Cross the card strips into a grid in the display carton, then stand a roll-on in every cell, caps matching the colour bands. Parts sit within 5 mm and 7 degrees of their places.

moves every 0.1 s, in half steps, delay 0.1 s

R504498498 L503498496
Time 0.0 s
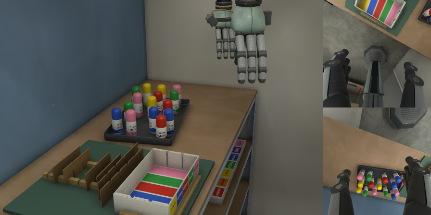C522 R552580593499600500502500400126t500425645i523574647m500574647r477574647e624488601 L547562467501600501498499600126t500576645i523426647m500426647r477426647e584476402

Ri500503499r500503499
Ri500511495r500511495
Ri500517491r500517491
Ri500521487r500521487
Ri500517489r500517489
Ri500511492r500511492
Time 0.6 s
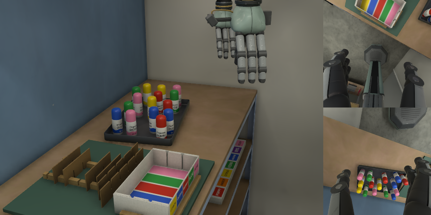C522 R553580593499600500502500400126t500425645i523592637m500574647r477592637e624488601 L547562467501600500498500600126t500576645i523426647m500426647r477426647e584476402

Ri500508494r500508494
hold
hold
R512504501t500504500m500496500 L501500484e504496494
R529514504t500507500m500493500e517496503 L500500462e515486480
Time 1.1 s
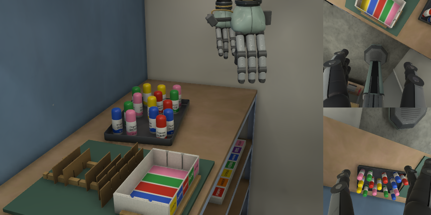C522 R553580593499600500502500400126t500424645i523603629m500574647r477603629e624488601 L547562467501600500498500600126t500576645i523426647m500426647r477426647e584476402

R543520506t500510500m500490500e528500509 L499498436e520486457
R551524509t500511500m500490500e535518519 L499496410e520494435
R553528510t500509500m500490500e537518518 L497498395e522502425
R553530510t500508499m500490499e536506511 L492500391e526504428
R552528511t500506499m500489499e536508511 L492500395
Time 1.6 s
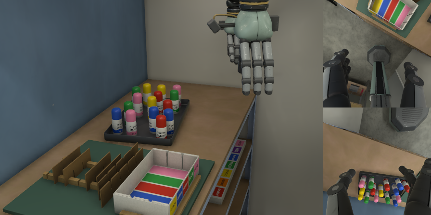C522 R564588596499600500502500400103t500438646i523603629m500559647r477603629e633491605 L546562446500600501498499600126t500576645i523426647m500426647r477426647e590474387

R554530512t500506500m500489500e540516514 L493498393
R555530514t500507500m500489500e539516512 L494498394
R555528514t500508500m500489500e537510509 L497498395
R554528512t500509500m500488500e535502503 L496498393500500500500
R553530510t500509500m500488500e530496499 L493500393
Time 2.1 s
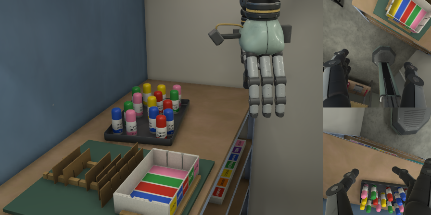C522 R578597599499600500502500400077t500447645i523603629m500542646r477603629e645494608 L543562417500600501498499600126t500576645i523426647m500426647r477426647e599476369

R553528510500502500500t500509500m500488500 L493500393
R552528511t500509500m500488500 L494500394
R552530511t500509500m500488500 L494498394
R552530511t500509500m500488500 L493498397
R550528512t500510500m500495500 L495500410
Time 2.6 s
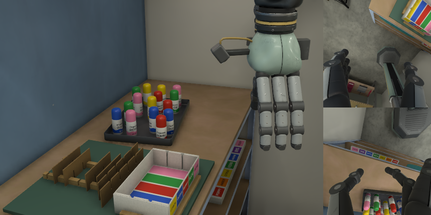C522 R592605602499600500502500400048t500459645i523603629m500525647r477603629e654491607 L541562387500600501498499600126t500576645i523426647m500426647r477426647e607480356

R544524508t500511500m500496500 L497500433e511502490
R531516505t500512500m500498500 L500498458
Rt500512499 L501498484
Rt500502499m500498499
R502498499t500508497i500498502m500486495r500498502
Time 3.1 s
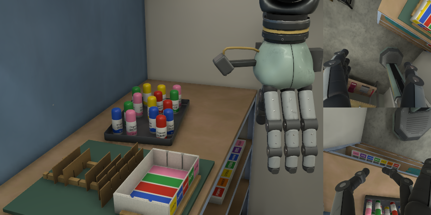C522 R600610604499600500502500400027t500474645i523603629m500519647r477603629e658489606 L540562374500600501498499600126t500576645i523426647m500426647r477426647e611481352

Rt500502500i500499500m500499500r500499500
Rt500504500m500503501
Rt500503501 L504498498
R504496498t500501500m500499500 L505496497
Rt500507497i500502499m500487495r500502499
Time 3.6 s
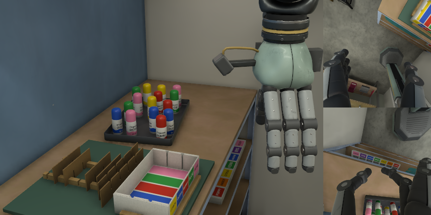C522 R600610604499600500502500400022t500478645i523598633m500518646r477598633e658489606 L540562374500600500498500600126t500576645i523426647m500426647r477426647e611481352

Rt500501500i500504496m500501500r500504496
Rt500503500m500498500
Rt500499502i500503497m500508503r500503497
R502500499
L502496499
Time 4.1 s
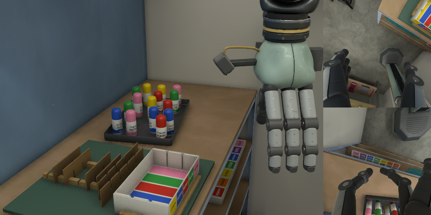C522 R600610604499600500502500400017t500481644i523602630m500515646r477602630e659489606 L540562374500600500498500600126t500576645i523426647m500426647r477426647e611481352

Re493496503 L502490499e496490502
Re490492507 L504484498e496484502
Re491494509 L504480498e496478502
Re489494510 L504476498e496476502
Re487492510 L502468499e496470502
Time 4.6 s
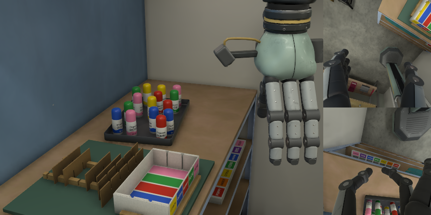C522 R600610604499600500502500400020t500480645i523602629m500518647r477602629e657488607 L540558374500600500498500600126t500576645i523426647m500426647r477426647e611478352

Re486492513 L502466499e496466502
R502500499e486490513 L502464499e496464502
Re484490512 L504460498e496462502
Re485490511 L504458498e496460502
Re486490513 L504458498e497460504
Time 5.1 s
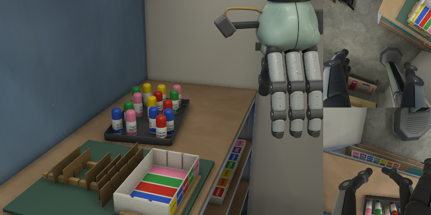C522 R600610604500600500502500400020t500480645i523602629m500518647r477602629e654485610 L540548374500600500498500600126t500576645i523426647m500426647r477426647e611468352

Re487490510 L504456498e497460504
Re489492510 L502456499e497460504
Re489494510 L502460499e495462504
Re489492510 L502462499e496462502
Re489492510 L504466498e496462500
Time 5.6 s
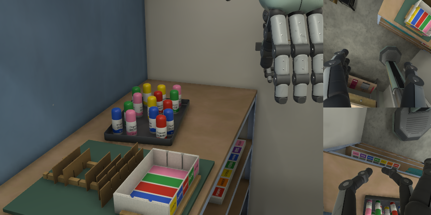C522 R600610604500600500502500400020t500480645i523602629m500518647r477602629e650482613 L540536374500600500498500600126t500576645i523426647m500426647r477426647e611457352

R502496499e490492507 L504470498e496464500
Re492494506 L504474498e496470500
Re495496504 L504478498e496478502
R504498498 L504482498e496484502
L504486498
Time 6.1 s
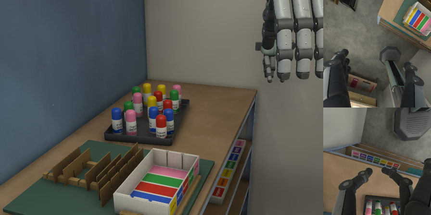C522 R600610604500600500502500400020t500480645i523602629m500518647r477602629e648480614 L540529374500600500498500600126t500576645i523426647m500426647r477426647e611448352

hold
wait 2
R502496499
hold
hold
B504501502
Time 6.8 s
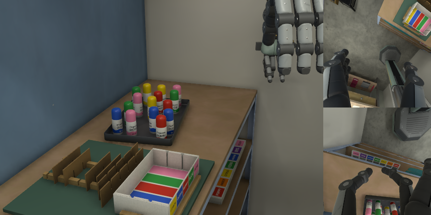C522 R600610604500600500502500400020t500480645i523602629m500518647r477602629e648479615 L540528374500600500498500600126t500576645i523426647m500426647r477426647e611447352

B511504506
L498500496 B520507511
B529510515
B537513519
B543515523
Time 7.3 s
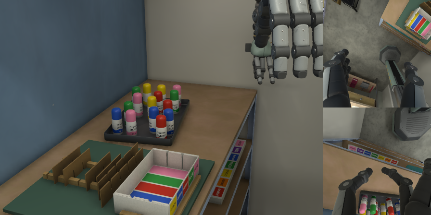C522 R586610598499600500506500400020t500480645i523602629m500518647r477602629e635480611 L535528366500600500494500600126t500576645i523426647m500426647r477426647e606447347

B547517526
B551519528
B553520529
B554519529
B554519529
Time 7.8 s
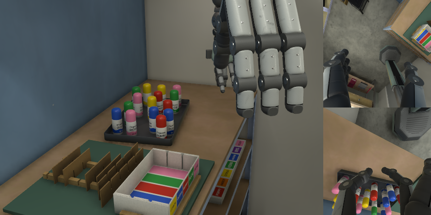C522 R546610577500600500516500401020t500480645i523602629m500518647r477602629e596479596 L518528341500600500484500599126t500576645i523426647m500426647r477426647e593447331

B551519528
B546517525
B541514522
R506496501500500502500 B534512518
B526510515
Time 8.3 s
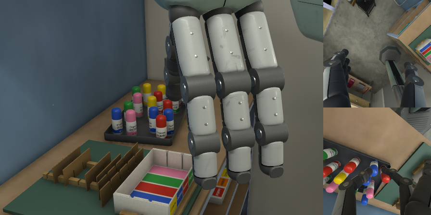C522 R510610554500600500525500403020t500480645i523602629m500518647r477602629e557479577 L506529316500600501474499597126t500576645i523426647m500426647r477426647e582447313

B518506510
B509503505
hold
R505500503
hold
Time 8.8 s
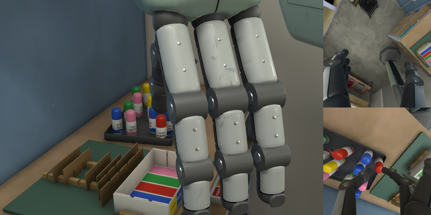C522 R502610548499600500528500404020t500480645i523602629m500518647r477602629e545479570 L504528310500600501472500596126t500576645i523426647m500426647r477426647e579447307

hold
hold
hold
hold
hold
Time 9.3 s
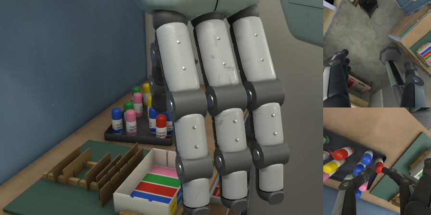C522 R502610548499600500528500404020t500480645i523602629m500518647r477602629e545479570 L503528310500600501472500596126t500576645i523426647m500426647r477426647e578447307

hold
R502498498500498500500
R491500481498492500500
R477504464496482499500
R466506447493474497500
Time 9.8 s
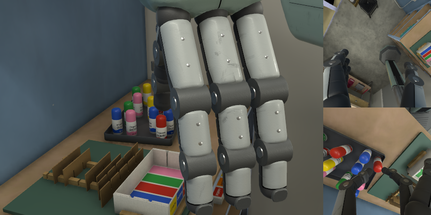C522 R501610545499600499532499405020t500480645i523602629m500518647r477602629e545480570 L504528310500600500472500596126t500576645i523426647m500426647r477426647e578447307

R460508436491468496500
R457508433491466496500
R457508431491466496500
R457508433493468495500
R455508431493466493500
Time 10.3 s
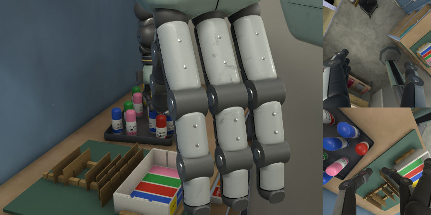C522 R489613527505599491559490420020t500480645i523602629m500518647r477602629e539500570 L504528310500600500472500596126t500576645i523426647m500426647r477426647e578447307

R455508431493466493500
R455508429495466493500e435576447
R457512431495466493500e426554438
R457516431495466493500e425542432
R464532437497466492500e428536428
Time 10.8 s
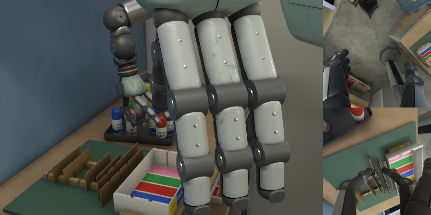C522 R476616508516598488581480444020t500480645i523602629m500518647r477602629e524522558 L504528310500600500472500596126t500576645i523426647m500426647r477426647e578447307

R469546451497468492500e434532427
R482550471497476494500e453522443
R496544489497484496500e471512465
R502526498e482502481
R502508500e490498492
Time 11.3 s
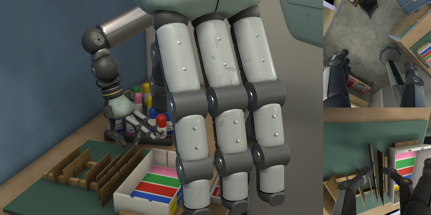C522 R470627498525596490590473465020t500480645i523602629m500518647r477602629e510529542 L504528310500600500472500596126t500576645i523426647m500426647r477426647e579447307

R502500502500500502500
hold
hold
hold
R499510494503500506500t500504500m500497500e495498495
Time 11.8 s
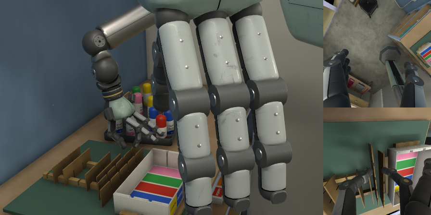C522 R470628499524597491590474465020t500480645i523602629m500518647r477602629e509528542 L504528310500600500472500596126t500576645i523426647m500426647r477426647e579447307

R496522491504498509500t500506500m500495500e493496493
R499526494503498508500
R500524498t500506500m500495500
R502520502t500506500m500495500
R502512502t500506500m500495500
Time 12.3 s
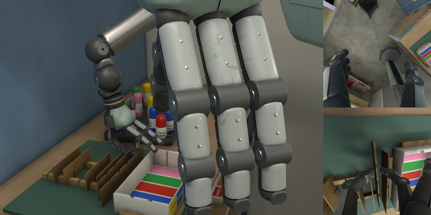C522 R469634498520598493592479466009t500486645i523602629m500513647r477602629e508529541 L504528310500600500472500596126t500576645i523426647m500426647r477426647e579447307

R502506500t500506500m500495500
Rt500506500m500495500
Rt500501500m500499500
Rt500503498i500499501m500493497r500499501
Rt500506496i500496504m500488494r500496504
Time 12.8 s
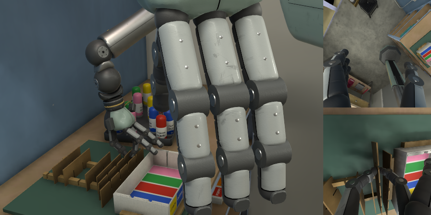C522 R469635498520598493592479466001t500491646i523602629m500510647r477602629e508530540 L504528310500600500472500596126t500576645i523426647m500426647r477426647e579447307

Rt500509495i500494505m500484492r500494505
R504496499i500494505m500486493r500494505
R504488499t500509496i500494505r500494505
R502482502i500494505r500494505
R502480500i500493505r500493505
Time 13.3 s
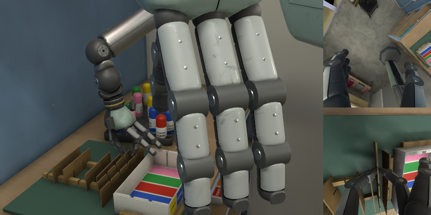C522 R469634498520598493592479466000t500492645i523596635m500508646r477596635e508529540 L504528310500600500472500596126t500576645i523426647m500426647r477426647e579447307

R502482500
R500486500
R502492500i500496502r500496502
Ri500495503r500495503
hold
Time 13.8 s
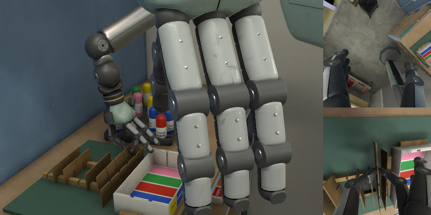C522 R469631497520598493592479466000t500492645i523587641m500508646r477587641e508528541 L504528310500600500472500596126t500576645i523426647m500426647r477426647e579447307

R502498502i500495502r500495502
hold
hold
Ri500496502r500496502
hold
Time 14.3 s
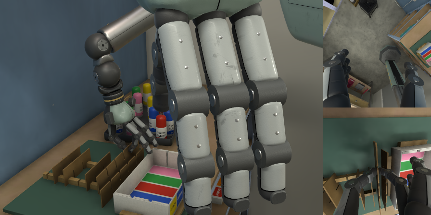C522 R469631498520598493592479466000t500492645i523581643m500508646r477581643e508528542 L504528310500600500472500596126t500576645i523426647m500426647r477426647e579447307

hold
R502486500
R502474500
R502462500e495480505
R506452497e494466509
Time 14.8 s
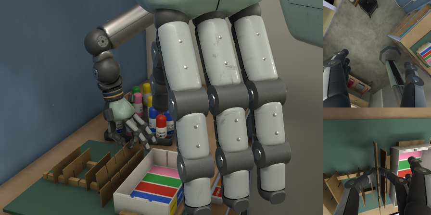C522 R469627498520598493592479466000t500492645i523578645m500508646r477578645e508526542 L504528310500600500472500596126t500576645i523426647m500426647r477426647e579447307

R520442488500500502500e499456518
R540444474501500504500e504454524
R562462460501500504500e508468521
R577484452501500504500e508490513
R580496447501500506500
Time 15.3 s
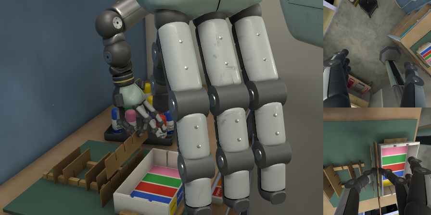C522 R479615491516598494592483466000t500492645i523578645m500508646r477578645e509516548 L504528310500600500472500596126t500576645i523426647m500426647r477426647e579447307

R575500452
R556506463498498502500
R536512475
R518512489500500500500
R508510497
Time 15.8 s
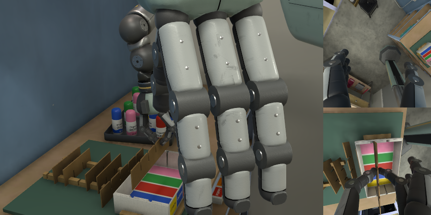C522 R494617481513599494593486466000t500492645i523578645m500508646r477578645e511518548 L504528310500600501472500596126t500576645i523426647m500426647r477426647e578447307

R502506502
R502502502
hold
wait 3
R500500500
hold
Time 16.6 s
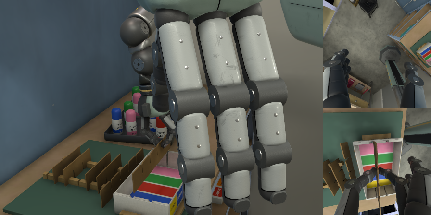C522 R494618481513599494593486466000t500492645i523578645m500508646r477578645e511519548 L504528310500600500472500596126t500576645i523426647m500426647r477426647e579447307

hold
R502498502
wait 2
R498502500500500502500
R496504499
R496506499500500502500
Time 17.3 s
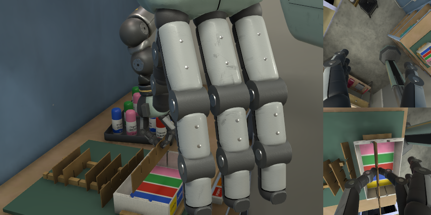C522 R493619481512599494593486466000t500492645i523578645m500508646r477578645e511519548 L504528310500600500472500596126t500576645i523426647m500426647r477426647e579447307

R496506501500498502500
R498506500
R502504500
R502506502
R502508502
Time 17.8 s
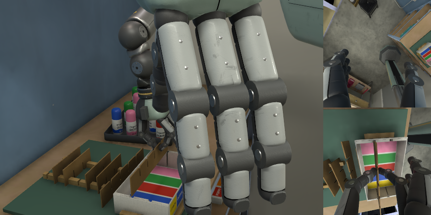C522 R492621481512599494593487467000t500492645i523578645m500508646r477578645e510520547 L504528310500600500472500596126t500576645i523426647m500426647r477426647e579447307

R502510500
R502508500
hold
hold
hold
R502512502
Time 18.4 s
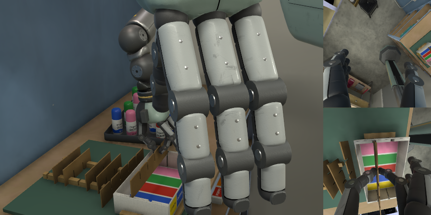C522 R492623481512599494593487467000t500492645i523578645m500508646r477578645e510521547 L504528310500600500472500596126t500576645i523426647m500426647r477426647e579447307

R502524502
R502530500
R502530500
R502530502
R502528502
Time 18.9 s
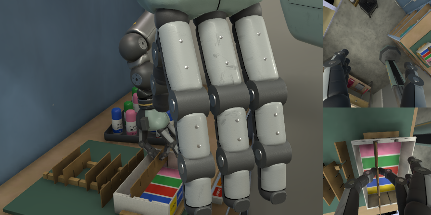C522 R492629481512599494593487467000t500492645i523578645m500507646r477578645e510524545 L504528310500600500472500596126t500576645i523426647m500426647r477426647e579447307

R502520500
R502512500
R502504500
hold
hold
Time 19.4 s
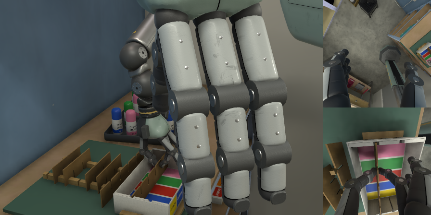C522 R492634481512599494593487467000t500492645i523578645m500507646r477578645e510527544 L504528310500600500472500596126t500576645i523426647m500426647r477426647e579447307

R502500500t500507497m500490495
R502502500t500502499m500496499
Rt500499500m500501500
hold
Rt500499500m500501500
Rt500499500
Rt500497500m500503500
Rt500493500i500508496m500505500r500508496
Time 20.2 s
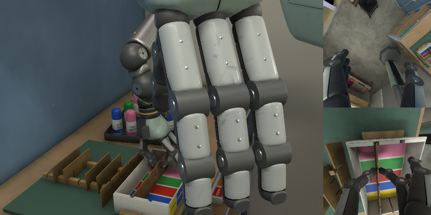C522 R492635481512599494593487467002t500490645i523578645m500510647r477578645e510527544 L504528310500600500472500596126t500576645i523426647m500426647r477426647e579447307

Rt500494500i500514492r500514492
Ri500516491r500516491
R502494500i500513491r500513491
R502478502t500496500i500511491m500504500r500511491
R498458500t500496500i500505496m500504500r500505496
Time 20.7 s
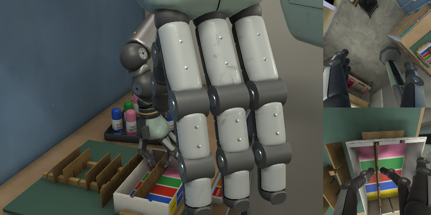C522 R492635481512599494593487467012t500484645i523595636m500514647r477595636e510527544 L504528310500600500472500596126t500576645i523426647m500426647r477426647e579447307

R489438498500502500500i500508493r500508493
R475436496499502496500
R443462490499502492500i500504496r500504496
R416490483497504486500t500499500i500503497r500503497e453500445
R407510482495506485500i500503497r500503497e449508432
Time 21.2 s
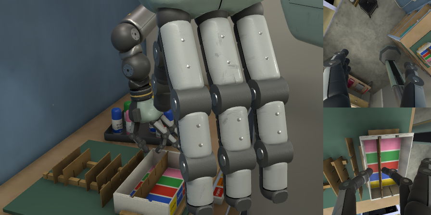C522 R485622480514599493593484466020t500481645i523600631m500518647r477600631e508522544 L504528310500600500472500596126t500576645i523426647m500426647r477426647e579447307

R420522484496506489500e455512431
R452532491499504492500e467508443
R481528497e481504465
R498516502498500500500e491500485
R502504502e497500494
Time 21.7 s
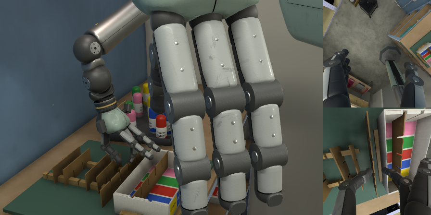C522 R468628476524597490589474463021t500480645i523600632m500518647r477600632e498523529 L503528310500600501472500596126t500576645i523426647m500426647r477426647e579447307

hold
hold
hold
R502500500
hold
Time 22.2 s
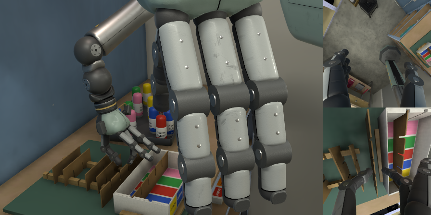C522 R468628476524597489589474463021t500480645i523600632m500518647r477600632e498523529 L504528310500600500472500596126t500576645i523426647m500426647r477426647e579447307

hold
R505498503
hold
hold
hold
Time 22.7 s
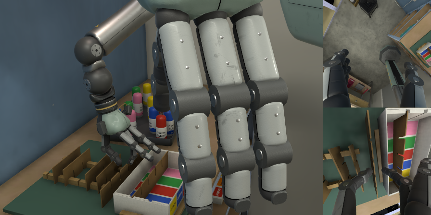C522 R468628476524597490589474463021t500480645i523600632m500518647r477600632e498523529 L504528310500600500472500596126t500576645i523426647m500426647r477426647e579447307

R500508500503500506500t500502500i500503497m500498500r500503497
R500518500506500509500t500505500m500495500
R502524502503500508500
R500522502t500505500m500495500
R500518502t500505500m500495500
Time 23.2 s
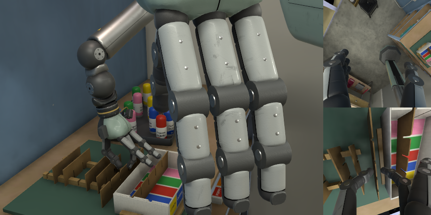C522 R468632476520598492590479462014t500483645i523599632m500515647r477599632e498525529 L504528310500600500472500596126t500576645i523426647m500426647r477426647e579447307

R502510500t500505500m500495500
R502504500t500505500m500495500
Rt500505500m500495500
Rt500505500m500495500
R502498502t500501500m500498499
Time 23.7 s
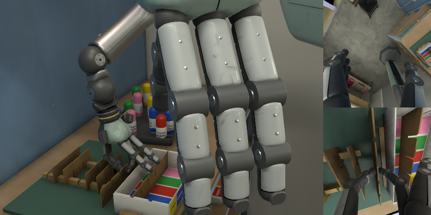C522 R468635476519598492590479462001t500489645i523599632m500509647r477599632e498526528 L504528310500600500472500596126t500576645i523426647m500426647r477426647e579447307

Rt500503498i500503498m500493496r500502498
Rt500507496i500499500m500488493r500499500
R502496502t500509495i500496504m500485493r500496503
R502486500i500494505m500487494r500495504
R502470500i500494505r500496503
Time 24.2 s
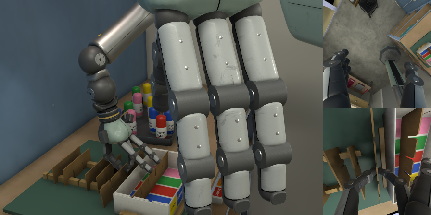C522 R468635476519598492590479462000t500491644i523598633m500506646r477595636e498526528 L504528310500600500472500596126t500576645i523426647m500426647r477426647e579447307

R502450500i500493505r500497502
R506436499i500494504
R523428492500498500500i500494504
R546432484i500494504r500501499e502464522
R570456473500498500500e501472516
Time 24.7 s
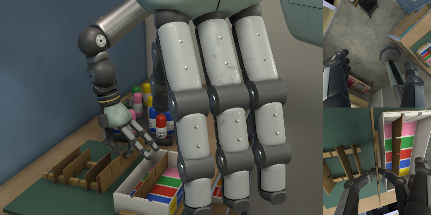C522 R470621475519598492591480463000t500491644i523589640m500506646r477587641e499520533 L504528310500600500472500596126t500576645i523426647m500426647r477426647e579447307

R591484463e503494508
R600496459500498500500i500499500r500503498
R597500462500498500500
R574506470500498500500
R551510479i500497501
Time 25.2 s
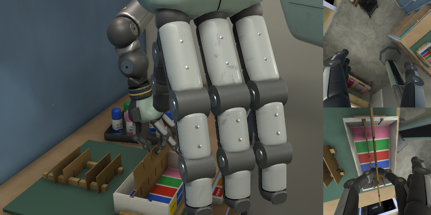C522 R492616466518598493591481464000t500491644i523584643m500506646r477585643e501518537 L504528310500600501472500596126t500576645i523426647m500426647r477426647e579447307

R526512489
R508510499i500496502
R500506502i500496502
hold
R502500502
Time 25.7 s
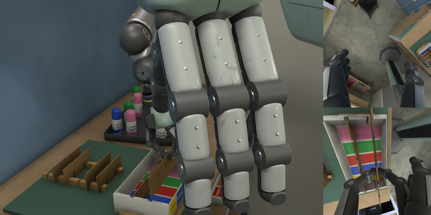C522 R499619463518598493592481465000t500491644i523580644m500506646r477585642e501521535 L504528310500600501472500596126t500576645i523426647m500426647r477426647e578447307

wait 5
R500498502
hold
hold
hold
R502502500503500506500
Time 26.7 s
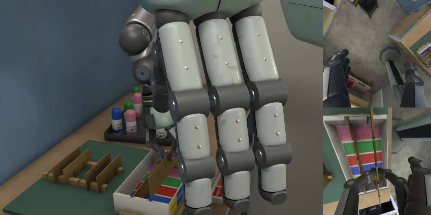C522 R499619463518598493592480465000t500491644i523578645m500506646r477586642e501521535 L504528310500600501472500596126t500576645i523426647m500426647r477426647e579447307

R502504500504500509500
R502504500504500511500
R502504502502498512500
R502506502501498508500
R502506502
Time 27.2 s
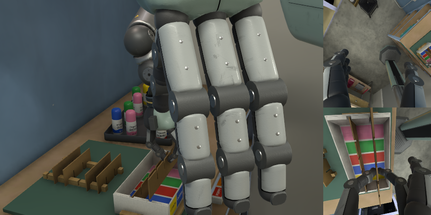C522 R498620463510599495593489465000t500491644i523578645m500506646r477586642e501522535 L504528310500600501472500596126t500576645i523426647m500426647r477426647e579447307

R502506500
R502508500
R502510500
R502508502
R502504502
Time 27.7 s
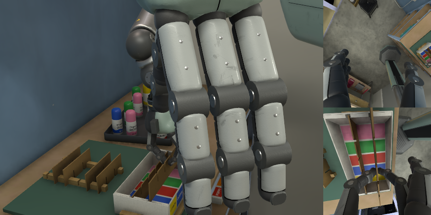C522 R498623463509599496593490465000t500491644i523578645m500506646r477586642e501523534 L504528310500600501472500596126t500576645i523426647m500426647r477426647e579447307

hold
hold
R502510502
R502522502
R502528500
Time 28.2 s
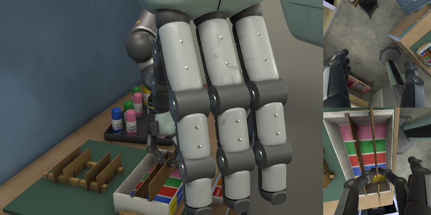C522 R498624463509599496593490465000t500491644i523578645m500506646r477586642e501524534 L504528310500600501472500596126t500576645i523426647m500426647r477426647e579447307

R500530500500502502500
R502530502
R502528502
R502520500
R502514502
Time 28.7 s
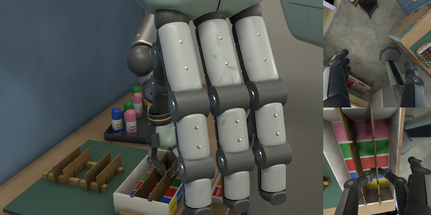C522 R498633463508600496593491464000t500491644i523578645m500506646r477586642e502528532 L504528310500600501472500596126t500576645i523426647m500426647r477426647e579447307

R502506502
hold
hold
R500500502t500504498m500494497r500501499
Rt500501500m500499500r500501500
Rt500499500m500501500
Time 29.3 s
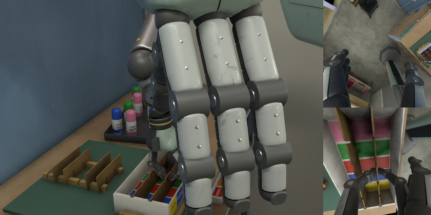C522 R498635463508600496593491465000t500491644i523578645m500507646r477586642e502529532 L504528310500600501472500596126t500576645i523426647m500426647r477426647e579447307

Rt500499500
Rt500499500m500501500
Rt500498500i500502499m500501500
R502500500t500495500m500505500
Rr500501500
Rt500497500i500506497r500504498
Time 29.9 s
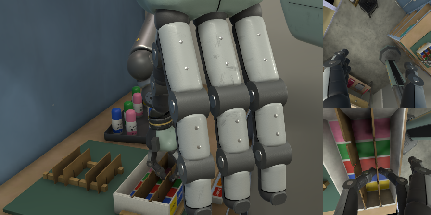C522 R498635463508600496593491465004t500488644i523579645m500510646r477587641e502529532 L504528310500600501472500596126t500576645i523426647m500426647r477426647e579447307

Rt500498500i500513492r500509493
Ri500515491m500501500r500506495
R502478502t500495500i500515490m500504500r500508494
R500450502i500511492m500505500r500509493e491472506
R487438506i500507494
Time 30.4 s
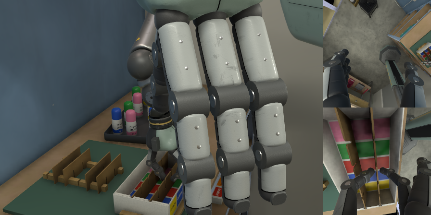C522 R498633463508600496593491465012t500484644i523595635m500514646r477595636e502528532 L504528310500600501472500596126t500576645i523426647m500426647r477426647e579447307

R470440514r500504496
R445460522r500502498
R420482531
R411498537i500501499
R409500537
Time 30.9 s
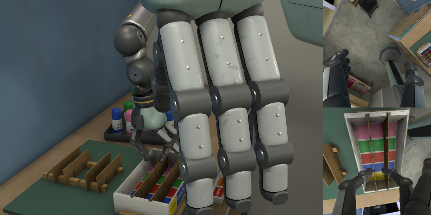C522 R487621468508600496593491464020t500480645i523602630m500518646r477602630e500520536 L504528310500600501472500596126t500576645i523426647m500426647r477426647e579447307

R411500535500500500500
R409498537
R411502537500500500500
R413508534
R430522529
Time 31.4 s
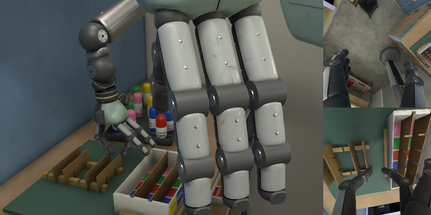C522 R461621478510599496593489464020t500480645i523602629m500518646r477602630e497518532 L504528310500600500472500596126t500576645i523426647m500426647r477426647e579447307

R455536518
R477530510
R493512505
hold
R504500501
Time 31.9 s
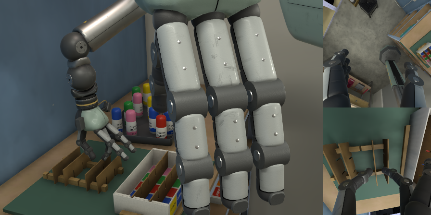C522 R449628482510599496593489464020t500480645i523602629m500518646r477602630e494521525 L504528310500600500472500596126t500576645i523426647m500426647r477426647e579447307

hold
hold
R498508500
R496518501t500503500m500496500
R498524502t500504500
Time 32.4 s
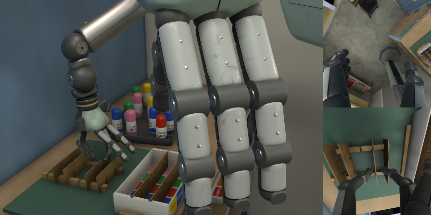C522 R449629482510599496593490464020t500480645i523602629m500518646r477602630e494521524 L504528310500600500472500596126t500576645i523426647m500426647r477426647e579447307

R500524502500498500500m500496500
R502518500t500504500m500495500
R502510500500500500500t500504500
Rt500504500m500495500
Rt500504500m500495500
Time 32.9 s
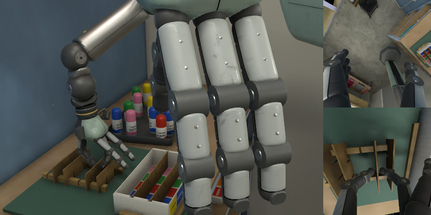C522 R448634483510599496593489465009t500485644i523602629m500512646r477602630e494524521 L504528310500600500472500596126t500576645i523426647m500426647r477426647e579447307

Rt500504500m500495500
Rt500504500m500495500
Rt500504500m500496500
Rt500501500m500497499
Rt500504498i500497503m500492496r500498502
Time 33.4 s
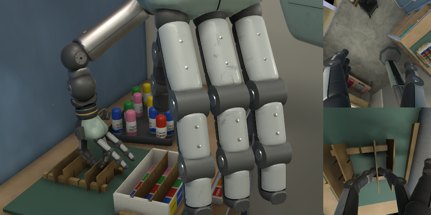C522 R448634483510599496593489465000t500490645i523602629m500507647r477602630e494524521 L504528310500600500472500596126t500576645i523426647m500426647r477426647e579447307

R502486500t500507496i500494505m500487493r500494505
R502468500t500508496i500494505m500486493e495480505
R502448502t500509496i500494505m500486493r500494505e494470511
R504432501500502500500i500494505r500494505
R508432501500508500500i500493505r500493505
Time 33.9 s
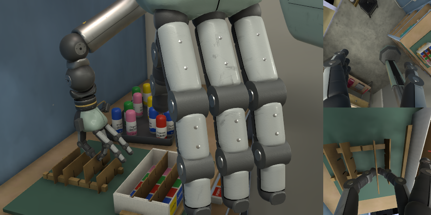C522 R448626483510599496593490465000t500490644i523596635m500506646r477596635e494520524 L504528310500600500472500596126t500576645i523426647m500426647r477426647e579447307

R514446499500516500500i500493505r500493505
R526464499500526500500i500494504
R537478501500534498500i500494504r500496503
R541490501500536498500
R543494500500538500500r500499501
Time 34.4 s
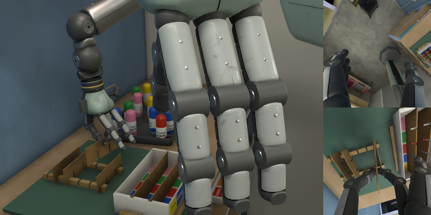C522 R454616483509599494583489445000t500490644i523587641m500506646r477588641e497515533 L504528310500600501472500596126t500576645i523426647m500426647r477426647e579447307

R545498500500538500500r500501499
R544498498500538500500
R545498500500538500500
R543498500500538500500
R543498500500538498500
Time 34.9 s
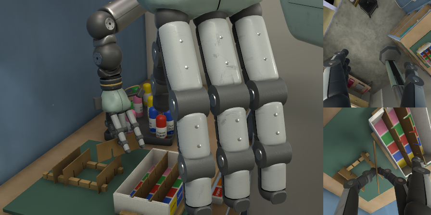C522 R466615482505599491557490419000t500490644i523585643m500506646r477585643e504516542 L504528310500600501472500596126t500576645i523426647m500426647r477426647e579447307

R542498498498536500500
R545498500500538500500
R543498500500538500500
R542498498500538500500
R542498498500536500500e513494514
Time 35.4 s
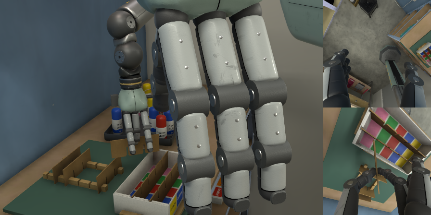C522 R477615482501599490525489404000t500490644i523585643m500506646r477584643e510517549 L504528310500600501472500596126t500576645i523426647m500426647r477426647e579447307

R545500500500538500500
R543498500500538500500
R545498500500538498500
R543498500500538500500
R544500498500538500500
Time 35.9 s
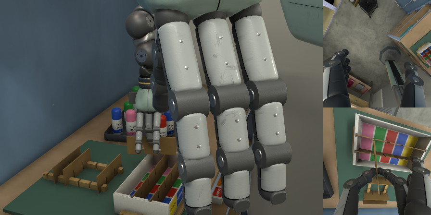C522 R489615482498599490489489401000t500490644i523585643m500506646r477584643e515516553 L504528310500600501472500596126t500576645i523426647m500426647r477426647e578447307

R542500498500534500500
R540506499500526500500
R536510499500516500500
R522510500
R508508501500502500500
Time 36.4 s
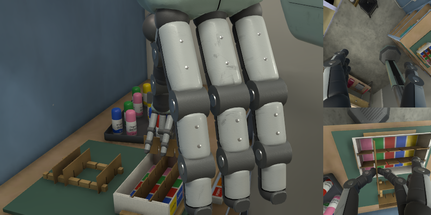C522 R499617482495599490465489407000t500490644i523585643m500506646r477584643e518517556 L504528310500600500472500596126t500576645i523426647m500426647r477426647e578447307

hold
R502502500
hold
hold
hold
R504504501502500500500
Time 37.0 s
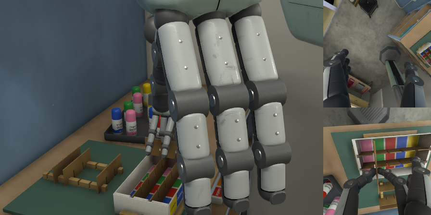C522 R499618481495599490465489407000t500490644i523585643m500506646r477584643e518517555 L504528310500600500472500596126t500576645i523426647m500426647r477426647e578447307

R506510501504500499500
R504510501
R502508502
R502508502
R502508502
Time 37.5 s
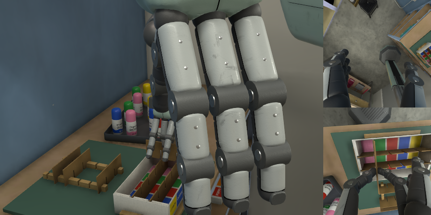C522 R499621482495600492465491407000t500490644i523585643m500506646r477584643e518519554 L504528310500600500472500596126t500576645i523426647m500426647r477426647e578447307

R502508500
R502506500
hold
hold
hold
R504512499
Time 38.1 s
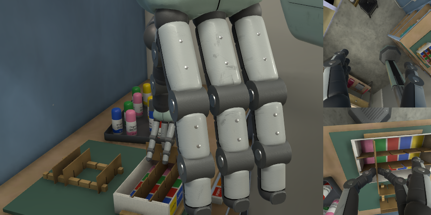C522 R499623482495600492465491407000t500490644i523585643m500506646r477584643e518520554 L504528310500600500472500596126t500576645i523426647m500426647r477426647e578447307

R502524500
R502532502
R502538502498502500500
R502538502489502504500
R503534504481500508500
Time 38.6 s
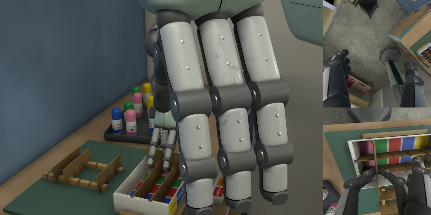C522 R500628481495600492465490407000t500491644i523585643m500506646r477584643e518522553 L504528310500600501472500596126t500576645i523426647m500426647r477426647e578447307

R501526508481500508500
R503516506485500507500
R503512504491500506500
hold
hold
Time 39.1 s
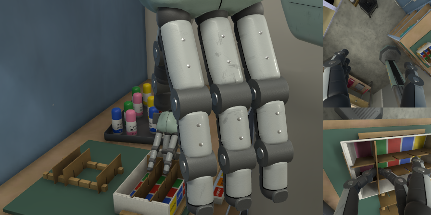C522 R500634482490597478466476409000t500491644i523585643m500506646r477584643e525521559 L504528310500600500472500596126t500576645i523426647m500426647r477426647e578447307

hold
hold
R502498502
hold
hold
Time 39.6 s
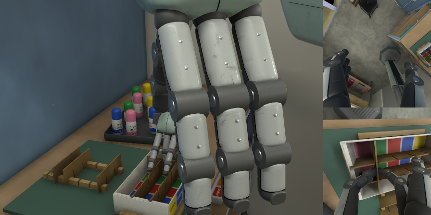C522 R500634482490597478466476409000t500491644i523585643m500506646r477584643e525520559 L504528310500600500472500596126t500576645i523426647m500426647r477426647e578447307

hold
R500500500t500507497m500489495r500504498
Rt500503499m500496498r500501499
R500500500t500499500m500501500r500499500
Rr500499501
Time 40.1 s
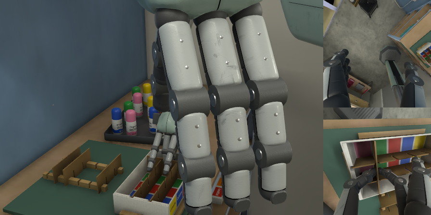C522 R500634482490597478466476409000t500490644i523585643m500507646r477585642e525520559 L504528310500600500472500596126t500576645i523426647m500426647r477426647e578447307

Rt500499500r500497502
Rt500499500m500501500
Rt500497500i500503498m500504500r500503498
Rt500494500m500506500
Rt500494500m500505500
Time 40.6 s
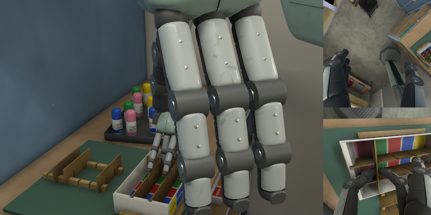C522 R500634482490597478466476409004t500488644i523586642m500510646r477584643e525521559 L504528310500600500472500596126t500576645i523426647m500426647r477426647e578447307

Rt500497500i500506496r500507495
Ri500510493r500511492
Ri500510492r500511492
Ri500509493r500510492
Ri500507494r500506495
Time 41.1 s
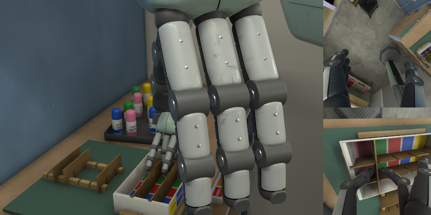C522 R500634482490597478466476409012t500484644i523596635m500514646r477597634e525521559 L504528310500600500472500596126t500576645i523426647m500426647r477426647e578447307

Rr500504496
hold
hold
R502476502t500496500i500501499m500505500r500501499
R500452500500498500500
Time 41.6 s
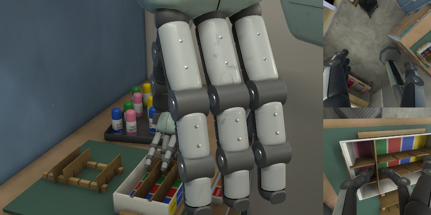C522 R500634482490597478466476409012t500484644i523602630m500514646r477602629e525521559 L504528310500600500472500596126t500576645i523426647m500426647r477426647e578447307

R492442501500494500500
R480444502502488500500
R462466505502478498500
R448486505502468498500
R442498506504462499500
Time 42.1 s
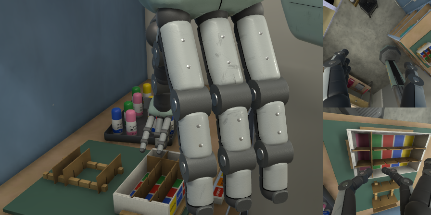C522 R493622483493597477477476405021t500480644i523602629m500519646r477602629e525515561 L504528310500600500472500596126t500576645i523426647m500426647r477426647e578447307

R444500506504462499500
R446500506504462499500
R446498506504462501500
R446498506502464502500
R446500506502464502500
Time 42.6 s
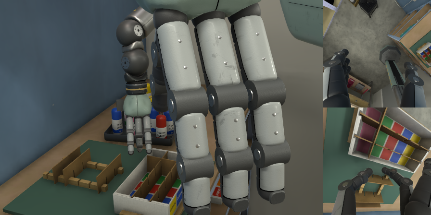C522 R478622484502598480513480403021t500480644i523602629m500519646r477602629e517517554 L504528310500600500472500596126t500576645i523426647m500426647r477426647e578447307

R444500504504462501500e456502459
R444500504504462501500
R444498506504462501500
R446498506502462502500
R446498504503462504500
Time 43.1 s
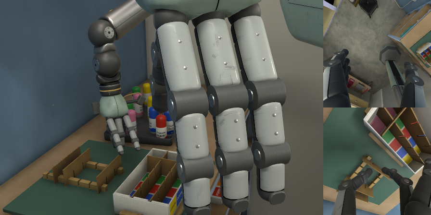C522 R462622486508598485547483413021t500480644i523602629m500519646r477602629e507518544 L504528310500600500472500596126t500576645i523426647m500426647r477426647e579447307

R448500505505464503500
R446500506505462503500
R446498506503462504500
R446500506503464504500
R446502506503462504500
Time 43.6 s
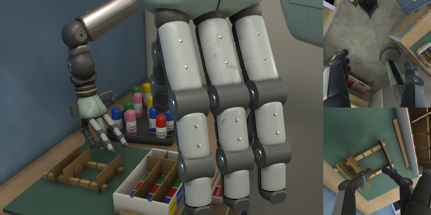C522 R446622487510599490575486435021t500480644i523602629m500519646r477602629e497518531 L504528310500600500472500596126t500576645i523426647m500426647r477426647e579447307

R446508504503462504500
R452516505503464504500
R466524504501470504500
R478528504501478504500
R492518503
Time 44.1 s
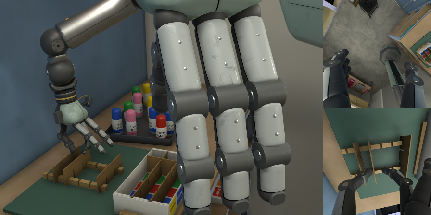C522 R433626489510599495592489462021t500480644i523602629m500519646r477602629e489519513 L504528310500600500472500596126t500576645i523426647m500426647r477426647e579447307

R500506502
R504500501500500500500
hold
hold
hold
hold
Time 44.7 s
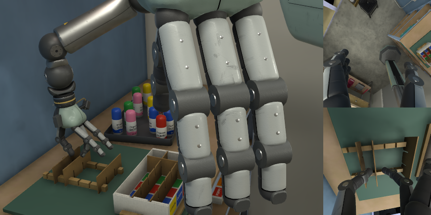C522 R432628489510599496593489464021t500480644i523602629m500519646r477602629e489521509 L504528310500600500472500596126t500576645i523426647m500426647r477426647e579447307

hold
hold
R506496501
hold
hold
hold
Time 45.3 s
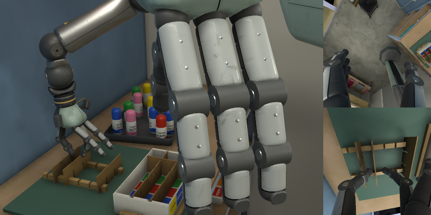C522 R433628489510599496593489464021t500480644i523602629m500519646r477602629e489521510 L504528310500600500472500596126t500576645i523426647m500426647r477426647e579447307

R500508500t500502500m500497500
R498518500500498500500t500504500m500495500
R500522502
R502520502t500504501m500495500
R504516501t500504501m500495500
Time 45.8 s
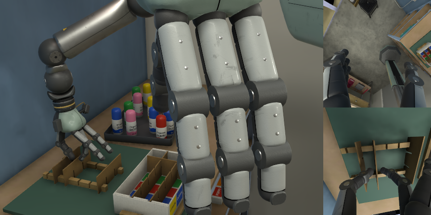C522 R432632489510599496593489465014t500483644i523602629m500515646r477602629e489523505 L504528310500600500472500596126t500576645i523426647m500426647r477426647e579447307

R504508501t500504500m500495500
R504502501t500505500m500495500
Rt500505500m500495500
Rt500505500m500495500
Rt500505500m500496500
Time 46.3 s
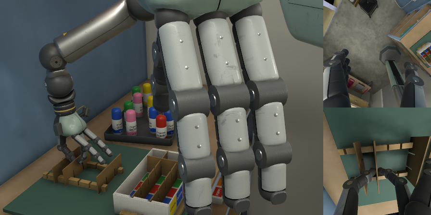C522 R432634489510599496593489465001t500489645i523602629m500508647r477602629e489525503 L504528310500600500472500596126t500576645i523426647m500426647r477426647e579447307

Rt500502499m500497498
Rt500505497i500497503m500491495r500498502
R504496501t500508496i500494505m500486493r500495504
R504484501t500509496i500494505m500486493r500494505
R504468499i500494505m500486493r500494505
R506448499i500494505r500494505
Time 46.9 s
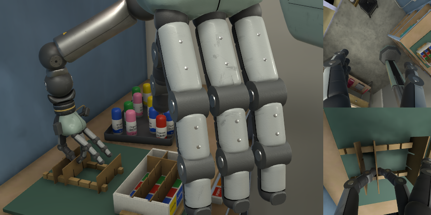C522 R432633489510599496593489465000t500490645i523598633m500506646r477598632e489524504 L504528310500600501472500596126t500576645i523426647m500426647r477426647e579447307

R508432501500502500500i500493505r500493505
R514434499500510500500i500493505r500493504
R524444496500520500500m500486494r500493504
R539464491500528500500i500495503r500493504
R548480487500534500500r500493504
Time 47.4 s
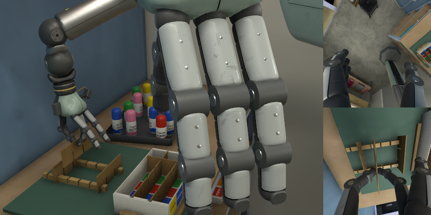C522 R434618488509599496590490458000t500491645i523589640m500506646r477588639e490516518 L504528310500600501472500596126t500576645i523426647m500426647r477426647e579447307

R554492486500538498500r500493504e522496545
R554496486500538498500i500497502r500494503e521500539
R552496484498536500500
R554498486500536500500
R554498486500538498500i500500499r500498501
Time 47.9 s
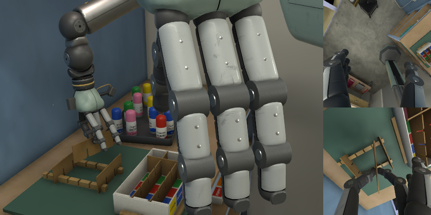C522 R448615484507599492571490430000t500490645i523585643m500506646r477580644e497515532 L504528310500600501472500596126t500576645i523426647m500426647r477426647e579447307

R554498484500538498500
R554498486500538500500i500500499
R552498486500536500500i500496502
R554498486498536500500i500494503
R554500486498538500500
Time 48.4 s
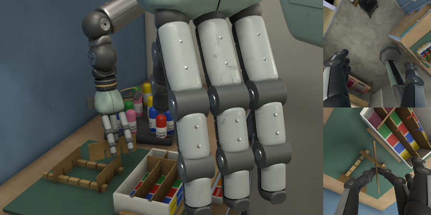C522 R462615480504599491541490410000t500490645i523583643m500506646r477578645e503517541 L504528310500600501472500596126t500576645i523426647m500426647r477426647e579447307

R554498486500538498500
R554498484500536498500
R552498486500536500500
R554498486500538500500
R554498486500538500500
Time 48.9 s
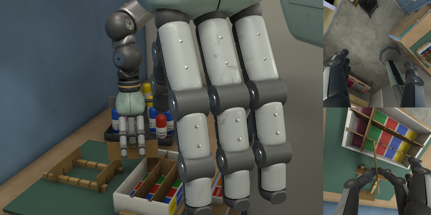C522 R476615476500599489507489401000t500490645i523578645m500506646r477578645e508519546 L504528310500600501472500596126t500576645i523426647m500426647r477426647e579447307

R554498484500538500500
R554500484500538500500
R552502486500534500500e499504494
R548506487500526498500e497504492
R539508489500516498500e499512492
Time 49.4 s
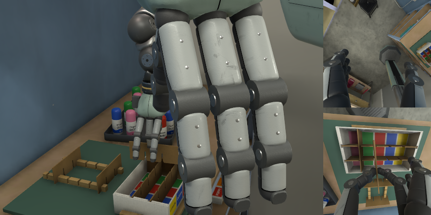C522 R491616472495599490472489404000t500490645i523578645m500506646r477578645e511520548 L504528310500600500472500596126t500576645i523426647m500426647r477426647e578447307

R526510495500508500500
R510508500
R502506502 L502498502
hold
R502500500
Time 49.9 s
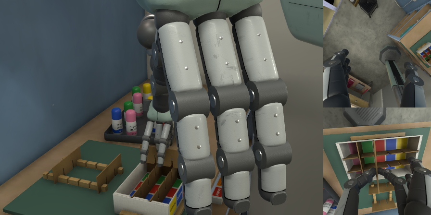C522 R496618471495599490465489407000t500490645i523578645m500506646r477578645e511522547 L504528310500600501472500596126t500576645i523426647m500426647r477426647e578447307

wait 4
R500500502
hold
hold
hold
R498504500
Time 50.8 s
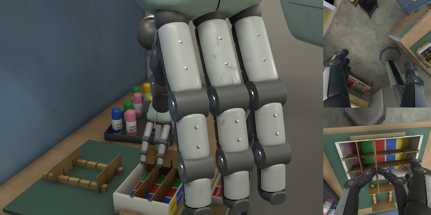C522 R496619471495599490465489407000t500490645i523578645m500506646r477578645e511523547 L504528310500600500472500596126t500576645i523426647m500426647r477426647e578447307

R498508500
R500508500
R502506500
R502508500
R502508500
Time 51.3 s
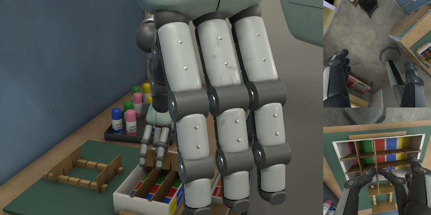C522 R495621470495599490465489407000t500490645i523578645m500506646r477578645e511523547 L504528310500600500472500596126t500576645i523426647m500426647r477426647e578447307

R502508500
R502506500
hold
R502500502
hold
hold
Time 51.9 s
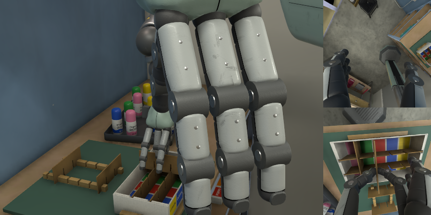C522 R495623470495599490465489407000t500490645i523578645m500506646r477578645e511524546 L504528310500600500472500596126t500576645i523426647m500426647r477426647e578447307

R502510500
R502522500
R502532502
R502536502498500502500
R503536504491500504500
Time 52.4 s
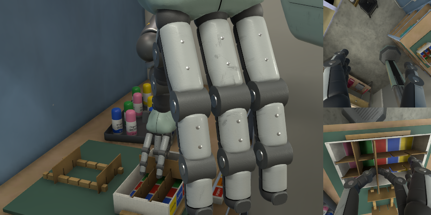C522 R495627470495599490465489407000t500491644i523578645m500506646r477578645e511526546 L504528310500600501472500596126t500576645i523426647m500426647r477426647e578447307

R501534506485500507500
R501526506485500507500
R503516506487500506500
R503510504
hold
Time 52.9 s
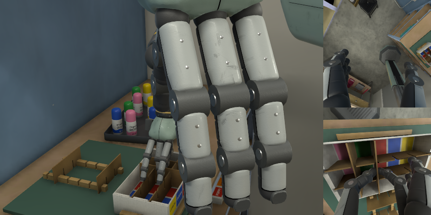C522 R495633471490597479466477409000t500491644i523578645m500506646r477578645e518527551 L504528310500600500472500596126t500576645i523426647m500426647r477426647e578447307

hold
R502508502t500509496m500485492
R502508502m500484492
R502508502
R502508502m500483492
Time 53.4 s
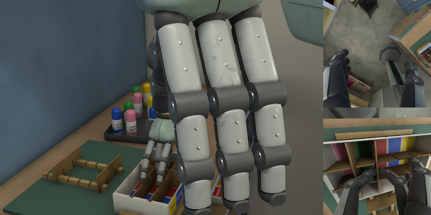C522 R495634471490597479466477409000t500491644i523578645m500506646r477578645e518527551 L504528310500600501472500596126t500576645i523426647m500426647r477426647e578447307

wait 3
R502502502t500505498m500491496
R502500502t500500501m500499500
Rt500499500m500501500
hold
Rt500499499m500500499
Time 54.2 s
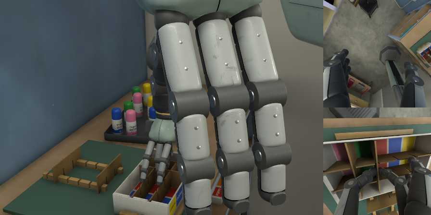C522 R495635471490597479466477409001t500490644i523578645m500509647r477578645e518527551 L504528310500600500472500596126t500576645i523426647m500426647r477426647e578447307

Rt500498500m500500499
Rt500494500i500502499m500504500r500502499
Rt500493501i500513493m500507500r500512493
Rt500495500i500516491m500506500r500517491
R502488500t500498500i500516490m500503500r500516490
R502462500t500496500i500513491m500504500r500513491
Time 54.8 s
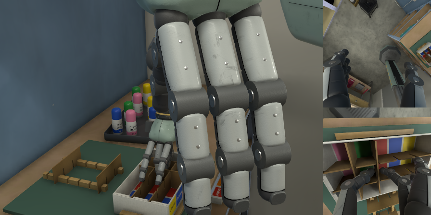C522 R495635471490597479466477409013t500484645i523590639m500515646r477591638e518527551 L504528310500600500472500596126t500576645i523426647m500426647r477426647e578447307

R498442502500498500500i500509493m500504500r500506495
R485442507500492500500i500506495r500508493
R467454510502482500500t500498500
R452476515502472498500r500504496
R444492516502466498500i500501499r500504496e477488486
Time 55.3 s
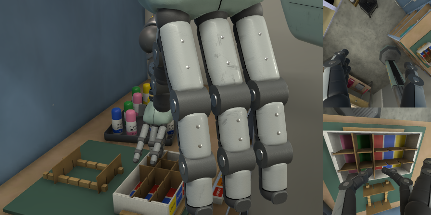C522 R490622472492597479475477406020t500481645i523602630m500519646r477600632e518521553 L504528310500600500472500596126t500576645i523426647m500426647r477426647e578447307

R442498519504464499500
R440498519504462501500r500502498
R444500516502462500500
R444500516502464500500
R444498516504464501500
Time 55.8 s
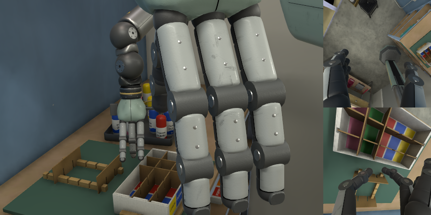C522 R474622477501598480509480402021t500480645i523602629m500519646r477598633e512519549 L504528310500600500472500596126t500576645i523426647m500426647r477426647e578447307

R444498518504464501500r500503498
R442500519502462502500
R442500517502462502500r500504496
R444498516505464503500r500504497
R444498516503464504500
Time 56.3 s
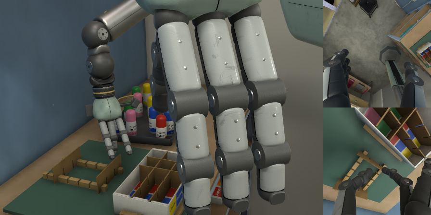C522 R458622482507598484543483411021t500480645i523602629m500519646r477600631e504519540 L504528310500600500472500596126t500576645i523426647m500426647r477426647e579447307

R444500518502464502500
R444500518503464504500
R444498516503462504500
R444500516505462503500
R446500516505464503500
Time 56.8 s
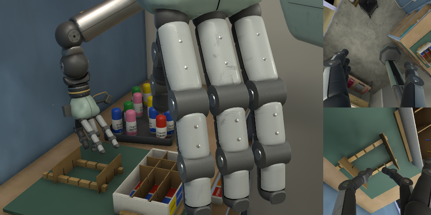C522 R441622487510599489571485431021t500480645i523602629m500519646r477602629e495518527 L504528310500600500472500596126t500576645i523426647m500426647r477426647e579447307

R444502518503464504500
R446510518501464504500
R454520516502466502500e475514376
R468528514502472502500e489532374
R475522509503478504500e508548397
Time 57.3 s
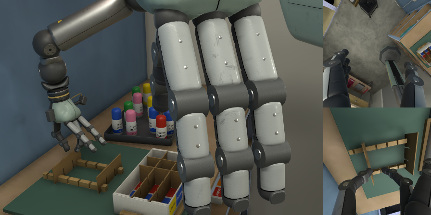C522 R427625491512599495590487458021t500480645i523602629m500519646r477602629e487519503 L504528310500600500472500596126t500576645i523426647m500426647r477426647e579447307

R491516504e510538441
R500504502501498504500e505516481
hold
hold
R507498505500500500500
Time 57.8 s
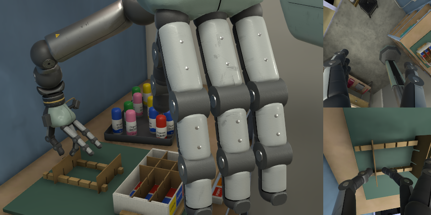C522 R424628492510599496593490464021t500480645i523602629m500519646r477602629e488526490 L504528310500600501472500596126t500576645i523426647m500426647r477426647e579447307

hold
hold
R500506502t500502500m500498500
R499516504t500504500m500496500
R505520503t500504500m500496500
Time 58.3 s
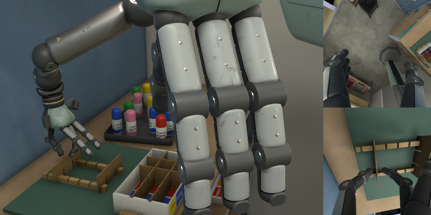C522 R423630492510599496593490464019t500481645i523602629m500518646r477602629e488527489 L504528310500600501472500596126t500576645i523426647m500426647r477426647e579447307

R507518503500498500500t500504500m500496500
R507514503t500504500m500495500
R506508501t500504500
Rt500504500m500495500
Rt500504500m500495500
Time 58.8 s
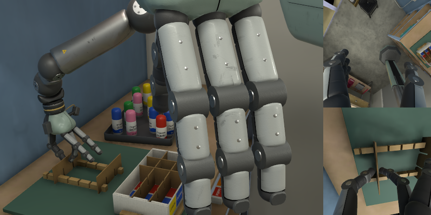C522 R423634493510599496593489465007t500486645i523602629m500512646r477602629e490531488 L504528310500600501472500596126t500576645i523426647m500426647r477426647e579447307

Rt500504500m500495500
Rt500504500m500495500
Rt500502500m500498500
Rt500502499i500499501m500495498r500499501
Rt500506497i500495504m500489494r500495504
Rt500508496i500494505m500485492r500494505
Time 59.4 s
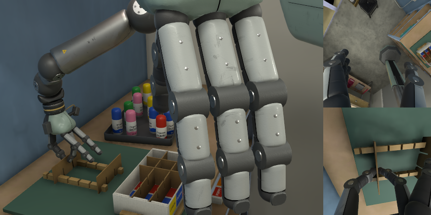C522 R423634492510599496593489465000t500490645i523602629m500508647r477602629e490531488 L504528310500600501472500596126t500576645i523426647m500426647r477426647e579447307

Rt500508496i500494505m500487493r500494505
R508496501t500509496i500494505m500486494r500494505
Ri500494505r500494505
Ri500493505r500493505
Ri500493504r500493504
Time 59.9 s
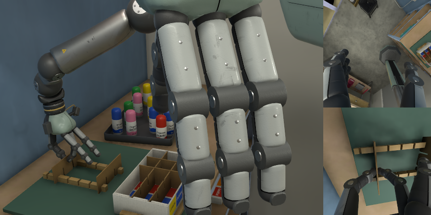C522 R423634492510599496593489465000t500491644i523594636m500506646r477594636e490531488 L504528310500600501472500596126t500576645i523426647m500426647r477426647e579447307

hold
R506490501i500495503r500495503
R506476501i500493504r500493504e490476512
R506458501e484456523
R506440501e482442536
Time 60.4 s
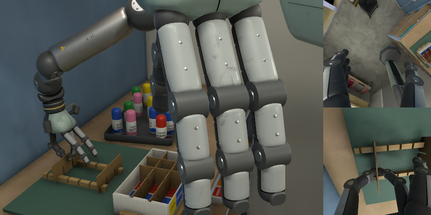C522 R423632492510599496593490465000t500491644i523585642m500506646r477585642e489528489 L504528310500600501472500596126t500576645i523426647m500426647r477426647e579447307

R512432498500506500500
R525436491500516500500
R540452485500526498500
R551472479500532498500
R556488474500534500500
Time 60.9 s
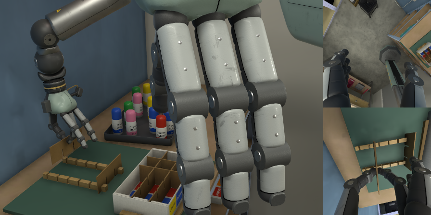C522 R427617491509599495588490454000t500491644i523581644m500506646r477581644e486512509 L504528310500600501472500596126t500576645i523426647m500426647r477426647e579447307

R560496471498536500500
R560496471498538498500
R558498473500538498500
R558498473500536500500
R558498473500536500500
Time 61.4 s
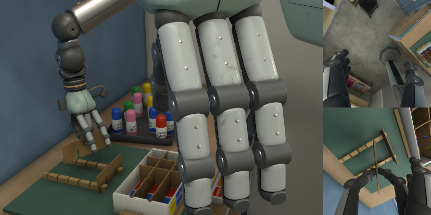C522 R442616483507599492568490427000t500491644i523581644m500506646r477581644e493511526 L504528310500600501472500596126t500576645i523426647m500426647r477426647e579447307

R558498473500538500500
R558498473500538498500
R560498473498538498500
R556498474500536500500
R557498475500536500500
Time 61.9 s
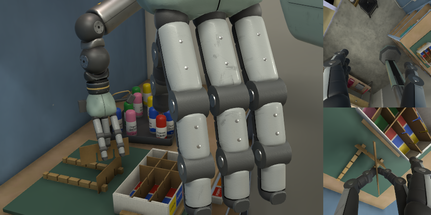C522 R458616476503599490538490408000t500491644i523581644m500506646r477581644e498514535 L504528310500600501472500596126t500576645i523426647m500426647r477426647e579447307

R558498473500536498500e508504509
R556498474500536500500e505504505
R558498473500538500500
R558500475500538498500
R558498473500538498500
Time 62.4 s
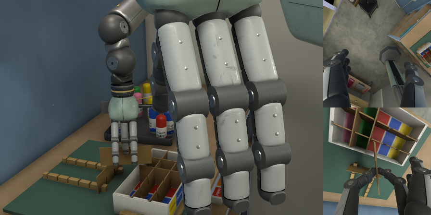C522 R473616468499599490504490401000t500491644i523581644m500506646r477581644e501516539 L504528310500600501472500596126t500576645i523426647m500426647r477426647e579447307

R558498473500536500500
R556500474502536500500
R553504476502532500500
R547508479500522500500
R536510485500512500500
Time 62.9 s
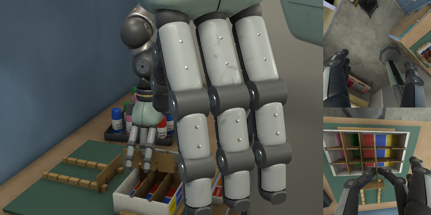C522 R487616461496599491471490405000t500491644i523581644m500506646r477581644e501520537 L504528310500600500472500596126t500576645i523426647m500426647r477426647e579447307

R517510493500506500500
R504508499
R500506502
hold
hold
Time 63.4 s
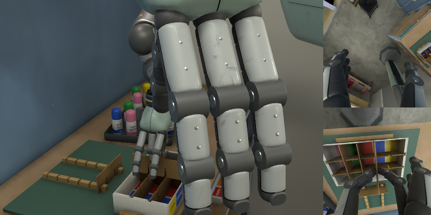C522 R492619459495599491465490407000t500491644i523581644m500506646r477581644e501523535 L504528310500600501472500596126t500576645i523426647m500426647r477426647e578447307

hold
hold
hold
R498500502
hold
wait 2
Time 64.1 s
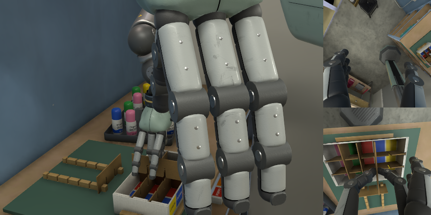C522 R491619459495599491465490407000t500491644i523581644m500506646r477581644e501523535 L504528310500600501472500596126t500576645i523426647m500426647r477426647e579447307

R500504500
R498508500
R498508502
R500506502
R502506502
R502508500
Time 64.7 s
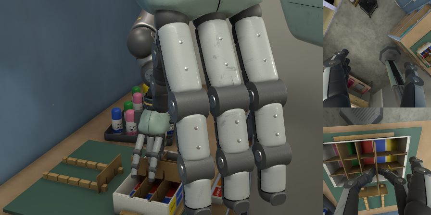C522 R491621459495599491465490407000t500491644i523581644m500506646r477581644e501523535 L504528310500600501472500596126t500576645i523426647m500426647r477426647e579447307

R502508500
R502506500
R502502502498500500500
hold
hold
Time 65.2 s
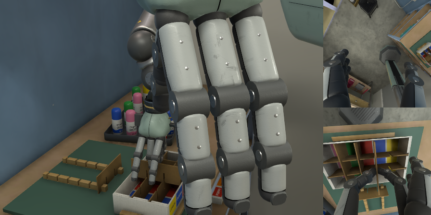C522 R491623459495599491465489407000t500491644i523581644m500506646r477581644e502524535 L504528310500600501472500596126t500576645i523426647m500426647r477426647e579447307

R502512502502500500500e495502493
R502524502e494506487
R500532500
R502538502498500500500
R503538504491500504500
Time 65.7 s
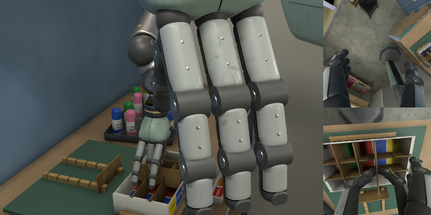C522 R491627459495599491465490407000t500491644i523581644m500506646r477581644e501525534 L504528310500600501472500596126t500576645i523426647m500426647r477426647e578447307

R503534506481500508500
R501526508479500510500
R503516506485500507500
R503510504492500503500
hold
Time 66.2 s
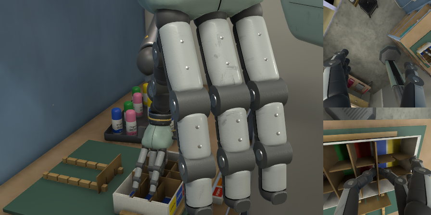C522 R491633459490597478466476409000t500491644i523581644m500506646r477581644e508527541 L504528310500600500472500596126t500576645i523426647m500426647r477426647e578447307

hold
hold
hold
hold
hold
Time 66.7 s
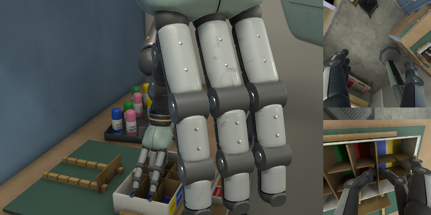C522 R491634459490597477466475409000t500491644i523581644m500506646r477581644e509527542 L504528310500600501472500596126t500576645i523426647m500426647r477426647e578447307

R500502502t500506497i500499500m500488494r500499500
Rt500503499m500495498
Rt500499500i500501500m500499500r500501500
R502500502i500501500m500501500r500501500
Rt500499500
Rt500499500m500501500
Rt500497500m500502500
Rt500493500i500505497m500506499r500505497
Ri500511493r500511493
Rt500496501i500513492m500504500r500513492
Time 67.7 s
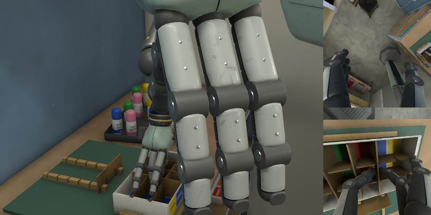C522 R491634459490597477466475409005t500488644i523582644m500510647r477582644e509527542 L504528310500600500472500596126t500576645i523426647m500426647r477426647e578447307

Rt500499501i500513491r500513491
Ri500512491r500512491
R500494502
R500484502i500505495r500505495
R502476500
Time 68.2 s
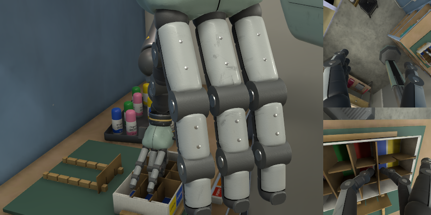C522 R491634459490597477466475409013t500484645i523600632m500515647r477600632e509527542 L504528310500600500472500596126t500576645i523426647m500426647r477426647e578447307

R502470500i500502498r500502498
R502470500
R500482502
hold
hold
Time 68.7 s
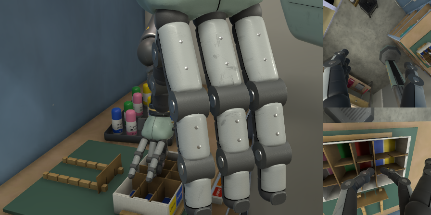C522 R491627459490597477466475409013t500484645i523603629m500515647r477603629e509524544 L504528310500600501472500596126t500576645i523426647m500426647r477426647e578447307

hold
R499498494t500503500m500498500
R496496489t500505500m500495500
Rt500505500
R500500498t500505500m500495500
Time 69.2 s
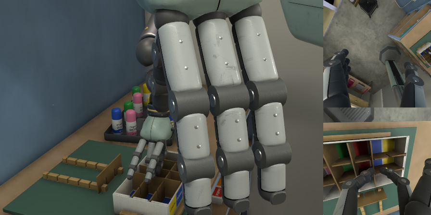C522 R490627458490597477466475409007t500487645i523603629m500512647r477603629e508525543 L504528310500600500472500596126t500576645i523426647m500426647r477426647e578447307

R502504500t500505500m500495500
R504508501t500505500m500495500
R502510500t500501499m500499499
R502510500t500503498i500498502m500495497r500498502
R502514498t500505497i500494505m500490495r500494505
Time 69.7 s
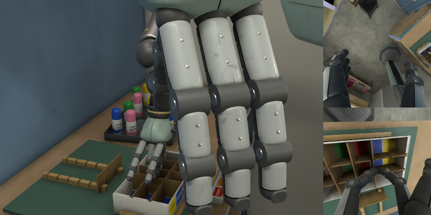C522 R490628458490597477466475409000t500492644i523603629m500508647r477603629e508525542 L504528310500600500472500596126t500576645i523426647m500426647r477426647e578447307

R500516498t500507497i500494505m500487494r500494505
R499514496i500494505r500494505
R499514496i500494505r500494505
Rt500504498i500494505m500488494r500494505
Ri500493505m500489494r500493505
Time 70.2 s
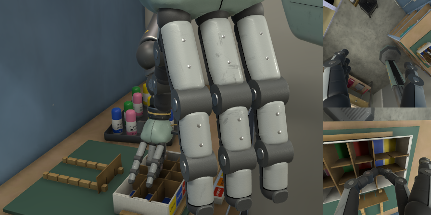C522 R490629459490597478466476409000t500494642i523595636m500507646r477595636e508526542 L504528310500600500472500596126t500576645i523426647m500426647r477426647e578447307

R499512496498500500500i500493504r500493504
Rt500503499i500495503m500490495r500495503
Ri500494503r500494503
Ri500493504m500491495r500493504
R502512498t500502499
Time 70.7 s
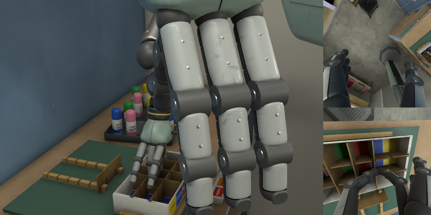C522 R490629458490597477466475409000t500494641i523586641m500506645r477586641e508526542 L504528310500600500472500596126t500576645i523426647m500426647r477426647e578447307

R502512502i500495502m500491496r500495502
Ri500497501m500492496r500497501
R504510499t500501499i500498501r500498501
R504510499i500498501r500498501
hold
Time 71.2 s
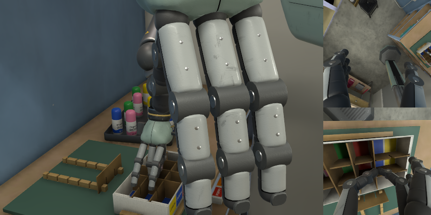C522 R490630458490597477466475409000t500494640i523579645m500506644r477579645e509526542 L504528310500600501472500596126t500576645i523426647m500426647r477426647e578447307

Rt500501500m500493497
hold
Rt500500501m500494497
Rt500499500
hold
hold
Rm500495498
hold
hold
hold
Rm500496498
Rt500499500
hold
hold
hold
Rt500499501
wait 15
R503494504t500498501m500497499
R502486502t500494502i500505497m500502500r500505497
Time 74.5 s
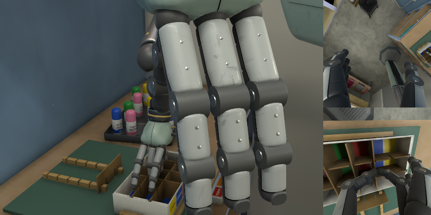C522 R490631458489597477466475409000t500492638i523578645m500506643r477578645e509526542 L504528310500600501472500596126t500576645i523426647m500426647r477426647e578447307

R501486496506500497500t500487503i500514492m500513504r500514492
R501492492511500494500t500482504i500518489m500521505r500518489
R498496488513500494500t500485503i500518488m500518504r500518488
R496496489513500496500t500492502i500514490m500509501r500514490
R498498490513500496500t500498501i500507494m500502500r500507494e467500453
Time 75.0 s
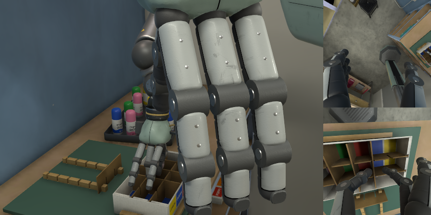C522 R490628457493598483466482408028t500477643i523594635m500522647r477594635e505527537 L504528310500600500472500596126t500576645i523426647m500426647r477426647e578447307

R498498490513500494500t500501501i500504497m500499500r500504497
R498498490513500494500t500502501m500498500
R498496490513500494500
Rt500502500m500498499
R502500500t500502500
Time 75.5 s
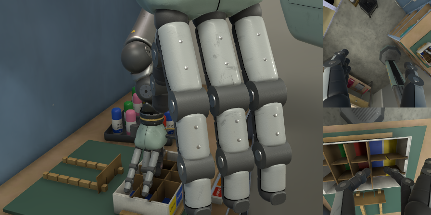C522 R489628454498600495465495406030t500475644i523603629m500523647r477603629e497527526 L504528310500600500472500596126t500576645i523426647m500426647r477426647e579447307

Rm500498499
Rm500499500
hold
hold
R489500504t500501501m500499500
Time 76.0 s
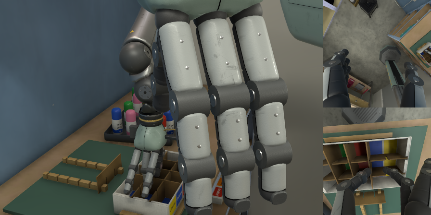C522 R489628454499600496465496406026t500477644i523603629m500521647r477603629e497527525 L504528310500600500472500596126t500576645i523426647m500426647r477426647e579447307

R481502506
R485502505
R496504503
R502508502
R504510501
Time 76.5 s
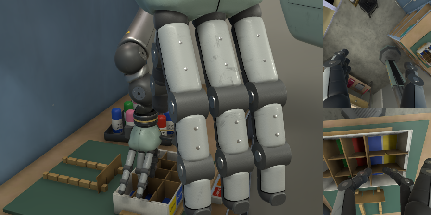C522 R486629455499600496465496406025t500478645i523603629m500520647r477603629e497527525 L504528310500600501472500596126t500576645i523426647m500426647r477426647e579447307

R504512501
R504514501500500500500
hold
hold
hold
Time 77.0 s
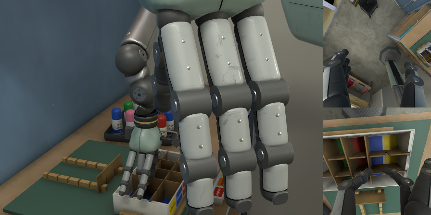C522 R486629455499600497465497406023t500480644i523603629m500520647r477603629e497527524 L504528310500600501472500596126t500576645i523426647m500426647r477426647e578447307

R502492502t500499501m500498500
R502476502498498500500t500502500i500499501m500493498r500499501
R494472509496488501500t500508497i500496504m500486495r500496504
R485482517494478501500t500511496i500492506m500484494r500492507
R480490522494470503500t500499501i500501499m500504502r500501499
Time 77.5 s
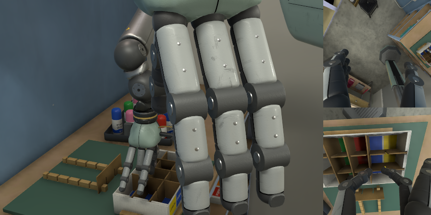C522 R485626456499600496469496405015t500481644i523602630m500514645r477602630e497526526 L504529310500600501472500596126t500576645i523426647m500426647r477426647e578447307

R479496520494466503500m500510504
R477498520494464501500r500504496
R477498520494464501500r500503497
R477498520494464501500r500503497
R479498520494464499500r500503498
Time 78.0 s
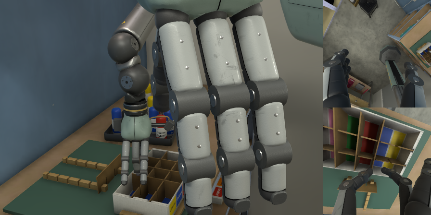C522 R479625461500600491500491400019t500481645i523602629m500518647r477600632e499522532 L504528310500600501472500596126t500576645i523426647m500426647r477426647e579447307

R479498520494464499500e499484506
R479498520494464499500
R479498520496462499500
R479500518496464499500r500501499
R477500518494464499500
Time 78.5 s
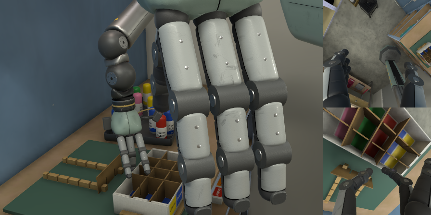C522 R473625466505599487534486407020t500480645i523603629m500518647r477602630e499518534 L504528310500600500472500596126t500576645i523426647m500426647r477426647e579447307

R479500520494464499500
R479498520496464499500
R479498520495464497500
R479498518495464497500
R479500518497464496500
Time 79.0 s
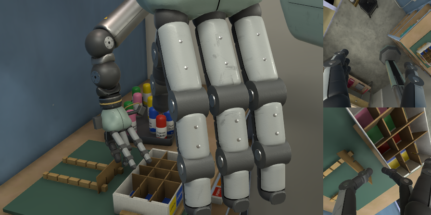C522 R466625472512598485563481425020t500480645i523603629m500518647r477603629e498517533 L504528310500600500472500596126t500576645i523426647m500426647r477426647e579447307

R479500518497462496500
R479502518495464497500
R479504520497464496500
R479504518497464496500
R482508515498472498500
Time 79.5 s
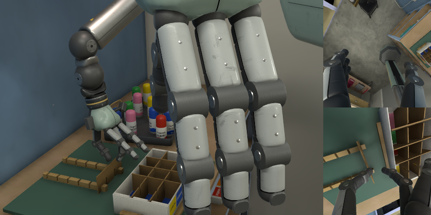C522 R460625477521597488584476452020t500480645i523603629m500518647r477603629e494516526 L504528310500600500472500596126t500576645i523426647m500426647r477426647e579447307

R486512513500482500500
R494508509500492500500
R499502504500498500500
hold
hold
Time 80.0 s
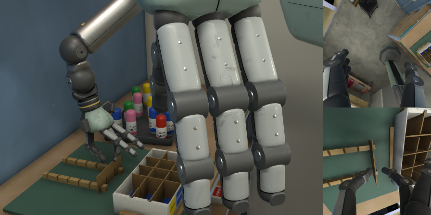C522 R457628479524597490590474465020t500480645i523603629m500518647r477603629e491516521 L504528310500600501472500596126t500576645i523426647m500426647r477426647e579447307

hold
R500510500t500502500m500498500
R500520500500498500500t500505500m500495500
R500526502
R502524500t500505500m500495500
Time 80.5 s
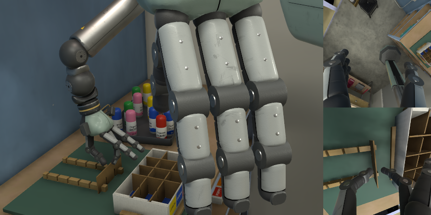C522 R456631479525596491590474466015t500483645i523603629m500516647r477603629e491518519 L504528310500600500472500596126t500576645i523426647m500426647r477426647e579447307

R502518500t500505500m500495500
R502510502t500505500m500495500
Rt500505500m500495500
R502500500t500505500m500495500
Rt500505500m500495500
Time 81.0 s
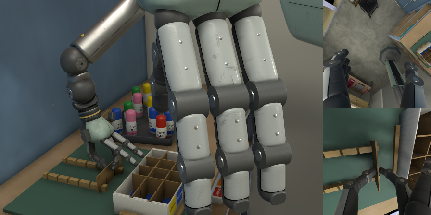C522 R456635479525596491590474466002t500489645i523603629m500509647r477603629e491520517 L504528310500600500472500596126t500576645i523426647m500426647r477426647e579447307

Rt500502499m500497498
Rt500504498i500498502m500491496r500497503
Rt500507496i500494505m500486493r500494505
R502496502t500509496m500485493r500494505
R502484502t500510496i500494505r500494505e496486499
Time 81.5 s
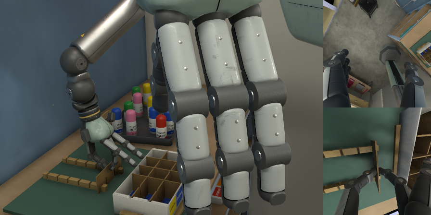C522 R456635479524597491590474466000t500491645i523599632m500507646r477599632e491521517 L504528310500600501472500596126t500576645i523426647m500426647r477426647e579447307

R502468502t500509496i500494505r500494505
R504448499i500494505r500494505
R504432499i500493505r500493505
R506434497500494500500
R509448494500484500500
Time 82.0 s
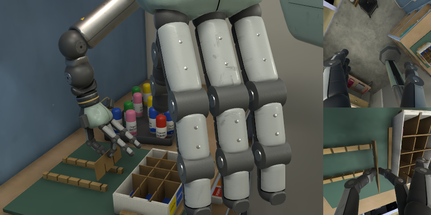C522 R456622479524597491591474467000t500491645i523591639m500507646r477590639e491514522 L504528310500600500472500596126t500576645i523426647m500426647r477426647e579447307

R514464487500474498500i500498501r500498501
R521480480500466498500i500497501r500498501
R526490475500462500500
R526494473500462500500i500496502r500497502
R526494473500462500500i500494503r500496502
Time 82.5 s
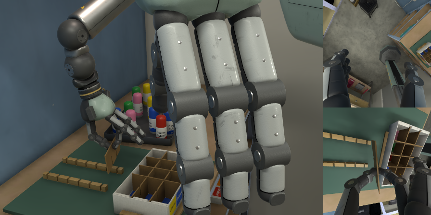C522 R461616474526597498596474494000t500491645i523586641m500507646r477587641e489508520 L504528310500600501472500596126t500576645i523426647m500426647r477426647e579447307

R528496475500462500500
R528498475500462500500i500495503r500499501
R526500475500462500500i500496502r500498501
R526500475500462500500
R528498475500462500500i500499500r500502499e487492462
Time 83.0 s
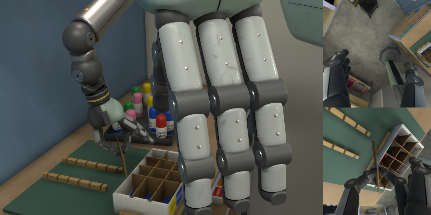C522 R467615467525596508592474529000t500491645i523579645m500507646r477583644e487507513 L504528310500600500472500596126t500576645i523426647m500426647r477426647e579447307

R528498475500462500500i500499500r500500499
R526498475500462500500
R528498475500462500500r500501499
R528498475500462500500r500497501
R528500475500462500500r500495502
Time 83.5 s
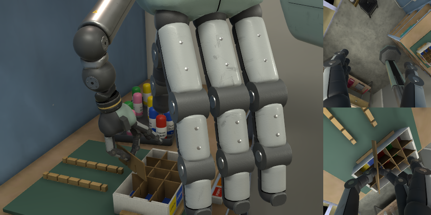C522 R474615460520596517575473560000t500491645i523577645m500507646r477583643e485505505 L504528310500600501472500596126t500576645i523426647m500426647r477426647e579447307

R526498477500462500500r500496502
R528498477500462500500r500497501
R526500475500462500500
R528500477500462500500
R526500477500464500500
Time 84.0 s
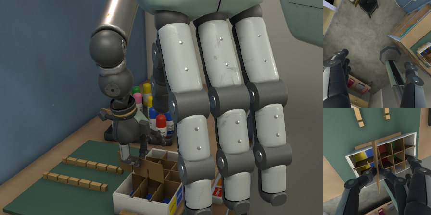C522 R481615453513596524549473583000t500491645i523577645m500507646r477577645e483504496 L504528310500600501472500596126t500576645i523426647m500426647r477426647e579447307

R526506477498474500500
R525510479498486500500
R516510489500494500500
R506508497
R500506502
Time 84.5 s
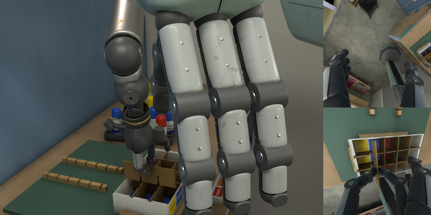C522 R486618448509596526534473590000t500491645i523577645m500507646r477577645e483506489 L504528310500600501472499596126t500576645i523426647m500426647r477426647e579447307

R501504504
hold
hold
hold
R500500502496500501500
R498502500492500503500
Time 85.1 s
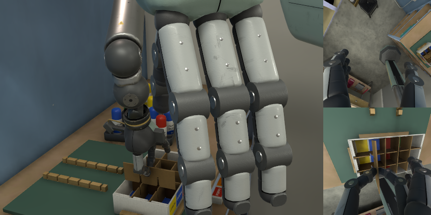C522 R486619448509596526534473590000t500491645i523577645m500507646r477577645e483506488 L504528310500600501472499596126t500576645i523426647m500426647r477426647e579447307

R498504500491500504500
R500504502491502504500
R501504504e500496512
R502506502496500501500
R502508502
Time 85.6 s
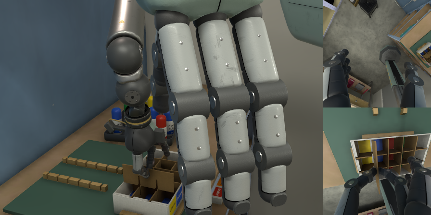C522 R485620448506598519535480591000t500491645i523577645m500507646r477577645e483506493 L504528310500600501472500596126t500576645i523426647m500426647r477426647e579447307

R502510502
R500508502
R500506502
hold
hold
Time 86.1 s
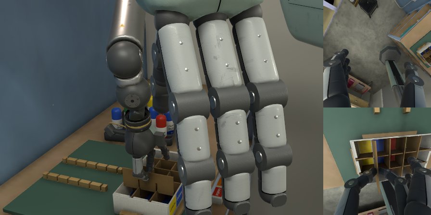C522 R485622447506598518535481592000t500491645i523577645m500507646r477577645e483507493 L504528310500600501472499596126t500576645i523426647m500426647r477426647e579447307

hold
R502512502t500512494m500481490
R502526502t500513494m500480490
R502534502
R502538502500500500500
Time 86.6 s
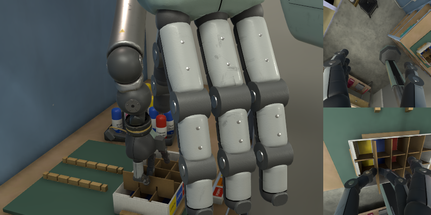C522 R485626447506598518535481592000t500492644i523577645m500507646r477577645e483509492 L504528310500600501472499596126t500576645i523426647m500426647r477426647e579447307

R503540504504500499500
R502538502
R502528502504500497500
R503518504
R503510504502500500500
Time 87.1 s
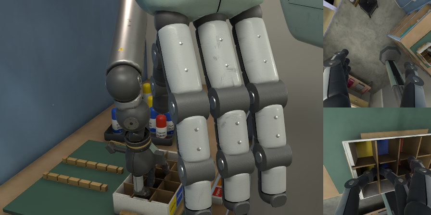C522 R485634447508597521535477591000t500492644i523577645m500507646r477577645e484515488 L504528310500600501472499596126t500576645i523426647m500426647r477426647e579447307

R503506504
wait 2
R503502504t500506497m500489495
R503500504t500499500m500499500
Rm500501500
hold
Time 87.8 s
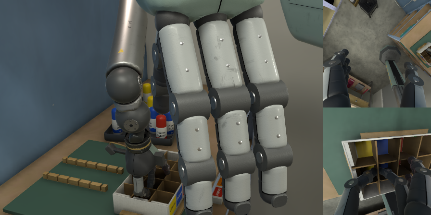C522 R485634447507597522535477591000t500492644i523578645m500508647r477578645e485516487 L504528310500600501472499596126t500576645i523426647m500426647r477426647e579447307

Rt500499500
Ri500502499m500501500r500502499
Rt500494500i500503498m500505500r500503499
Rt500492500i500511495m500507499r500514493
Rt500492500i500515491m500505500r500517491
Rt500497500i500517489m500502500r500516490
R500488500t500496500i500513491m500502500r500511492
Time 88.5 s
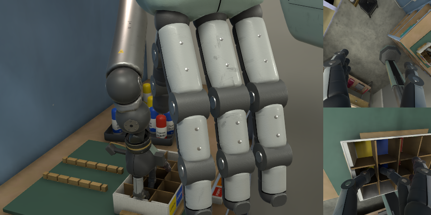C522 R485634447508597522535477591012t500485644i523588640m500514646r477589639e485516487 L504528310500600501472499596126t500576645i523426647m500426647r477426647e579447307

R500468500t500492501i500509493m500505500r500507494
R500442502496500501500t500490501i500505496m500509500r500505495
R501416504487500504500t500489500i500502498m500511500
R503412506483500505500t500489500i500504496m500512500r500503498
R503430506485500505500t500489500m500512500r500502498e501454549
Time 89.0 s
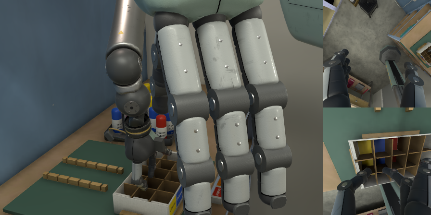C522 R485623447506598517535482592029t500476645i523600632m500522646r477598633e483508494 L504529309500600501472499596126t500576645i523426647m500426647r477426647e579447307

R503456504490500502500t500491500m500509500r500504496
R500484502i500503498
R500498500
hold
hold
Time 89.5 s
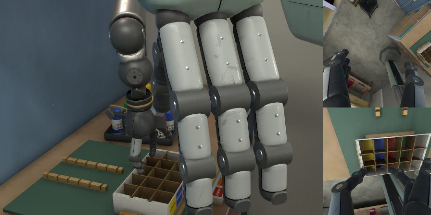C522 R485612448504599510535489593052t500465645i523601630m500534646r477602629e484501502 L504528310500600501472500596126t500576645i523426647m500426647r477426647e579447307

B499497495
B494490482
B488480464
B483472450
B480468442
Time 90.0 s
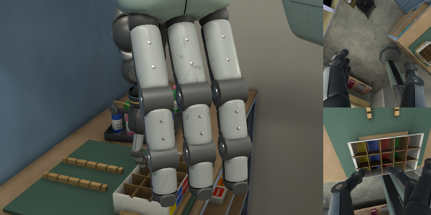C522 R487612457505599511540488591052t500464645i523602629m500534646r477602629e489501514 L498529318500600501477499597126t500576645i523426647m500426647r477426647e573447313

B480468442
B483472449
B488480463
B494491482
hold
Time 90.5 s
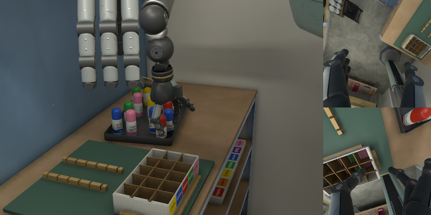C522 R500613501506600508557490581052t500464645i523603629m500534646r477602629e512501552 L484527363500600499497501600126t500576645i523426647m500426647r477426647e555447339

hold
hold
hold
hold
hold
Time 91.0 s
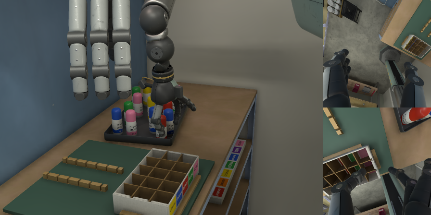C522 R500613498507599509558489581052t500464645i523603629m500534646r477602629e513501553 L482529360501600501497499600126t500576645i523426647m500426647r477426647e554447339

hold
hold
hold
R500500533500502500500
R499500573500506500500
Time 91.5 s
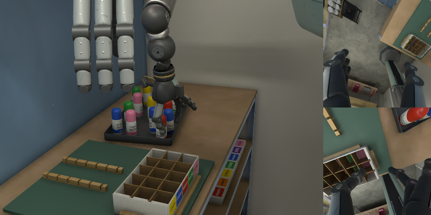C522 R500612500507599509558489581052t500464645i523603629m500534646r477602629e513501553 L483528362500600500497500600126t500576645i523426647m500426647r477426647e554447340

R498502598498508501500
R496502610498508501500
R495502613500508500500
R496502608501508502500e549490561
R495502606501508502500e551496558
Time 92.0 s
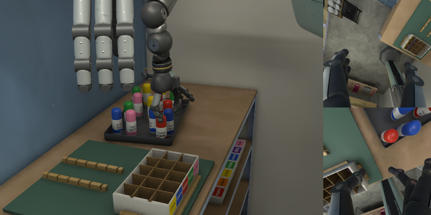C522 R499613525507599508563489577052t500464645i523603629m500534646r477602629e524499572 L483528362500600500497500600126t500576645i523426647m500426647r477426647e554447340

R496502608500508500500e558508557
R496502610500508500500
R497504612503508501500
R495504611503508501500
R495502611500508500500
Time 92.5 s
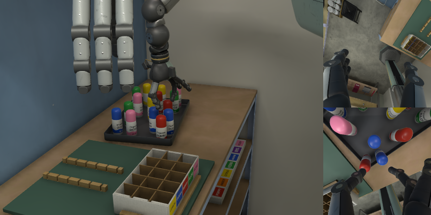C522 R497614555508599507569489572052t500464645i523603629m500534646r477602629e540499587 L483528362500600500497500600126t500576645i523426647m500426647r477426647e554447340

R496502610500508500500e538510524
R496502608501508502500
R496502608501508502500
R494500609501508502500
R496502610503508501500
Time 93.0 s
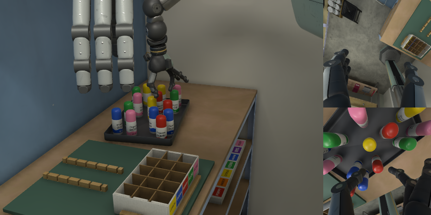C522 R496615586508599506574490566052t500464645i523603629m500534646r477602629e550501593 L483528362500600500497500600126t500576645i523426647m500426647r477426647e554447340

R496502608503508501500
R495502606500508500500
R495504606500506500500
R496510590503506501500
R498514572
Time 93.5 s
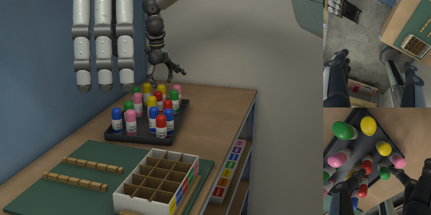C522 R494617616509599505579490561052t500464645i523603629m500534646r477602629e547504592 L483528362500600500497500600126t500576645i523426647m500426647r477426647e554447340

R501510539
R501502513
hold
R504496498
hold
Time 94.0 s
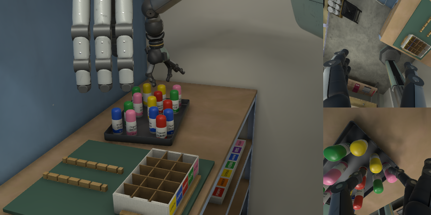C522 R493619626509599506580489559052t500464645i523603629m500534646r477602629e543508588 L483528362500600500497500600126t500576645i523426647m500426647r477426647e554447340

hold
R504498498500502500500
hold
R503502496t500503500m500497500
R503512496t500505500m500495500
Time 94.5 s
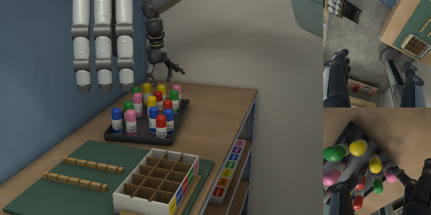C522 R493619626509599506580489559052t500464645i523603629m500534646r477602629e543508588 L483528362500600500497500600126t500576645i523426647m500426647r477426647e554447340

R503522496
R503526496t500505500m500495500
R503522496t500505500m500495500
R504514498t500505500m500495500
R504506498t500505500m500495500
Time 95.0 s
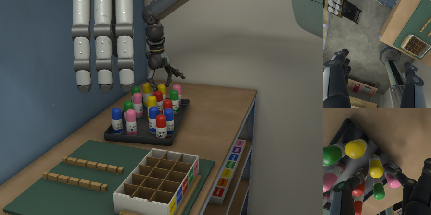C522 R493625626509599506580489559041t500470645i523603629m500528646r477602629e541513586 L483528362500600500497500600126t500576645i523426647m500426647r477426647e554447340

Rt500505500m500495500
R503498496t500505500m500495500
Rt500502500m500495500
Rt500502499i500499501m500496499r500499501
Rt500506498i500496504m500490497r500497503
Rt500510497i500494505m500485495r500494505
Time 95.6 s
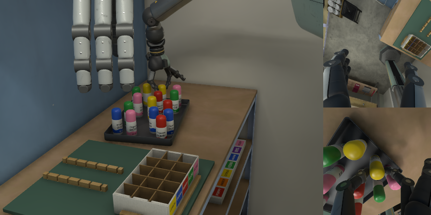C522 R493626626509599506580489559031t500474645i523602629m500523647r477602629e541514585 L483528362500600500497500600126t500576645i523426647m500426647r477426647e554447340

Ri500494505m500486495r500494505
Rt500510497i500494505m500486495r500494505
Rt500510497i500494505r500494505
R503496496i500493505r500493505
Rr500493505
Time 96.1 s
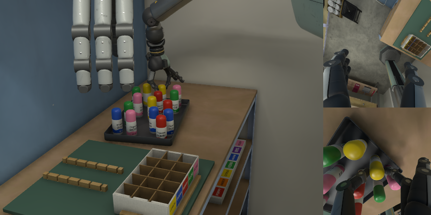C522 R493627626509599506580489559028t500475645i523594637m500522646r477594636e541514585 L483528362500600500497500600126t500576645i523426647m500426647r477426647e554447340

R504496498r500493504
Ri500496502r500494504
R504494498i500496503r500495503
R503480496i500495503r500495502
R501460497r500498501
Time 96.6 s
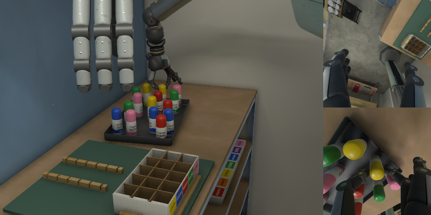C522 R494626626509599506580489559028t500475645i523587641m500522646r477585642e541513586 L483528362500600500497500600126t500576645i523426647m500426647r477426647e554447340

R501430497i500500499r500498501
R503404496i500500499r500496502
R504392489i500498501r500497501
R502396477i500495503
R502412448i500494503r500498501
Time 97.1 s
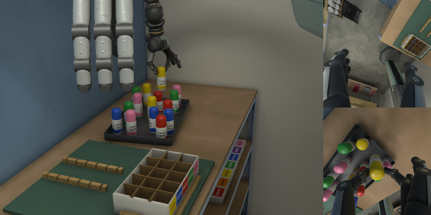C522 R494604625508599506580490559028t500475645i523583643m500522646r477580644e548500593 L483528362500600500497500600126t500576645i523426647m500426647r477426647e554447340

R504432419i500497501
R503456399
R503480393i500499500
R503496388
R504502386
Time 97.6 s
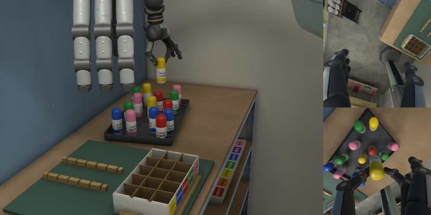C522 R494591601508599507580489559028t500475645i523578645m500522646r477578645e557494597 L483528362500600500497500600126t500576645i523426647m500426647r477426647e554447340

R504506387
R503506388
R504506387e461496478
R504508387e451484470
R503506388e444486465
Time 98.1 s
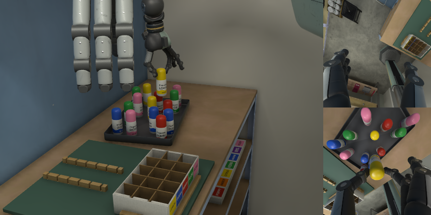C522 R494593570508599507580489559028t500475645i523578645m500522646r477578645e551494594 L483528362500600500497500600126t500576645i523426647m500426647r477426647e554447340

R504506387
R504508387497500499500
R504508392
R504506392
R504506390500500500500e434494436
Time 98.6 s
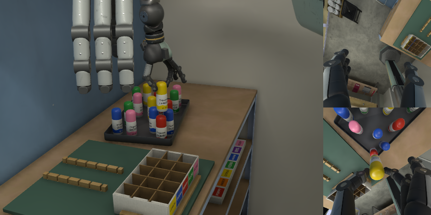C522 R494596539509599506580489559028t500475645i523578645m500522646r477578645e536493584 L483528362500600500497500600126t500576645i523426647m500426647r477426647e554446339

R504506392e432486426
R503504393e438494425
R504506390e443508421
R504508392e449516416
R503506393e452514417
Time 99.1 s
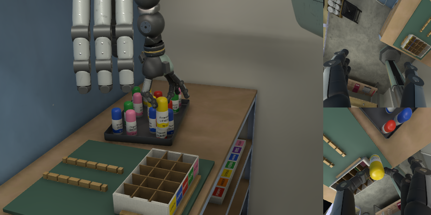C522 R495598509509599507580489559028t500475645i523578645m500522646r477578645e519493565 L483528362500600500497500600126t500576645i523426647m500426647r477426647e554447340

R504508392e455512409
R503506393e461496399 Le493496503
R503508393500500500500e464496395
R504508392e473510396
R503506393e481518398
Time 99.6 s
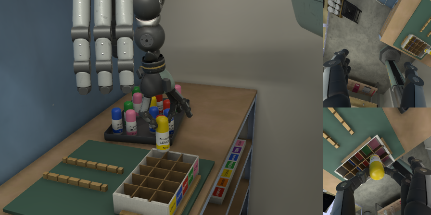C522 R495601478509599507580489559028t500475645i523578645m500522646r477578645e507494538 L483529362500600500497500600126t500576645i523426647m500426647r477426647e554447340

R503506395e487518398
R503508395
R502510395
R502516397
R505520420
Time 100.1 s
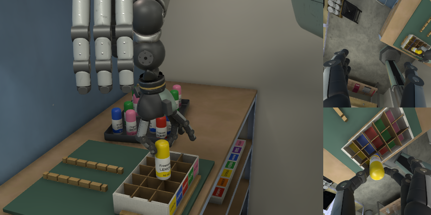C522 R495604448509599507580489559028t500475645i523578645m500522646r477578645e505499510 L483528362500600500497500600126t500576645i523426647m500426647r477426647e554447340

R504520447
R501514475
R502504495
hold
hold
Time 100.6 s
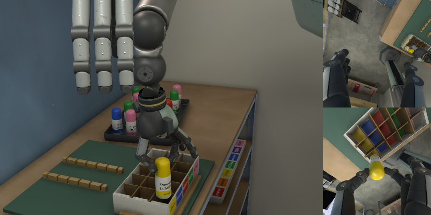C522 R495608437508599507580489559028t500475645i523578645m500522646r477578645e508504496 L483528362500600501497499600126t500576645i523426647m500426647r477426647e554447340

hold
hold
hold
R502498504
R501498506
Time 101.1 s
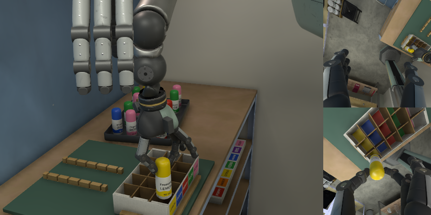C522 R495608437508599507580489559028t500475645i523578645m500522646r477578645e508504496 L483528361500600501497499600126t500576645i523426647m500426647r477426647e554447340

R502498508
hold
hold
hold
R500500504
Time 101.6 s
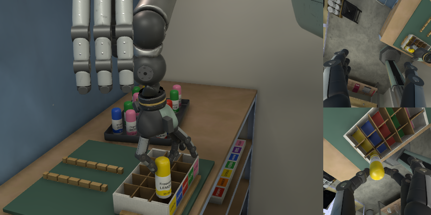C522 R495608438508599506580489559028t500475645i523578645m500522646r477578645e508504497 L483528362500600501497499600126t500576645i523426647m500426647r477426647e554447340

R497504508498500501500
R499516507
R503528505
R502536504
R503538501
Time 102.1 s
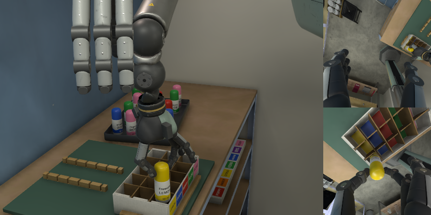C522 R494613439508599506580490559028t500475645i523578645m500522646r477578645e508506497 L483528362500600501497499600126t500576645i523426647m500426647r477426647e554447340

R503540501
R502536504
R504526503
R504516503
hold
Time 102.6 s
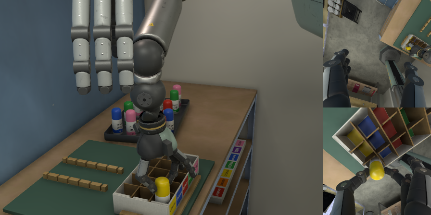C522 R495623439508599506580490559028t500475645i523578645m500522646r477578645e510513495 L483528362500600501497499600126t500576645i523426647m500426647r477426647e554447340

hold
hold
R503500501t500508498m500490497
R503502501t500503499m500496499
Rt500499500m500501500
hold
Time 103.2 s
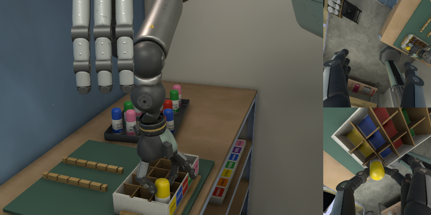C522 R494624438508600506580490559029t500476645i523578645m500522646r477578645e510513494 L483528362500600501497499600126t500576645i523426647m500426647r477426647e554447340

Rt500498500
R502500504m500500499
Rt500496500m500502500
Rt500492500i500508496m500507500r500508496
Rt500493500i500516491m500508500r500514492
Rt500499500i500517490m500502500r500514492
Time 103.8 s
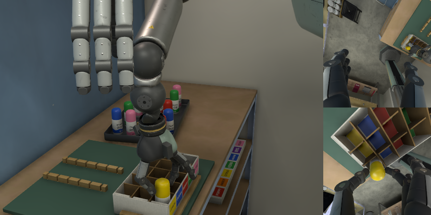C522 R494624439508600506580490559037t500471645i523579644m500526646r477579645e510514494 L483528362500600501497499600126t500576645i523426647m500426647r477426647e554447340

R503476501t500498500i500516490m500502500r500513491
R503444501t500496500i500510492m500504500r500512491
R500430520500502500500i500507494r500509492
R499436549500504500500r500506495
R496456577500506500500r500503497
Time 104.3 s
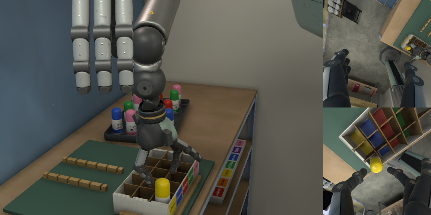C522 R494615440508600506581490558049t500466645i523600631m500533646r477599632e508508498 L483528361500600501497499600126t500576645i523426647m500426647r477426647e554447340

R495480597499508498500e488474587
R497496605499508498500e494484591
R496498608500508500500
R497498607500508500500r500501500
R496498608502508499500
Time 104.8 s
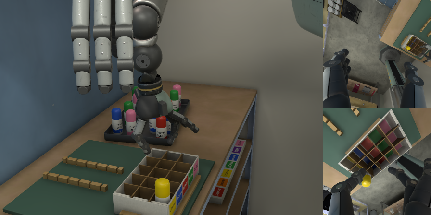C522 R493609465508600505585491553052t500464645i523602629m500534646r477602629e505501524 L483528362500600501497500600126t500576645i523426647m500426647r477426647e554447340

R496500608502508499500
R497498605500508500500
R495498606500508500500
R495500606500508500500e528484573
R496500608500510500500e531484571
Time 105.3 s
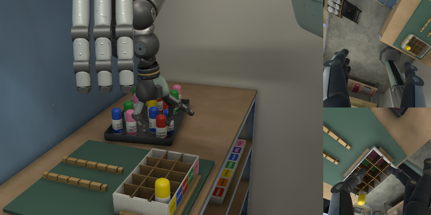C522 R491609495509600504588490546052t500464645i523602629m500534646r477603629e511499549 L483528362500600501497499600126t500576645i523426647m500426647r477426647e554447340

R494498609500510500500e536490572
R496498608500508500500
R495498606502508499500
R495498606502508499500
R496500604500508500500
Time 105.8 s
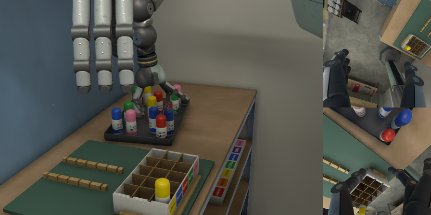C522 R489609524510599504592490538052t500464645i523602629m500534646r477603629e522496569 L483528362500600501497499600126t500576645i523426647m500426647r477426647e554447340

R495500606501510502500
R495500606501508502500
R495498606500508500500
R495498606500508500500e532510529 Le493500503
R494498605502508499500
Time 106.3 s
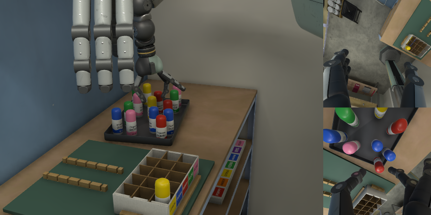C522 R487609554510599503595490530052t500464645i523602629m500534646r477603629e534495582 L483528362500600500497500600126t500576645i523426647m500426647r477426647e554447340

R495500606502510499500
R494504605501510502500i500501500
R495510602501508502500
R498526585503506501500e499530498
R499546554503506501500e485536487
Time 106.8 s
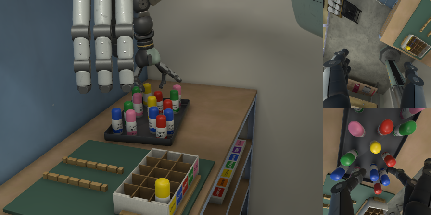C522 R485610583510599502597489522052t500464645i523603629m500534646r477603629e540498587 L483528362500600500497500600126t500576645i523426647m500426647r477426647e554447340

R501542526e484528485
R499520507
hold
hold
R504496498
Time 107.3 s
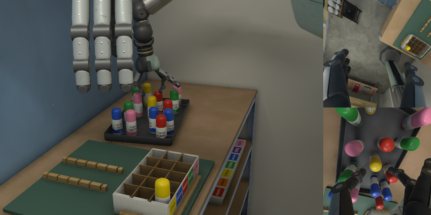C522 R484618591510599502597489520052t500464645i523603629m500534646r477603629e539503586 L483528362500600500497500600126t500576645i523426647m500426647r477426647e554447340

hold
hold
hold
hold
R502498495
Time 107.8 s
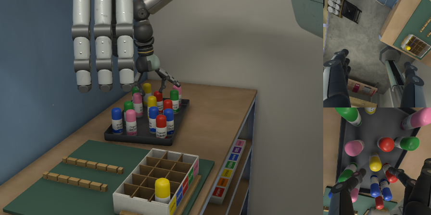C522 R484618591510599502598489520052t500464645i523603629m500534646r477603629e539503586 L483528362500600500497500600126t500576645i523426647m500426647r477426647e554447340

hold
hold
R504500498
R502510499t500504500m500497500
R500522500t500505500m500496500
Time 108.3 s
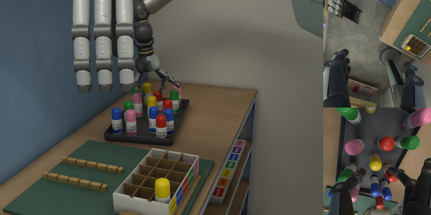C522 R484618591510599503598489520052t500464645i523603629m500534646r477603629e539503586 L483528362500600500497500600126t500576645i523426647m500426647r477426647e554447340

R500528500m500496500
R503528501t500505500m500496500
R502522499t500505500m500496500
R504512498m500496500
R502504499t500505500m500496500
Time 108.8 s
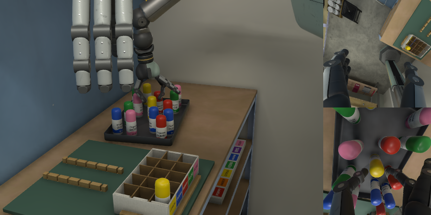C522 R484626591510599502597489520041t500470645i523603629m500529646r477603629e536508583 L483528362500600500497500600126t500576645i523426647m500426647r477426647e554447340

Rt500504500m500496500
Rt500504500m500496500
Rt500504500m500496500
Rt500499500m500501500
Rt500503499i500499501m500495499r500499501
Rt500507498i500496503m500489497r500496503
Rt500510497i500494505m500485495r500493506
R504488498i500494505m500487496
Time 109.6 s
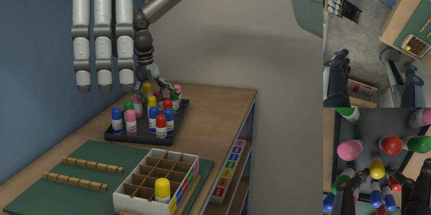C522 R484626591510599502597489520030t500475645i523601630m500523646r477602630e536508583 L483528362500600500497500600126t500576645i523426647m500426647r477426647e554447340

R504472498t500510497i500494505m500487496r500494505
R502446499i500494505r500494505
R501418497i500493505r500493505
R502400490500498500500i500494504
R502400477499494498500
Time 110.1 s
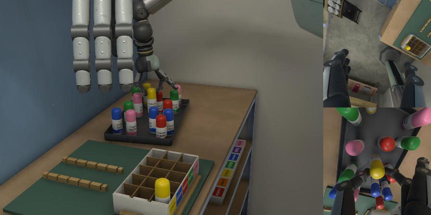C522 R484615591510599503598490520028t500476644i523592638m500522646r477592638e540502587 L483528362500600500497500600126t500576645i523426647m500426647r477426647e554447340

R501410451499494498500i500496502
R499434423500496500500i500496502
R500460405500496500500i500496502e482478486 Le493500503
R502480395499494498500i500495502
R503492393499494498500
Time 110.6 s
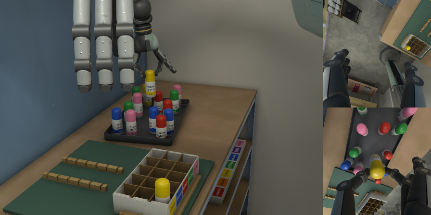C522 R484596575510599503597490524028t500476644i523585642m500522646r477586642e542493589 L483528362500600500497500600126t500576645i523426647m500426647r477426647e554447340

R502500391499496498500i500495502
R502506395500496500500i500496502
R503506393500494500500
R503506393
R503506393498496501500e448504447
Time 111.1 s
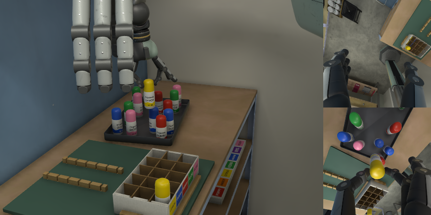C522 R484596546510599504595489529028t500476644i523579645m500522646r477586642e532493581 L483528362500600500497500600126t500576645i523426647m500426647r477426647e554447340

R501506394498494501500e448504441 Le495500503
R501508394500494500500e447506434
R504508396499496498500e448498427 Le496508506
R501502394498496501500e454492420
R502506397500494500500e454504422
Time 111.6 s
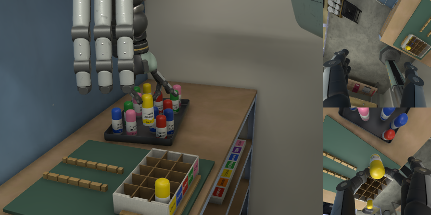C522 R483598516510599504594489533028t500476644i523578645m500522646r477586642e519494564 L483528362500600500497500600126t500576645i523426647m500426647r477426647e554447339

R502506395500494500500e458510416
R502506395498496501500
R502506395498496501500
R501506394500494500500
R502506395500494500500
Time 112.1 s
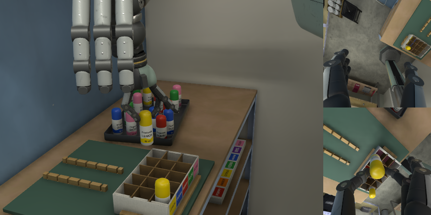C522 R483601487510599504592489537028t500476644i523578645m500522646r477586642e508496542 L483528362500600500497500600126t500576645i523426647m500426647r477426647e554447339

R502506395
R501508398498496501500
R501510400498494501500
R501512400500494500500
R502516411500496500500
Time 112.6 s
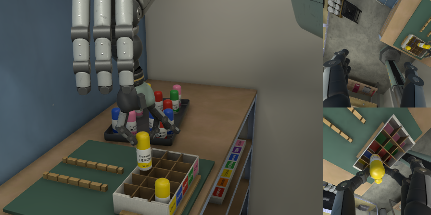C522 R483603458510599505590489542028t500476644i523578645m500522646r477586642e505501515 L483528361500600501497500600126t500576645i523426647m500426647r477426647e554447339

R501520437499498503500
R502518466499498503500
R503510488
R502500499
hold
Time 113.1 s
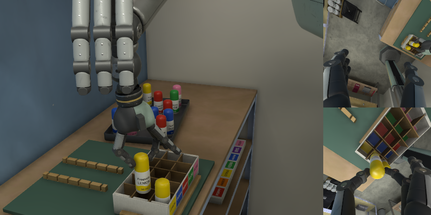C522 R483608442509599505589489544028t500476644i523578645m500522646r477586642e508505498 L483528361500600501497499600126t500576645i523426647m500426647r477426647e554447340

hold
hold
hold
hold
R503498505
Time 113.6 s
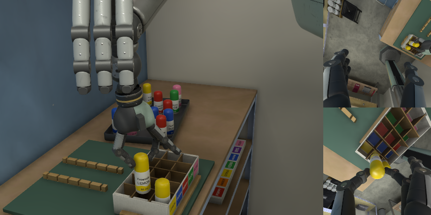C522 R483608442509599505589490544028t500476644i523578645m500522646r477586642e508505498 L483528362500600501497499600126t500576645i523426647m500426647r477426647e554447340

R503498507
hold
hold
hold
R507500501
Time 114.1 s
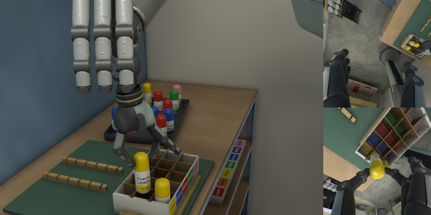C522 R483608443509599505589490544028t500476644i523578645m500522646r477586642e507505499 L483528362500600501497499600126t500576645i523426647m500426647r477426647e554447340

R509506500
R507518501
R504528503
R504536503
R501540502
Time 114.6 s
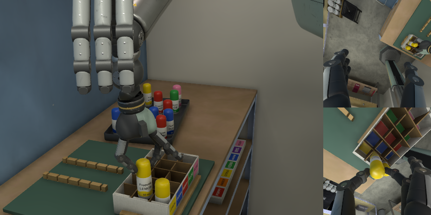C522 R484613442509599505589489544028t500476644i523578645m500522646r477587642e508508498 L483528362500600501497499600126t500576645i523426647m500426647r477426647e554447340

R503540501
R504536503
R504528503
R504516503
R504506503
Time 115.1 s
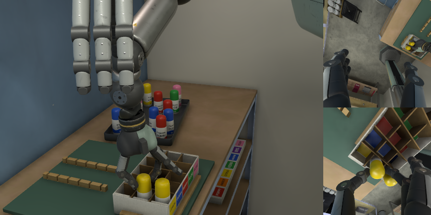C522 R484623442509599505589489544028t500476644i523578645m500522646r477587642e510514495 L483528362500600501497499600126t500576645i523426647m500426647r477426647e554447340

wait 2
R502500504t500505499m500493499r500501499
Rt500501500m500499500r500501500
R504502503t500499500m500501500
Rt500499500r500501499
Rt500498500
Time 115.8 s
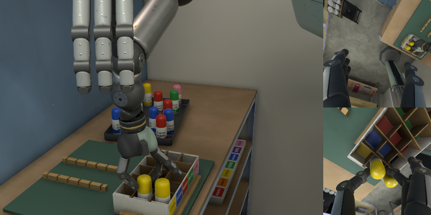C522 R484624442509599505589490544031t500476644i523578645m500525646r477586642e510515494 L483528362500600501497499600126t500576645i523426647m500426647r477426647e554447340

Rt500498500i500502499m500500499
Rt500494500i500503499m500504500
Rt500491500i500513493m500508500r500509494
Rt500494500i500516491r500512491
Rt500499500i500513492m500501500r500511492
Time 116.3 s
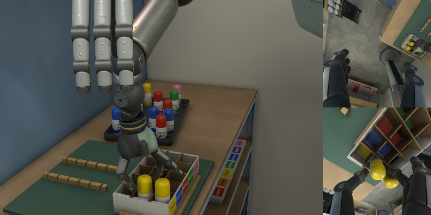C522 R484624442509599505589490544042t500469645i523585642m500530646r477590639e510515494 L483528362500600501497499600126t500576645i523426647m500426647r477426647e554447340

R502476504t500497500i500512491m500502500r500509493
R502444504t500496500i500509493m500503500r500506495
R504430518t500495500i500507494
R510434544500502500500e481454558
R513454574500504500500i500501499m500502501r500502498e483462581
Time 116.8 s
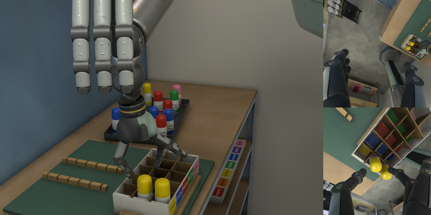C522 R484613445509599505589490544051t500465645i523601630m500534646r477601631e508509499 L483529361500600501497499600126t500576645i523426647m500426647r477426647e554447340

R515480597500504500500i500503497e490476595
R517494607499504498500r500503497
R519500606499504498500
R518500604500504500500
R518498604500504500500
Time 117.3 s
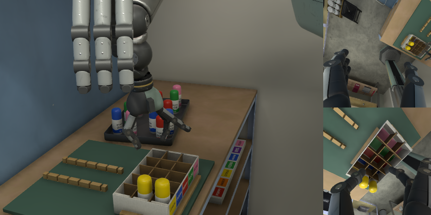C522 R488609471509600504591490540054t500464645i523600631m500535647r477600631e506503526 L483528362500600501497499600126t500576645i523426647m500426647r477426647e554447339

R517498607500504500500
R517498607500506500500r500504497
R517498607
R518498609502504499500r500502498
R519500606501504497500e537488573
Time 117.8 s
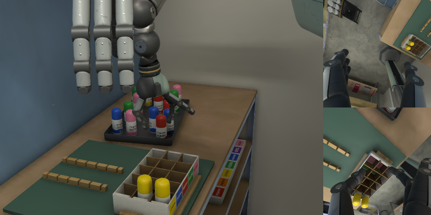C522 R492609500509600504593490537054t500464645i523600631m500535647r477603629e513500553 L483528362500600501497499600126t500576645i523426647m500426647r477426647e554447339

R515500603500506500500e543486573
R515498603500506500500e546486569
R517498607500504500500e552490568
R516498605500504500500
R517500607500504500500
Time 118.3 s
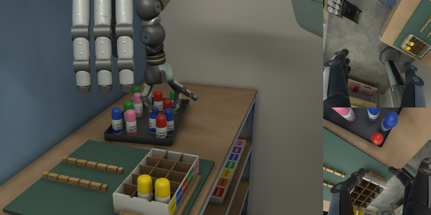C522 R496609529510599503594490532054t500464645i523600631m500535647r477603629e526497574 L483528362500600501497499600126t500576645i523426647m500426647r477426647e554447339

R517504602500504500500
R515510603502504499500
R512524583502504499500e540522530
R510544555501504502500e523530516
R506542528
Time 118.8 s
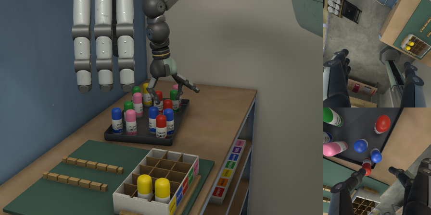C522 R500613555511599503595489529054t500464645i523600631m500535647r477603629e541499588 L483528362500600500497500600126t500576645i523426647m500426647r477426647e554447339

R502520510
hold
hold
hold
hold
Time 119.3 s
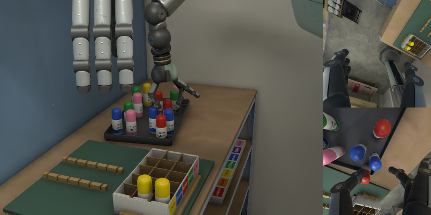C522 R500618557510599503595490528054t500464645i523600631m500535647r477603629e542501589 L483528362500600500497500600126t500576645i523426647m500426647r477426647e554447340

hold
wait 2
R501498497
hold
hold
R502502499i500502498
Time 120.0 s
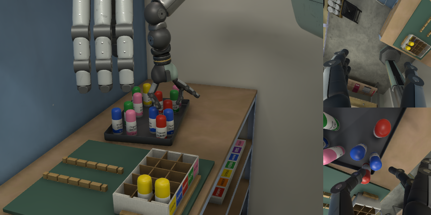C522 R500618557510599503595490528054t500464645i523600631m500535647r477603629e542501588 L483528362500600500497500600126t500576645i523426647m500426647r477426647e554447340

R500512500t500504501m500496500
R501524502m500495500
R501532502t500505500m500495500
R501532502t500505500i500503497m500495500
R502524499500500500500t500506500m500494500
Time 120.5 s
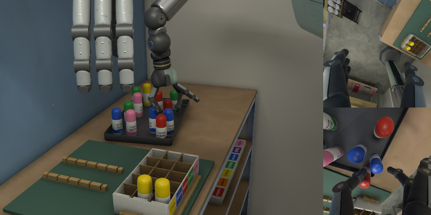C522 R500623557510599503595490528047t500467645i523599632m500531647r477603629e541504587 L483528362500600500497500600126t500576645i523426647m500426647r477426647e554447340

R504512498t500505500m500494500
R502504499t500505500m500494500
Rt500506500m500494500
Rt500506500m500494500
Rt500501499m500498499
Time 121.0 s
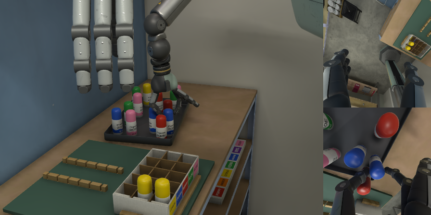C522 R500627557510599503595489528032t500474645i523599632m500524647r477603629e539506586 L483528362500600500497500600126t500576645i523426647m500426647r477426647e554447340

Rt500504498i500503498m500493497r500498502
Rt500507497i500499500m500487495r500494505
R502496499t500510497i500496503m500484495
R502482499i500494505r500494505
R502460499i500494505m500486496r500494505
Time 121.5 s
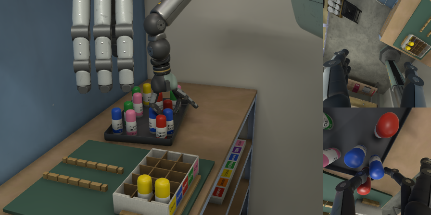C522 R499626557510599503595489528029t500475645i523597634m500521646r477598633e539506586 L483528362500600500497500600126t500576645i523426647m500426647r477426647e554447340

R502432499500502500500t500510497i500493505m500487496r500494505
R502406499500504500500i500494504r500493505
R502390499500506500500i500495503e522452518
R505394496501508497500i500494503
R501408475501508497500i500494503r500497502
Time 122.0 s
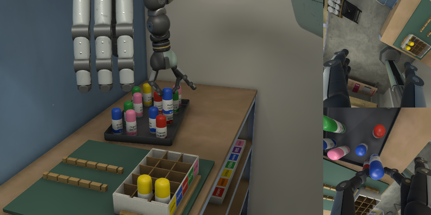C522 R500604557510599503596490525029t500475645i523589640m500521646r477589640e545497591 L483528362500600500497500600126t500576645i523426647m500426647r477426647e554447339

R500428449500508500500i500494503r500497502
R500462420500508500500i500494503
R502492400501508497500
R501506389499508498500i500495502e430496445
R501510389500508500500e427488435
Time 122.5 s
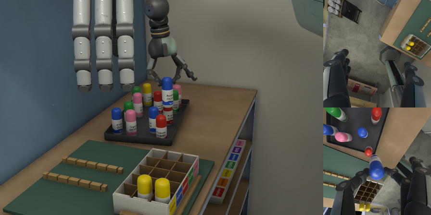C522 R499592538511599502598489517029t500475645i523580644m500521646r477586642e540492587 L483528362500600500497500600126t500576645i523426647m500426647r477426647e554447340

R502512391500508500500e428494428
R503512393500508500500e435504431
R503512393498508501500e440512424
R504514392497508499500
R503514395499508498500
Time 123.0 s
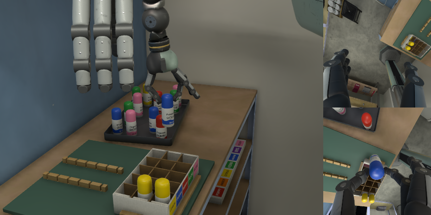C522 R499596508511599501599489509029t500475645i523577645m500521646r477586642e522491568 L483528362500600500497500600126t500576645i523426647m500426647r477426647e554447339

R500512392500508500500
R500514392500508500500
R502514395500508500500
R503512395498508501500e468516404
R502514395498508501500
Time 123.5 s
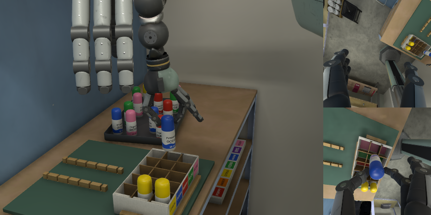C522 R499601478512599501599488501029t500475645i523577645m500521646r477586642e509498544 L483528362500600500497500600126t500576645i523426647m500426647r477426647e554447339

R502516395499508503500
R502520402500508500500
R502524424500506500500
R501524451498504501500
R501514479
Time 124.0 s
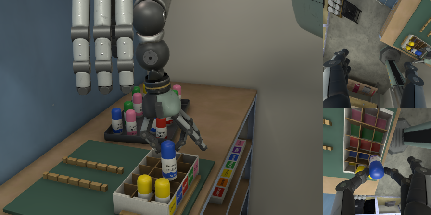C522 R499607452511599500599489495029t500475645i523577645m500521646r477586642e505504519 L483529361500600501497499600126t500576645i523426647m500426647r477426647e554447340

R502504495
hold
hold
hold
hold
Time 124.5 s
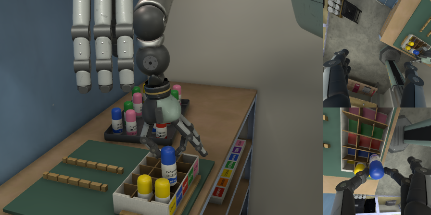C522 R499608450511599499599489494029t500475645i523577645m500521646r477586642e505506516 L483528362500600500497500600126t500576645i523426647m500426647r477426647e554447340

hold
hold
R503498505
hold
R503498505
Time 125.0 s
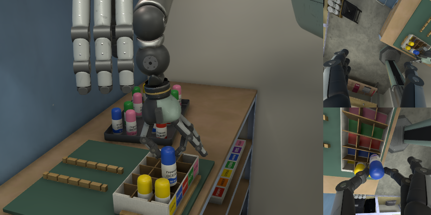C522 R499608450511599499599489494029t500475645i523577645m500521646r477586642e505506516 L483528362500600501497499600126t500576645i523426647m500426647r477426647e554447340

hold
hold
R503500501
R502504499498500501500
R502516499
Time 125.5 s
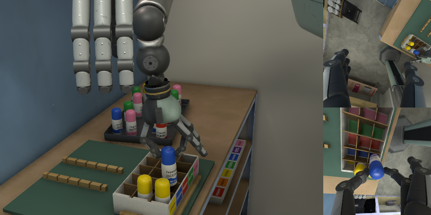C522 R499609450511599499599489494029t500475645i523577645m500521646r477586642e505506516 L483528362500600501497499600126t500576645i523426647m500426647r477426647e554447340

R503528501
R504534503
R504538503
R503540501
R503538501
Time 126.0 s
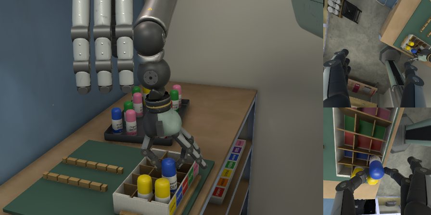C522 R499618450511599499599489494029t500475645i523577645m500521646r477586642e506511515 L483528362500600501497499600126t500576645i523426647m500426647r477426647e554447340

R502528504
R502514504
R504506503
hold
hold
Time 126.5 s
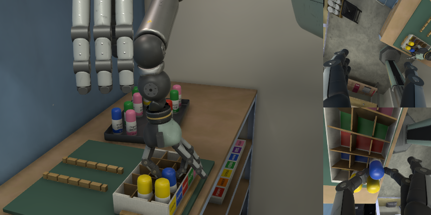C522 R499624450511599498599489494029t500475645i523577645m500521646r477586642e507515513 L483528362500600501497499600126t500576645i523426647m500426647r477426647e554447340

R503498501t500508498m500490497
R503500501t500503499m500497499
Rt500499500m500501500
hold
Rt500499500
Rt500499500m500500499
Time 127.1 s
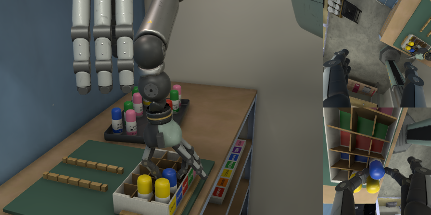C522 R499624450511599498599489494032t500473645i523577645m500523647r477586642e507516513 L483528362500600501497499600126t500576645i523426647m500426647r477426647e554447340

Rt500497500m500502500
Rt500492500i500508496m500508500r500505496
Ri500514493m500508500r500509494
R501498502t500499500i500514492m500502500r500513491
R501478502t500499500i500513491m500502500r500510492
R502448504t500496500i500512491m500504500
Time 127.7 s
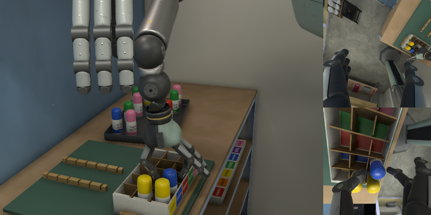C522 R499623450511599499599489494044t500468645i523590638m500530646r477596635e507516513 L483528362500600501497499600126t500576645i523426647m500426647r477426647e554447340

R500434520i500509494m500505500r500504497e491456522
R498436543i500505496
R495456569500498500500i500503497
R491480595500496500500r500504496
R490496606500494500500i500504496r500504496
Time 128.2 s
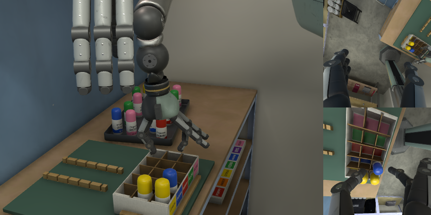C522 R498609460510599499599490495052t500464645i523599633m500534646r477599633e506505524 L483528362500600501497499600126t500576645i523426647m500426647r477426647e554447339

R490498611i500504496
R490498606500496500500
R491500604500496500500e522484574
R491500604500496500500e523482569
R490498606500496500500i500504496
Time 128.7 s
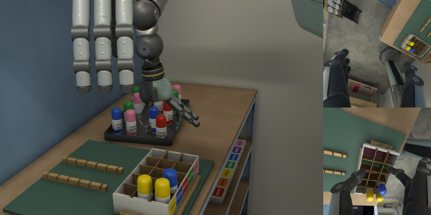C522 R494609490510599499599490500053t500464645i523598633m500534646r477598633e511502548 L483529362500600501497499600126t500576645i523426647m500426647r477426647e554447339

R490498606500494500500
R490500606
R490500606500496500500
R491498604501496502500i500504496
R490498606503496501500e537486545
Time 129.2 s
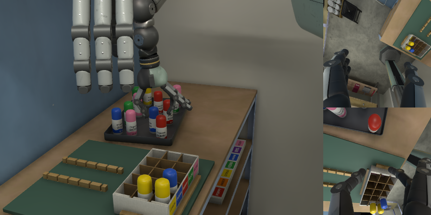C522 R491609519511599499599489504053t500464645i523598633m500534646r477598633e521498568 L483528362500600501497499600126t500576645i523426647m500426647r477426647e554447339

R489500604502496499500e529486537
R489500604500496500500e532492536 Le494498505
R489498604500496500500i500504496e531496534
R490504602501496502500e528500527
R492518601501496502500e524518524
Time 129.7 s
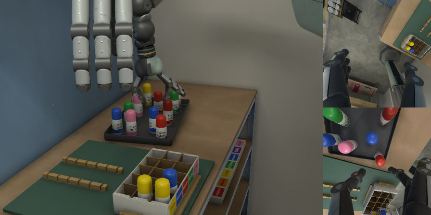C522 R488609548511599500599489508053t500464645i523597634m500534646r477598633e531495580 L483528362500600500497500600126t500576645i523426647m500426647r477426647e554447340

R494530580501496502500e513528514
R497544546
R499538521502498499500i500504496
R500516504
R502502499
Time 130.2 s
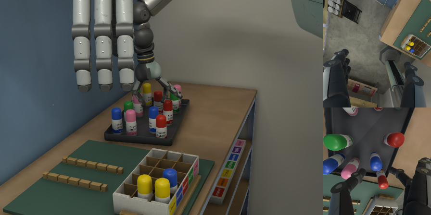C522 R486618564511599501599489511053t500464645i523597634m500534646r477598633e535501583 L483528362500600500497500600126t500576645i523426647m500426647r477426647e554447340

R504498498501500502500
Ri500504497
hold
hold
Ri500504496
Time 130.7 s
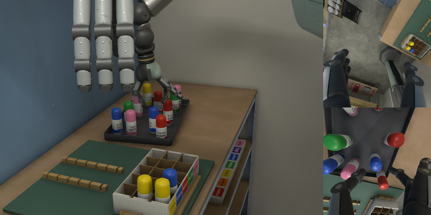C522 R486618563511599501599489511053t500464645i523599633m500534646r477598633e535501583 L483528362500600500497500600126t500576645i523426647m500426647r477426647e554447340

hold
R503498496i500504497
Ri500502498
Ri500504496
R502498499i500502498
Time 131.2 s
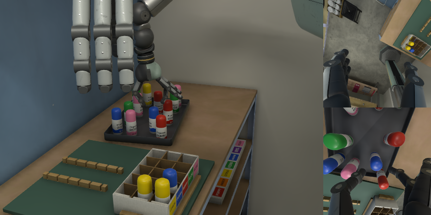C522 R486618563511599501599489511053t500464645i523601631m500534646r477598633e535501583 L483528362500600500497500600126t500576645i523426647m500426647r477426647e554447340

hold
R503502501t500502500m500498500
R505514502t500505500m500495500
R505524502
R505530502t500505500m500495500
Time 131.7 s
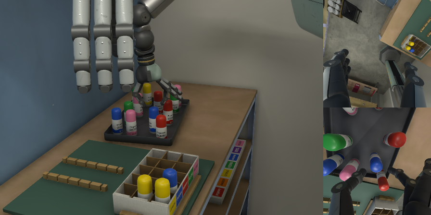C522 R486620563511599501599489511048t500466645i523603629m500532646r477598633e534502582 L483528362500600500497500600126t500576645i523426647m500426647r477426647e554447340

R504528500t500505500m500495500
R502522499t500505500m500495500
R502512499t500505500m500495500
Rt500505500m500496500
Rt500505500m500496500
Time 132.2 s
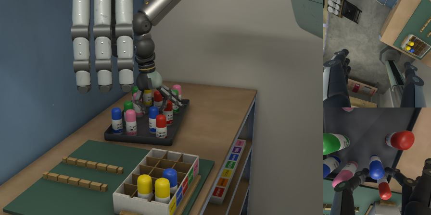C522 R487627563511599501599489511035t500472645i523603629m500525646r477598633e533506581 L483528362500600500497500600126t500576645i523426647m500426647r477426647e554447340

Rt500505500m500496500
Rt500501500m500498500
Rt500504499i500497502m500492498r500503497
Rt500507498i500494505m500487496r500499500
R502494499t500509497i500494505m500485495r500496503
R502480499t500511497i500494505m500485495r500495504
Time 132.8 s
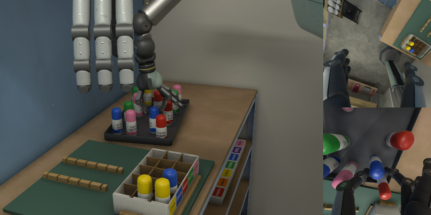C522 R487626563511599501599489511030t500475645i523600631m500522646r477597634e533506581 L483528362500600500497500600126t500576645i523426647m500426647r477426647e554447340

R502458499i500494505r500496503
R502428499500498500500i500493505
R501406497500496500500i500493504r500498501
R501394493500496500500i500493504
R502398477500494500500i500493504r500499501e507452506 Le493500503
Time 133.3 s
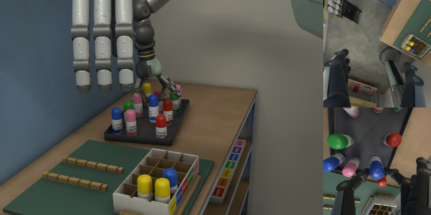C522 R487612563510599501599490512028t500475645i523590638m500522646r477590639e537498585 L483528362500600500497500600126t500576645i523426647m500426647r477426647e554447340

R502414448499494498500i500493504r500496502e492460493
R501442422499494498500i500493504e473476475
R502466402500494500500i500493503r500497501e461488465
R503486393500494500500r500497502e454494458
R504502392499494498500r500495502
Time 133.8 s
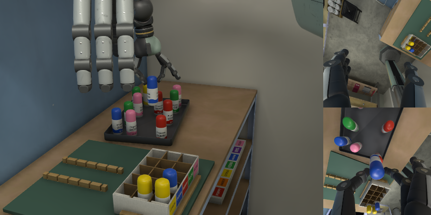C522 R487593548510599502598490518028t500475645i523581644m500522646r477585642e535489583 L483528362500600500497500600126t500576645i523426647m500426647r477426647e554447340

R503506393499494498500
R503510395500494500500
R505512394500492500500r500497501
R504514396500494500500
R503512393498494501500e453514423
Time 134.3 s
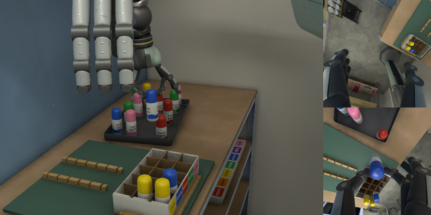C522 R487595518511599503597489524028t500475645i523577645m500522646r477579644e521492568 L483528362500600500497500600126t500576645i523426647m500426647r477426647e554447340

R503512395498494501500e455508419
R503512395500494500500
R504514396500494500500
R504514396498494501500
R502512397498494501500
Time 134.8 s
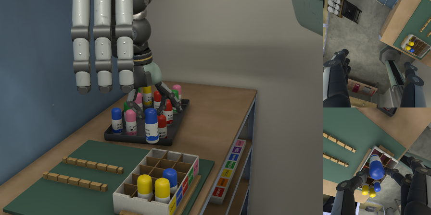C522 R487600488511599504595489529028t500475645i523577645m500522646r477578645e509495545 L483529362500600500497500600126t500576645i523426647m500426647r477426647e554447339

R502514397500492500500
R505518398500492500500
R503520408
R503524430498496501500
R503520459
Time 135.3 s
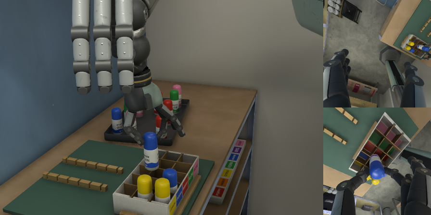C522 R488605460511599504593489535028t500475645i523577645m500522646r477578645e505501519 L483528361500600501497499600126t500576645i523426647m500426647r477426647e554447339

R502512486
R502502499
hold
R503498501
hold
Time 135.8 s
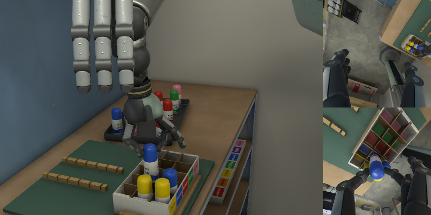C522 R488608454510599504593489536028t500475645i523577645m500522646r477578645e506504513 L483528362500600500497500600126t500576645i523426647m500426647r477426647e554446339

hold
hold
hold
R503496507
hold
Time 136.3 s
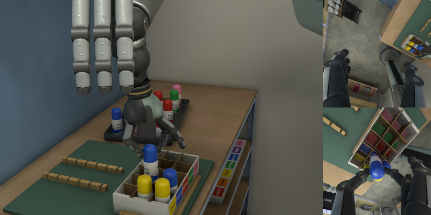C522 R488608454510599504593489536028t500475645i523577645m500522646r477578645e506504513 L483528361500600501497499600126t500576645i523426647m500426647r477426647e554447339

hold
hold
R503514501
R505530502501500502500
R505538502
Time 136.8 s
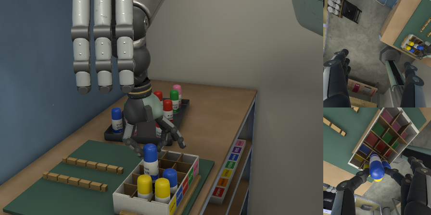C522 R488609454510599504593489536028t500475645i523578645m500522646r477578645e506505513 L483528362500600501497499600126t500576645i523426647m500426647r477426647e554447339

R504540503
R504542503
R504540503
R503530501
R503518501
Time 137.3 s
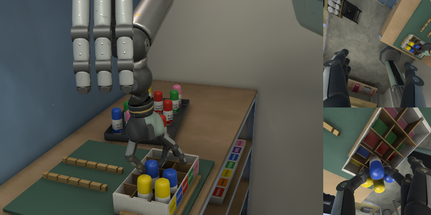C522 R488621454510599504593489536028t500475645i523578645m500522646r477578645e507512510 L483528362500600501497499600126t500576645i523426647m500426647r477426647e554447339

R502506504
hold
hold
R504500503t500505498m500493498
Rt500501500m500499500
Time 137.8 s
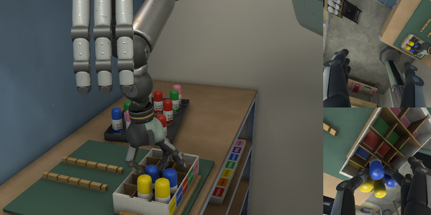C522 R488623454510599504593490536028t500475645i523578645m500522646r477578645e507514509 L483528362500600501497499600126t500576645i523426647m500426647r477426647e554447339

Rt500499500m500501500
R501500502t500499500
Rt500499500m500500499
Rt500498500i500502499m500501500r500502499
Rt500494500i500505498m500505500r500505498
Rt500492500i500514493m500508500r500514492
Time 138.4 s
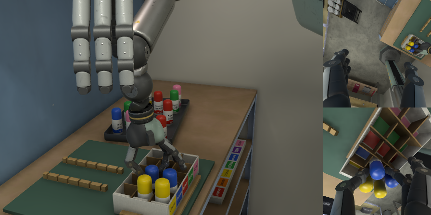C522 R488624454510599504593490536033t500474645i523578645m500525646r477578645e507514509 L483528362500600501497499600126t500576645i523426647m500426647r477426647e554447339

Rt500494500i500517491r500516490
Rt500499500i500513491m500501500r500516490
R504476503t500498500i500511492m500501500r500512492
R504444503t500496500i500505496m500504500r500507494
R499430521498506501500i500508493m500504500r500503497
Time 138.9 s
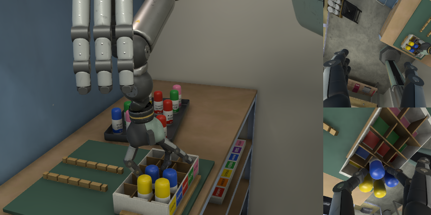C522 R488622454510599504593490536045t500468645i523595635m500531646r477599633e507513510 L483528362500600501497499600126t500576645i523426647m500426647r477426647e554447339

R498436547497514499500i500504496r500502498
R497456579496524497500i500503497r500502498
R497480601496532497500i500503497
R496496610495536498500i500503498
R495500611495536498500e528496611
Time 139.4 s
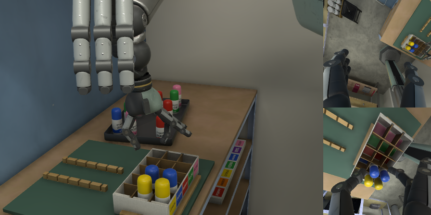C522 R487609469510599500597490520052t500464645i523599632m500534646r477598633e507505530 L483528362500600501497499600126t500576645i523426647m500426647r477426647e554447339

R495498611496536500500i500503497r500503498e534494605
R497498607496536500500i500502498e541498600
R498500609496538500500r500504496e545498596
R495498606494536501500r500503497
R495498611494536501500
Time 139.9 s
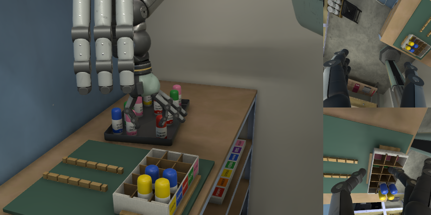C522 R485609499509599491598490486052t500464645i523602629m500534646r477600632e517504560 L483529362500600501497499600126t500576645i523426647m500426647r477426647e554447339

R497500612496536500500
R496498608496536502500
R495498606495536504500
R497498605497536504500
R497498607496536502500e552494544
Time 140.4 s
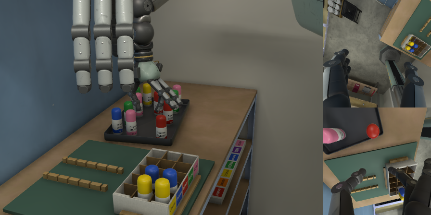C522 R483609529503599483588490454052t500464645i523603629m500534646r477602629e534504582 L483528362500600500497500600126t500576645i523426647m500426647r477426647e554447339

R497498605495536503500e551490538
R496500608497536504500
R497500605498536505500
R497500607498538505500
R497496605497536504500
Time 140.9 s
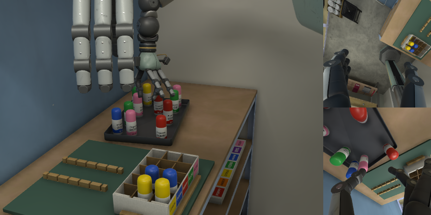C522 R482609559494598480567489427052t500464645i523603629m500534646r477602629e550502593 L483528362500600500497500600126t500576645i523426647m500426647r477426647e554446339

R496498608497536504500
R496498604498536505500
R497498605499536507500
R496498604499536507500
R497498607500538504500
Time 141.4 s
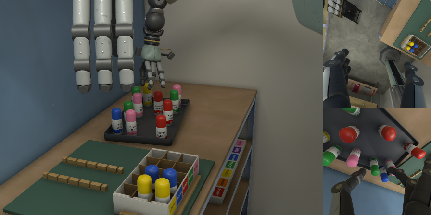C522 R480609588483597481538489408052t500464645i523603629m500534646r477602629e559503597 L483528362500600500497500600126t500576645i523426647m500426647r477426647e554446339

R497498605500536504500
R497498605501536506500
R498502603501536506500
R497508601501536506500
R497524583500532504500e467524482
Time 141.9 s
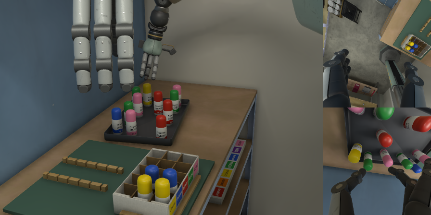C522 R478610618473595488505489401052t500464645i523603629m500534646r477602629e560505598 L483528362500600500497500600126t500576645i523426647m500426647r477426647e554446339

R500544555502526504500
R498538529504518503500
R502520510
hold
hold
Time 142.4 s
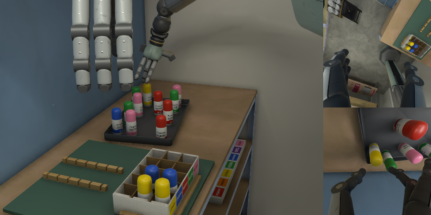C522 R477618632468595495485489402052t500464645i523603629m500534646r477602629e554512594 L483528362500600500497500600126t500576645i523426647m500426647r477426647e554447339

hold
hold
hold
R501498497
R503500496t500502500m500498500
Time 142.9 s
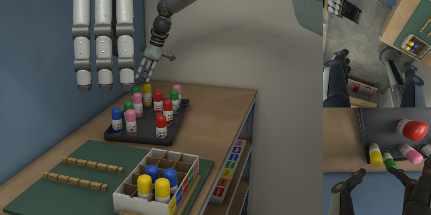C522 R478618632468595495485490402052t500464645i523603629m500534646r477602629e554512594 L483528362500600500497500600126t500576645i523426647m500426647r477426647e554447339

R506512495t500505500m500495500
R509526496
R507534497t500505500m500495500
R504532498t500505500m500495500
R503524496t500505500m500495500
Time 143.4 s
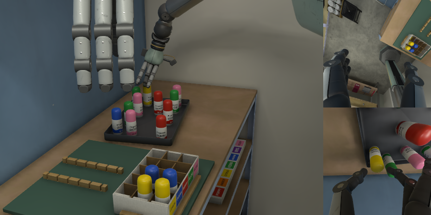C522 R478623632468595495485490402044t500468645i523603629m500530646r477602629e553515593 L483528362500600500497500600126t500576645i523426647m500426647r477426647e554447339

R502512499t500505500m500496500
Rt500505500m500496500
R504498498t500505500m500496500
Rt500505500m500495500
Rt500501500m500499500
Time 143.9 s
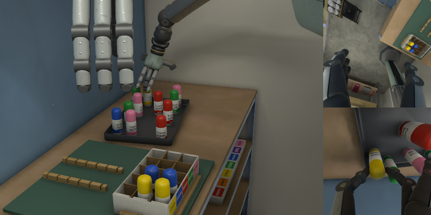C522 R478627632468595495485490402032t500474645i523603629m500524646r477602629e551518591 L483528362500600500497500600126t500576645i523426647m500426647r477426647e554447339

R504498498t500504498i500498502m500494498r500499501
Rt500508497i500494505m500488496r500495504
Rt500510497m500485495r500494505
Ri500494505r500494505
R504496494i500494505r500494505
R503496492i500494505r500493505
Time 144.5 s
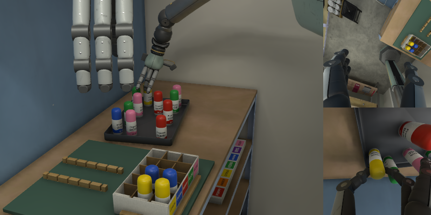C522 R478628632468595495485490402029t500476645i523597634m500523646r477597634e551518591 L483528362500600500497500600126t500576645i523426647m500426647r477426647e554447339

Ri500493505r500493505
Rr500493504
R503496496r500493504
Ri500497502r500493504
R504492498i500497502r500493504
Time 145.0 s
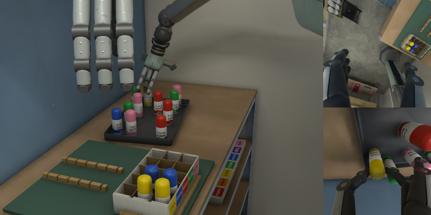C522 R478628631468595495485490402028t500476645i523589640m500523646r477587641e552518591 L483528362500600500497500600126t500576645i523426647m500426647r477426647e554447339

R504478498
R501456497
R501426497
R503400496
R504386494
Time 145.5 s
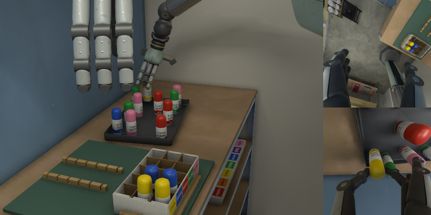C522 R478619631468595495485490402028t500476645i523586642m500523646r477580644e556511595 L483528362500600500497500600126t500576645i523426647m500426647r477426647e554447339

R501388484
R500400462
R499422436
R499460412
R499492394
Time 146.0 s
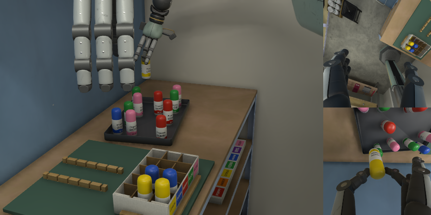C522 R478592624468595495485490402028t500476645i523586642m500523646r477580644e568499601 L483528362500600500497500600126t500576645i523426647m500426647r477426647e554447339

R498504384
R499506385498500501500
R498506388e488496499
R499506385
R498504388
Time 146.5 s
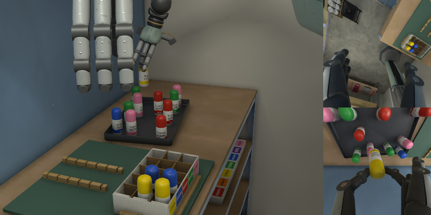C522 R477593594468595495485490402028t500476645i523586642m500523646r477580644e571498602 L483528362500600500497500600126t500576645i523426647m500426647r477426647e554447339

R501508389
R498506388
R500506387497500499500
R500506387
R499506390e435508471
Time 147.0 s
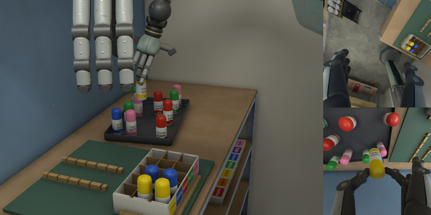C522 R476595563468595495485489402028t500476645i523586642m500523646r477580644e562500599 L483528362500600500497500600126t500576645i523426647m500426647r477426647e554447339

R500506387e432506468
R499504390
R501506389
R500508387
R499506390
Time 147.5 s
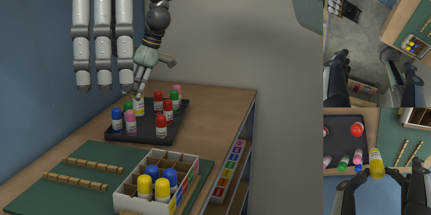C522 R475597533468594494485489402028t500476645i523586642m500523646r477580644e545504590 L483528362500600500497500600126t500576645i523426647m500426647r477426647e554447339

R500506392501500497500e421512431
R499506390e421512422
R497506391e429512419
R499506390
R499506390
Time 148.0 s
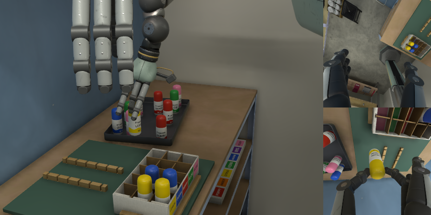C522 R474600502469595495485489402028t500476645i523586642m500523646r477580644e525508571 L483528362500600500497500600126t500576645i523426647m500426647r477426647e554447339

R501506389
R501506394
R500506392
R500508392e468510394
R499512390
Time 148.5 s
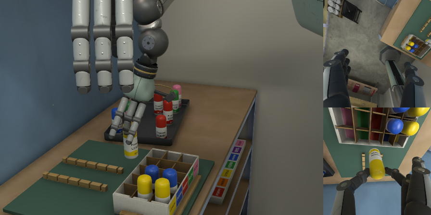C522 R473602472468595495485489402028t500476645i523586642m500523646r477580644e511513545 L483528362500600500497500600126t500576645i523426647m500426647r477426647e554447339

R499514399
R502520420
R501520451
R501510479
R503502496
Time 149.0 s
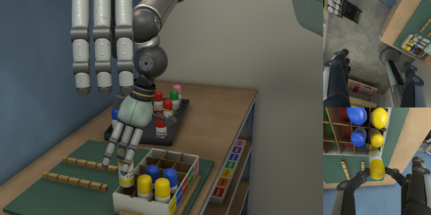C522 R473607447468595495485490402028t500476645i523586642m500523646r477580644e508517521 L483529361500600501497499600126t500576645i523426647m500426647r477426647e554447339

hold
hold
hold
hold
hold
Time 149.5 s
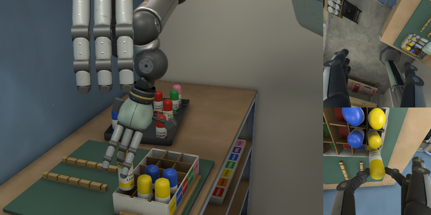C522 R473608446468595495485489402028t500476645i523586642m500523646r477580644e508517520 L483528362500600500497500600126t500576645i523426647m500426647r477426647e554447339

hold
R501498506
hold
R503498505
R504498503
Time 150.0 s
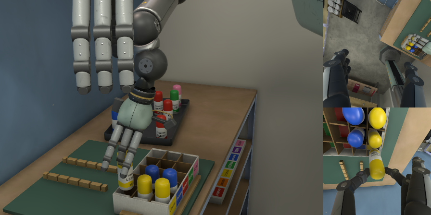C522 R473608447468595495485489402028t500476645i523586642m500523646r477580644e508517520 L483528362500600501497499600126t500576645i523426647m500426647r477426647e554447339

hold
hold
R503500505
R500504509499500498500
R500516509
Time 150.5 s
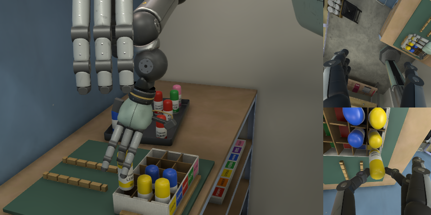C522 R473608447468595495485489402028t500476645i523586642m500523646r477580644e508518521 L483528362500600501497499600126t500576645i523426647m500426647r477426647e554447339

R502526504
R504534503
R503538501
R504540503e506516493
R504538503
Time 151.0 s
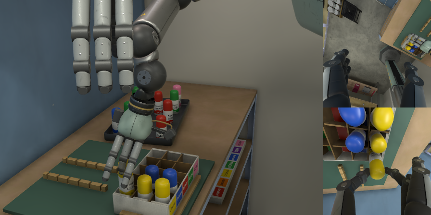C522 R472617448469595494485489402028t500476645i523586642m500523646r477580644e509522520 L483528362500600501497499600126t500576645i523426647m500426647r477426647e554447339

R502528504
R504518503
hold
R503500501
hold
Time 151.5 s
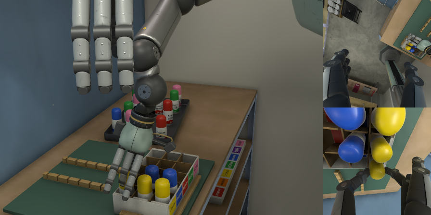C522 R472624448469595494485489402028t500476645i523586642m500523646r477580644e510525519 L483528362500600501497499600126t500576645i523426647m500426647r477426647e554447339

hold
Rt500507498m500489497r500499500
R502500504t500503499m500496499
Rt500499500m500501500r500501500
Rr500501500
Rt500499500
Rt500499500m500500499
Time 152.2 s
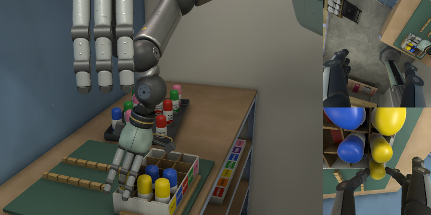C522 R472624448469595494485489402032t500475645i523586642m500525646r477581644e510525519 L483528362500600501497499600126t500576645i523426647m500426647r477426647e554447339

Rt500497500m500502500
R503498501t500492500i500505497m500506500r500506497
Ri500509494m500508500r500512493
Rm500505500r500513492
R503494501t500498500i500506496m500501500r500511493
R501468502t500496500i500505496m500502500r500509493
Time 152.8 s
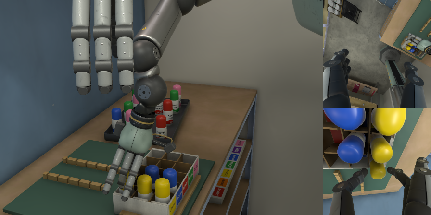C522 R472624448469595494485489402046t500468645i523594637m500532646r477592638e511525519 L483528362500600501497499600126t500576645i523426647m500426647r477426647e554447339

R501438506t500496500m500503500r500507494
R498430528499496498500i500504497r500507494
R494438554498490496500i500504497
R487460581499486494500i500504497r500506494e501464581
R485486600499484494500i500504496r500503498e510472586
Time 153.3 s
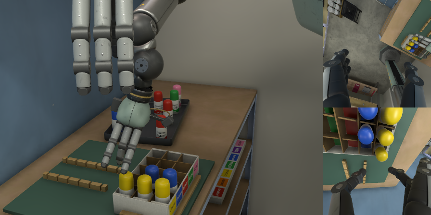C522 R471609455471595492490489401052t500464645i523598634m500534646r477601631e509518528 L483528361500600501497499600126t500576645i523426647m500426647r477426647e554447339

R482496608498482492500i500504496
R483498605498482492500
R485498604501482493500
R485498604501480493500
R484498607501480493500
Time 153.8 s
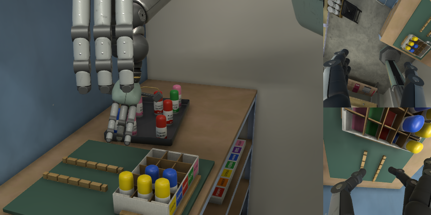C522 R466609484480597488506489401052t500464645i523602629m500534646r477602629e514512552 L483528362500600501497499600126t500576645i523426647m500426647r477426647e554447339

R483498610501482493500e525478552
R485498604501482493500e518478538
R483498605501482493500e517484532
R483500605501482493500e514488524
R485500604503482492500e512488516
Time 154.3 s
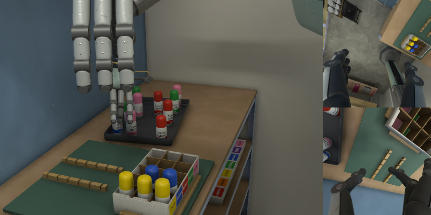C522 R461609513490598486523489403052t500464645i523602629m500534646r477602629e521507566 L483528362500600500497500600126t500576645i523426647m500426647r477426647e554447339

R484498603504482494500e503488507
R484498603504480494500
R484500603504480494500
R484500603504482494500
R486506602504482494500
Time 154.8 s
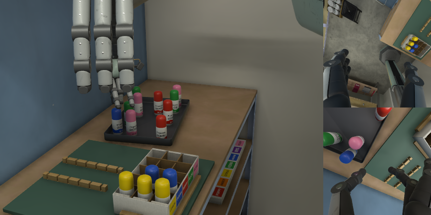C522 R457609542499599488539489409052t500464645i523602629m500534646r477602629e523504570 L483528362500600500497500600126t500576645i523426647m500426647r477426647e554447339

R487518599504482494500
R491536570504484494500
R494550543505488496500
R498538519
R503516505503498501500
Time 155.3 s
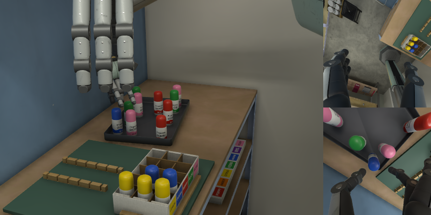C522 R453618562506599490551488415052t500464645i523602629m500534646r477602629e517511558 L483528362500600500497500600126t500576645i523426647m500426647r477426647e554447339

hold
hold
hold
hold
hold
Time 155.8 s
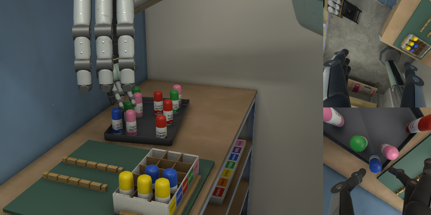C522 R453619562506599491552489415052t500464645i523602629m500534646r477602629e516512556 L483528362500600500497500600126t500576645i523426647m500426647r477426647e554447339

hold
R505498497
R507496497
hold
hold
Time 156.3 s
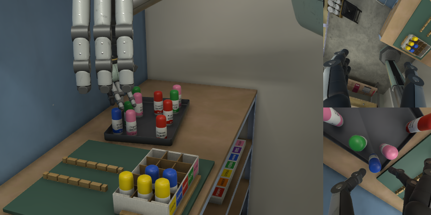C522 R453619562506599491552489415052t500464645i523602629m500534646r477602629e516512557 L483528362500600500497500600126t500576645i523426647m500426647r477426647e554447339

hold
hold
R502510499t500503500m500498500
R498522501t500505500m500496500
R500530500
R502528499t500505500m500496500
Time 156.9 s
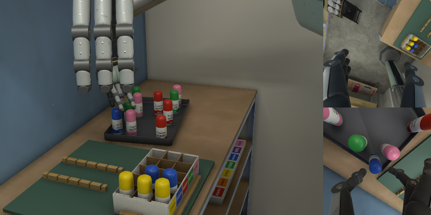C522 R453621562506599491552489415049t500466645i523602629m500533646r477602629e515515554 L483528362500600500497500600126t500576645i523426647m500426647r477426647e554447339

R506520499t500505500m500496500
R506510499t500505500m500496500
R504502500t500505500m500496500
Rt500505500m500496500
R506498499t500505500m500496500
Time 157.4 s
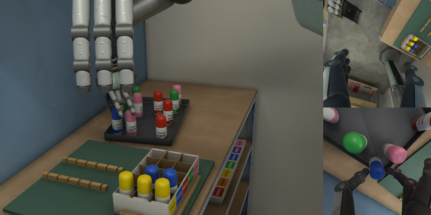C522 R452627562506599491552489415037t500472645i523602629m500527646r477602629e515520548 L483528362500600500497500600126t500576645i523426647m500426647r477426647e554447339

Rt500505500m500496500
Rt500499500m500496500
Rt500503499i500500501m500496499r500499501
Rt500506498i500496503m500490497r500495504
Rt500510497i500494505m500486496r500494505
R507496501i500494505m500487496r500494505
Rt500510497i500494505m500487496r500494505
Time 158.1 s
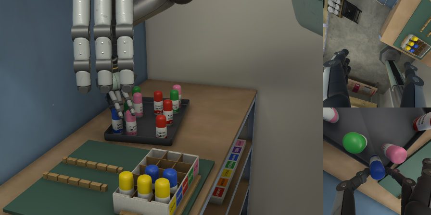C522 R452627562506599491552489415029t500476645i523599632m500523646r477599632e515520548 L483528362500600500497500600126t500576645i523426647m500426647r477426647e554447339

Ri500494505r500494505
Ri500493505r500493505
Ri500493504r500493504
Ri500493504r500494504
R506488499i500493504r500493504
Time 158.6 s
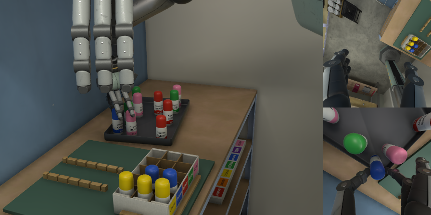C522 R452627562506599491552489415029t500476645i523590639m500523646r477589639e515520549 L483528362500600500497500600126t500576645i523426647m500426647r477426647e554447339

R506472499i500493504r500493504
R506446499498496501500i500493504r500496502
R506418499498488501500r500497501
R505400497500480500500
R505392497499472498500r500497501
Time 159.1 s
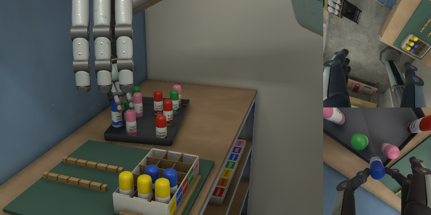C522 R453616562506599491555489417029t500476645i523580644m500523646r477582644e516511557 L483528362500600500497500600126t500576645i523426647m500426647r477426647e554447339

R509400481499468498500e496428511
R514418454500468500500
R521444426500468500500
R526472406499466498500
R527494399499466498500
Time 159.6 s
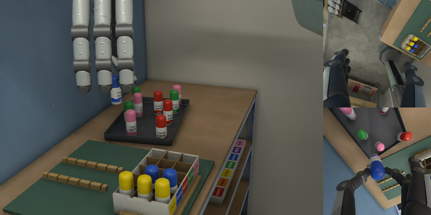C522 R455593553508599493577490437029t500476645i523579645m500523646r477579644e519492564 L483528362500600500497500600126t500576645i523426647m500426647r477426647e554447339

R526504395500468500500
R526508395500468500500r500498501
R528512394499466498500
R527512397497468499500e475502448
R529514398498468501500
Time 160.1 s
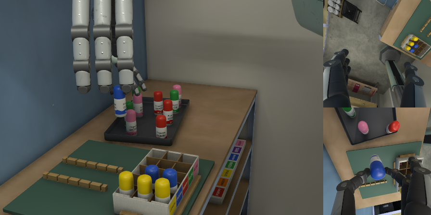C522 R462594525511599497593489464029t500476645i523579645m500523646r477578645e515491558 L483528362500600500497500600126t500576645i523426647m500426647r477426647e554447339

R528512400498468501500
R527512399498468501500
R526512400500468500500
R526512400500466500500
R527514397498466501500
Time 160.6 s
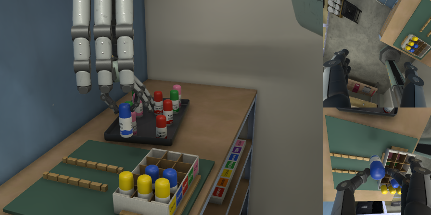C522 R468599497511599500599489494029t500476645i523579645m500523646r477577645e509492542 L483528362500600500497500600126t500576645i523426647m500426647r477426647e554447339

R527514397498466501500
R526514401500468500500e487510407
R526518401500468500500e493510400
R524522416498472501500
R517524443498480501500
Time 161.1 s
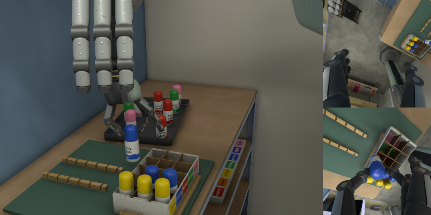C522 R475603468511599504596489526029t500476645i523579645m500523646r477577645e505495519 L483528362500600500497500600126t500576645i523426647m500426647r477426647e554446339

R511520466498488501500
R506508489
R503500501500498500500
hold
hold
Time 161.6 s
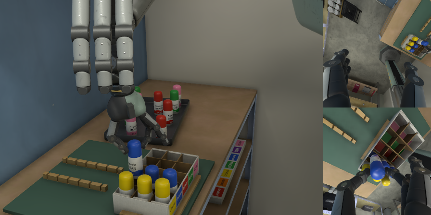C522 R477608459510599504593489536029t500476645i523579645m500523646r477577645e505498510 L483528362500600500497500600126t500576645i523426647m500426647r477426647e554446339

hold
hold
R504498503
hold
R501498506
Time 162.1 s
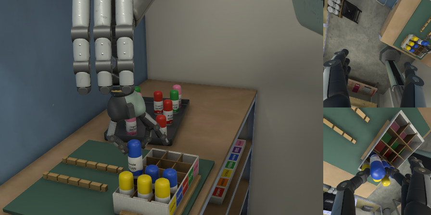C522 R477608459510599504592489536029t500476645i523579645m500523646r477577645e505498510 L483528361500600501497499600126t500576645i523426647m500426647r477426647e554446339

hold
hold
R502498504
hold
R503500501 Le494508507
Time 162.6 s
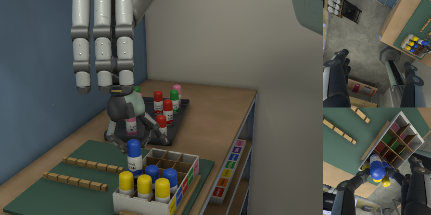C522 R477608459510599504592489536029t500476645i523579645m500523646r477577645e505498510 L483528362500600501497499600126t500576645i523426647m500426647r477426647e554446339

R501504497
R499508494502500499500
R498516496
R502528499
R503536501
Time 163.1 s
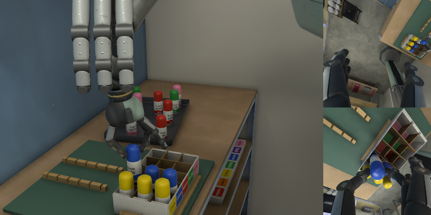C522 R476612458511599505592488536029t500476645i523579645m500523646r477577645e506501507 L483528362500600501497499600126t500576645i523426647m500426647r477426647e554447340

R504540503
R502540504
R504538503
R504526503
R504516503
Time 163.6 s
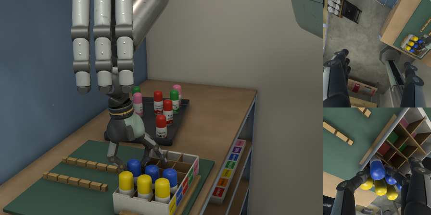C522 R476623458511599505592488536029t500476645i523579645m500523646r477577645e507509504 L483528362500600501497499600126t500576645i523426647m500426647r477426647e554447339

R503506501
hold
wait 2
R502502504t500505499m500492498
Rt500501500m500499500
R504502503t500499500m500501500
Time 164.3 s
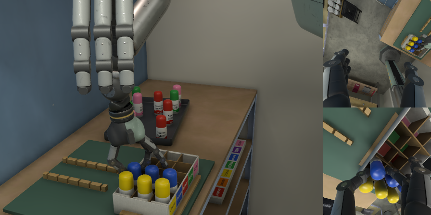C522 R476624458511599505592488536029t500477644i523579645m500523646r477577645e507510503 L483528362500600501497499600126t500576645i523426647m500426647r477426647e554447340

hold
Rt500498500
Rt500498500m500500499
Rt500495500m500504500
Rt500492500i500511494m500507500r500512494
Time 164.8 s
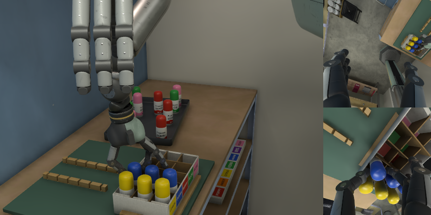C522 R476625458511599505592488536033t500475645i523579645m500526646r477577645e507511503 L483528362500600501497499600126t500576645i523426647m500426647r477426647e554447340

Ri500514492r500514492
Rt500498500i500514492m500501501r500514492
R504476503t500497500i500511492m500502501r500513491
R502444504t500495500i500509493m500503500r500511492
R504430518500502500500i500508493m500504500r500509493
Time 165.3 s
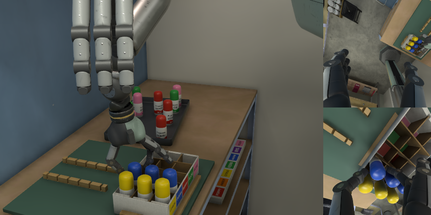C522 R476623458511599505592488536045t500468645i523594636m500531647r477593637e507509504 L483528362500600501497499600126t500576645i523426647m500426647r477426647e554447340

R511434541500504500500
R514454568500508500500
R521478592500512500500
R524494602500514500500i500501499r500501499
R524498603499516498500
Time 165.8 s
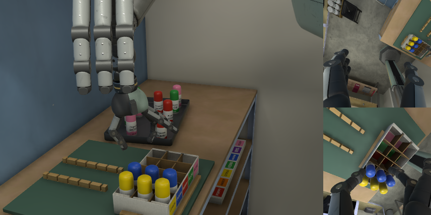C522 R479609471510599505594489531053t500464645i523602630m500535647r477602630e505499523 L483528362500600501497499600126t500576645i523426647m500426647r477426647e554447340

R523498600499514498500e514488586
R523498600500514500500
R524498599500514500500
R524498603500514500500
R524498602500514500500
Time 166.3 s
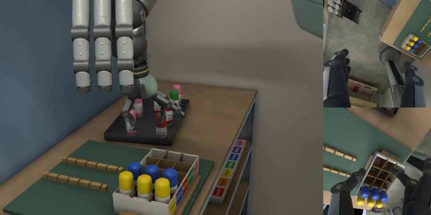C522 R485609499511599502598489517053t500464645i523602629m500535647r477603629e511496549 L483528362500600501497499600126t500576645i523426647m500426647r477426647e554448340

R522500603500514500500
R523500600500514500500e542492571
R523498600500514500500e546488565
R523504600500516500500e554510567
R523514595500514500500e554526563
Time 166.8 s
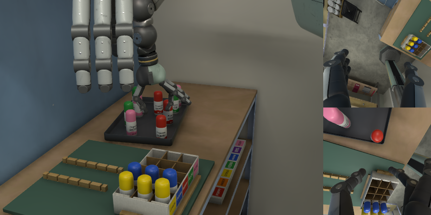C522 R491609527511599500599489504053t500464645i523602629m500535647r477603629e524494571 L483528362500600501497499600126t500576645i523426647m500426647r477426647e554447340

R518530576501512502500
R512546550501510502500
R507538523
R503518507502502499500
hold
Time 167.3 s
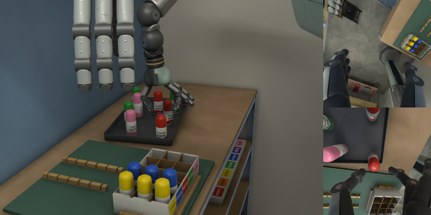C522 R494618545511599499599489494053t500464645i523602629m500535647r477603629e533500581 L483528362500600500497500600126t500576645i523426647m500426647r477426647e554448340

R501498497500500500500
hold
R503498501
hold
hold
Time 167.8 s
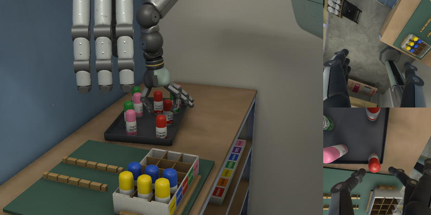C522 R494618545511599499599489494053t500464645i523602629m500535647r477603629e533500581 L483528362500600500497500600126t500576645i523426647m500426647r477426647e554448340

hold
R500498496
hold
hold
hold
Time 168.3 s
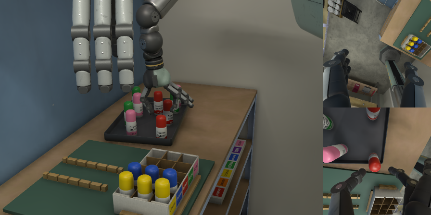C522 R494618544511599499599489494053t500464645i523602629m500535647r477603629e533500581 L483528362500600500497500600126t500576645i523426647m500426647r477426647e554448340

R499512498t500502500m500498500
R496524495t500505500m500495500
R497530495
R499530498t500505500m500495500
R502522499t500505500m500495500
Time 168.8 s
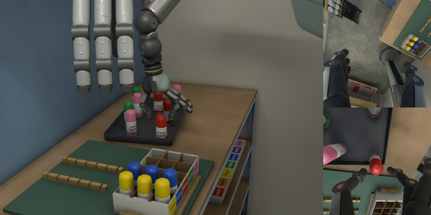C522 R493624543511599499599489494046t500467645i523602629m500531647r477603629e531503579 L483528362500600500497500600126t500576645i523426647m500426647r477426647e554448340

R503512501t500505500m500495500
Rt500505500m500495500
Rt500505500m500495500
R502498499t500505500m500495500
Rt500505500m500495500
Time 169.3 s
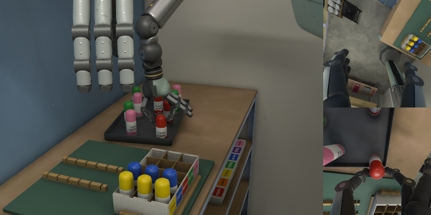C522 R493627544511599499599489494033t500473645i523602629m500524647r477603629e530505578 L483528362500600500497500600126t500576645i523426647m500426647r477426647e554448340

Rt500501500m500498500
Rt500504499i500498502m500493498r500497502
R503496501t500507498i500495504m500488496r500494505
R503482501t500508497i500494505m500486495r500494505
R502462499t500510497i500494505m500486495r500494505
R500434491i500494505r500494505
R501412479t500510497i500493505m500486495r500493505e503454505 Le493500503
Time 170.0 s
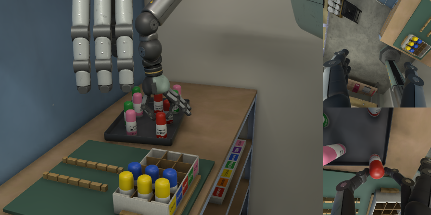C522 R493623543511599499599489494029t500475645i523597634m500522646r477596634e531503579 L483528362500600500497500600126t500576645i523426647m500426647r477426647e554448340

R501414451i500493504m500486496r500493504e489454490
R501432422i500493504r500493504
R501454402i500493504r500493504
R501476394i500493504r500493504
R501490389i500493504r500493504
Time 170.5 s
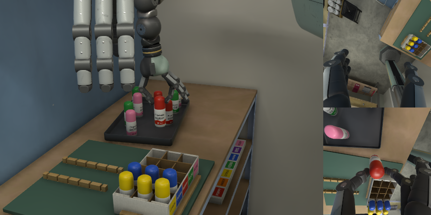C522 R493604528510599499599490494028t500475645i523587640m500521646r477586641e527494576 L483528362500600500497500600126t500576645i523426647m500426647r477426647e554448340

R501496389499500498500i500494503r500494503
R502500391i500495503e448506418
R502502391
R502502391500500500500
R502504391
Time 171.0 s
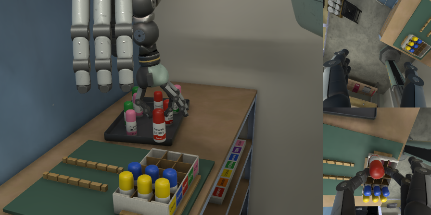C522 R492603497511599499599489494028t500475645i523579645m500521646r477579645e514496555 L483528362500600500497500600126t500576645i523426647m500426647r477426647e554447339

R499506390
R501510398
R500516420
R502518448
R502512477
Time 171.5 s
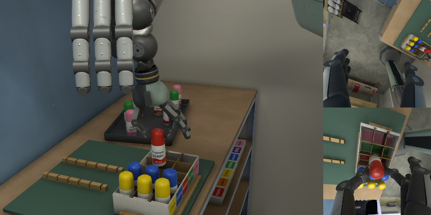C522 R492606469512599500599488493028t500475645i523578645m500521646r477579645e506502531 L483529361500600501497499600126t500576645i523426647m500426647r477426647e554447339

R502504495
hold
hold
hold
hold
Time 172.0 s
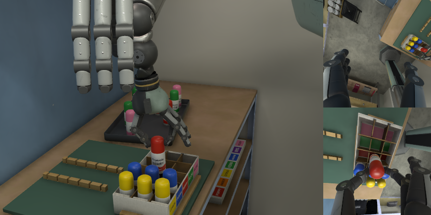C522 R492608465511599499599489494028t500475645i523578645m500521646r477579645e506503528 L483528362500600500497500600126t500576645i523426647m500426647r477426647e554447339

hold
hold
R503496505
hold
hold
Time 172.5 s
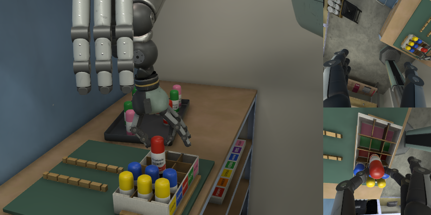C522 R492608465511599499599489494028t500475645i523578645m500521646r477579645e506503528 L483528362500600501497499600126t500576645i523426647m500426647r477426647e554447339

hold
hold
R503514501
R504530498502500499500
R504538498
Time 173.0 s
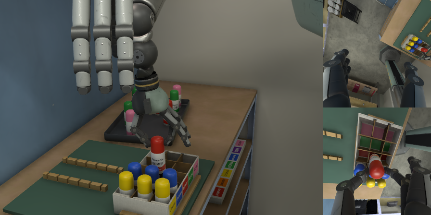C522 R492609465511599499599489494028t500475645i523578645m500521646r477579645e506504528 L483528362500600501497499600126t500576645i523426647m500426647r477426647e554447339

R502540499
R504542503e501520488
R504538503
R503528501
R503516501
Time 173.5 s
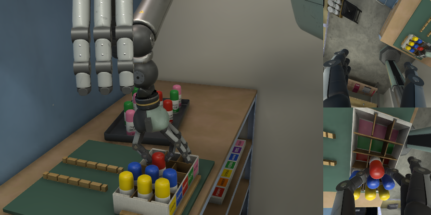C522 R492621465512599500599488494028t500475645i523578645m500521646r477579645e506510524 L483529362500600501497499600126t500576645i523426647m500426647r477426647e554448340

R504508503
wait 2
Rt500505499m500493498
R501502502t500499500m500499500
Rm500501500
Rt500499500
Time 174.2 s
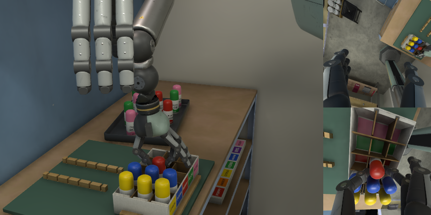C522 R492624465512599500599488494029t500475645i523578645m500523646r477579645e507512523 L483528362500600501497499600126t500576645i523426647m500426647r477426647e554448340

Rt500499500m500500499
Rt500498500m500501500
Rt500494500i500502499m500504500r500502499
Rt500492500i500513493m500508500r500512493
Rt500494500i500514492m500509500r500514492
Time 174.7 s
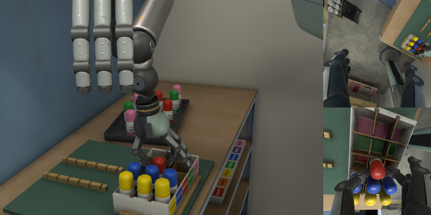C522 R492624465512599500599488494037t500471645i523579645m500526647r477579644e507512523 L483528362500600501497499600126t500576645i523426647m500426647r477426647e554448340

R504496503t500499500i500514492m500502500r500514492
R504474503t500498500i500512492m500502500r500512492
R502444504t500496500i500510492m500503500r500510492
R501430522r500506495
R505436548i500504496
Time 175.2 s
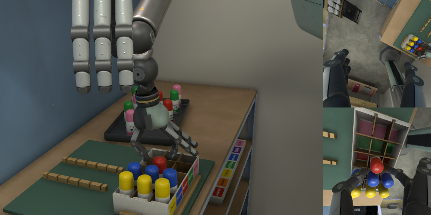C522 R492616465511599500599489494049t500466645i523598634m500533646r477598633e506509525 L483528362500600501497499600126t500576645i523426647m500426647r477426647e554448340

R507460576500500500500i500505496r500504496
R508482598
R508496607r500502498e525484586
R508500607i500503497r500504496e527486580
R509500604500500500500i500502498r500504496e533486580
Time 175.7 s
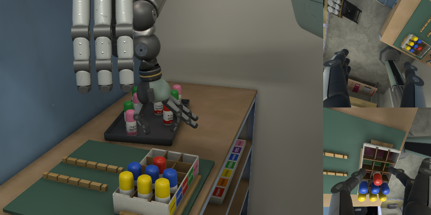C522 R493609489511599500599489493053t500464645i523601631m500535646r477599632e510501546 L483528362500600501497499600126t500576645i523426647m500426647r477426647e554447339

R509498604i500502498e537492578
R508496607i500503497e542486575
R511500608
R509500608
R506500608499500503500i500504497
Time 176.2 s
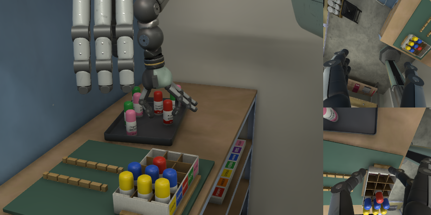C522 R495609518511599500599489493053t500464645i523600631m500535646r477599632e521497568 L483528362500600501497499600126t500576645i523426647m500426647r477426647e554447339

R508500607
R508498607500500500500i500502498
R507498605e545490543
R508498607e550500541
R507498605e555510541 Le494500505
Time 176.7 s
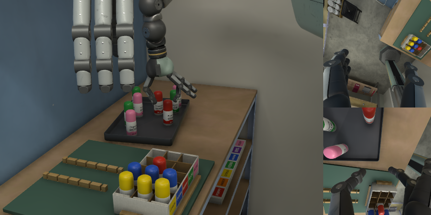C522 R497609548511599499599489494053t500464645i523603629m500535646r477599632e536496584 L483528362500600500497500600126t500576645i523426647m500426647r477426647e554448339

R509500604501500502500e547504533
R509504604e538498524
R506512601e530510517
R504528580e515524508
R505548548e501528497
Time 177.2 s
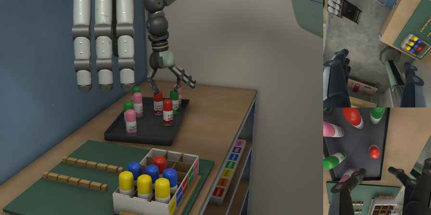C522 R499611576511599499599489494053t500464645i523603629m500535646r477599632e550497593 L483528362500600500497500600126t500576645i523426647m500426647r477426647e554447340

R505540524
R503516507
R502502499
hold
hold
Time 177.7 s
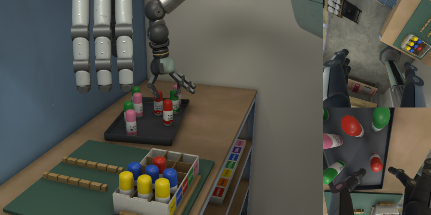C522 R499619581511599500599489494053t500464645i523603629m500535646r477599632e550502593 L483528362500600500497500600126t500576645i523426647m500426647r477426647e554447340

hold
hold
hold
R501498497
R502498495
hold
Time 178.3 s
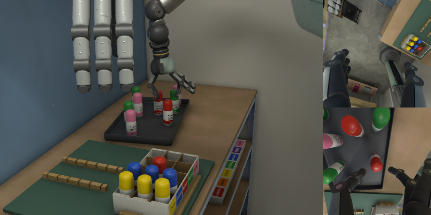C522 R499619581511599500599489494053t500464645i523603629m500535646r477599632e550502593 L483528362500600500497500600126t500576645i523426647m500426647r477426647e554447340

hold
R505510497t500501500m500499500r500503497
R507524497t500504500m500496500
R506530499t500505500m500495500
R503530501m500495500
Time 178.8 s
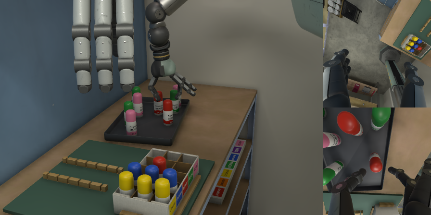C522 R500621580511599500599489494051t500465645i523603629m500534646r477599633e549503593 L483528362500600500497500600126t500576645i523426647m500426647r477426647e554447340

R502522499t500505500m500495500
R502512499t500505500m500495500
R504504498t500505500m500495500
Rt500505500m500495500
Rt500505500m500495500
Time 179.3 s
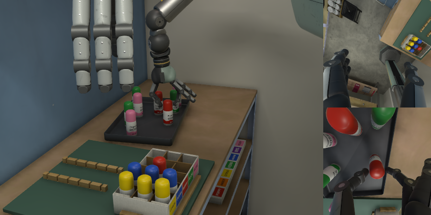C522 R500627580511599500599489494037t500471645i523603629m500526646r477599633e547505591 L483528362500600500497500600126t500576645i523426647m500426647r477426647e554447340

Rt500505500m500495500
Rt500499500m500499500
Rt500503499i500499501m500495498
R502496499t500507498i500494505m500489496r500501499
R502484499t500510497m500485495r500497502
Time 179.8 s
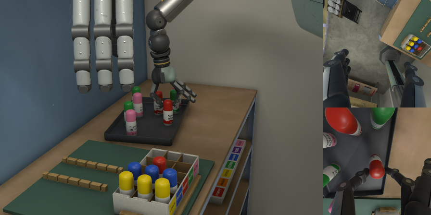C522 R500627580511599500599489494031t500474645i523603629m500523647r477599633e547505591 L483528362500600500497500600126t500576645i523426647m500426647r477426647e554447340

R501464497t500510497i500494505m500487496r500495504
R501436493500498500500t500510497i500494505m500487496r500495504
R499412483500494500500i500494505r500497502
R495414456500492500500i500493505r500498501
R490428427500490500500i500494504r500498501
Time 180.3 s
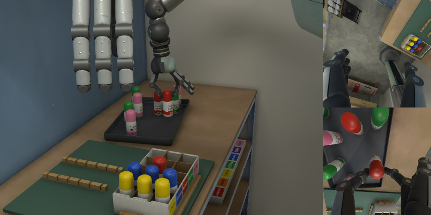C522 R499614579511599500599489496028t500475645i523594636m500521646r477591639e551500594 L483528362500600500497500600126t500576645i523426647m500426647r477426647e554447340

R484450406500488500500i500497502r500497502e458480478 Le495502503
R482472396499488498500i500496502r500495503e443488467
R482486391499488498500e435494460
R485496392499490498500e433498452
R487498393500488500500t500510497i500496502r500498501
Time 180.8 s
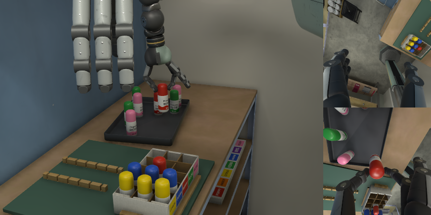C522 R495603554511599501599489506028t500475645i523586641m500521646r477586642e542496588 L483528362500600500497500600126t500576645i523426647m500426647r477426647e554448340

R487500393500488500500i500495502r500498501
R486500394500490500500
R483500393498490501500i500495502r500498501
R485500392498488501500
R486500394500488500500
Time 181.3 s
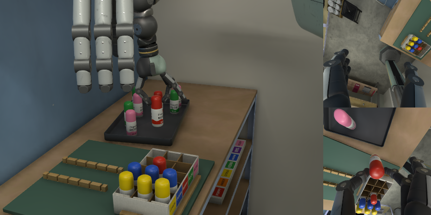C522 R490603524511599502598489517028t500475645i523580644m500521646r477583643e525498572 L483528362500600500497500600126t500576645i523426647m500426647r477426647e554448339

R485500392500488500500e441504408
R484500395500488500500i500499501r500498501
R484500395498488501500
R485502392498488501500
R485504397500490500500
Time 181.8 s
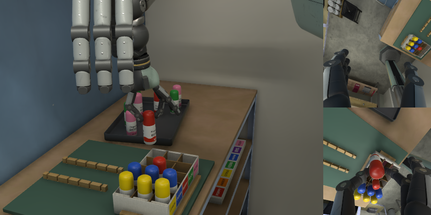C522 R485604494511599503595489528028t500475645i523578645m500521646r477581644e511500549 L483528362500600500497500600126t500576645i523426647m500426647r477426647e554448339

R485508403500490500500
R489514421498492501500
R494518450499494503500
R498512477
hold
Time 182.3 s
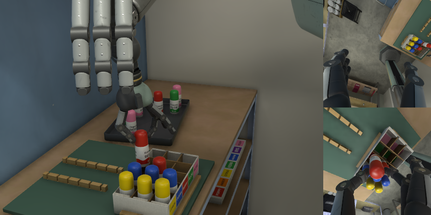C522 R481607470510599505593489536028t500475645i523578645m500521646r477581644e506504526 L483529361500600501497499600126t500576645i523426647m500426647r477426647e554448339

R502498504
hold
hold
hold
R503498501
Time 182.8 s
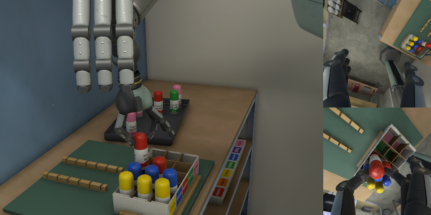C522 R481608469510599504593489536028t500475645i523578645m500521646r477581644e506504525 L483528362500600500497500600126t500576645i523426647m500426647r477426647e554448339

hold
R503498505
R503498507
hold
hold
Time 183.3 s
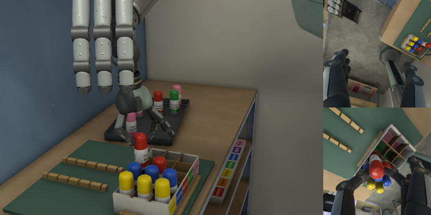C522 R481608470510599504593489536028t500475645i523578645m500521646r477581644e506504525 L483528362500600501497499600126t500576645i523426647m500426647r477426647e554448339

R503498501
R503500501
R504514500
R506528499503500501500
R507538501
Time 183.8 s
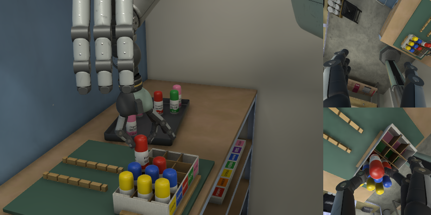C522 R481611469510599505593489536028t500475645i523578645m500521646r477581644e506505525 L483528362500600501497499600126t500576645i523426647m500426647r477426647e554448339

R505542502
R503542501
R501540502
R504530503
R504518503
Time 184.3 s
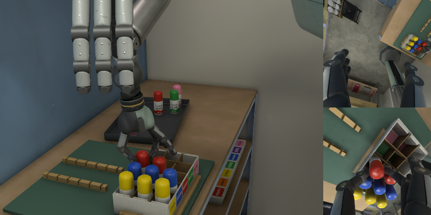C522 R482622469510599506593489536028t500475645i523578645m500521646r477581644e507512521 L483528362500600501497499600126t500576645i523426647m500426647r477426647e554448339

hold
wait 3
R501502502t500505499m500493499
R501504502t500499500m500499500
R504504503m500501500
hold
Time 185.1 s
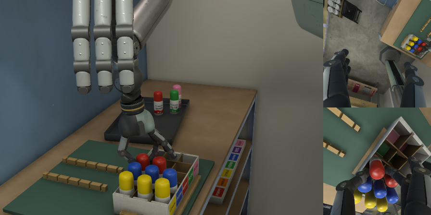C522 R482624469509599506593489536029t500476644i523578645m500523646r477581644e507514520 L483528362500600501497499600126t500576645i523426647m500426647r477426647e554448339

Rt500499500
Rt500498500m500500499
Rt500494500i500502499m500504500r500501499
Rt500491500i500513493m500508500r500511493
Rt500494500i500514492r500514492
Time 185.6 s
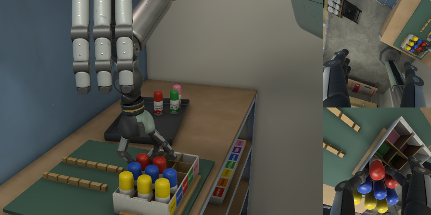C522 R482625469510599506593489536034t500473644i523578645m500525646r477581644e507514520 L483528362500600501497499600126t500576645i523426647m500426647r477426647e554448339

Rt500499500i500514492m500502500r500513491
R501474502t500498500i500513491m500503500r500512491
R502440504t500496500i500511492m500504500r500505496e493458512
R504430527500506500500
R507446561500516500500i500504496r500504497
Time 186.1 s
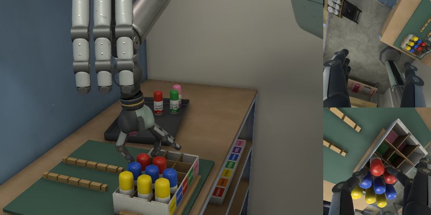C522 R481619469509599505593489536047t500467644i523598633m500532646r477596635e506510522 L483529362500600501497499600126t500576645i523426647m500426647r477426647e554448339

R507470590500526500500m500502501r500504496
R508488607500532500500i500504497r500504496
R508496611499534498500
R506500612499534498500
R508500611500534500500i500501499
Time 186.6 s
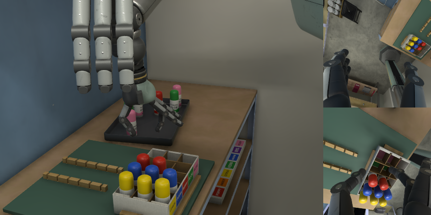C522 R483611493510599503599490512054t500464644i523601630m500535647r477599633e510505546 L483528362500600501497499600126t500576645i523426647m500426647r477426647e554448340

R510498610500534500500
R510498610500534500500e545492576
R508500611500534500500e545490567
R506500612500534500500
R508500611500534500500
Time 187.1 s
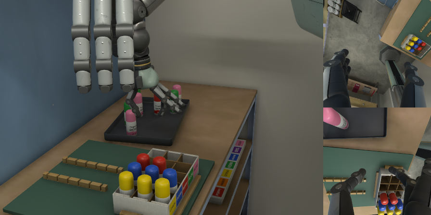C522 R485611523510599499597490480054t500464644i523603629m500535647r477599633e523503570 L483528362500600501497499600126t500576645i523426647m500426647r477426647e554448339

R508498611500534500500
R509498608500534500500
R508498611502534499500
R507498609502534499500
R508498607500534500500
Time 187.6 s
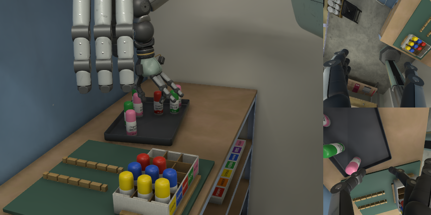C522 R486611554510599495585489449054t500464644i523603629m500535647r477599633e538503585 L483528362500600500497500600126t500576645i523426647m500426647r477426647e554448339

R509498608500534500500e533494522
R508498611501534502500
R507498609501534502500
R510500610500534500500
R509504608500534500500
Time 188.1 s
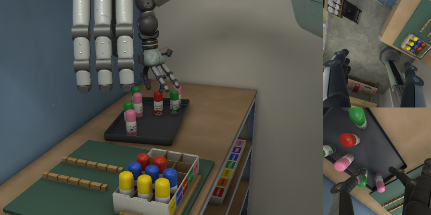C522 R488611584507599492564489424054t500464644i523603629m500535647r477599633e548502592 L483528362500600500497500600126t500576645i523426647m500426647r477426647e554448339

R508518591503530501500
R506536564503522501500
R505532533500514500500
R503514512
hold
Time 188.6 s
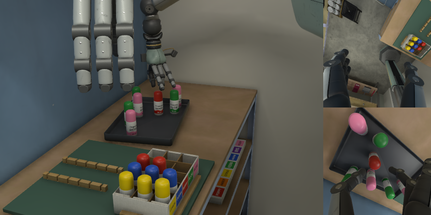C522 R490618606505599490544488411054t500464644i523603629m500535647r477599633e547507591 L483528362500600500497500600126t500576645i523426647m500426647r477426647e554448339

hold
hold
R502498499
hold
Rm500499500
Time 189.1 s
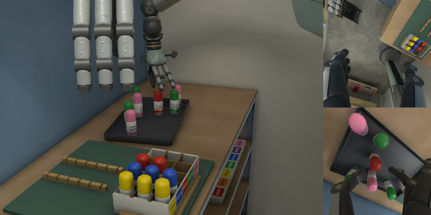C522 R490618606505599490544489411054t500464644i523603629m500535647r477599633e547508591 L483528362500600500497500600126t500576645i523426647m500426647r477426647e554448339

R504506498t500504501m500495500
R506520499
R507530501t500505500m500494499
R504532500t500505500m500494500
R504524498t500505500m500495500
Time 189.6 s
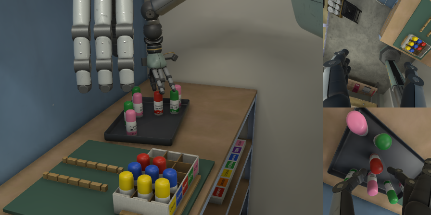C522 R490623607505599490544489411046t500467645i523603629m500531647r477599633e546510590 L483528362500600500497500600126t500576645i523426647m500426647r477426647e554448339

R502516499t500505500m500495500
R503508496t500505500m500495500
Rt500505500m500495500
Rt500505500m500495500
Rt500501500m500499500
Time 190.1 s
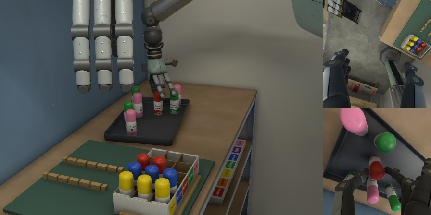C522 R490627606505599490544489411033t500473645i523603629m500524647r477599633e544513588 L483528362500600500497500600126t500576645i523426647m500426647r477426647e554448339

Rt500504499i500499501m500493498r500503497
Rt500507498i500494505m500488496r500500499
Rt500510497m500484495r500497503
R502496499i500494505m500486495r500495504
R502492499t500511497i500494505m500485495r500495503
R502476499i500494505r500495503
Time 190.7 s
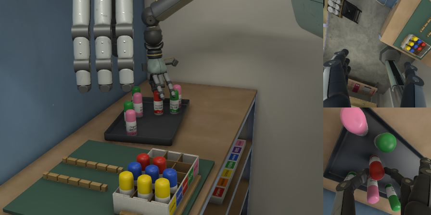C522 R490627607505599490544489411029t500475645i523597634m500521646r477594636e544513588 L483528362500600500497500600126t500576645i523426647m500426647r477426647e554448339

R503454496i500493505r500496503
R503424488r500493504
R505406473e532448525
R508410446i500497502r500497502e529450524
R510428422i500497502r500497502
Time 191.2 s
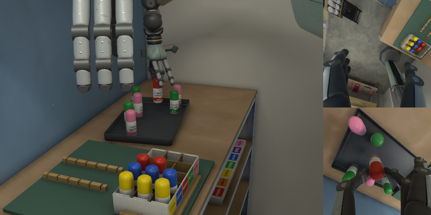C522 R490610603505599490544489411028t500475645i523589640m500521646r477584642e551504593 L483528362500600500497500600126t500576645i523426647m500426647r477426647e554448339

R510448405
R510464394r500499500
R512478393
R512482388r500500499
R513486392r500497501
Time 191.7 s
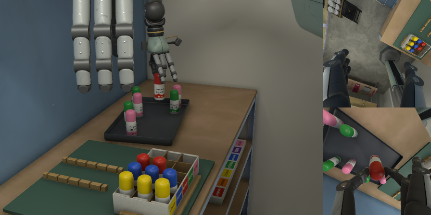C522 R493599576504599491544490411028t500475645i523586642m500521646r477583643e557499597 L483528362500600500497500600126t500576645i523426647m500426647r477426647e554448340

R514488389
R512490390499500498500r500495502e465500481
R511488393e456494477
R511488393
R513490392
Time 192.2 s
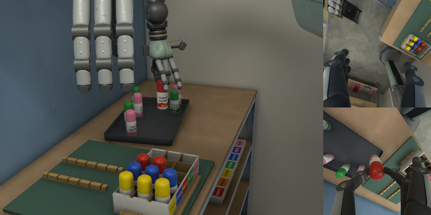C522 R496597546505599491544489411028t500475645i523586642m500521646r477578645e549499593 L483528362500600500497500600126t500576645i523426647m500426647r477426647e554448339

R513490392
R511488393
R512488390e439500451
R513488392e435502442
R512488395e438502439
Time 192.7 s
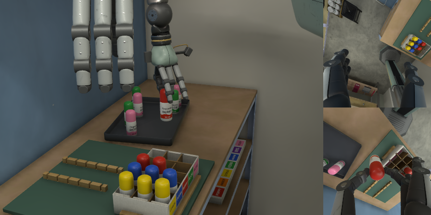C522 R498594516505599491544489411028t500475645i523586642m500521646r477578645e535500583 L483528362500600500497500600126t500576645i523426647m500426647r477426647e554447339

R512488390497500499500e436494430
R512488395e437484423
R512488395e438488414
R512488395e445498411
R514490394e449504407
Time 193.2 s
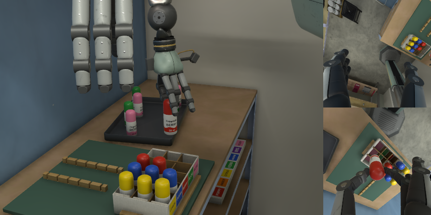C522 R501592486505599490544489411028t500475645i523586642m500521646r477578645e518498563 L483528362500600500497500600126t500576645i523426647m500426647r477426647e554448339

R512494395
R510510405
R509548434
R507578468
R504574494
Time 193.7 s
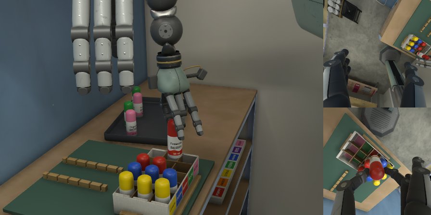C522 R503598462505599490544489411028t500475645i523586642m500521646r477578645e508502540 L483529361500600501497499600126t500576645i523426647m500426647r477426647e554448339

R502554504
R502526504
R503508501500500500500
R503500501
hold
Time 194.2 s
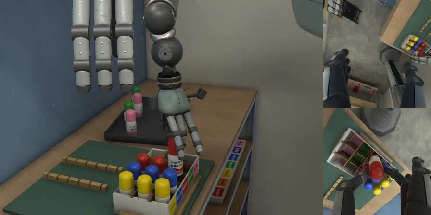C522 R503609461505599490544488411028t500475645i523586642m500521646r477578645e508510537 L483528362500600500497500600126t500576645i523426647m500426647r477426647e554448339

hold
hold
hold
R502512499
R500528496502500499500e497510479
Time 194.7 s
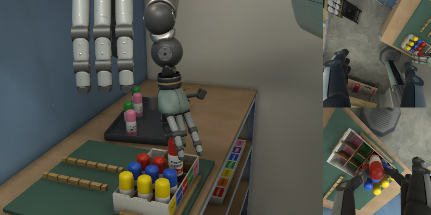C522 R503609461505599490544488411028t500475645i523586642m500521646r477578645e508510537 L483528362500600501497499600126t500576645i523426647m500426647r477426647e554448339

R501538497
R500540500m500486496
R502542504
R502538504
R504528503
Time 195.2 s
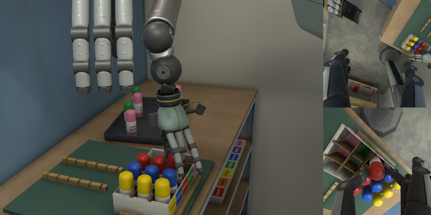C522 R503620461506599491544489411028t500475645i523586642m500522647r477578645e509515533 L483528361500600501497499600126t500576645i523426647m500426647r477426647e554448339

R504516503
R503506501
hold
R501498502
hold
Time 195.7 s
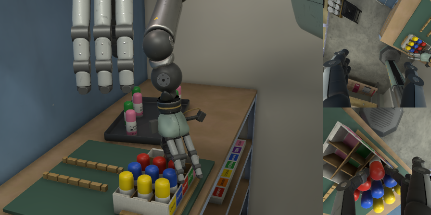C522 R503624460506599491544489411028t500475645i523586642m500522647r477578645e509518533 L483528362500600501497499600126t500576645i523426647m500426647r477426647e554448339

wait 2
R503500501t500505498m500493498
Rt500501500m500499500
Rt500499500m500501500
Rt500499500
Rt500499500m500500499
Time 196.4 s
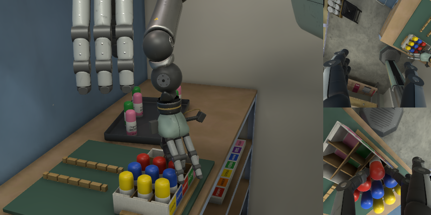C522 R503624460506599491544489411032t500474645i523586642m500524647r477578645e509519533 L483528362500600501497499600126t500576645i523426647m500426647r477426647e554448339

Rt500499500m500501500
Rt500495500i500501499m500505500r500502499
Rt500491500i500508494m500508500r500512494
Rt500493500i500509493r500514492
R502498504t500501500i500511492m500500499r500517490
R502474504t500499500i500510492m500501500r500514490
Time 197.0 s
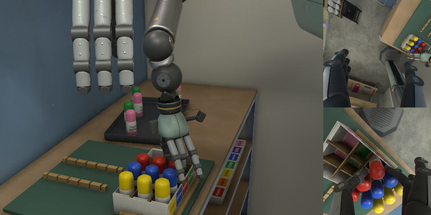C522 R503624460506599491544489411045t500467645i523591638m500530647r477586641e509519533 L483528362500600501497499600126t500576645i523426647m500426647r477426647e554448339

R502440504t500496500i500508494m500504500r500511492
R504426527i500505496
R505436562e507454561
R505460590r500501499e518464580
R506486606i500501499e529476590
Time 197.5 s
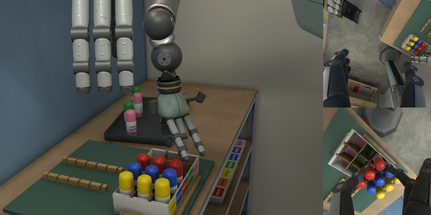C522 R503611467505599491544489411052t500464645i523602630m500534647r477602630e509510541 L483529361500600501497499600126t500576645i523426647m500426647r477426647e554448339

R505498615
R504498613
R504498613
R505498610
R505500610
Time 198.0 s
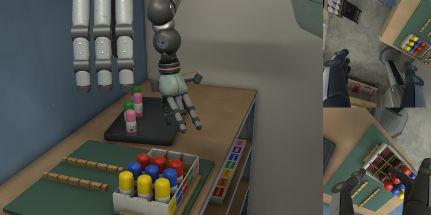C522 R504609497506599490544489411053t500464645i523601631m500534647r477602629e521505567 L483528362500600501497499600126t500576645i523426647m500426647r477426647e554448339

R505500610501500502500e560484567
R504500613
R503498609
R504500611500500500500
R505498610
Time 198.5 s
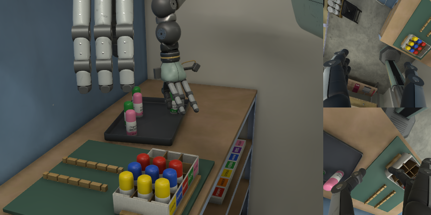C522 R505609528505599490544489411053t500464645i523601631m500534647r477603629e540502587 L483528362500600501497499600126t500576645i523426647m500426647r477426647e554448339

R504498613
R503498609e556490529
R503500609501500502500e551490524
R505500610e542492520
R505498608
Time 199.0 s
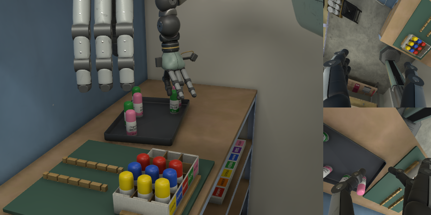C522 R505609559505599490544489411053t500464645i523601631m500534647r477603629e558499597 L483528362500600500497500600126t500576645i523426647m500426647r477426647e554447339

R504498611
R505500610
R505500610
R505504610
R504510607501500502500
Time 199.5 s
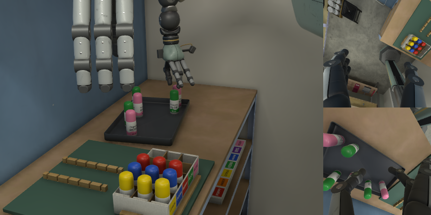C522 R506609589505599490544488411053t500464645i523601631m500534647r477603629e567499601 L483528362500600500497500600126t500576645i523426647m500426647r477426647e554448339

R503528582
R504550551
R503544525
R501518506
R502502499
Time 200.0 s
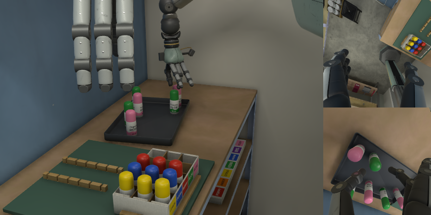C522 R507618609505599489544488411053t500464645i523601631m500534647r477603629e563503599 L483528362500600500497500600126t500576645i523426647m500426647r477426647e554448339

hold
hold
hold
hold
hold
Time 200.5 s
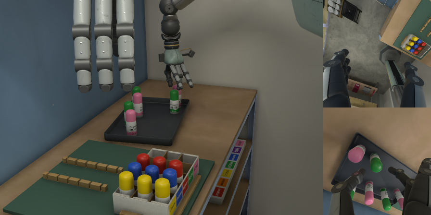C522 R507619609505599490544489411053t500464645i523601631m500534647r477603629e562503599 L483528362500600500497500600126t500576645i523426647m500426647r477426647e554448339

hold
R500496496
hold
hold
R502510495t500501500m500499500
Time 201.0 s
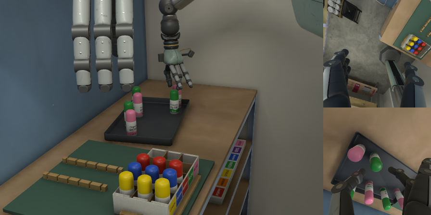C522 R506619609505599490544489411053t500464645i523601631m500534647r477603629e562503599 L483528362500600500497500600126t500576645i523426647m500426647r477426647e554448339

R499522494t500504500m500496500
R500528496t500505500m500495500e476510491
R504530498t500505500m500495500e478508491
R502520499t500506500m500495500
R504512500t500506500m500495500
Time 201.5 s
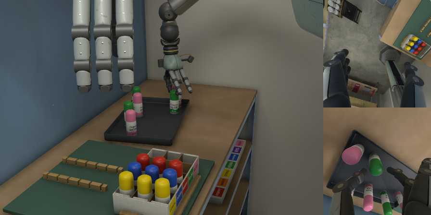C522 R506625608505599490544489411045t500467645i523601631m500530647r477603629e559505597 L483528362500600500497500600126t500576645i523426647m500426647r477426647e554448340

R504504498t500506500m500495500
Rt500506500m500495500
Rt500506500m500495500
Rt500506500m500495500
Rt500503499m500496499
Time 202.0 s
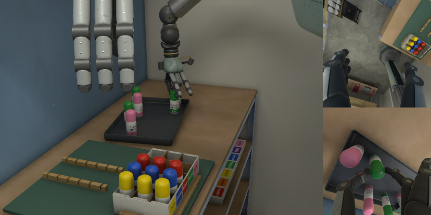C522 R506627608505599490544489411031t500475646i523601631m500524647r477603629e558506597 L483528362500600500497500600126t500576645i523426647m500426647r477426647e554448339

Rt500506498i500499500m500491497r500497503
Rt500509497i500496503m500485495r500494505
Rt500510497i500493505m500485495r500494505
Rt500511497i500494504m500484495r500494505
R504498498i500497502r500494505
Ri500499500r500494505
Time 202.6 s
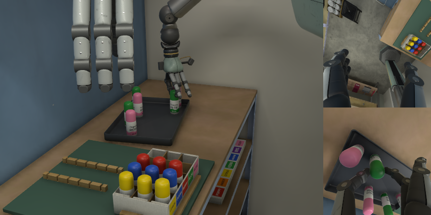C522 R506627608505599490544489411028t500476645i523590639m500522646r477597634e558506597 L483528362500600500497500600126t500576645i523426647m500426647r477426647e554448339

Ri500501499r500494504
hold
Ri500503498r500497502
R503488496r500496503
R503474496
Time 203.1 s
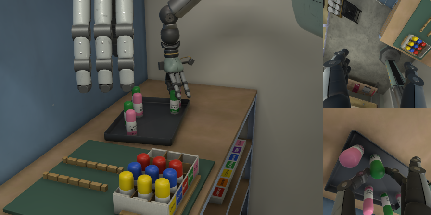C522 R506627608505599490544489411028t500476645i523585643m500522646r477589640e558506597 L483528362500600500497500600126t500576645i523426647m500426647r477426647e554448339

R500450496500498500500r500498501
R500424491500496500500r500501499
R499412470500492500500
R499418441500488500500
R495438418500484500500
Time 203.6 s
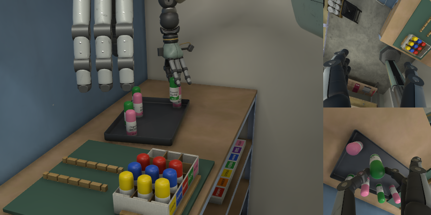C522 R506610604505599490548489413028t500476645i523585642m500522646r477584643e565500600 L483528362500600500497500600126t500576645i523426647m500426647r477426647e554448339

R494458403500484500500
R494478397499486498500
R494490392499486498500
R495496390500484500500e456492487
R496498393500484500500
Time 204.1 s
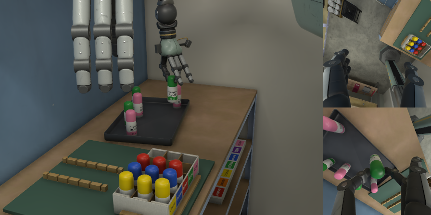C522 R504602577507599492560489421028t500476645i523585642m500522646r477584643e565498600 L483528362500600500497500600126t500576645i523426647m500426647r477426647e554448340

R493498391497484499500
R496500393497486499500
R494500394500486500500
R494500394500484500500e434500463
R493498395498484501500e427498457
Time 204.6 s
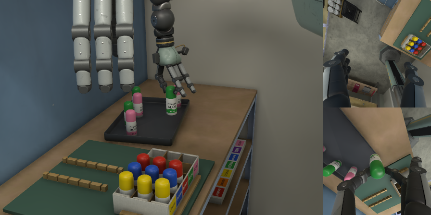C522 R502603547508599493571489431028t500476645i523585642m500522646r477584643e550498594 L483528362500600500497500600126t500576645i523426647m500426647r477426647e554447339

R494498394497484499500e428498450
R496498393500486500500
R496500393500486500500
R495500396498484501500
R493500395498484501500
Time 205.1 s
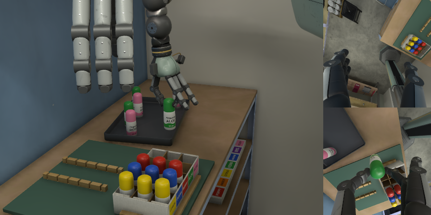C522 R500603518509599494581489442028t500476645i523586642m500522646r477584643e531498580 L483528362500600500497500600126t500576645i523426647m500426647r477426647e554448340

R493500395500486500500
R495500396499486498500e439506412
R495502396498484501500e448506412
R495506396498484501500e450510404
R496510411500488500500
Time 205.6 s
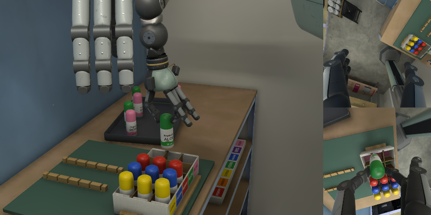C522 R497604489510599495588489454028t500476645i523586642m500522646r477584643e515501558 L483528362500600500497500600126t500576645i523426647m500426647r477426647e554448340

R497516437500490500500
R499514465498494501500
R500508487
hold
hold
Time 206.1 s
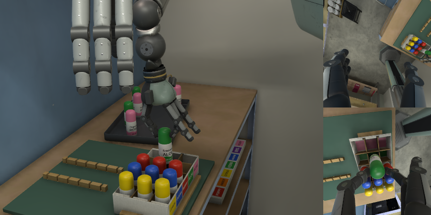C522 R496608476511599495591488460028t500476645i523586642m500522646r477584643e509504543 L483528362500600501497499600126t500576645i523426647m500426647r477426647e554448340

hold
hold
hold
hold
R502500504
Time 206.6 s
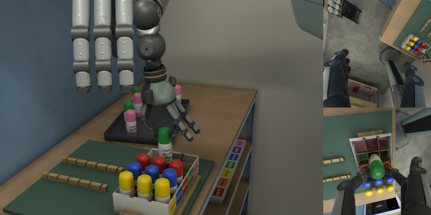C522 R496608476510599495591489460028t500476645i523586642m500522646r477584643e509504543 L483528362500600501497499600126t500576645i523426647m500426647r477426647e554448340

R503500505
hold
hold
hold
R501514502
R501530502502500499500
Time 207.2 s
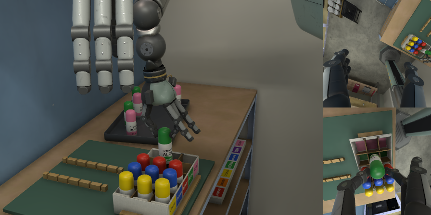C522 R496608476510599495591489460028t500476645i523586642m500522646r477584643e509504543 L483528362500600501497499600126t500576645i523426647m500426647r477426647e554448340

R501540502
R501544502
R504546503
R503542501
R504530503
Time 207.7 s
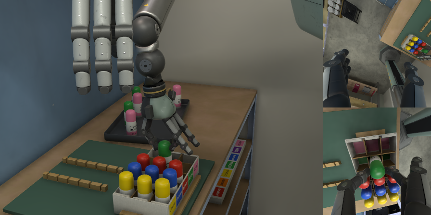C522 R496619476511599496591488460028t500476645i523586642m500522646r477584643e509511540 L483528362500600501497499600126t500576645i523426647m500426647r477426647e554448340

R504518503
hold
R501500502
hold
hold
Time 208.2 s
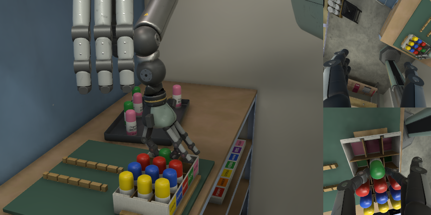C522 R496624476511599496591488460028t500476645i523586642m500522646r477584643e509514539 L483528362500600501497499600126t500576645i523426647m500426647r477426647e554448340

R501502502t500508498i500502499m500489497r500504498
Rt500503499i500501500m500496499r500501499
Rt500499500m500500501r500499500
Ri500499500m500501500r500499501
Rt500498500r500497502
Rm500500499
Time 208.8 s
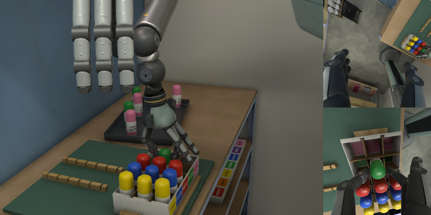C522 R496624476511599496591488460031t500476645i523585642m500525647r477584643e509514539 L483528362500600501497499600126t500576645i523426647m500426647r477426647e554448340

Rt500496500i500506496m500502500r500503498
Rt500492500i500506496m500506500r500510494
Ri500511493m500508500
Ri500516488m500505500r500510493
Ri500514490m500502500r500508494
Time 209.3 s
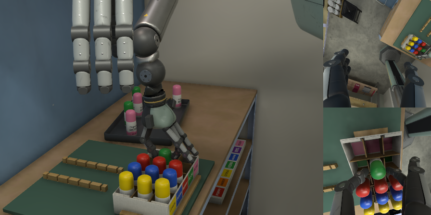C522 R496624476511599496591488460042t500469645i523584643m500530647r477590639e509514539 L483528362500600501497499600126t500576645i523426647m500426647r477426647e554448340

R503494501i500509494r500508494
R503464501t500496500i500505496m500503500r500507494
R501434506500502500500i500504496r500506495
R496430533498510501500i500506494e506456541
R490446564498520501500e517460565
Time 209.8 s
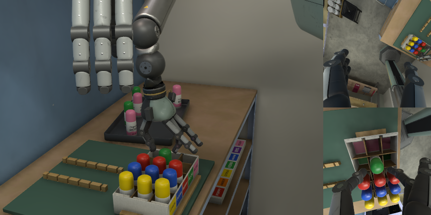C522 R496617477511599496591489459050t500465645i523597634m500534647r477600632e509510541 L483528362500600501497499600126t500576645i523426647m500426647r477426647e554448340

R485470591498528501500
R482490608496534502500i500502499
R478498612496538502500
R479500611498538501500
R480500607497536504500
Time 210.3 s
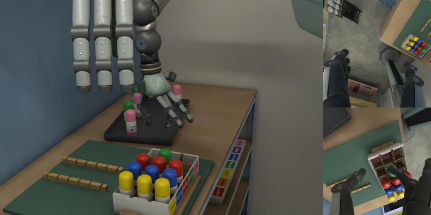C522 R491610501507599491576488436053t500464645i523603628m500535647r477603629e519504565 L483528362500600501497499600126t500576645i523426647m500426647r477426647e554448339

R480498607497538504500e552494564
R480498609499538503500e553490557
R481498606500536504500e549494548
R480500609500538504500e549496543
R480500607499538503500
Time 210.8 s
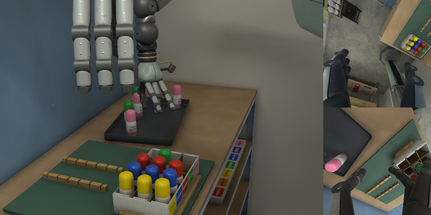C522 R485610531500599487549489414053t500464645i523603629m500535647r477603629e535502583 L483528362500600501497499600126t500576645i523426647m500426647r477426647e554448339

R480500607499536503500
R480498607500536504500
R481498606500538504500
R481498606500538504500
R480498609502538504500
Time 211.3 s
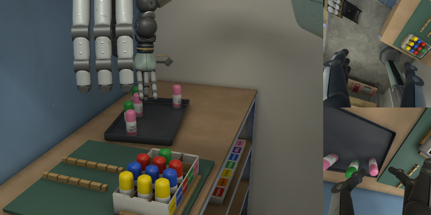C522 R478610561493599487516488402053t500464645i523603629m500535647r477603629e547502591 L483528362500600500497500600126t500576645i523426647m500426647r477426647e554448339

R480498607502538504500
R479498605503536505500e501500502
R481500606503536505500e493500499
R480498607502538504500
R481498604502538504500
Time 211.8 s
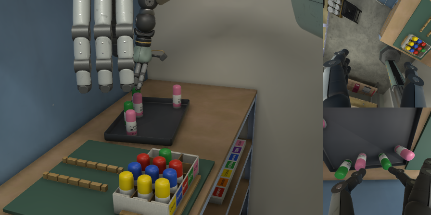C522 R472610591485598491481489403053t500464645i523603629m500535647r477603629e550503593 L483528362500600500497500600126t500576645i523426647m500426647r477426647e554448339

R481502604504538505500
R481510602504536505500
R487530575504530503500
R492544548503524501500
R498534523
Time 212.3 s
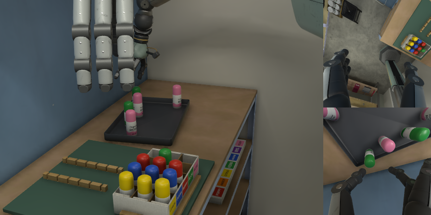C522 R467613618480598499450489414053t500464645i523603629m500535647r477603629e543509588 L483528362500600500497500600126t500576645i523426647m500426647r477426647e554448339

R502512508503504501500
hold
hold
hold
hold
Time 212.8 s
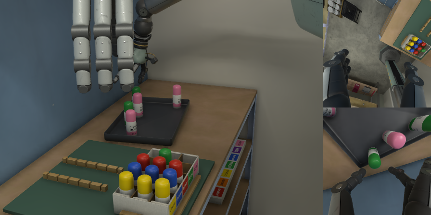C522 R466618621480598501445490417053t500464645i523602629m500535647r477603629e539513584 L483528362500600500497500600126t500576645i523426647m500426647r477426647e554448339

hold
hold
R502498495
R504496494
hold
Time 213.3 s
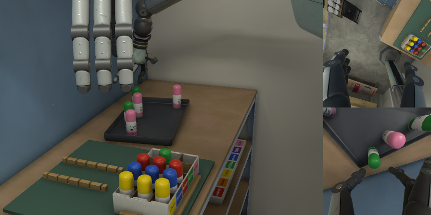C522 R466618621480598501445490417053t500464645i523602629m500535647r477603629e539513584 L483528362500600500497500600126t500576645i523426647m500426647r477426647e554448339

hold
R503498496
hold
R504502498t500503500m500497500
R510514502t500505500m500495500
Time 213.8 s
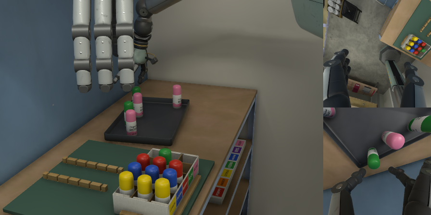C522 R466618621480598501445490417053t500464645i523602629m500535647r477603629e540513585 L483528362500600500497500600126t500576645i523426647m500426647r477426647e554448339

R512526503t500505500m500495500
R509530500t500505500m500495500
R504528498t500506500m500495500
R503520496t500506500m500495500
R503510496t500506500m500495500
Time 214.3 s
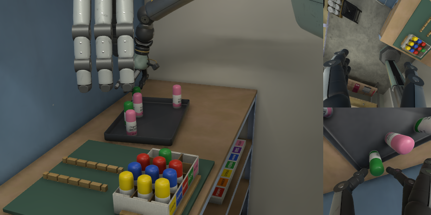C522 R467625621480598501445490417041t500470645i523602629m500528647r477603629e538518582 L483528362500600500497500600126t500576645i523426647m500426647r477426647e554448339

R504502498t500506500m500495500
Rt500506500m500495500
Rt500502499m500498499
Rt500504498i500499501m500492497r500499501
Rt500508497i500496503m500487495r500496503
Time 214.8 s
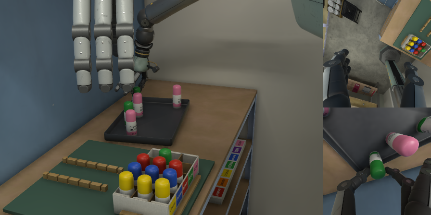C522 R467627621480598501445490417031t500475645i523602629m500525647r477603629e537520580 L483528362500600500497500600126t500576645i523426647m500426647r477426647e554448339

Rt500510497i500492506m500484495r500492506
R503490496m500486496
R503474496i500494505r500494505
R504452498i500493504r500493504
R504422498498496501500i500493504r500493504
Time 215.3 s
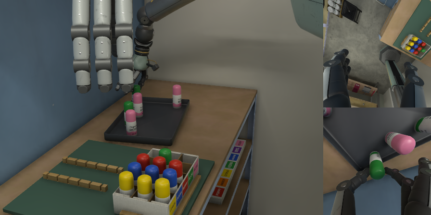C522 R467624621480598501445490417029t500476645i523594636m500522646r477594636e538518582 L483528362500600500497500600126t500576645i523426647m500426647r477426647e554448339

R505400496498490501500i500493504r500493504
R506394489500486500500i500493504r500493504
R508398474500486500500e531438528
R514412449500486500500i500493504r500494503
R522430424500484500500i500494503r500494503
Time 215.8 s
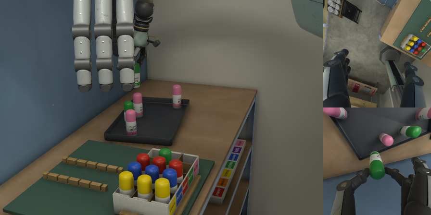C522 R468598618479598499454489412029t500476645i523583642m500522646r477584642e548502592 L483528362500600500497500600126t500576645i523426647m500426647r477426647e554448339

R527454408499484498500
R531472397499484498500
R529484393500484500500
R530492395498484501500
R530498395497484499500
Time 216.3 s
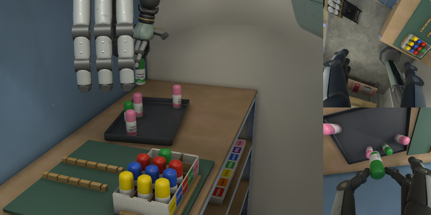C522 R475589592480598496468490406029t500476645i523579645m500522646r477579644e560497598 L483528362500600500497500600126t500576645i523426647m500426647r477426647e554448339

R531498392497484499500e498496501
R530498395500484500500e493492499
R531498392500484500500
R532498394499484498500
R532496394497484499500
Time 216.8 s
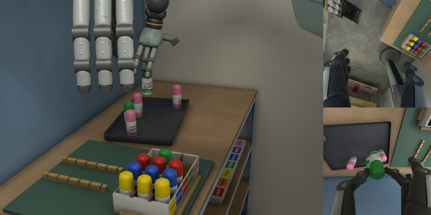C522 R483589563481598493482490402029t500476645i523579645m500522646r477579645e561496599 L483528362500600500497500600126t500576645i523426647m500426647r477426647e554448339

R529498398498486501500
R530498395500484500500
R533498396499484498500
R531498397499484498500e445498473
R530498395498484501500e440492466
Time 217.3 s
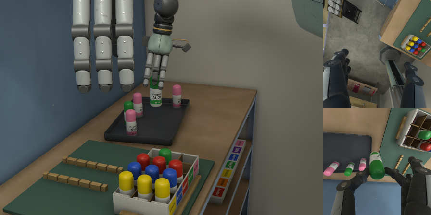C522 R491590534483598490497490401029t500476645i523579645m500522646r477579645e552497595 L483528362500600500497500600126t500576645i523426647m500426647r477426647e554448340

R529498398498484501500e439498460
R531498397499484498500e431504453
R532498394499484498500e426502442
R531498397500484500500
R531498397500484500500
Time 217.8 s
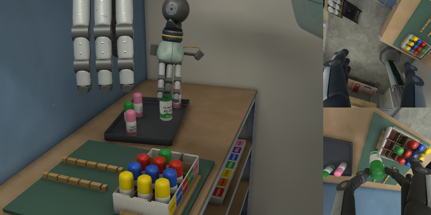C522 R499590506484598488512489401029t500476645i523579645m500522646r477579645e535497583 L483528362500600500497500600126t500576645i523426647m500426647r477426647e554448340

R531498397498484501500
R529500398498484501500
R530504400499484498500e440504409
R527522412500484500500
R518558445500486500500
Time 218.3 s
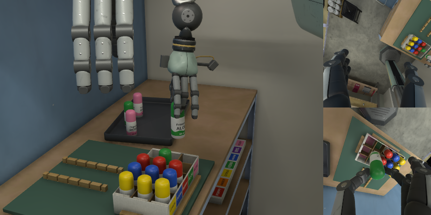C522 R506591477486598485527489404029t500476645i523579645m500522646r477579645e516498561 L483528362500600500497500600126t500576645i523426647m500426647r477426647e554448339

R512582474498486501500
R505572496498488501500
R503548505
R503524505498498501500
R504508503
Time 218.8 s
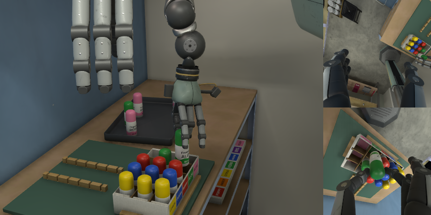C522 R508608472488598484536489407029t500476645i523579645m500522646r477579645e514510552 L483528362500600500497500600126t500576645i523426647m500426647r477426647e554448339

R503500501
hold
hold
hold
hold
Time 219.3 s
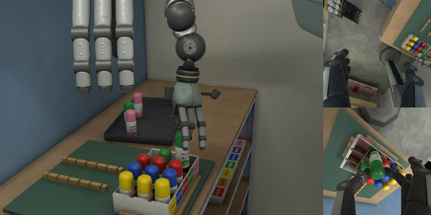C522 R508609472488598483536489407029t500476645i523579645m500522646r477579645e514511553 L483528362500600501497499600126t500576645i523426647m500426647r477426647e554448339

hold
R502498504
R503498505
hold
R502498504
hold
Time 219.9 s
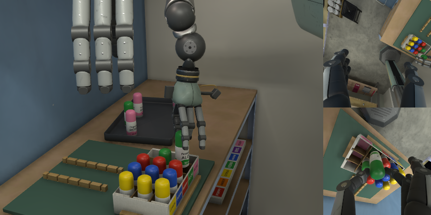C522 R508609472488598483536489407029t500476645i523579645m500522646r477579645e514511553 L483528362500600501497499600126t500576645i523426647m500426647r477426647e554448339

hold
R500512500504500498500
R500528500
R500538500502500499500e498516486
R501542502
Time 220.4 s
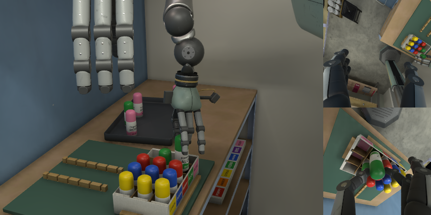C522 R508613472489598485536490407029t500476645i523579645m500522646r477579645e514513552 L483528362500600501497499600126t500576645i523426647m500426647r477426647e554448339

R504540503500500500500
R504538503
R503528501
R503518501
hold
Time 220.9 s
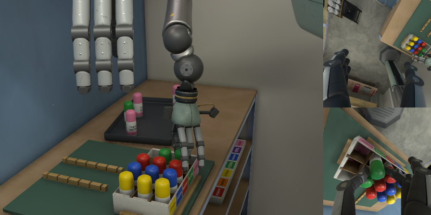C522 R508623472489598485536490407029t500476645i523579645m500522646r477579645e514518550 L483528362500600500497500600126t500576645i523426647m500426647r477426647e554448339

R501500502
hold
hold
Rt500508498m500490498
R503500501t500503499m500497499
Rt500499500m500500499
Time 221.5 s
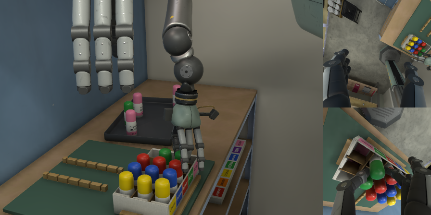C522 R507624472489598485536490407029t500476645i523579645m500523646r477579645e515519550 L483528362500600501497499600126t500576645i523426647m500426647r477426647e554448339

Rm500500499
Rt500499500m500500499
Rt500499500
Rt500497500m500503500
Rt500492500i500508496m500507501r500508496
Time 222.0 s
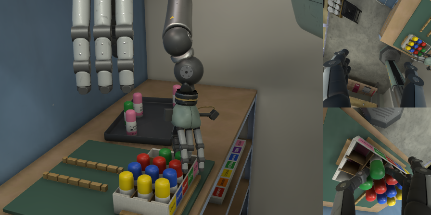C522 R508624472489598485536490407033t500474645i523579645m500525646r477579645e515519550 L483528362500600501497499600126t500576645i523426647m500426647r477426647e554448339

Ri500516491m500507501r500516491
R502498504t500499500i500516490m500501501r500516490
R502478504t500498500i500514490m500502500r500514490
R501448502t500495500i500510493m500505500r500510493
R494434516500494500500m500505500
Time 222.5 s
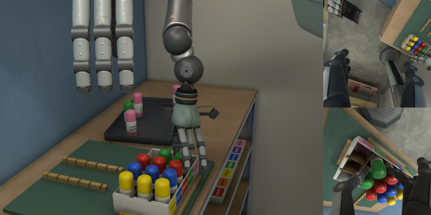C522 R508622472489598485536490407043t500469645i523595635m500530647r477595635e515518550 L483528362500600501497499600126t500576645i523426647m500426647r477426647e554448339

R487434539501486497500i500504497r500504497
R474452567501478497500e520450557
R465478590501468497500i500501499r500501499e532460569
R461496600501464497500e539472568
R459500601501464497500e537480555
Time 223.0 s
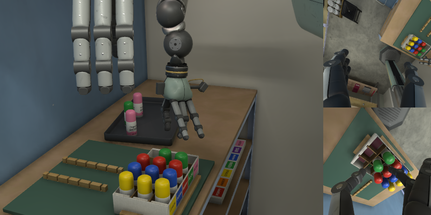C522 R502609485493599485551491414053t500464645i523602630m500535647r477602630e519506563 L483528362500600501497499600126t500576645i523426647m500426647r477426647e554448339

R459500601501464497500e533478546
R458500599503462496500i500502498r500502498
R460500598504462498500
R458498599504462498500
R461500600504462498500
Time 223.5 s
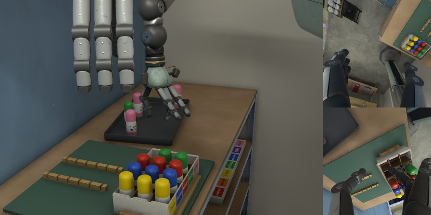C522 R490609513501599486577490437053t500464645i523601631m500535647r477601631e528501576 L483528362500600500497500600126t500576645i523426647m500426647r477426647e554448339

R460498598502462499500
R460500598504464498500e493484494
R460500598504464500500e487484491
R459498597504462500500e487496486
R461498596504462500500e486506484
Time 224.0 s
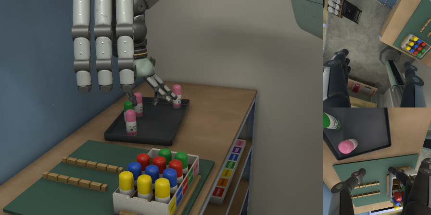C522 R479609541508599490594489467053t500464645i523601631m500535647r477601631e529497578 L483528362500600500497500600126t500576645i523426647m500426647r477426647e554448340

R462500598504462500500e479508479
R461500600505462502500e478514477
R461506600505462502500e475528470
R463518595504464500500e470540455
R472532573504468500500e469546448
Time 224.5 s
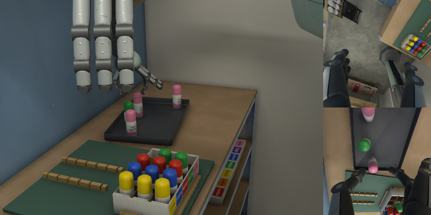C522 R468609568511599497599489501053t500464645i523601631m500535647r477601631e525500573 L483528362500600500497500600126t500576645i523426647m500426647r477426647e554448339

R484546541504476503500e478554457
R493538519504486503500e485544467
R503518505e491524482
R503502501
hold
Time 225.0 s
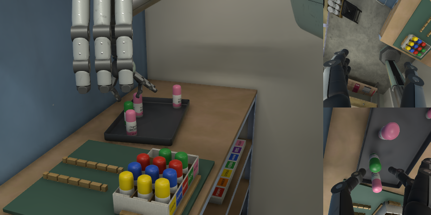C522 R463618579511599502597489519053t500464645i523601631m500535647r477601631e520510565 L483528362500600500497500600126t500576645i523426647m500426647r477426647e554448339

hold
R504498498
Rt500501500i500502498m500499500r500502498
R503506496t500504500m500496500
R502518495t500505500m500495500
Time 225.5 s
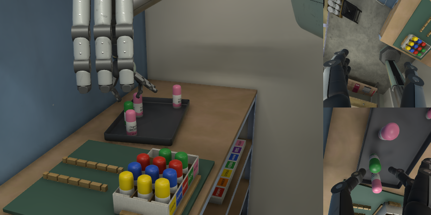C522 R463618579511599502598489519053t500464645i523601631m500535647r477601631e520510565 L483528362500600500497500600126t500576645i523426647m500426647r477426647e554448339

R502528495t500505500m500495500r500502498
R501530497t500505500m500495500
R504524498t500505500m500495500
R504514498t500505500m500495500
R504506500t500505500m500495500
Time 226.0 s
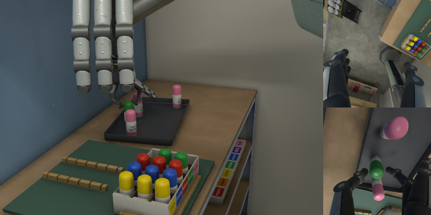C522 R462625578511599502598489519040t500470645i523600631m500528647r477600631e519516560 L483528362500600500497500600126t500576645i523426647m500426647r477426647e554448339

Rt500505500m500495500
Rt500505500m500495500
Rt500501500m500498500
Rt500504499i500501499m500493498r500501499
Rt500508497i500498501m500487495r500498501
Rt500510496i500495504m500484494r500495504
Rt500510497i500494505m500486495r500494505
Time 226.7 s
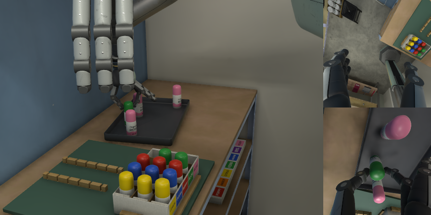C522 R462626579511599502598489519030t500475645i523599633m500522647r477599633e519517559 L483528362500600500497500600126t500576645i523426647m500426647r477426647e554448339

R505496497t500511497i500495504m500486496r500495503
R507496497i500497502r500497502
R507496497i500497502r500498502
Rt500510497m500485495r500494503
Ri500497502r500496502
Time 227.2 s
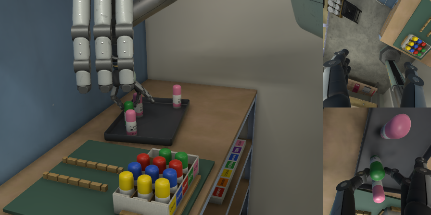C522 R462627578510599502598489519028t500476645i523590639m500522646r477591639e519517560 L483528362500600500497500600126t500576645i523426647m500426647r477426647e554448339

Rr500499500
R504492498
R504480498
R504460500
R506432499500498500500
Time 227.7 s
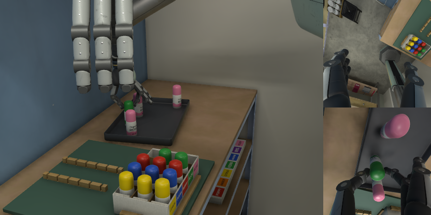C522 R462625578510599502598489519028t500476645i523587641m500522646r477583643e519515561 L483528362500600500497500600126t500576645i523426647m500426647r477426647e554448339

R505406496
R505392491500496500500
R509396481
R514412449499496498500
R521436422499496498500
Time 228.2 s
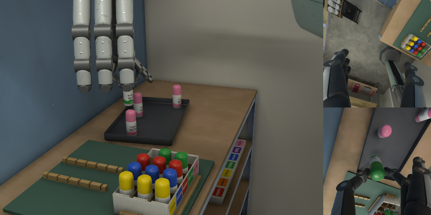C522 R463601576510599503597490521028t500476645i523587641m500522646r477583643e524498572 L483528362500600500497500600126t500576645i523426647m500426647r477426647e554448339

R524464405499496498500
R526486395500494500500
R529502392e487496482
R528510394499496498500e476490473
R528514396497496499500e473494462
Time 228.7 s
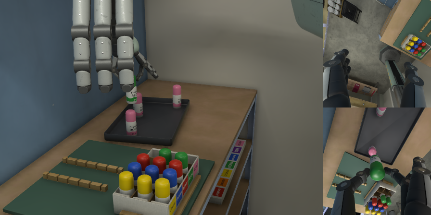C522 R469593551510599503596490526028t500476645i523587641m500522646r477583643e525492573 L483528362500600500497500600126t500576645i523426647m500426647r477426647e554448339

R529514392497496499500
R528514396499496498500
R528514394500494500500
R528514394
R528514394498496501500
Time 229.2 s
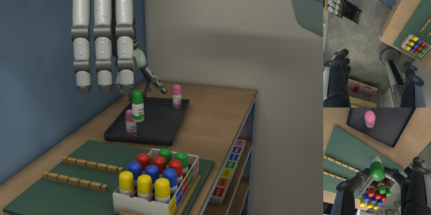C522 R476598521511599504595489530028t500476645i523587641m500522646r477583643e518493563 L483528362500600500497500600126t500576645i523426647m500426647r477426647e554447339

R527514399497496499500
R527516399499496498500
R527518397500494500500e468518422
R524520405e473516424
R521524426498496501500
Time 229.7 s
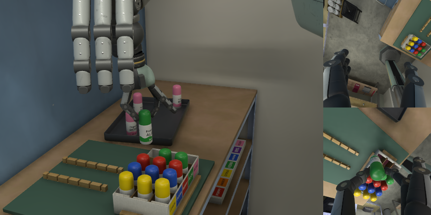C522 R483603492510599504593489534028t500476645i523587641m500522646r477583643e510498546 L483528362500600500497500600126t500576645i523426647m500426647r477426647e554448339

R514522456
R509514481
R503504496500500500500
hold
hold
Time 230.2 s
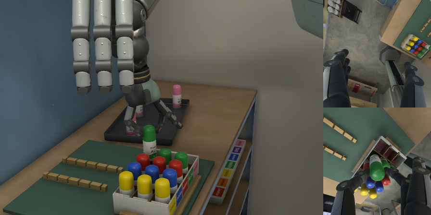C522 R486608480510599504593489536028t500476645i523587641m500522646r477583643e507502537 L483528362500600501497499600126t500576645i523426647m500426647r477426647e554448339

R503498501
hold
hold
hold
R500498504
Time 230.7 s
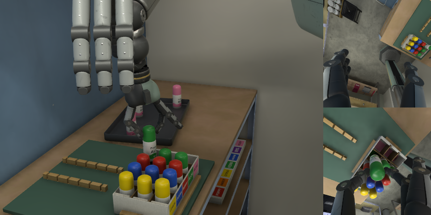C522 R486608480510599504593489536028t500476645i523587641m500522646r477583643e507502537 L483528362500600501497499600126t500576645i523426647m500426647r477426647e554448339

R501498506
hold
hold
R501498502
hold
R501508502
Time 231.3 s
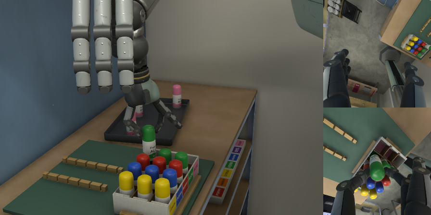C522 R485608481510599504593489536028t500476645i523587641m500522646r477583643e507502537 L483528362500600501497499600126t500576645i523426647m500426647r477426647e554448339

R502522504499500498500
R502536504
R502544504
R504544503
R504544503
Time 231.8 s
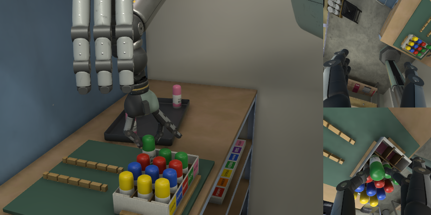C522 R485617481511599503593488536028t500476645i523587641m500522646r477583643e507507535 L483528362500600501497499600126t500576645i523426647m500426647r477426647e554448339

R503538501
R503528501
R504514503
R504504503
hold
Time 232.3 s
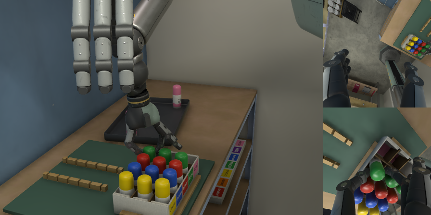C522 R485624481511599503593488536028t500476644i523587641m500522646r477583643e508512533 L483528362500600501497499600126t500576645i523426647m500426647r477426647e554448339

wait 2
Rt500504499m500492498r500503498
R503504501t500499500m500499500r500501500
Rm500501500
Rt500499500
Rt500499500
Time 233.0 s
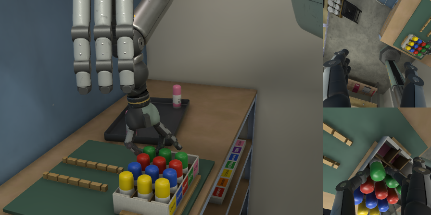C522 R485625481511599503593488536031t500475644i523587641m500524647r477583643e508513533 L483528362500600501497499600126t500576645i523426647m500426647r477426647e554448339

Rt500498500i500501499m500501500
Rt500494500i500504498m500505500r500504497
Rt500491500i500509494m500508499r500511493
Rt500493501i500509494m500506500r500514490
R502496504t500499500i500505496m500501500
R502472504t500498500i500504496m500502500r500509493
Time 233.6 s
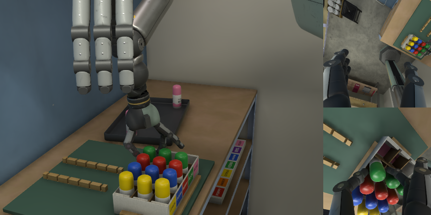C522 R485625481511599503593488536045t500468645i523594637m500531646r477593637e508513533 L483528362500600501497499600126t500576645i523426647m500426647r477426647e554448339

R502442504t500496500i500506494m500504500r500506495
R496430520500504500500i500506494m500504500
R492436544500506500500i500505496r500502498
R487458570500510500500i500502499
R479482592499514498500i500501500r500501499e516482559
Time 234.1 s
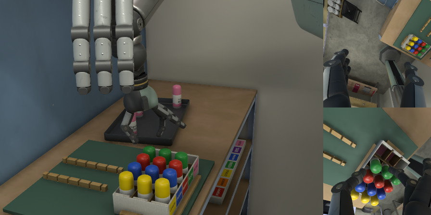C522 R484612485511599503594489533052t500464645i523601630m500534646r477602630e508505540 L483528361500600501497499600126t500576645i523426647m500426647r477426647e554448339

R477496601499516498500r500503498e521488559
R477498606500516500500e523492558
R477498601501516502500r500502498e525494552
R477500601501516502500e524494546
R477500601501516502500i500500499
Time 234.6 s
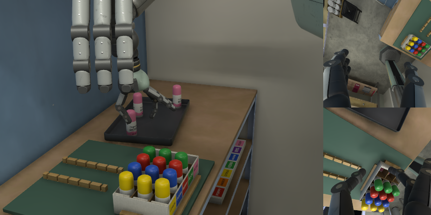C522 R477609512512599501597488520053t500464645i523602630m500535646r477603629e515501557 L483528362500600500497500600126t500576645i523426647m500426647r477426647e554448339

R478498599501516502500
R477498601501516502500i500501499
R478500603500516500500i500504496
R478506599502516499500i500504496
R477512597503516501500
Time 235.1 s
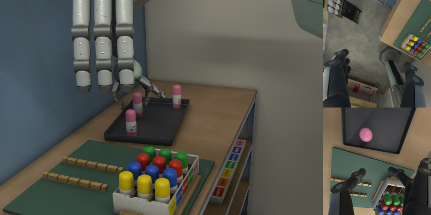C522 R471610540511599499599489504053t500464645i523600632m500535646r477603629e521501568 L483528362500600500497500600126t500576645i523426647m500426647r477426647e554448339

R484528574501512502500i500502498
R492544548501510502500
R498536523
R502516508
hold
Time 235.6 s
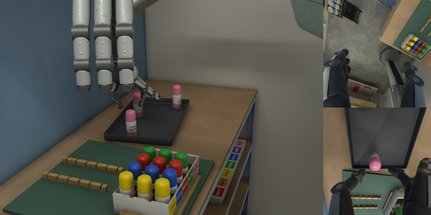C522 R466618557511599499599489494053t500464645i523599632m500535646r477603629e522506568 L483528362500600500497500600126t500576645i523426647m500426647r477426647e554448339

R504498498500500500500
hold
R502498499
Rt500501500m500499500
R502508499t500505500m500496500
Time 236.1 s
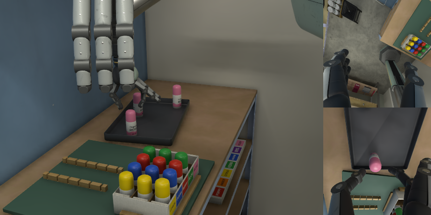C522 R466618557511599499599489494053t500464645i523599632m500535646r477603629e522507568 L483528362500600500497500600126t500576645i523426647m500426647r477426647e554448339

R502520499m500495500
R502528499t500505500m500495500
R503528501t500505500m500495500
R504524500t500505500m500495500
R502514499t500505500m500495500
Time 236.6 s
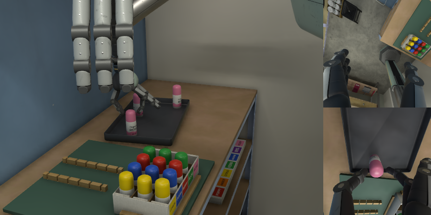C522 R466625557511599499599489494041t500469645i523599632m500529647r477603629e521510565 L483528362500600500497500600126t500576645i523426647m500426647r477426647e554448339

R504506498t500505500m500495500
Rt500505500m500495500
R503498501t500505500m500495500
Rt500501500m500499500
Rt500504499m500494498r500498502
Rt500507497i500499500m500488496r500494505
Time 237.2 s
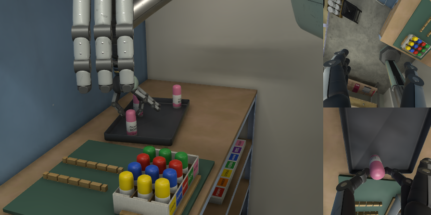C522 R466626557511599499599489494031t500474645i523599632m500524647r477603629e520512564 L483528362500600500497500600126t500576645i523426647m500426647r477426647e554448339

Rt500510497i500496503m500485495r500494505
Ri500494505r500494505
R504496498t500510497i500496503m500485495r500494505
Ri500497502r500494505
Rr500493505
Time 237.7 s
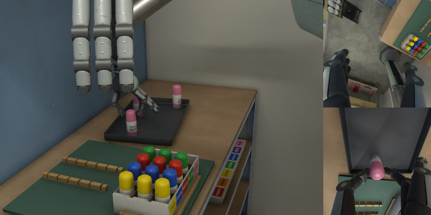C522 R466626557511599499599489494028t500475645i523592638m500522646r477595635e520512564 L483528362500600500497500600126t500576645i523426647m500426647r477426647e554448339

Ri500497502
Ri500497502
Ri500497502m500486496r500496502
R504492498r500496503
R504476498r500495503
R503454496
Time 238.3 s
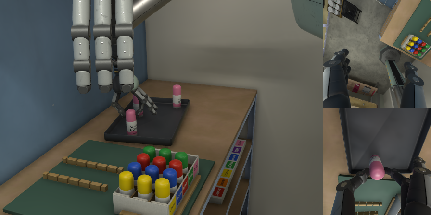C522 R466626557511599499599489494028t500475645i523587641m500522646r477587641e521512565 L483528362500600500497500600126t500576645i523426647m500426647r477426647e554448339

R506424490r500500499
R515408475r500500499e507442523
R529418449r500498501
R540440426r500495502
R547462412
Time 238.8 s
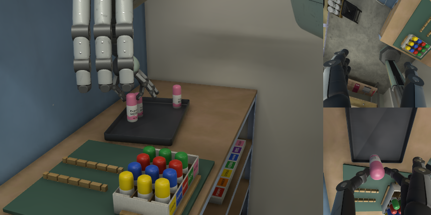C522 R469607551510599499599490494028t500475645i523587641m500522646r477584642e524499572 L483528362500600500497500600126t500576645i523426647m500426647r477426647e554448339

R550480404
R551494401r500498501
R551500401499500498500
R552502400e477508469
R553502402e471510463
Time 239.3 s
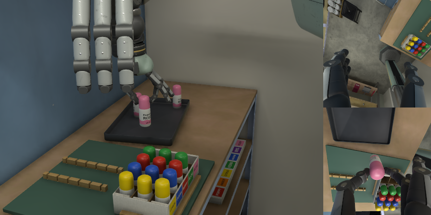C522 R482603525510599499599490493028t500475645i523587641m500522646r477578645e523498571 L483528362500600500497500600126t500576645i523426647m500426647r477426647e554448339

R552502405e471512458
R552504403499500498500e471516452
R552510403e470520446
R546514414e472520445
R535516437
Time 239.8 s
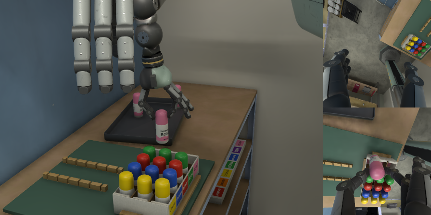C522 R496605498511599499599489494028t500475645i523587641m500522646r477578645e516502559 L483528362500600500497500600126t500576645i523426647m500426647r477426647e554448339

R524518462
R511510481
R505502496
hold
hold
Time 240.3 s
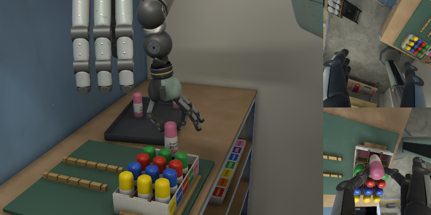C522 R501608487511599499599489494028t500475645i523587641m500522646r477578645e513505552 L483528362500600501497499600126t500576645i523426647m500426647r477426647e554448339

hold
hold
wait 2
R502500504
hold
hold
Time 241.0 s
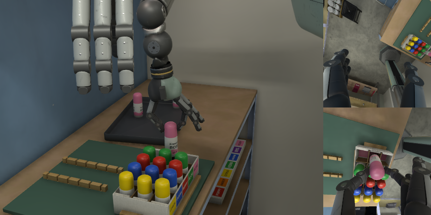C522 R501609488511599499599489494028t500475645i523587641m500522646r477578645e513506552 L483528362500600501497499600126t500576645i523426647m500426647r477426647e554448339

hold
R501512502
R500528500
R501540502499500498500
R501542502
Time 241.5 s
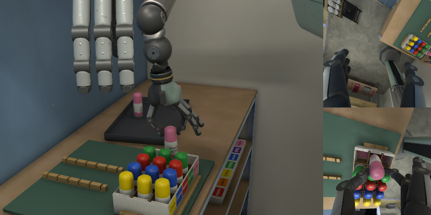C522 R501613488511599499599489494028t500475645i523587641m500522646r477578645e513508551 L483528362500600501497499600126t500576645i523426647m500426647r477426647e554448339

R503542501
R503538501
R503530501
R504518503
R503506501
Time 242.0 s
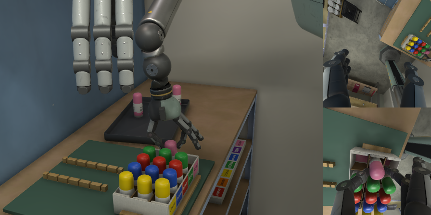C522 R501624488512599499599488494028t500475645i523587641m500522646r477578645e513514549 L483528362500600500497500600126t500576645i523426647m500426647r477426647e554448339

R501500502
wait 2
R501502502t500505499m500493498
Rt500499500m500499500
Rm500501500
hold
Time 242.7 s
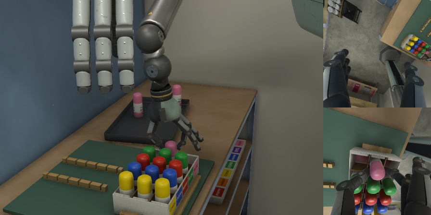C522 R500624488512599499599488494030t500476645i523587641m500523646r477578645e513515549 L483528362500600501497499600126t500576645i523426647m500426647r477426647e554448339

Rt500499500
Rt500498500m500500499
R503500501t500494500i500501499m500504500r500502499
Rt500491500i500508494m500508500r500513493
Rt500494500i500512491r500514492
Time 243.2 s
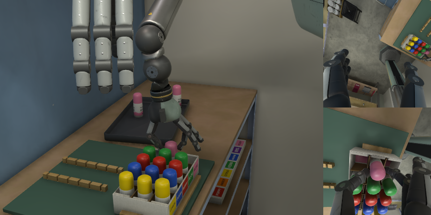C522 R501625488512599499599488494037t500472645i523587641m500526646r477579645e513515549 L483528362500600500497500600126t500576645i523426647m500426647r477426647e554448339

Rt500499500i500511492m500501500r500514492
R503474501t500498500i500509493m500502500r500513491
R502440504t500496500m500504500r500511492
R503428530500498500500i500503497r500507494e505450533
R506438565500494500500i500502498
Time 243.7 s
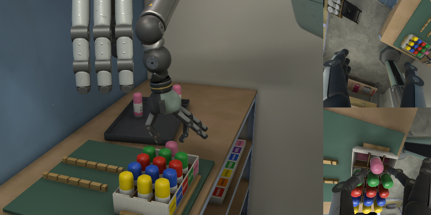C522 R500616488512599498599488494049t500466645i523601631m500533646r477600632e513512550 L483528362500600501497499600126t500576645i523426647m500426647r477426647e554448339

R509462593500490500500
R510484610500490500500r500503497
R511498612500490500500
R509500613500490500500
R510500610500490500500e555482565
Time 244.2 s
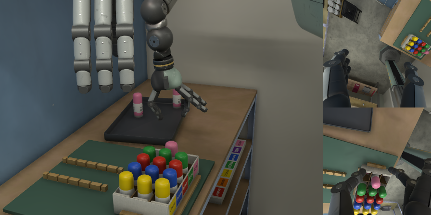C522 R502610515512599500599488503053t500464645i523602629m500535646r477600632e523503570 L483528362500600501497500600126t500576645i523426647m500426647r477426647e554448339

R509498608501490502500
R507498609501490502500
R508498611500490500500
R509498613500492500500
R511500612501492502500
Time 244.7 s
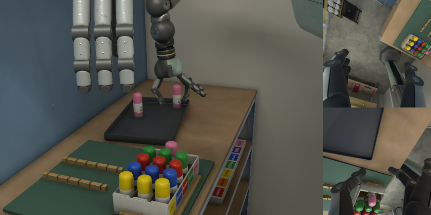C522 R504610546512599500599488512053t500464645i523602629m500535646r477600632e540500587 L483528362500600501497499600126t500576645i523426647m500426647r477426647e554448339

R510500610501490502500e548490531
R507498609501490502500
R508498607501490502500
R509500608503490501500
R509498608503490501500
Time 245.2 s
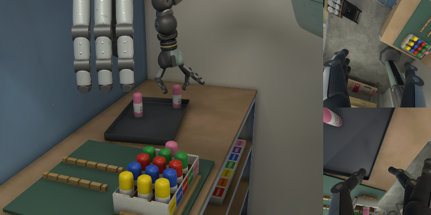C522 R507610577511599502597489521053t500464645i523602629m500535646r477600632e556498597 L483528362500600500497500600126t500576645i523426647m500426647r477426647e554448339

R509498608500490500500
R510498610500490500500
R510500610501490502500
R509502608501490502500
R508506607503490501500
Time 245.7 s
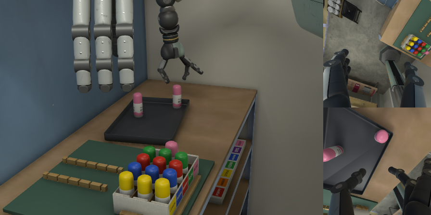C522 R509610607511599502595489530053t500464645i523602629m500535646r477600632e564499600 L483528362500600500497500600126t500576645i523426647m500426647r477426647e554448339

R508524587503490501500
R506544559503492501500
R504538531
R502516510e491520495
Re497508499
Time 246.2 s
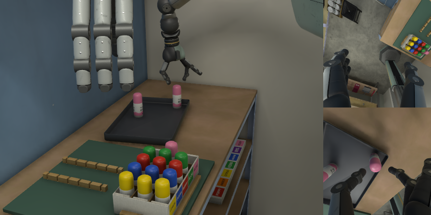C522 R509618625510599504593489536053t500464645i523602629m500535646r477600632e559503598 L483528362500600500497500600126t500576645i523426647m500426647r477426647e554448339

hold
hold
hold
hold
hold
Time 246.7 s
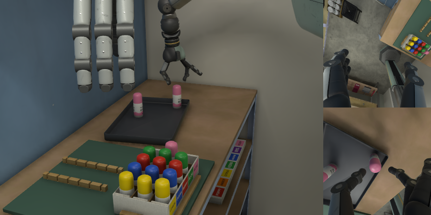C522 R510618625510599504593489536053t500464645i523602629m500535646r477600632e559503598 L483528362500600500497500600126t500576645i523426647m500426647r477426647e554448340

hold
R502496495
hold
hold
hold
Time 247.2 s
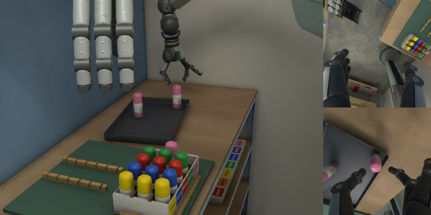C522 R510618625510599504593489536053t500464645i523602629m500535646r477600632e559503598 L483528362500600500497500600126t500576645i523426647m500426647r477426647e554448340

R504510494t500501500m500499500r500503497
R505524491t500504500m500496500
R504530494t500505500m500495500
R503528496m500495500
R503522496t500505500m500495500
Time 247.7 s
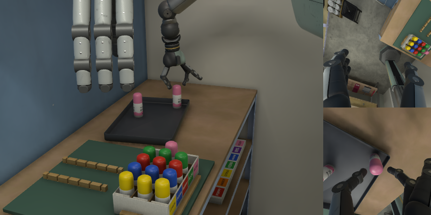C522 R510624624510599504593489536046t500467645i523602629m500531646r477599632e558505597 L483528362500600500497500600126t500576645i523426647m500426647r477426647e554448340

R504512498t500505500m500495500
R502504499t500505500m500495500
Rt500505500m500495500
Rt500505500m500495500
Rt500505500m500495500
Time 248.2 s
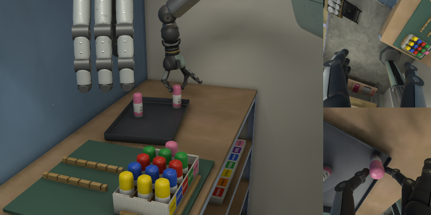C522 R510626624510599504593489536032t500474645i523602629m500524646r477599632e556507596 L483528362500600500497500600126t500576645i523426647m500426647r477426647e554448340

R504498498t500500501m500499500
Rt500503499i500499501m500494498r500503498
Rt500507498i500494505m500489497r500499500
Rt500510497m500485495r500496503
Ri500494505r500494505
Rt500510497i500494505m500486496r500494505
Ri500493505r500493505
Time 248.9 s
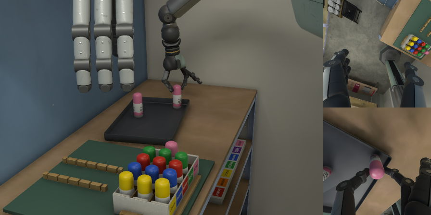C522 R510627624510599504593489536028t500475645i523597634m500522646r477597634e556507596 L483528362500600500497500600126t500576645i523426647m500426647r477426647e554448340

Ri500493505r500493505
Ri500494504r500494504
Ri500493504r500494503
R504488498i500495503r500497502
R504474498i500496502r500497502
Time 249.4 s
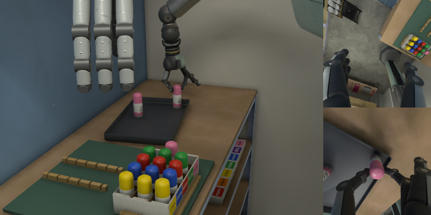C522 R510627624510599504593489536028t500476645i523588641m500522646r477587641e556507596 L483528362500600500497500600126t500576645i523426647m500426647r477426647e554448340

R500450496i500496502r500496502
R499422489r500499501
R496410469i500497502r500499500
R494420441
R490440418i500498501r500501499
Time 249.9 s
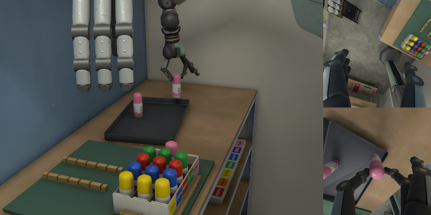C522 R510611621510599504593489536028t500475645i523582644m500522646r477584643e564501600 L483528362500600500497500600126t500576645i523426647m500426647r477426647e554448340

R486460400i500500499r500498501
R485480397499500498500
R484490395i500499500
R486498391i500497501
R486500391
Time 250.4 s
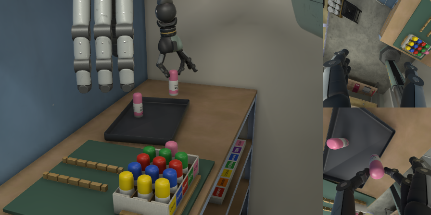C522 R505602595510599505593489536028t500475645i523581644m500522646r477582644e564498600 L483528362500600500497500600126t500576645i523426647m500426647r477426647e554448340

R488500395e451496481
R487500393
R485500392
R486500391
R486500396
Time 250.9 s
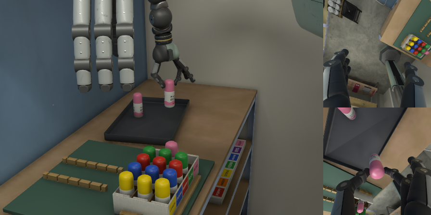C522 R501603566510599505593489536028t500475645i523578645m500522646r477582644e551498594 L483528362500600500497500600126t500576645i523426647m500426647r477426647e554448339

R486500394
R486500396499500498500e432506450
R487500393e428502441
R486500394e430504436
R486502394e431492429
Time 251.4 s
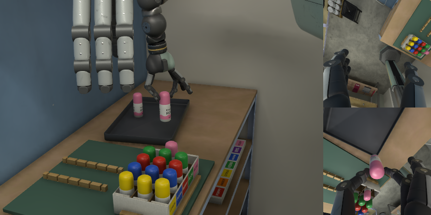C522 R497604537511599504593489536028t500475645i523578645m500522646r477582644e534500582 L483528362500600500497500600126t500576645i523426647m500426647r477426647e554448340

R487502393e433498423
R487500398e442506423
R487504398e446506417
R486506396e448494409
R490512412e459500418
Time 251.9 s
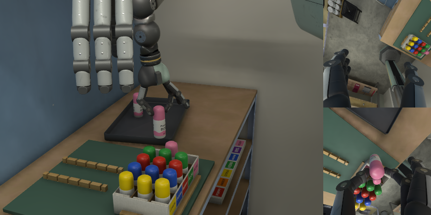C522 R492605507510599504593489536028t500475645i523578645m500522646r477582644e517500561 L483528362500600500497500600126t500576645i523426647m500426647r477426647e554448339

R491516438e473510438
R496516464
R500508487
hold
hold
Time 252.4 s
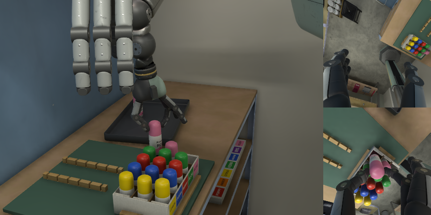C522 R490609491510599504593489536028t500475645i523578645m500522646r477582644e510502547 L483529361500600501497499600126t500576645i523426647m500426647r477426647e554448339

R504498503
hold
hold
hold
hold
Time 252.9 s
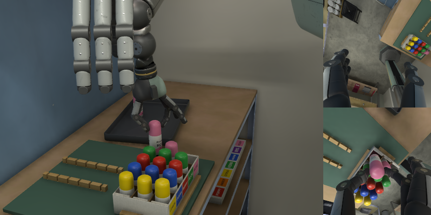C522 R490609492510599504593489536028t500475645i523578645m500522646r477582644e510502547 L483528362500600501497499600126t500576645i523426647m500426647r477426647e554448339

R503498505
hold
R502498504
hold
hold
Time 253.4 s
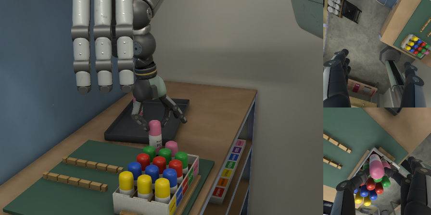C522 R490609492510599504593489536028t500475645i523578645m500522646r477582644e511502548 L483528362500600500497500600126t500576645i523426647m500426647r477426647e554448339

R504502498
R504506498499500498500
R504516498
R503528501
R503536501
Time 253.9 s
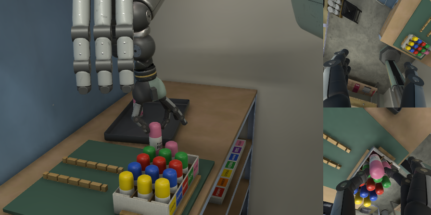C522 R490611492511599504593488536028t500475645i523578645m500522646r477582644e510503547 L483528362500600501497499600126t500576645i523426647m500426647r477426647e554448339

R503540501
R501540502
R504538503
R504528503
R503516501
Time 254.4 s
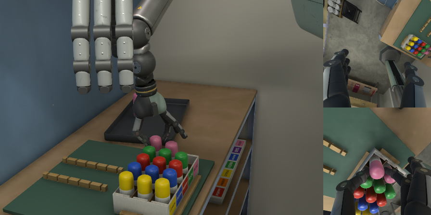C522 R490622492511599504593488536028t500475645i523578645m500522646r477582644e510510544 L483528362500600501497500600126t500576645i523426647m500426647r477426647e554448339

hold
hold
R501504502
hold
Rt500507498m500489497
R502504504t500502499m500496499
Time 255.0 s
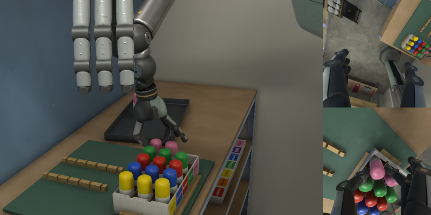C522 R490624491511599504593488536028t500476644i523578645m500522646r477582644e510511543 L483528362500600501497499600126t500576645i523426647m500426647r477426647e554448339

Rt500499500m500499500
R504504503m500499500
R504504503t500498500m500499500
Rt500498500m500500499
Rt500496501i500502499m500503500r500501499
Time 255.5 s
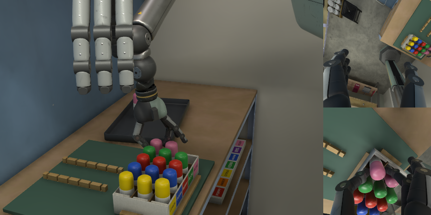C522 R490625492511599504593488536032t500475644i523578645m500524647r477582644e510511543 L483528362500600501497499600126t500576645i523426647m500426647r477426647e554448339

Rt500492501i500509495m500507500r500508495
Ri500514493m500508500r500513492
Rt500495500i500518489m500505500r500513491
R501492502t500499500i500514491m500501500r500513491
R501464502t500497500i500511492m500502500r500509493
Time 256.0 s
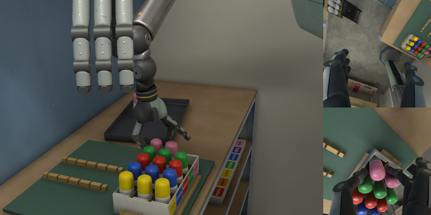C522 R490625492511599504593488536046t500467645i523593636m500532646r477594636e510512543 L483528362500600501497499600126t500576645i523426647m500426647r477426647e554448339

R501434506t500496500m500503500r500507495
R496432533500498500500i500504497
R492446563500492500500
R486470588500488500500e520464552
R482490603500486500500i500501499m500501500r500501499
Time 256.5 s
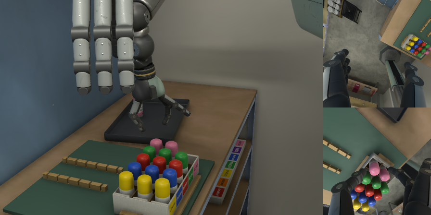C522 R488610501510599504591489540052t500464645i523602630m500534646r477602630e512503552 L483528361500600501497499600126t500576645i523426647m500426647r477426647e554448339

R481498610498486501500
R481500610498486501500
R481500610501484502500
R483500610501484502500
R483498610500486500500
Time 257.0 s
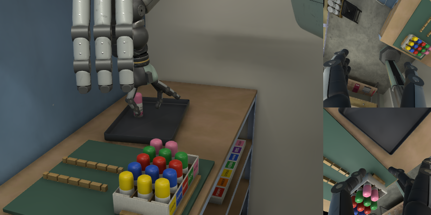C522 R482610531509599505585489552053t500464645i523601630m500535646r477602629e521498567 L483528362500600500497500600126t500576645i523426647m500426647r477426647e554448339

R484498607500486500500
R481500610501486502500
R480500609501484502500
R482498608501484502500
R482498608501486502500e510508513
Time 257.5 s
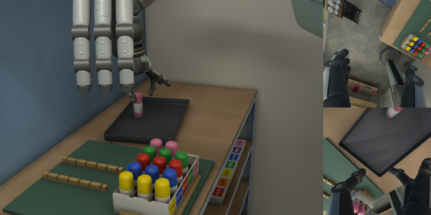C522 R477610561509599507576489564053t500464645i523601630m500535646r477602629e529497577 L483528362500600500497500600126t500576645i523426647m500426647r477426647e554448339

R482498608501486502500e510522511
R482500608500484500500e500526500
R483504610500484500500e493528490
R481510602501486502500e486534480
R487528581501488502500e479540470
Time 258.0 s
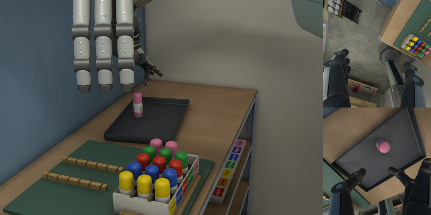C522 R471611592508599507567489574053t500464645i523601630m500535646r477602629e531501579 L483528362500600500497500600126t500576645i523426647m500426647r477426647e554448339

R493542552503490501500
R499530525503494501500
R501510506
hold
R504498498
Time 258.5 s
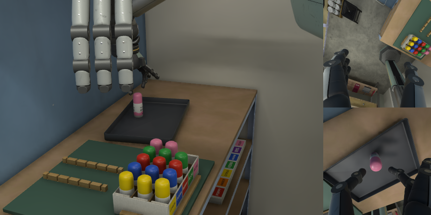C522 R469618602507599508562489578053t500464645i523601630m500535646r477603629e527509574 L483528362500600500497500600126t500576645i523426647m500426647r477426647e554448339

hold
hold
hold
hold
R505496496
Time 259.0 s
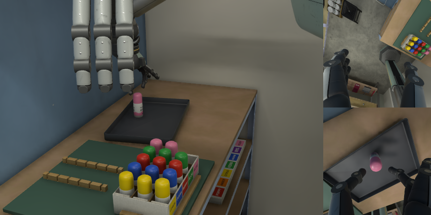C522 R469618602507599508562489578053t500464645i523601630m500535646r477603629e527509574 L483528362500600500497500600126t500576645i523426647m500426647r477426647e554448339

hold
R505496496
hold
hold
hold
R503512501t500504500m500497500
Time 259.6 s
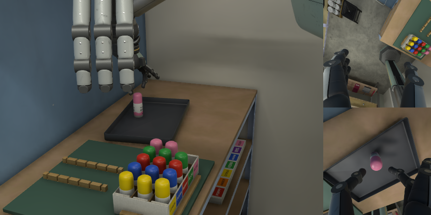C522 R470618601507599508562489578053t500464645i523601630m500535646r477603629e527509574 L483528362500600500497500600126t500576645i523426647m500426647r477426647e554448339

R504524505t500505500m500495500
R504530503t500505500
R504528500t500505500m500495500
R504522498t500505500m500495500
R504512498t500505500m500495500
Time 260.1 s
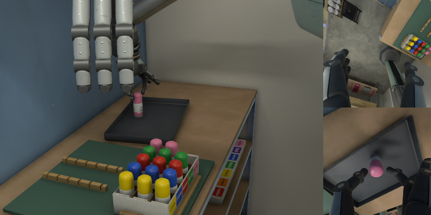C522 R470625602507599508562489578042t500469645i523601630m500529646r477603629e526514571 L483528362500600500497500600126t500576645i523426647m500426647r477426647e554448339

R505504497t500505500m500495500
Rt500505500m500495500
Rt500505500m500495500
Rt500501500m500495500
R502498499t500503499i500501499m500496499
Rt500507498i500499501m500491497r500496504
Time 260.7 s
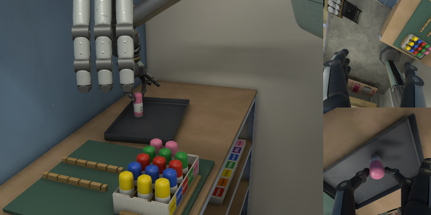C522 R470626602507599508562489578031t500474645i523601630m500523647r477603629e525516570 L483528362500600500497500600126t500576645i523426647m500426647r477426647e554448339

R504498498t500511497i500495504m500486495r500494505
R504494498i500493506r500494505
R504482498t500511497i500493506m500485496r500494505
R504466498i500494505r500494505
R506438493500496500500i500495504m500485495r500493505
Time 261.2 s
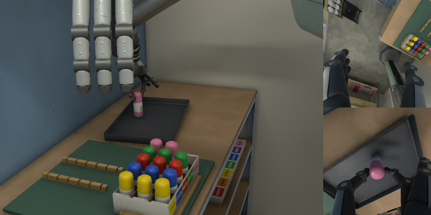C522 R469625602507599508562489578029t500476645i523595636m500522646r477597634e526515570 L483528362500600500497500600126t500576645i523426647m500426647r477426647e554448339

R508416485500490500500i500496503
R516410464500484500500
R525420440500480500500r500496503
R531436419498478501500r500495503
R535454406499476498500
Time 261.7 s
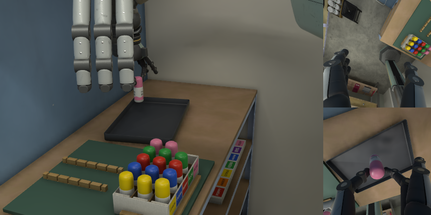C522 R472606595506599510553489584028t500476645i523589640m500522646r477589640e534498582 L483528362500600500497500600126t500576645i523426647m500426647r477426647e554448339

R537472401499476498500r500499500
R536480399499478498500r500499500
R538486402499478498500r500498501
R537488401497478499500r500496502
R539488400498476501500e485486487
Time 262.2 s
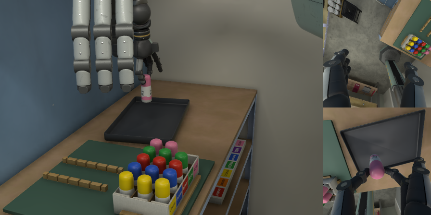C522 R481598569504599511534489593028t500476645i523589640m500522646r477584642e539493587 L483528362500600500497500600126t500576645i523426647m500426647r477426647e554448340

R538488402500476500500e475486479
R538488402499478498500r500497501
R539490400499478498500
R538490402499478498500
R535488402498478501500r500498501
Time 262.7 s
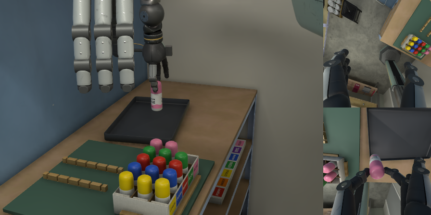C522 R491596541502599511512489599028t500476645i523589640m500522646r477579644e534490582 L483528362500600500497500600126t500576645i523426647m500426647r477426647e554447339

R538488402500476500500
R539488404499478498500e452490445
R538488402499478498500e450488435
R538488402500476500500e448476423
R537488401500476500500e448476414
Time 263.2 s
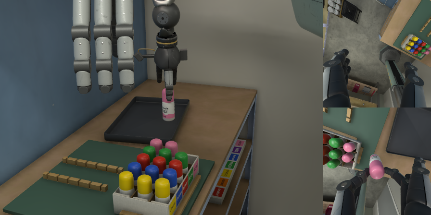C522 R501593514499599511491489599028t500476645i523589640m500522646r477578645e522489568 L483528362500600500497500600126t500576645i523426647m500426647r477426647e554448339

R536490403499478498500e455488413
R537496405497478499500e462500414
R535508410498476501500
R525544440500478500500
R515576471500480500500
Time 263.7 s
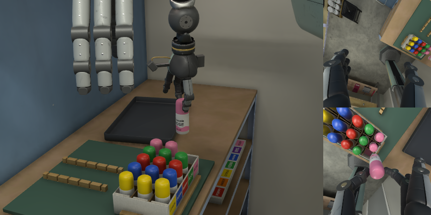C522 R510592488497599511469489594028t500476645i523589640m500522646r477578645e510486544 L483528362500600500497500600126t500576645i523426647m500426647r477426647e554448339

R508576494498482501500
R504556503498488501500
R503530505
R503510501
hold
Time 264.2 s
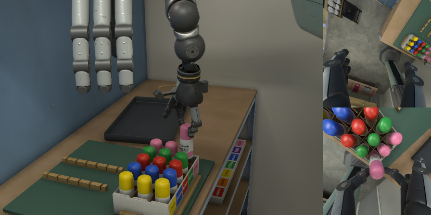C522 R512609483496599511456489589028t500476645i523589640m500522646r477578645e507498537 L483528362500600500497500600126t500576645i523426647m500426647r477426647e554448340

hold
hold
hold
hold
R502498504
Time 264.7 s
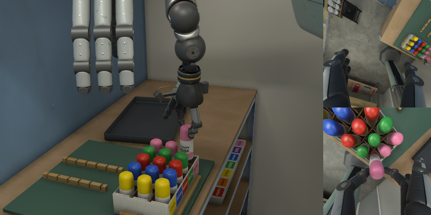C522 R512609483495599510457489589028t500476645i523589640m500522646r477578645e507498537 L483528362500600501497499600126t500576645i523426647m500426647r477426647e554448339

R503498505
R501498506
R501498506
hold
hold
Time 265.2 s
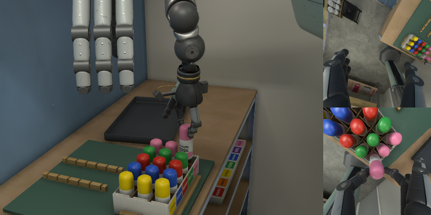C522 R512609484495599510457489589028t500476645i523589640m500522646r477578645e507498538 L483528362500600501497499600126t500576645i523426647m500426647r477426647e554448339

R503500501
R505502502
R508506503
R506516504498500501500
R504528503
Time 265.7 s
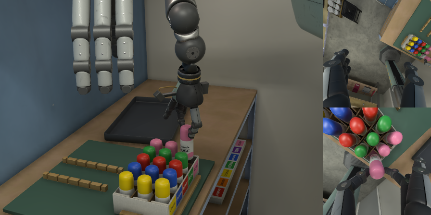C522 R512610484496599510457489589028t500476645i523589640m500522646r477578645e507499538 L483528362500600501497499600126t500576645i523426647m500426647r477426647e554448339

R503536501
R503538501
R503540501
R503538501
R501528502
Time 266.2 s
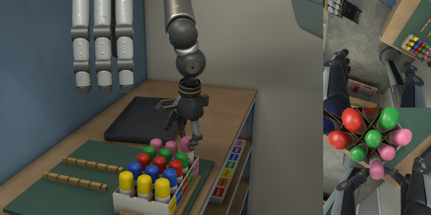C522 R512620484495599510457489589028t500476645i523589640m500522646r477578645e508506537 L483528362500600501497499600126t500576645i523426647m500426647r477426647e554448339

R502516504
R504506503
hold
hold
hold
R504504503t500505499m500493498
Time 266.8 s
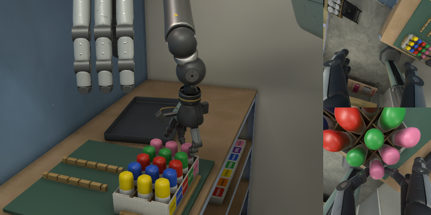C522 R512624484495599510457489589028t500476645i523589640m500522646r477578645e508509536 L483528362500600501497499600126t500576645i523426647m500426647r477426647e554448339

Rt500499500m500500501
Rm500501500
Rt500499500
Rt500499500m500500499
Rt500498500
Rt500495500i500501499m500504500r500502499
Rt500491500i500507495m500509500r500513493
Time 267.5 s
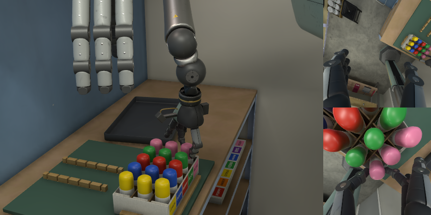C522 R512625484495599510457489589033t500473645i523589640m500524646r477578645e508509536 L483528362500600501497499600126t500576645i523426647m500426647r477426647e554448340

Rt500493500i500506496m500507501r500519489
Rt500496500i500511491m500504500r500519488
Rt500499500m500501500r500512491
R502498499i500507494r500507494
Ri500505496r500504496
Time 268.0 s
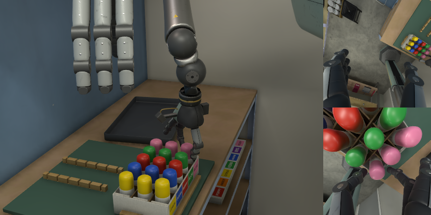C522 R513625484495599510457489589046t500467645i523598633m500531646r477598633e508509536 L483528362500600501497499600126t500576645i523426647m500426647r477426647e554448339

Rr500503497
hold
hold
R502468504t500497500m500504500e497474504
R502434504t500493500m500507500r500501500e496450506
R503408505t500490500m500510500
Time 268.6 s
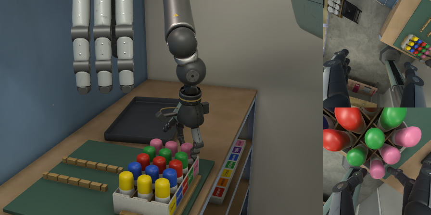C522 R512622484495599510457489589047t500467645i523602629m500532646r477602629e508507536 L483528362500600501497499600126t500576645i523426647m500426647r477426647e554448339

R508404516t500488500m500511500
R520420548t500488500m500512500
R533448580t500487500m500512500
R541472600m500509500
R541488602
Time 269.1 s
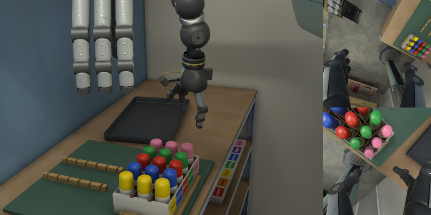C522 R516601493495599510457489589078t500452645i523602629m500547647r477603629e511492549 L483529361500600501497499600126t500576645i523426647m500426647r477426647e554448339

R535494589
R527496567e541490563
R518498538e525494535
R508498512
hold
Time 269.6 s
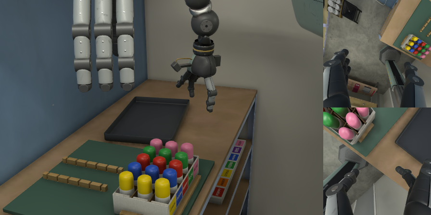C522 R524599514495599509457489589088t500446645i523602629m500552647r477603629e522490569 L483528362500600500497500600126t500576645i523426647m500426647r477426647e554448339

R500498500
hold
hold
hold
hold
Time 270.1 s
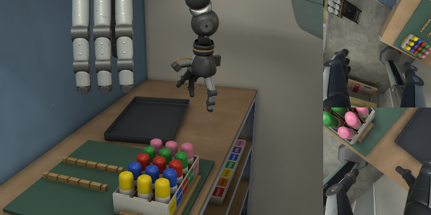C522 R524599514495599510457489589088t500446645i523602629m500552647r477603629e523490570 L483528362500600500497500600126t500576645i523426647m500426647r477426647e554448340

R504500498
hold
hold
hold
R493506481503500501500t500503500m500498500
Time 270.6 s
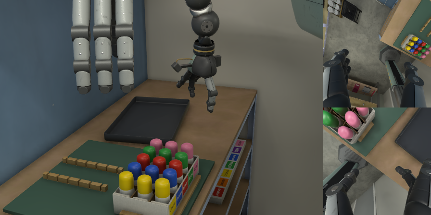C522 R524599514495599510457489589088t500446645i523602629m500552647r477603629e522490569 L483528362500600501497500600126t500576645i523426647m500426647r477426647e554448340

R483514455505502502500t500507500m500495500
R474522426509502505500t500510500m500492500
R466526408511500506500t500510500m500490500
R464528400511500506500m500489500
R465530397511500506500t500505500m500490500e461522357
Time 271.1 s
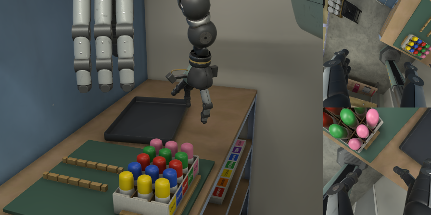C522 R518604500493598516458483589073t500454645i523602629m500545647r477603629e511494548 L483528362500600500497500600126t500576645i523426647m500426647r477426647e554448340

R467532401511500506500t500505500m500495500e476506346
R468530409511500506500t500503500m500496500e491508358
R476528430507500506500t500504500
R485524454504500503500t500501500
R492516479t500504499i500499501m500493499r500499501
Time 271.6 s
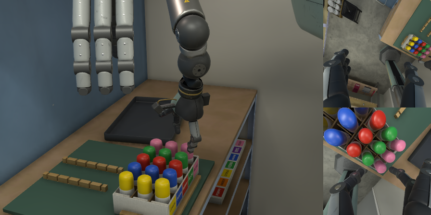C522 R509612474489596526459471587058t500460645i523602629m500536647r477603629e505499511 L483529361500600501497499600126t500576645i523426647m500426647r477426647e554448340

R498506496t500501500i500500499m500499500r500499500
Rt500502500m500498500
Rm500503500r500501499
Ri500504496m500502500r500504496
Rt500501500i500504496r500504496
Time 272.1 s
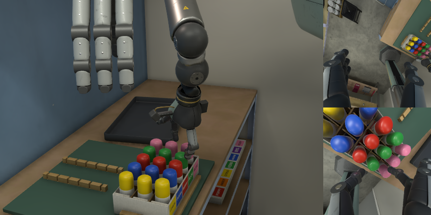C522 R508615471488596527459471587053t500462645i523599632m500533646r477599632e506501508 L483528362500600500497500600126t500576645i523426647m500426647r477426647e554448340

R503502501t500502500i500504497m500498500r500503497
R501514502t500505500m500495500
R502526504t500505500r500503497
R502532504t500505500m500495500
R501534502t500505500m500495500
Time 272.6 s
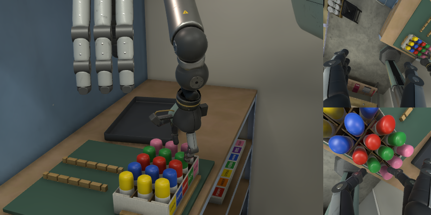C522 R507618471488596527459471587047t500466645i523602630m500531646r477600632e506503507 L483528362500600501497499600126t500576645i523426647m500426647r477426647e554448340

R501526502t500505500m500495500
R503516501t500506500m500495500
Rt500506500m500495500
Rt500506500m500495500
Rt500501500m500499500
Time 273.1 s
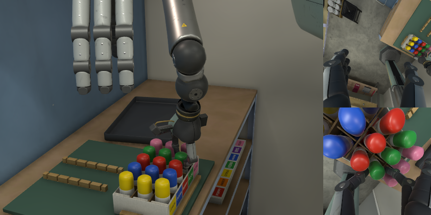C522 R507624471488596527459471587034t500472645i523602629m500524646r477599632e506507506 L483528362500600501497499600126t500576645i523426647m500426647r477426647e554448340

Rt500504498i500499501m500494498r500503497
Rt500507497i500496504m500488496r500500499
Rt500510497i500494505m500485495r500496503
Ri500493505r500495504
Rt500510497i500494505r500496503
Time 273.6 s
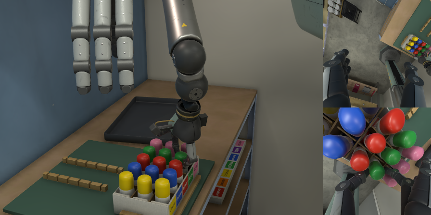C522 R507624471488596527459471587030t500474645i523598633m500522646r477594636e506507506 L483528362500600501497499600126t500576645i523426647m500426647r477426647e554448340

Ri500493505r500497502
R502498504i500493504
Ri500493504
Ri500493504r500501499
Ri500493504
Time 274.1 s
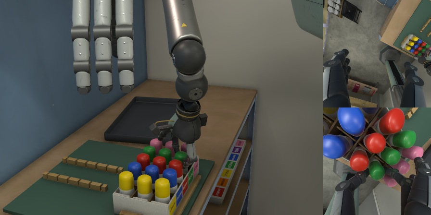C522 R507624471488596527459471587030t500474645i523588640m500522646r477587641e506507506 L483528362500600501497499600126t500576645i523426647m500426647r477426647e554448340

Ri500493504
R503496501i500494503
R504494503
R504492505
R505494506
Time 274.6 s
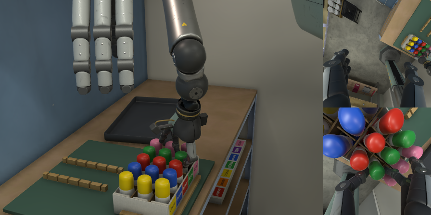C522 R507623471488596527459471587030t500474645i523579644m500522646r477584643e506507506 L483528362500600501497499600126t500576645i523426647m500426647r477426647e554448340

R505500506
R504504505i500498501
hold
hold
hold
R503500501t500505499m500493498r500502499
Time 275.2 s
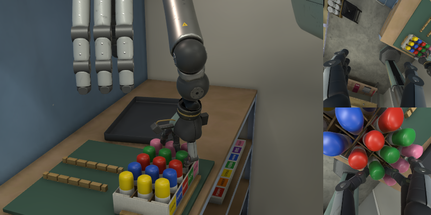C522 R508624472488596527459471587030t500474645i523578645m500522646r477584643e506507507 L483528362500600501497499600126t500576645i523426647m500426647r477426647e554448340

R504500500t500499500i500501500m500499500r500501500
R504500500m500501500
Rt500499500
Rt500499500m500501500r500499500
Ri500501499m500501500r500501500
Rt500495500i500505497m500506500r500503498
Rt500494500i500512493m500508500r500511493
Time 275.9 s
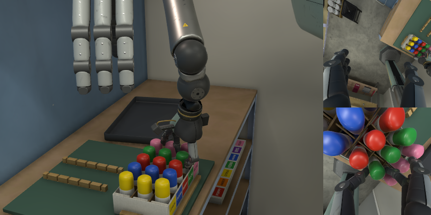C522 R508624471488596527459471587034t500472645i523579645m500525646r477584643e506507506 L483528362500600501497499600126t500576645i523426647m500426647r477426647e554448340

Rt500495500i500514492m500506500r500511492
R501492502t500499500i500515490m500501500r500513490
R501464502t500497500i500512491m500503500r500508493
R502434504t500494500i500509493m500506500r500508493
R504410509t500490500i500506495m500509500r500507494e493430514
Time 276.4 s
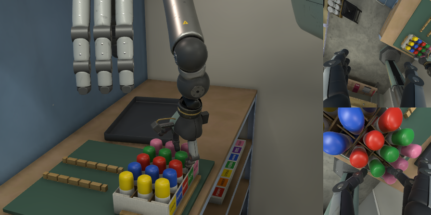C522 R508621471488596527459471587046t500468645i523596634m500531646r477596635e506505507 L483528362500600501497499600126t500576645i523426647m500426647r477426647e554448340

R509402520t500488500m500511500r500506495e499406516
R522422552t500487500m500512500r500504496e501416535
R535452583t500487500i500502498m500512500r500502498e502450565
R541474600500500500500t500489500m500511500
R541490602m500507500
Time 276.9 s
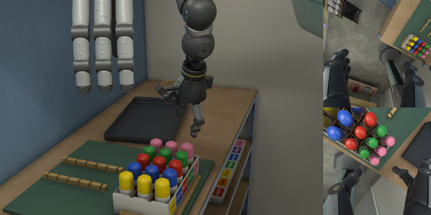C522 R512600481488596526459471587075t500453645i523600631m500546646r477602630e505485517 L483528361500600501497499600126t500576645i523426647m500426647r477426647e554447340

R535494588
R528498564
R516498534
hold
R503498501
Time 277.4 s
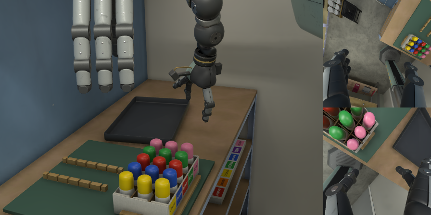C522 R520599502488596526459471587089t500446645i523601631m500553647r477602629e507484534 L483528362500600500497500600126t500576645i523426647m500426647r477426647e554448340

hold
hold
R502500504
hold
hold
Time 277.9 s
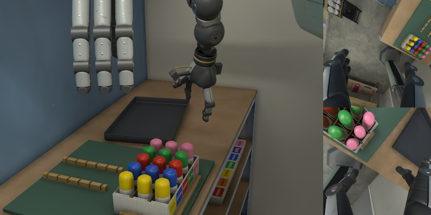C522 R520599502488596527459471587089t500446645i523601631m500553647r477602629e507484534 L483528362500600501497499600126t500576645i523426647m500426647r477426647e554448340

hold
R503500501
hold
hold
hold
hold
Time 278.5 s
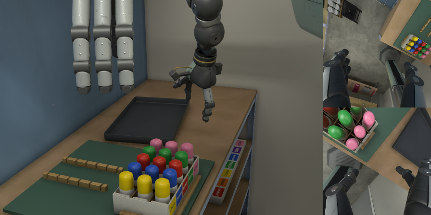C522 R520599502488596527459471587089t500446645i523601631m500553647r477602629e507484534 L483528362500600501497499600126t500576645i523426647m500426647r477426647e554448340

hold
hold
hold
hold
hold
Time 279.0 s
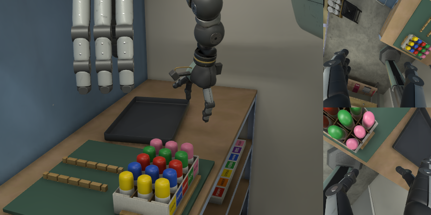C522 R520599502488596527459471587089t500446645i523601631m500553647r477602629e507484534 L483528362500600501497499600126t500576645i523426647m500426647r477426647e554448340

done
